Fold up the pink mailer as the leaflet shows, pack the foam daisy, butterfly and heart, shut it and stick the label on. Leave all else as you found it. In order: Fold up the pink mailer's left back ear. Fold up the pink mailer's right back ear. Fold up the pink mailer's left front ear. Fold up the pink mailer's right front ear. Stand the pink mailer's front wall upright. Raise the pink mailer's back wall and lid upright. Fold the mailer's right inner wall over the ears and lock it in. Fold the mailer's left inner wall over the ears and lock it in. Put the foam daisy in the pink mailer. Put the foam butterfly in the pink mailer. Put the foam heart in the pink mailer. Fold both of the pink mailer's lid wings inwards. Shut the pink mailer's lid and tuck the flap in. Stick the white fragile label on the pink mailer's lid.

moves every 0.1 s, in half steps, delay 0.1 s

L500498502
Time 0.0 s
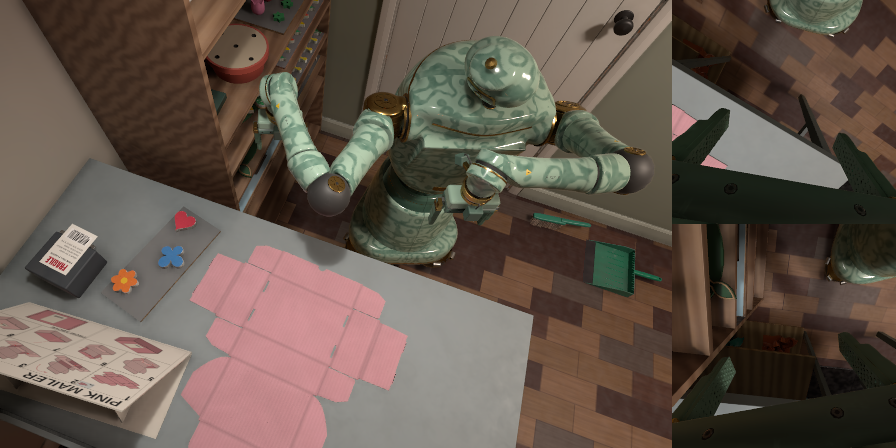C563 R481750432500600500600500503110e512701367 L590729368500600499600500503110e663675373

R500496502 L500496502
R500490502e503488504 L500488502e500482510
R501480504e505478507 L500478502e499466518
R501470504498500500500e509470509 L501466504498500500500e499456522
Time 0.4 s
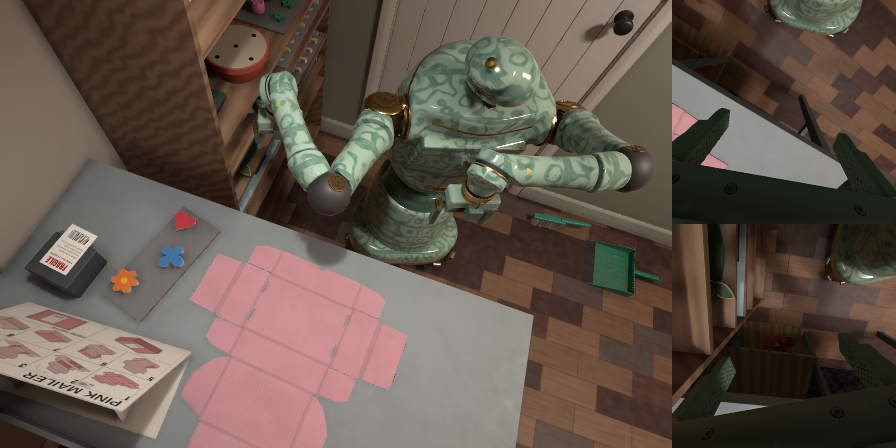C563 R481748432500600500600500503110e513699367 L590727368500600499600500502110e663671375

R501460504e514462510 L501460506e499454522
R500452502e516456510 L501452504e497450523
R500448502e518452511 L500448502e498450525
R500454502e516456510 L500452500e497454521
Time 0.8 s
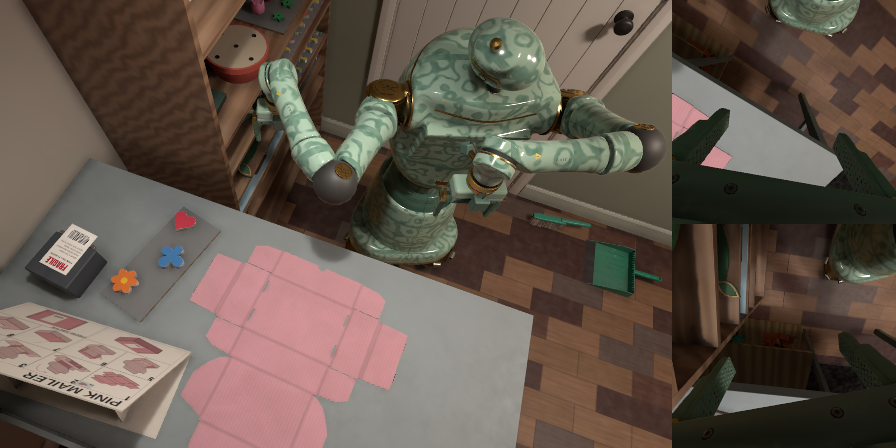C563 R481738433500600500600500503110e516690370 L590717369500600499600500502110e662661380

R500460502e516462510 L500460502e497460517
R500462500e514464510 L500462502e498460514
R500456500e516460510 L500456500e497456517
R500456502e516458510 L500456500e497456517
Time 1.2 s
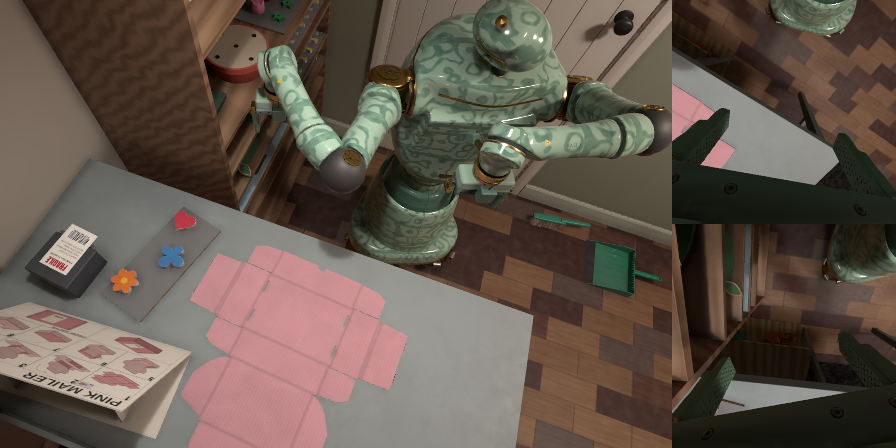C563 R481730433500600500600500503110e519682372 L590709369500600499600500502110e662652383

R500456502e514458510 L500456502e497458517
R500462500e511464508 L500462500e498464512
R500462500e511466508 L500462500e498464512
R500462502e512464510 L500462500e498462512
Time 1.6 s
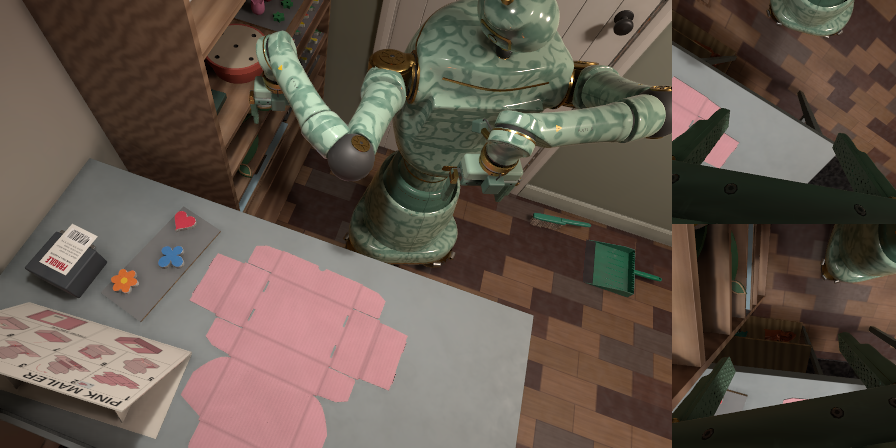C563 R481721433500600500600500503110e522674374 L590700369500600499600500502110e661644386

R500456502e514460510 L500456502e498458512
R500454502e514458510 L500454502e498456514
R502456500e514460510 L500456500e498458512
R500454500e514456510 L500454500e498458512
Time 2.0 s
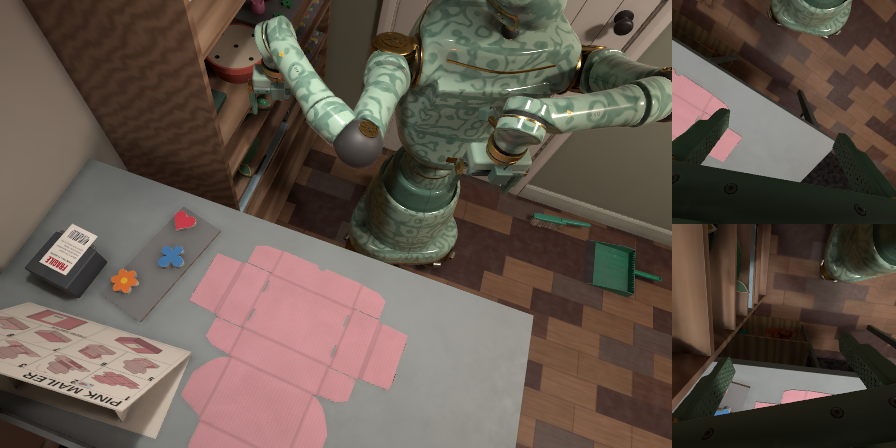C563 R481712433500600500600500503110e525665376 L590691369500600499600500502110e660635389

R500452500e512456510 L500454500e498456512
R500454502e512458510 L502454502e498456512
R500454502e512458510 L500454500e498458510
R500452500e511458508 L500454500e498458510
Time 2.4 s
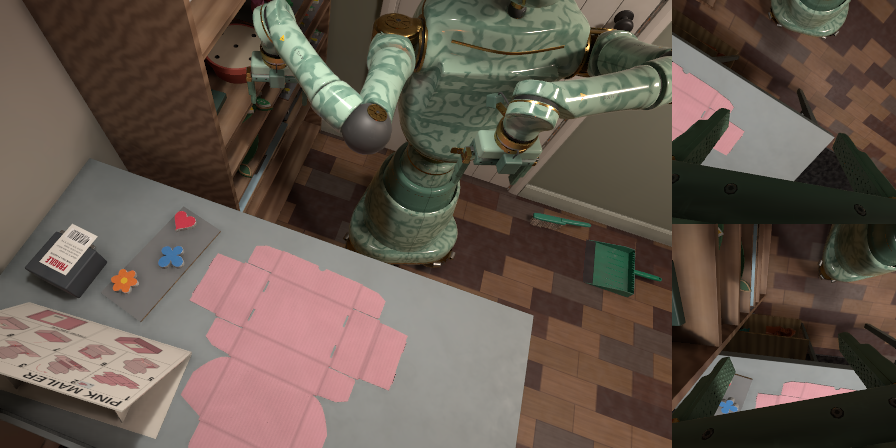C563 R481703433500600500600500503110e527656378 L590682369500600499600500502110e659626392

R502452500e511458508 L500454500e498458510
R500456500e511460508 L500456500e497460509
R500456500e509458509 L500456500e497458509
R500456500e509460509 L500456500e497458509
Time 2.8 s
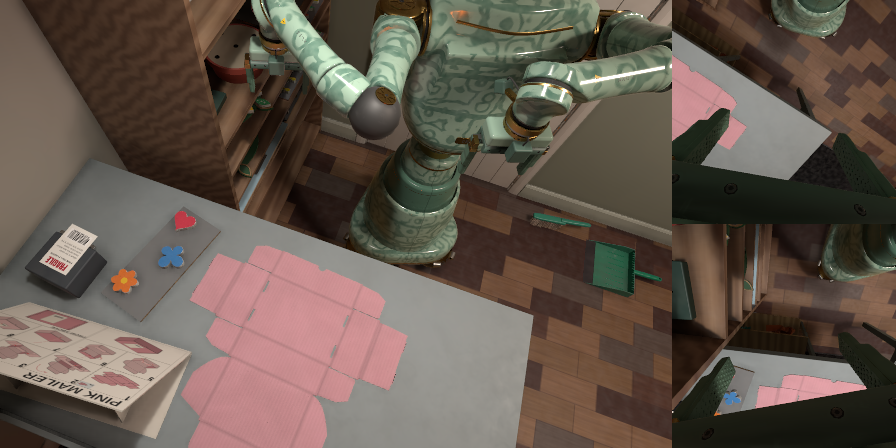C563 R481693432500600500600500503110e530648380 L590672368500600499600500502110e659617394

R500462500e509466507 L500462500e499462506
R500472500e507474505 L502472500e498470502
R500480500 L502482500e498482500
R500490500502500500500 Le500494500
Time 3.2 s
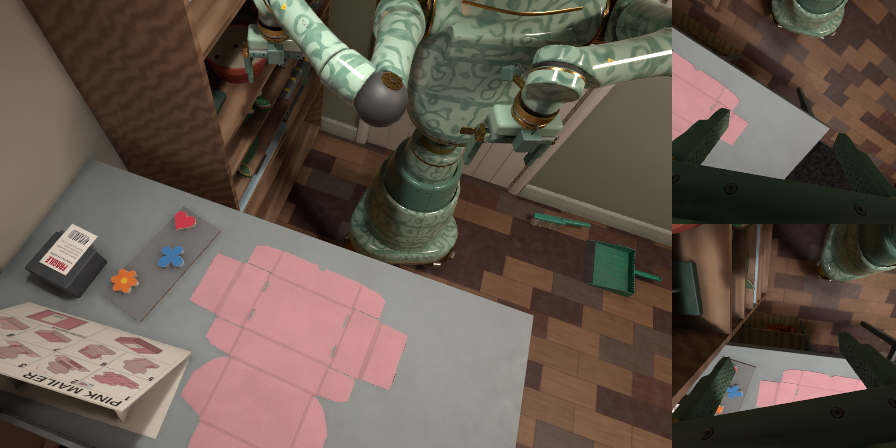C563 R481687432500600500600500503110e531642381 L590666368500600499600500502110e658611394

L500498500
hold
hold
hold
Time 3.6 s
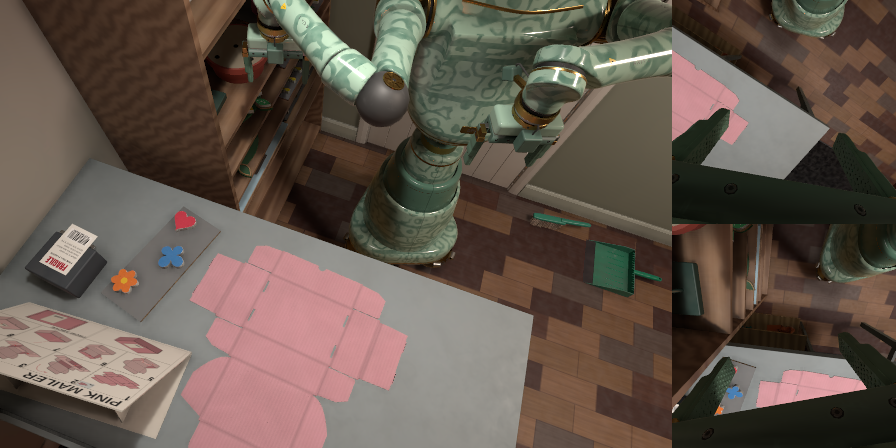C563 R481687432500600501600500503110e531642381 L590666368500600499600500502110e658611394

R507490507514496500500
R512484510530492497500 L500498500502500500500
R516480512538492496500
R514478512540492498500 L504496497500502502500
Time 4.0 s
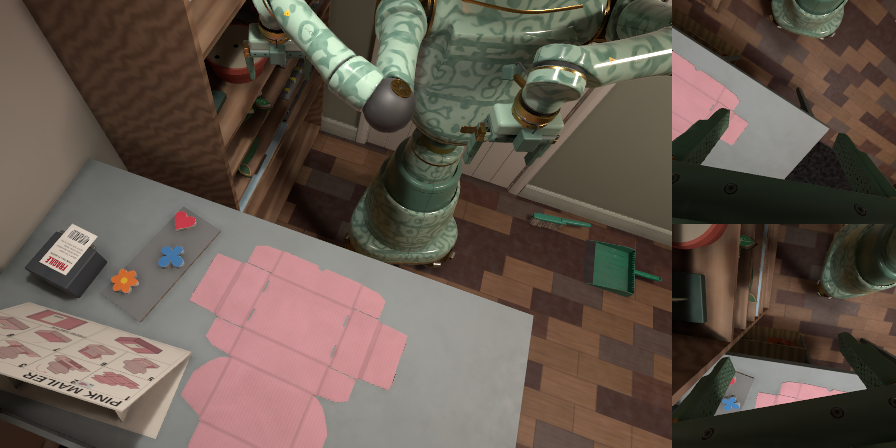C563 R483684434501598518600498507110e537647379 L590666368500600500600500502110e658611394

R510476515538492500500 L512478496498508514500
R511476517538492500500 L521460495498516527500
R511472517539492502500 L529454489495522531500
R508470515539492502500 L532458487492524530500
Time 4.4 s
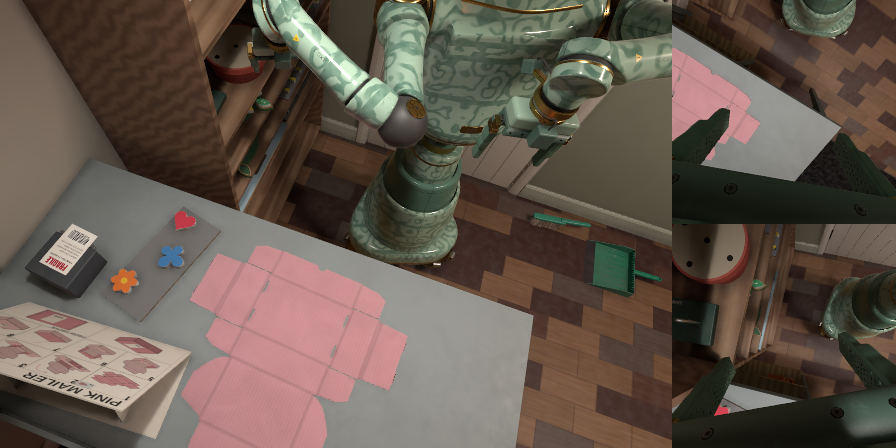C563 R485679437499589545599496511110e545657379 L594660367485599498599515492110e670612393

R504470514539492502500 L532466483488524528500
R501470516539492504500 L531472481486524527500
R501466516537490506500 L535480478481524523500
R502462514537490506500 L536490474477524520500
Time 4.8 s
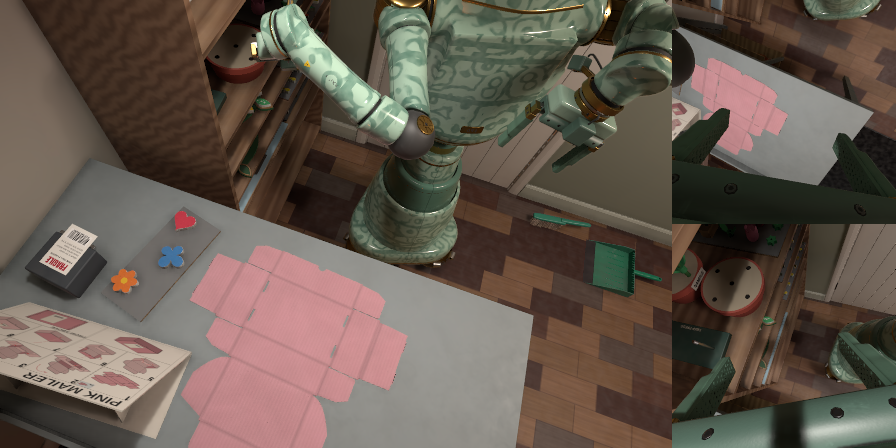C563 R485673439492574567599495516110e550666380 L600654362466594492591531473110e686618392

R500462512539490506500 L538500472474524516500
R498462510539492506500 L538508470472522513500
R495460509537490506500 L537518468469522509500
R495458507537490506500 L535528468468520505500
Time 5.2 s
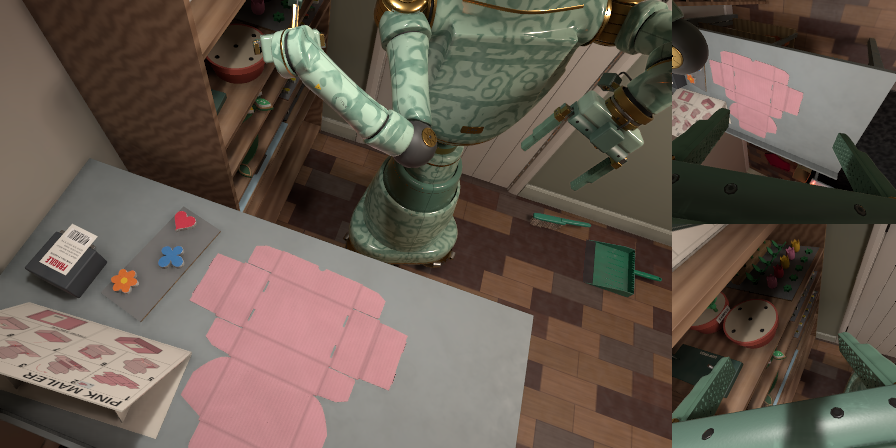C563 R485665441484552584597495522110e553676383 L608656356455587480582532452110e698628393

R495456505537490506500 L535536466466520501500
R494456503537488506500 L531542467465518499500
R492454501537488506500 L530548469465516495500
R492454499539488506500 L528550471467516493500
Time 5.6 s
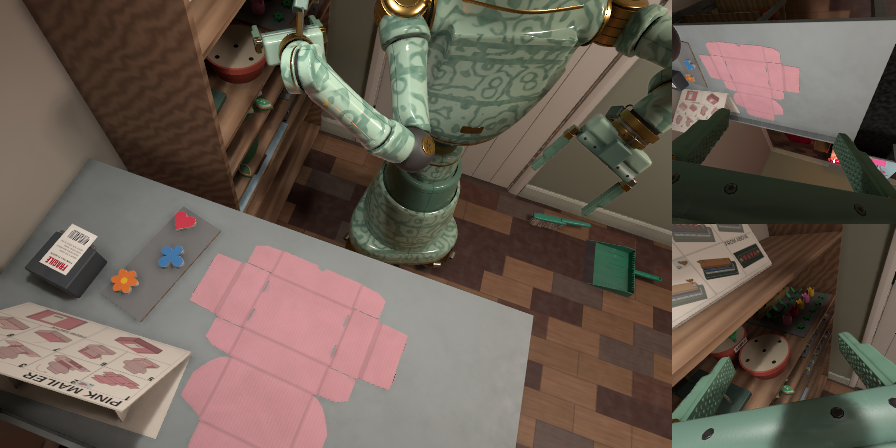C563 R484655441475527593596493528110e555685386 L615664349452581466574517435110e707639394

R491452495539488504500 L526554472466516491500
R491452491537488504500 L522558474466514489500
R490452487537488504500 L519562479466514487500
R490452485537488504500 L518564483466512487500
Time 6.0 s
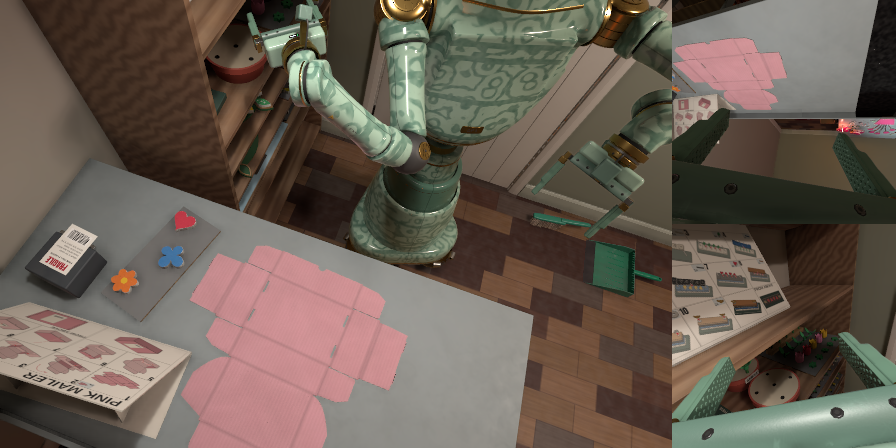C563 R482646439466500594593487533110e555694391 L620676343453574452567494426110e712650396

R491452483539488504500e500534524 L514566488465512485500
R491452481539488504500e500532524 L511568490465510485500
R490454477539488504500 L506570497465508485500
R490454473539488502500 L503574506463506486500
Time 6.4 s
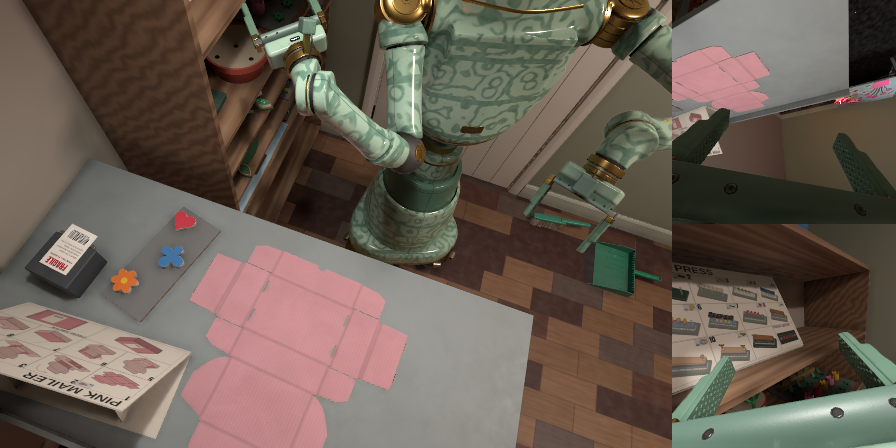C563 R480636435459474587591480537110e554701396 L622691341457566438559469426110e715661399

R489456469539488502500 L500578514463502486500
R491458467539490502500 L499582522464494489500
R492458463539490502500 L499584533471484494500
R494460460539488502500 L500582538478474501500
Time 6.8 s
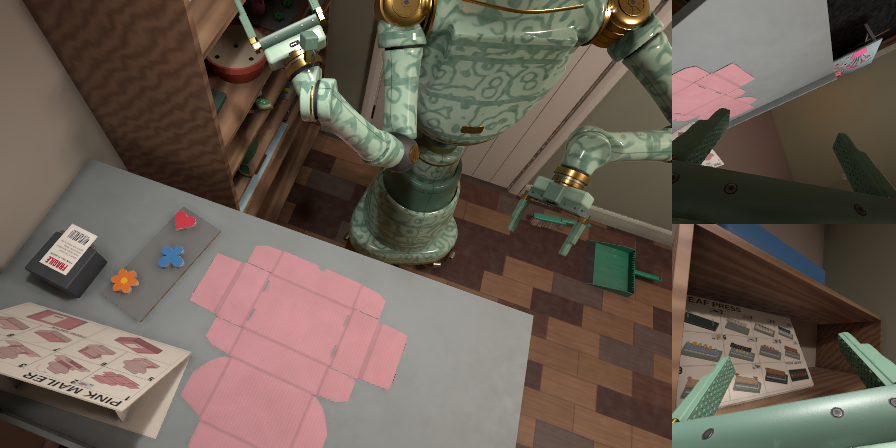C563 R478627427453451573588471537110e552707401 L622708346464552423558447438110e713679403

R493462457539488502500 L506570536491468507500e469584523
R495464452539490502500 L511562529502464512500e471570523
R496468450539490502500 L515554518508466515500e473556522
R498472446539490502500 L514552512513466516500e475550522
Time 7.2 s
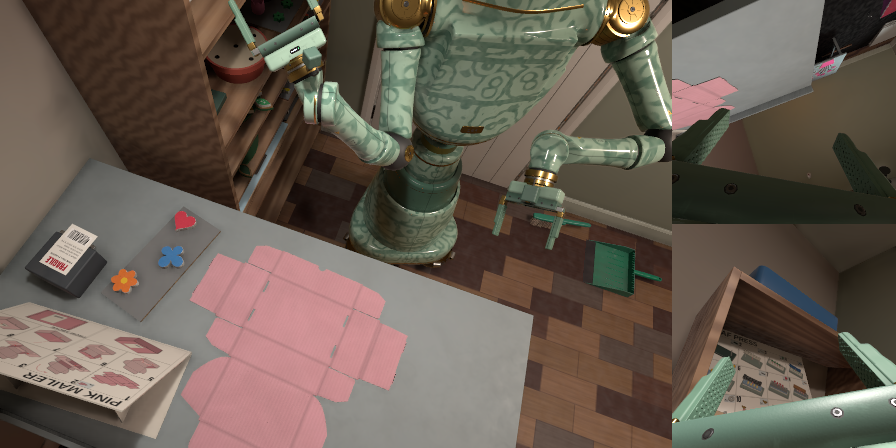C563 R477620417449433553586462534110e551711405 L624722352480549415575452454110e707694408

R499474443539490504500 L517548507517468516500
R501476441539490504500 L515544506521470515500
R503480439539490504500 L514542502521470515500
R506484436539490502500 L514540500521470515500
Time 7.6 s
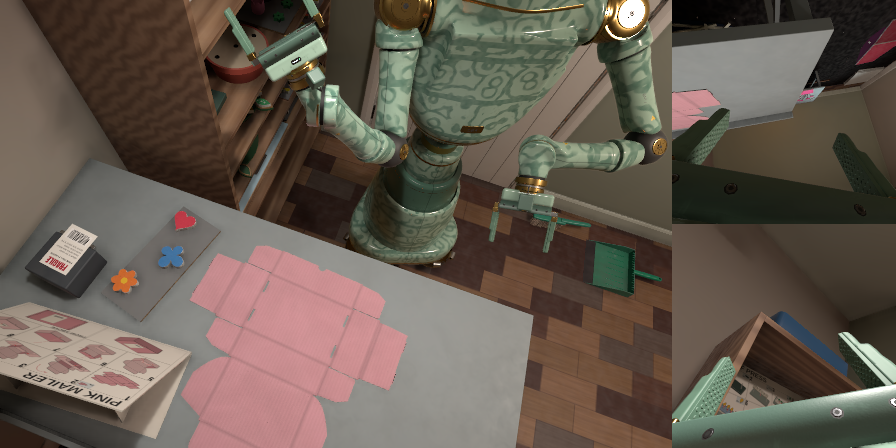C563 R478615405448420529585455529110e549714410 L627731353492559419589467468110e703702411

R508488434539490502500 L516538499523472515500
R510492434539490504500 L516534498523472515500
R510496432539490506500 L515528496523472515500
R512500431539490506500 L514524496523472515500e484510499
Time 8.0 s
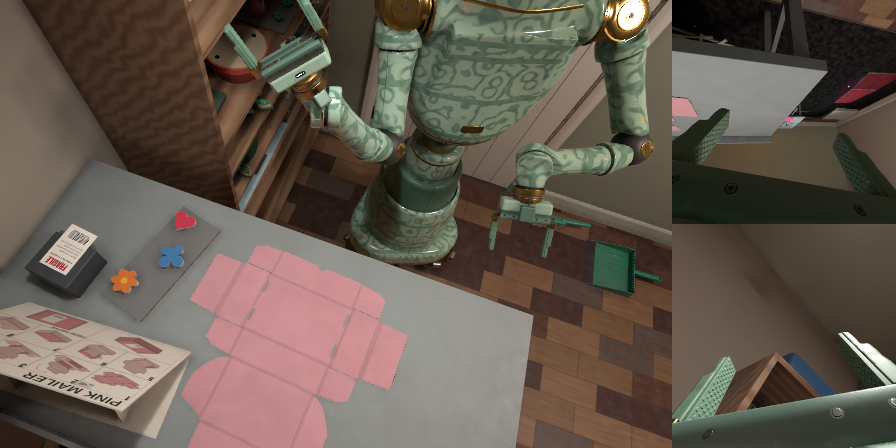C563 R479614391449414502584451521110e547717413 L631739352501570429597481483110e699706414

R513506429539490504500 L515520496523472515500
R517512428539492504500 L515516494523472515500
R519516428539492506500 L513514492523472515500
R521520430539490506500 L511512492522474513500
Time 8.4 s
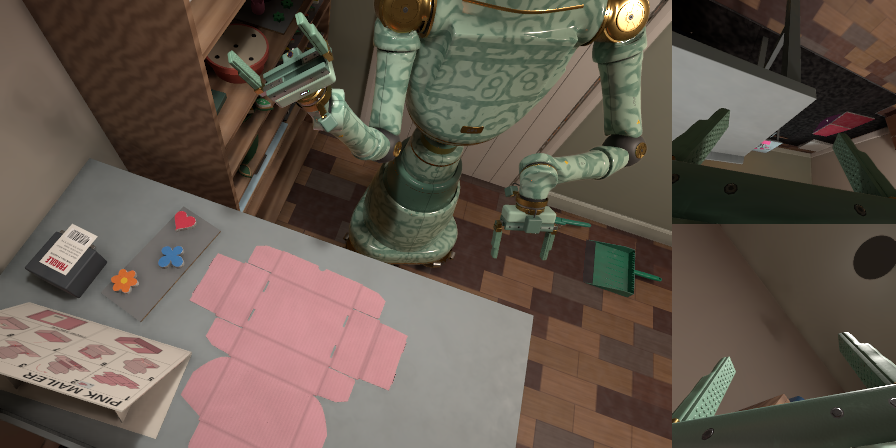C563 R483616376453415475585449512110e546719416 L634743351506582442600494501110e696708413

R521526430537490506500 L508506497513482508500
R524530432537490506500
R526534433540490508500
R526540435540490508500
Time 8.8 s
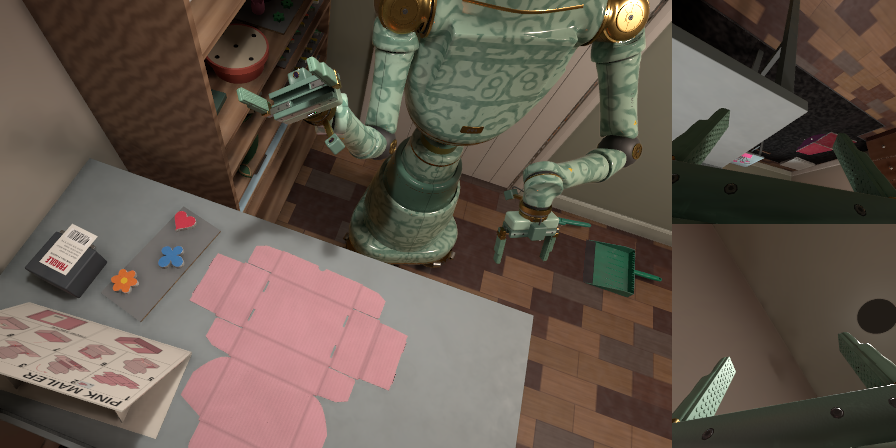C563 R488623361459424450587451504110e543721420 L635744350507585448600497509110e694709413

R526544435537490506500
R529548437537490506500
R531552440540488508500
R531558442540488508500
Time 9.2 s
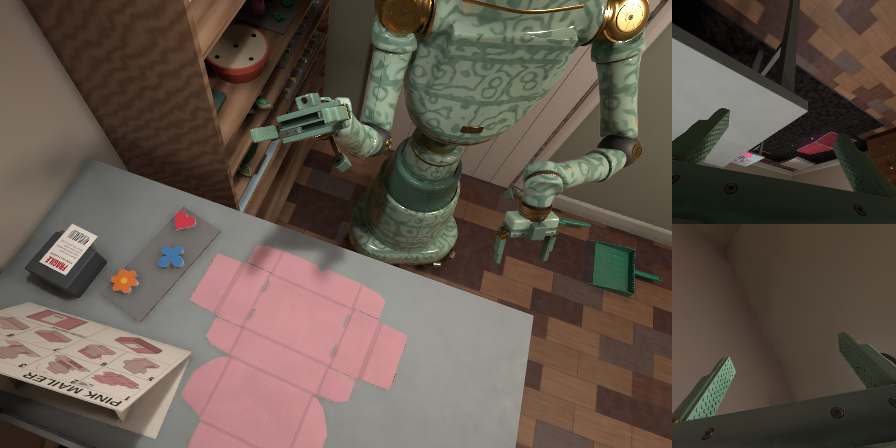C563 R494633348467439428589455498110e540723423 L635744350507585448600497508110e694709413

R530562447538490508500
R532564448538490508500
R533568452538488508500
R534572456538488508500
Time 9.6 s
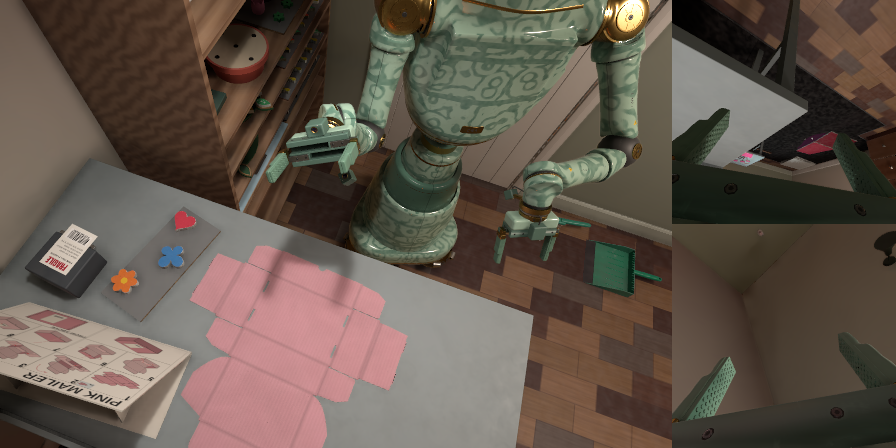C563 R501647337476459412592462493110e537724427 L635744350507585448600497508110e694709413

R532576461538490508500
R533578464540490508500
R534582470540488508500
R532584475538488508500
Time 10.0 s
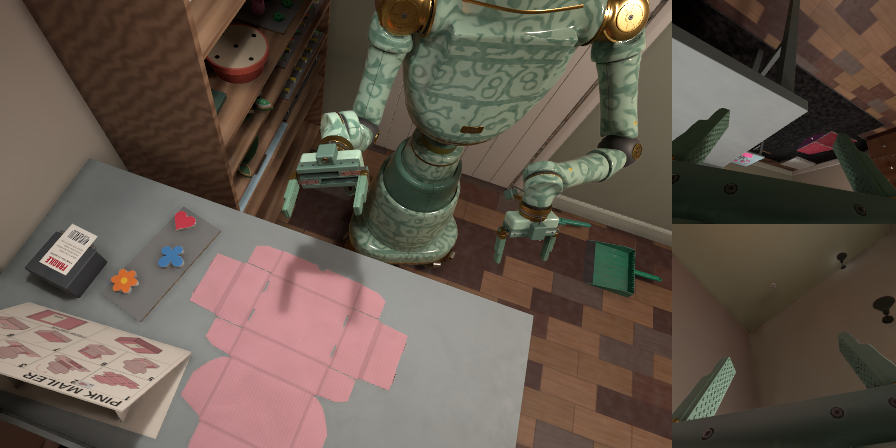C563 R508663330485484402595470491110e533725430 L635744350507585448600497508110e694709413

R533584479538488508500
R532586483538490508500
R532588487538490508500e495502509
R531588493538490508500e497502507
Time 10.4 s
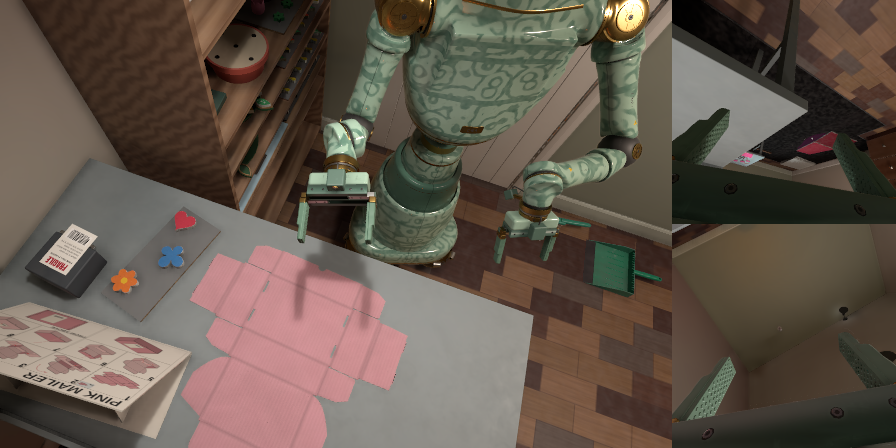C563 R514682326493509401597479491110e531725433 L635744350507585448600497508110e694708413

R530590497538488508500e493500507
R529592502538488508500
R527592506538490508500
R526584510536490509500
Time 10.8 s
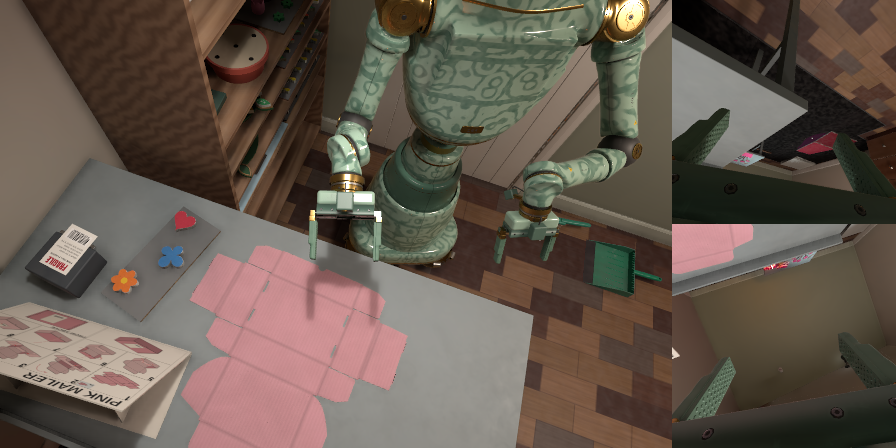C563 R520701326499535406599487494110e530726435 L635744350507585448600497508110e694708413

R515552508523494504500
R505520503
R500502502502500500500
hold
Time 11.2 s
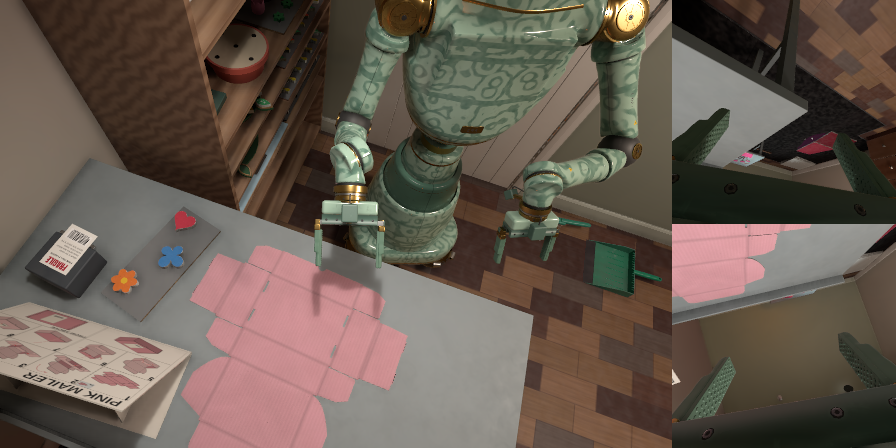C563 R522708327500545411599489495110e529726435 L635744350507585448600497508110e694708413

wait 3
R500498500
hold
hold
R509534509515496504500
R519570519530492508500
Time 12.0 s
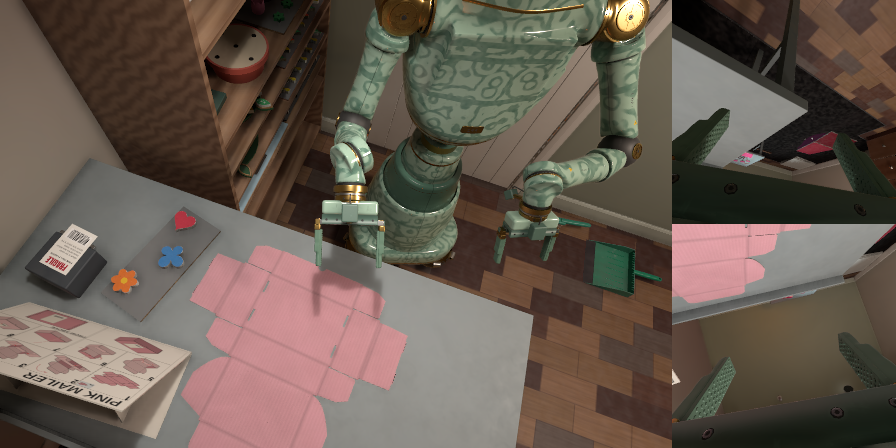C563 R522708328500545411599490495110e529725435 L635744350507585448600497508110e694708413

R524590525538488510500
R522590527538490510500
R521586533538490510500
R518582538538490510500e510504502
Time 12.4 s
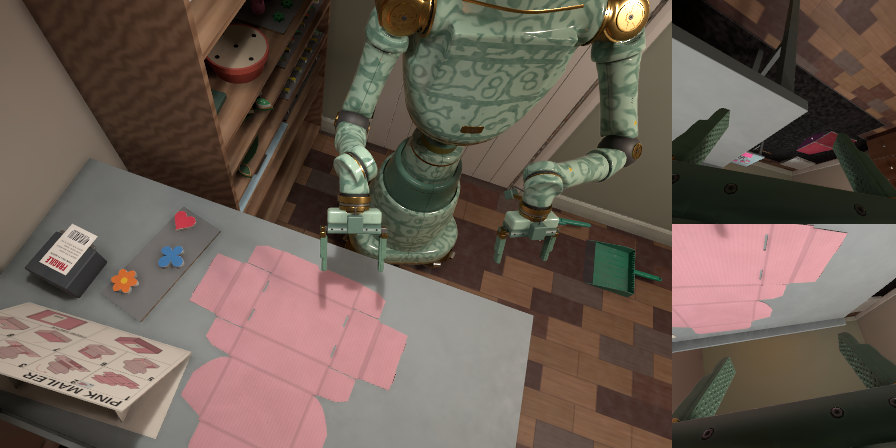C563 R527726333502567426600497500110e529726437 L635744350507585448600497508110e694708413

R516580540538490510500
R518576538536490509500
R510548525523494506500
hold
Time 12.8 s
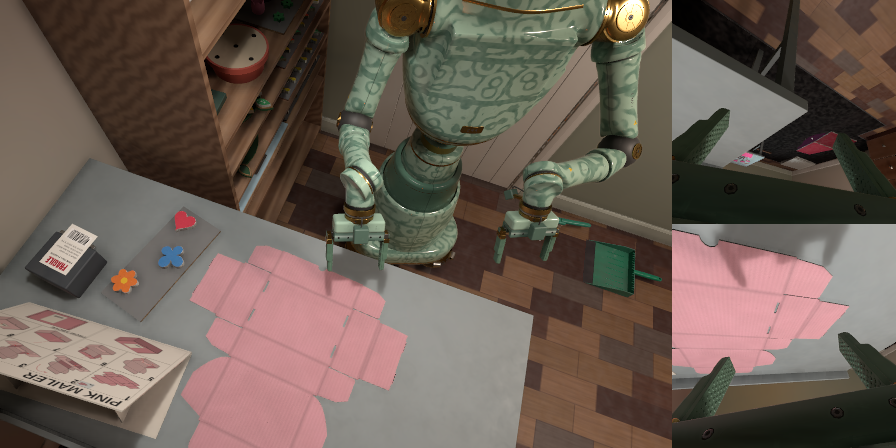C563 R530743341501584445600503508110e530726437 L635744350507585448600497508110e694709413

hold
hold
B501500499
B503499497
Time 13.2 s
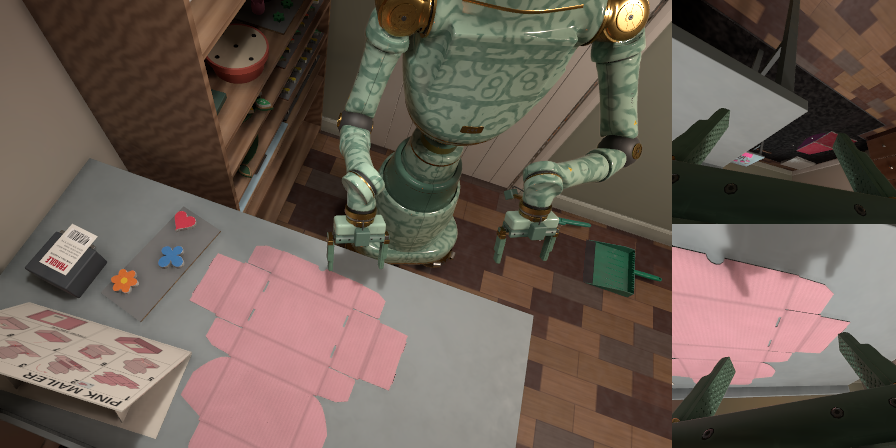C563 R530743341501585447600504508110e530726437 L635744350507585448600497508110e694709413

B506498493
B510497489
B514496484
B517494481
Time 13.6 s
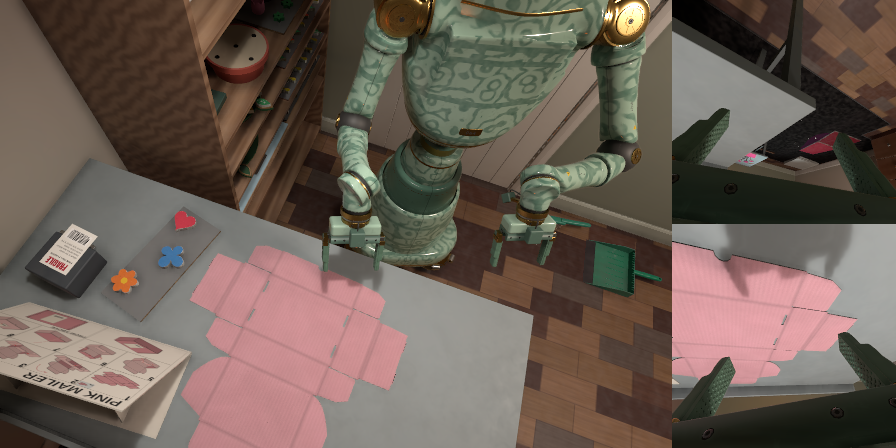C563 R525743340499584446600504505110e528726435 L630744346505585447600497505110e691709406

B520493478
R500500500 B522492475
B525492472
B527491469
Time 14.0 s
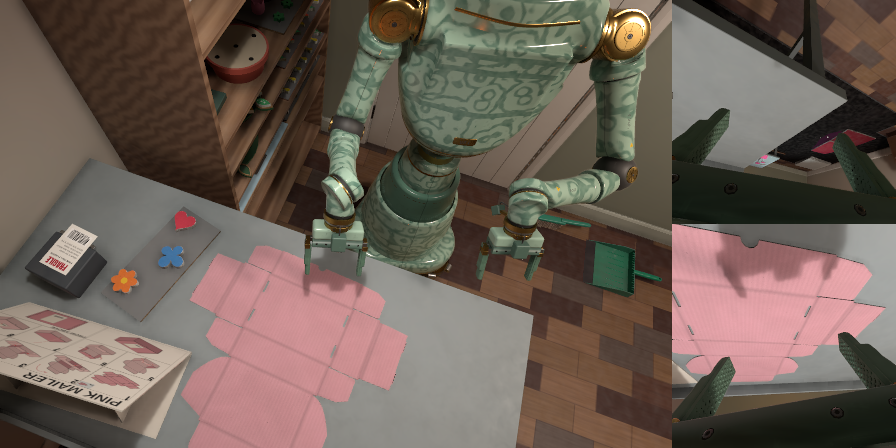C563 R513743337496584447600504498110e523726432 L618744335502585447600497498110e684709391

B529490468
B530490466
B531489465
B532489464
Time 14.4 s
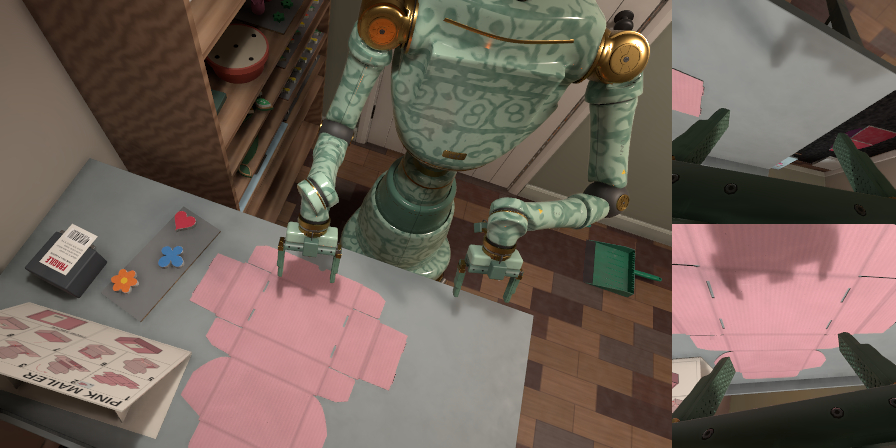C563 R497743334490584447599504488110e516726427 L601744322496585447599497489110e671709372

B533489464
B532489464
B531489464
B530490465
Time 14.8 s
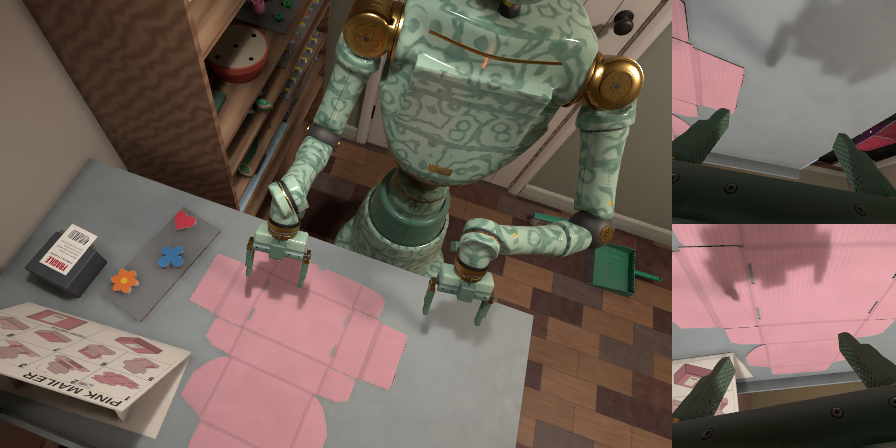C563 R478743333485585449597504478110e507726424 L581744310491585448598497478110e656709352

B529490467
B528491469
B526491471
B523492474
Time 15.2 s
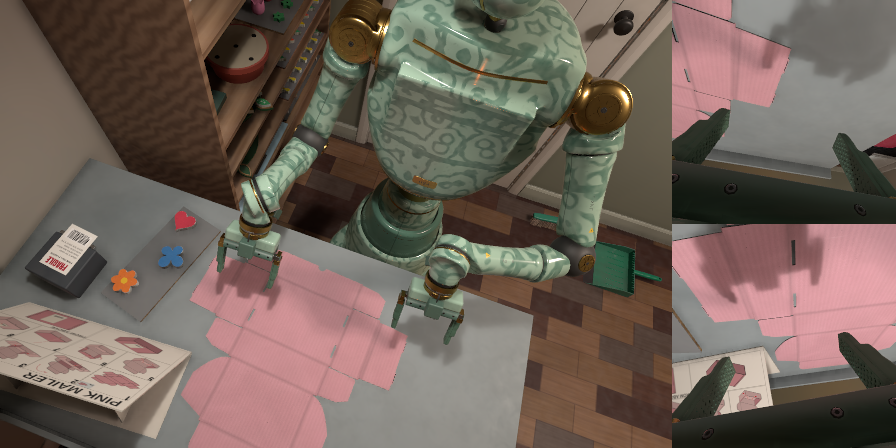C563 R463743333480585450595504469110e500726421 L563744301486585449595497469110e642709336

L500498502 B520493477
B517495481
B514496484
B511497488
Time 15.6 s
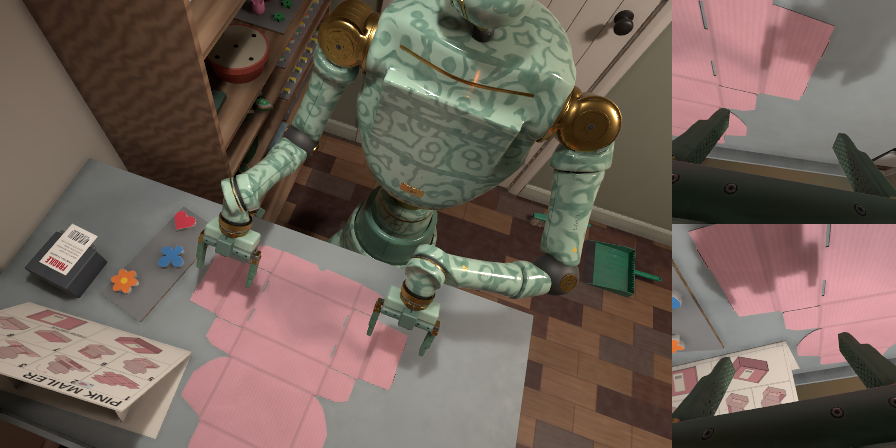C563 R453743334478585451593504464110e495726420 L550744297483585450593497464110e631709327

B508497492
B504498496
hold
hold
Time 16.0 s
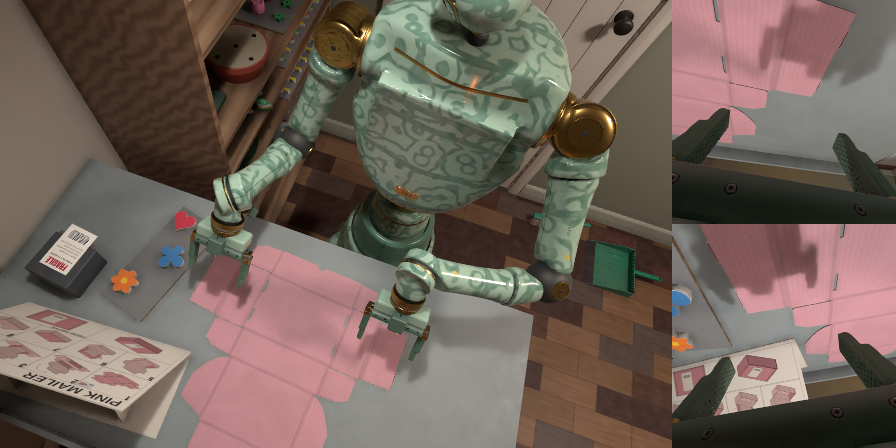C563 R449743335477585452592504462110e493726420 L547744296483585450593497462110e628709325

hold
hold
R501504496500500500473 L497504496500500500473
R513526470 L491524479499500496500
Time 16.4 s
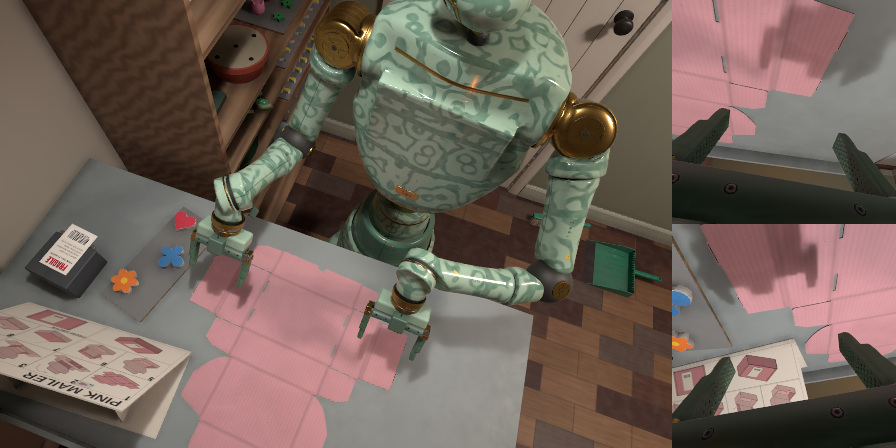C563 R450744335477584452592504462102e493726420 L547744295483585450593497462096e628708325

R527552441502500498460 L481546458499500494460
R533566426504500497472 L475558445499500492472
R535568424502502498466 L475560443499500492472
R537568423502502500500 L476558447499500492500
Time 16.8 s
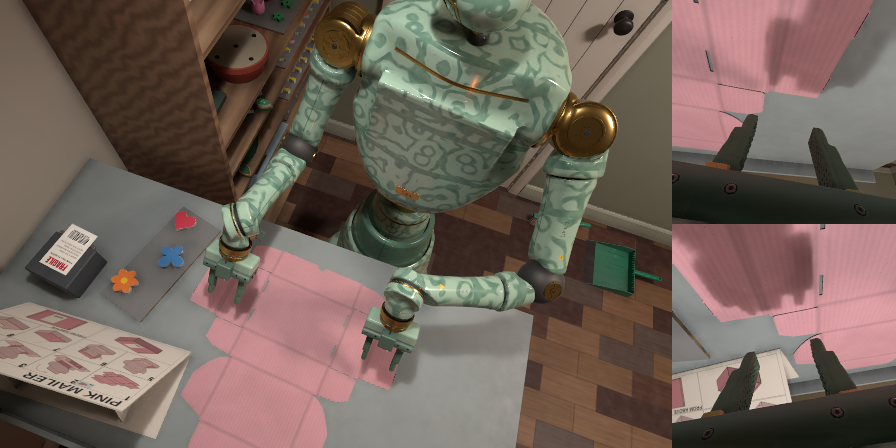C563 R456756321478586454592503462028e495725412 L542755285488586450592491463027e621707324

R537566425502500500472 L477558447499500494473
R537566423502500498500 L475558445499502494500
R533566428 L476556449499502494500
R521550454 L483542468e458488501
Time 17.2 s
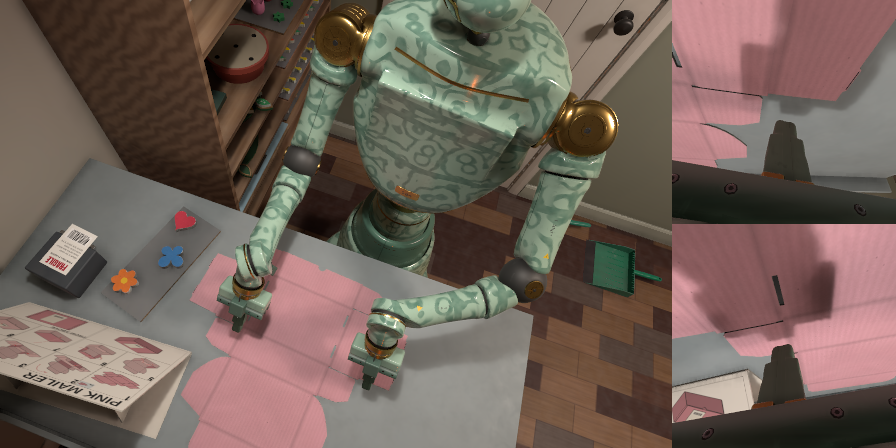C563 R463770306478587455592503461000e497721399 L537768275492586450591486462000e610705324

R510532484500500500500 L493528491e480494501
R504518499 L492520503501500504500
R502516502 L491522506501500506500
R502516502 L492518501
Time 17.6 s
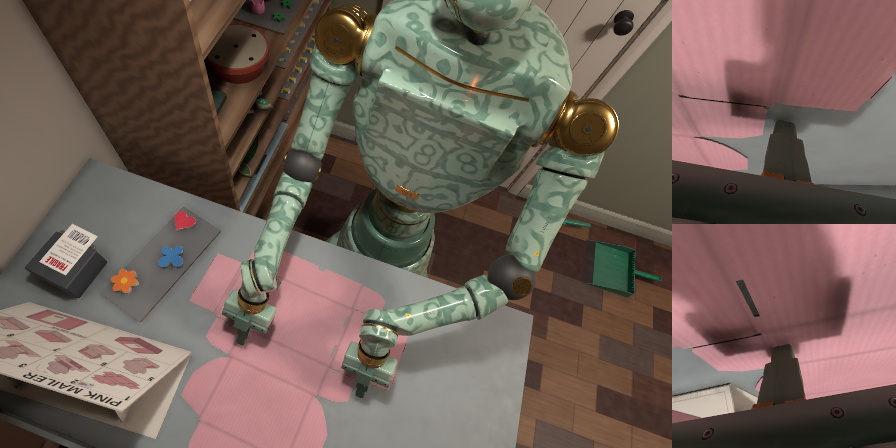C563 R464774304477586454592504461000e497720397 L536772274491586450592488462000e606705324

hold
L496512501502500502500
hold
hold
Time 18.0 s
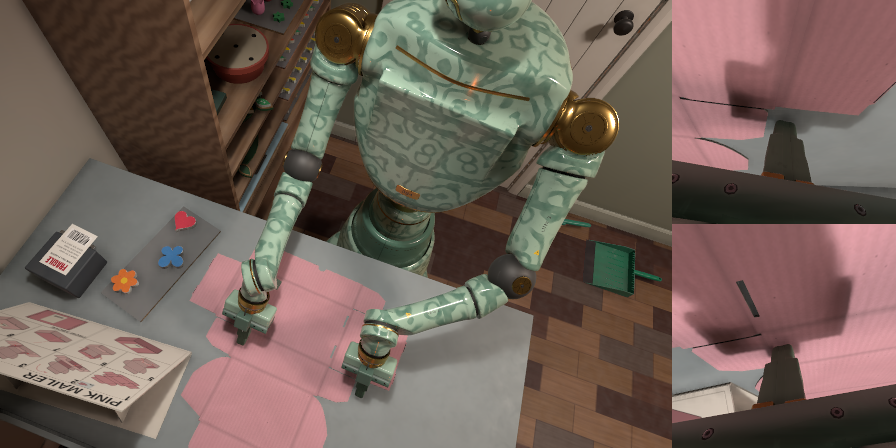C563 R464774304477586454592504461000e497720397 L536772274490586450592489462000e607705324

R504514501 L483510505505500507500
R504512501 L471506511508500513500
L467504511
R502512500 L477500508503500508500
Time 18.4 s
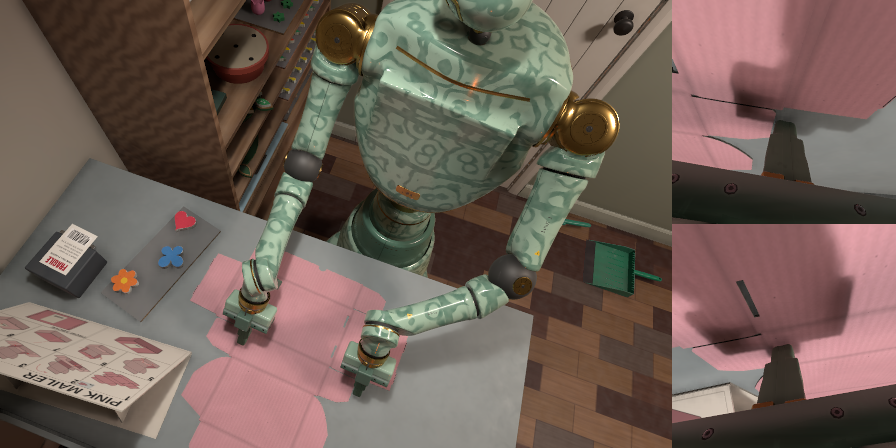C563 R464774304477586454592504461000e497721397 L534773275486587452592494462000e607705325

L483490505
L483476505
L481462507503502506500
L477456510
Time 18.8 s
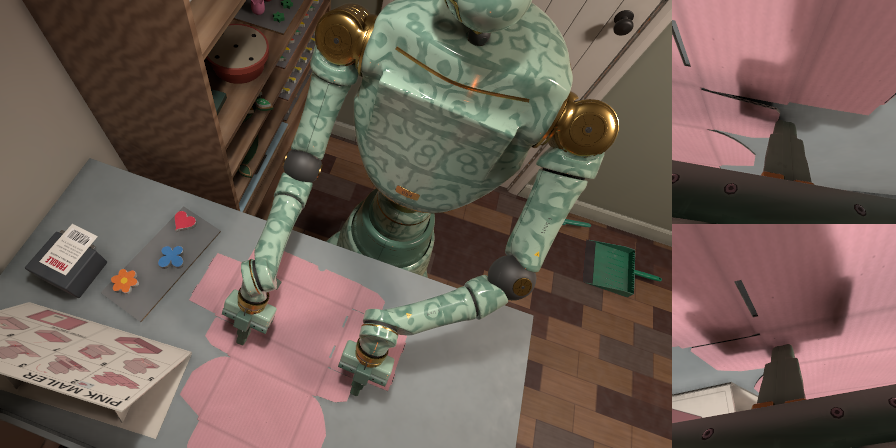C563 R463774304477586455592504461000e497720397 L532769275485587452592495462000e607705324

L474458512503502508500
L470462513504502510500
L462468518506502511500
L453476522506500511500e482492499
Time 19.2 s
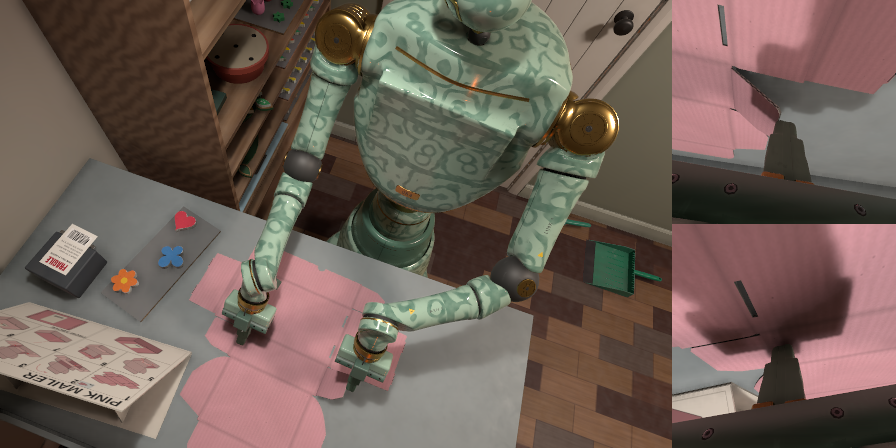C563 R463774304477586455592504461000e497720397 L528760277481587454592500462000e607703323

L439494526503500506500e453490509
L429514527497500496500e425488524
L428538530496500490500
L434556529496500490500
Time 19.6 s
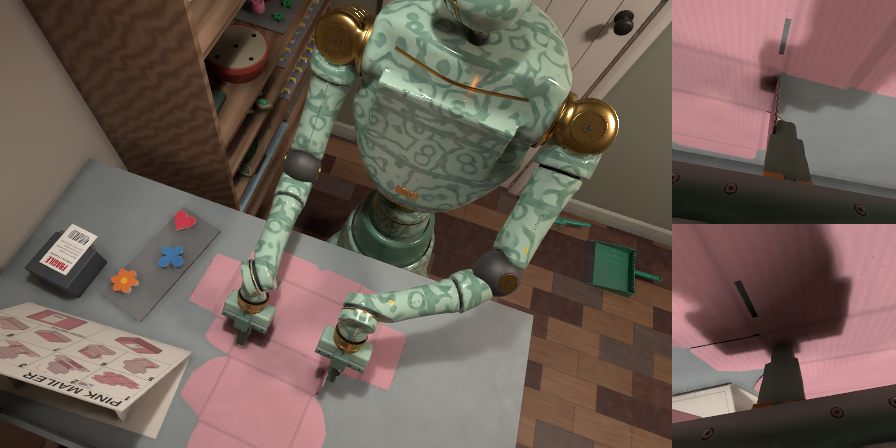C563 R464774304477586455592504461000e497720397 L514761282481586453592499462000e593700327

L456570519
L473550506
L490524502
L496508503
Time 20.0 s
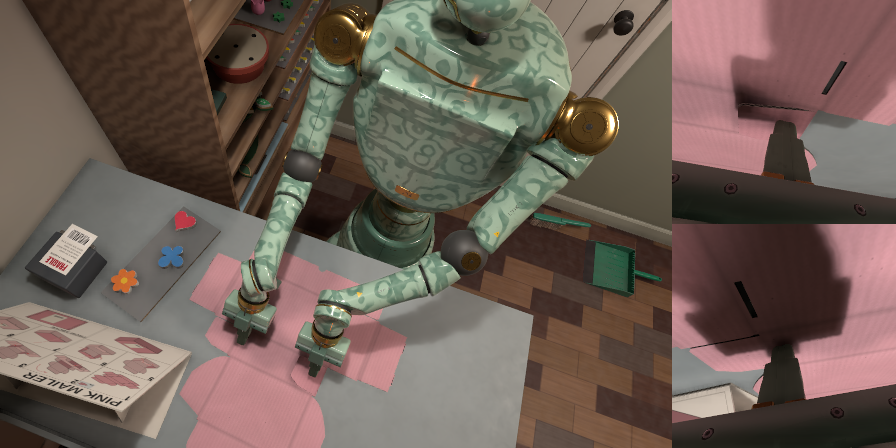C563 R464774304477586455592504461000e497720397 L508771285484587453592496462000e580698335

L498506502500500500500
hold
hold
R478490512502500500500
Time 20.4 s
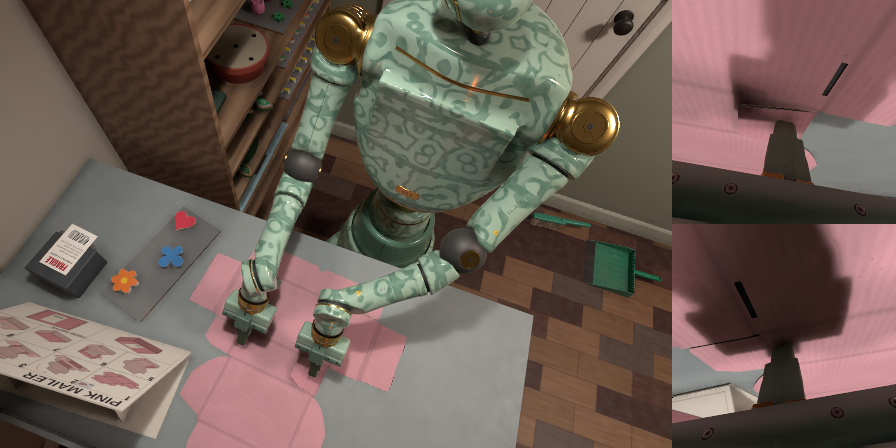C563 R464774304477586455592504461000e497720397 L508771285484586452592496462000e580698335

R451474524503502504500
R422476532503502508500
R411494536506500509500
R405504539506500509500
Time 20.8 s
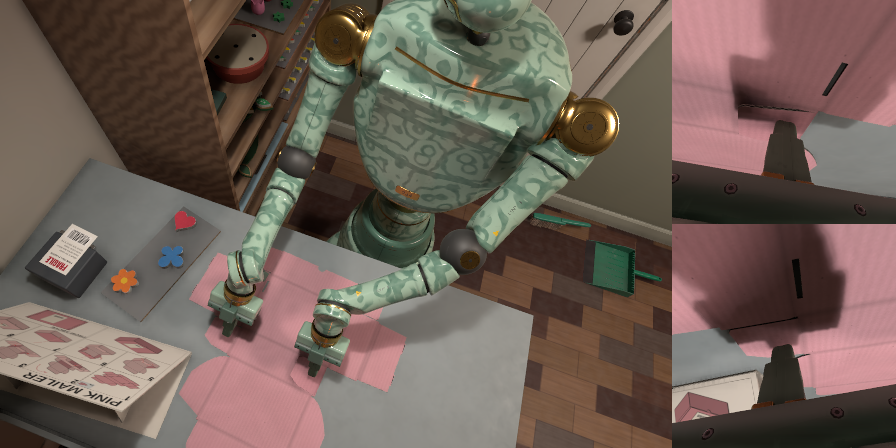C563 R450770310473586457592509461000e491720400 L508771285484586452592496462000e580698335

R413508536504500510500
R451520522501500504500
R492530503497500496500
R521524491496500488500
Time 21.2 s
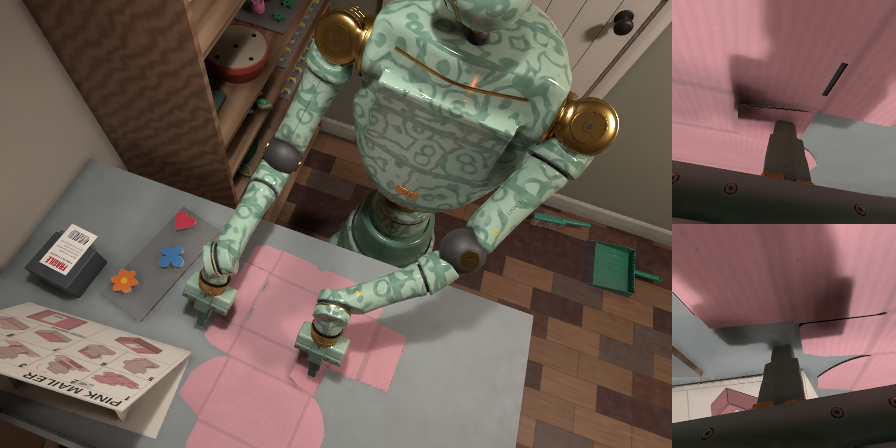C563 R439774315471586458591511461000e486718403 L508771285484586452592496462000e580698335

R526508488496500486500
R524506488496500488500
R517502491
R517492491
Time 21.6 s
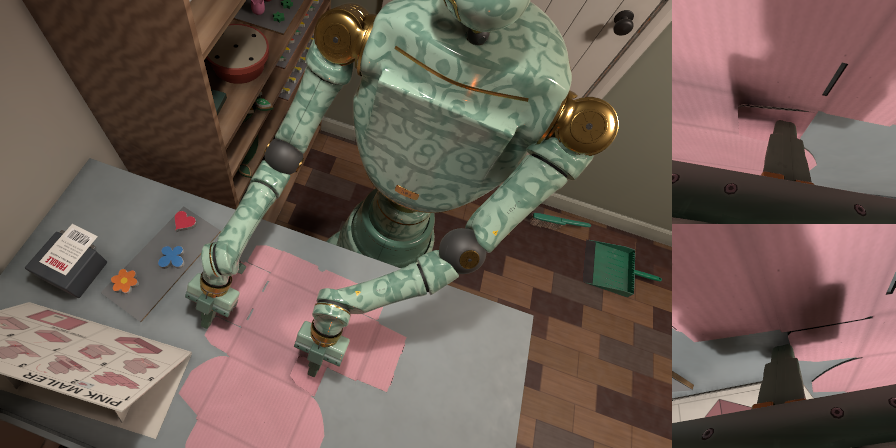C563 R441774314476586456591506460000e486718402 L508771285484586452592496462000e580698335

R517478491
R519464491497498494500 L498508502
R521458491497498492500
R527460490497498492500
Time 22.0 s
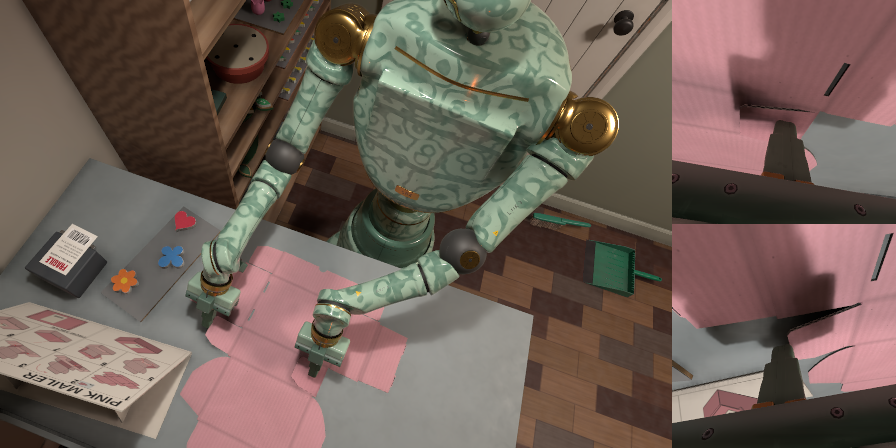C563 R443768313477587455592504460000e487719402 L508771285484586452592496462000e580698335

R530464487497500492500
R538472484496500488500
R545480479494498487500
R558498473497498494500
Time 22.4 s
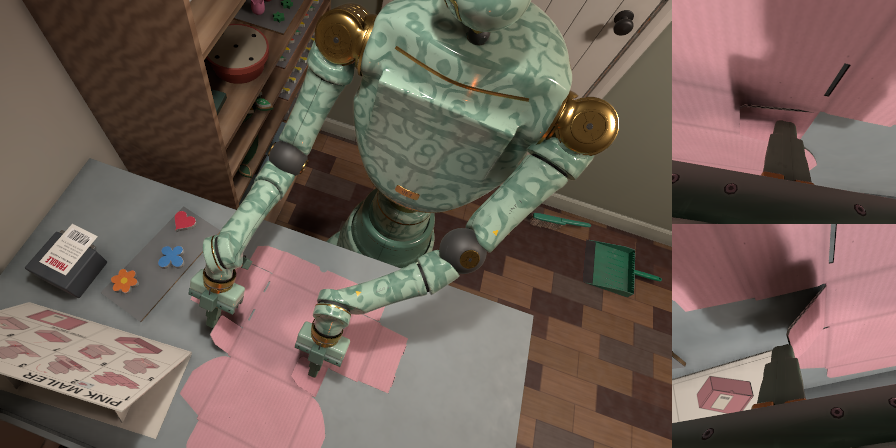C563 R449760310482587453592497460000e489719401 L508771285484586452592496462000e580698335

R568516469503500504500
R572536468506500509500
R568556469504500510500
R551572478
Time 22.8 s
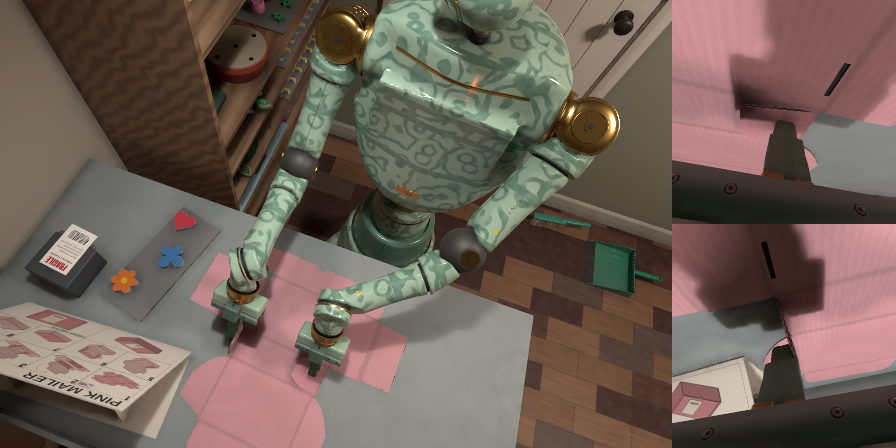C563 R464766304478587455592503460000e497720397 L508771285484586452592496462000e580698335

R524560484
R507526495500500500500
hold
R502508502
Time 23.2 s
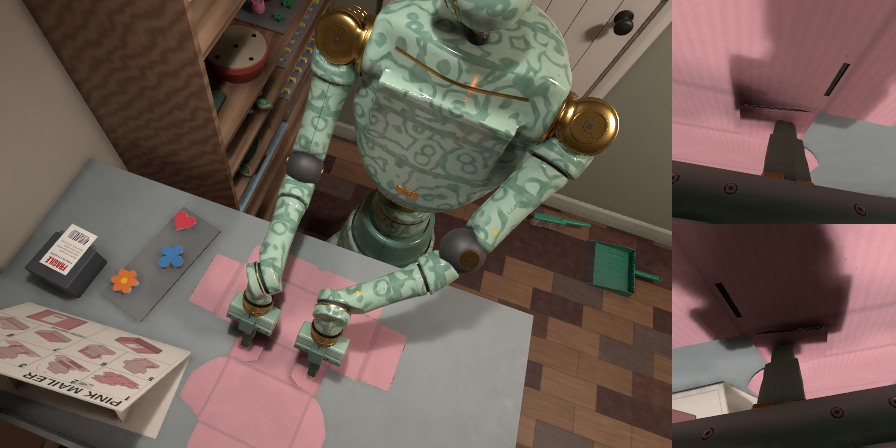C563 R466773302477586455592504460000e499720396 L508771285484586452592496462000e580698335

hold
R498502502 L504502499
R478476512501498496500 L522476488502502502500
R455448521499498494500 L547446478503502506500
R444446543497498492500 L575446488503500508500e617528443
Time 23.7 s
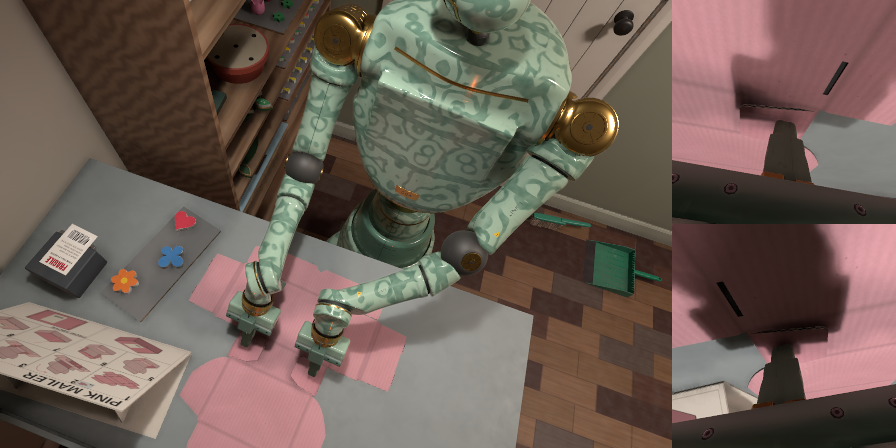C563 R463770304479587455592502461000e496720398 L510768284483587453592498461000e589701330

R454468566496500490500e470514555 L587468511506500509500
R485492585497500492500 L584492547
R523506594 L573504576
R553516595500500502500 L571510592499500496500
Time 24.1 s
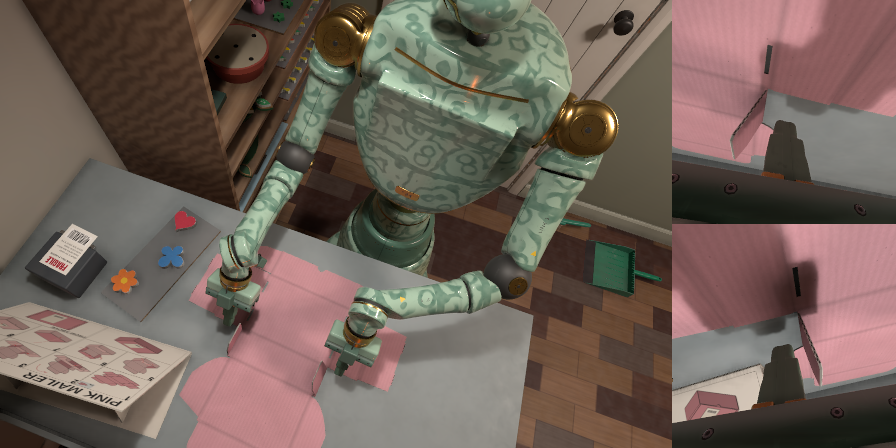C563 R457764317484587453592496461000e495725412 L526762289478587455592504461000e612709326

R565518589503500506500 L577510589497500492500
R570520584503500506500 L583510580494500487500e565530528
R572522582503502506500 L590514573493500481500e559524529
R573522580503502506500 L590522569491500479500e554524534
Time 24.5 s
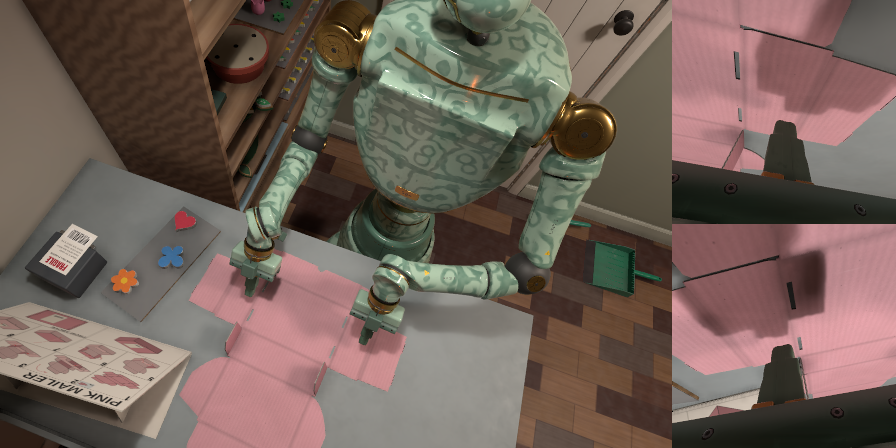C563 R470768336481586454592500461000e505730431 L542764306483586453592497461000e625715332

R571522576503500506500 L582530568491500481500e547526539
R547528551503500504500 L552526547
R518532522 L518520522
R502524502 L495520505502500502500
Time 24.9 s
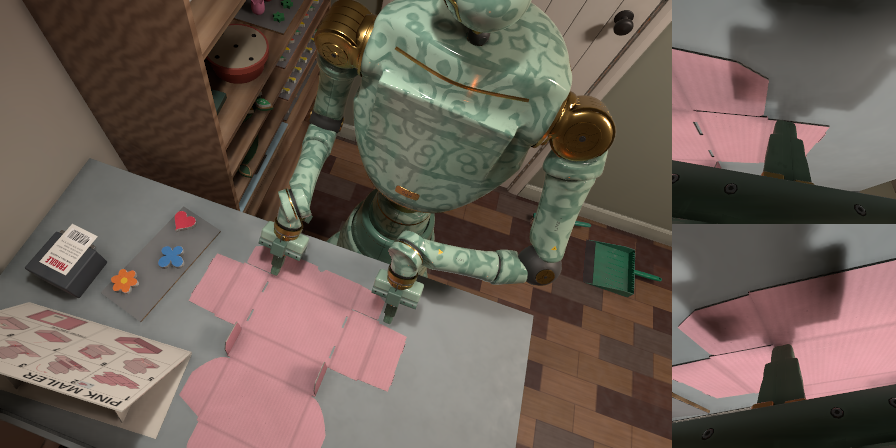C563 R482773349478586455592504461000e512730443 L555769317491585449591486461000e631719338

R500512498 L487522506505500505500
L479514509506500511500
L473506510506500513500
L473506510506500511500
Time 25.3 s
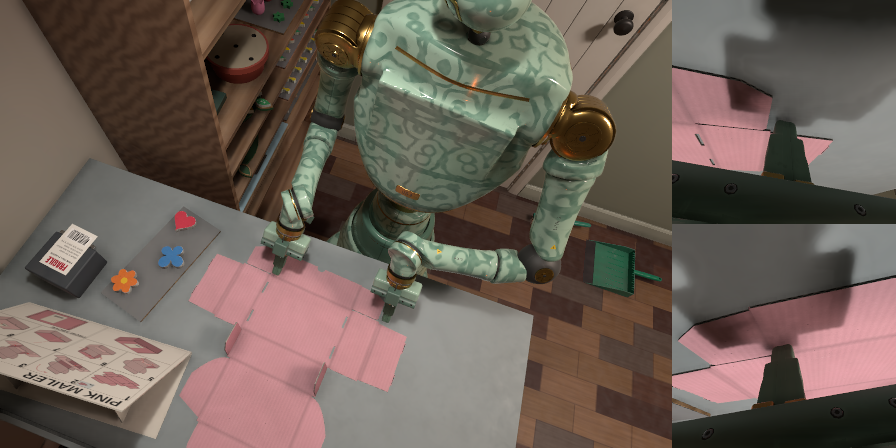C563 R482773349477586455592504461000e512730443 L553772319487586451592491461000e631719338

L481502505
L484492502503500506500
L485480504
L483464507503502506500e497496492
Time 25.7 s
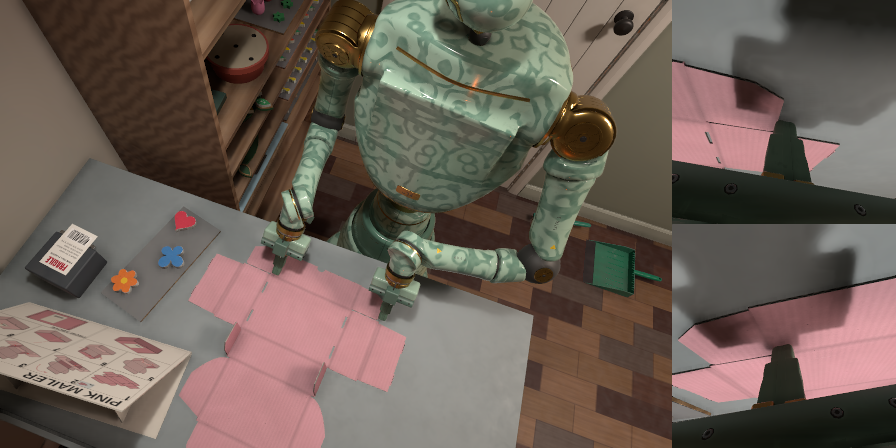C563 R482773349477586455592504461000e512730443 L551772319485586452592494462000e631719339

L479456509503502506500e493496493
L475456510503500508500e489498496
L472460513504500510500
L464468516506502511500
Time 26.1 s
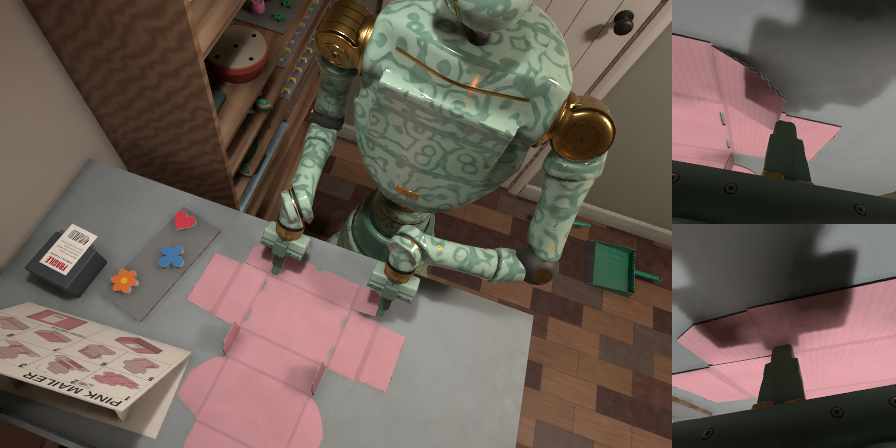C563 R482773349476586455592505461000e512730443 L548763320483587453592497462000e629719338

L456474519506502513500
L441492525503502506500
L431512527497500496500
L428534530496500490500e417504523
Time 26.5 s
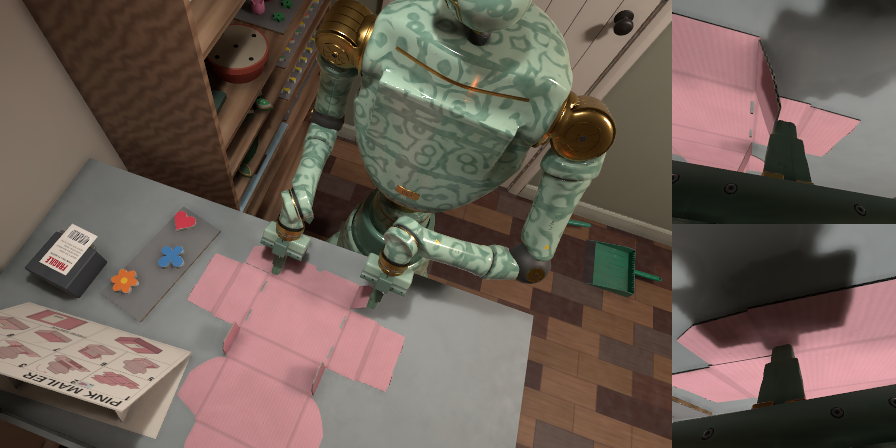C563 R482773349477586455592504461000e512730443 L538760324479587455592502461000e619720341

L434554529496500490500e420496521
L454572519
L474560504
L492528501
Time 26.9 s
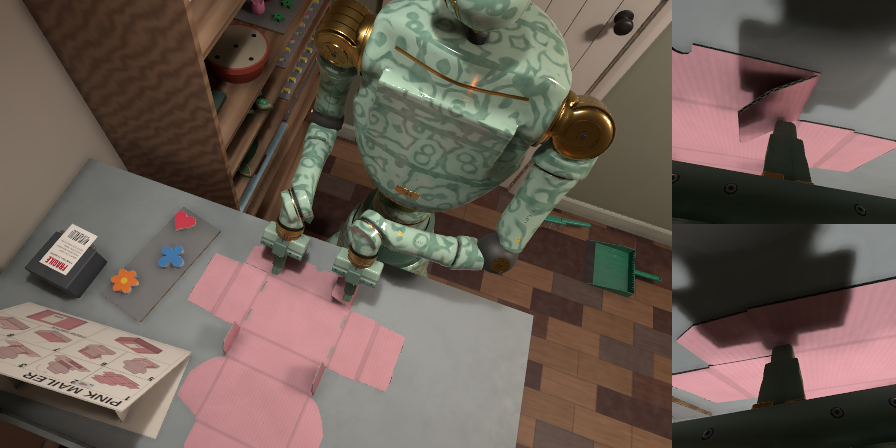C563 R482774349477586455592504461000e512730443 L526770329484587453592496462000e607720344

hold
hold
L515478492502502502500
L532452483503502504500
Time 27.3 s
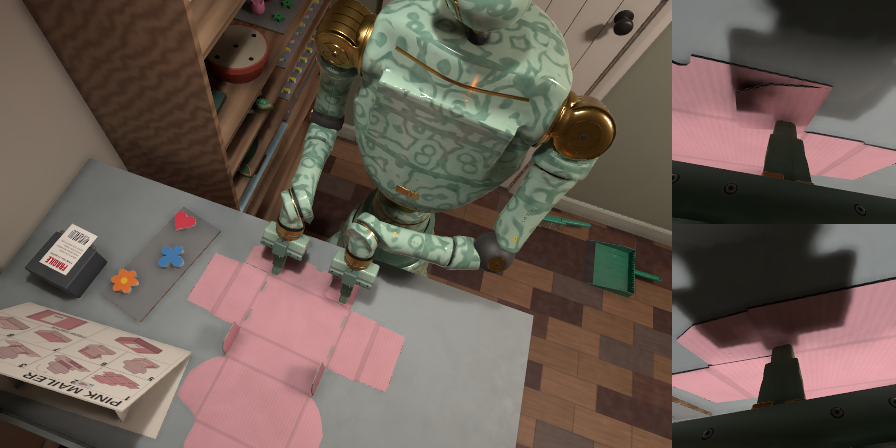C563 R482773349477586455592504461000e512730443 L526771329483586453592497461000e608720344

L549450466505502505500e562496468
L554468455509500507500e566488459
L527488437512500502500e534478456
L492502426517500493500e488472461
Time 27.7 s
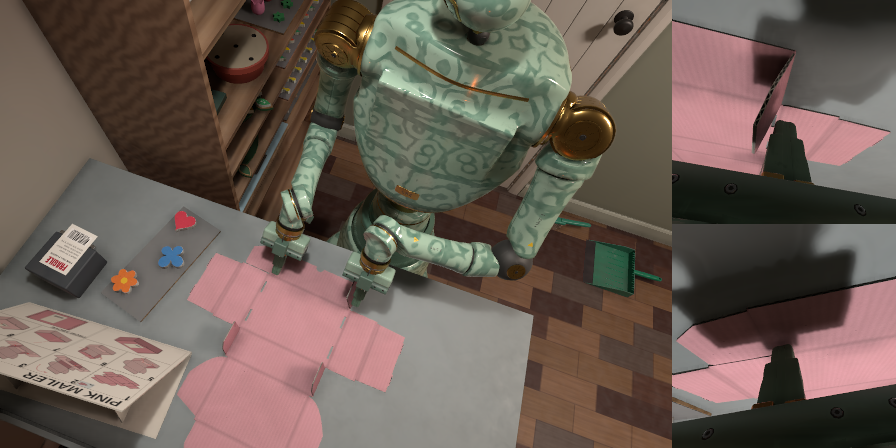C563 R482773349477586455592504461000e512730443 L536762322479588457592502460000e619718337

L470510422518500487500e454468465
R500508500 L463512429518500487537e441466471
R487490506 L458514452515500492500e439470483
R470472513502500502500 L454514477513500494540
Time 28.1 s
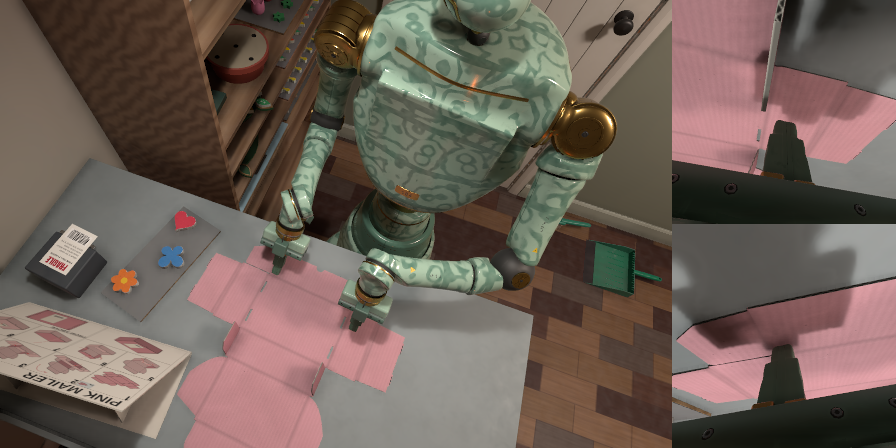C563 R482773349477586455592504461000e512730444 L529765307486594468592500461027e608711331

R449472520503500504500 L452516491511500494536
R436490528503500506500 L450518494510500496540
R428502530503500508500 L450518492510500496536
R428506532504500510500 L454520491510500496500
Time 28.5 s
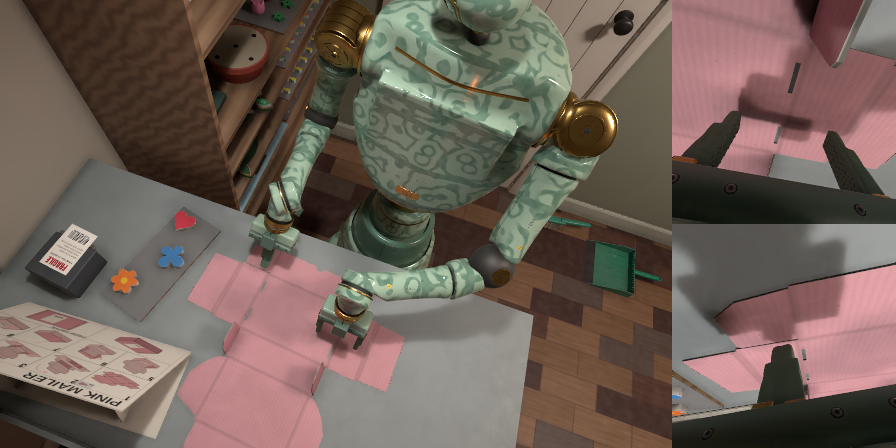C563 R471770353475587457592507461000e505728446 L519769305490597477592500460106e594706332

R430504531504500510500 L471528494
R436506528503500508500 L490536500
R466518515500500500500 L502526500
R498530500497500494500 L504522501
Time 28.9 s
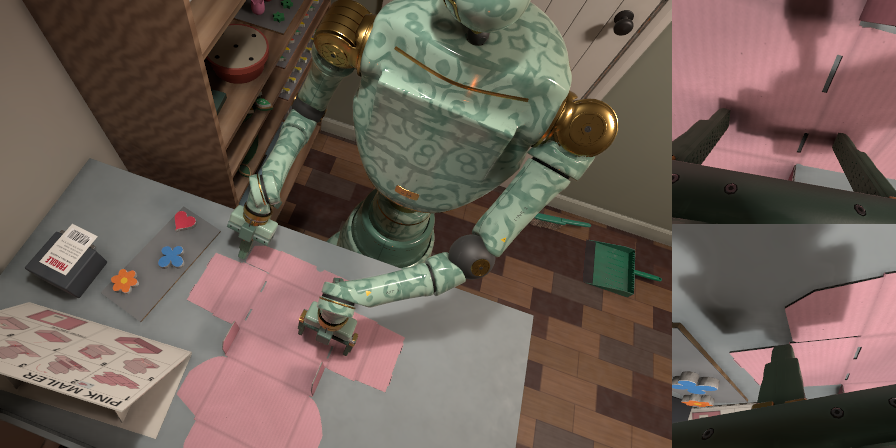C563 R457771359470586458591513461000e498726450 L514773304491597480592500460109e586703335

R519524489496500490500
R526510486496500488500
R522504486496500488500
R517502489
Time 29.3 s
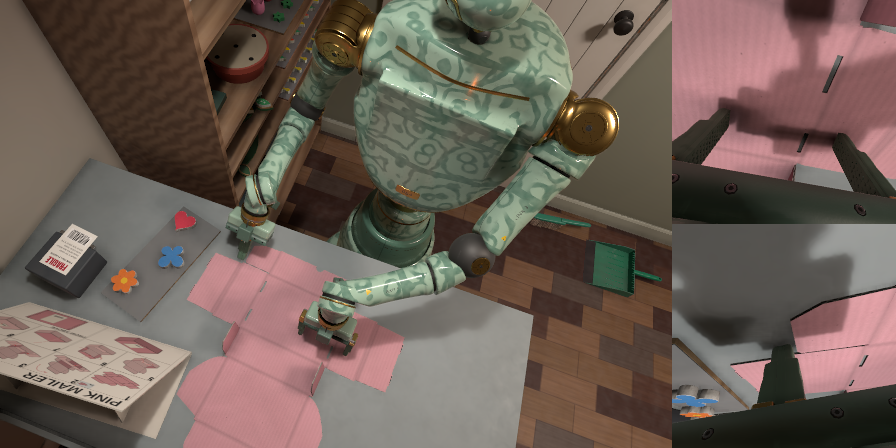C563 R459774358475586456592507461000e499726449 L514773304491597479592500460109e587703335

R513490492
R513478492
R517464489497500494500
R520460487497498492500
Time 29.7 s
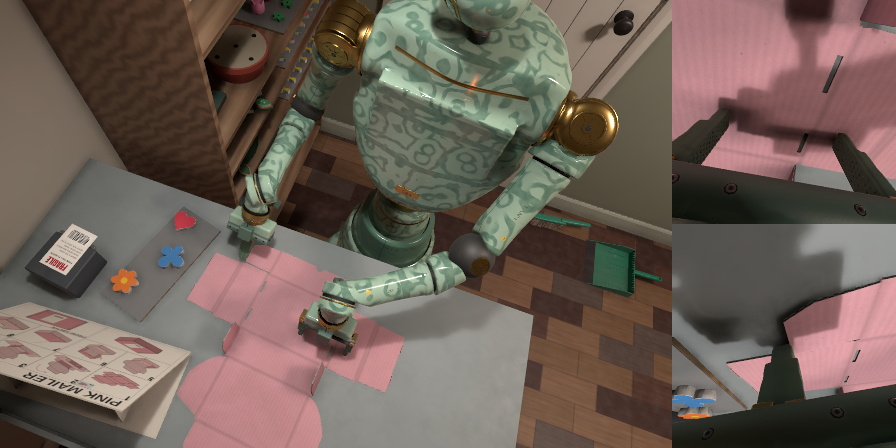C563 R460771358476587456592506460000e499726449 L514773304491597479592500460109e587703334

R524460484497498492500
R528464483495498493500
R535468480494500489500
R543478477494500487500
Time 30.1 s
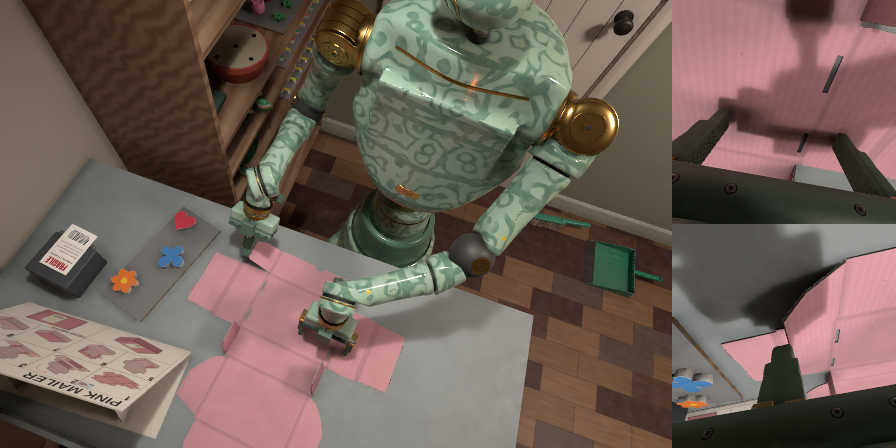C563 R464762357479587455592501460000e500727448 L514773304491597479592500460109e587703334

R558496469497500494500 L504522501502498500500
R565514465501500504500
R569536465503500508500
R564556470505500507500
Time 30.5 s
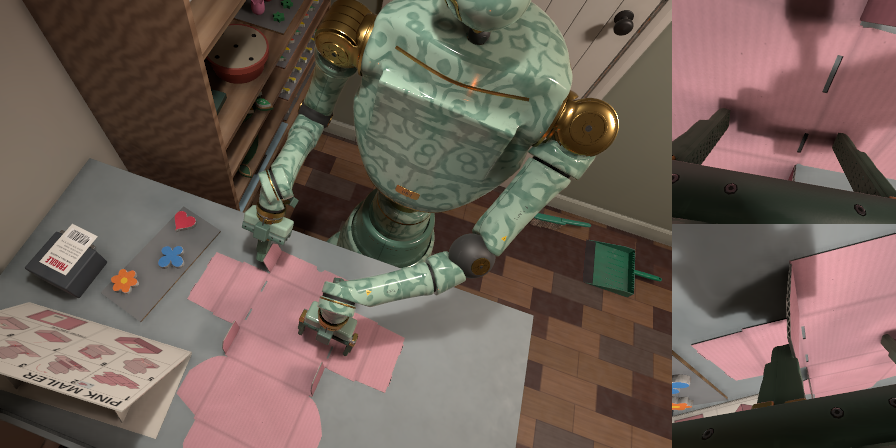C563 R476762351480586454592500460000e508729443 L514773304491598480592500460109e586703335

R549572476505498503500
R522560482
R507526495
hold
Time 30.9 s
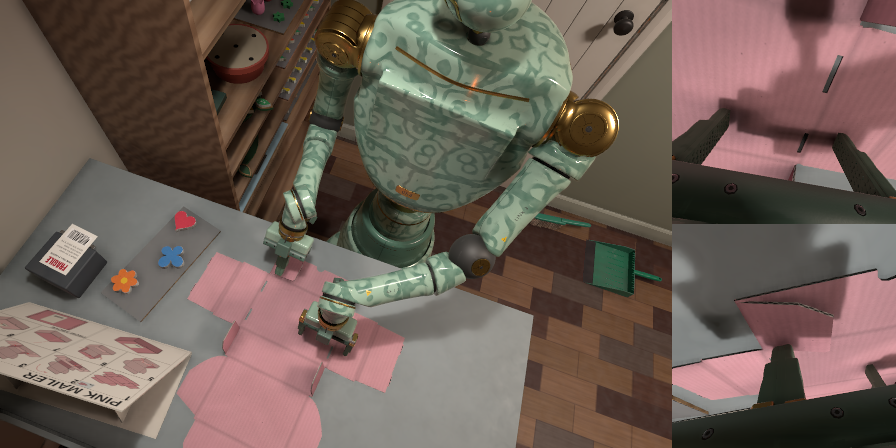C563 R484772347477586455592503460000e511730442 L514773304491598480592500460109e586703334

hold
R496506488502496500500 L505522495502494500500
R491506479502490500500 L507522491502490500500
R487506470502488498500 L508522485500486500500
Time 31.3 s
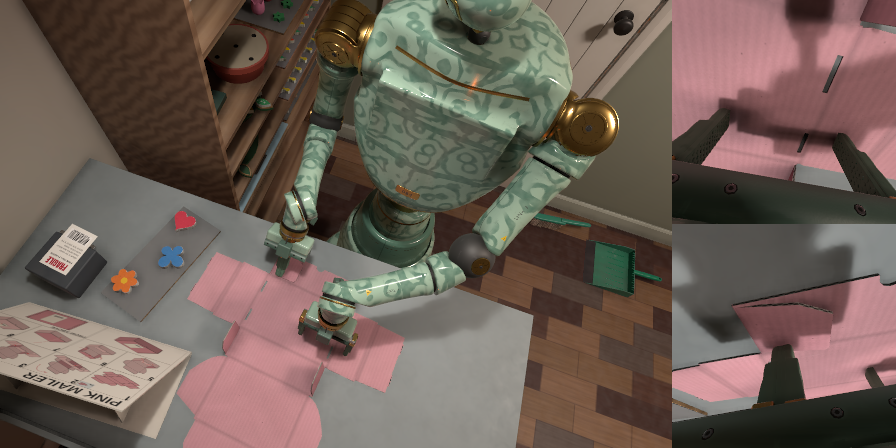C563 R484772347478586455592504462000e510730441 L514773304491598480592500461109e586703335

R485506468500490498500 L508522485500484500500
R490506477500494500500 L508522487
R494506487 L507522493
hold
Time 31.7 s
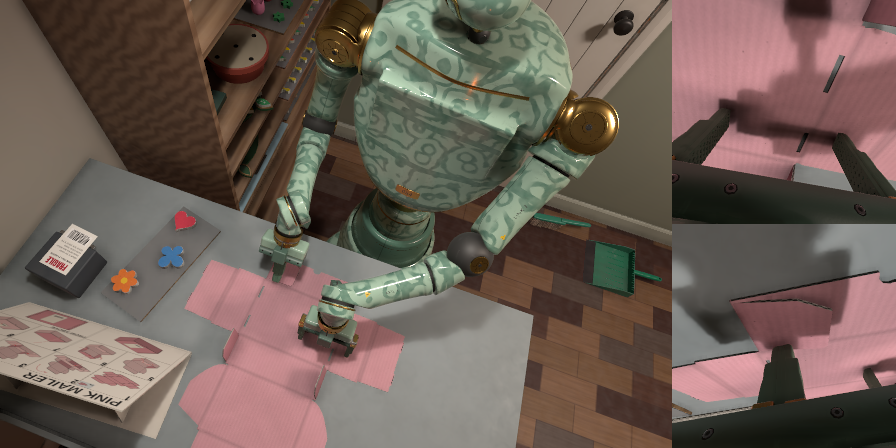C563 R482772343481587454595504468000e507730438 L514773302493598479594500467109e585702335

hold
R487478508498502498510 L504522499500500498500
R480450525496504499527 L503522504499504496500
R483438545490504502500
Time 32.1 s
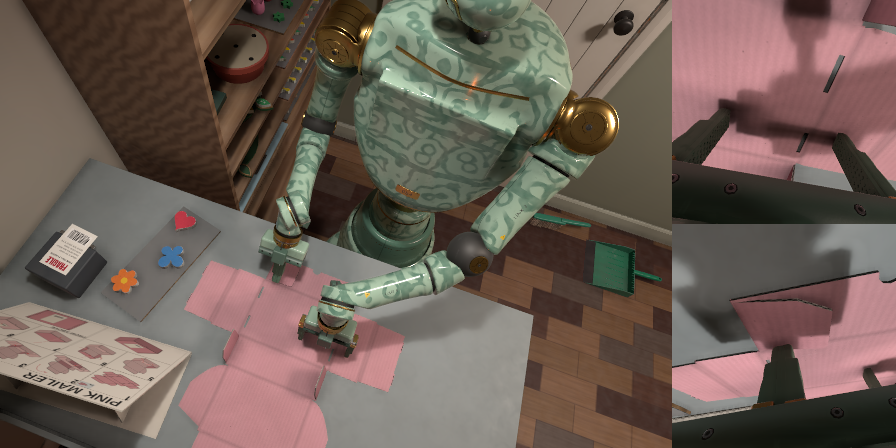C563 R481769344481586453594503467018e506729441 L514773302493598480594500467109e585702335

R493444558482504503528
R502450564478502503500
R505456560478500503500
R502472538485500504500e498476567 L503522504499502496500
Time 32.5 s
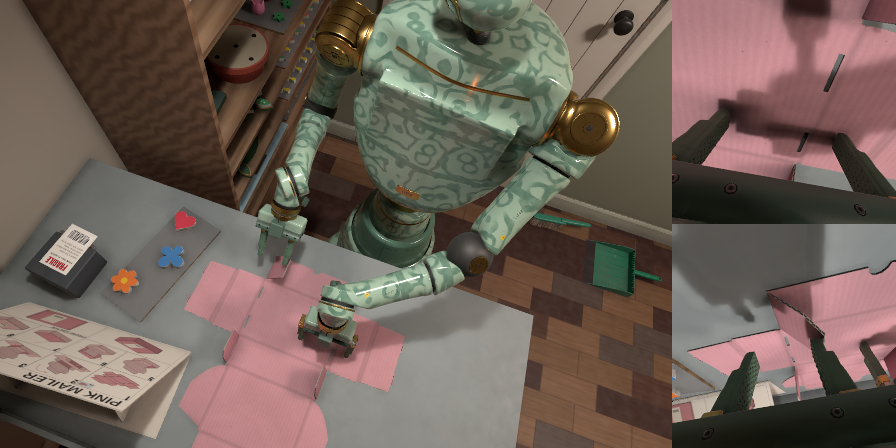C563 R480758356479580443594500465055e508725459 L514773302493598479594500466109e585702335

Re494488529
R498500500
hold
hold
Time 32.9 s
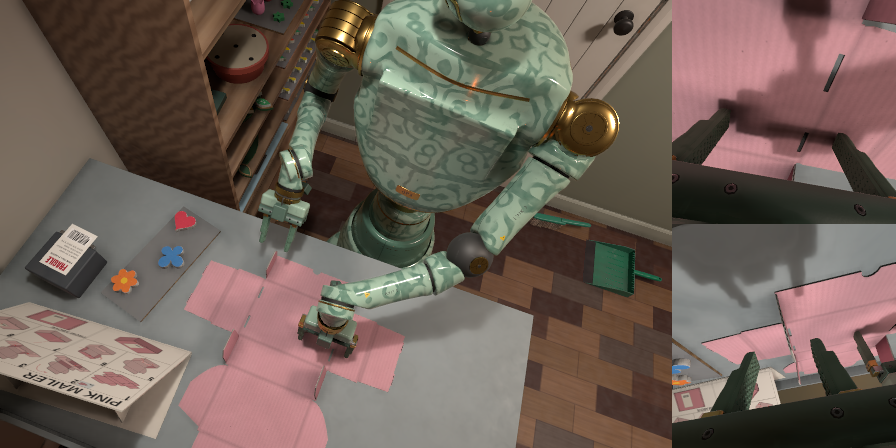C563 R481756359477576440594500465055e507723463 L514773302493598479594500466109e585702335

hold
hold
R491524479
R484544462500500500460
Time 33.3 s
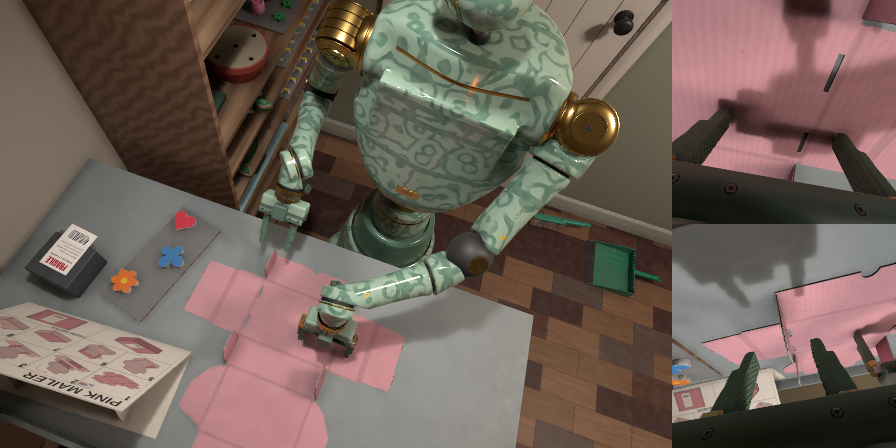C563 R481756359477576440594500465055e507724461 L514773302493598479594500466109e585702335

R487538468502500498460
R494514487502500498460
R498502498500500500480
hold
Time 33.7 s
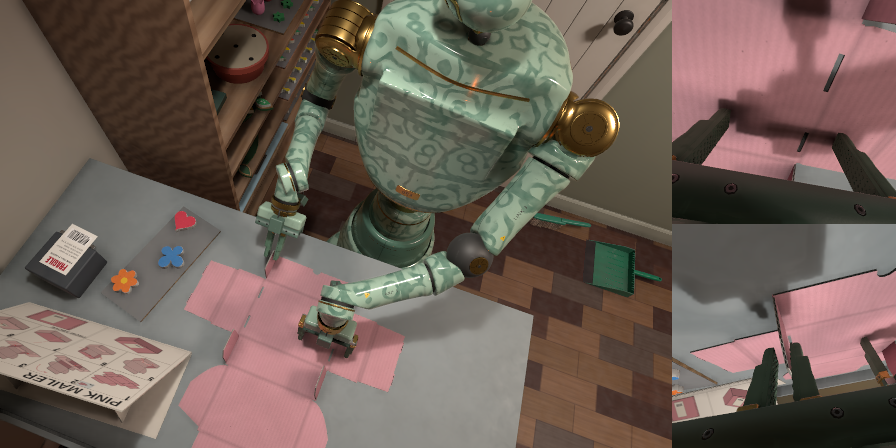C563 R479762354478577440594500465002e506725458 L514773302493598479594500466109e585702335

hold
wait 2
R493494491500498500505
R489486480502498500500
R482478460508500499500
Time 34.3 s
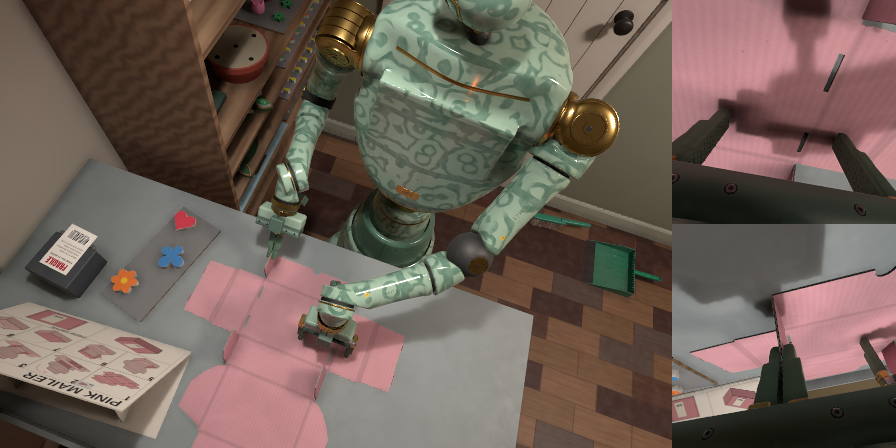C563 R479761354479578441594500465002e505726455 L514773302493598479594500466109e585702335

R480476449515500496500
R478482439525500490505 L505522505
R475490433530500487500
R475506433530502487500
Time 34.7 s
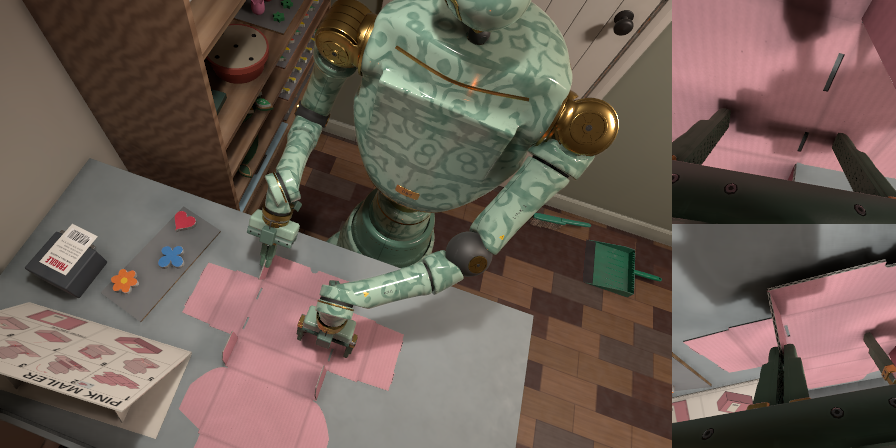C563 R475757344483587453594500466003e500729433 L514773302493597479594500467109e585702335

R478518435523502490500
R480532438513502494500
R481542444
R487546455500500500500 L507522505497504496500
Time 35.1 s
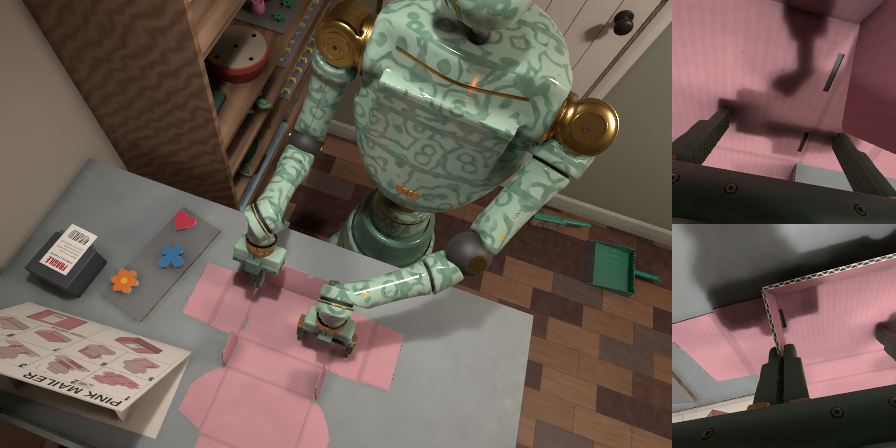C563 R470761332488594468594500466003e497726415 L514773302493597479595500467109e585702335

R491544469500500500500 L507520505492504499500
R496532485 L507520505480504503500
L507520505471504507500
R502512500 L509520507465504508500
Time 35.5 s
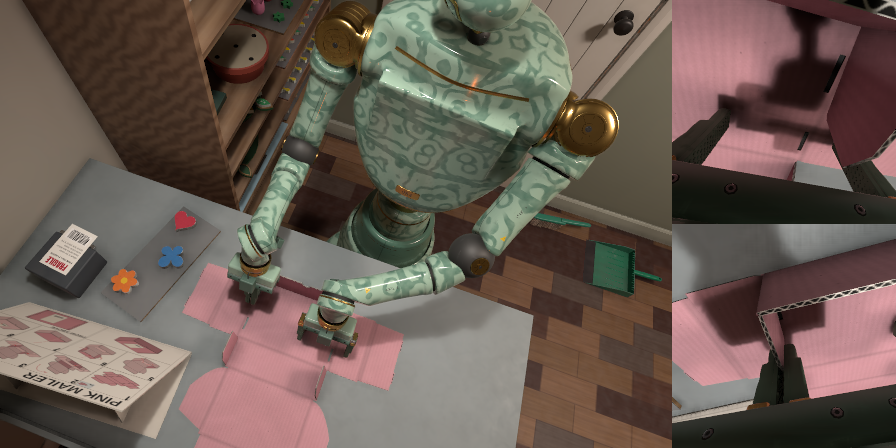C563 R468766327488594468594500466003e495725412 L514772302489594469595500467109e589706335

L509520507469504507500e529524506
L509522507482504503500
L507524507494504499500
hold
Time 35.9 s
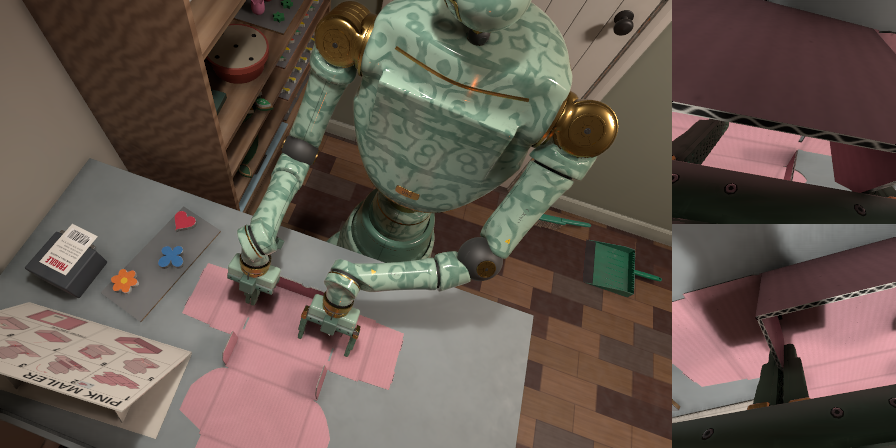C563 R468766327488594468594500466003e495725412 L514772302483587453594499466109e593708335

hold
L507524505511500492500
L507524505524500488500
R500512500 L507524505520500489500
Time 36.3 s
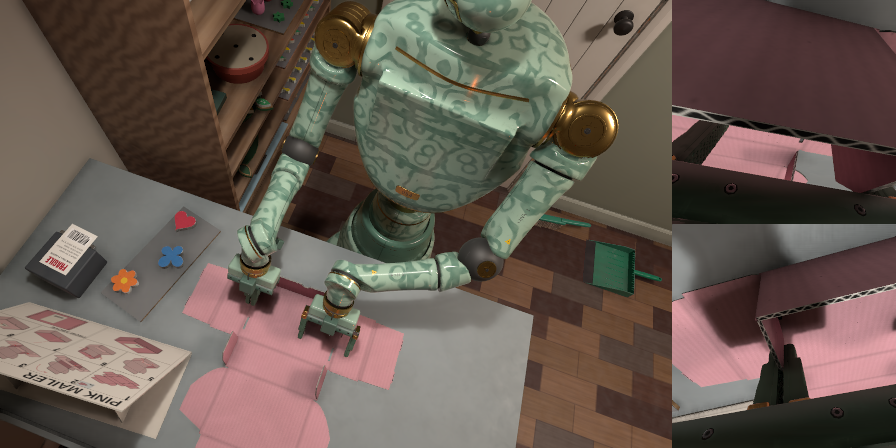C563 R468766327488594468594500466003e495725412 L514772302485589458594500466109e592707335

R499516496
R501516496
L507522505497500496500
L507522505486500500500
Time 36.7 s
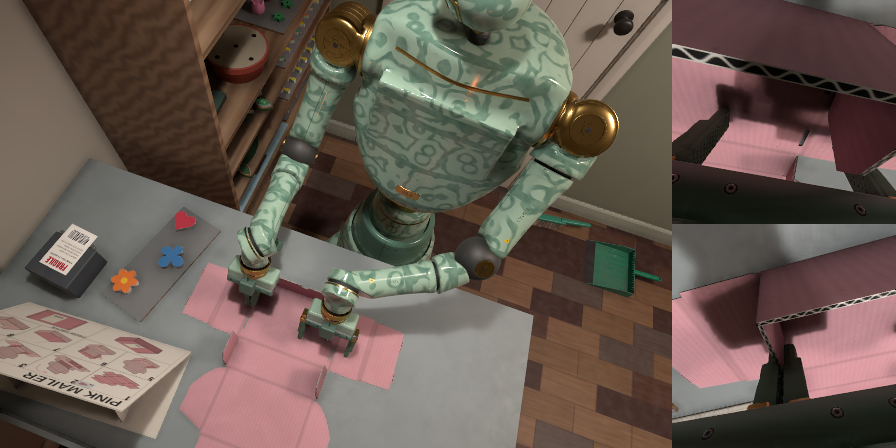C563 R468767326488594468594500466003e495725412 L514772302487592463594500465109e591707335

L507522507476500504500
L507522507482500503500
hold
hold
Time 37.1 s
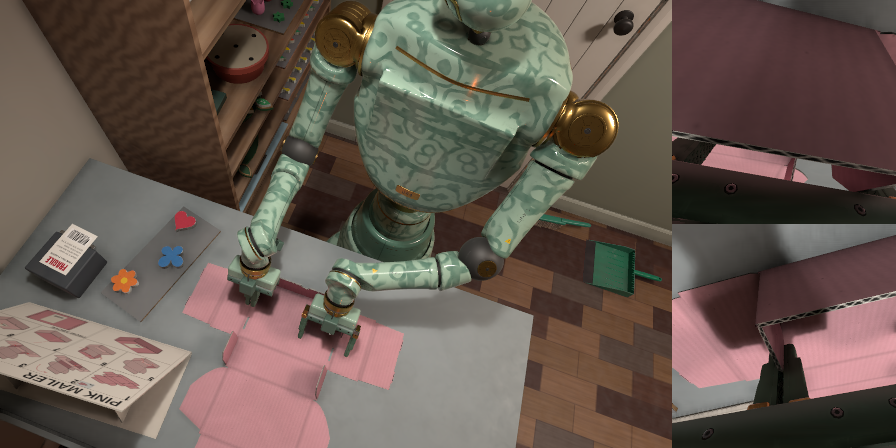C563 R468767326488594468594500466003e495725412 L514772302482586452594500465109e594709335

R500506500500502500523
R500496500500500500529
R495460493500498500500
R489430480500496500508
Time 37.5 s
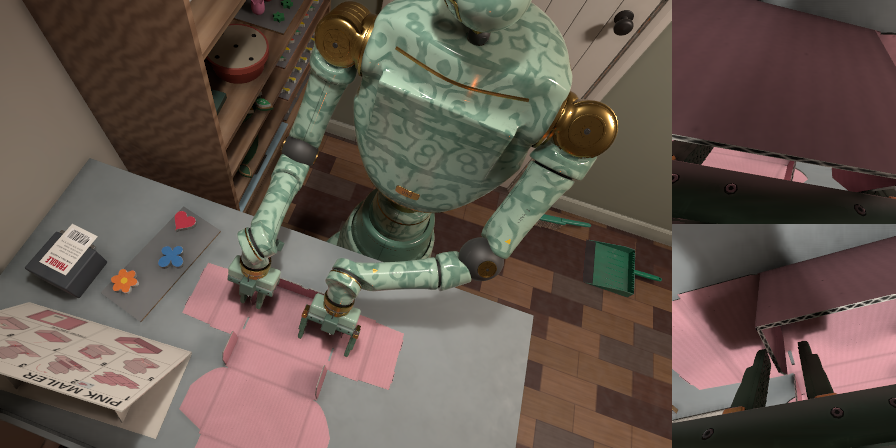C563 R468766326488594469594500466032e495725411 L514772302482586452594500465109e594709335

R479442447502496498500
R471474418504498497508
R466494402506500499500
R466496400506500499508
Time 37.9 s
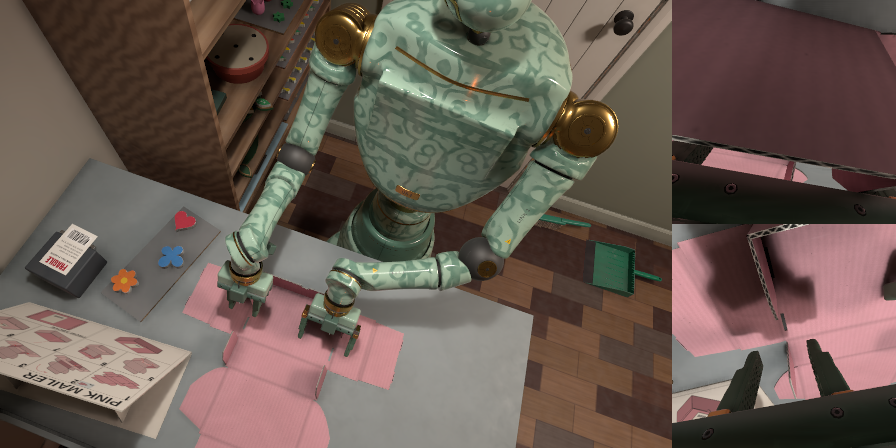C563 R464757314490595470595500468047e491717395 L514772302482586452594500465109e594709336

R468496402506500497500
R467498406504500497500
R477520429502500500500
R486544460
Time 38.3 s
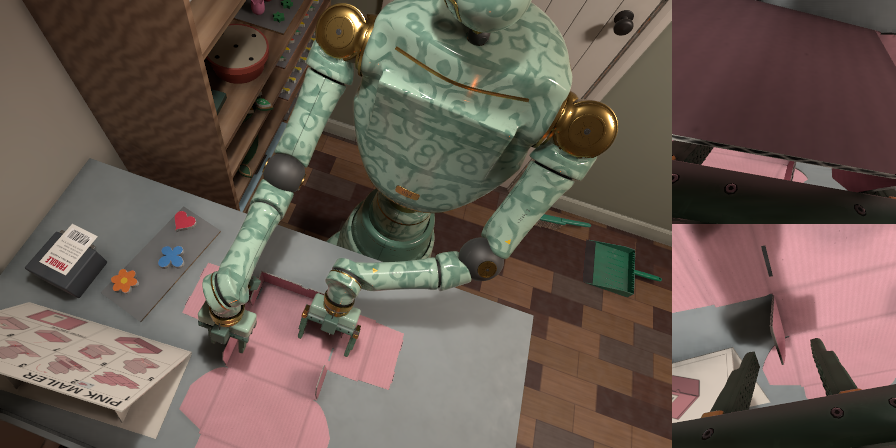C563 R457757294492596474595499468055e486698375 L514772302482586452594500465109e594709336

R494544485
R495522495
hold
R498502500500500500460
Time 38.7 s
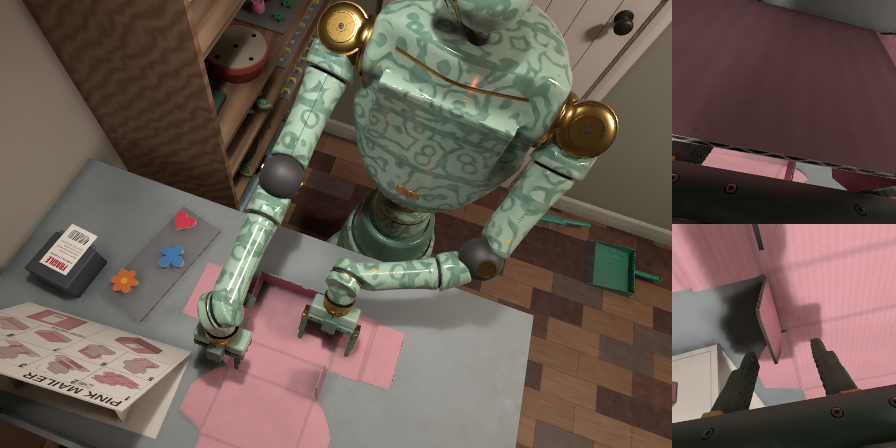C563 R456763291491596474595500468055e487693371 L514772302482586452594500465109e594709336

R500502500500500500460
R500502500500500500460
R498502500500500500483
hold
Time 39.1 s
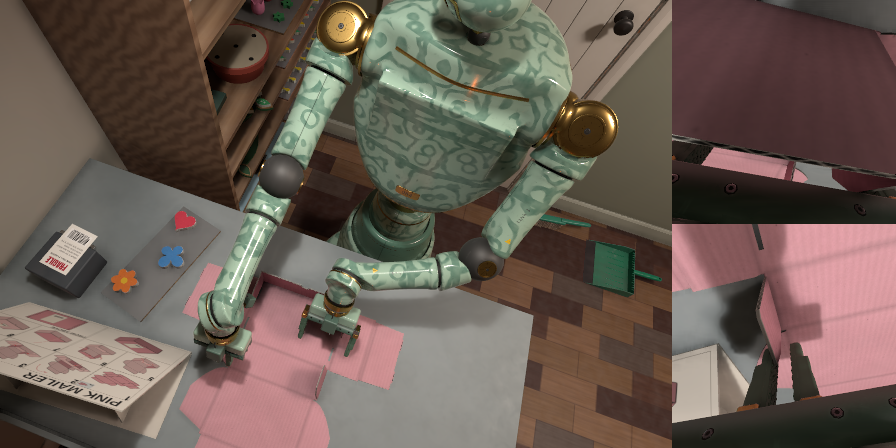C563 R456763292491596474595500467003e487693371 L514772302483586452594500465109e594709335

R502502498
hold
hold
R505494507500500498505
R509484519
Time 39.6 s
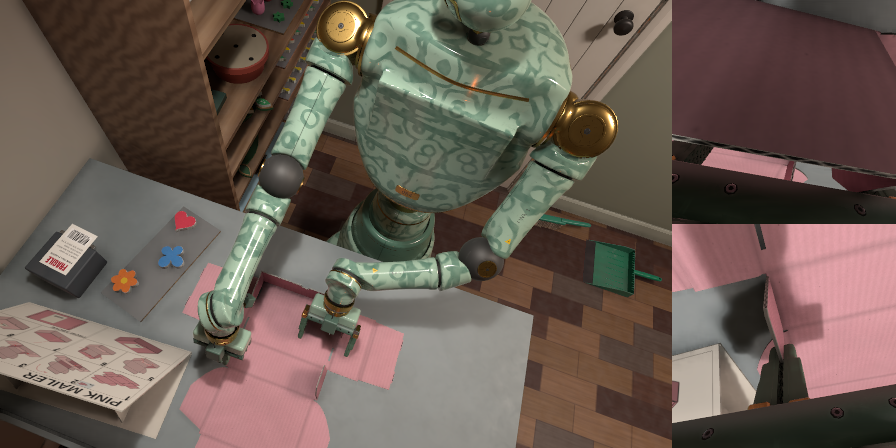C563 R456763292490596474594501467002e487695372 L514772302483586452594500465109e594709336

R514476536492498501500
R518474548484498502505
R519478558477500506500
R522486561473500506500
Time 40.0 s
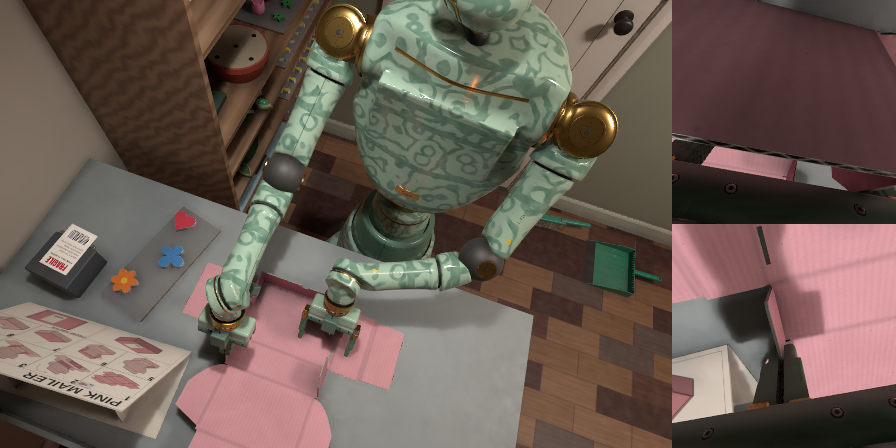C563 R458758299487593465594501467003e488712389 L514772302483586453594500465109e594709335

R526500565477498506500
R526516565483496505500
R524534561496496501500
R523548555506496497500
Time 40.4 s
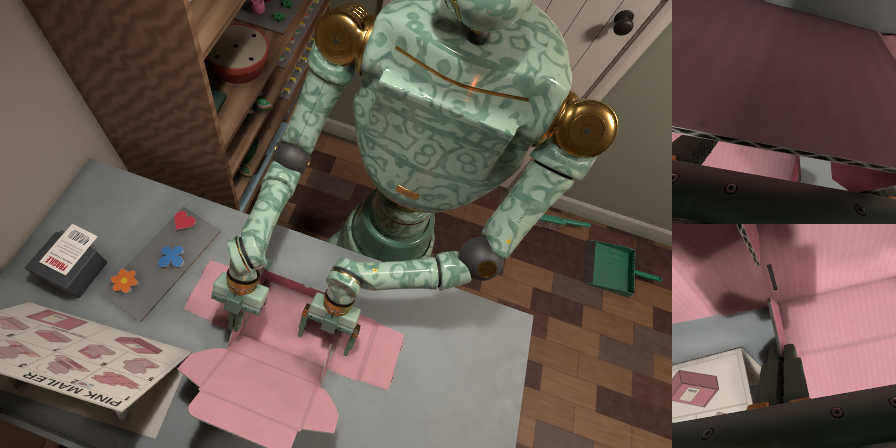C563 R462757311482584448594500466003e491723409 L514772302482586452593500464109e594709335

R519554546512498496500
R515556532
R508544515508498497500
hold
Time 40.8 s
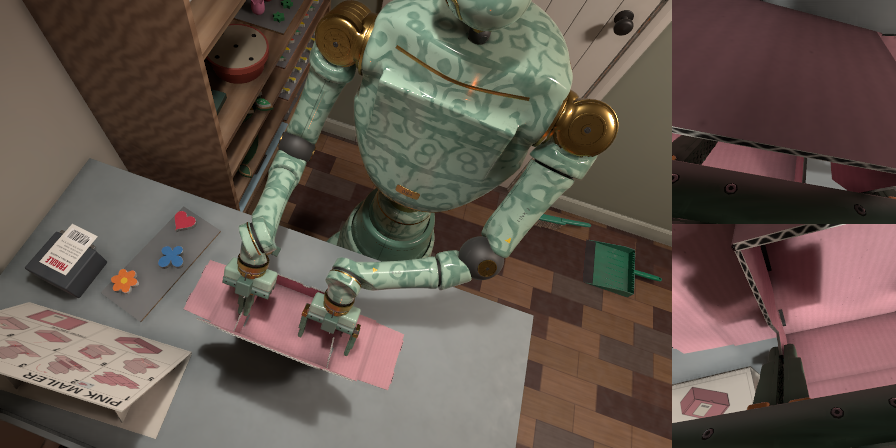C563 R465763320482585451594500466003e493726416 L514772302482586452594500465109e594709336

hold
hold
R499514492504498497490 L506512501498498498460
L508504499496498501460
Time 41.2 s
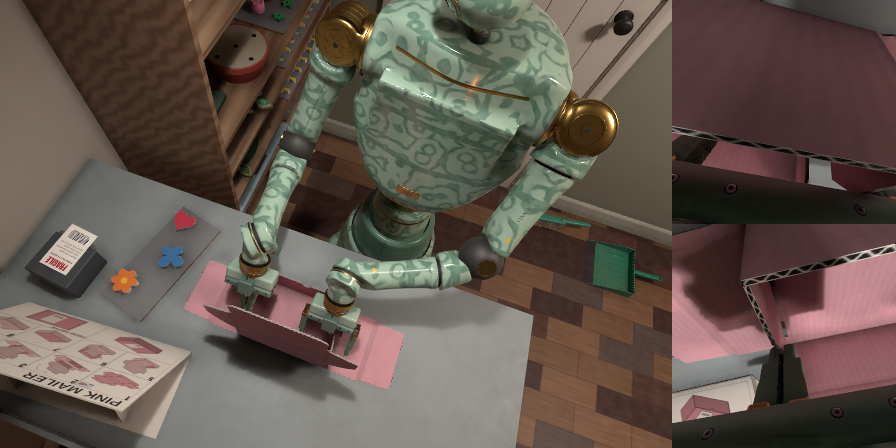C563 R466764320483586452594500467002e493725415 L514772302482586452594500465109e594709336

L519504491494498503460
L530504485490498504460
L531508481490500502460e532506487
L527514482492500499460e524502488
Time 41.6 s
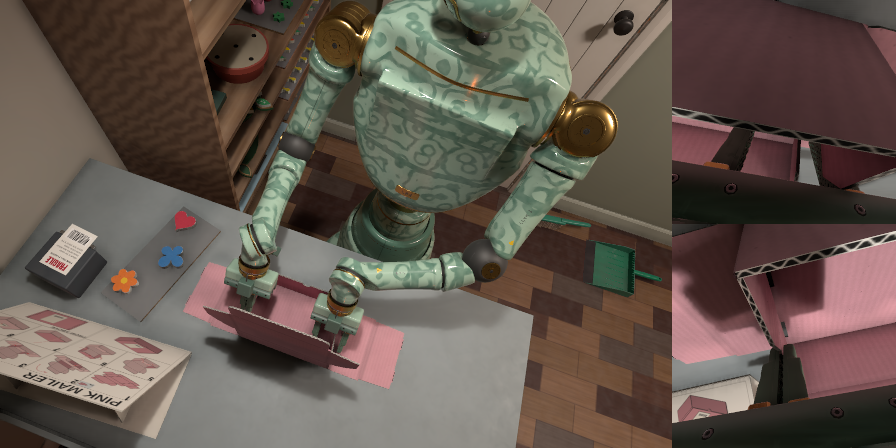C563 R466765320483586452595500468002e493725415 L517770301483585450594498466030e598710334

L518514487
hold
hold
R500512498504498497523
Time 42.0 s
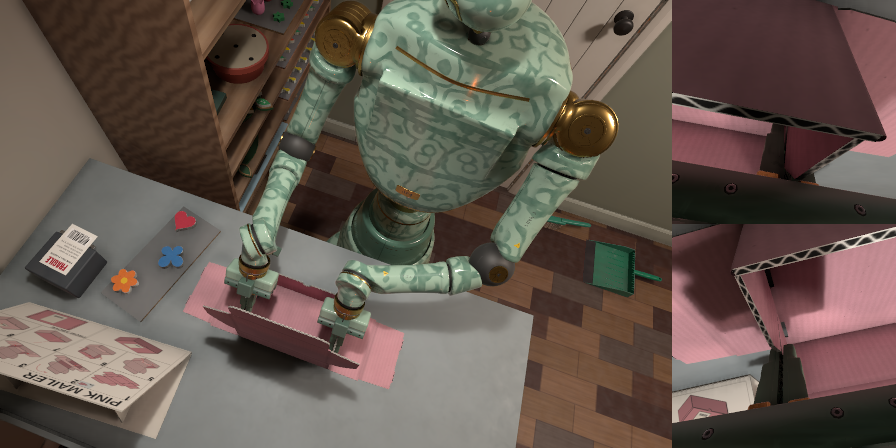C563 R466765320483586452595500467002e493725415 L520770299483584449594498467003e600710333

R500508498
R498496500 L502514498494502499500
R499460520502502500500
R495438543500504502496
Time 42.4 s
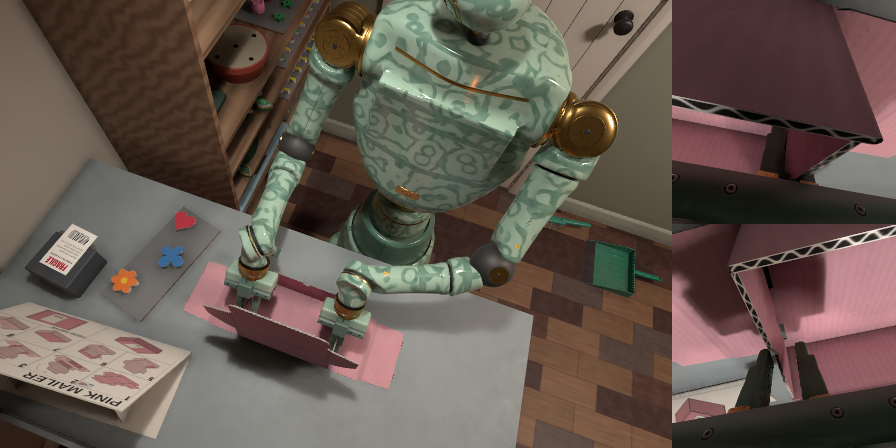C563 R466764320484587453595500468025e493726416 L520770299483584449594499467002e600710333

R465448546502504502500
R429474537504502501496
R407492527505500503500
R400502524505500503496
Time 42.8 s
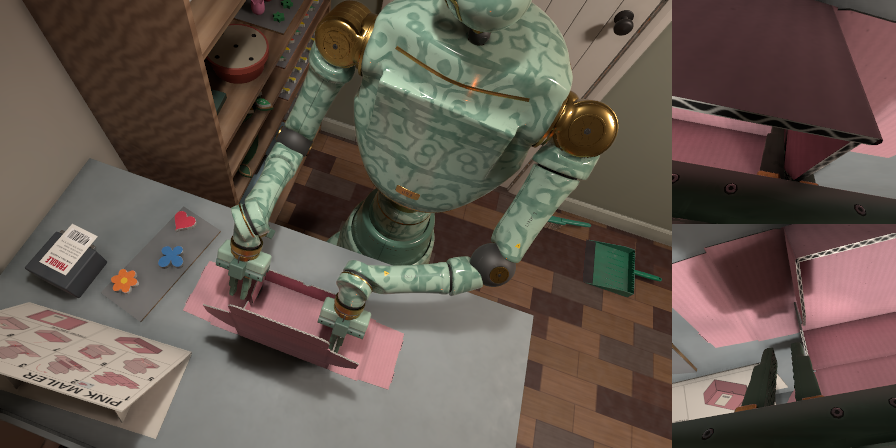C563 R456755328482587454594502466017e487724420 L520770299483584449594499467002e600710333

R400504522505500503500
R402508521505500503496
R408522520505500505500
R420544517505500507492
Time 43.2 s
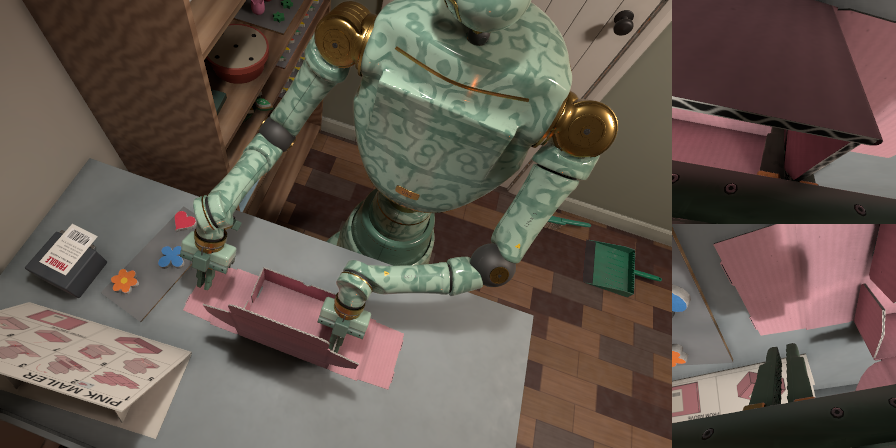C563 R436756333480588457594505466008e477719420 L520770299483584449594499467002e600710333

R441570513504500510500
R463582510504500512500
R485558504
R496524501
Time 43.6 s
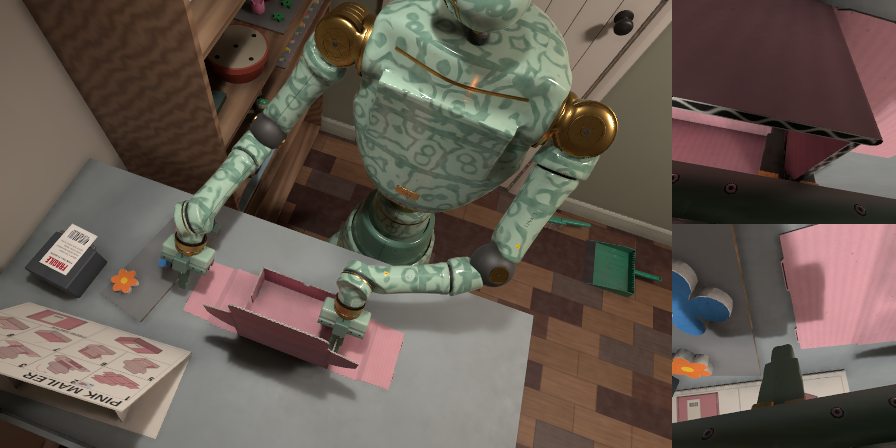C563 R425770336474588460593512467000e476718420 L520770299483584449594499466002e600710333

R502504498500500502500
hold
hold
hold
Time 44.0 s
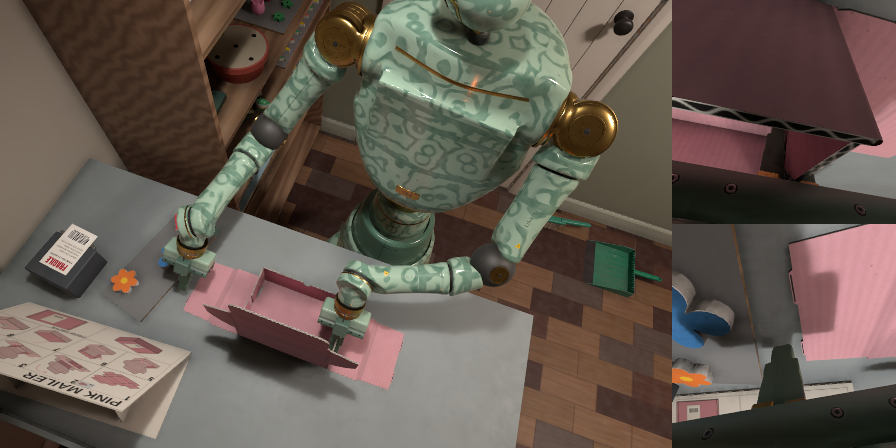C563 R425770336473588460593513467000e476718420 L520770299483584449594499466002e600710333

R500502500
R500504500
R500504498
R500504498
hold
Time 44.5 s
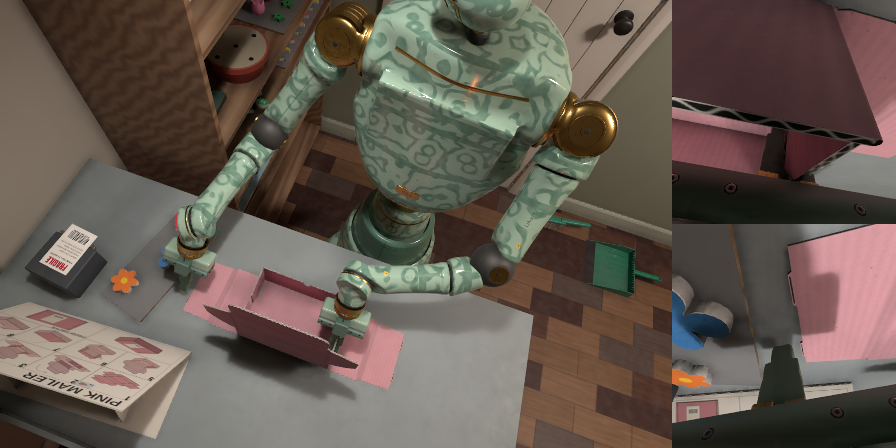C563 R425771336473588460593513467000e476719420 L520770299483584449594499466002e600710333

hold
R501516496500500498500
R507530491497500494500
R516524487496500490500
R524510488496500486500
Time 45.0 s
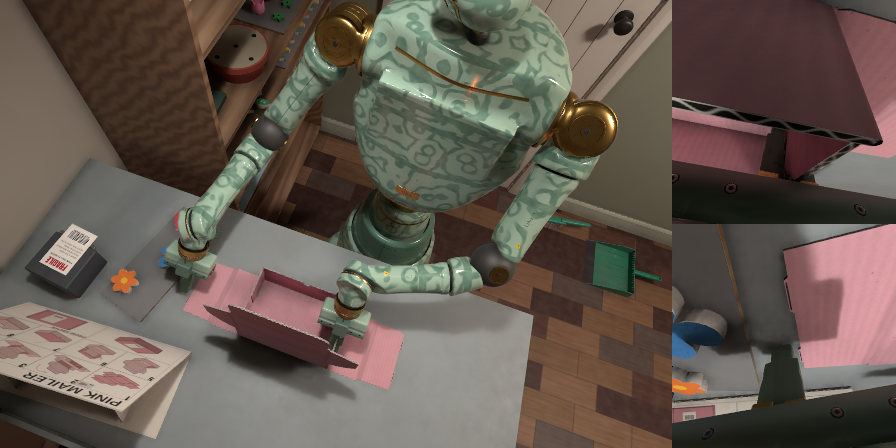C563 R425774335475588459594511466000e476719419 L520770299483584449594499466002e600710333

R524510488496498488500
R517506491499498492500
R515496492499498494500
R515482492
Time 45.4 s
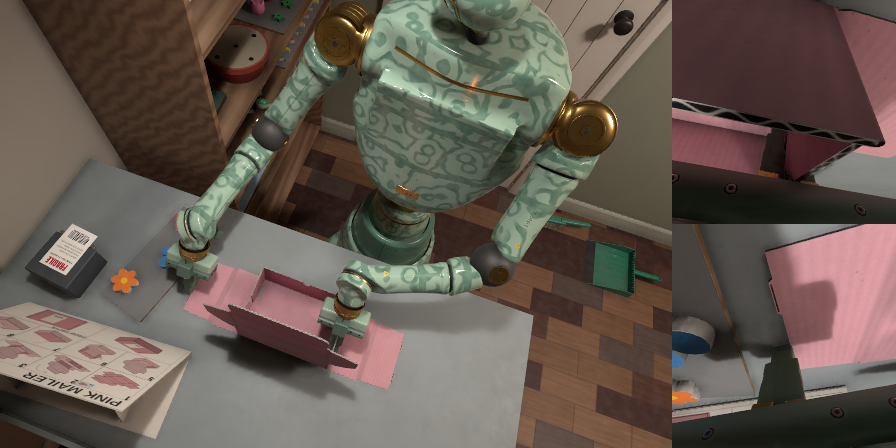C563 R427774335479588458594506466000e476719419 L520770299483584449594499466002e600710333

R519466491 L502514500
R523460490497500494500
R529460489496498490500
R532464487496498490500
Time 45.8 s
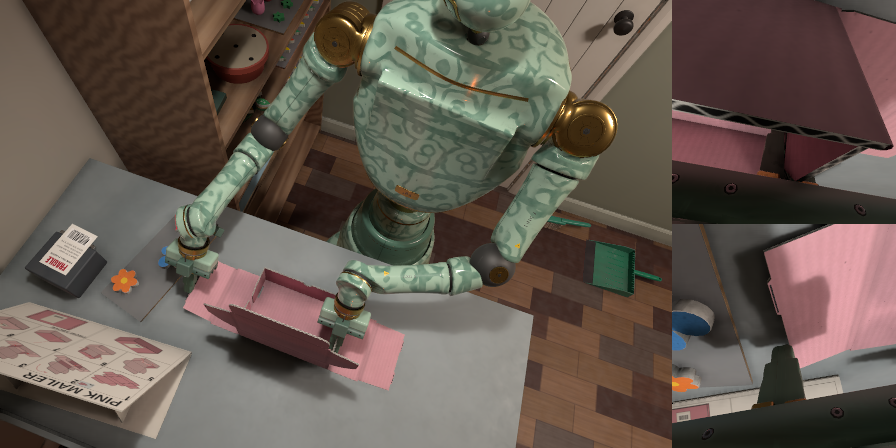C563 R429767334480588457594504466000e476719420 L520770299483584448594499467002e600710333

R540472484496498490500
R550480480494498489500
R558488481492498487500
R564492482490500487540
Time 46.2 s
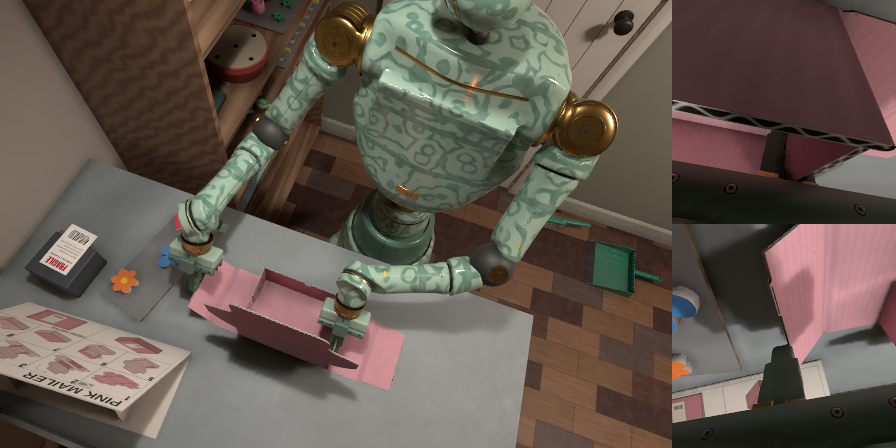C563 R436759331485588454594499466000e478720420 L520770299483584448594499467002e600710333

R558484485492500485540
R549472488495498483540
R542466485496498486540
R546470483499500494539
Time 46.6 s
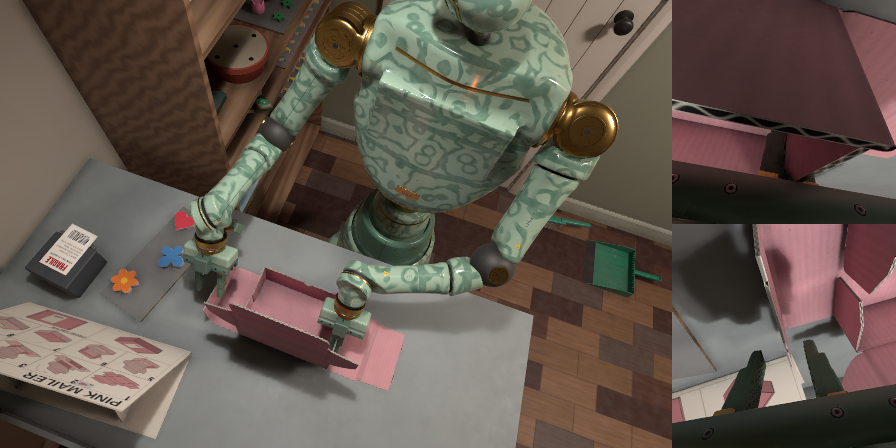C563 R447754328493586449593488467056e481721420 L520770299483584448594499467002e600710333

R559490479
R571504473
R571518473
R563526476
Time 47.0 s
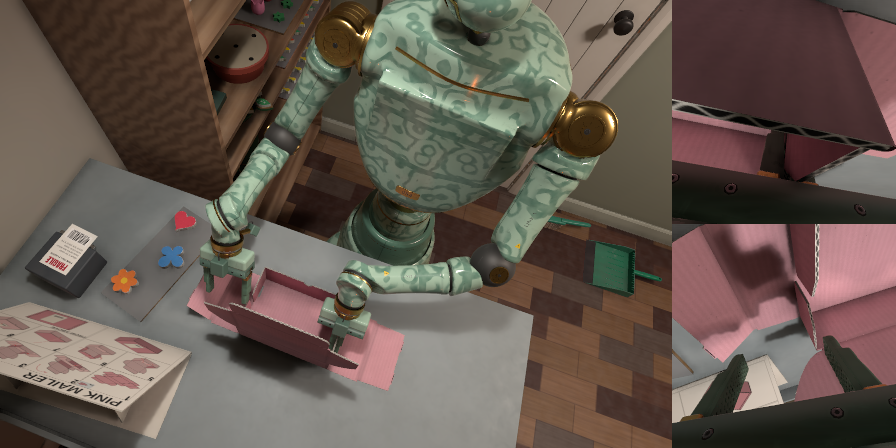C563 R460752324494586449593487466080e487724417 L520770299483584448594499467002e600710333

R550536482
R536540486500500500480
R517542491501500504500
R504542497502500510481
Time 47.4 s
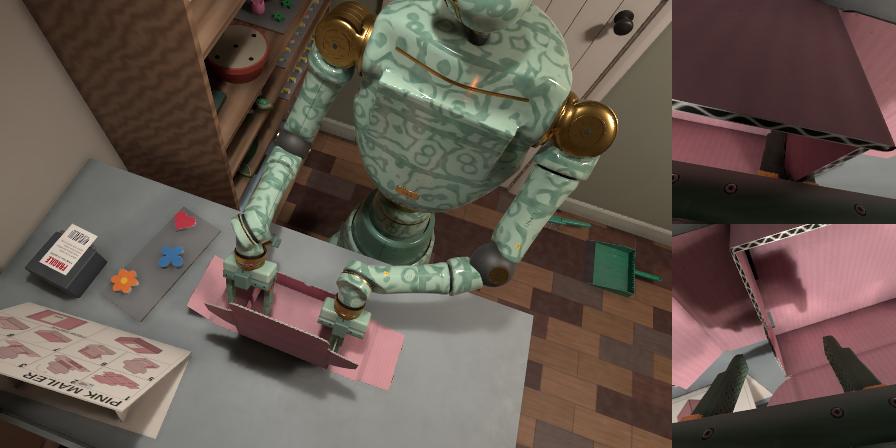C563 R469760320494586449593487466060e492725417 L520770299483584448594499467002e600710333

R492538503503500518500
R489532506501500522483
R485526506
R486522504499500506486
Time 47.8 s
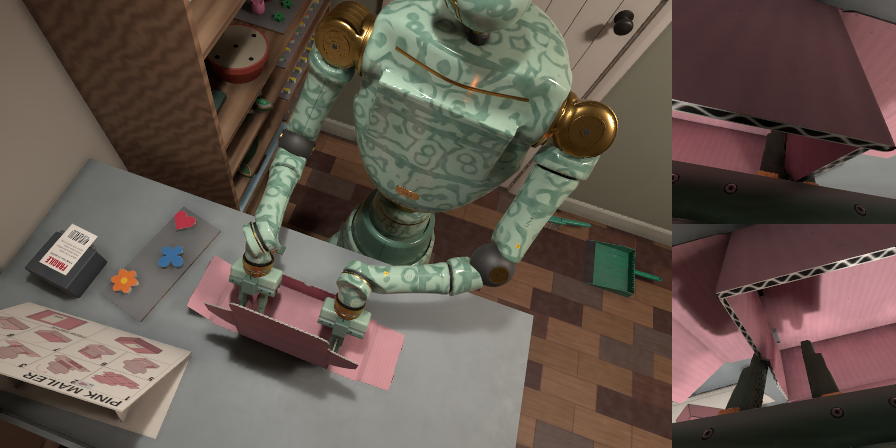C563 R468767321483585450594499467033e493726419 L520770299483584448594499467002e600710333

R488518502
R492516503500500502494
R492518501504500510500
R492522501507500519500
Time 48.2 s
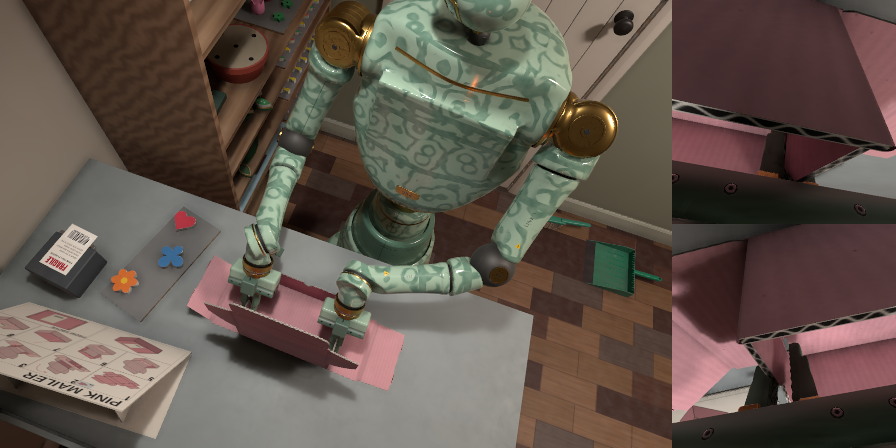C563 R466770322481585450594501467013e492726419 L520770299483584448594499467002e600710333

R496522499506500515500
R498518500
R500520500
hold
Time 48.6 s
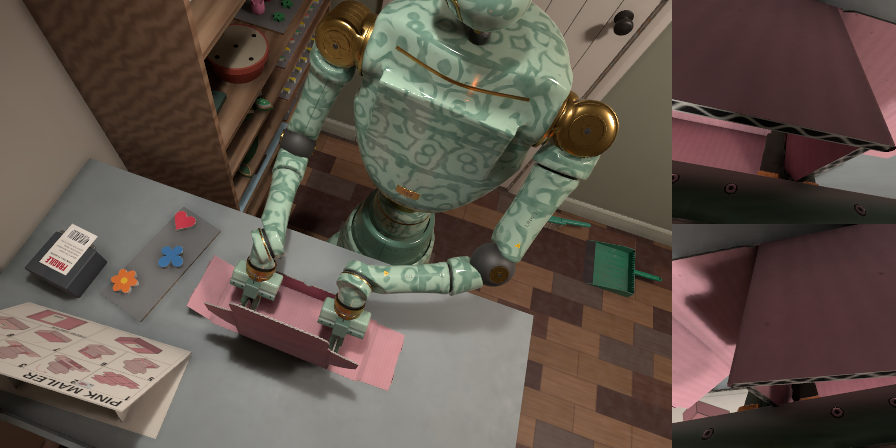C563 R465773322474585453594510467013e493726418 L520770299483584448594499467002e600710333

hold
hold
R504488499494504491511
R506458499491504481500
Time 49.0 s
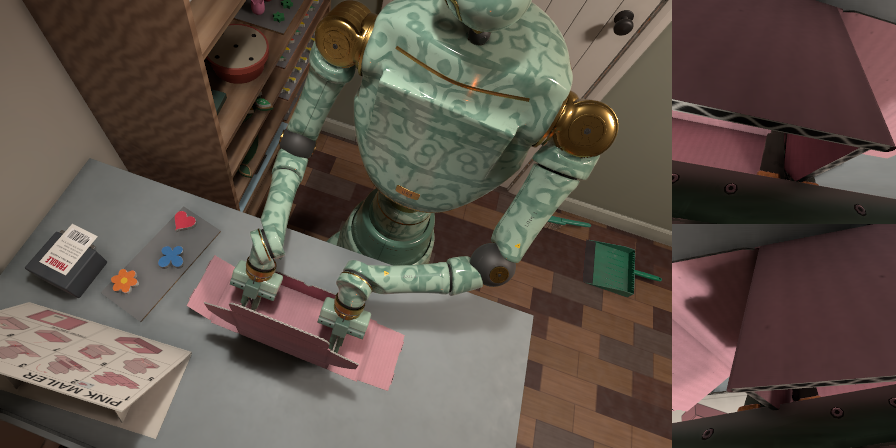C563 R466773322476585454594509468014e493726418 L520770299483584448594499467002e600710333

R504422499490502485500
R498404502495500495505
R483406507
R459424512500500500512
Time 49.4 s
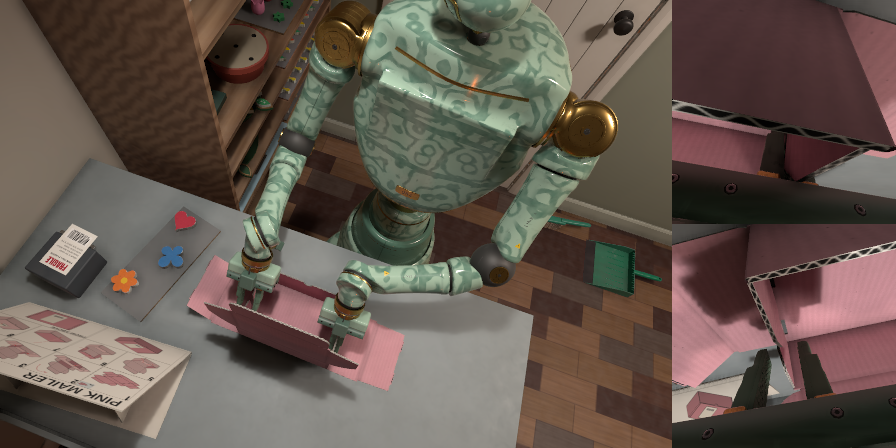C563 R466757323482585450594500466029e492726418 L520770299483584448594499467002e600710333

R431462523500500498500
R412496530501500496513
R400514534501500494500
R398518534501500496512
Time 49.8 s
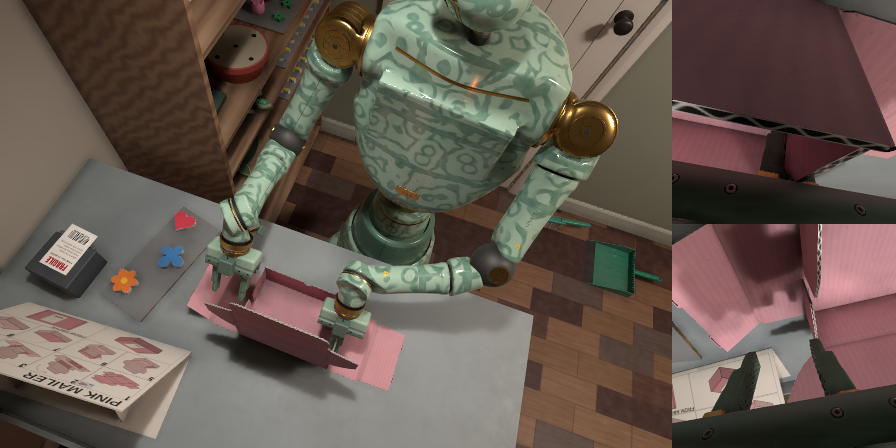C563 R451751328484586451594498466054e483722420 L520770299483584448594499467002e600710333

R400518536499500496500
R400518536499500496512
R402520536501500496500e462476504
R408530533501500496500e469478495
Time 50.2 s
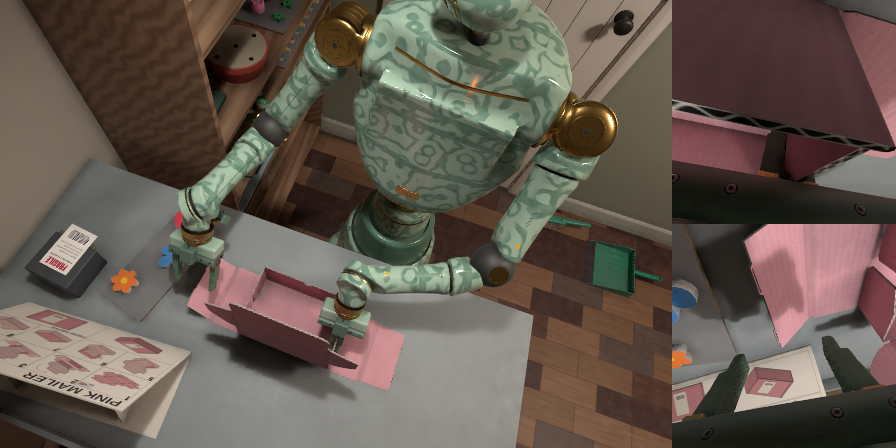C563 R430754335487586451594494466078e473717423 L520770299483584448594499466002e600710333

R435556522
R465580512
R488562504
R498526500
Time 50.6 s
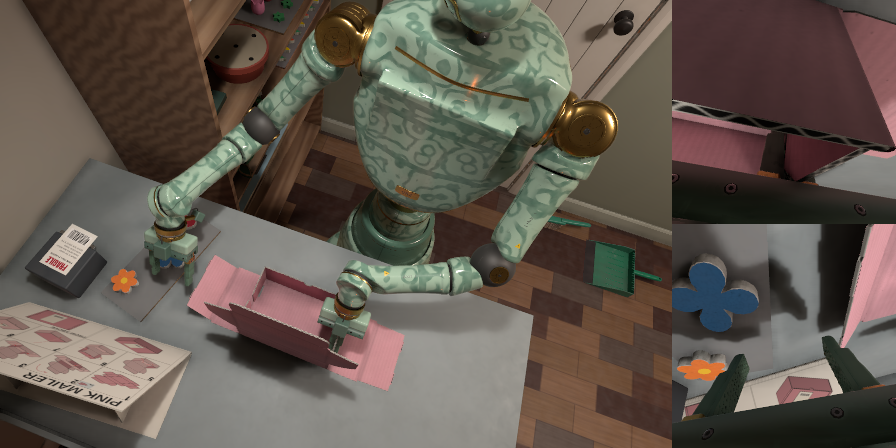C563 R419766339489586451594493466078e472716421 L520770299483584448594499466002e600710333

hold
hold
R519502493
R535500490
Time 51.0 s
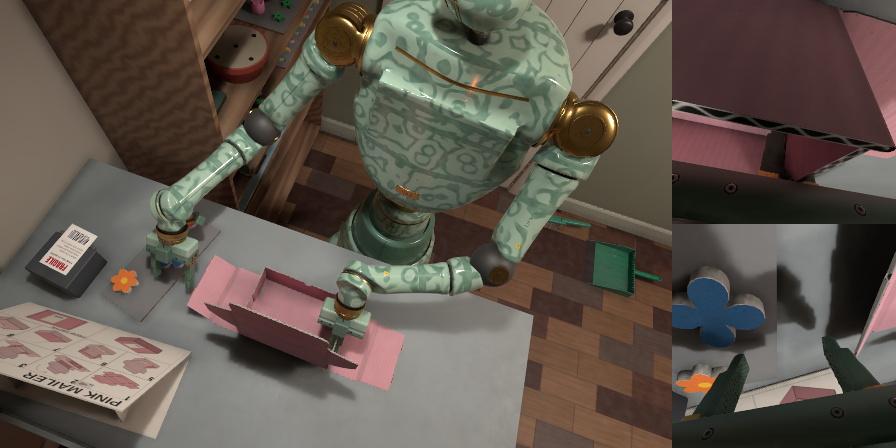C563 R419767339488586451594493465078e472716421 L520770299483584448594499466002e600710333

R541490488
R536480486
R536482486500500498503
R538484484500500498503
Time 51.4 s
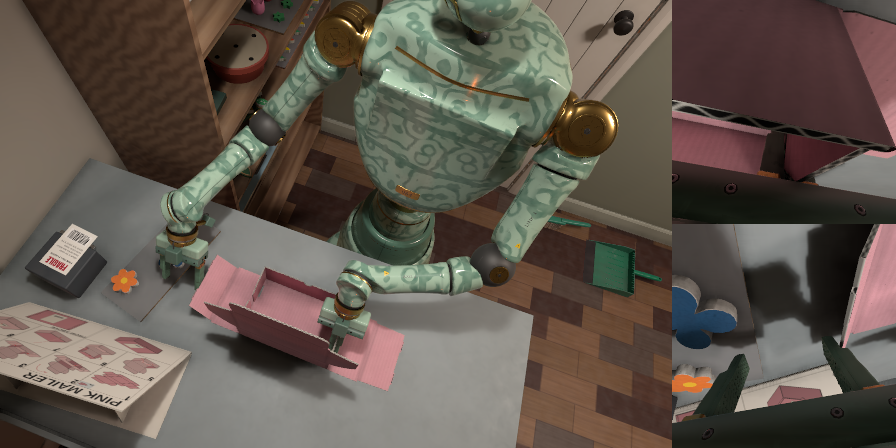C563 R427765337488586451594493465079e476719423 L520770299483584448594499466002e600710333

R540488484500500498500
R542488483499500496500
R544482483499500494500
R548472480499500492500
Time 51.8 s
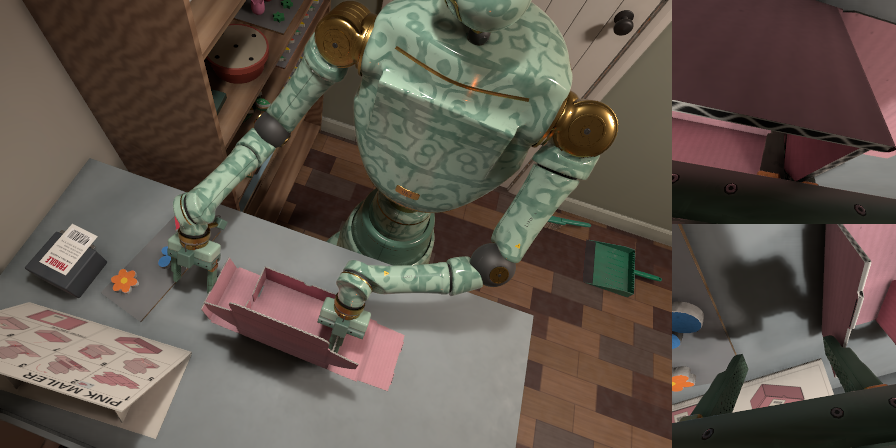C563 R435761334489586450593491465081e478720423 L520770299483584448594499466002e600710333

R550468480497500492500
R549468478497500494500
R555472477e524510484
R557476477e528512483
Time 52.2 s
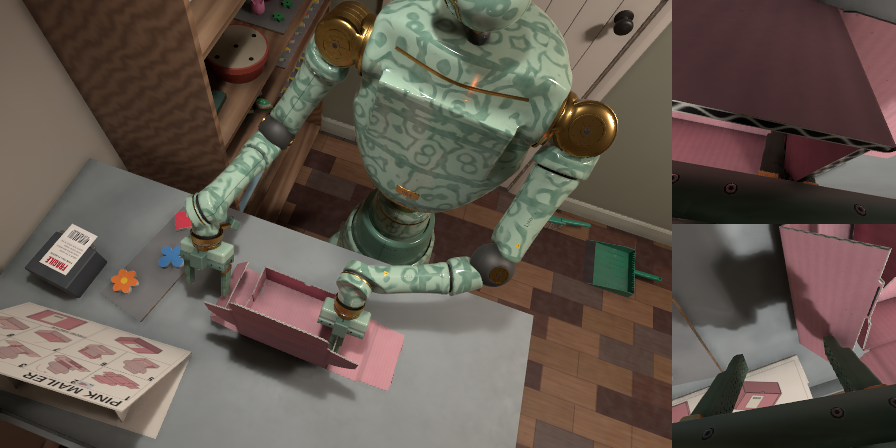C563 R445755330493586449593487465081e482722421 L520770299483584448594499466002e600710333

R538488484500500498500
hold
R502500498
R500500498
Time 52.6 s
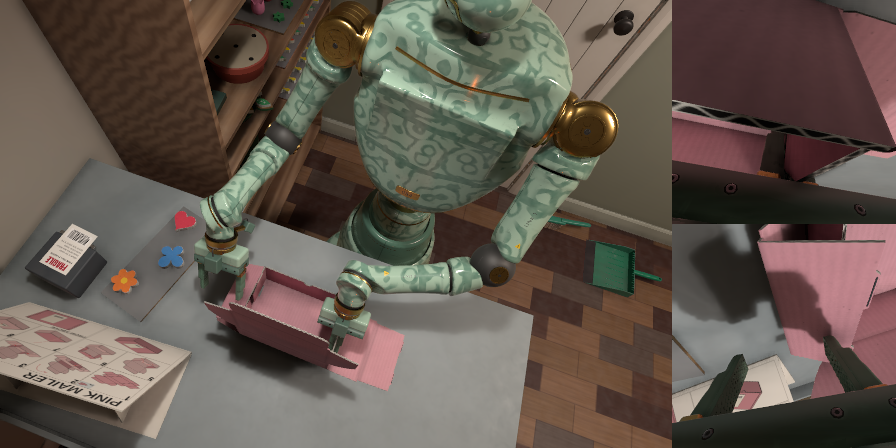C563 R452753328494586449593486465081e484723419 L520770299483584448594499466002e600710333

hold
hold
R530502487
R561504474
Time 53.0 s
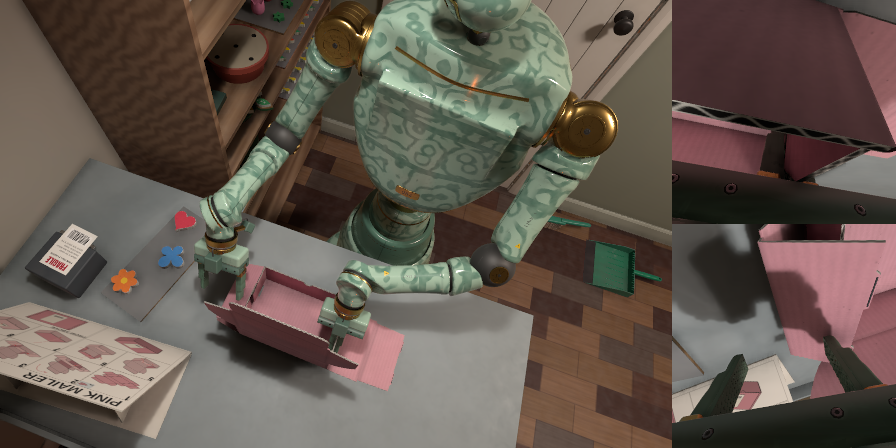C563 R452752328494586449593486465081e485723419 L520770299483584448594499466002e600710333

R574512470
R565520474
R550532480
R536538484500500500479
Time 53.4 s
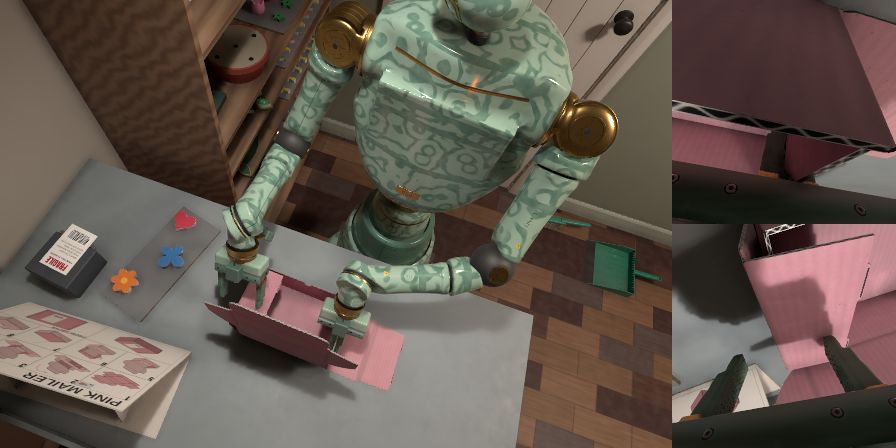C563 R467755322494586449593486465081e492725417 L520770299483584448594499466002e600710333

R519542491503500506500
R504544497504500512480
R492540503503500518500
R487536508501500520490
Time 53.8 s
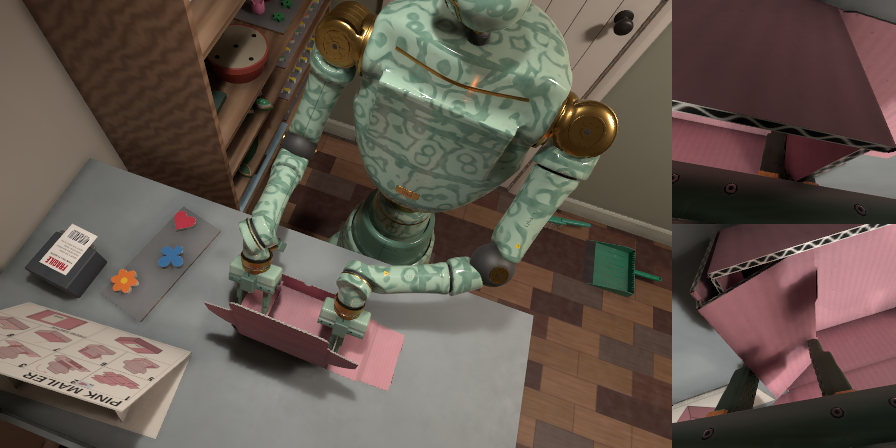C563 R470763321489586450593491465051e495726417 L520770299483584448594499466002e600710333

R483528509501500516483
R483522507501500508478
R485520504
R488520502502500502492
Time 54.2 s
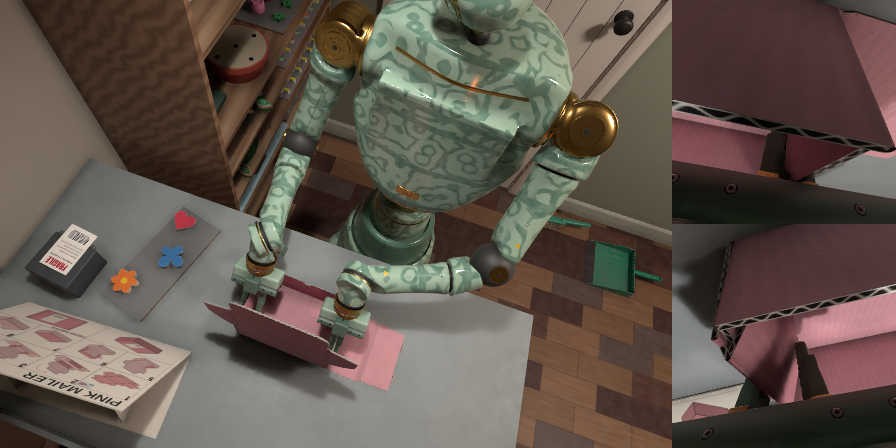C563 R468768322481584450594500465020e495727419 L520770299482584448594499466002e600710333

R488524502506500511500
R490530502509500519500
R490528502508502515500
R494530501
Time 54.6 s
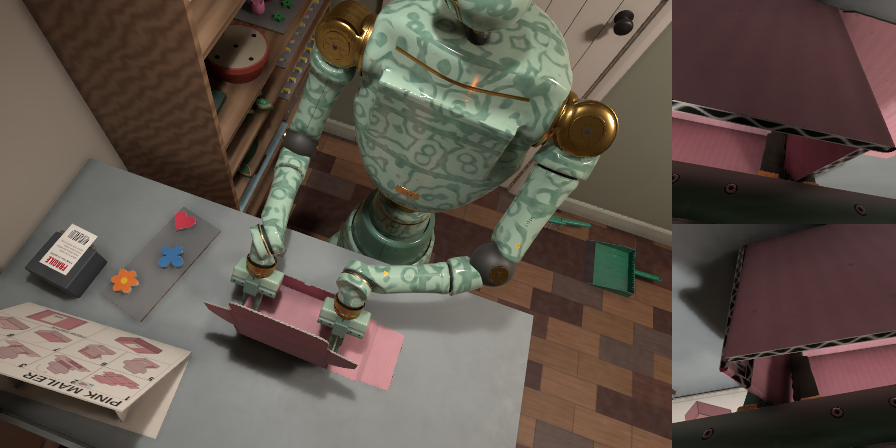C563 R466771323474584452593509465015e495727419 L520770299482584448594499466002e600710333

R498530498
R498528498
hold
hold
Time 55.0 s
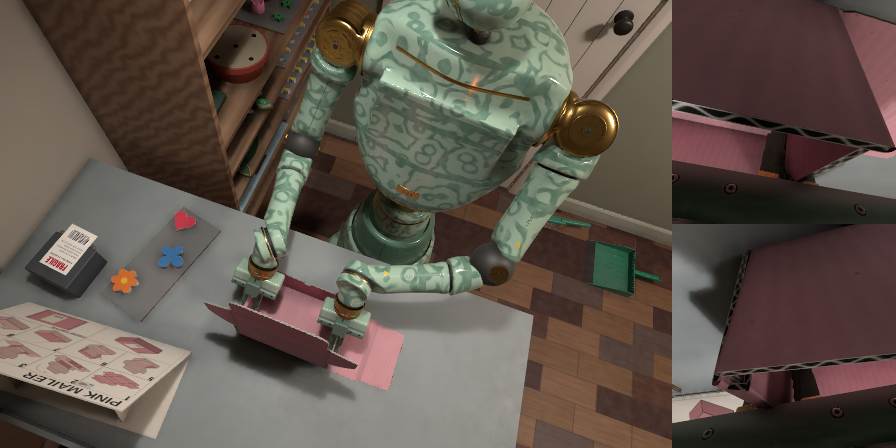C563 R466772323473585454593510464015e496727418 L520770299482584448594499466002e600710333

R498526498498498502503
R496528499498498502505
R496528499
R496528499
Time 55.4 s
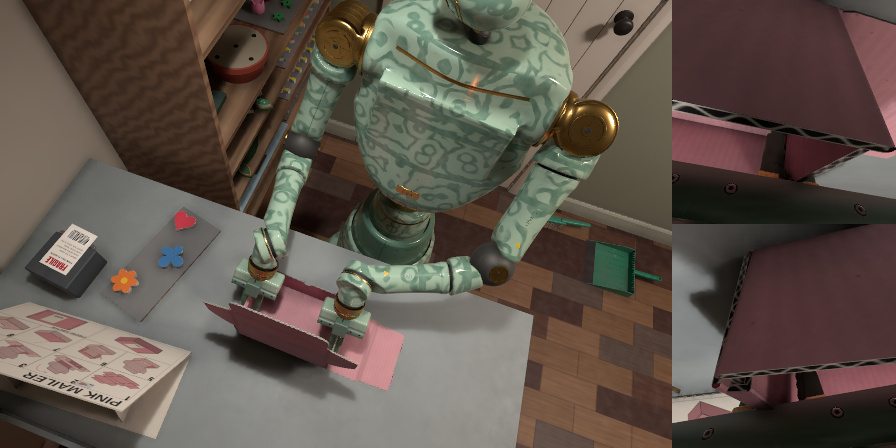C563 R466772323474586455593511465020e496727417 L520770299482584448594499466002e600710333

hold
R498528498494500501500
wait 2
R496520499
R496510499 L504512499496502499522
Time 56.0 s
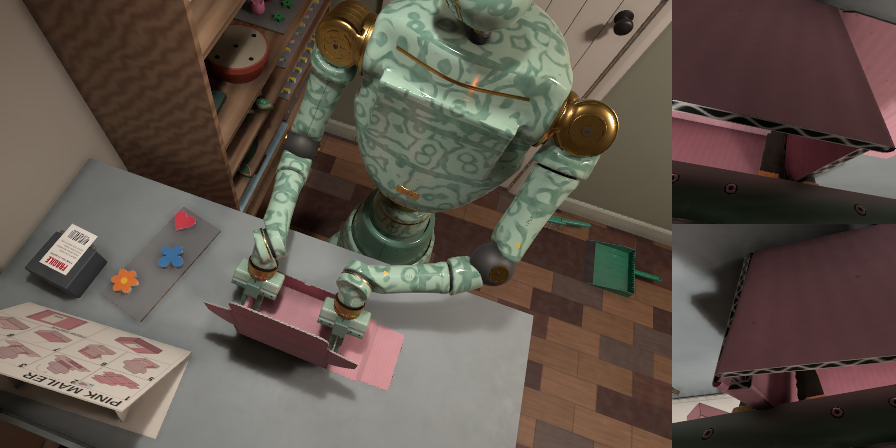C563 R466772323474586456593510465020e496727417 L520770299482584448594499466002e600710333

L504508499
R497510496492500501496 L502494500496504499500
R499508496491500491500 L502458500
R502506498487500484492 L502422498
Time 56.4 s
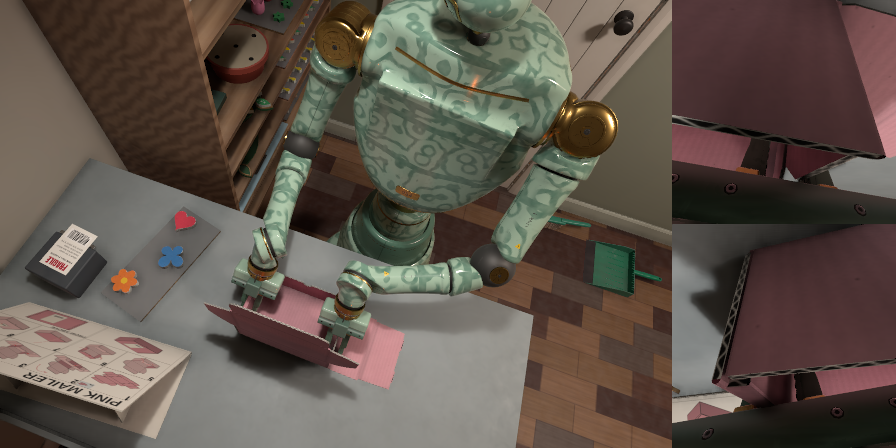C563 R466772323475586455593509465016e495727418 L520770299482584448594498465024e601710332

R500508498490502485500 L508406497
L521412495500500498495e523490480
L550442484502500498500e545494475
L577476472506500497493e569500475
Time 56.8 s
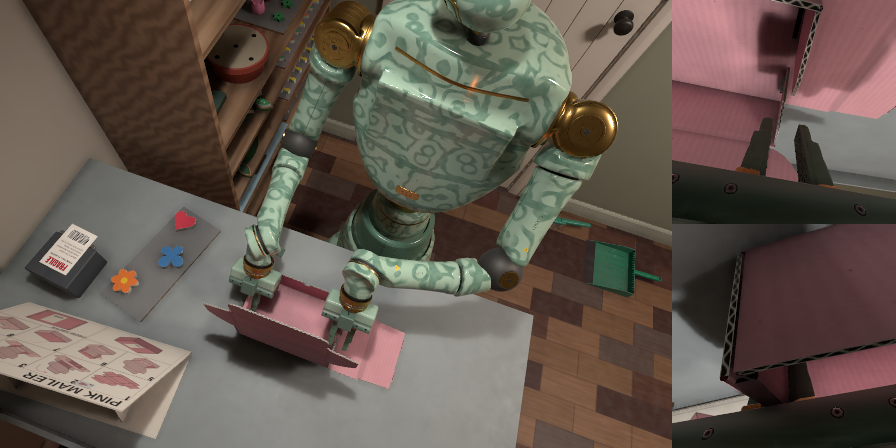C563 R467772323482586452593500464009e494726419 L523751298482583448593498464019e607709328

L592500467507500495500e584502481
L596508469507500495496e586498482
L597510471505498495500e587494486
L592516469505498495496e583492489
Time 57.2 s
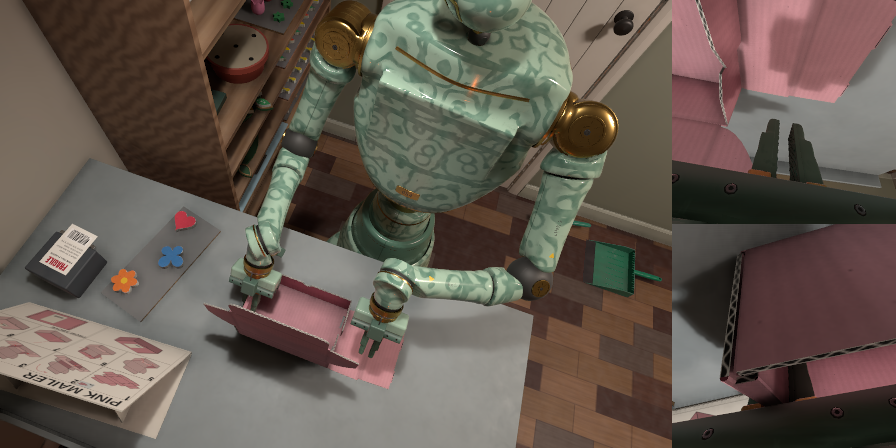C563 R467772323482586452593500464009e494727419 L542751292484586452593497464012e625708324

L582534471505498493500e568492495
L571558475502500490494
L552578482498500486500
L535584488496500486500
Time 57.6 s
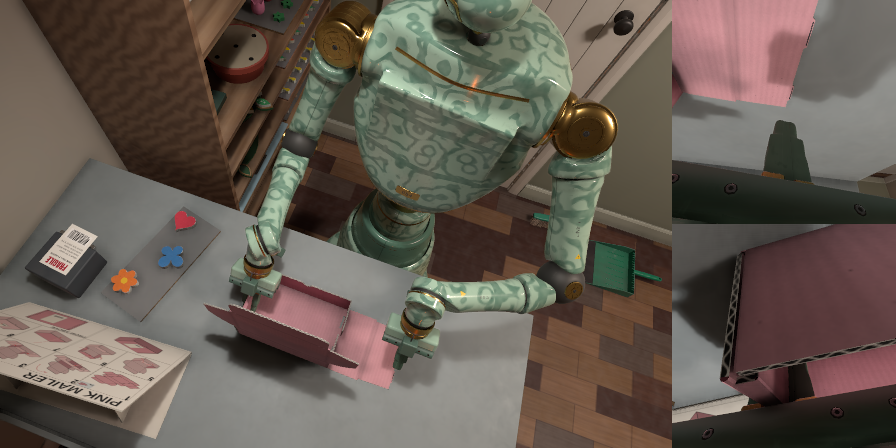C563 R467772323481586452593500464009e494727419 L559760286489588454593492465000e636708325

L515556494496500490500
hold
hold
L500500500
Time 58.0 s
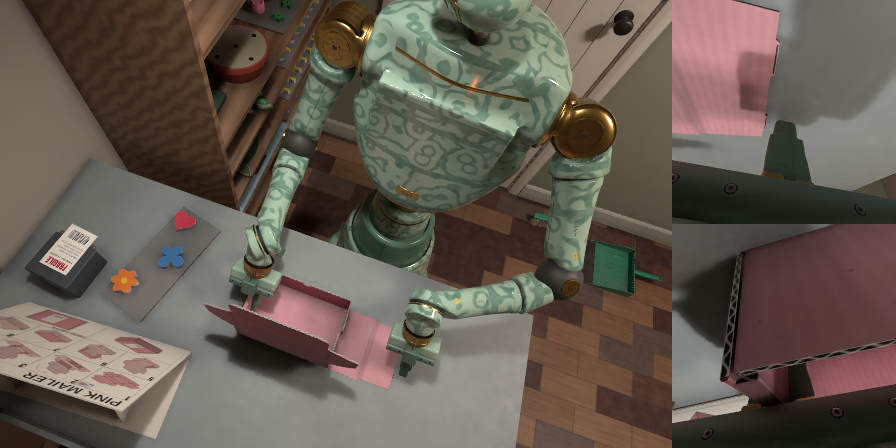C563 R467772323481586452593500464009e494727419 L562769285494587452593487465000e635710326

L500502500
L497516507500498502500
L492528511503496506500
L482522513504498512500
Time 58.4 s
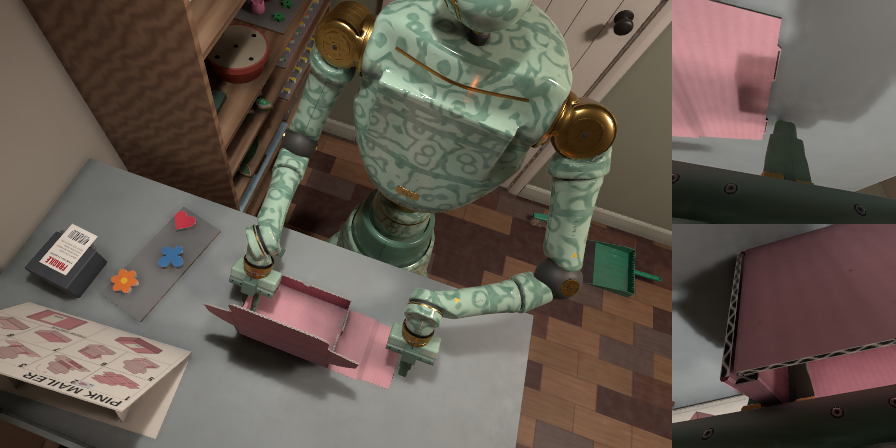C563 R467772323481586452593500464009e494727419 L561772286493588452593488466000e635711327

L476508512506500513500
L477504510506500509500
L483500507503500506500
L485490504
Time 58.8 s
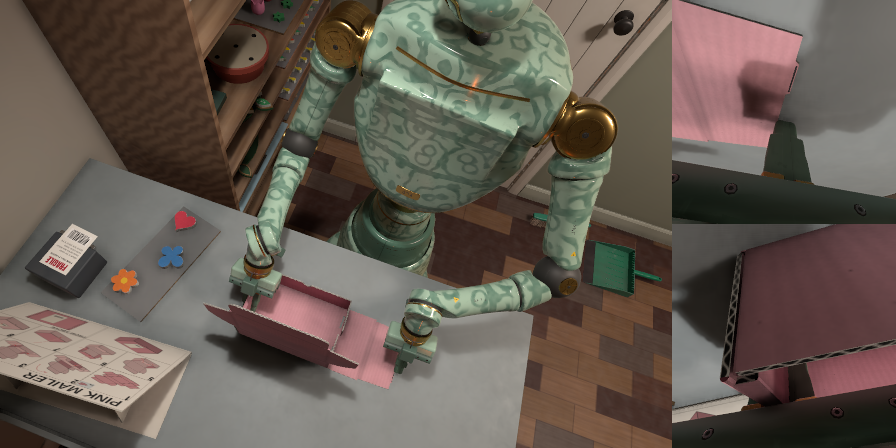C563 R466772323481586452593500464009e494727419 L559773287489588454594494466000e635711328

L485476504e503492491
L483462507503502506500
R504510497 L479458509503502508500
L474458512503500508500
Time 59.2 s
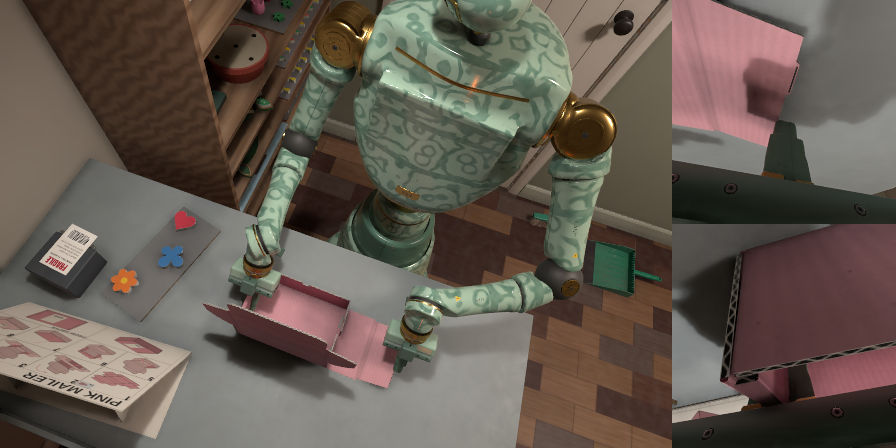C563 R466772323481586452593501464009e494727419 L558766288487588455594496466000e635710326

L468460513503500508500
L460468516504502510500
L450478520504502512500
L441492525502502516500
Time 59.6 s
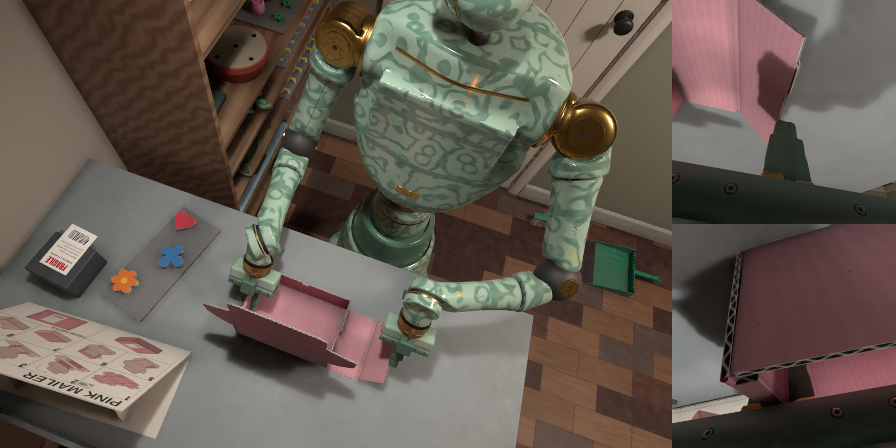C563 R466772323481586452593501464009e494727419 L552759290483588455594501467000e632709326

L434502533501502518500
L436496530502500516500e469508507
L445488527506500511500
L461480520507500507500
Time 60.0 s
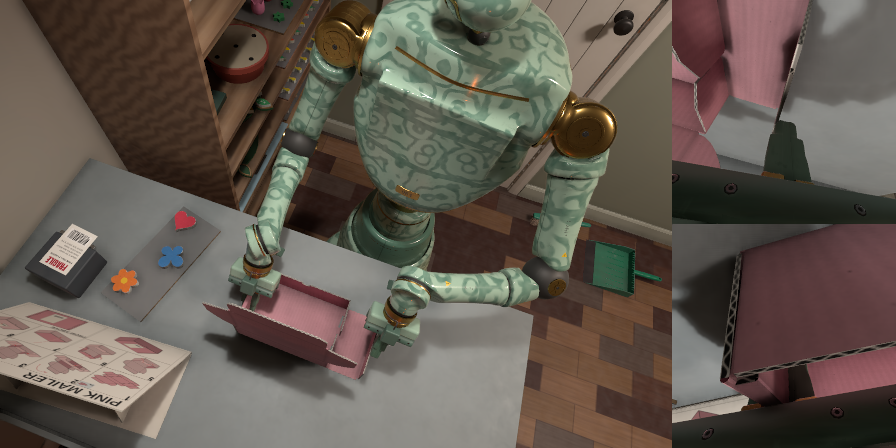C563 R466772323481586452593501464009e494727419 L540756295474586455594511466000e626711327

L473470510505502505540
L477474510503502504540
L475480508500500502540
L481490507500500500527
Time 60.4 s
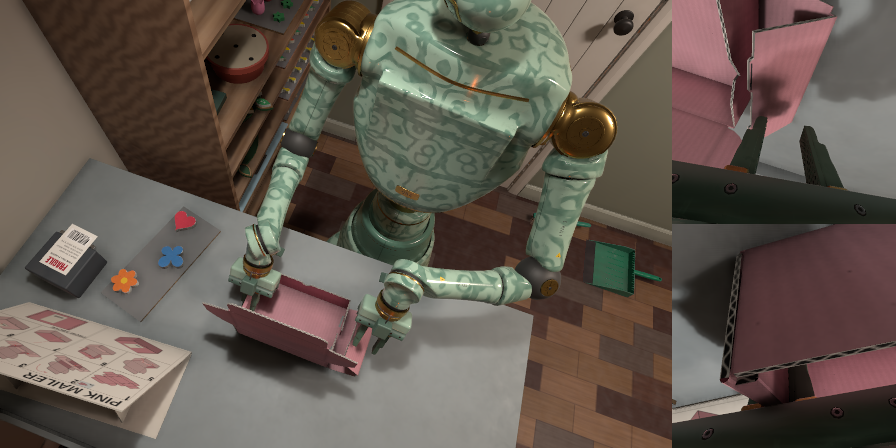C563 R466772323481586452593501464009e494727419 L535751297472586457593514466045e622711327

L492496501500500500500
L498500500
hold
hold
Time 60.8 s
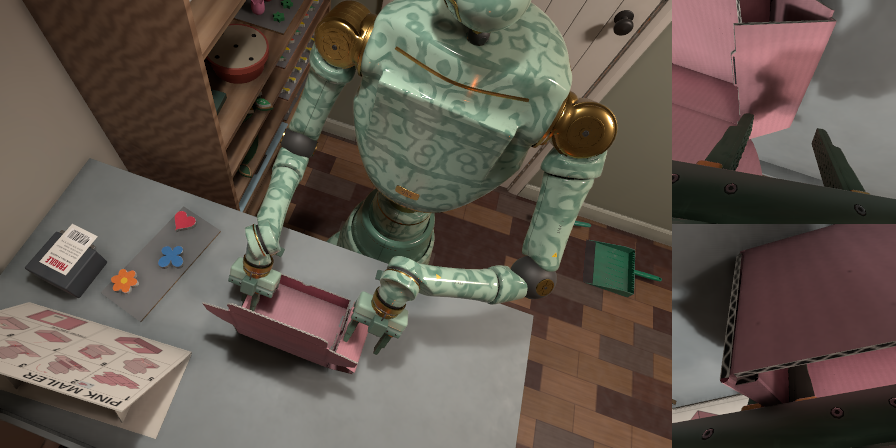C563 R466772323481586452593501464009e494727419 L534750297472586457593514466063e621711327

hold
L475504508
L450506518500500500517
L437512522
L439522522
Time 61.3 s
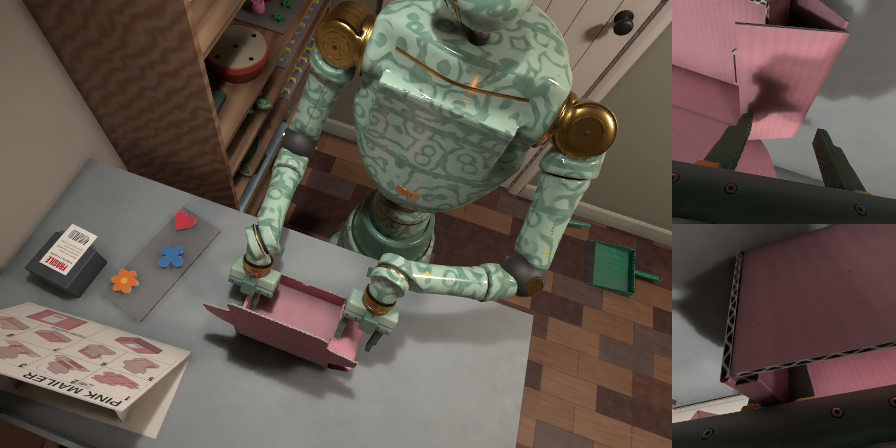C563 R466772323481586452593501464009e494727419 L526752300472586457593514466080e613711329

L450530518e453496511
L463536512500500500480
L481540505499500494500
L496544501496500488481
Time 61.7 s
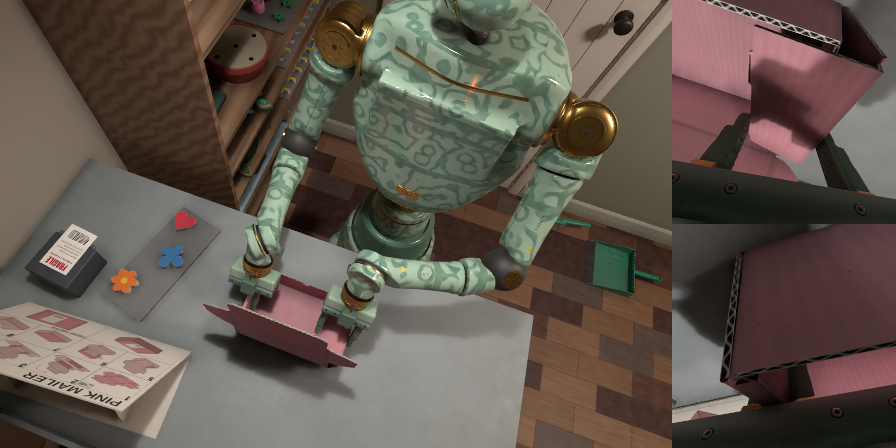C563 R466772323481586452593501464009e494726419 L518758303473586456593512466060e605711332

L508540499490500485500
L515540496487500484483
L519532493490500487500
L517524493497500492486
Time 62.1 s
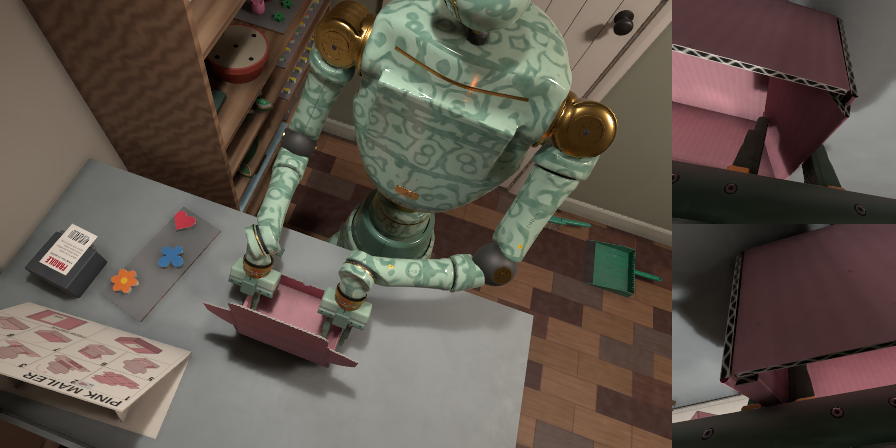C563 R466772323481586452593501464009e494726419 L519765303481585450594501466034e602712334

L515522494499500496500
L511520494499500496492
L513524492496500488500
L511530494495500479500
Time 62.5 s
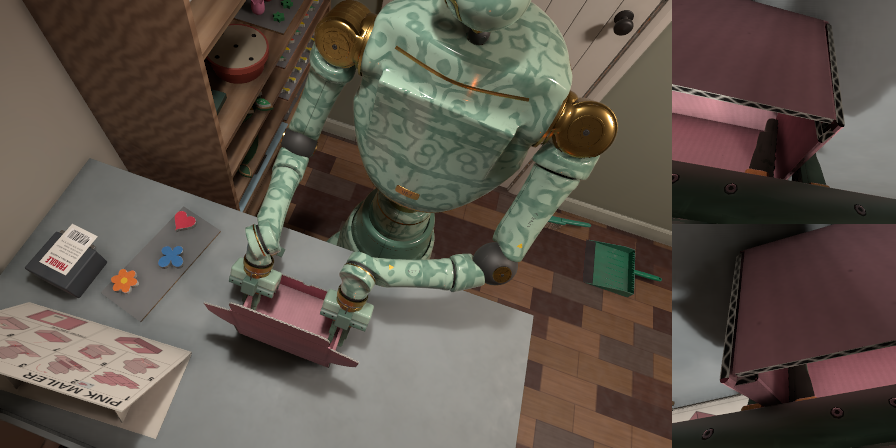C563 R467772323482586452594500465009e494726419 L521768303483584449594498466014e602712335

L509526493495500483500
L507528495
L505528495
hold
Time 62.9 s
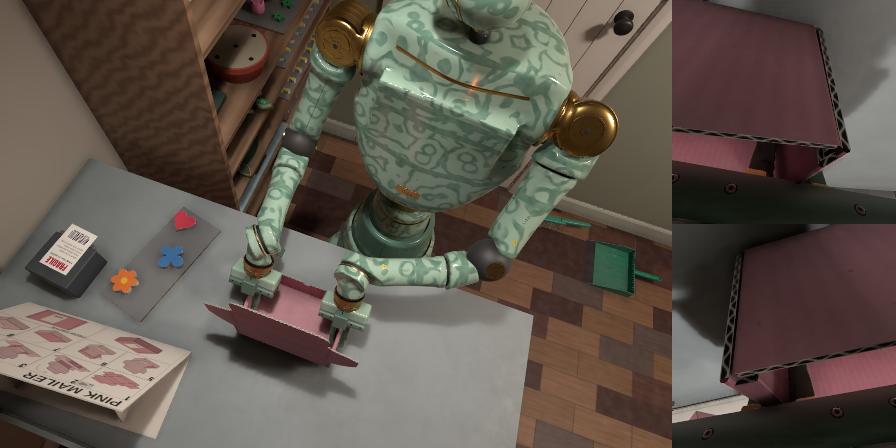C563 R467772323481586452594500465009e494726419 L522770303489585448594491466015e599712336

hold
L503524493496500499500
hold
hold
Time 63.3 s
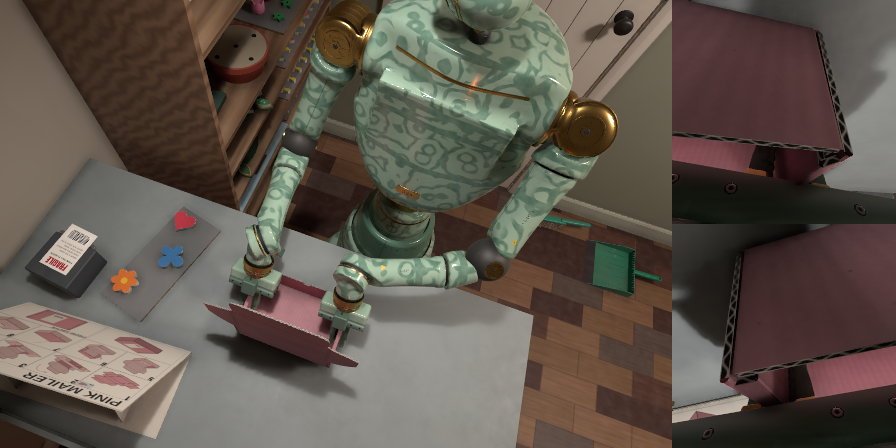C563 R467772323481586452594500465009e494726419 L522770303490585449594491466015e599712336

L504524499
L505526503496498499505
hold
L505528503
hold
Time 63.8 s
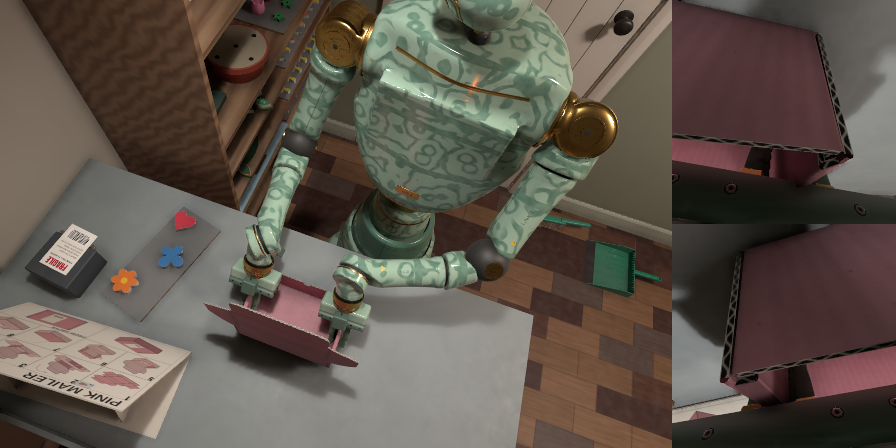C563 R467772323481586452594500465009e494726419 L522771303491586450594491466020e598712336

hold
hold
L502510500e504502499
L502496498490500502490
L504492497490500500500
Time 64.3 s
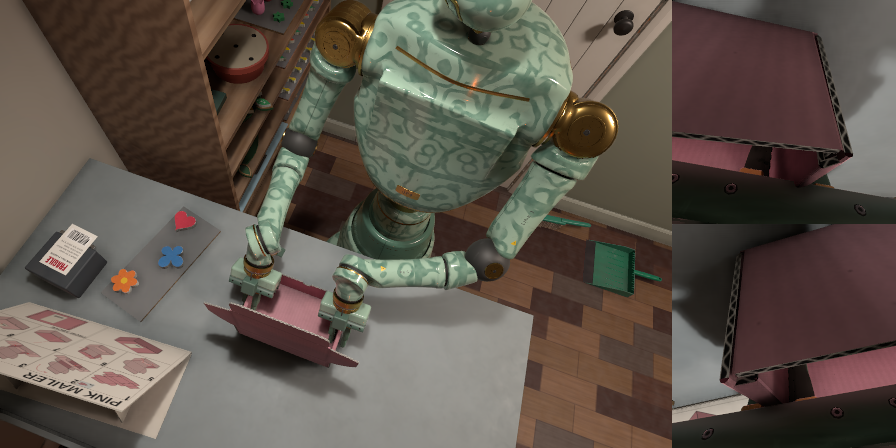C563 R467772323481586452594500465009e494727419 L522770303491587451594490466018e599712335

L504494497490500498500
L503500495
R498512500498502500500 L503508495
L503514495
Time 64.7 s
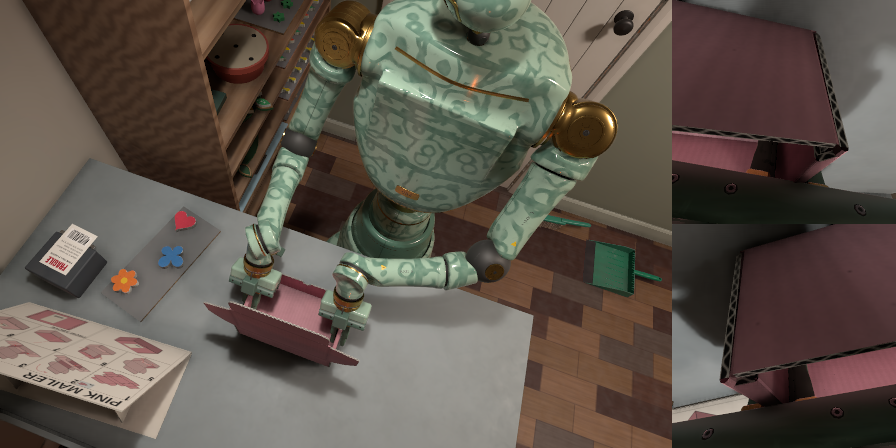C563 R467772323482585451594500465009e494727419 L523770303491586450594490466014e599712336

L503516495
L503520495
L503522495
L505524495
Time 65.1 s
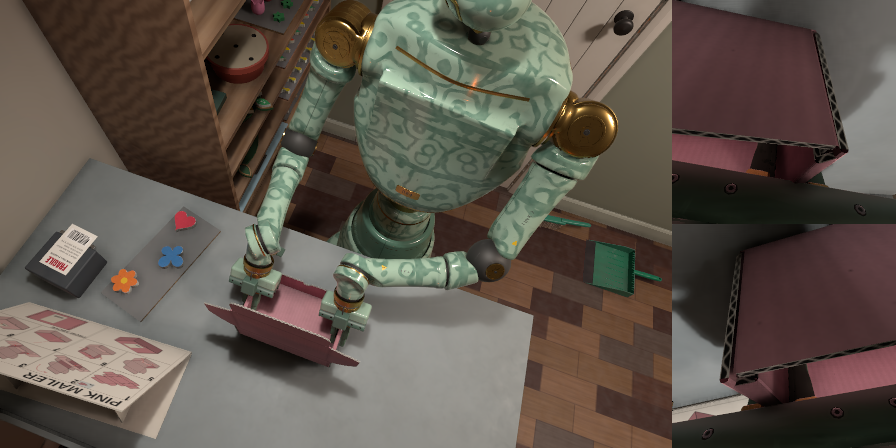C563 R467772323482585451594500465009e494726419 L522770303490586450594491466014e599712336

hold
hold
hold
L503524495491498497510
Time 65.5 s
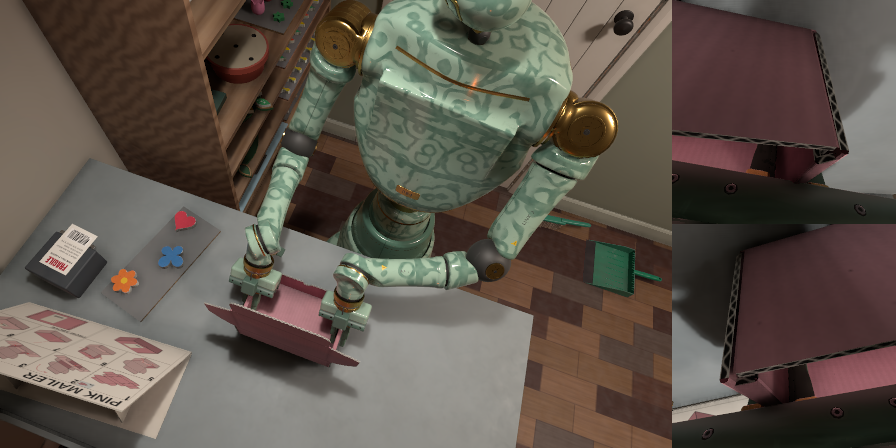C563 R467772323482585451594500465009e494726419 L522770303491586450594490466014e599712336

L501526496492498499507
hold
L500524498494500501500
hold
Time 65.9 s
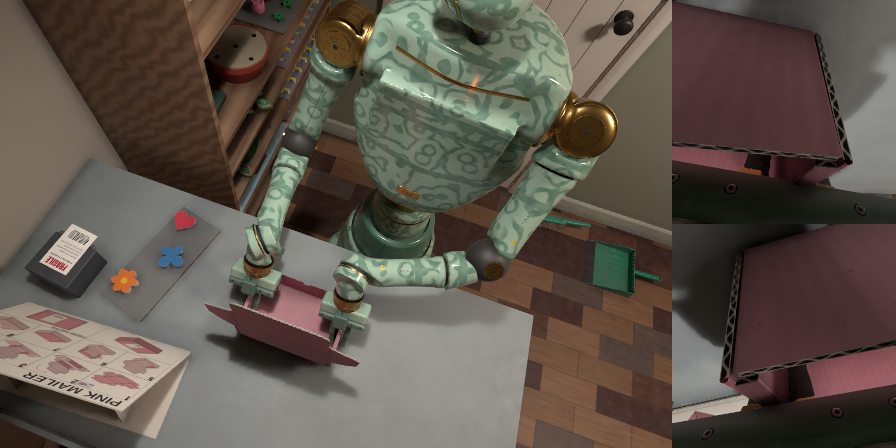C563 R467772323482585451594500465009e494726419 L522771303491586449594490466021e599712336

L502526498
hold
hold
R498510498498500500500 L500520498495498507492
R498510498498498500500 L498514498496498511487
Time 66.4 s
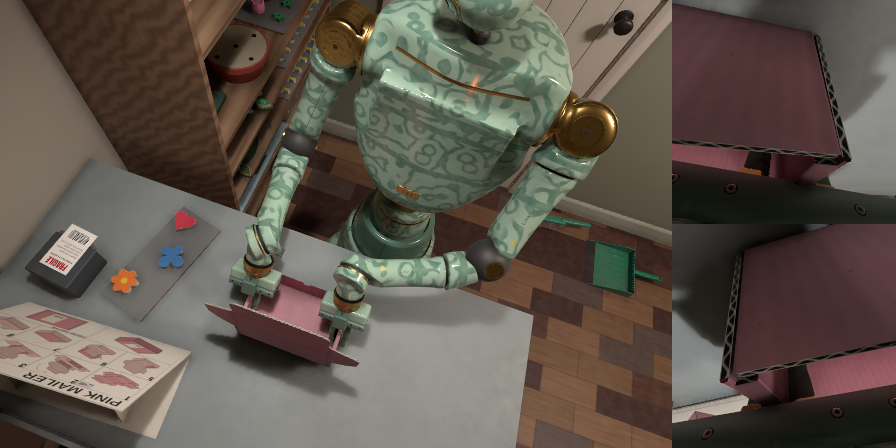C563 R467772323482586451594500465009e494726419 L522771303489586451594492466015e599712336

L498508498496496515500
R497510496498496500500 L495504497496498513500
R493508481498494500500 L492502485493498509500
R486508464498492500500 L490500473492496503500
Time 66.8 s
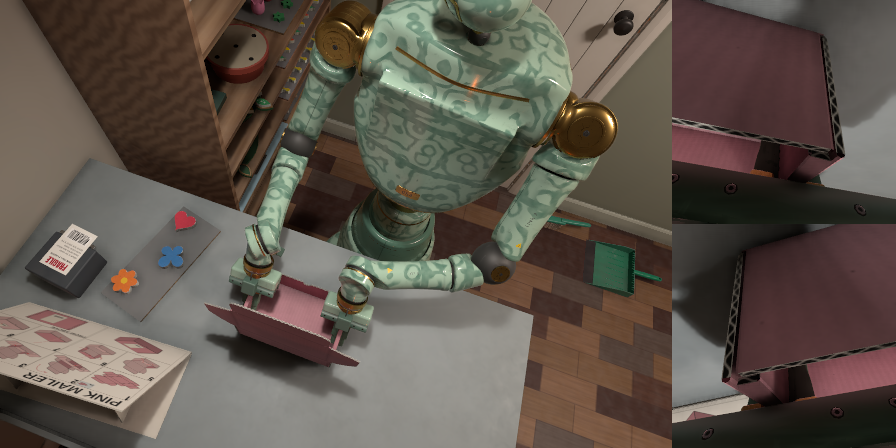C563 R466772322482586451594501467009e493726418 L522771303484587453595500468009e602712335

R482508452498490500500 L486502464492494501497
R485508454498492500517 L487502466492494503517e481484493
R491500471 L492494477494496503500e491488491
R498486488 L498480488
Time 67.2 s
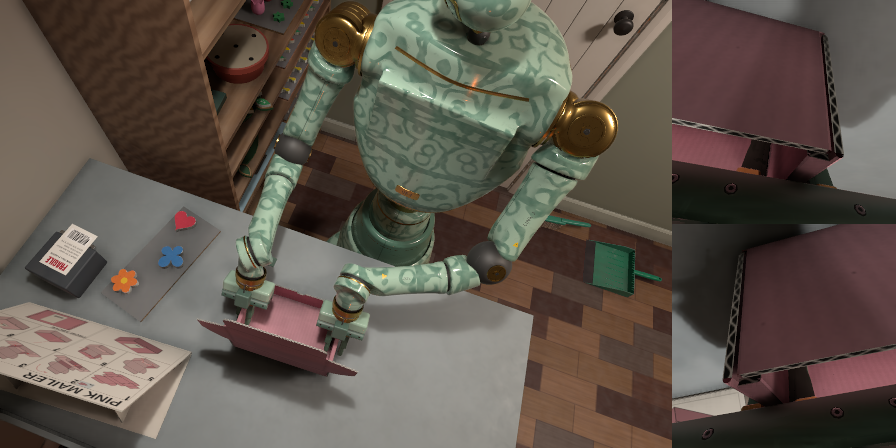C563 R463772314485585450596501471026e490723411 L520770297486586451596500472026e598710333

R499448496502498498500 L500446498500500500500
R498410502504500497516 L500414502504500499500
R487398510508504499500 L504398501506504497500
R470410517508508499522 L514402498508510497511e514484473
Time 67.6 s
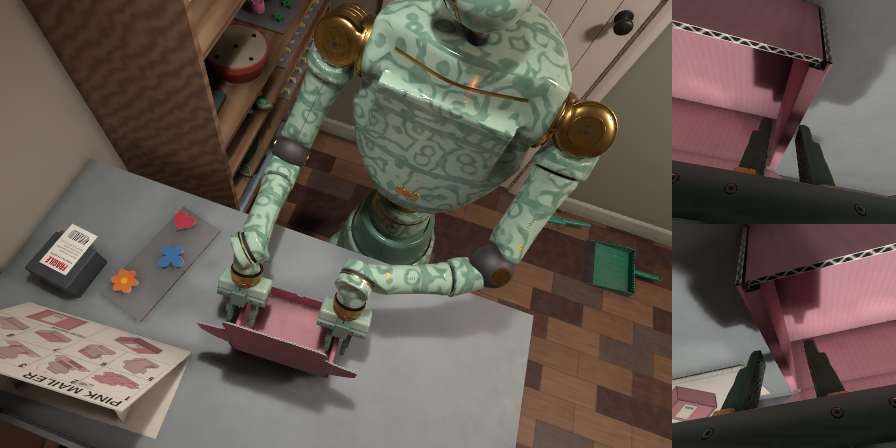C563 R463757314485587453596500471042e489722408 L520755297486587453596500471026e600709331

R440448528504520499500 L529424491506522497500
R411486538500530500500 L545446487504532497512
R395502543496536503500 L552462486504536497500
R393500543495538505500 L552470484502536500509
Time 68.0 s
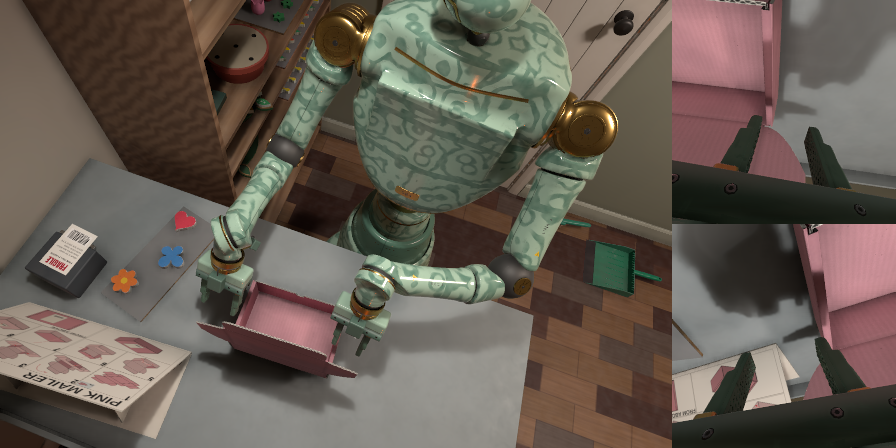C563 R446751321477587457588501453064e485721409 L528743294479589459588500453046e611706324

R393502541495538505500 L552472484502536500500
R393504541497538505507 L550474484502534500500
R395508541495538505500 L533484491502522500500
R395512541495540505508 L512494496
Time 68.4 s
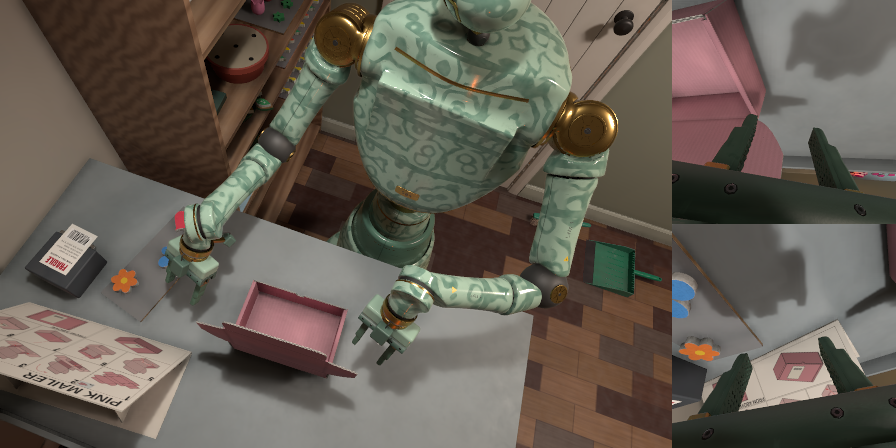C563 R424752329463585462573501431071e480719411 L538738291470589465576500435055e624704320

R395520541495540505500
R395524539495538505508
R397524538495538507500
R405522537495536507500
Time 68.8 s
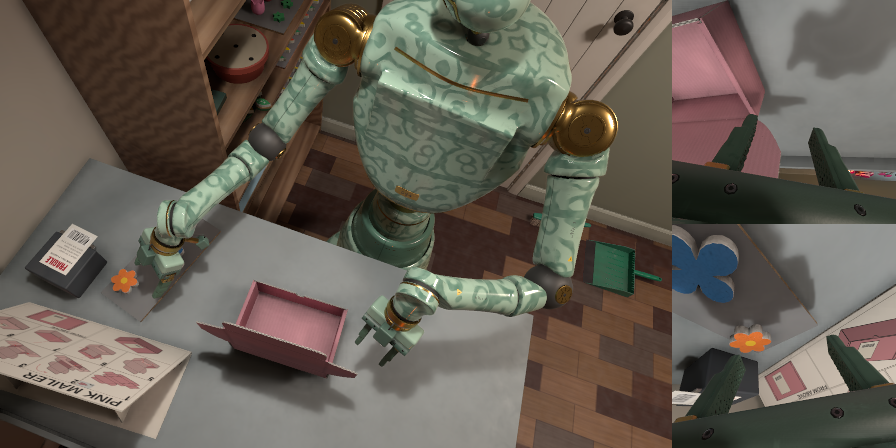C563 R402756337451582471551501414087e474715410 L537738291470589466576500434055e624703320

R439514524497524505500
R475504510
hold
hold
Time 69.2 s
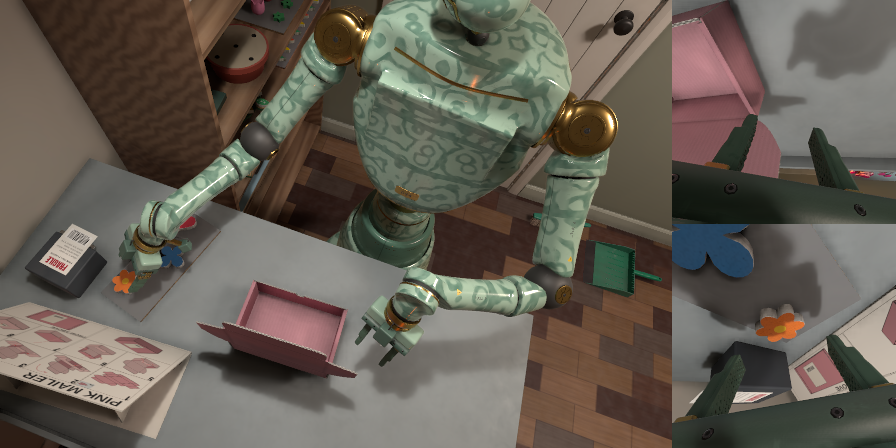C563 R394758341446581476541500409087e472712408 L537738291470589466576500435055e624703320

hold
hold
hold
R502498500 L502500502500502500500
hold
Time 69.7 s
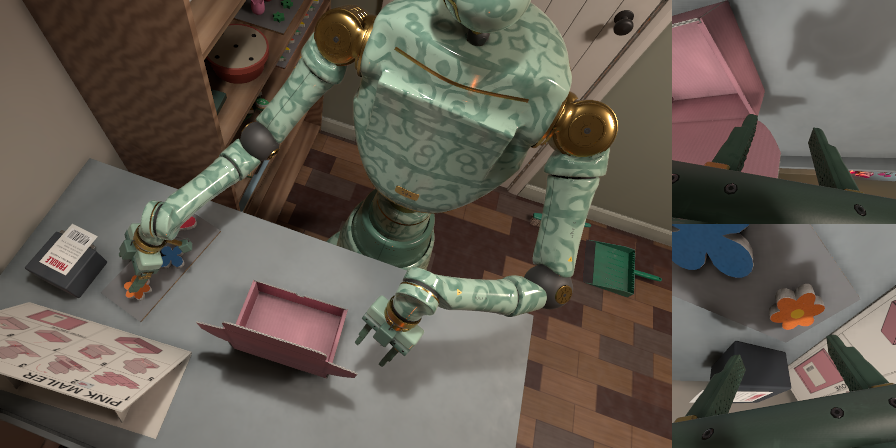C563 R394758340446581476542500409087e472712408 L537738291470589466575500434055e624703320

hold
hold
R522514488503500493500
R541530475504500489500
R524548474
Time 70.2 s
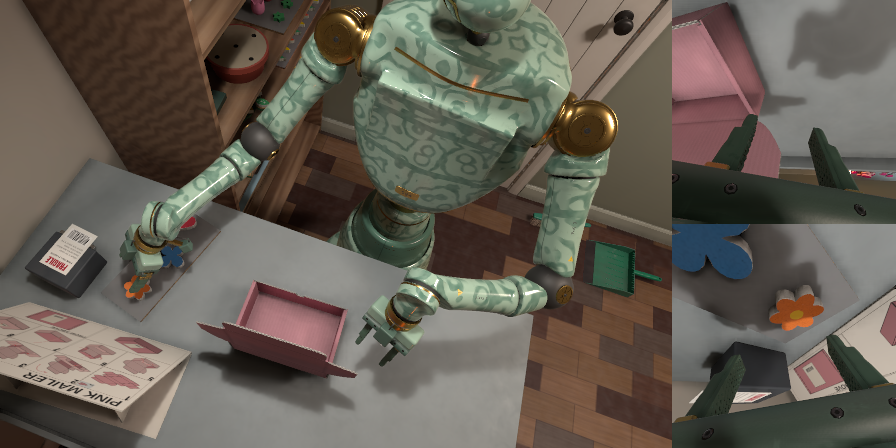C563 R397760339449583477542500409087e473713406 L537738291470589466575500434055e625703320

R493558481
R478550489
R483532495500500500497
R492516499
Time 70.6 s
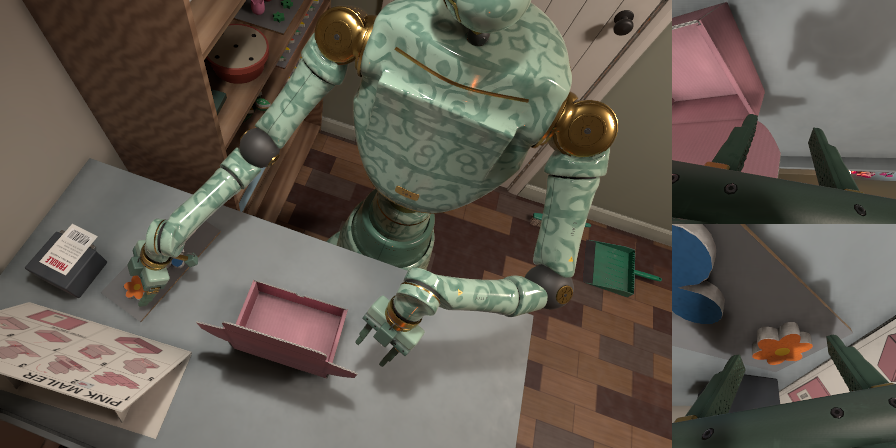C563 R397771335450584477541500409087e471708400 L537738291470589466575500434055e625703320

R498506500500498500497
hold
R500500500500500500497
R500496500
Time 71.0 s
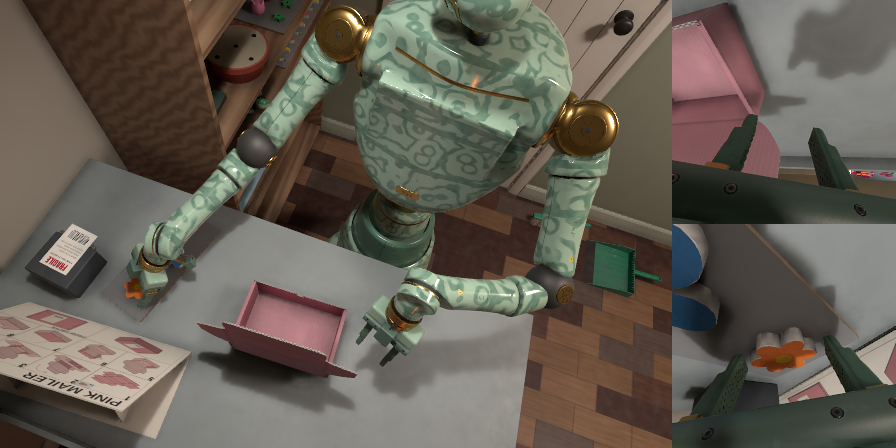C563 R396772335450584477542500409079e471707399 L538738291470589466575500434055e625703320

R500486502500500500497
R501454504
R503426504500500500497
R503442504
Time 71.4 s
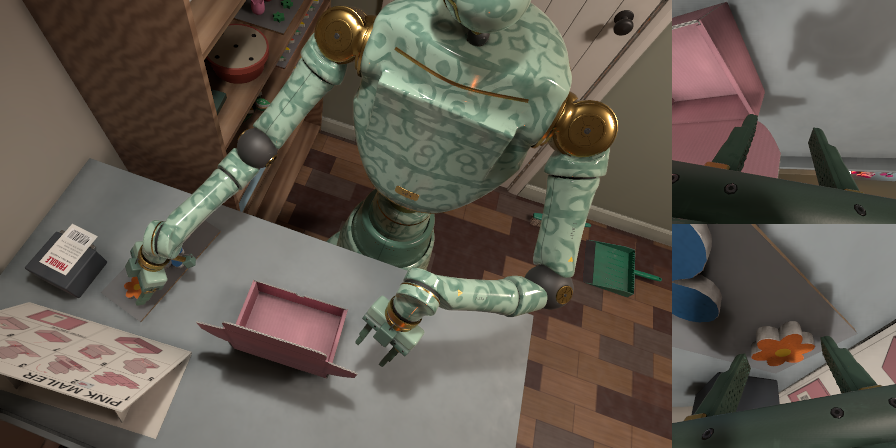C563 R396766335450584477542500409073e472709401 L538738291470589466575500434055e625703320

R502476502500500500497 L500498500
hold
R500498500500500500497
R500498500
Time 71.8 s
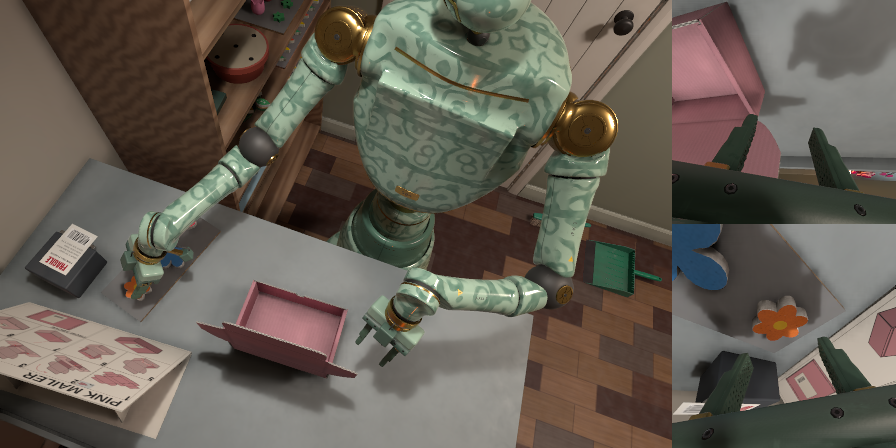C563 R396761335450584478542501409067e472710402 L537738291470589466575500434055e624703320

R500498500500500500497
hold
R500500500500500500497
hold
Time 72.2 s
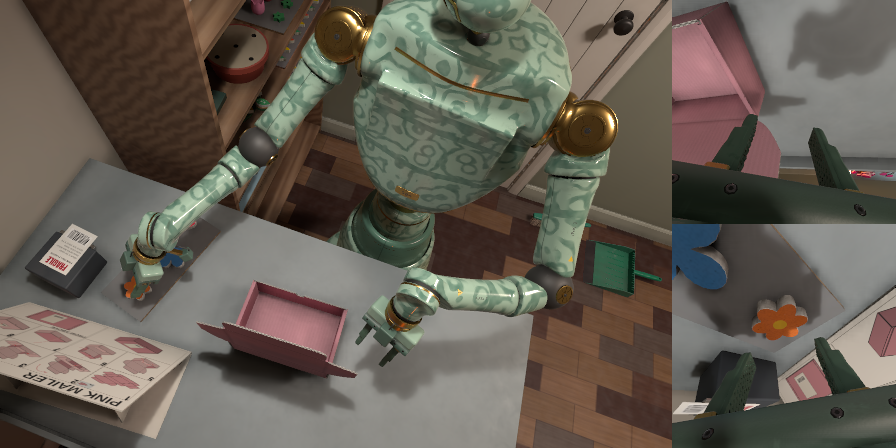C563 R396761335450584478542501409061e472709402 L537738291470589466575500434055e624703320

R500498502500500500497
hold
R502510502500500500532
R504540501
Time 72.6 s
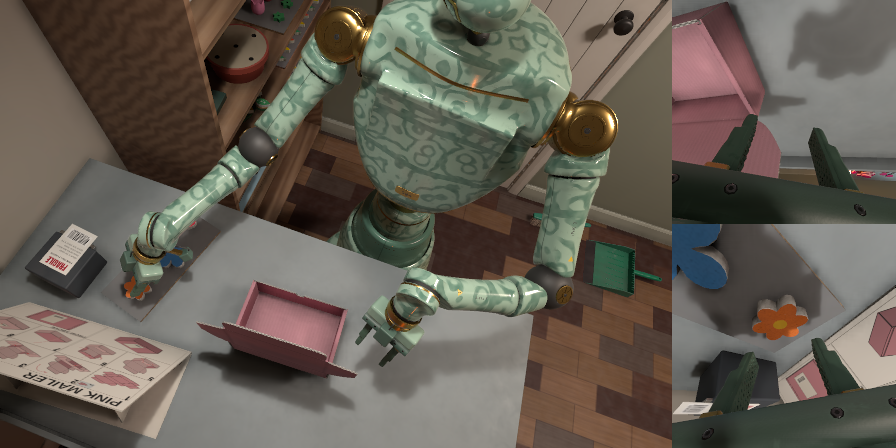C563 R396761335450584478542500409058e472710402 L537738291470589466575500434055e624703320

R504560499
R498552498
R493530497498500500485
R496514499
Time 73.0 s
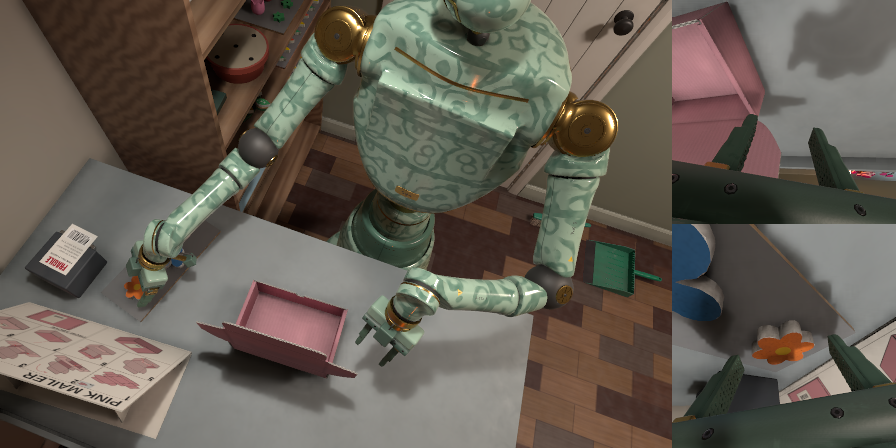C563 R396771335451584478542501409087e471708399 L537738291470589466575500434055e624703320

R500504500500500500484
R500502500
R502498500
R502494500
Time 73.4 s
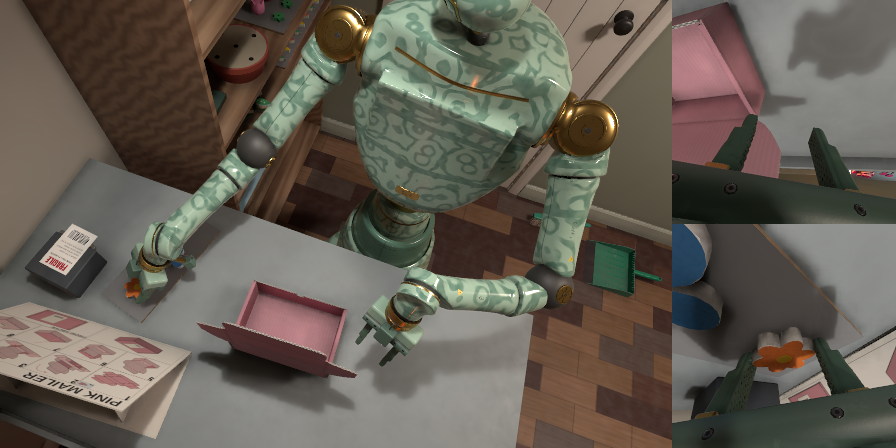C563 R396772335450584478542501409060e471707399 L537738291470589466575500434055e624703320

R500478502
R503442504e497508521
R503428504e497510521
R502452502
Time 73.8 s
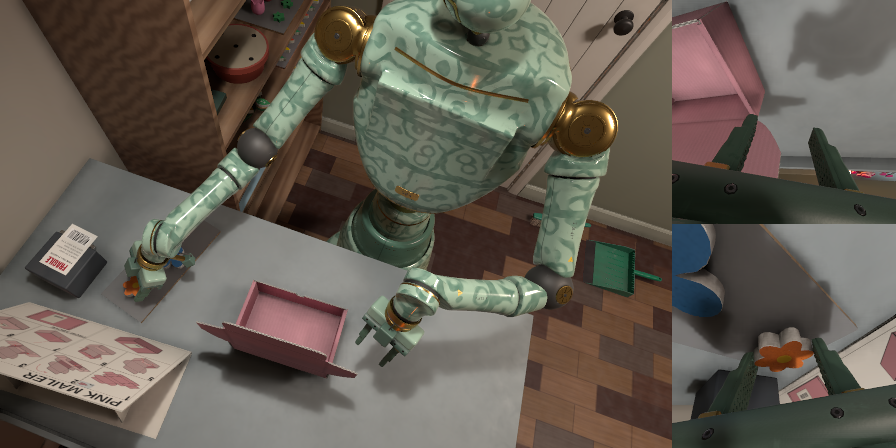C563 R396764335450584477542500409059e471709402 L537738291470589466575500434055e624703320

hold
hold
hold
R543486489502484500497
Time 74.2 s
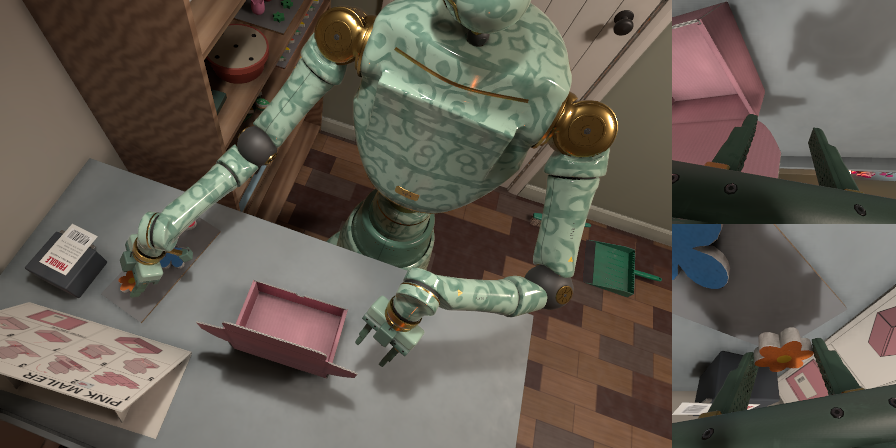C563 R396761335451584477542500409059e471709402 L537738291470589466575500434055e624703320

R585476476502468498500
R607472471504460497500
R605470471504460497500
R605472469503460495497
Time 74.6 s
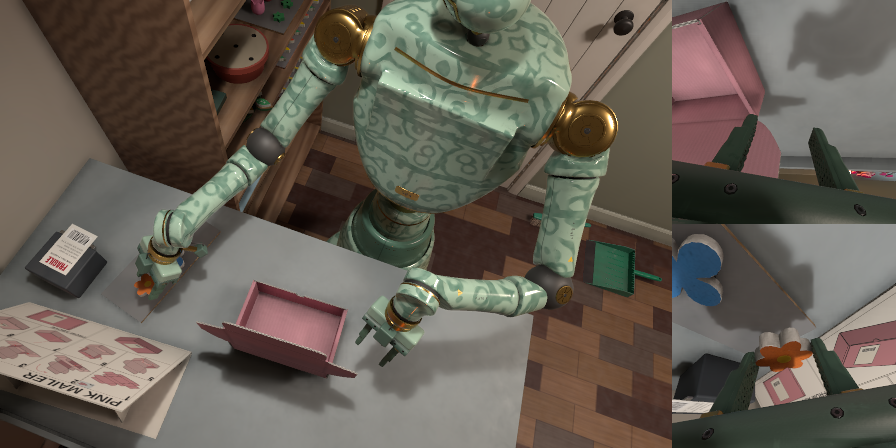C563 R413756330457585469560501420056e478716407 L538738291470589466575500434055e624703320

R605474469503460495500
R608480469504460497500
R608486469504460497497
R608492467503460495500e522510499
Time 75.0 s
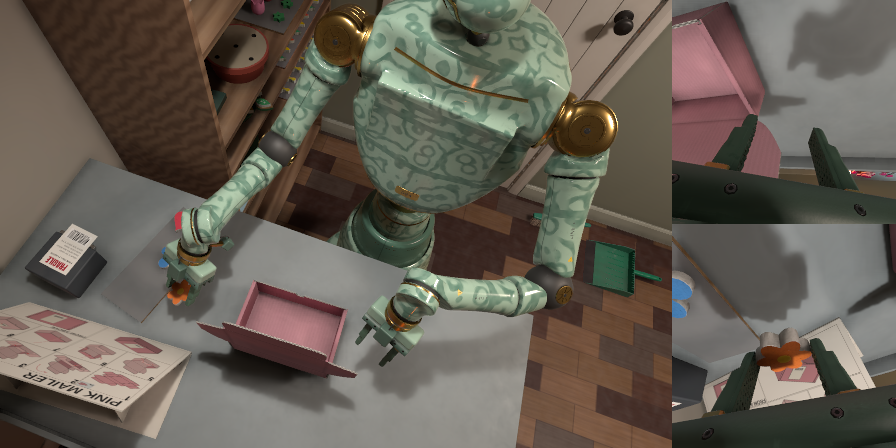C563 R434751324469587461580501440054e485720408 L537738291470589466575500434055e624703320

R610496467503462495500
R610498463502470498500
R609498459502478498500
R606496455
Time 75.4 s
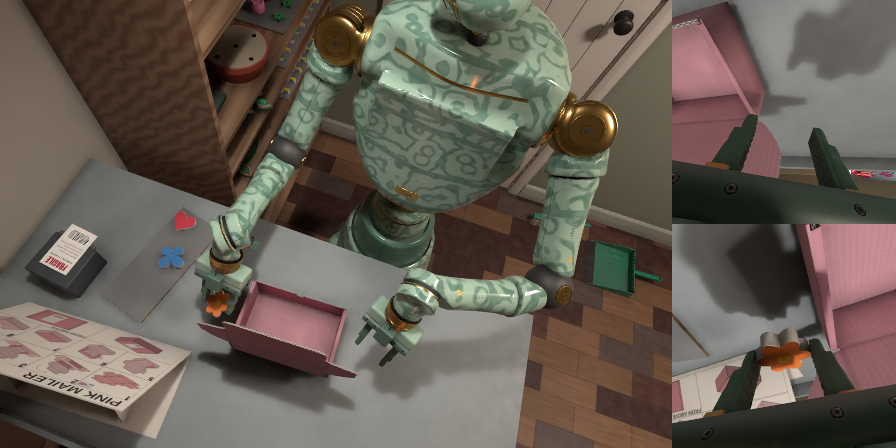C563 R457751317481588456592500461053e491722406 L537738291470589466575500434055e624703320

R602500452
R584526452
R562558458502500498500
R531586467504500497500
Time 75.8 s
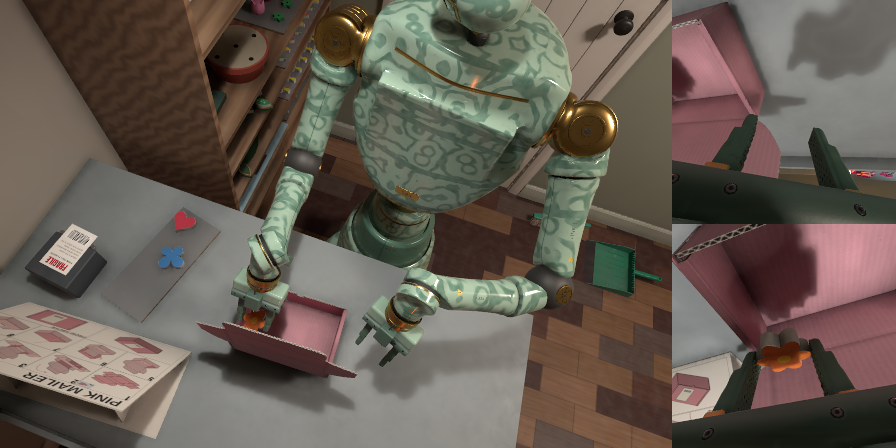C563 R476754307483589457593500463053e499722399 L538738291470589466575500434055e624703320

R508596474
R496580488502500500500
R495550497
R496522503
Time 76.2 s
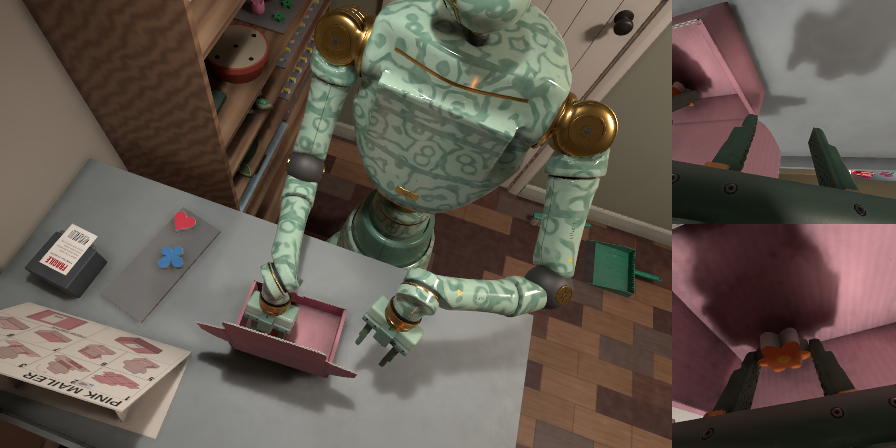C563 R478771303483590459593500463053e499721397 L537738291470589466575500434055e624703320

R498508502
hold
hold
hold
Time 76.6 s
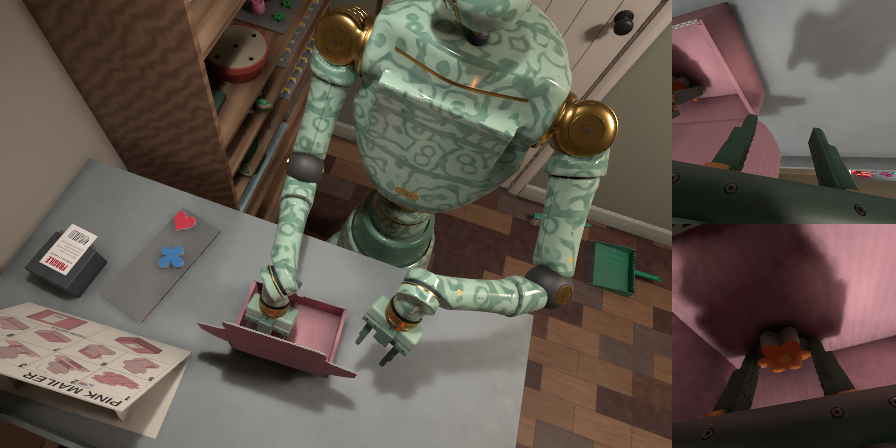C563 R478773303483590459593500463053e499721397 L537738291470589466575500434055e624703320

hold
hold
R498500502
hold
hold
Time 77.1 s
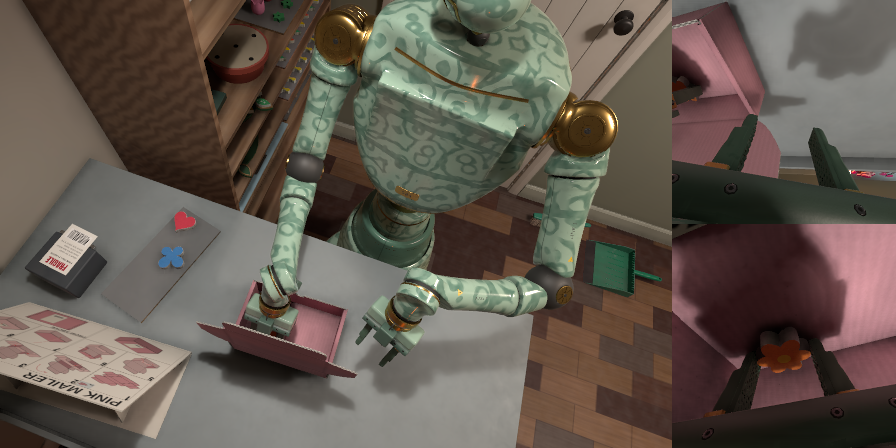C563 R478773303483590459593500463053e498721397 L537738291470589466575500434055e624703320

hold
R500498500500500500522
hold
hold
hold
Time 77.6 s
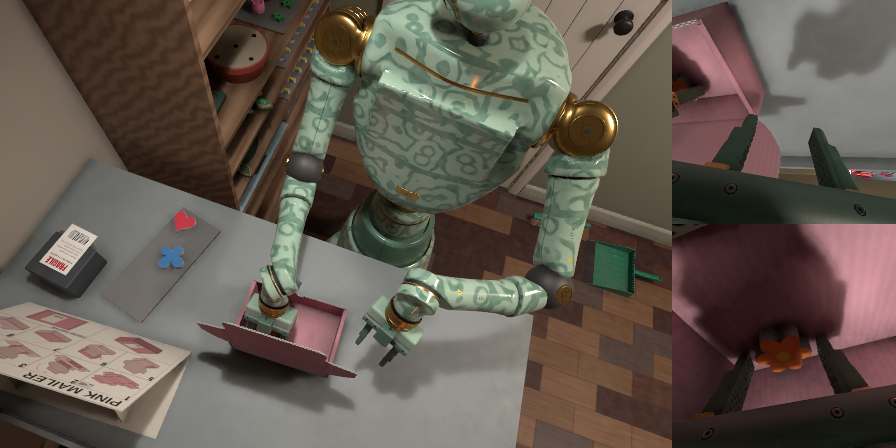C563 R478773303483590459593500463075e498721397 L537738291470589466575500434055e624703320

R503476508498494500500
R505436517498482500500
R504406528498476500500
R501396532498474500500e479504523
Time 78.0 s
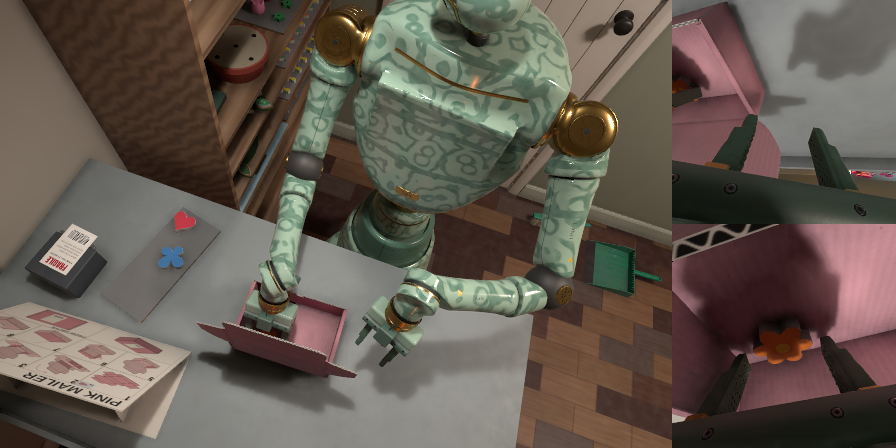C563 R478765305487589457596500471075e497722401 L537738291470589466575500434055e624703320

R477416534498484502496
R441448538498500500500
R411478542500516500492
R400496544500526500500
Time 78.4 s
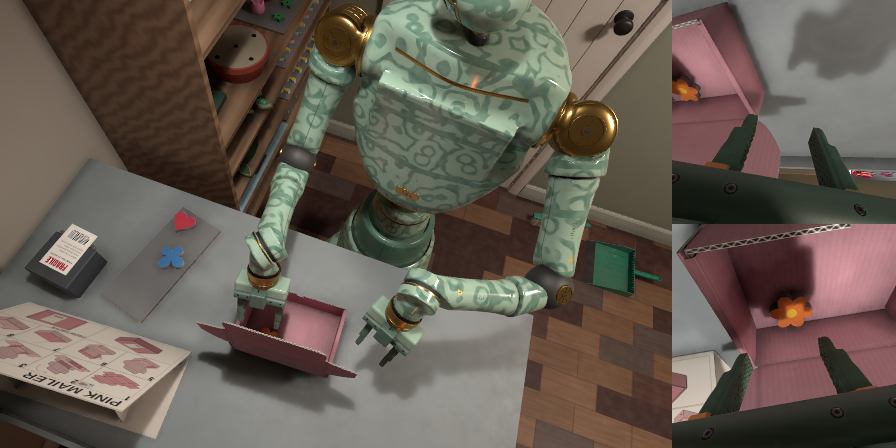C563 R471750312489588454597500477067e491722405 L538738291470589466575500434055e624703320

R408504543500532500500
R422504545500536500500
R437500548500538500500
R447498549500540500500
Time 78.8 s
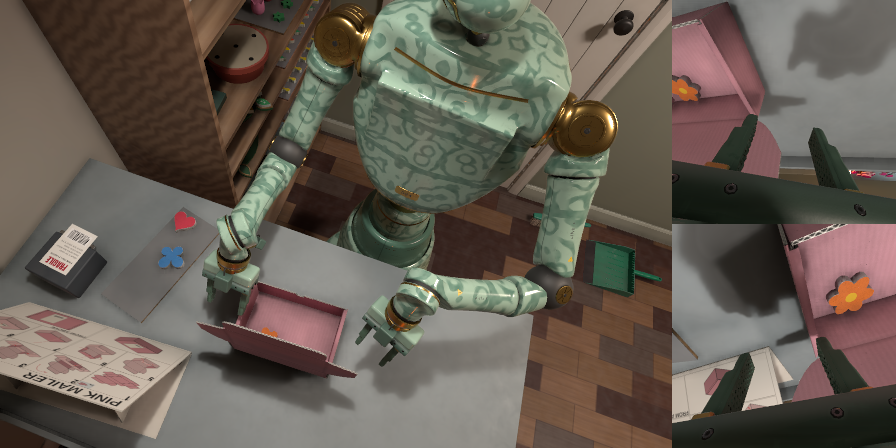C563 R452750321479588458589500455067e488722410 L537738291470589466575500434055e624703320

R455496546500540500500
R456500545502538500500
R456502545502538500500
R456504545500538502500
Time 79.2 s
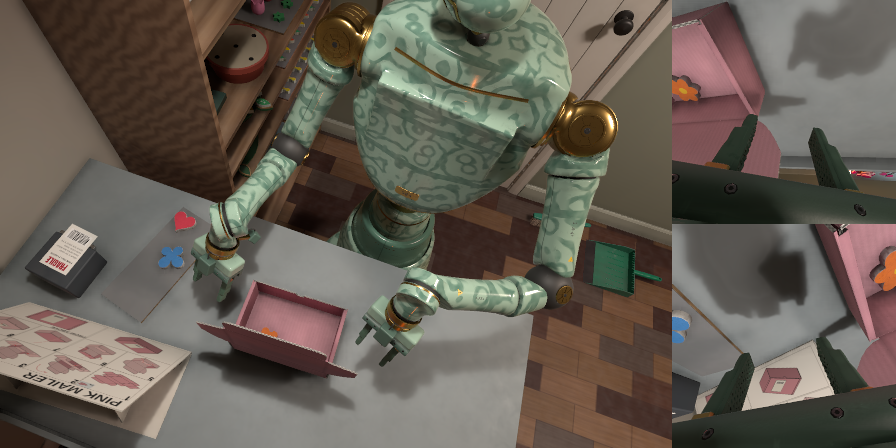C563 R443750331469589466573500432067e490724412 L538738291470589466575500434055e624703320

R458508545500538502503
R458512545500538500500
R458514545500538500500
R458514545500540500500
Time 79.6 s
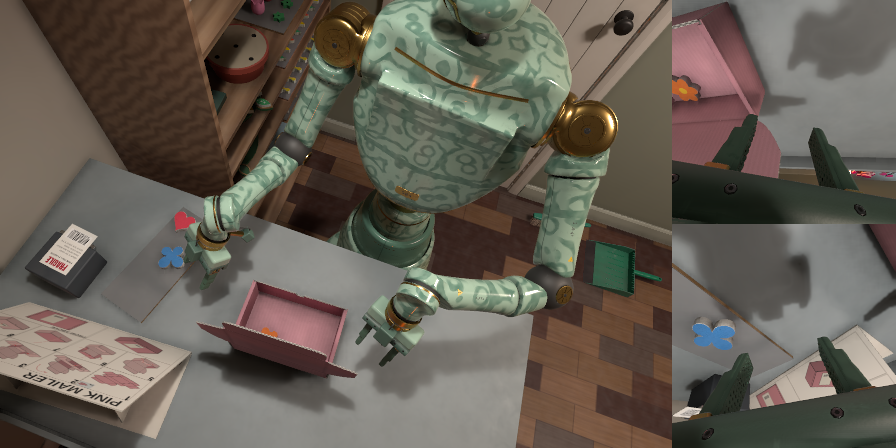C563 R434752340460588475552500415070e491725413 L537738291470589466575500434055e624703320

R458514545500540500505e496498501
R458514545500538500500
R456514545500538500503
R458516543502538500500
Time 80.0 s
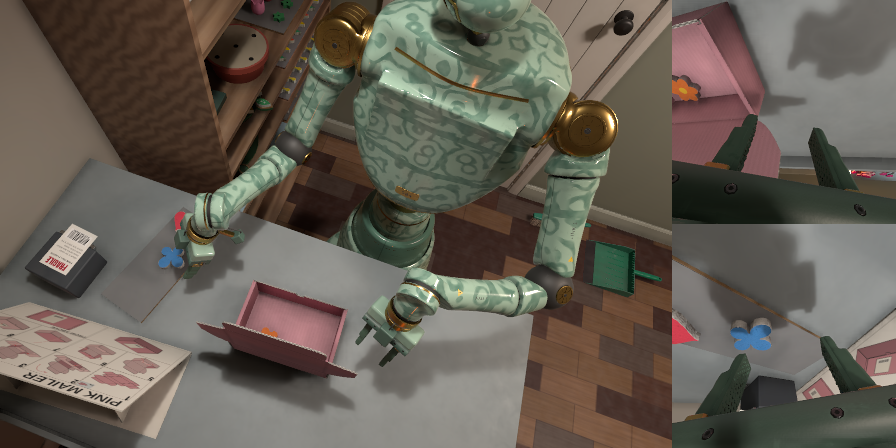C563 R425755349455588487526500404078e491724413 L537738291470589466575500434055e624703320

R467510534502530500500
R485504519500514500500
hold
hold
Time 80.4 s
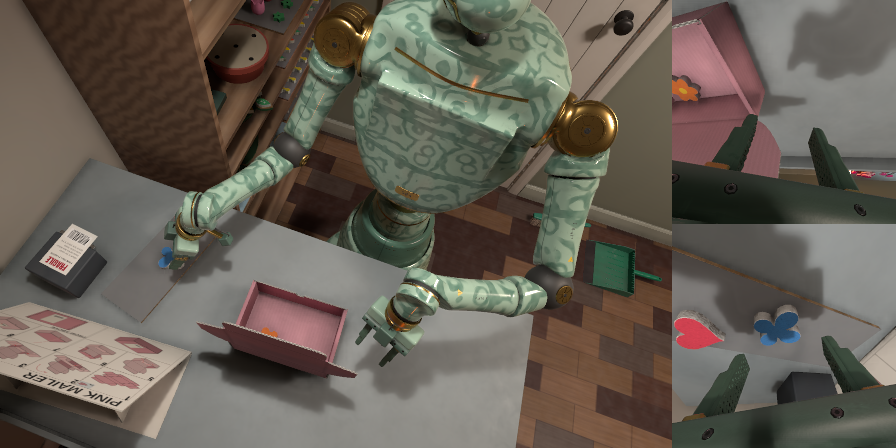C563 R419757355454588495510500400078e490724412 L537738291470589466575500434055e624703320

hold
R500500500
R498504500
R490522504
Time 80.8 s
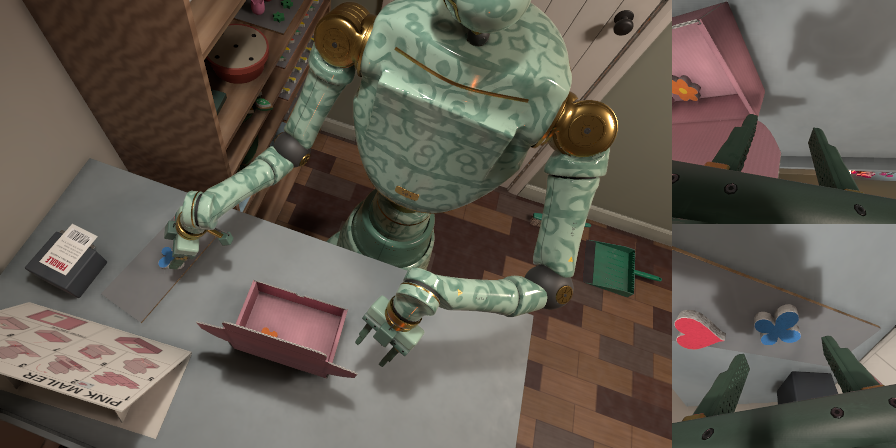C563 R419758355453588495510500400078e490724412 L537738291470589466575500434055e624703320

R483542505
R479554505
R479554505
R482544503
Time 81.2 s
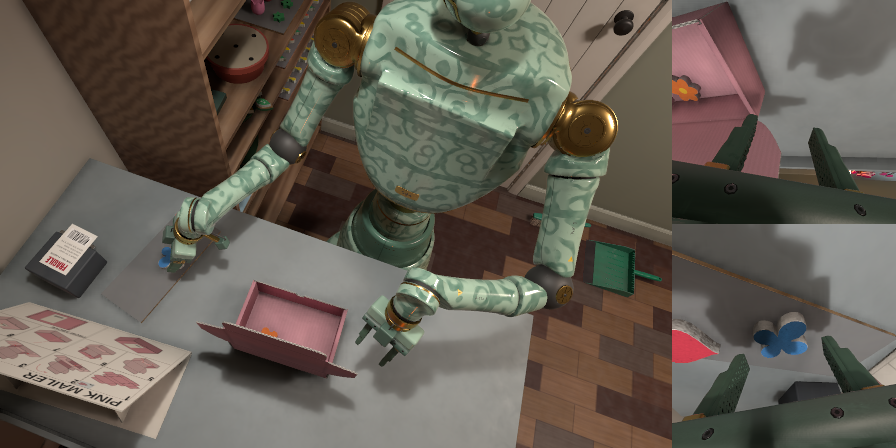C563 R415768356453588496510500400078e487723414 L537738291470589466575500434055e624703320

R486530500500500500484
R494516499
R500506498500500500472
hold
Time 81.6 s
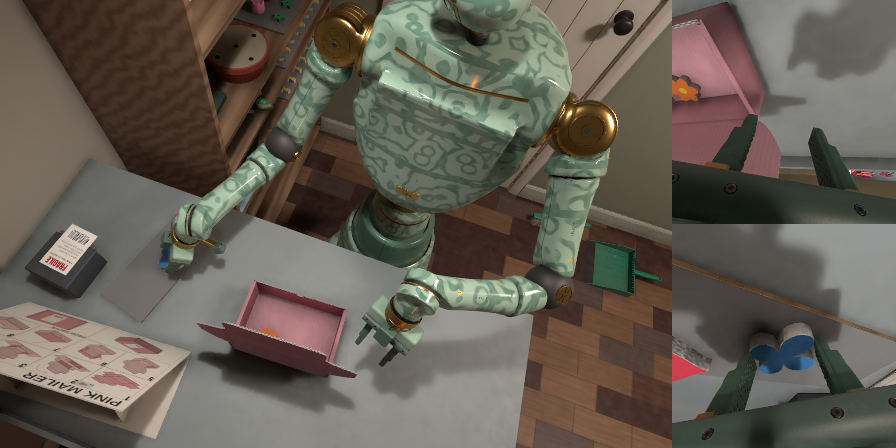C563 R413772356453588496510501400054e485722414 L538738291470589466575500434055e624703320

R502500500
R500496500
R500486500
R502452502e500500500
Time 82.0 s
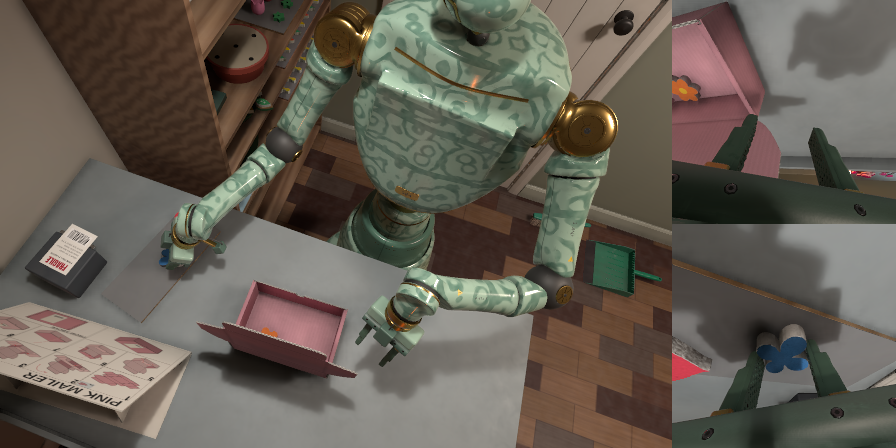C563 R413771356453588496510501400043e485722414 L537738291470589466575500434055e624703320

R504426501e501500496
R502442502
hold
hold
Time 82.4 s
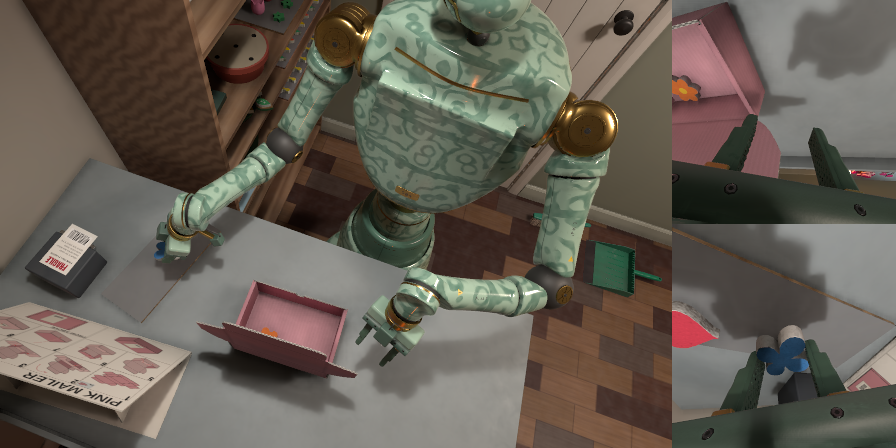C563 R414761356454588496510500400043e486722413 L538738291470589466575500434055e624703320

hold
R522490482500484500500
R543482463500468502500
R553480453500460502500
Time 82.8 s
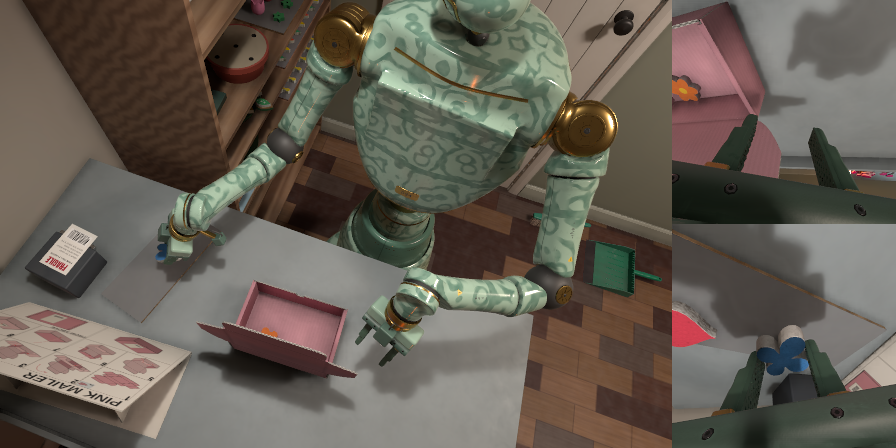C563 R418759352454588491521500402043e487723414 L537738291470589466575500434055e624703320

R553480451500460500500
R551480453500460500500
R551480453500460500500
R553480453500460500500
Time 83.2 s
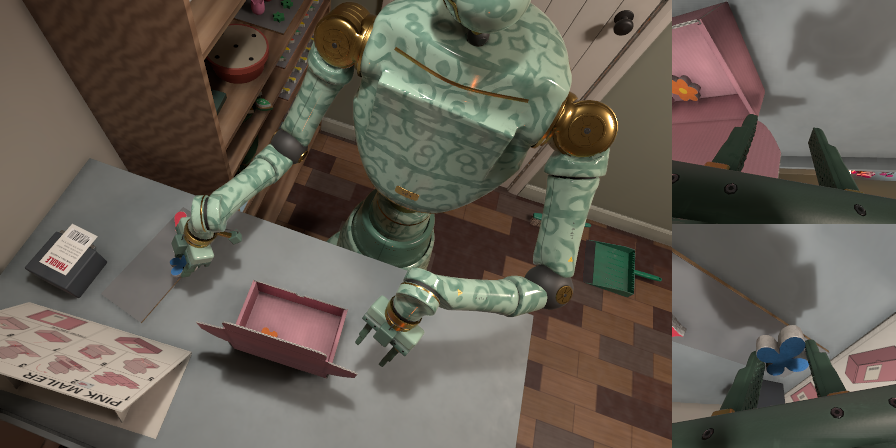C563 R429755342458588478548501412043e489724414 L537738291470589466575500434055e624703320

R553480451498460500500e496496499
R553482451498460498500
R551482453500460498500
R551484453500460500500
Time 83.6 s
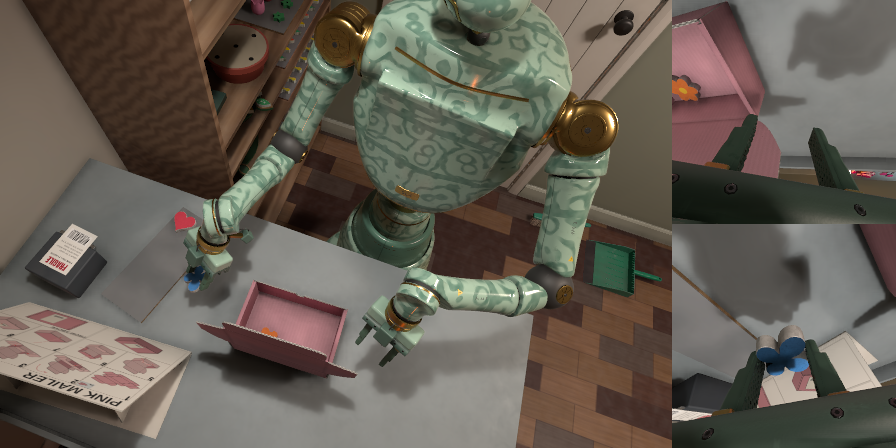C563 R440752332467588467571500429044e488723413 L537738291470589466575500434055e624703320

R553488451500460500500
R555494451500460500500
R559500450500460500500
R573500448498466500500
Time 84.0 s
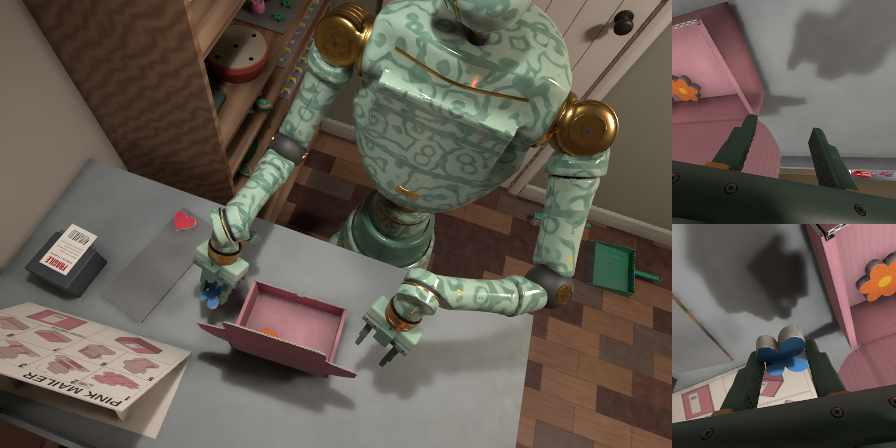C563 R451750322477589459588501452044e488722409 L537738291470589466575500434055e624703320

R589500448498474500500
R602500452500484498500
R604498455
R605496459
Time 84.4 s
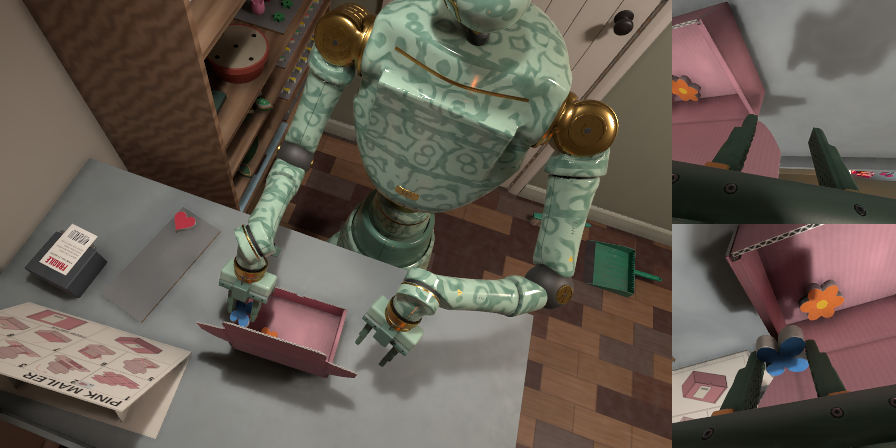C563 R471751312483589457593500464044e495722403 L537738291470589466575500434055e624703320

R605496459
R607496459
R603502460
R587530460
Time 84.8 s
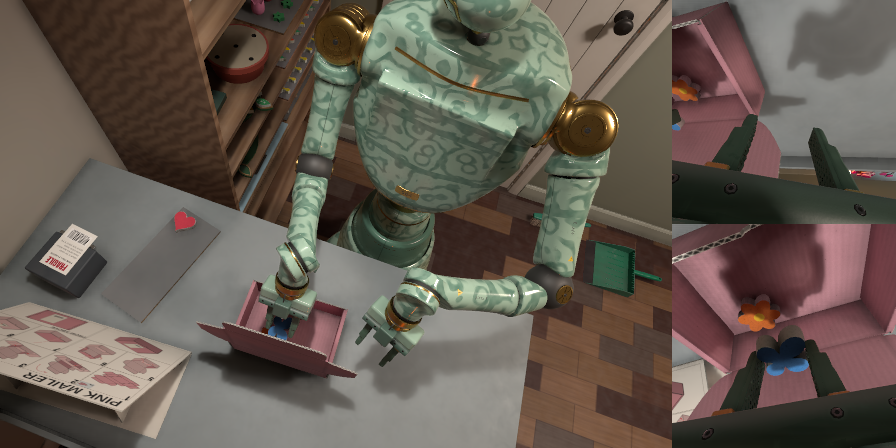C563 R493751303483589457593500464043e507722396 L537738291470589466575500434055e624703320

R563560462502500500500e515490477
R532588469504500497500e493490481
R507598479e485490484
R496580488e486494490
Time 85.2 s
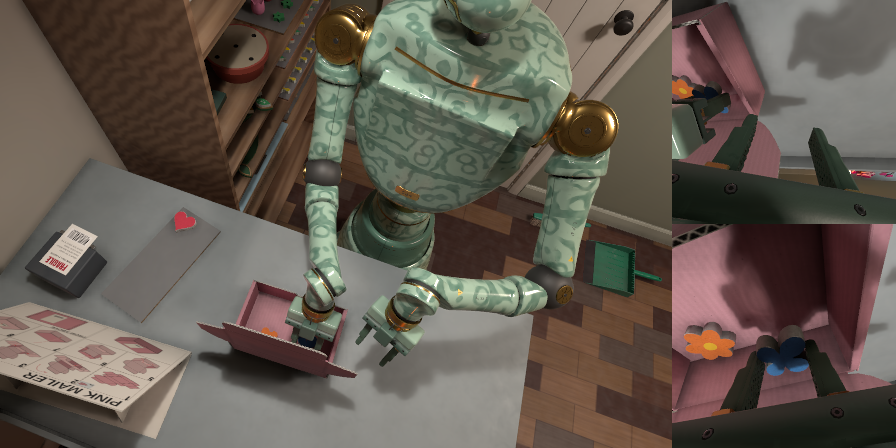C563 R501767297484590459593500464043e508720392 L537738291470589466575500434055e624703320

R497552496
R498524502500500500500
R498508502
hold
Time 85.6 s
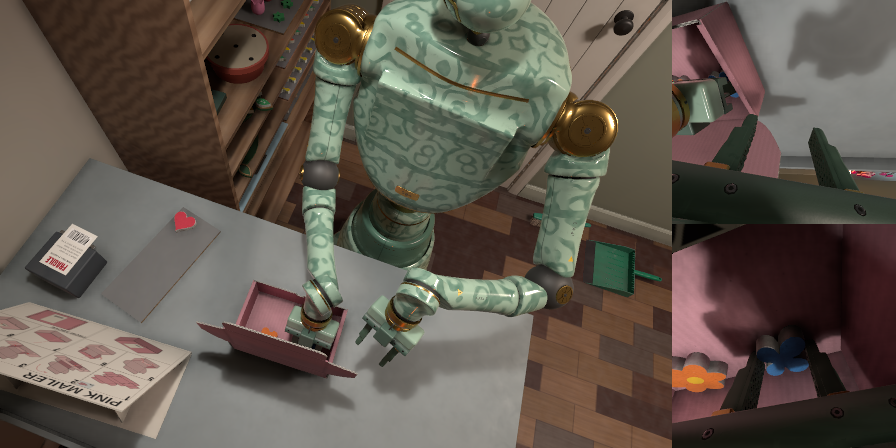C563 R501774296484590459593500464044e508719391 L537738291470589466575500434055e624703320

hold
R500500502500500500523
R500498502
hold
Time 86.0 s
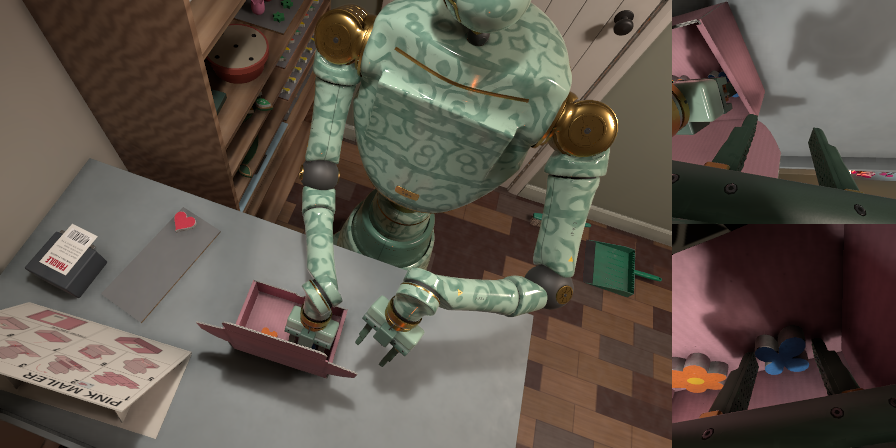C563 R501774296484590459593500464067e508719391 L537738291470589466575500434055e624703320

hold
R500492502500498500500
R502456512498490500500
R505418521496480501500
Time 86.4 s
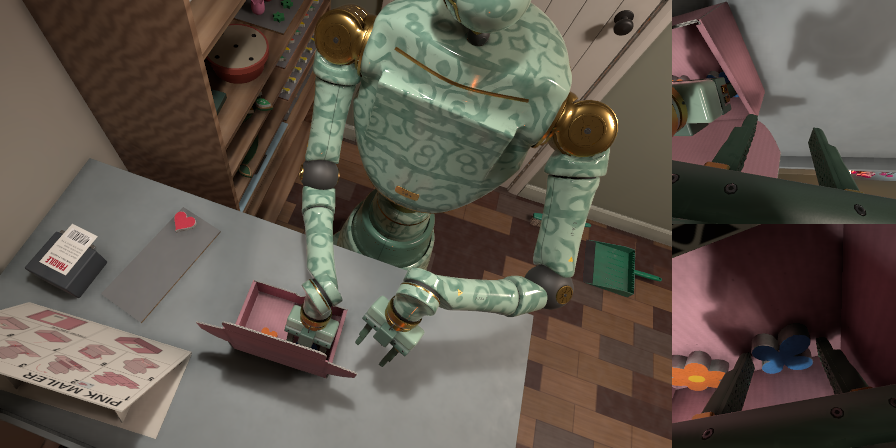C563 R501770297485589458594500467067e507720393 L537738291470589466575500434055e624703320

R501396530496474501500
R491400534498474502500
R459428535e473506520
R425460536500500500500e459504525
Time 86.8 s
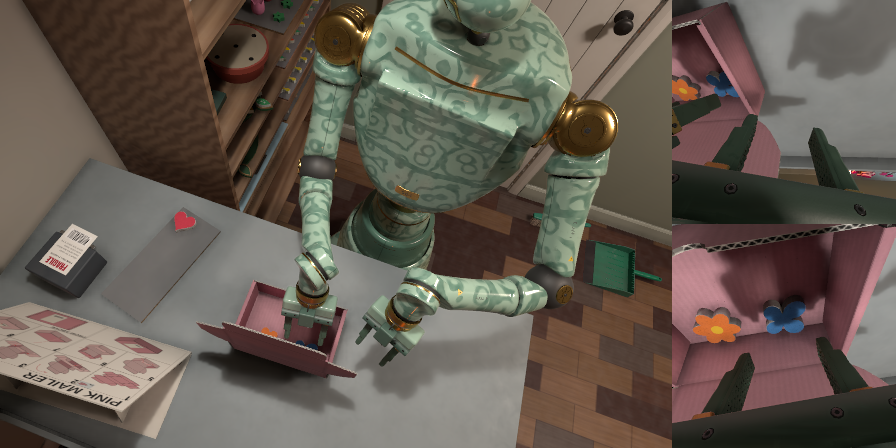C563 R499751303491588454598500482067e504722398 L538738291470589466575500434055e625703320

R401484538500508500500
R395498539500512500500
R394504537500514500500
R394506537500516500500
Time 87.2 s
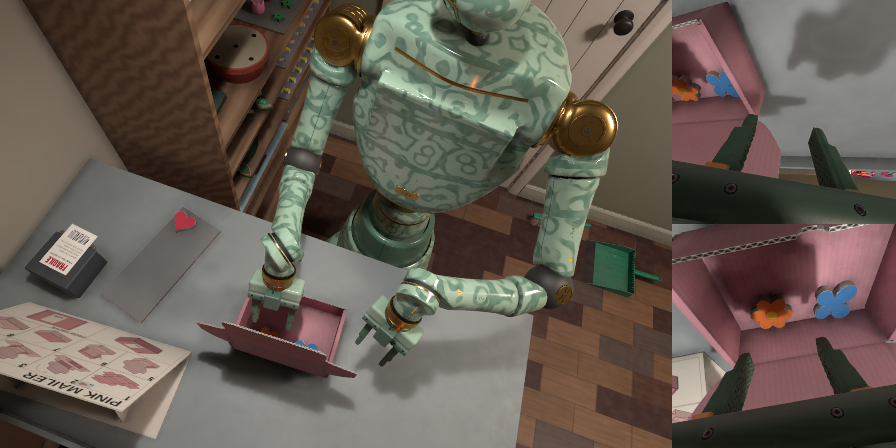C563 R477750311488588455597500474067e495723404 L537738291470589466575500434055e624703320

R394504537500516500500
R397502542500518500500
R410498559502524500500
R423494575502532500500
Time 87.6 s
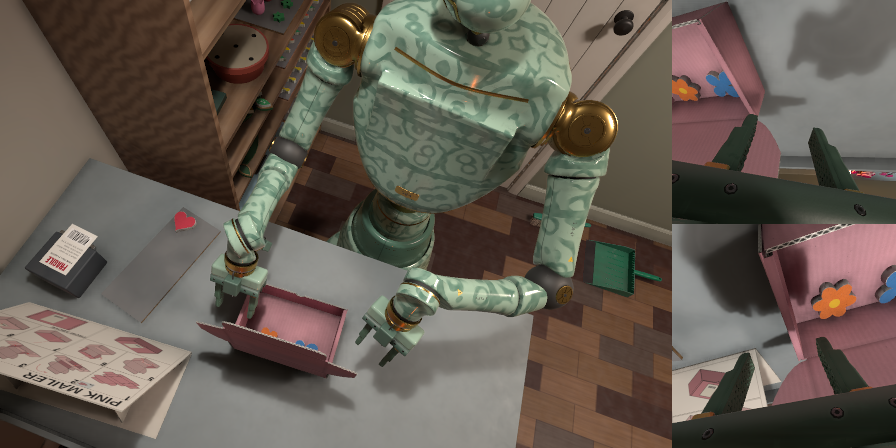C563 R456750320483589457592499461067e487722410 L537738291470589466575500434055e624703320

R439494587502536500500
R447496589502538500500
R451504591502540500500
R453510590502540500503
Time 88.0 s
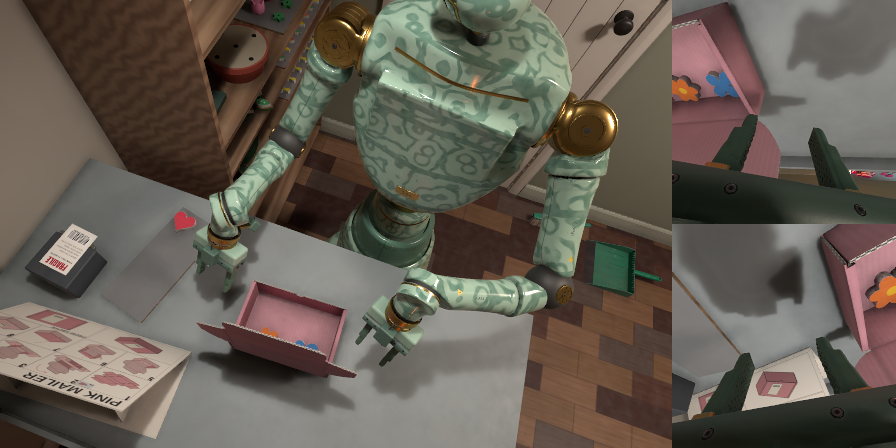C563 R444749338472589464579499438067e488724420 L537738291470589466575500434055e624703320

R454514592502540498500
R454514592502540498500
R454516592504540497500
R453516590504540497504
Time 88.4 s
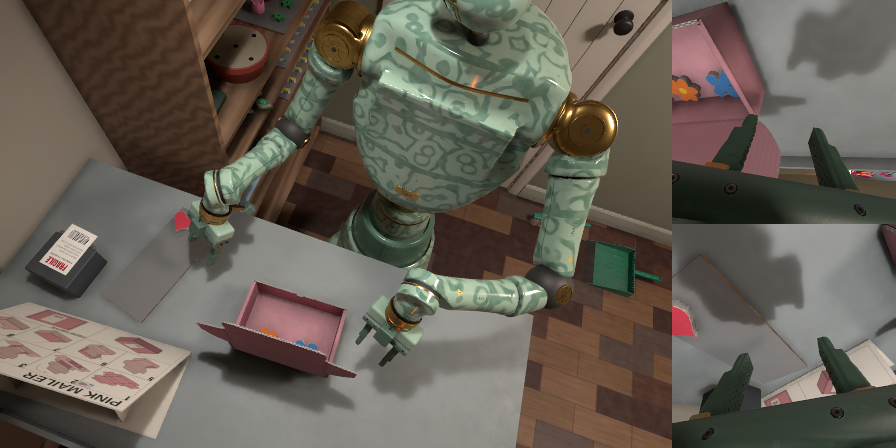C563 R435752357465590474558499419070e491726429 L537738291470589466575500434055e624703320

R453518590502538500500e506502538
R453516590502538500500e504500538
R451516591502540498500
R456514584502536498500
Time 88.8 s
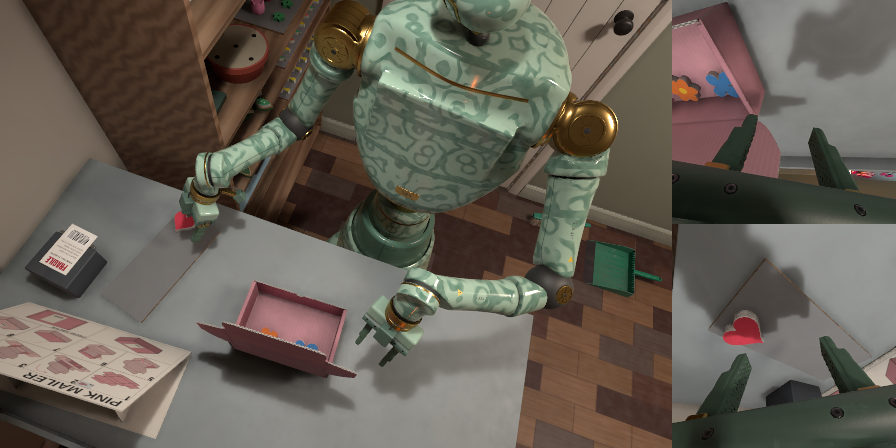C563 R424756376460590485533499406074e492727436 L537738291470589466575500434055e624703320

R472510555502524500500
R491502520502510502503
R500500502
R502498498500498500500
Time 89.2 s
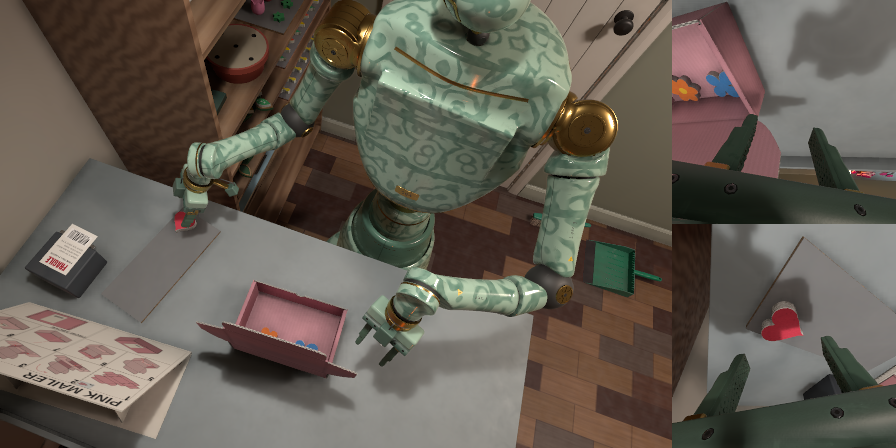C563 R421757383459591491523500403077e492727438 L537738291470589466575500434055e624703320

hold
hold
hold
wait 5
R494522501500504500500
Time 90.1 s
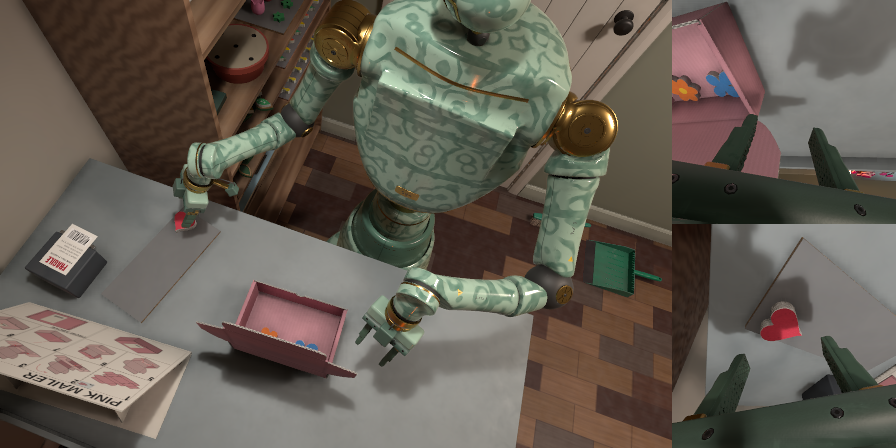C563 R421757382459591490524500403077e492727438 L537738291470589466575500434055e624703320

R486546500500506500500
R482558501500508500500
R482554501500506500500
R486544500500504500500
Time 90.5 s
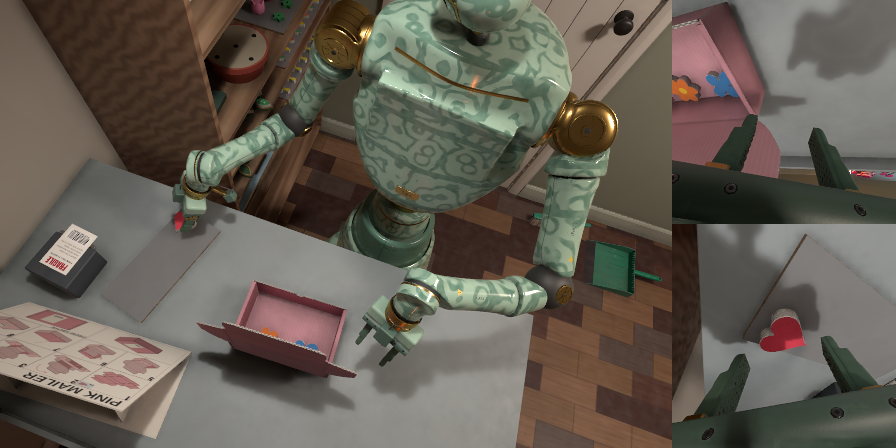C563 R418766382459591492519500402077e491726438 L537738291470589466575500434055e624703320

R490532500500502500485
R494518499
R498506498500500500473
hold
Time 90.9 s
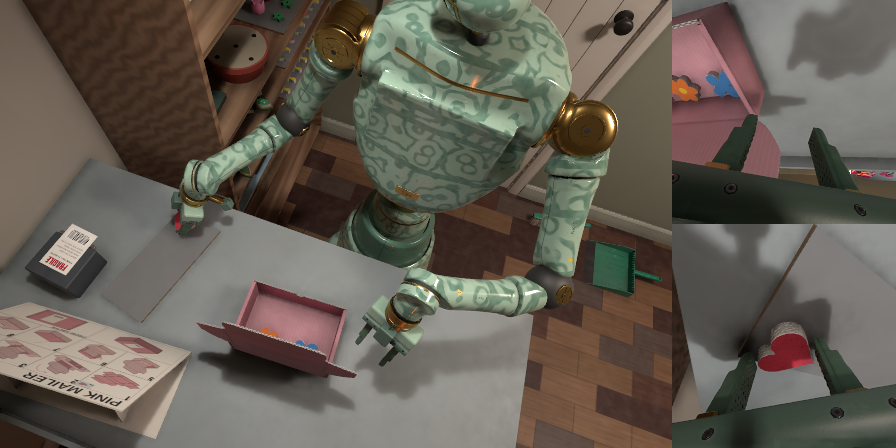C563 R416772383458591493518501402053e490726437 L538738291470589466575500434055e624703320

R500500500
R500496500
R500486502
R502454502e498498502
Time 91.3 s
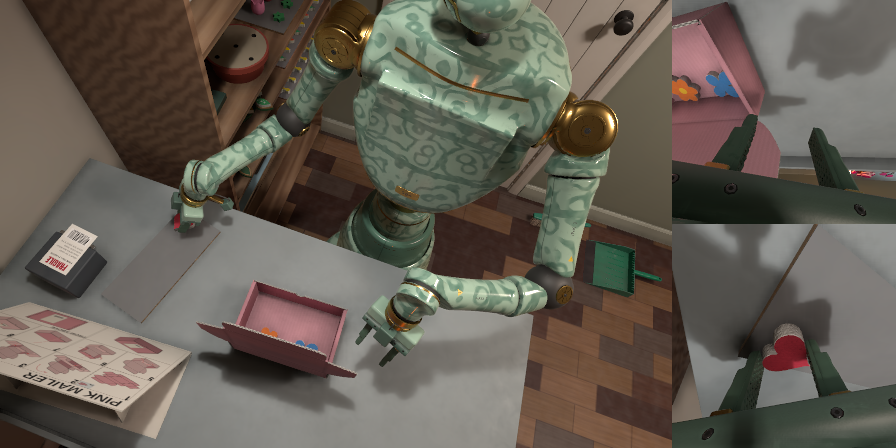C563 R416771382459591493518501402044e490726437 L537738291470589466575500434055e624703320

R502426502
R500442502
R502476500
R500498502500500500500
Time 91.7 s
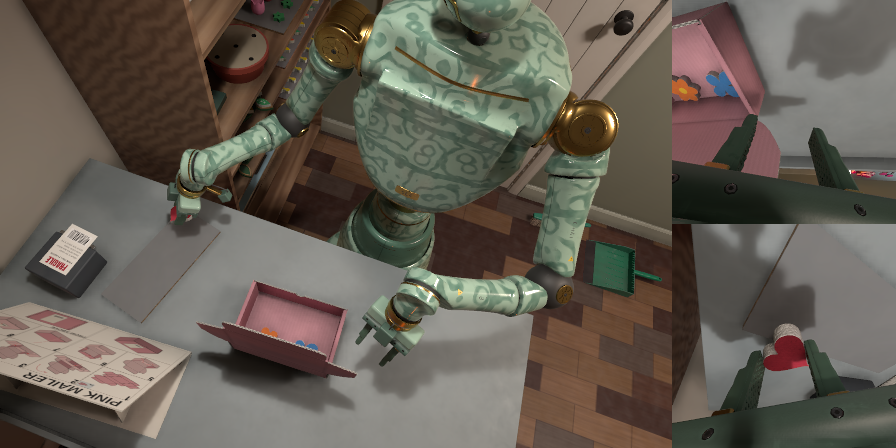C563 R416761382459591493518500402043e490726436 L538738291470589466575500434055e624703320

R500500502
hold
R503498495500498500497
R521490466500484502500
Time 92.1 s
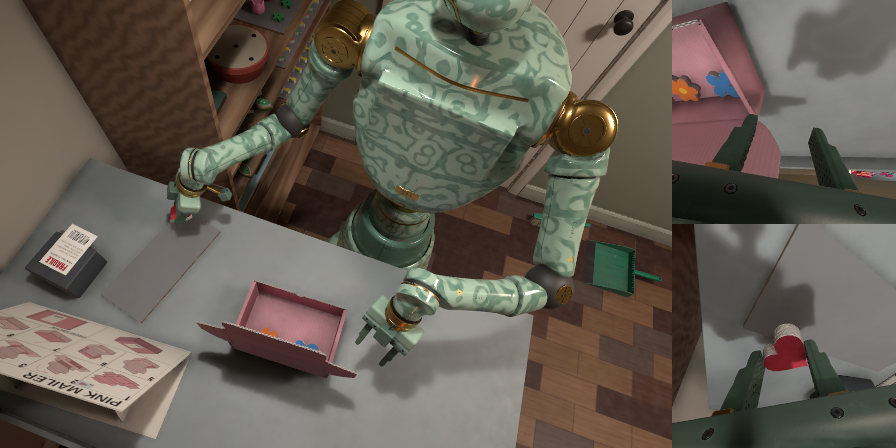C563 R416761383459591492518500402043e490726436 L537738291470589466575500434055e624703320

R538484435498470502500
R550480417498464502500
R551478415498462500500
R549478415498462500500
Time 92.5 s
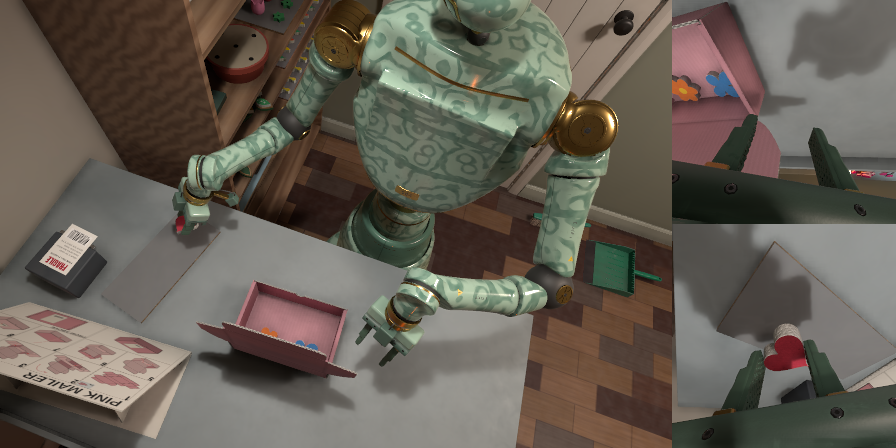C563 R424758369460590484538500407042e490726432 L538738291470589466575500434055e624703320

R550478417498462502500
R552480417498462502500
R552480417498462502500
R550480417498462500500
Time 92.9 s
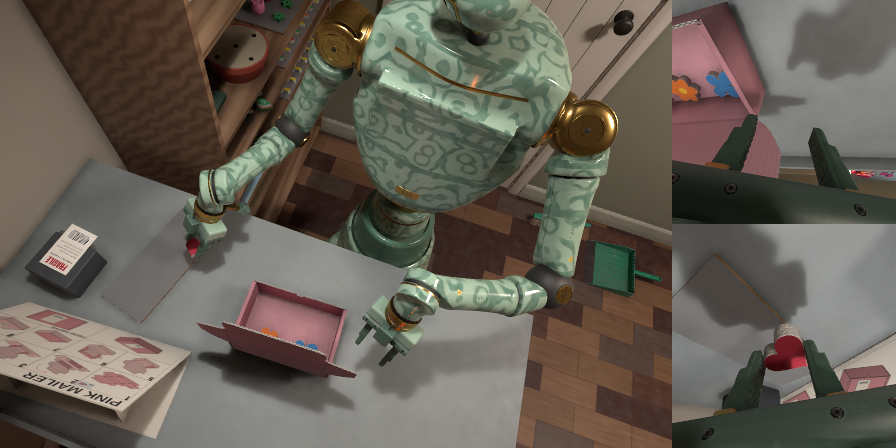C563 R435753352465590473562500421041e489725425 L537738291470589466575500434055e624703320

R550480417498462500500e484490464
R550484417498462500500
R552488417498462502500
R553494415496462503500
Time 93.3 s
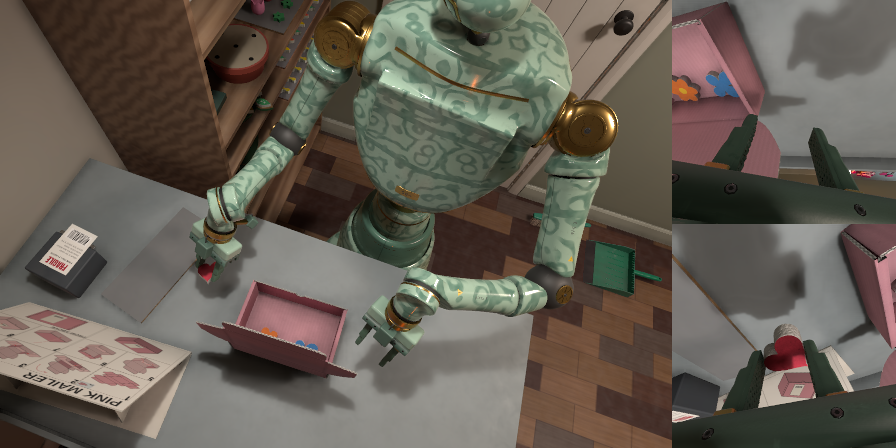C563 R445750335473589464580500441041e487723417 L537738291470589466575500434055e624703320

R560500416496462501500
R572502428498470500500
R586500440498480500500
R596498455
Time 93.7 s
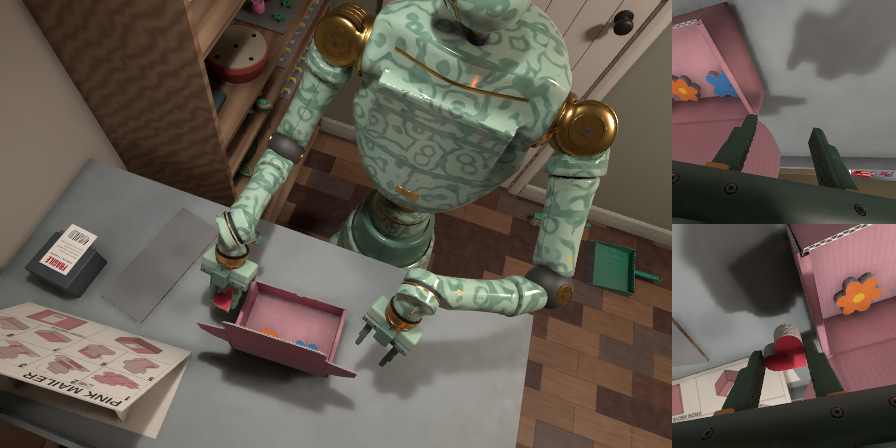C563 R459750318482589457592500461041e489722408 L537738291470589466575500434055e624703320

R602496466
R603496472
R599504474502500498500
R585530485506500497500
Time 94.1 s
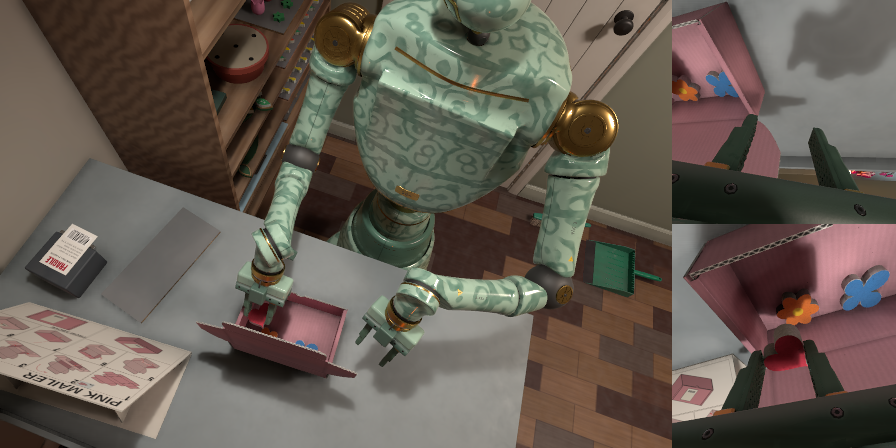C563 R480750311483588456593500463041e500723402 L537738291470589466575500434055e624703320

R566560498511500494500
R540586512517500493500
R519596519519498493500
R506578515
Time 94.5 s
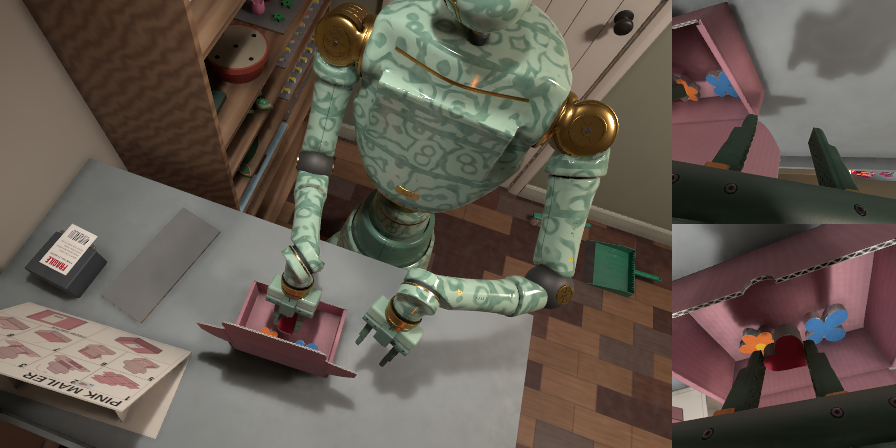C563 R492764311486593465593501464041e505724401 L538738291470589466575500434055e624703320

R501548506504500497500
R500520502
hold
hold
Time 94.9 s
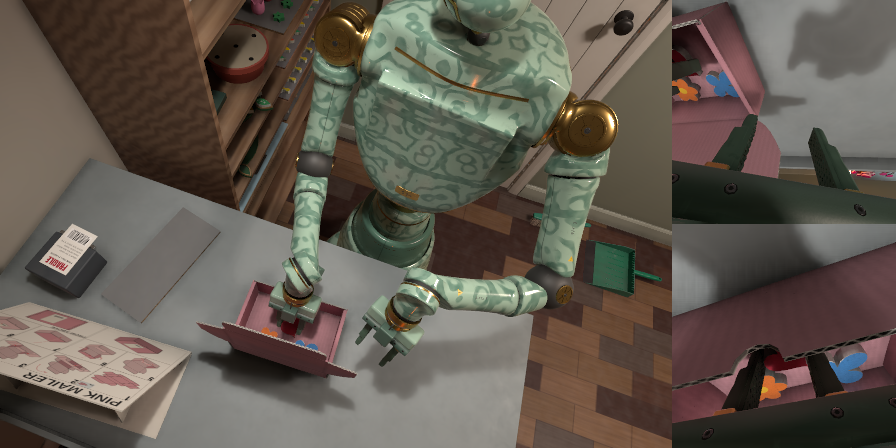C563 R492773313488594468593500464041e504724402 L537738291470589466575500434055e624703320

R500500500
hold
R500498500500500500523
hold
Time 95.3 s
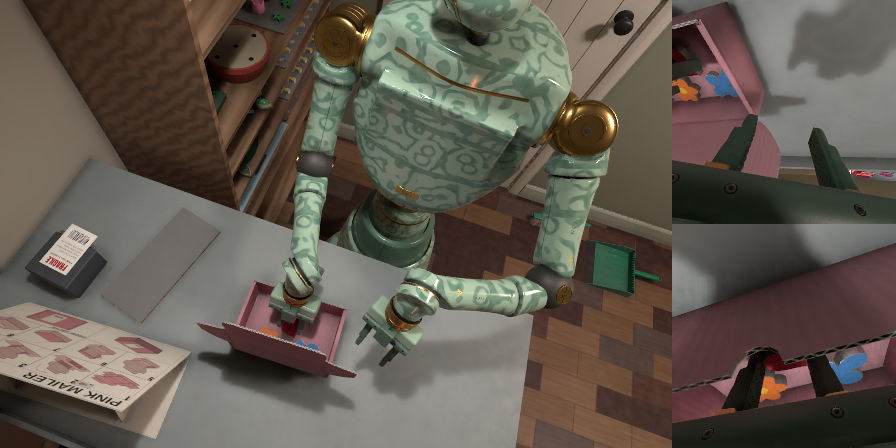C563 R492773313488594468593500464046e504724402 L537738291470589466575500434055e624703320

hold
hold
R500492500498498500500
R496456490492488501500 L496498501500504500500
R493416481486478504500e476496500 L492494499500510500500
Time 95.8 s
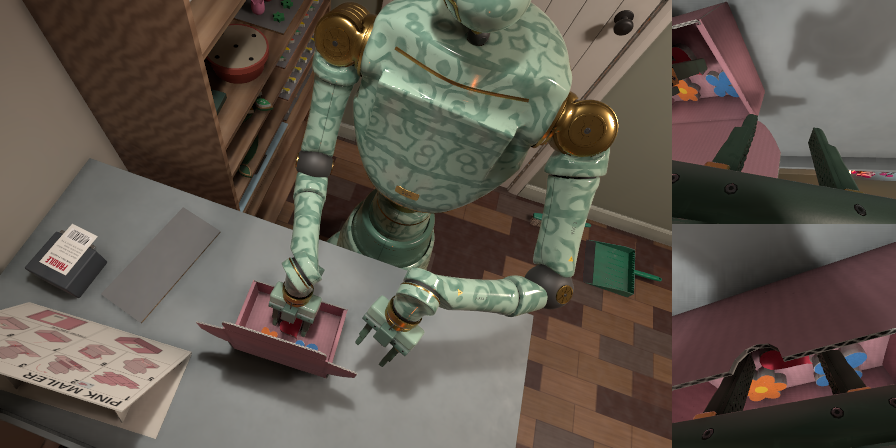C563 R492772312488594467594500465064e504724402 L537738291470589466575500434055e624703320

R488392474485472504500 L490492498500514500500
R480394477485468504497 L489492496500514500500
R452416491488466504497 L489494496500512500500
R424442508494466503500 L489494496498512502500
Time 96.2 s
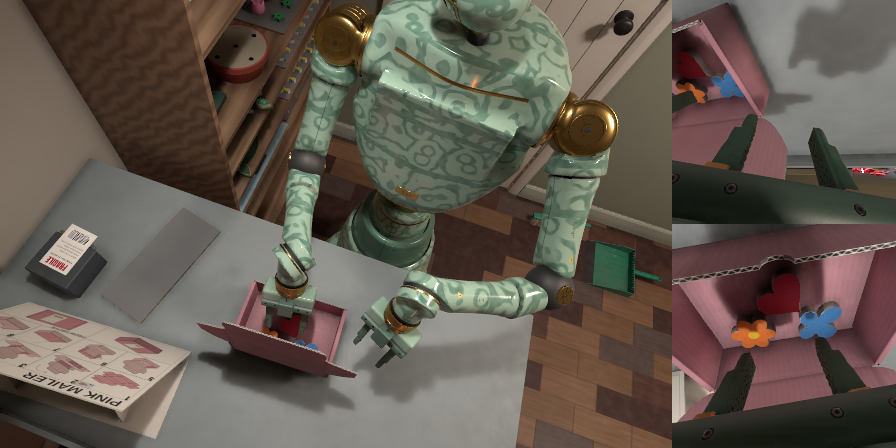C563 R489751307494589455599500485061e496722401 L535736290467589469568500427055e623702318

R408460519498466500500 L487494492497512505500
R402468521500466500496 L484494486497512505500
R400470522502466502500 L485498482495510507500
R400472522500466502500 L485500480493508509500
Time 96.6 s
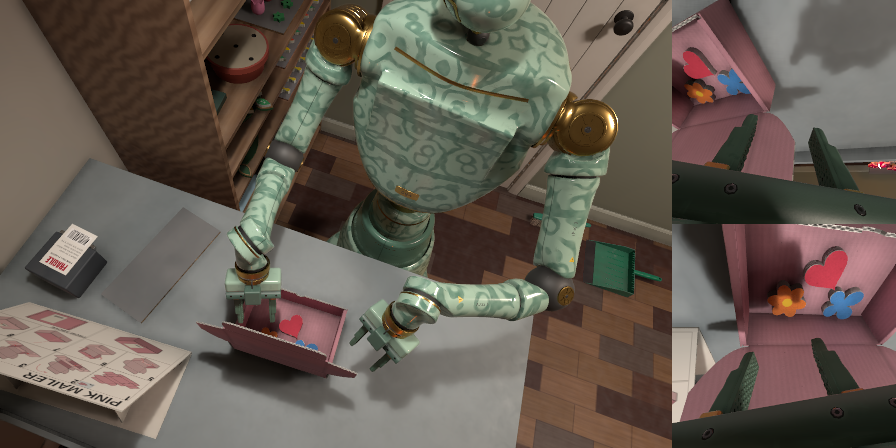C563 R469743311504589454600500510057e480716402 L532735288462588470562500421055e623701318

R403472517498466498500 L485502480493506509500
R412474506491468497500 L484500478493506509500
R439482483481476495500 L484502476494504511500
R470492462470484491497 L484504476492504511500
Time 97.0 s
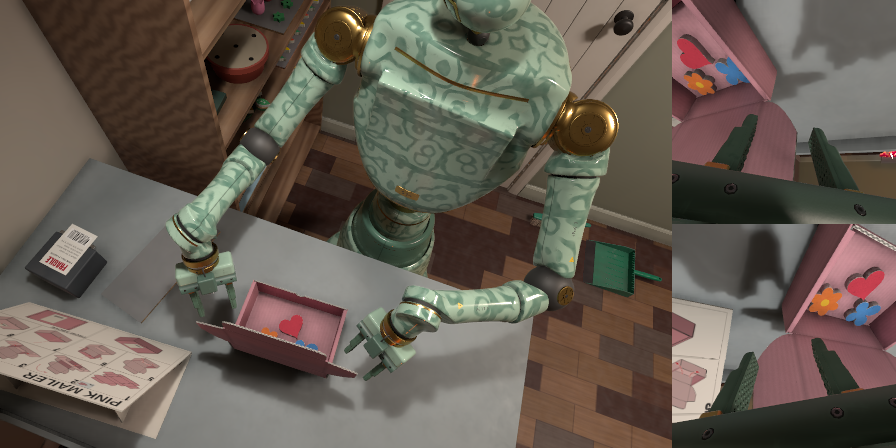C563 R450737313517587453595499533057e470708401 L529736284455584468558500418055e623702318

R492498449466488487497 L484504478492504511500
R498498448466492487500 L487502480493504509500
R501500465478496491500 L492500487495502507500
L497500494
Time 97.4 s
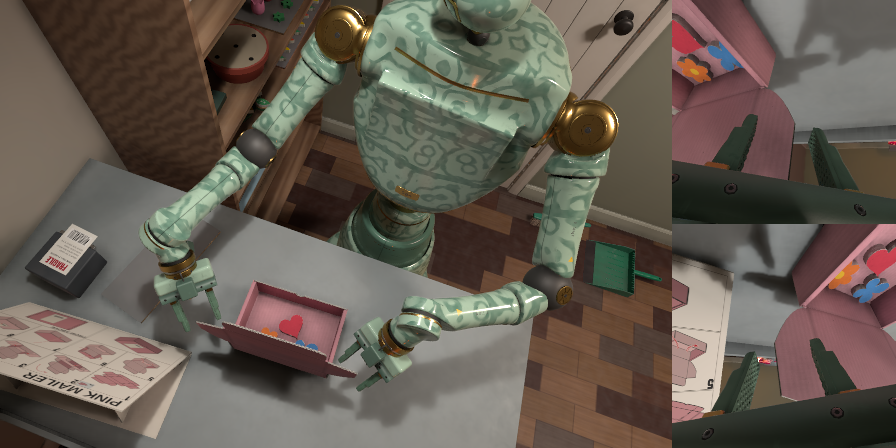C563 R447737303529572437592499540054e471707397 L526737279449579465556500417055e623702319

hold
R504500501
hold
hold
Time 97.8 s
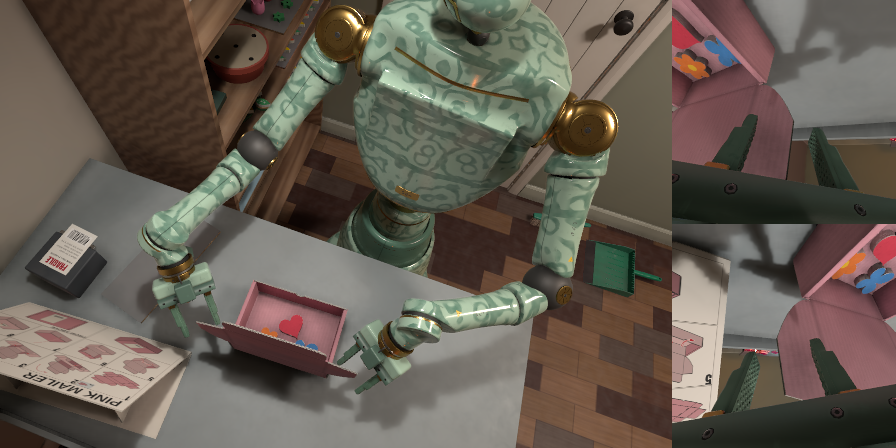C563 R448737302529571436592499540054e472707397 L526737278448578465556500417055e623703319

hold
R510498502 L493498509
R520500509498500500476 L489500518500500500475
R524502525492500503500e519532533 L493500531494500503500
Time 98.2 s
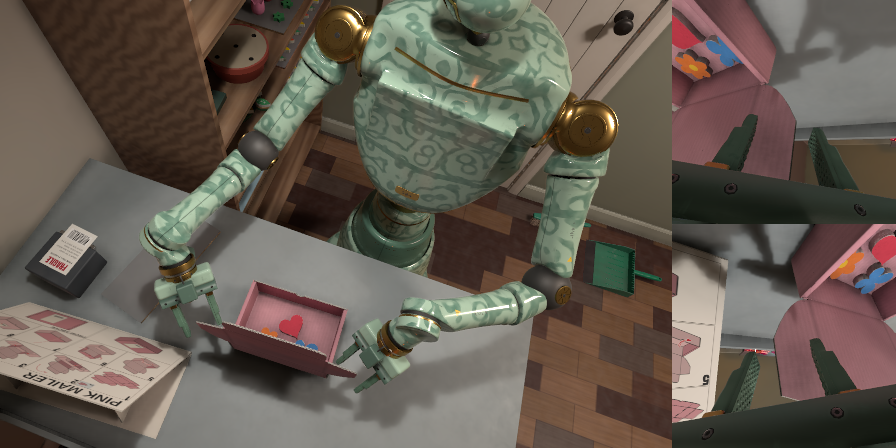C563 R450737303529571435592500540050e472708398 L524737280448578465556500417038e622703319

R526502538488500504465e524542551 L499502543488500504477
R535504541486500504500e529544556 L494504554486500504500
R542506536486502502484 L486506553486498504484
R535508527488514500500 L486506541489486506500
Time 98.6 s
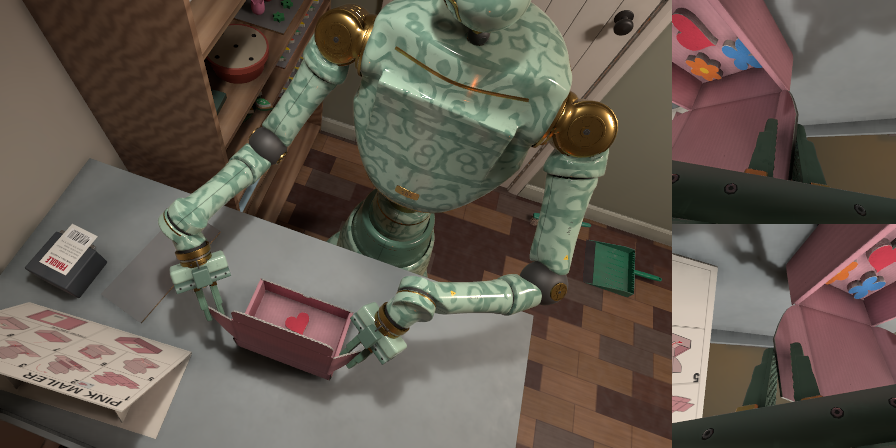C563 R456738310526566429592506539003e478717410 L523738290446573458556494417003e624708324

R519506519488530500500 L492504524491470507500
R518504511490536498500 L489504522493464509500
R520504509489538496500 L489506518493462509500e460532545
R519506507489538496500 L488506516493462509500e458528545
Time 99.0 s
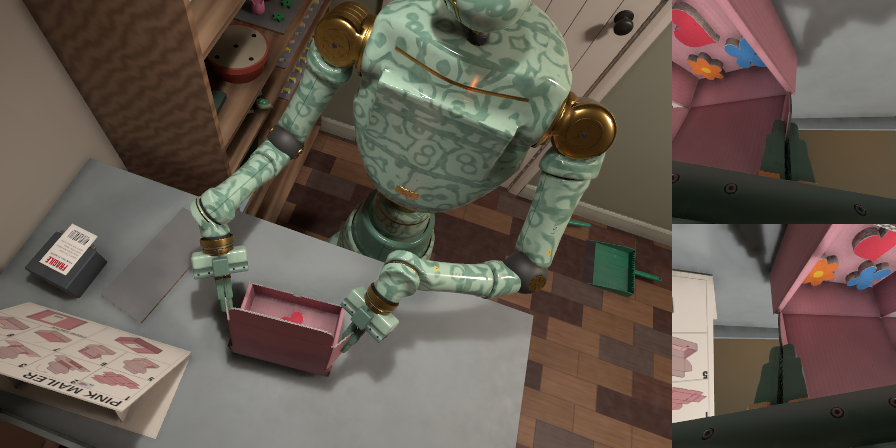C563 R460739313508560420598507516002e490725418 L522739294455567442575493434002e617715333

R517506507487538494500 L488506514494464511500e457524547
R517504505487536494500 L486506514494464511500e455520550
R517506505487536494500 L486508514494464511500e453516548
R517508505485536494500 L486510514490464514500e455512546
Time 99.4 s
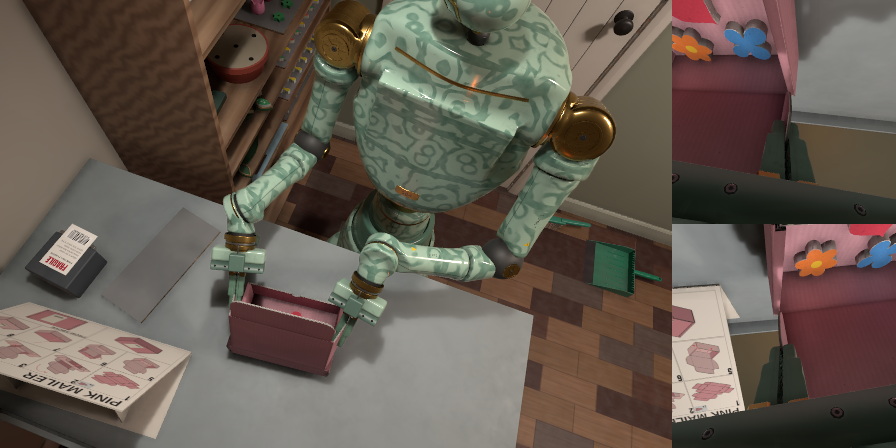C563 R464740315488553416599504488002e508729420 L519740297468561428590496457002e608719343

R517510505481534495500e581506512 L488512514486466514500
R515514508475524498500e546504537 L494518513480476515500
R512520512468514503500e517504556 L498524514472486515500
R508524515465502510500 L502528516467496511500
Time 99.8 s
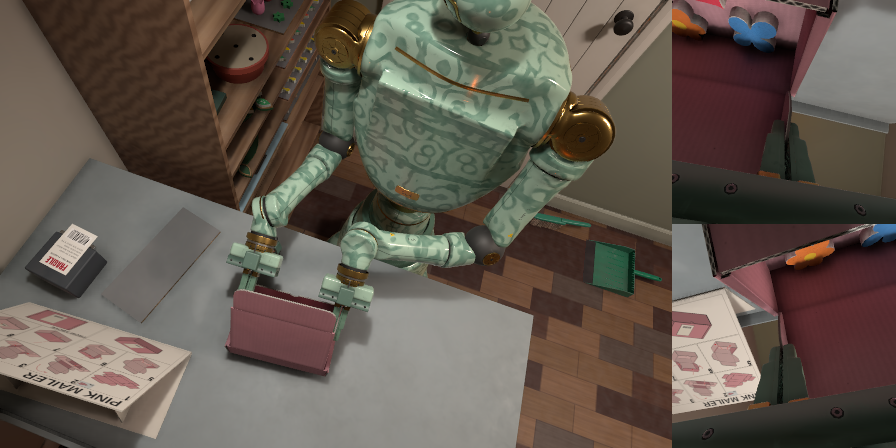C563 R467743316472536411595499470002e519730427 L518742300477546414597501474002e603721350

R506526513465494512500 L506530513465504508500
R504528512466492513500 L508532511465506508500
R504530512469494511500 L506532509469506507500
R501518508483496507500 L503522508482506503500
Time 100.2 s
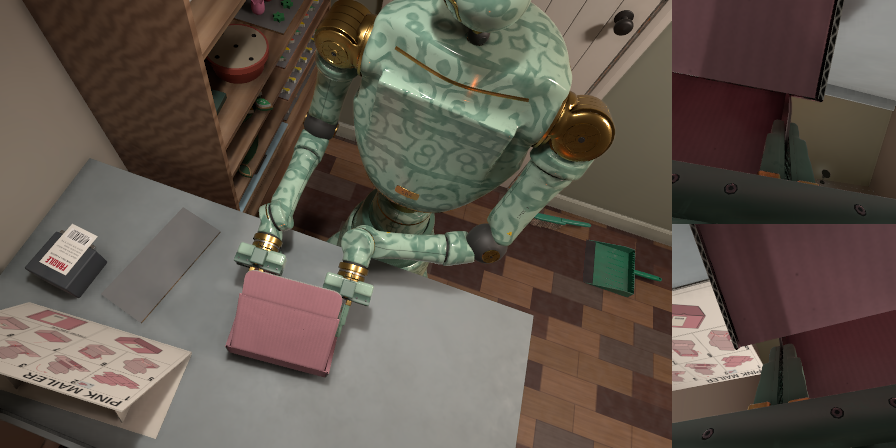C563 R467749320473509404596501473002e503729440 L519747302473520406596500472002e605723352

R498504500498498502500 L503512504
L502508502504504497500
L502508502
hold
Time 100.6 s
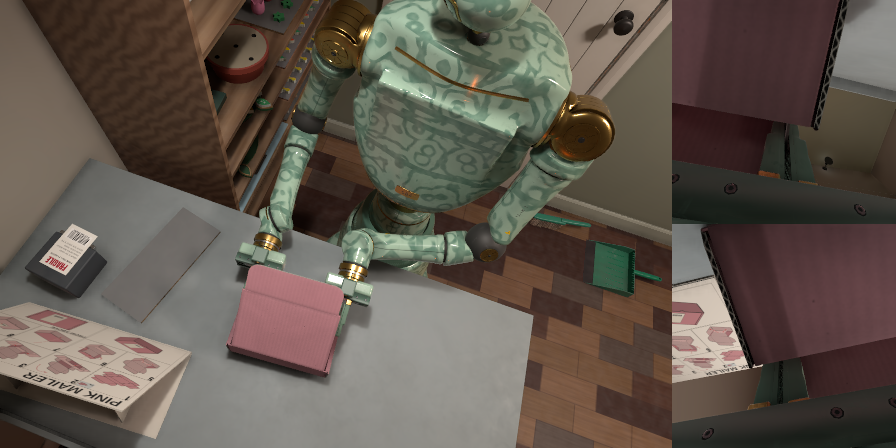C563 R467749320474507404596502474002e500728441 L519748302472517405596499472002e605723352

hold
L498508502504500497515
L498506510504496497500
R499496496502500500500 L507494545
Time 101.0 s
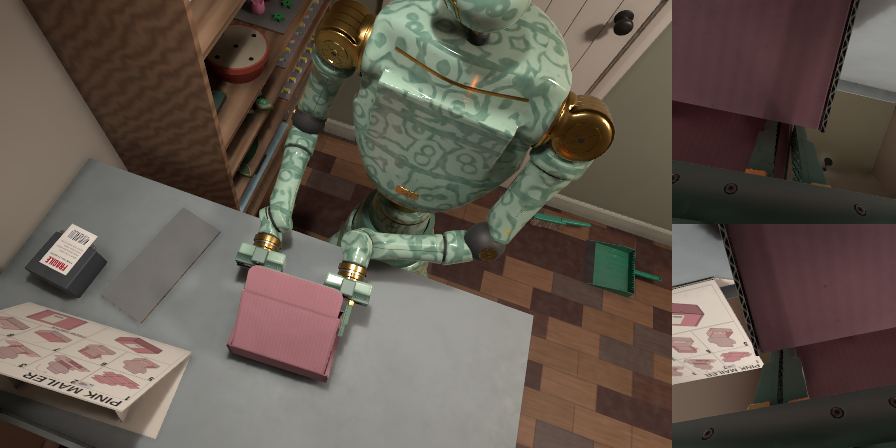C563 R467749320474509404597502474002e501728440 L518748303474519405596498473017e604723353

L525482579502502498500e530520534
R500496502500500500500 L550470571503512491500e570520507
L569464538503522483500e601510472
L571458511503530479500
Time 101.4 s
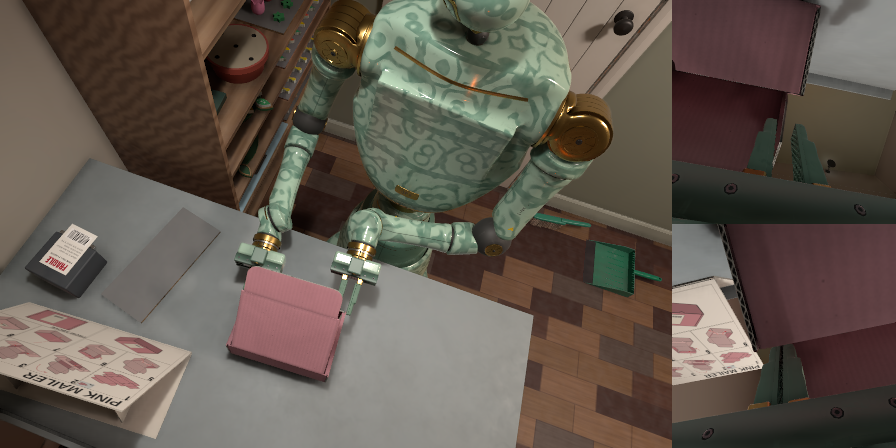C563 R467749320474509404597502474002e501729440 L527743316468523408594493466017e616726355

L559452501503530477500
R500500500 L534442487503530477500
L512434474504530477500e542464431
L496428464505530479500e524456423
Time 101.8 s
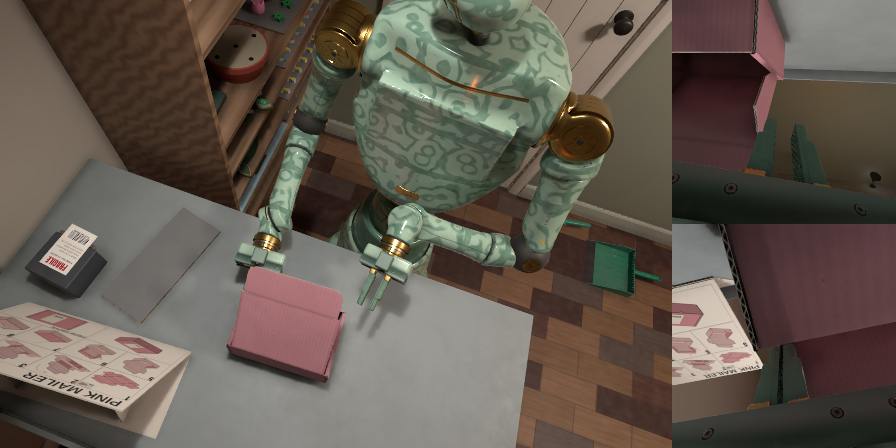C563 R467749320474509404597502474002e501729440 L535732314453532417582481446017e631722343

L492426463505530479500e515452425
L490426463503530479500e509450428
L490428465503530477500e505444430
L488432465504530477500e502440433
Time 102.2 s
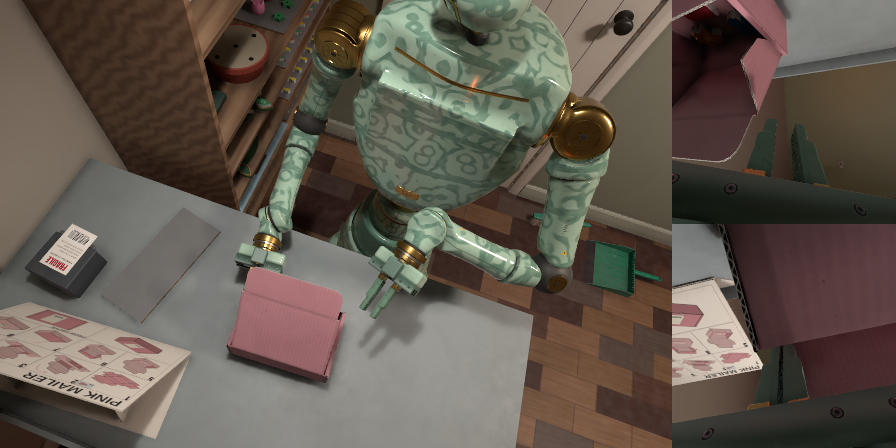C563 R467749320474509404597502474002e501729440 L533717306443542430565471430017e633711328

L485436468505530479503e496436436
L471450480505530479500e481440444
L458468490505530479500
L443482501507530479500
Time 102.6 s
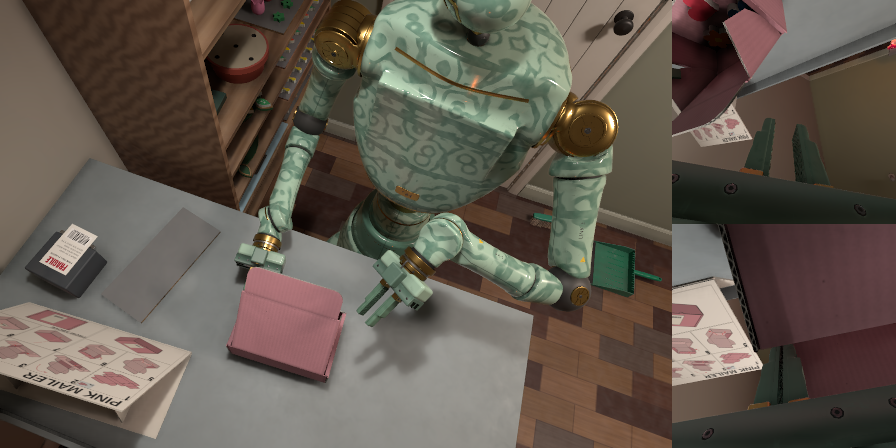C563 R467749320474509404597502474002e501729440 L527706301436553444543465417020e630699316

L436494506504530477506
L431498511505530479500
L431500511505530479504
L433502511505530479500
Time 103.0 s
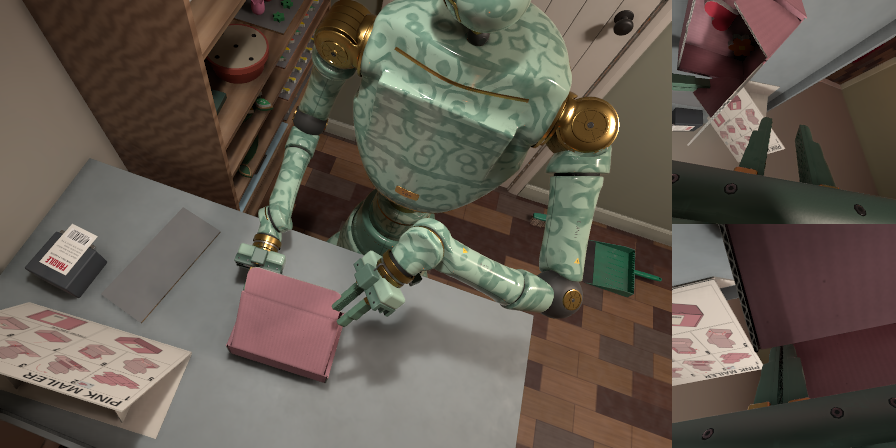C563 R467749320474509404597502474002e501729440 L513706302435565461518463409030e617691311

L433506509505530479506
L435516510505530479500
L437528512505530479509
L439540512505530479500
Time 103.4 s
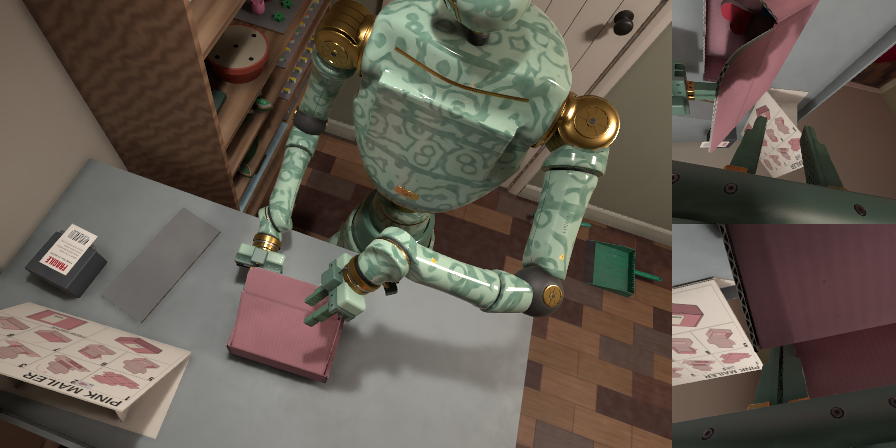C563 R467749320474509404597502474002e501729440 L500709304440576477492466406045e603684311

L443544511505528481500
L465532508502518488500
hold
hold
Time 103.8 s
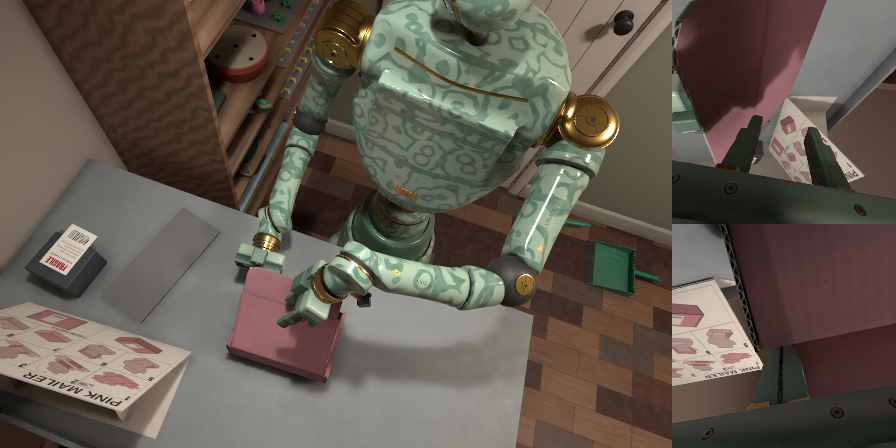C563 R467749320474509404597502474002e501729440 L491716306445582486477469408045e594682314

hold
hold
hold
L509516519500504500500
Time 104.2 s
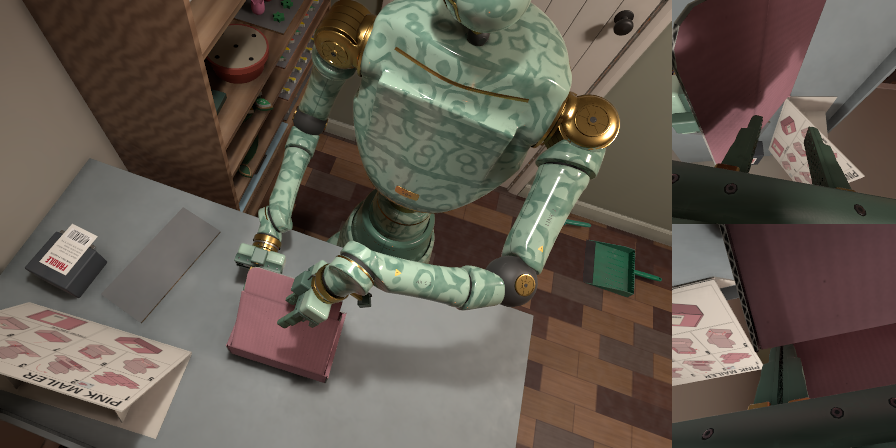C563 R467749320474509404597502474002e501729440 L492716306445582486477469408045e594682314

L520532535500506500500
L518540538500506500500
L513544528
L506552513
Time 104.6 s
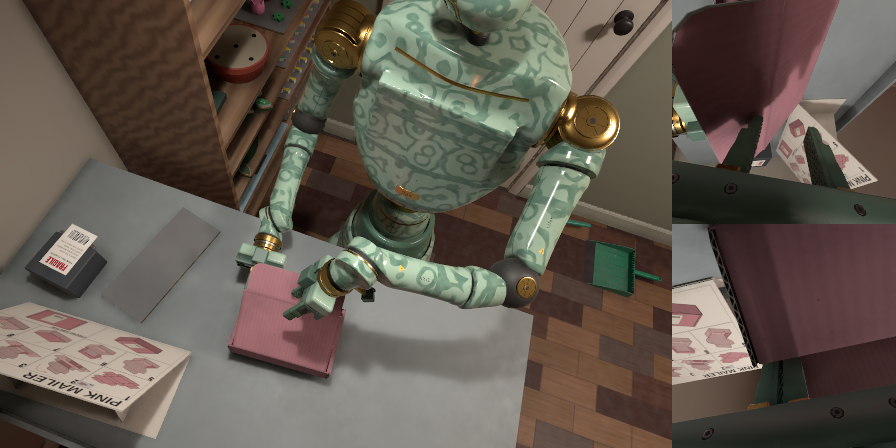C563 R468750320474508404597503475002e500728441 L494721312443582488474469409045e597687315

L502558498
L498556486
L499552478497498496497
L499546480
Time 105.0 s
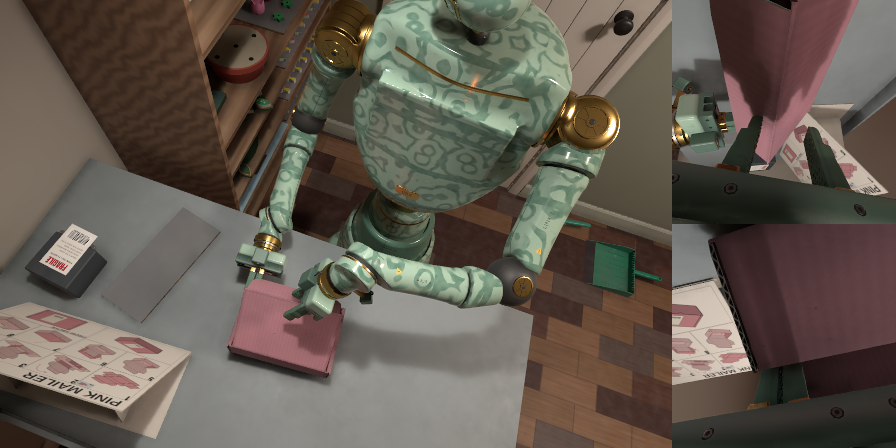C563 R467750320474509404596503474002e501729440 L494730312444582489474470408042e597690317

L497526482
L499514492
hold
hold
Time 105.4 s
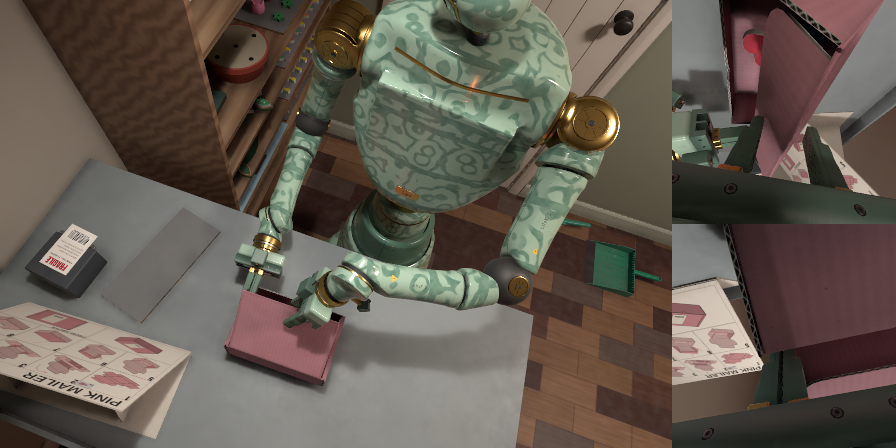C563 R467750320473510404596503473002e502729440 L494733310445582489474470408042e597691318

L499502496498500500493
L502502498
L502502498
hold
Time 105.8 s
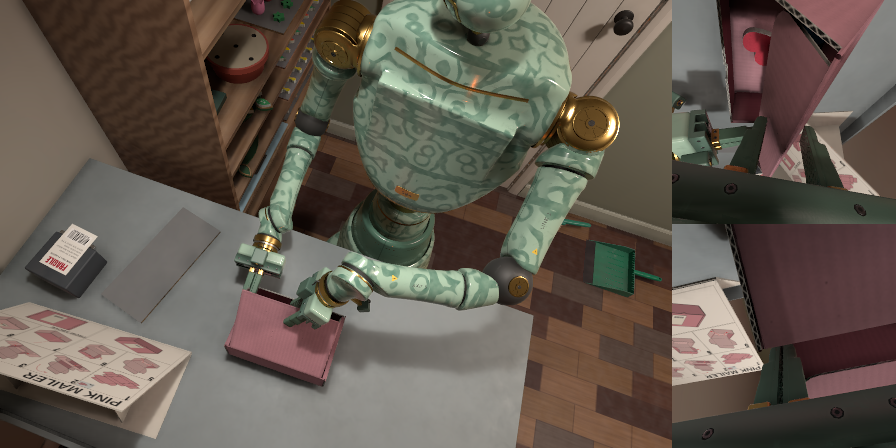C563 R467750320473510404596503473002e502729440 L494733310444582488474469409036e597691317

hold
R502496502498498498514 L500504498500500500490
hold
hold
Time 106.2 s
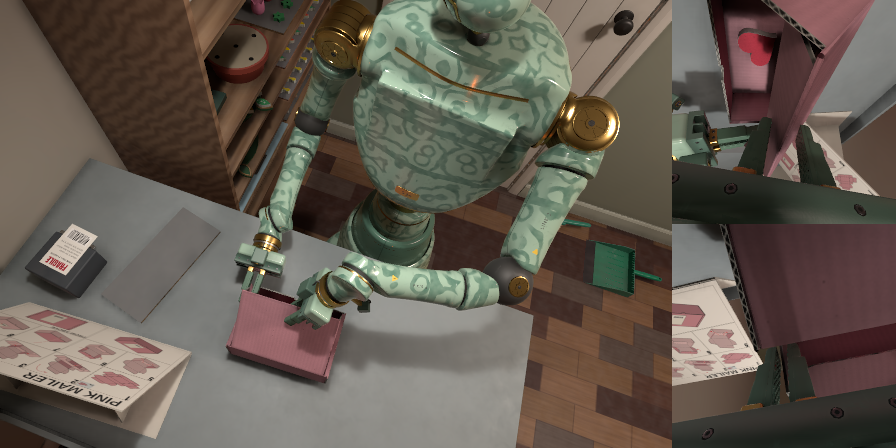C563 R467749320474509404596502474016e502729440 L494733309444582488474469409027e597691318

hold
R505498521
R518494562
R527492597
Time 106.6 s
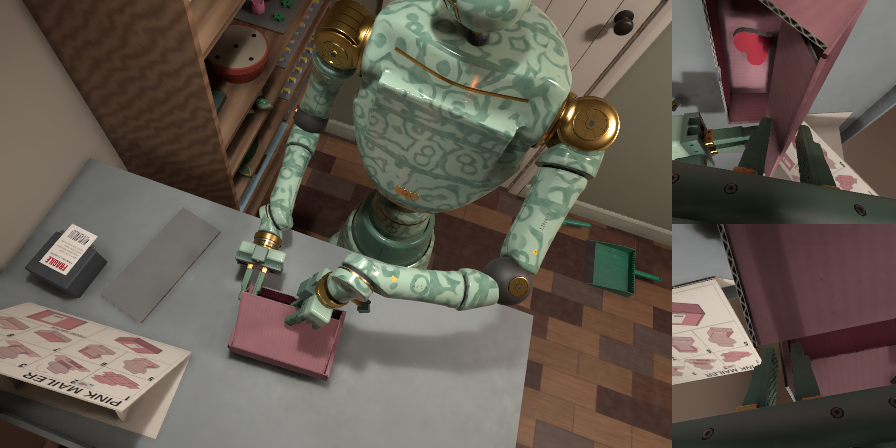C563 R469749325474509404597502474016e503728446 L494733309444582488474469409027e597691318

R529490609
R522492586 L501508508496500501500
R513496543 L505520517488500502500
L508534525483500505500
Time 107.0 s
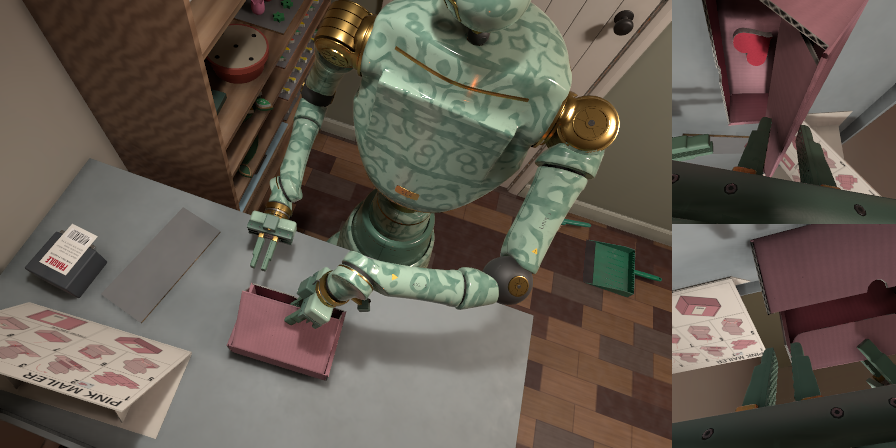C563 R473747342474509404597502474016e505723462 L494735311444581485474465410028e598693318

L508542527481500505500
L508548525481500505500
L507550521481500505500
L506542515485500504500
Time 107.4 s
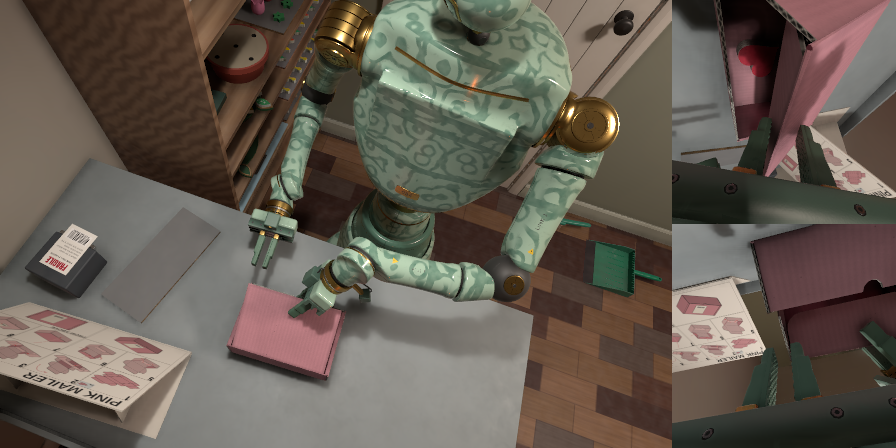C563 R473747342474509404597502474016e505723462 L496743316440576474476451416028e601700322

hold
hold
hold
hold
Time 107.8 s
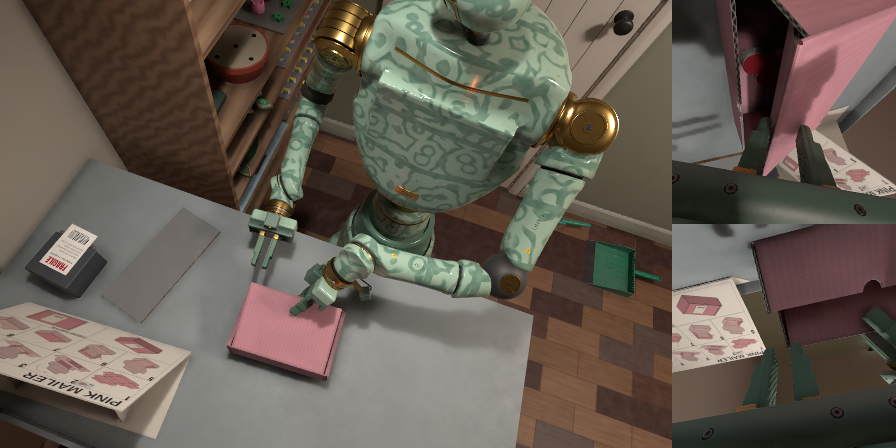C563 R473747342474509404597502474016e505723462 L496745317439574471476448418028e601702324

L506506509517498495500
L507510519533496491514
L507512519539498488500
L504512512539500488500
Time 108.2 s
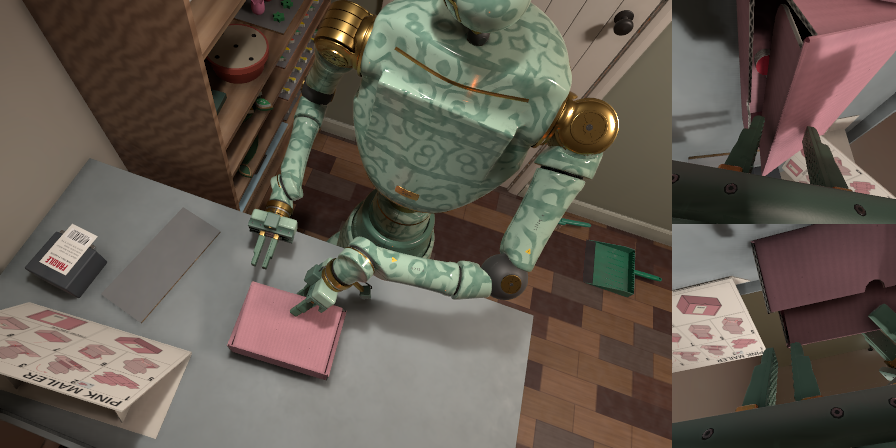C563 R473747342474509404597502474016e505723462 L497747320443581484475464410043e600701323

L501514506539500488500
L501514504537500488500
L501508504523500492500
L500504502
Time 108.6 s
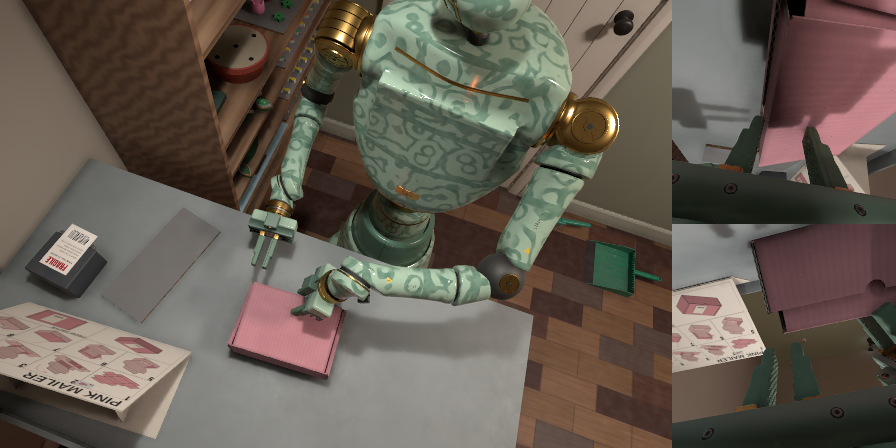C563 R473747342474509404597502474016e505723462 L497749321449586503474488404042e597698322

hold
hold
L500510502510500498500
L500518502519500495500
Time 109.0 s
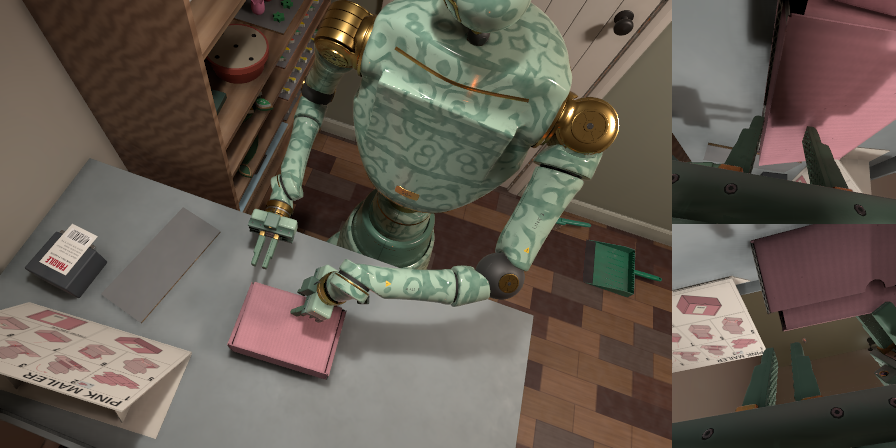C563 R473747342474509404597502474016e505723462 L497750321450586506473491404042e597698323

L500522502521500495500
R496498501500500500504 L500522500517500495500
R480490503500504500500 L500518500514500496500
R460480504500508500503 L500506500510500496500
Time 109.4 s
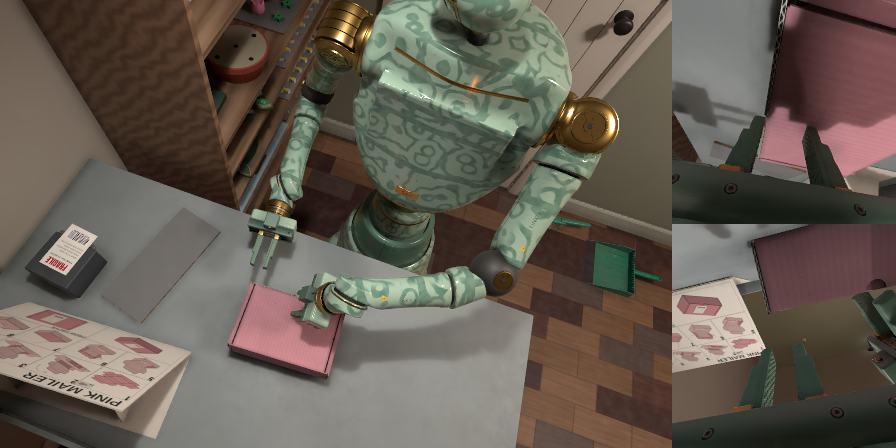C563 R472746342473509404596502473020e505723462 L497754321453586518473505404042e594698324

R450476506500510500500 L502478500
R448476506500510500503 L501450496500496498489
R450476506500510500500 L504436471498484502500
R450474506500510500504 L506442448497472505490e524474470
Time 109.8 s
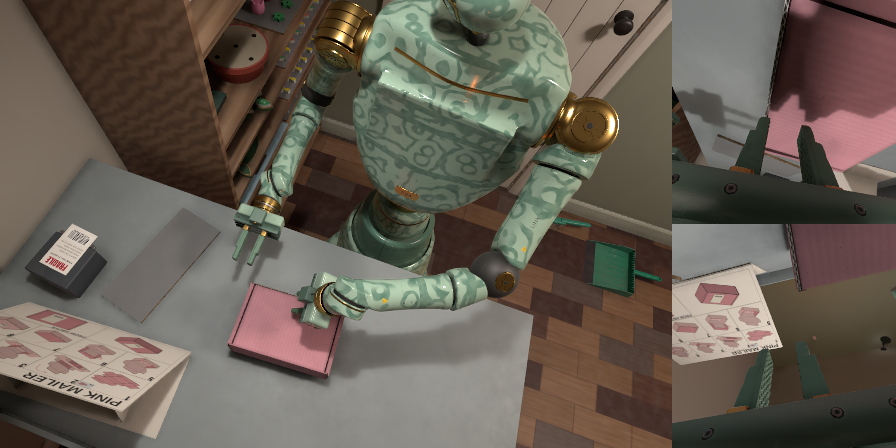C563 R461742343467509406594501467026e506724461 L497746319452586517478506403031e595695321

R450474506500510500500 L508448432495466507500
R452478505500510500500 L505448430495464507490
R470486505 L505448430495464507500
R488494504 L505448430495464505489
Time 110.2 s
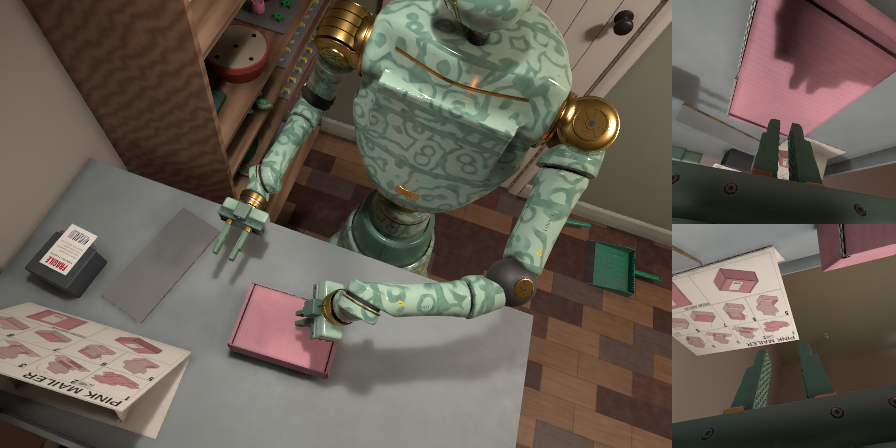C563 R452737344461509408592501461030e506725458 L499736305446584501503503400011e600691316

L506448432495464505500
L506452436495466505500
L504468459497478505500
hold
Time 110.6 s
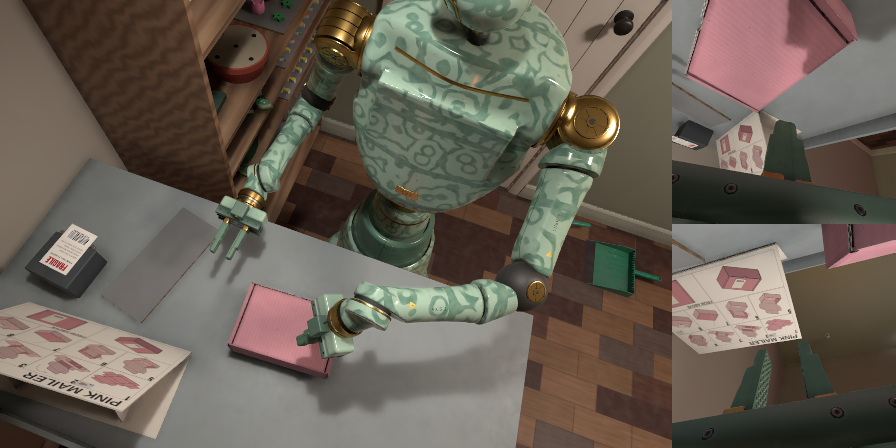C563 R452737344461509408592501461030e506725459 L500726293445582486525500403000e602687313

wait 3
L500500500
R498498500500500502500
R488494500499502506500
R476490502500506512500
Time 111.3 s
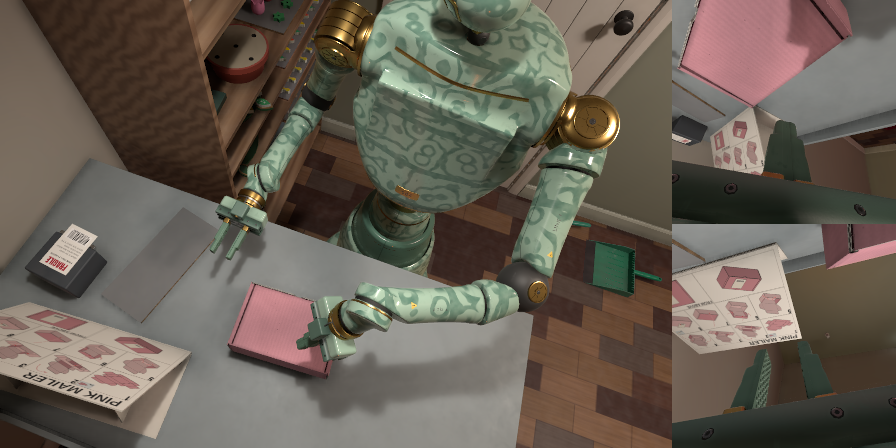C563 R451737344461509408592502461030e505725458 L500726292445582486525500403000e602687313

R462484504501510516500
R450476506503514522500
R440470507504516528500
R431466511503518532500
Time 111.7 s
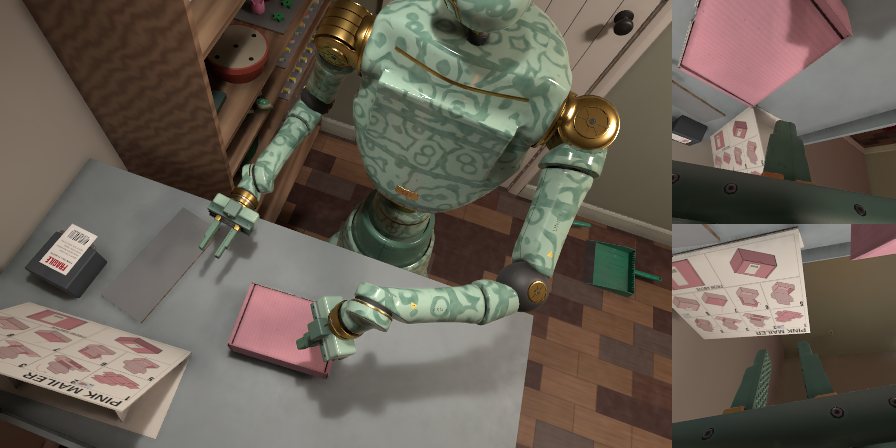C563 R443733345453504412588515454030e506726454 L500726292445582486525500403000e602687313

R422460516504520536500
R416454519506524540500
R415450524509528543500
R413448528511530545500
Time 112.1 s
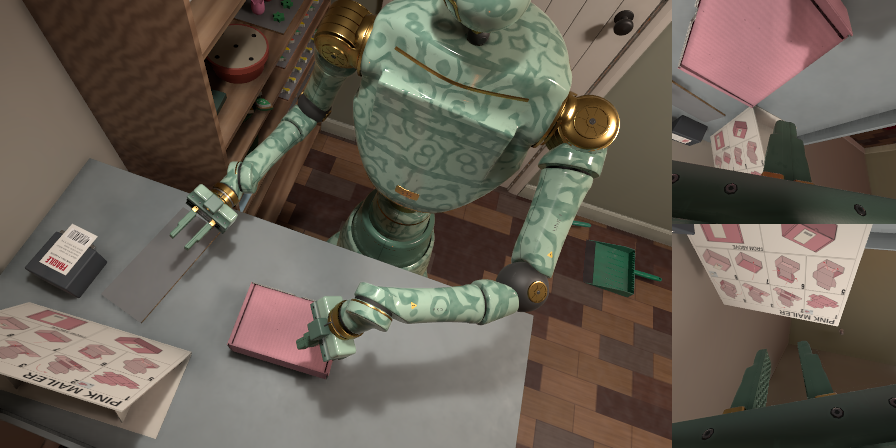C563 R426725348441493419573539443030e503728448 L500726292445582486525500403000e602687313

R412446534513530545500
R413446538517532544500e492508451
R417448539519532544500e495508442
R418452543523534543500e494506436
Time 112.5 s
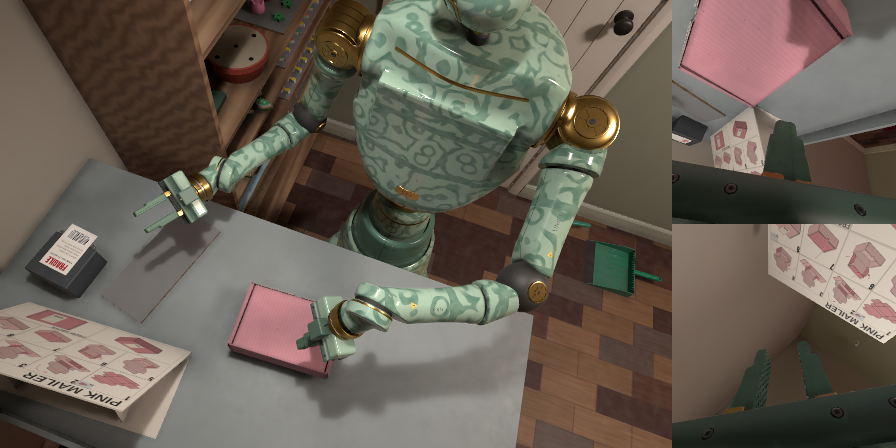C563 R409714354431480431545563437030e500729439 L500726292445582486525500403000e602687313

R420458543527536540500e490500437
R428472542530534534500e491498441
R435482539533532529500e491496441
R439492538534530523500e491494443
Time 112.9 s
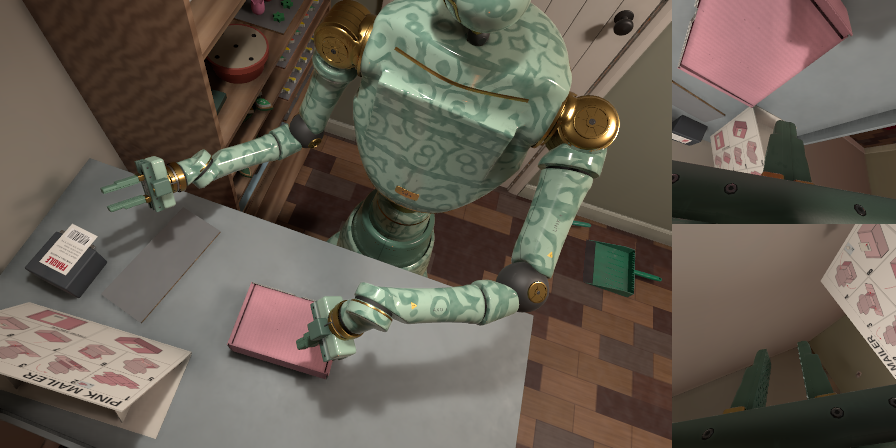C563 R393706362423472443510583445030e498728427 L500726292445582486525500403000e602687313

R442502533535528519500e489492443
R448516530536526513500e489490445
R451528526537524506500e490488447
R457536521536520500500e490486449
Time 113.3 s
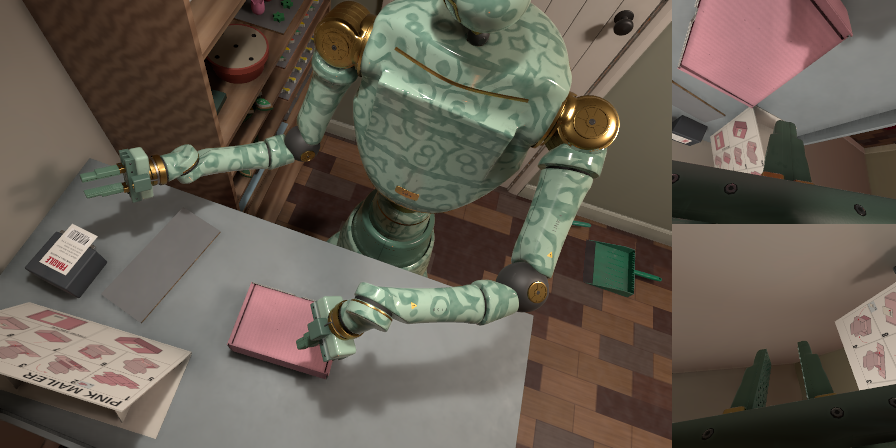C563 R381708368417475451491594467030e496726415 L500726292445582486525500403000e602687313

R462544516536518496500e490484451
R468550513533516493500e493484455
R475556510531512491500e493484457
R481558505528508487500e493484459
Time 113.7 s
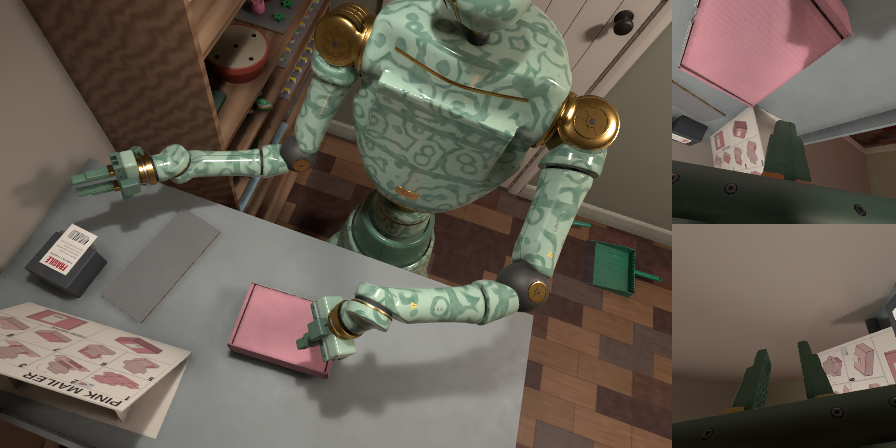C563 R373717371411489456491599492030e494723406 L500726292445582486525500403000e602687313

R486558500528506485500e494482460
R492556499526506484500e496484464
R496554499522504484500e497484468
R499548496518502485500e496486472
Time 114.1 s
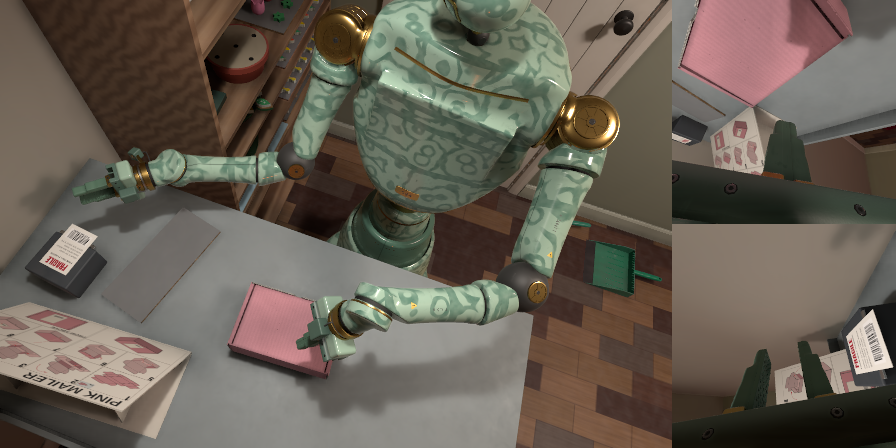C563 R371729371409505459501599512030e493720399 L500726292445582486525500403000e602687313

R501540494514502488500e496486476
R501534496513500490500e497490480
R503526495509500493500e498492484
R504518497505500493500
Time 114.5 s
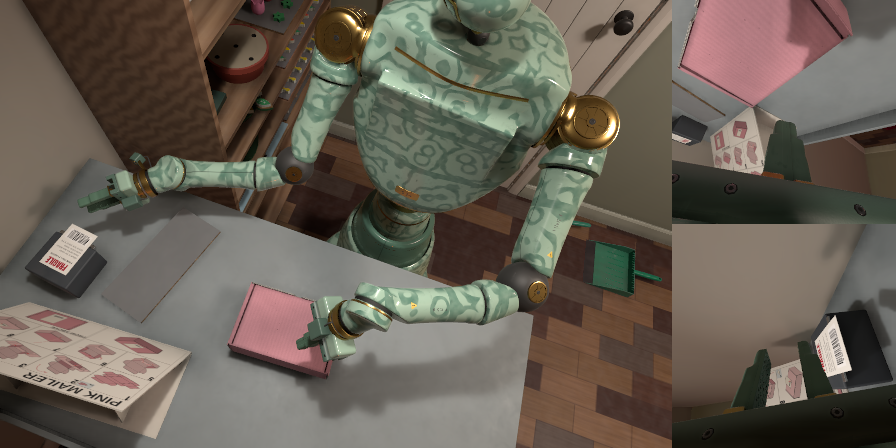C563 R371738370410517461509597522030e493718395 L500726292445582486525500403000e602687313

R502508498
R500502500502500498500
hold
R500498502
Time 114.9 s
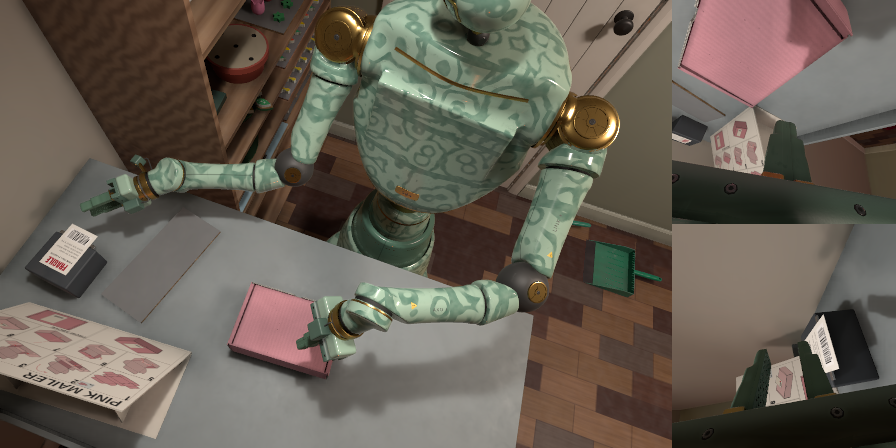C563 R371739370410520461511597524030e492717394 L500726292445582486525500403000e602687313

hold
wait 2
R500506500e501510506 L502506500e500510500
R500522500e501528508 L502522500e498532502
R500540500e501546508 L500542502e498554502
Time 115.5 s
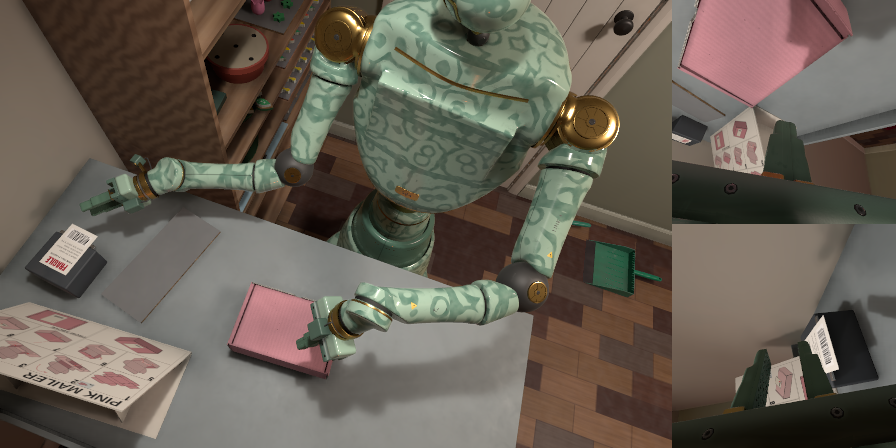C563 R371740370410520461511597524030e492719395 L500727292445582486525500403000e602690313

R500550500e501554506 L498552502e496564503
R500552500e501556506 L500554500e498564500
R502546500e501554504 L500546500e498560498
R502534500e503550495 L500534502e497556494
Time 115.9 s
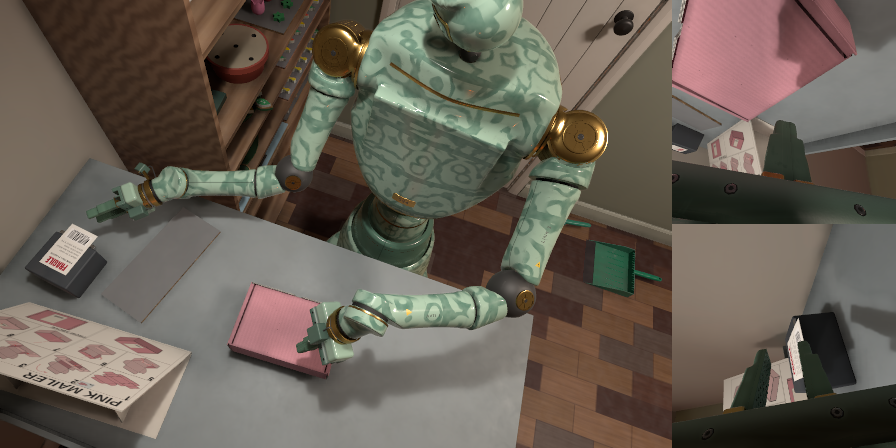C563 R371751370410520461511596524030e492731396 L500738292445582486525500403000e601703313

Re502536490 L500514502e497538494
Le500518498
R500496502 L502496500
hold
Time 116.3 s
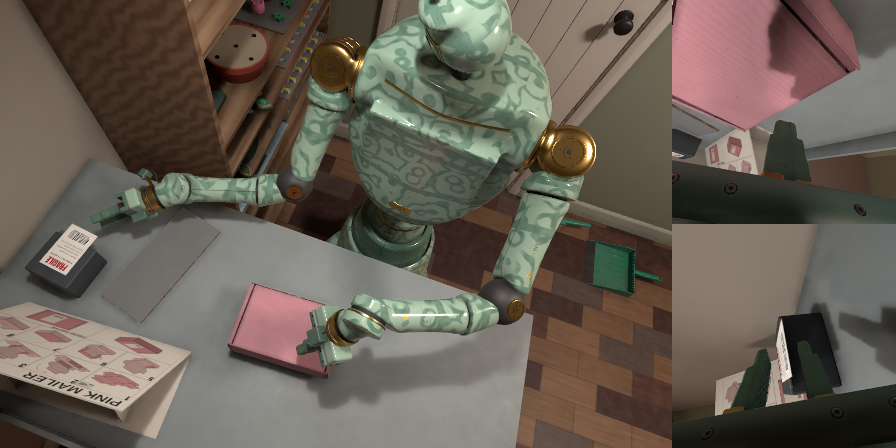C563 R371754369410520461511597524030e493735395 L500741292445582486525500403000e601708313

hold
R480506487500500502500
R460510476 L500500500
R449512472
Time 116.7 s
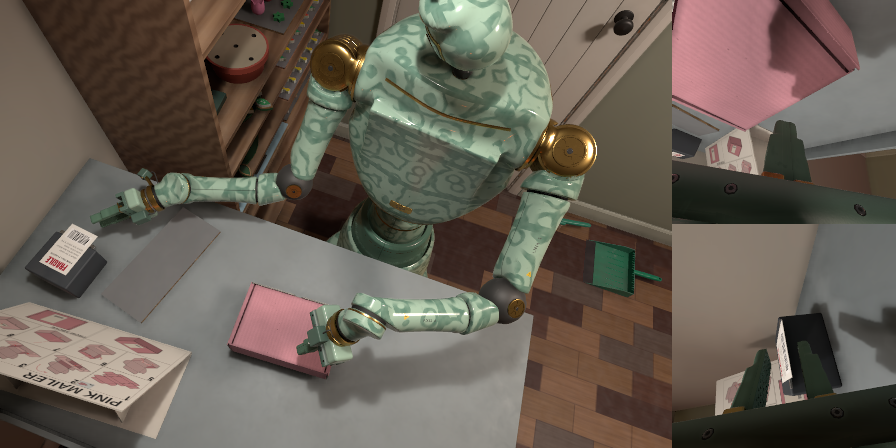C563 R368755368410519461510597524030e488734396 L500741292445582486525500403000e601708313

R451512473
R471508484
R489504496
hold
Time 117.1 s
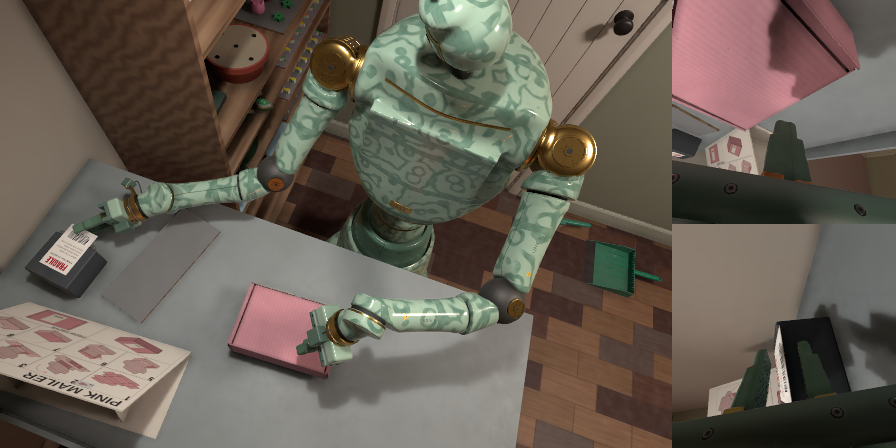C563 R361757364410519461510597524030e480731398 L500741292445582486525500403000e601708313

R500498500500500500470
hold
hold
hold
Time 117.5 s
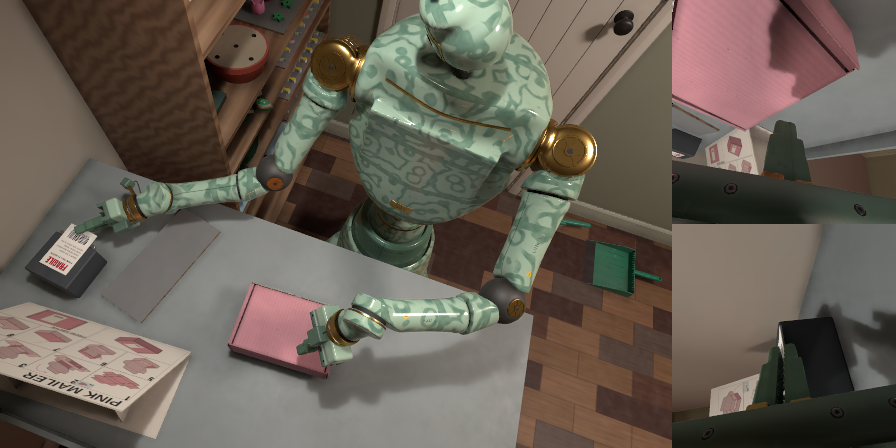C563 R360755364410518461510597522000e480731398 L500741292444582486525500403000e601708313

R502514502
R502502500
R500490498
R497468494
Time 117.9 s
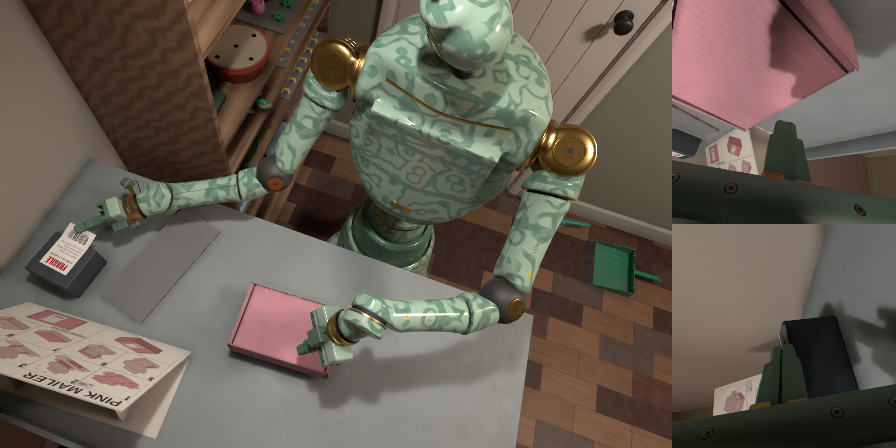C563 R360755364410519461510597523000e481731396 L500742292445582486525500403000e601708313

R496448488500500502500
R494440485496500503500
R493442483494500503500
R492440485492500503500
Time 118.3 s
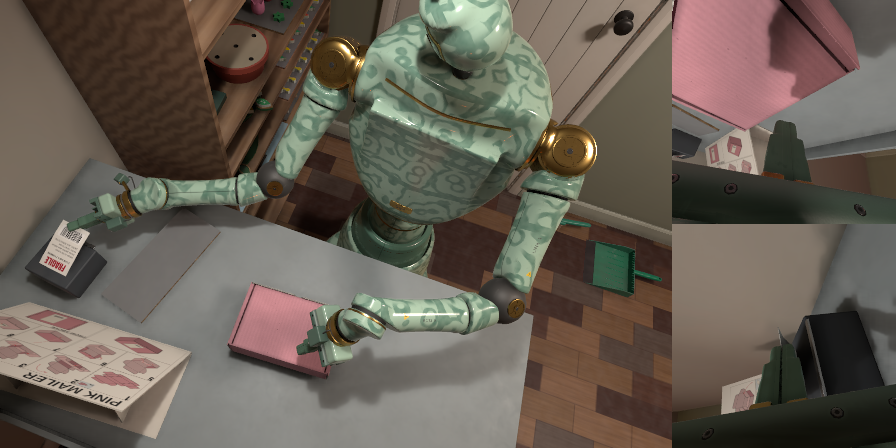C563 R359745361410518461509597522000e481727389 L500741292445582486525500403000e601708313

R494446489492500503500
R499466494494500503500
hold
R500498500
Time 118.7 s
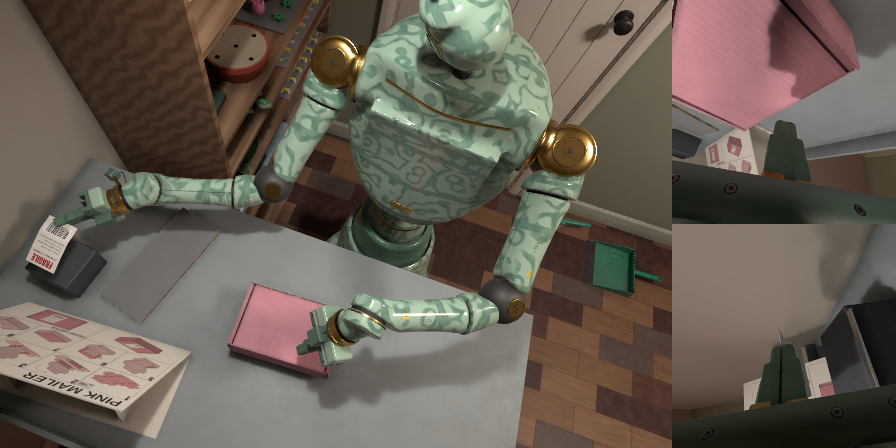C563 R358736358410514460508598517000e481724386 L500741292445582486525500403000e601708313

hold
R508498499500500502500
R542502483495500509500
R580504467490498516500
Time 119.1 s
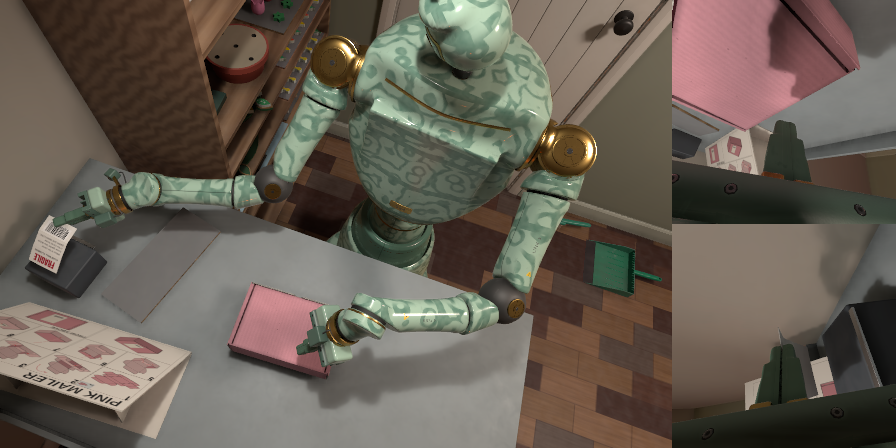C563 R360736358409513460506598517000e484726386 L500741292445582486525500403000e601708313

R601504460489496520500
R603502460489496522500
R597502460489496520500
R595504461488496516500
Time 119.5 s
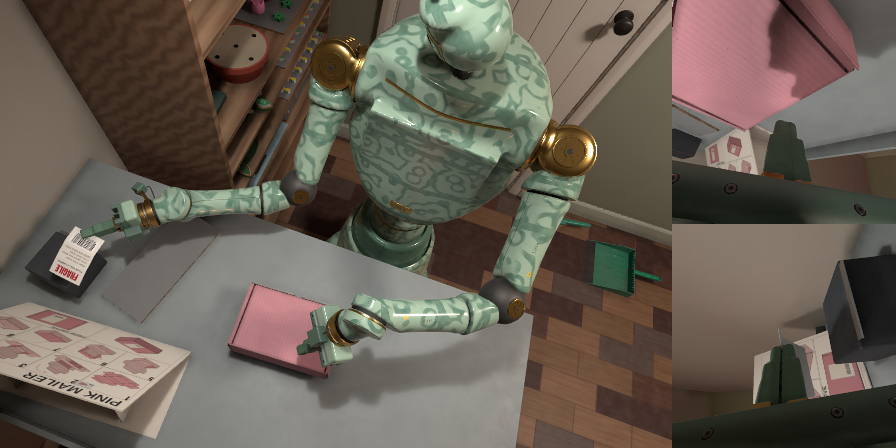C563 R379737350409498458493599510000e500737396 L500741292445582486525500403000e601708313

R591506461488494514500e504544629
R589508464490492514500e495528608
R582504469490492514500e499514573
R574502470492492511500e505508546
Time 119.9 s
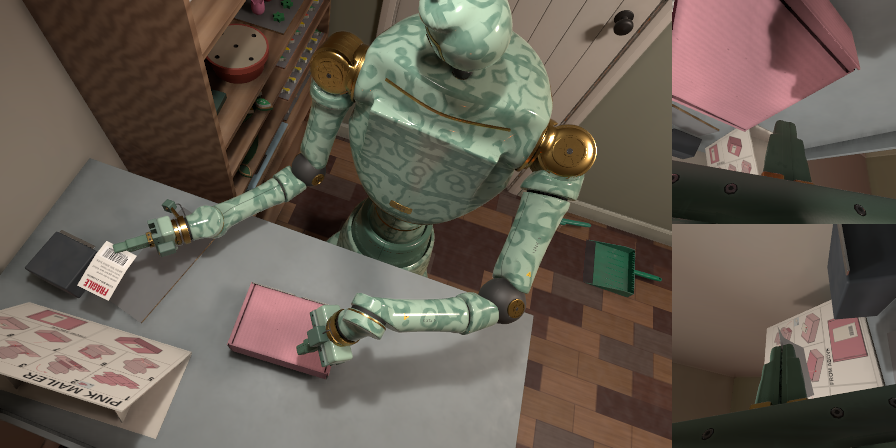C563 R397739343412486455483598503000e502744415 L500741292445582486525500403000e601708313

R567502473491492509500e505506532
R559504477491492509500e506504523
R551502480491492509500e503502518
R548502482491492507500e499500516
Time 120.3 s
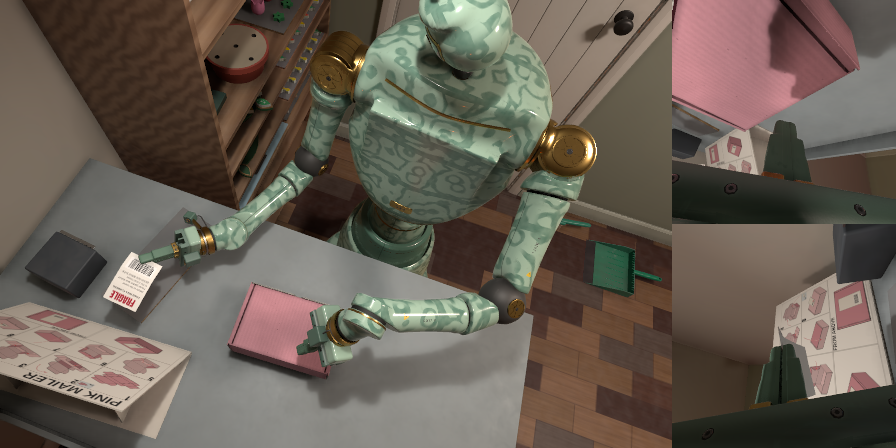C563 R410740338415477452476597496000e503745420 L500741292445582486525500403000e601708313

R552502482487490508500
R556502481483488511500
R538502486
R515498494
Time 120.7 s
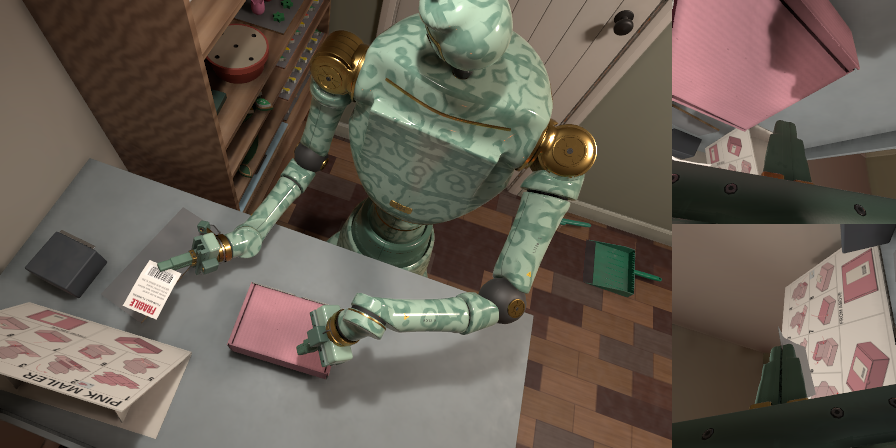C563 R421741334420468449471595485000e502745423 L500741292445582486525500403000e601708313

R502498500
hold
hold
hold
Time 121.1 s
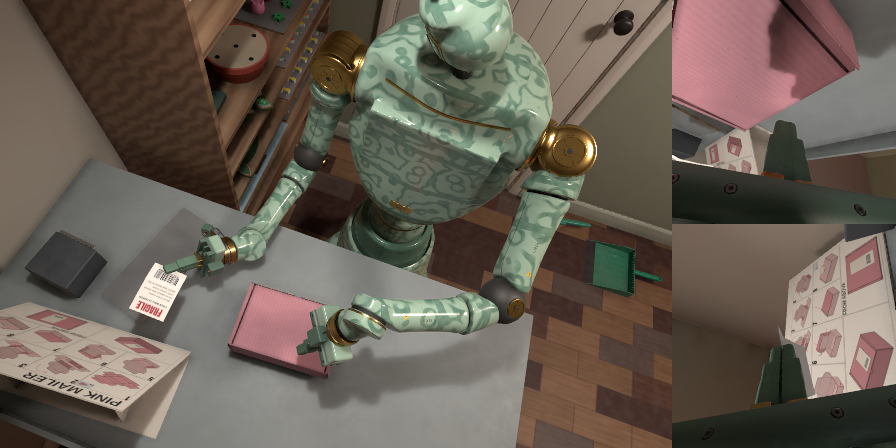C563 R422740334421467449471594485000e502745423 L500741292445582486525500403000e601708313

hold
R498500502
hold
hold
hold
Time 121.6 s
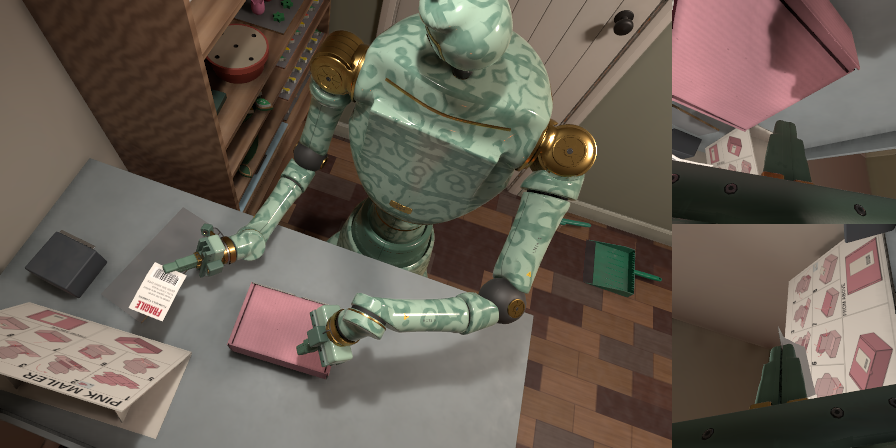C563 R421741334421467449471594485000e502745423 L500741292445582486525500403000e601708313

hold
R502498500498500500500e479498509
Re457492521
R502500498500498500500e443488525
Re439484524
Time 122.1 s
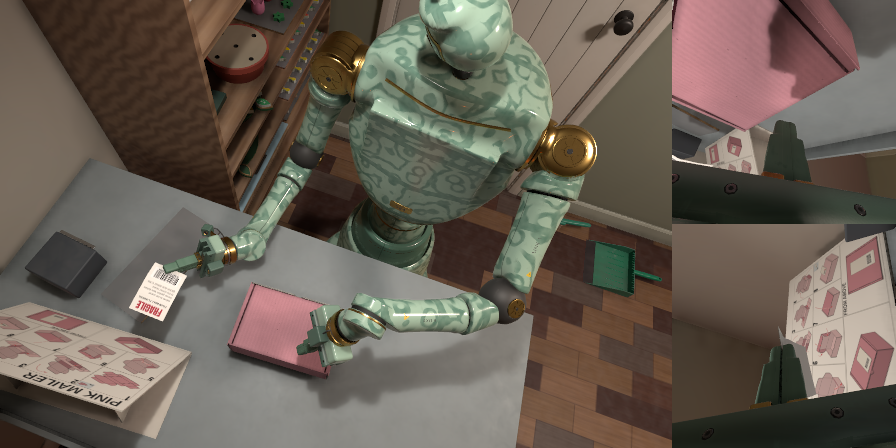C563 R422740334421467449471594484000e495743426 L500741292445582486525500403000e601708313

Re438480520
R502500500e437476514
R502502500500500498500e439474510
Re446474506
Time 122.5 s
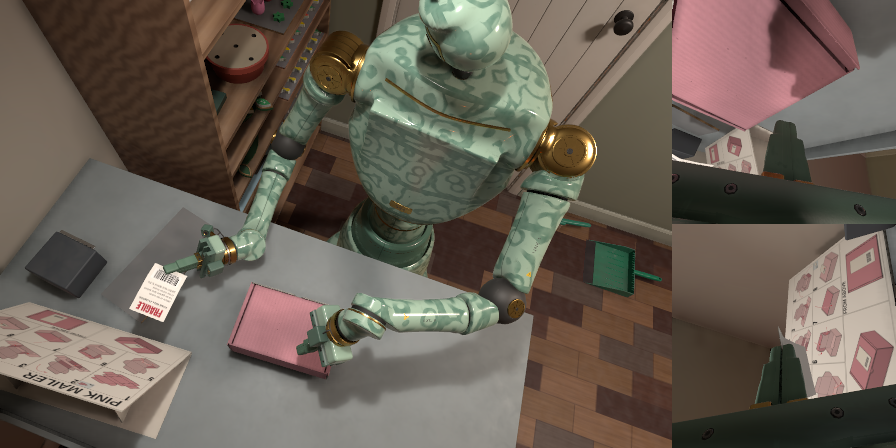C563 R422741334421466449470594484000e482739430 L500741292445582486525500403000e601708313

R500500500
hold
hold
hold
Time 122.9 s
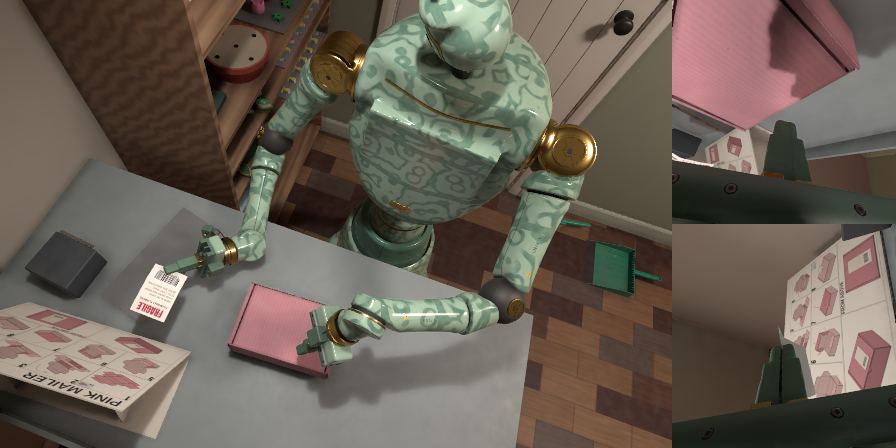C563 R422741334421467449471594484000e479737430 L500741292445582486525500403000e601708313

hold
R528498500510498488500
R559496499519496477500
R575496498520496475500e526510534
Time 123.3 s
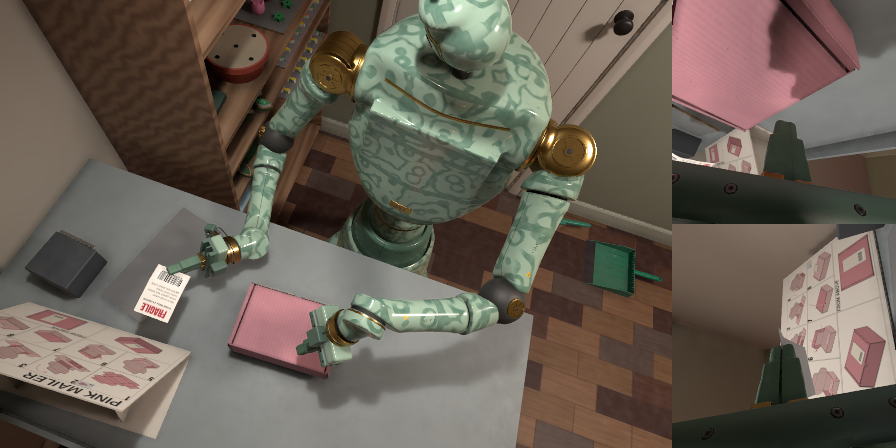C563 R427741334419477446479597490000e481738434 L500741292445582486525500403000e601708313

R577498498520496475500e528512522
R576502494521498477500e534514511
R579500490519498479500
R585498485518498483500
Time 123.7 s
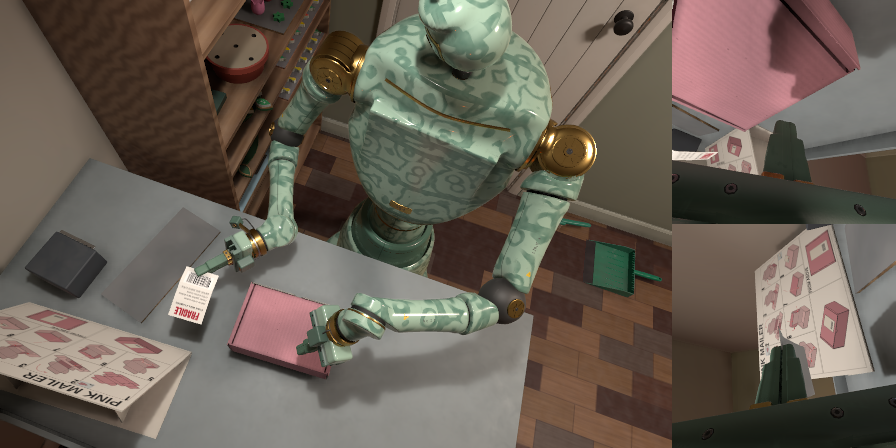C563 R443741333418498443495600504000e488740436 L500741292445582486525500403000e601708313

R588500480516498485500
R589498476515500490500
R592498469515500492500
R598496466513502494500
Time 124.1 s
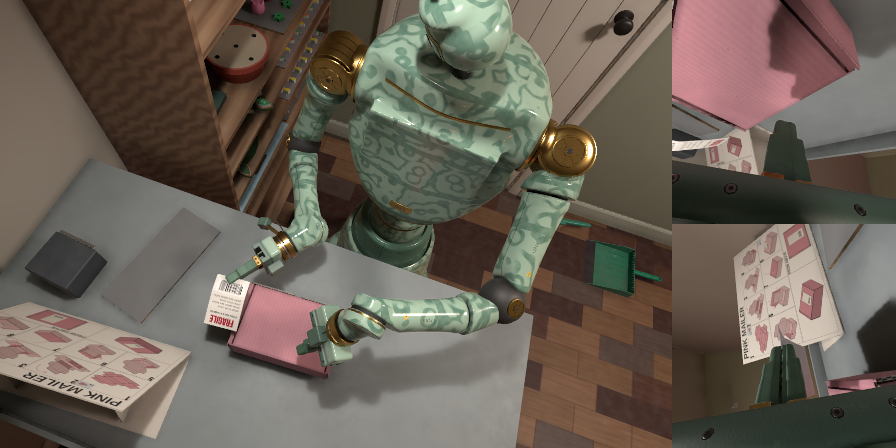C563 R462741328419512443504599516000e501744430 L500741292445582486525500403000e601708313

R601496462514502496500e570508444
R603496460514502498500e572502440
R595496461512502498500e570498442
R561496474506502499500e547496462
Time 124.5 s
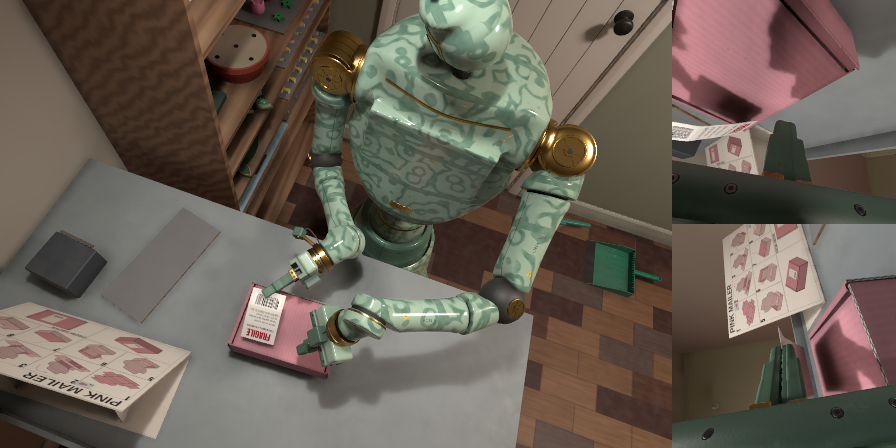C563 R483740320418519446506597525000e516745418 L500741292445582486525500403000e601708313

R525498490
hold
hold
R502510502500502500500
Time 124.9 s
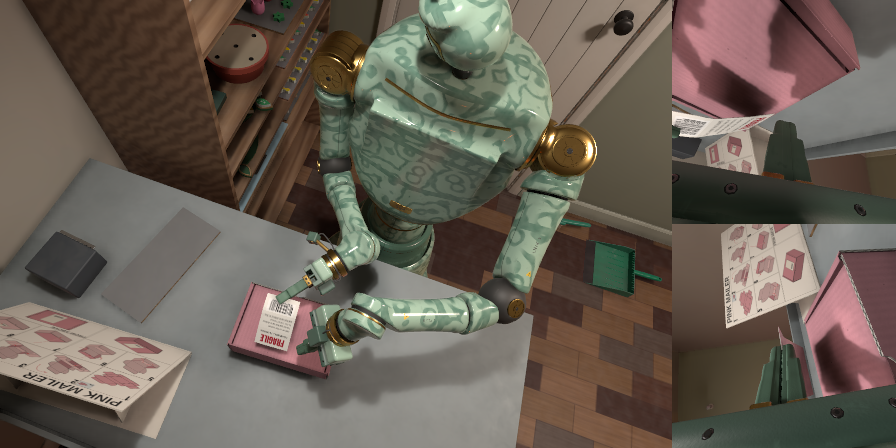C563 R487740319418519447506597525000e518745417 L500741292445582486525500403000e601708313

R504520501
R504528501
R502530502 L496500503
R501526504 L479508509
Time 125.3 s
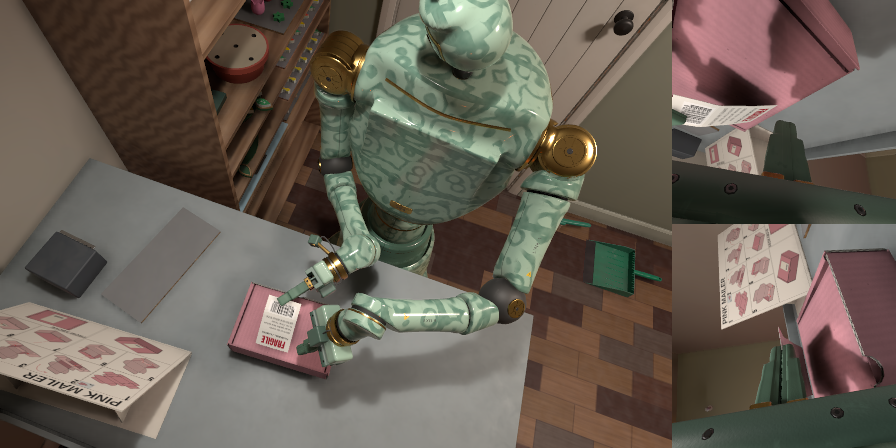C563 R487745319417519447506597525000e519745417 L500741292445582486525500403000e601708313

R501520506 L462516516
R501516506 L452522520
R503516506502500500500 L448524518
R503518508514500496500 L442530519
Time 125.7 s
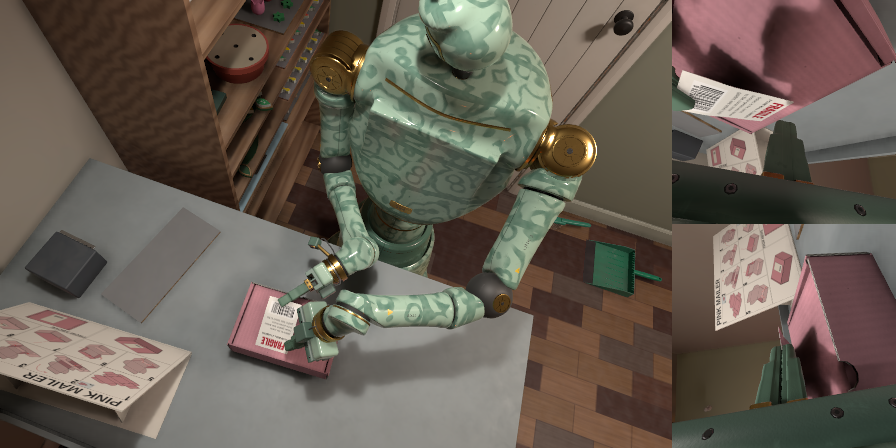C563 R488749320417520448507596526000e519745419 L491746296445582486525500403000e592708317

R503518508523500492500 L440536518
R501510506517500495500 L459540512498498502500
R500504502508500499513 L485536504
R502500500 L500524500
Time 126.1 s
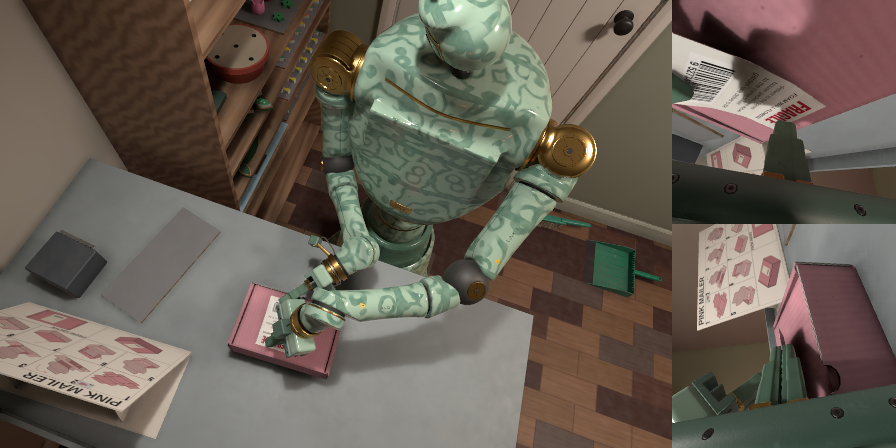C563 R488752321418528450509593537002e521745418 L482754298444582485526500403000e583708323

hold
L504510497500500498500
R499498506
R500494540
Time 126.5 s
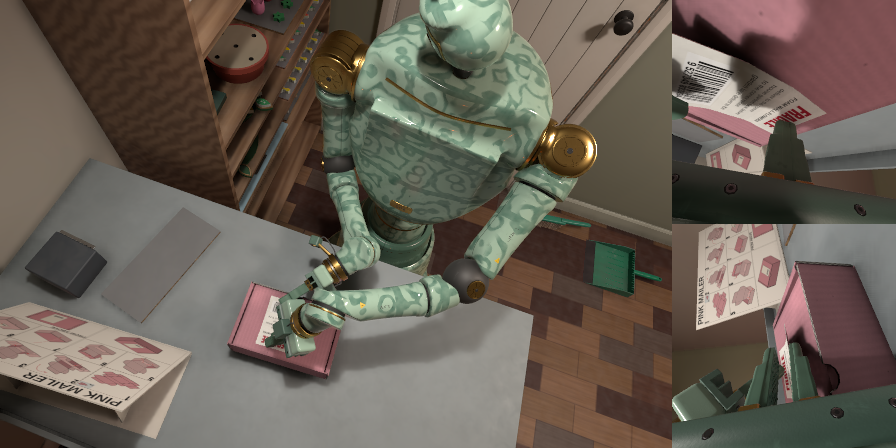C563 R488751321418528450509593537013e521745419 L482754298444581485526500403000e584708323

R496488576500498498500 L502506500
R473482585499486494500e451502601 L502482500
R455478572496476490500 L505460507
R464482542497480494500 L513458543496500499500
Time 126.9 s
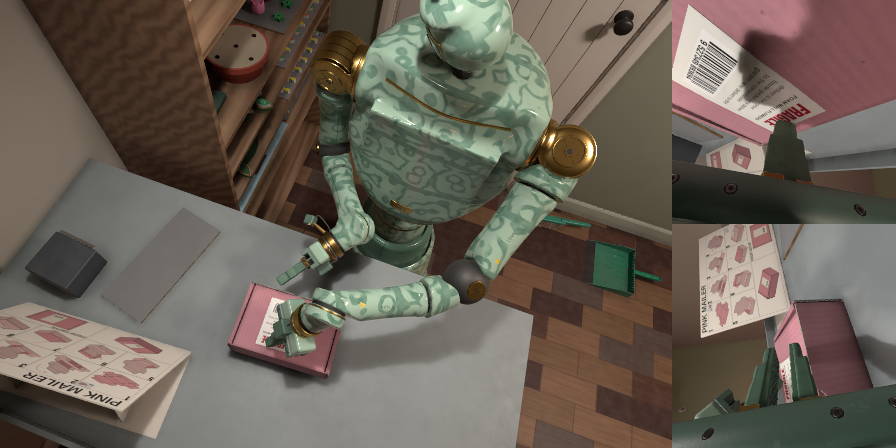C563 R483748336424531443510592537013e512745437 L482750299444582485526500403000e584707322

R486490516 L523480579493500497528
R500496502 L524512575
R502498500500500500500 L516534550
L508542525
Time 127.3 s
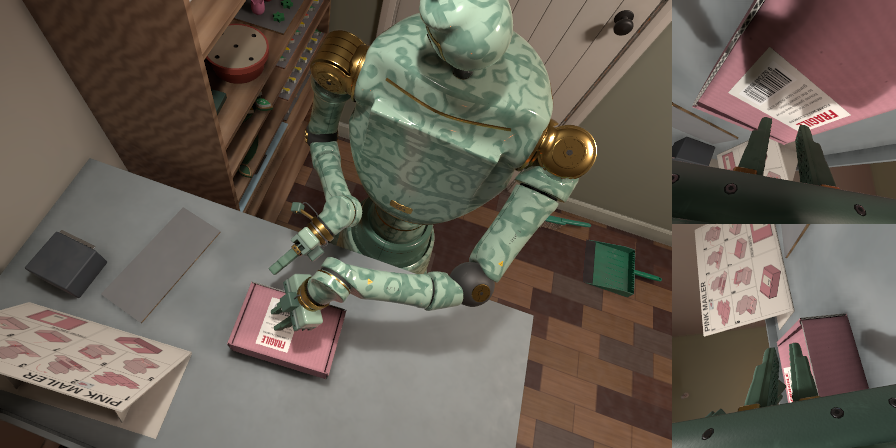C563 R482747338426531440509592537013e509745441 L486751312445582482526496403028e588713323

L502534510
L502520502
hold
L502512500
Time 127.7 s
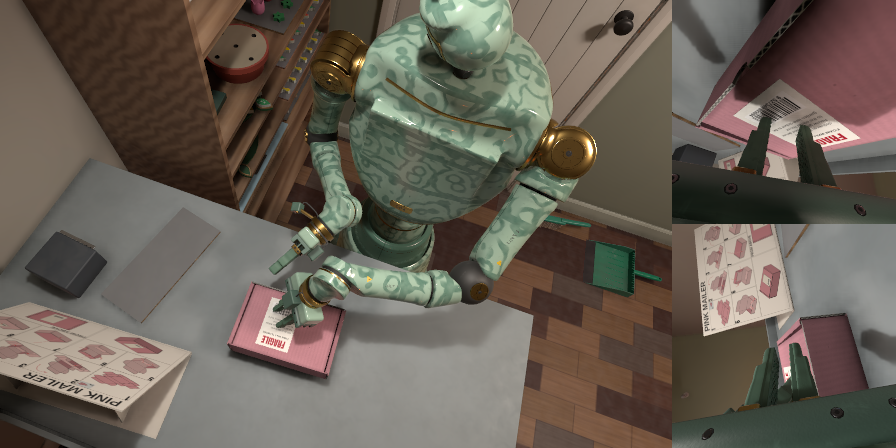C563 R482747338426531440510592537013e509744441 L486754313445581482526497403028e589715324

hold
hold
L506470499
R494498503500498500528 L516432498500500498521e506474473
R472484515497490496500 L537414490
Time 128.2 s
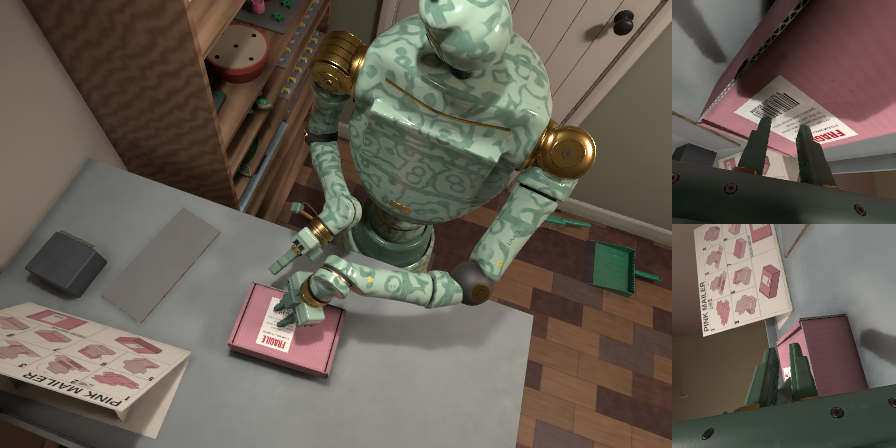C563 R481747338427532440509592537015e508744441 L487748313445582482526497404029e590713322

R448470528497480492540 L563428486500502498540
R437462536496474490528 L574436482
R440462534496474490500 L570442481
R463474522499482494500 L546462487
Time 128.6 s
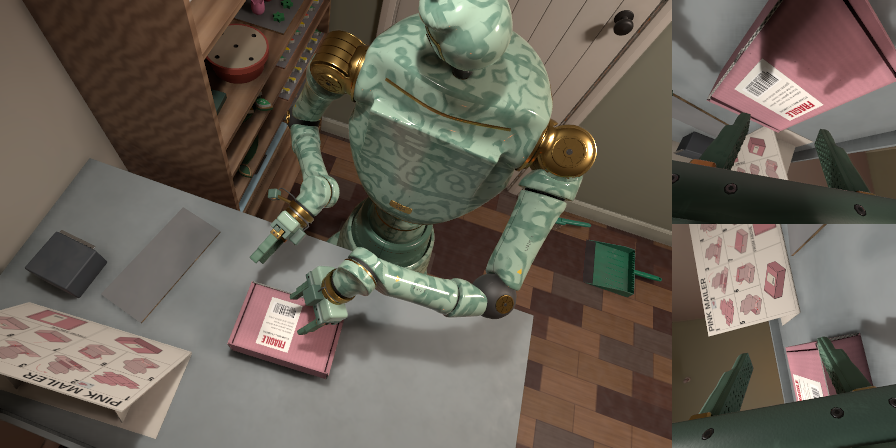C563 R469740345439534428510593536070e491737454 L501734309445582482525496403069e601709314

L519486495
hold
hold
hold
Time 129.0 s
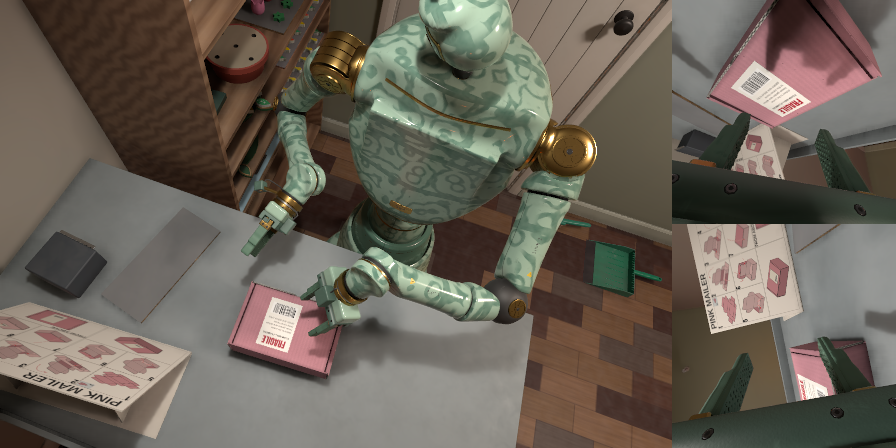C563 R467739346442535427509592537070e487735456 L503732309445582483525496403069e602709313

hold
L502498502
hold
hold
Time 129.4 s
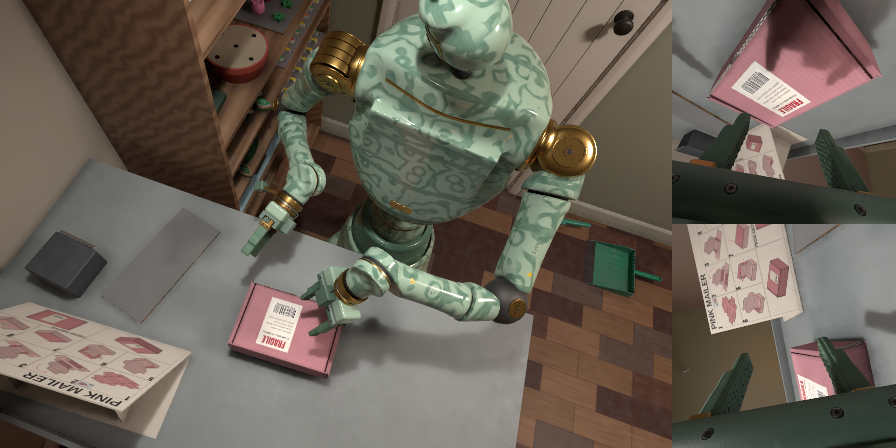C563 R467739346442535427509592537070e487735456 L503732309445582483525496403069e602709313

hold
hold
hold
hold
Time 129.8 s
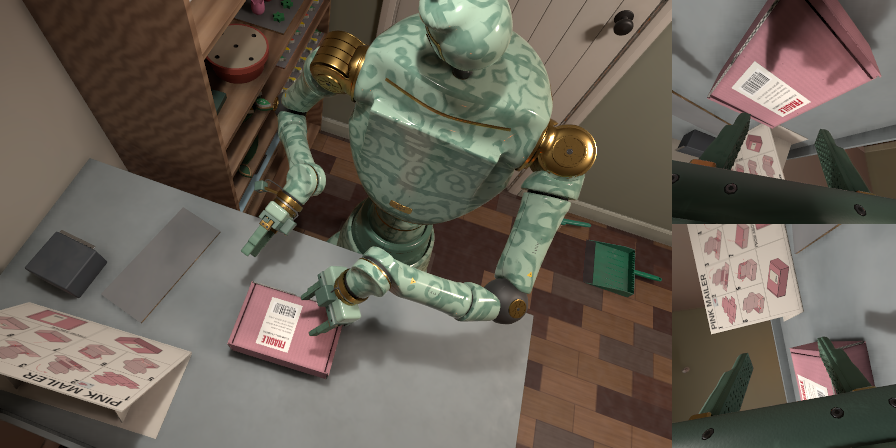C563 R467739346442535427509592537070e487735455 L503732309445582483525496403069e602709313

done
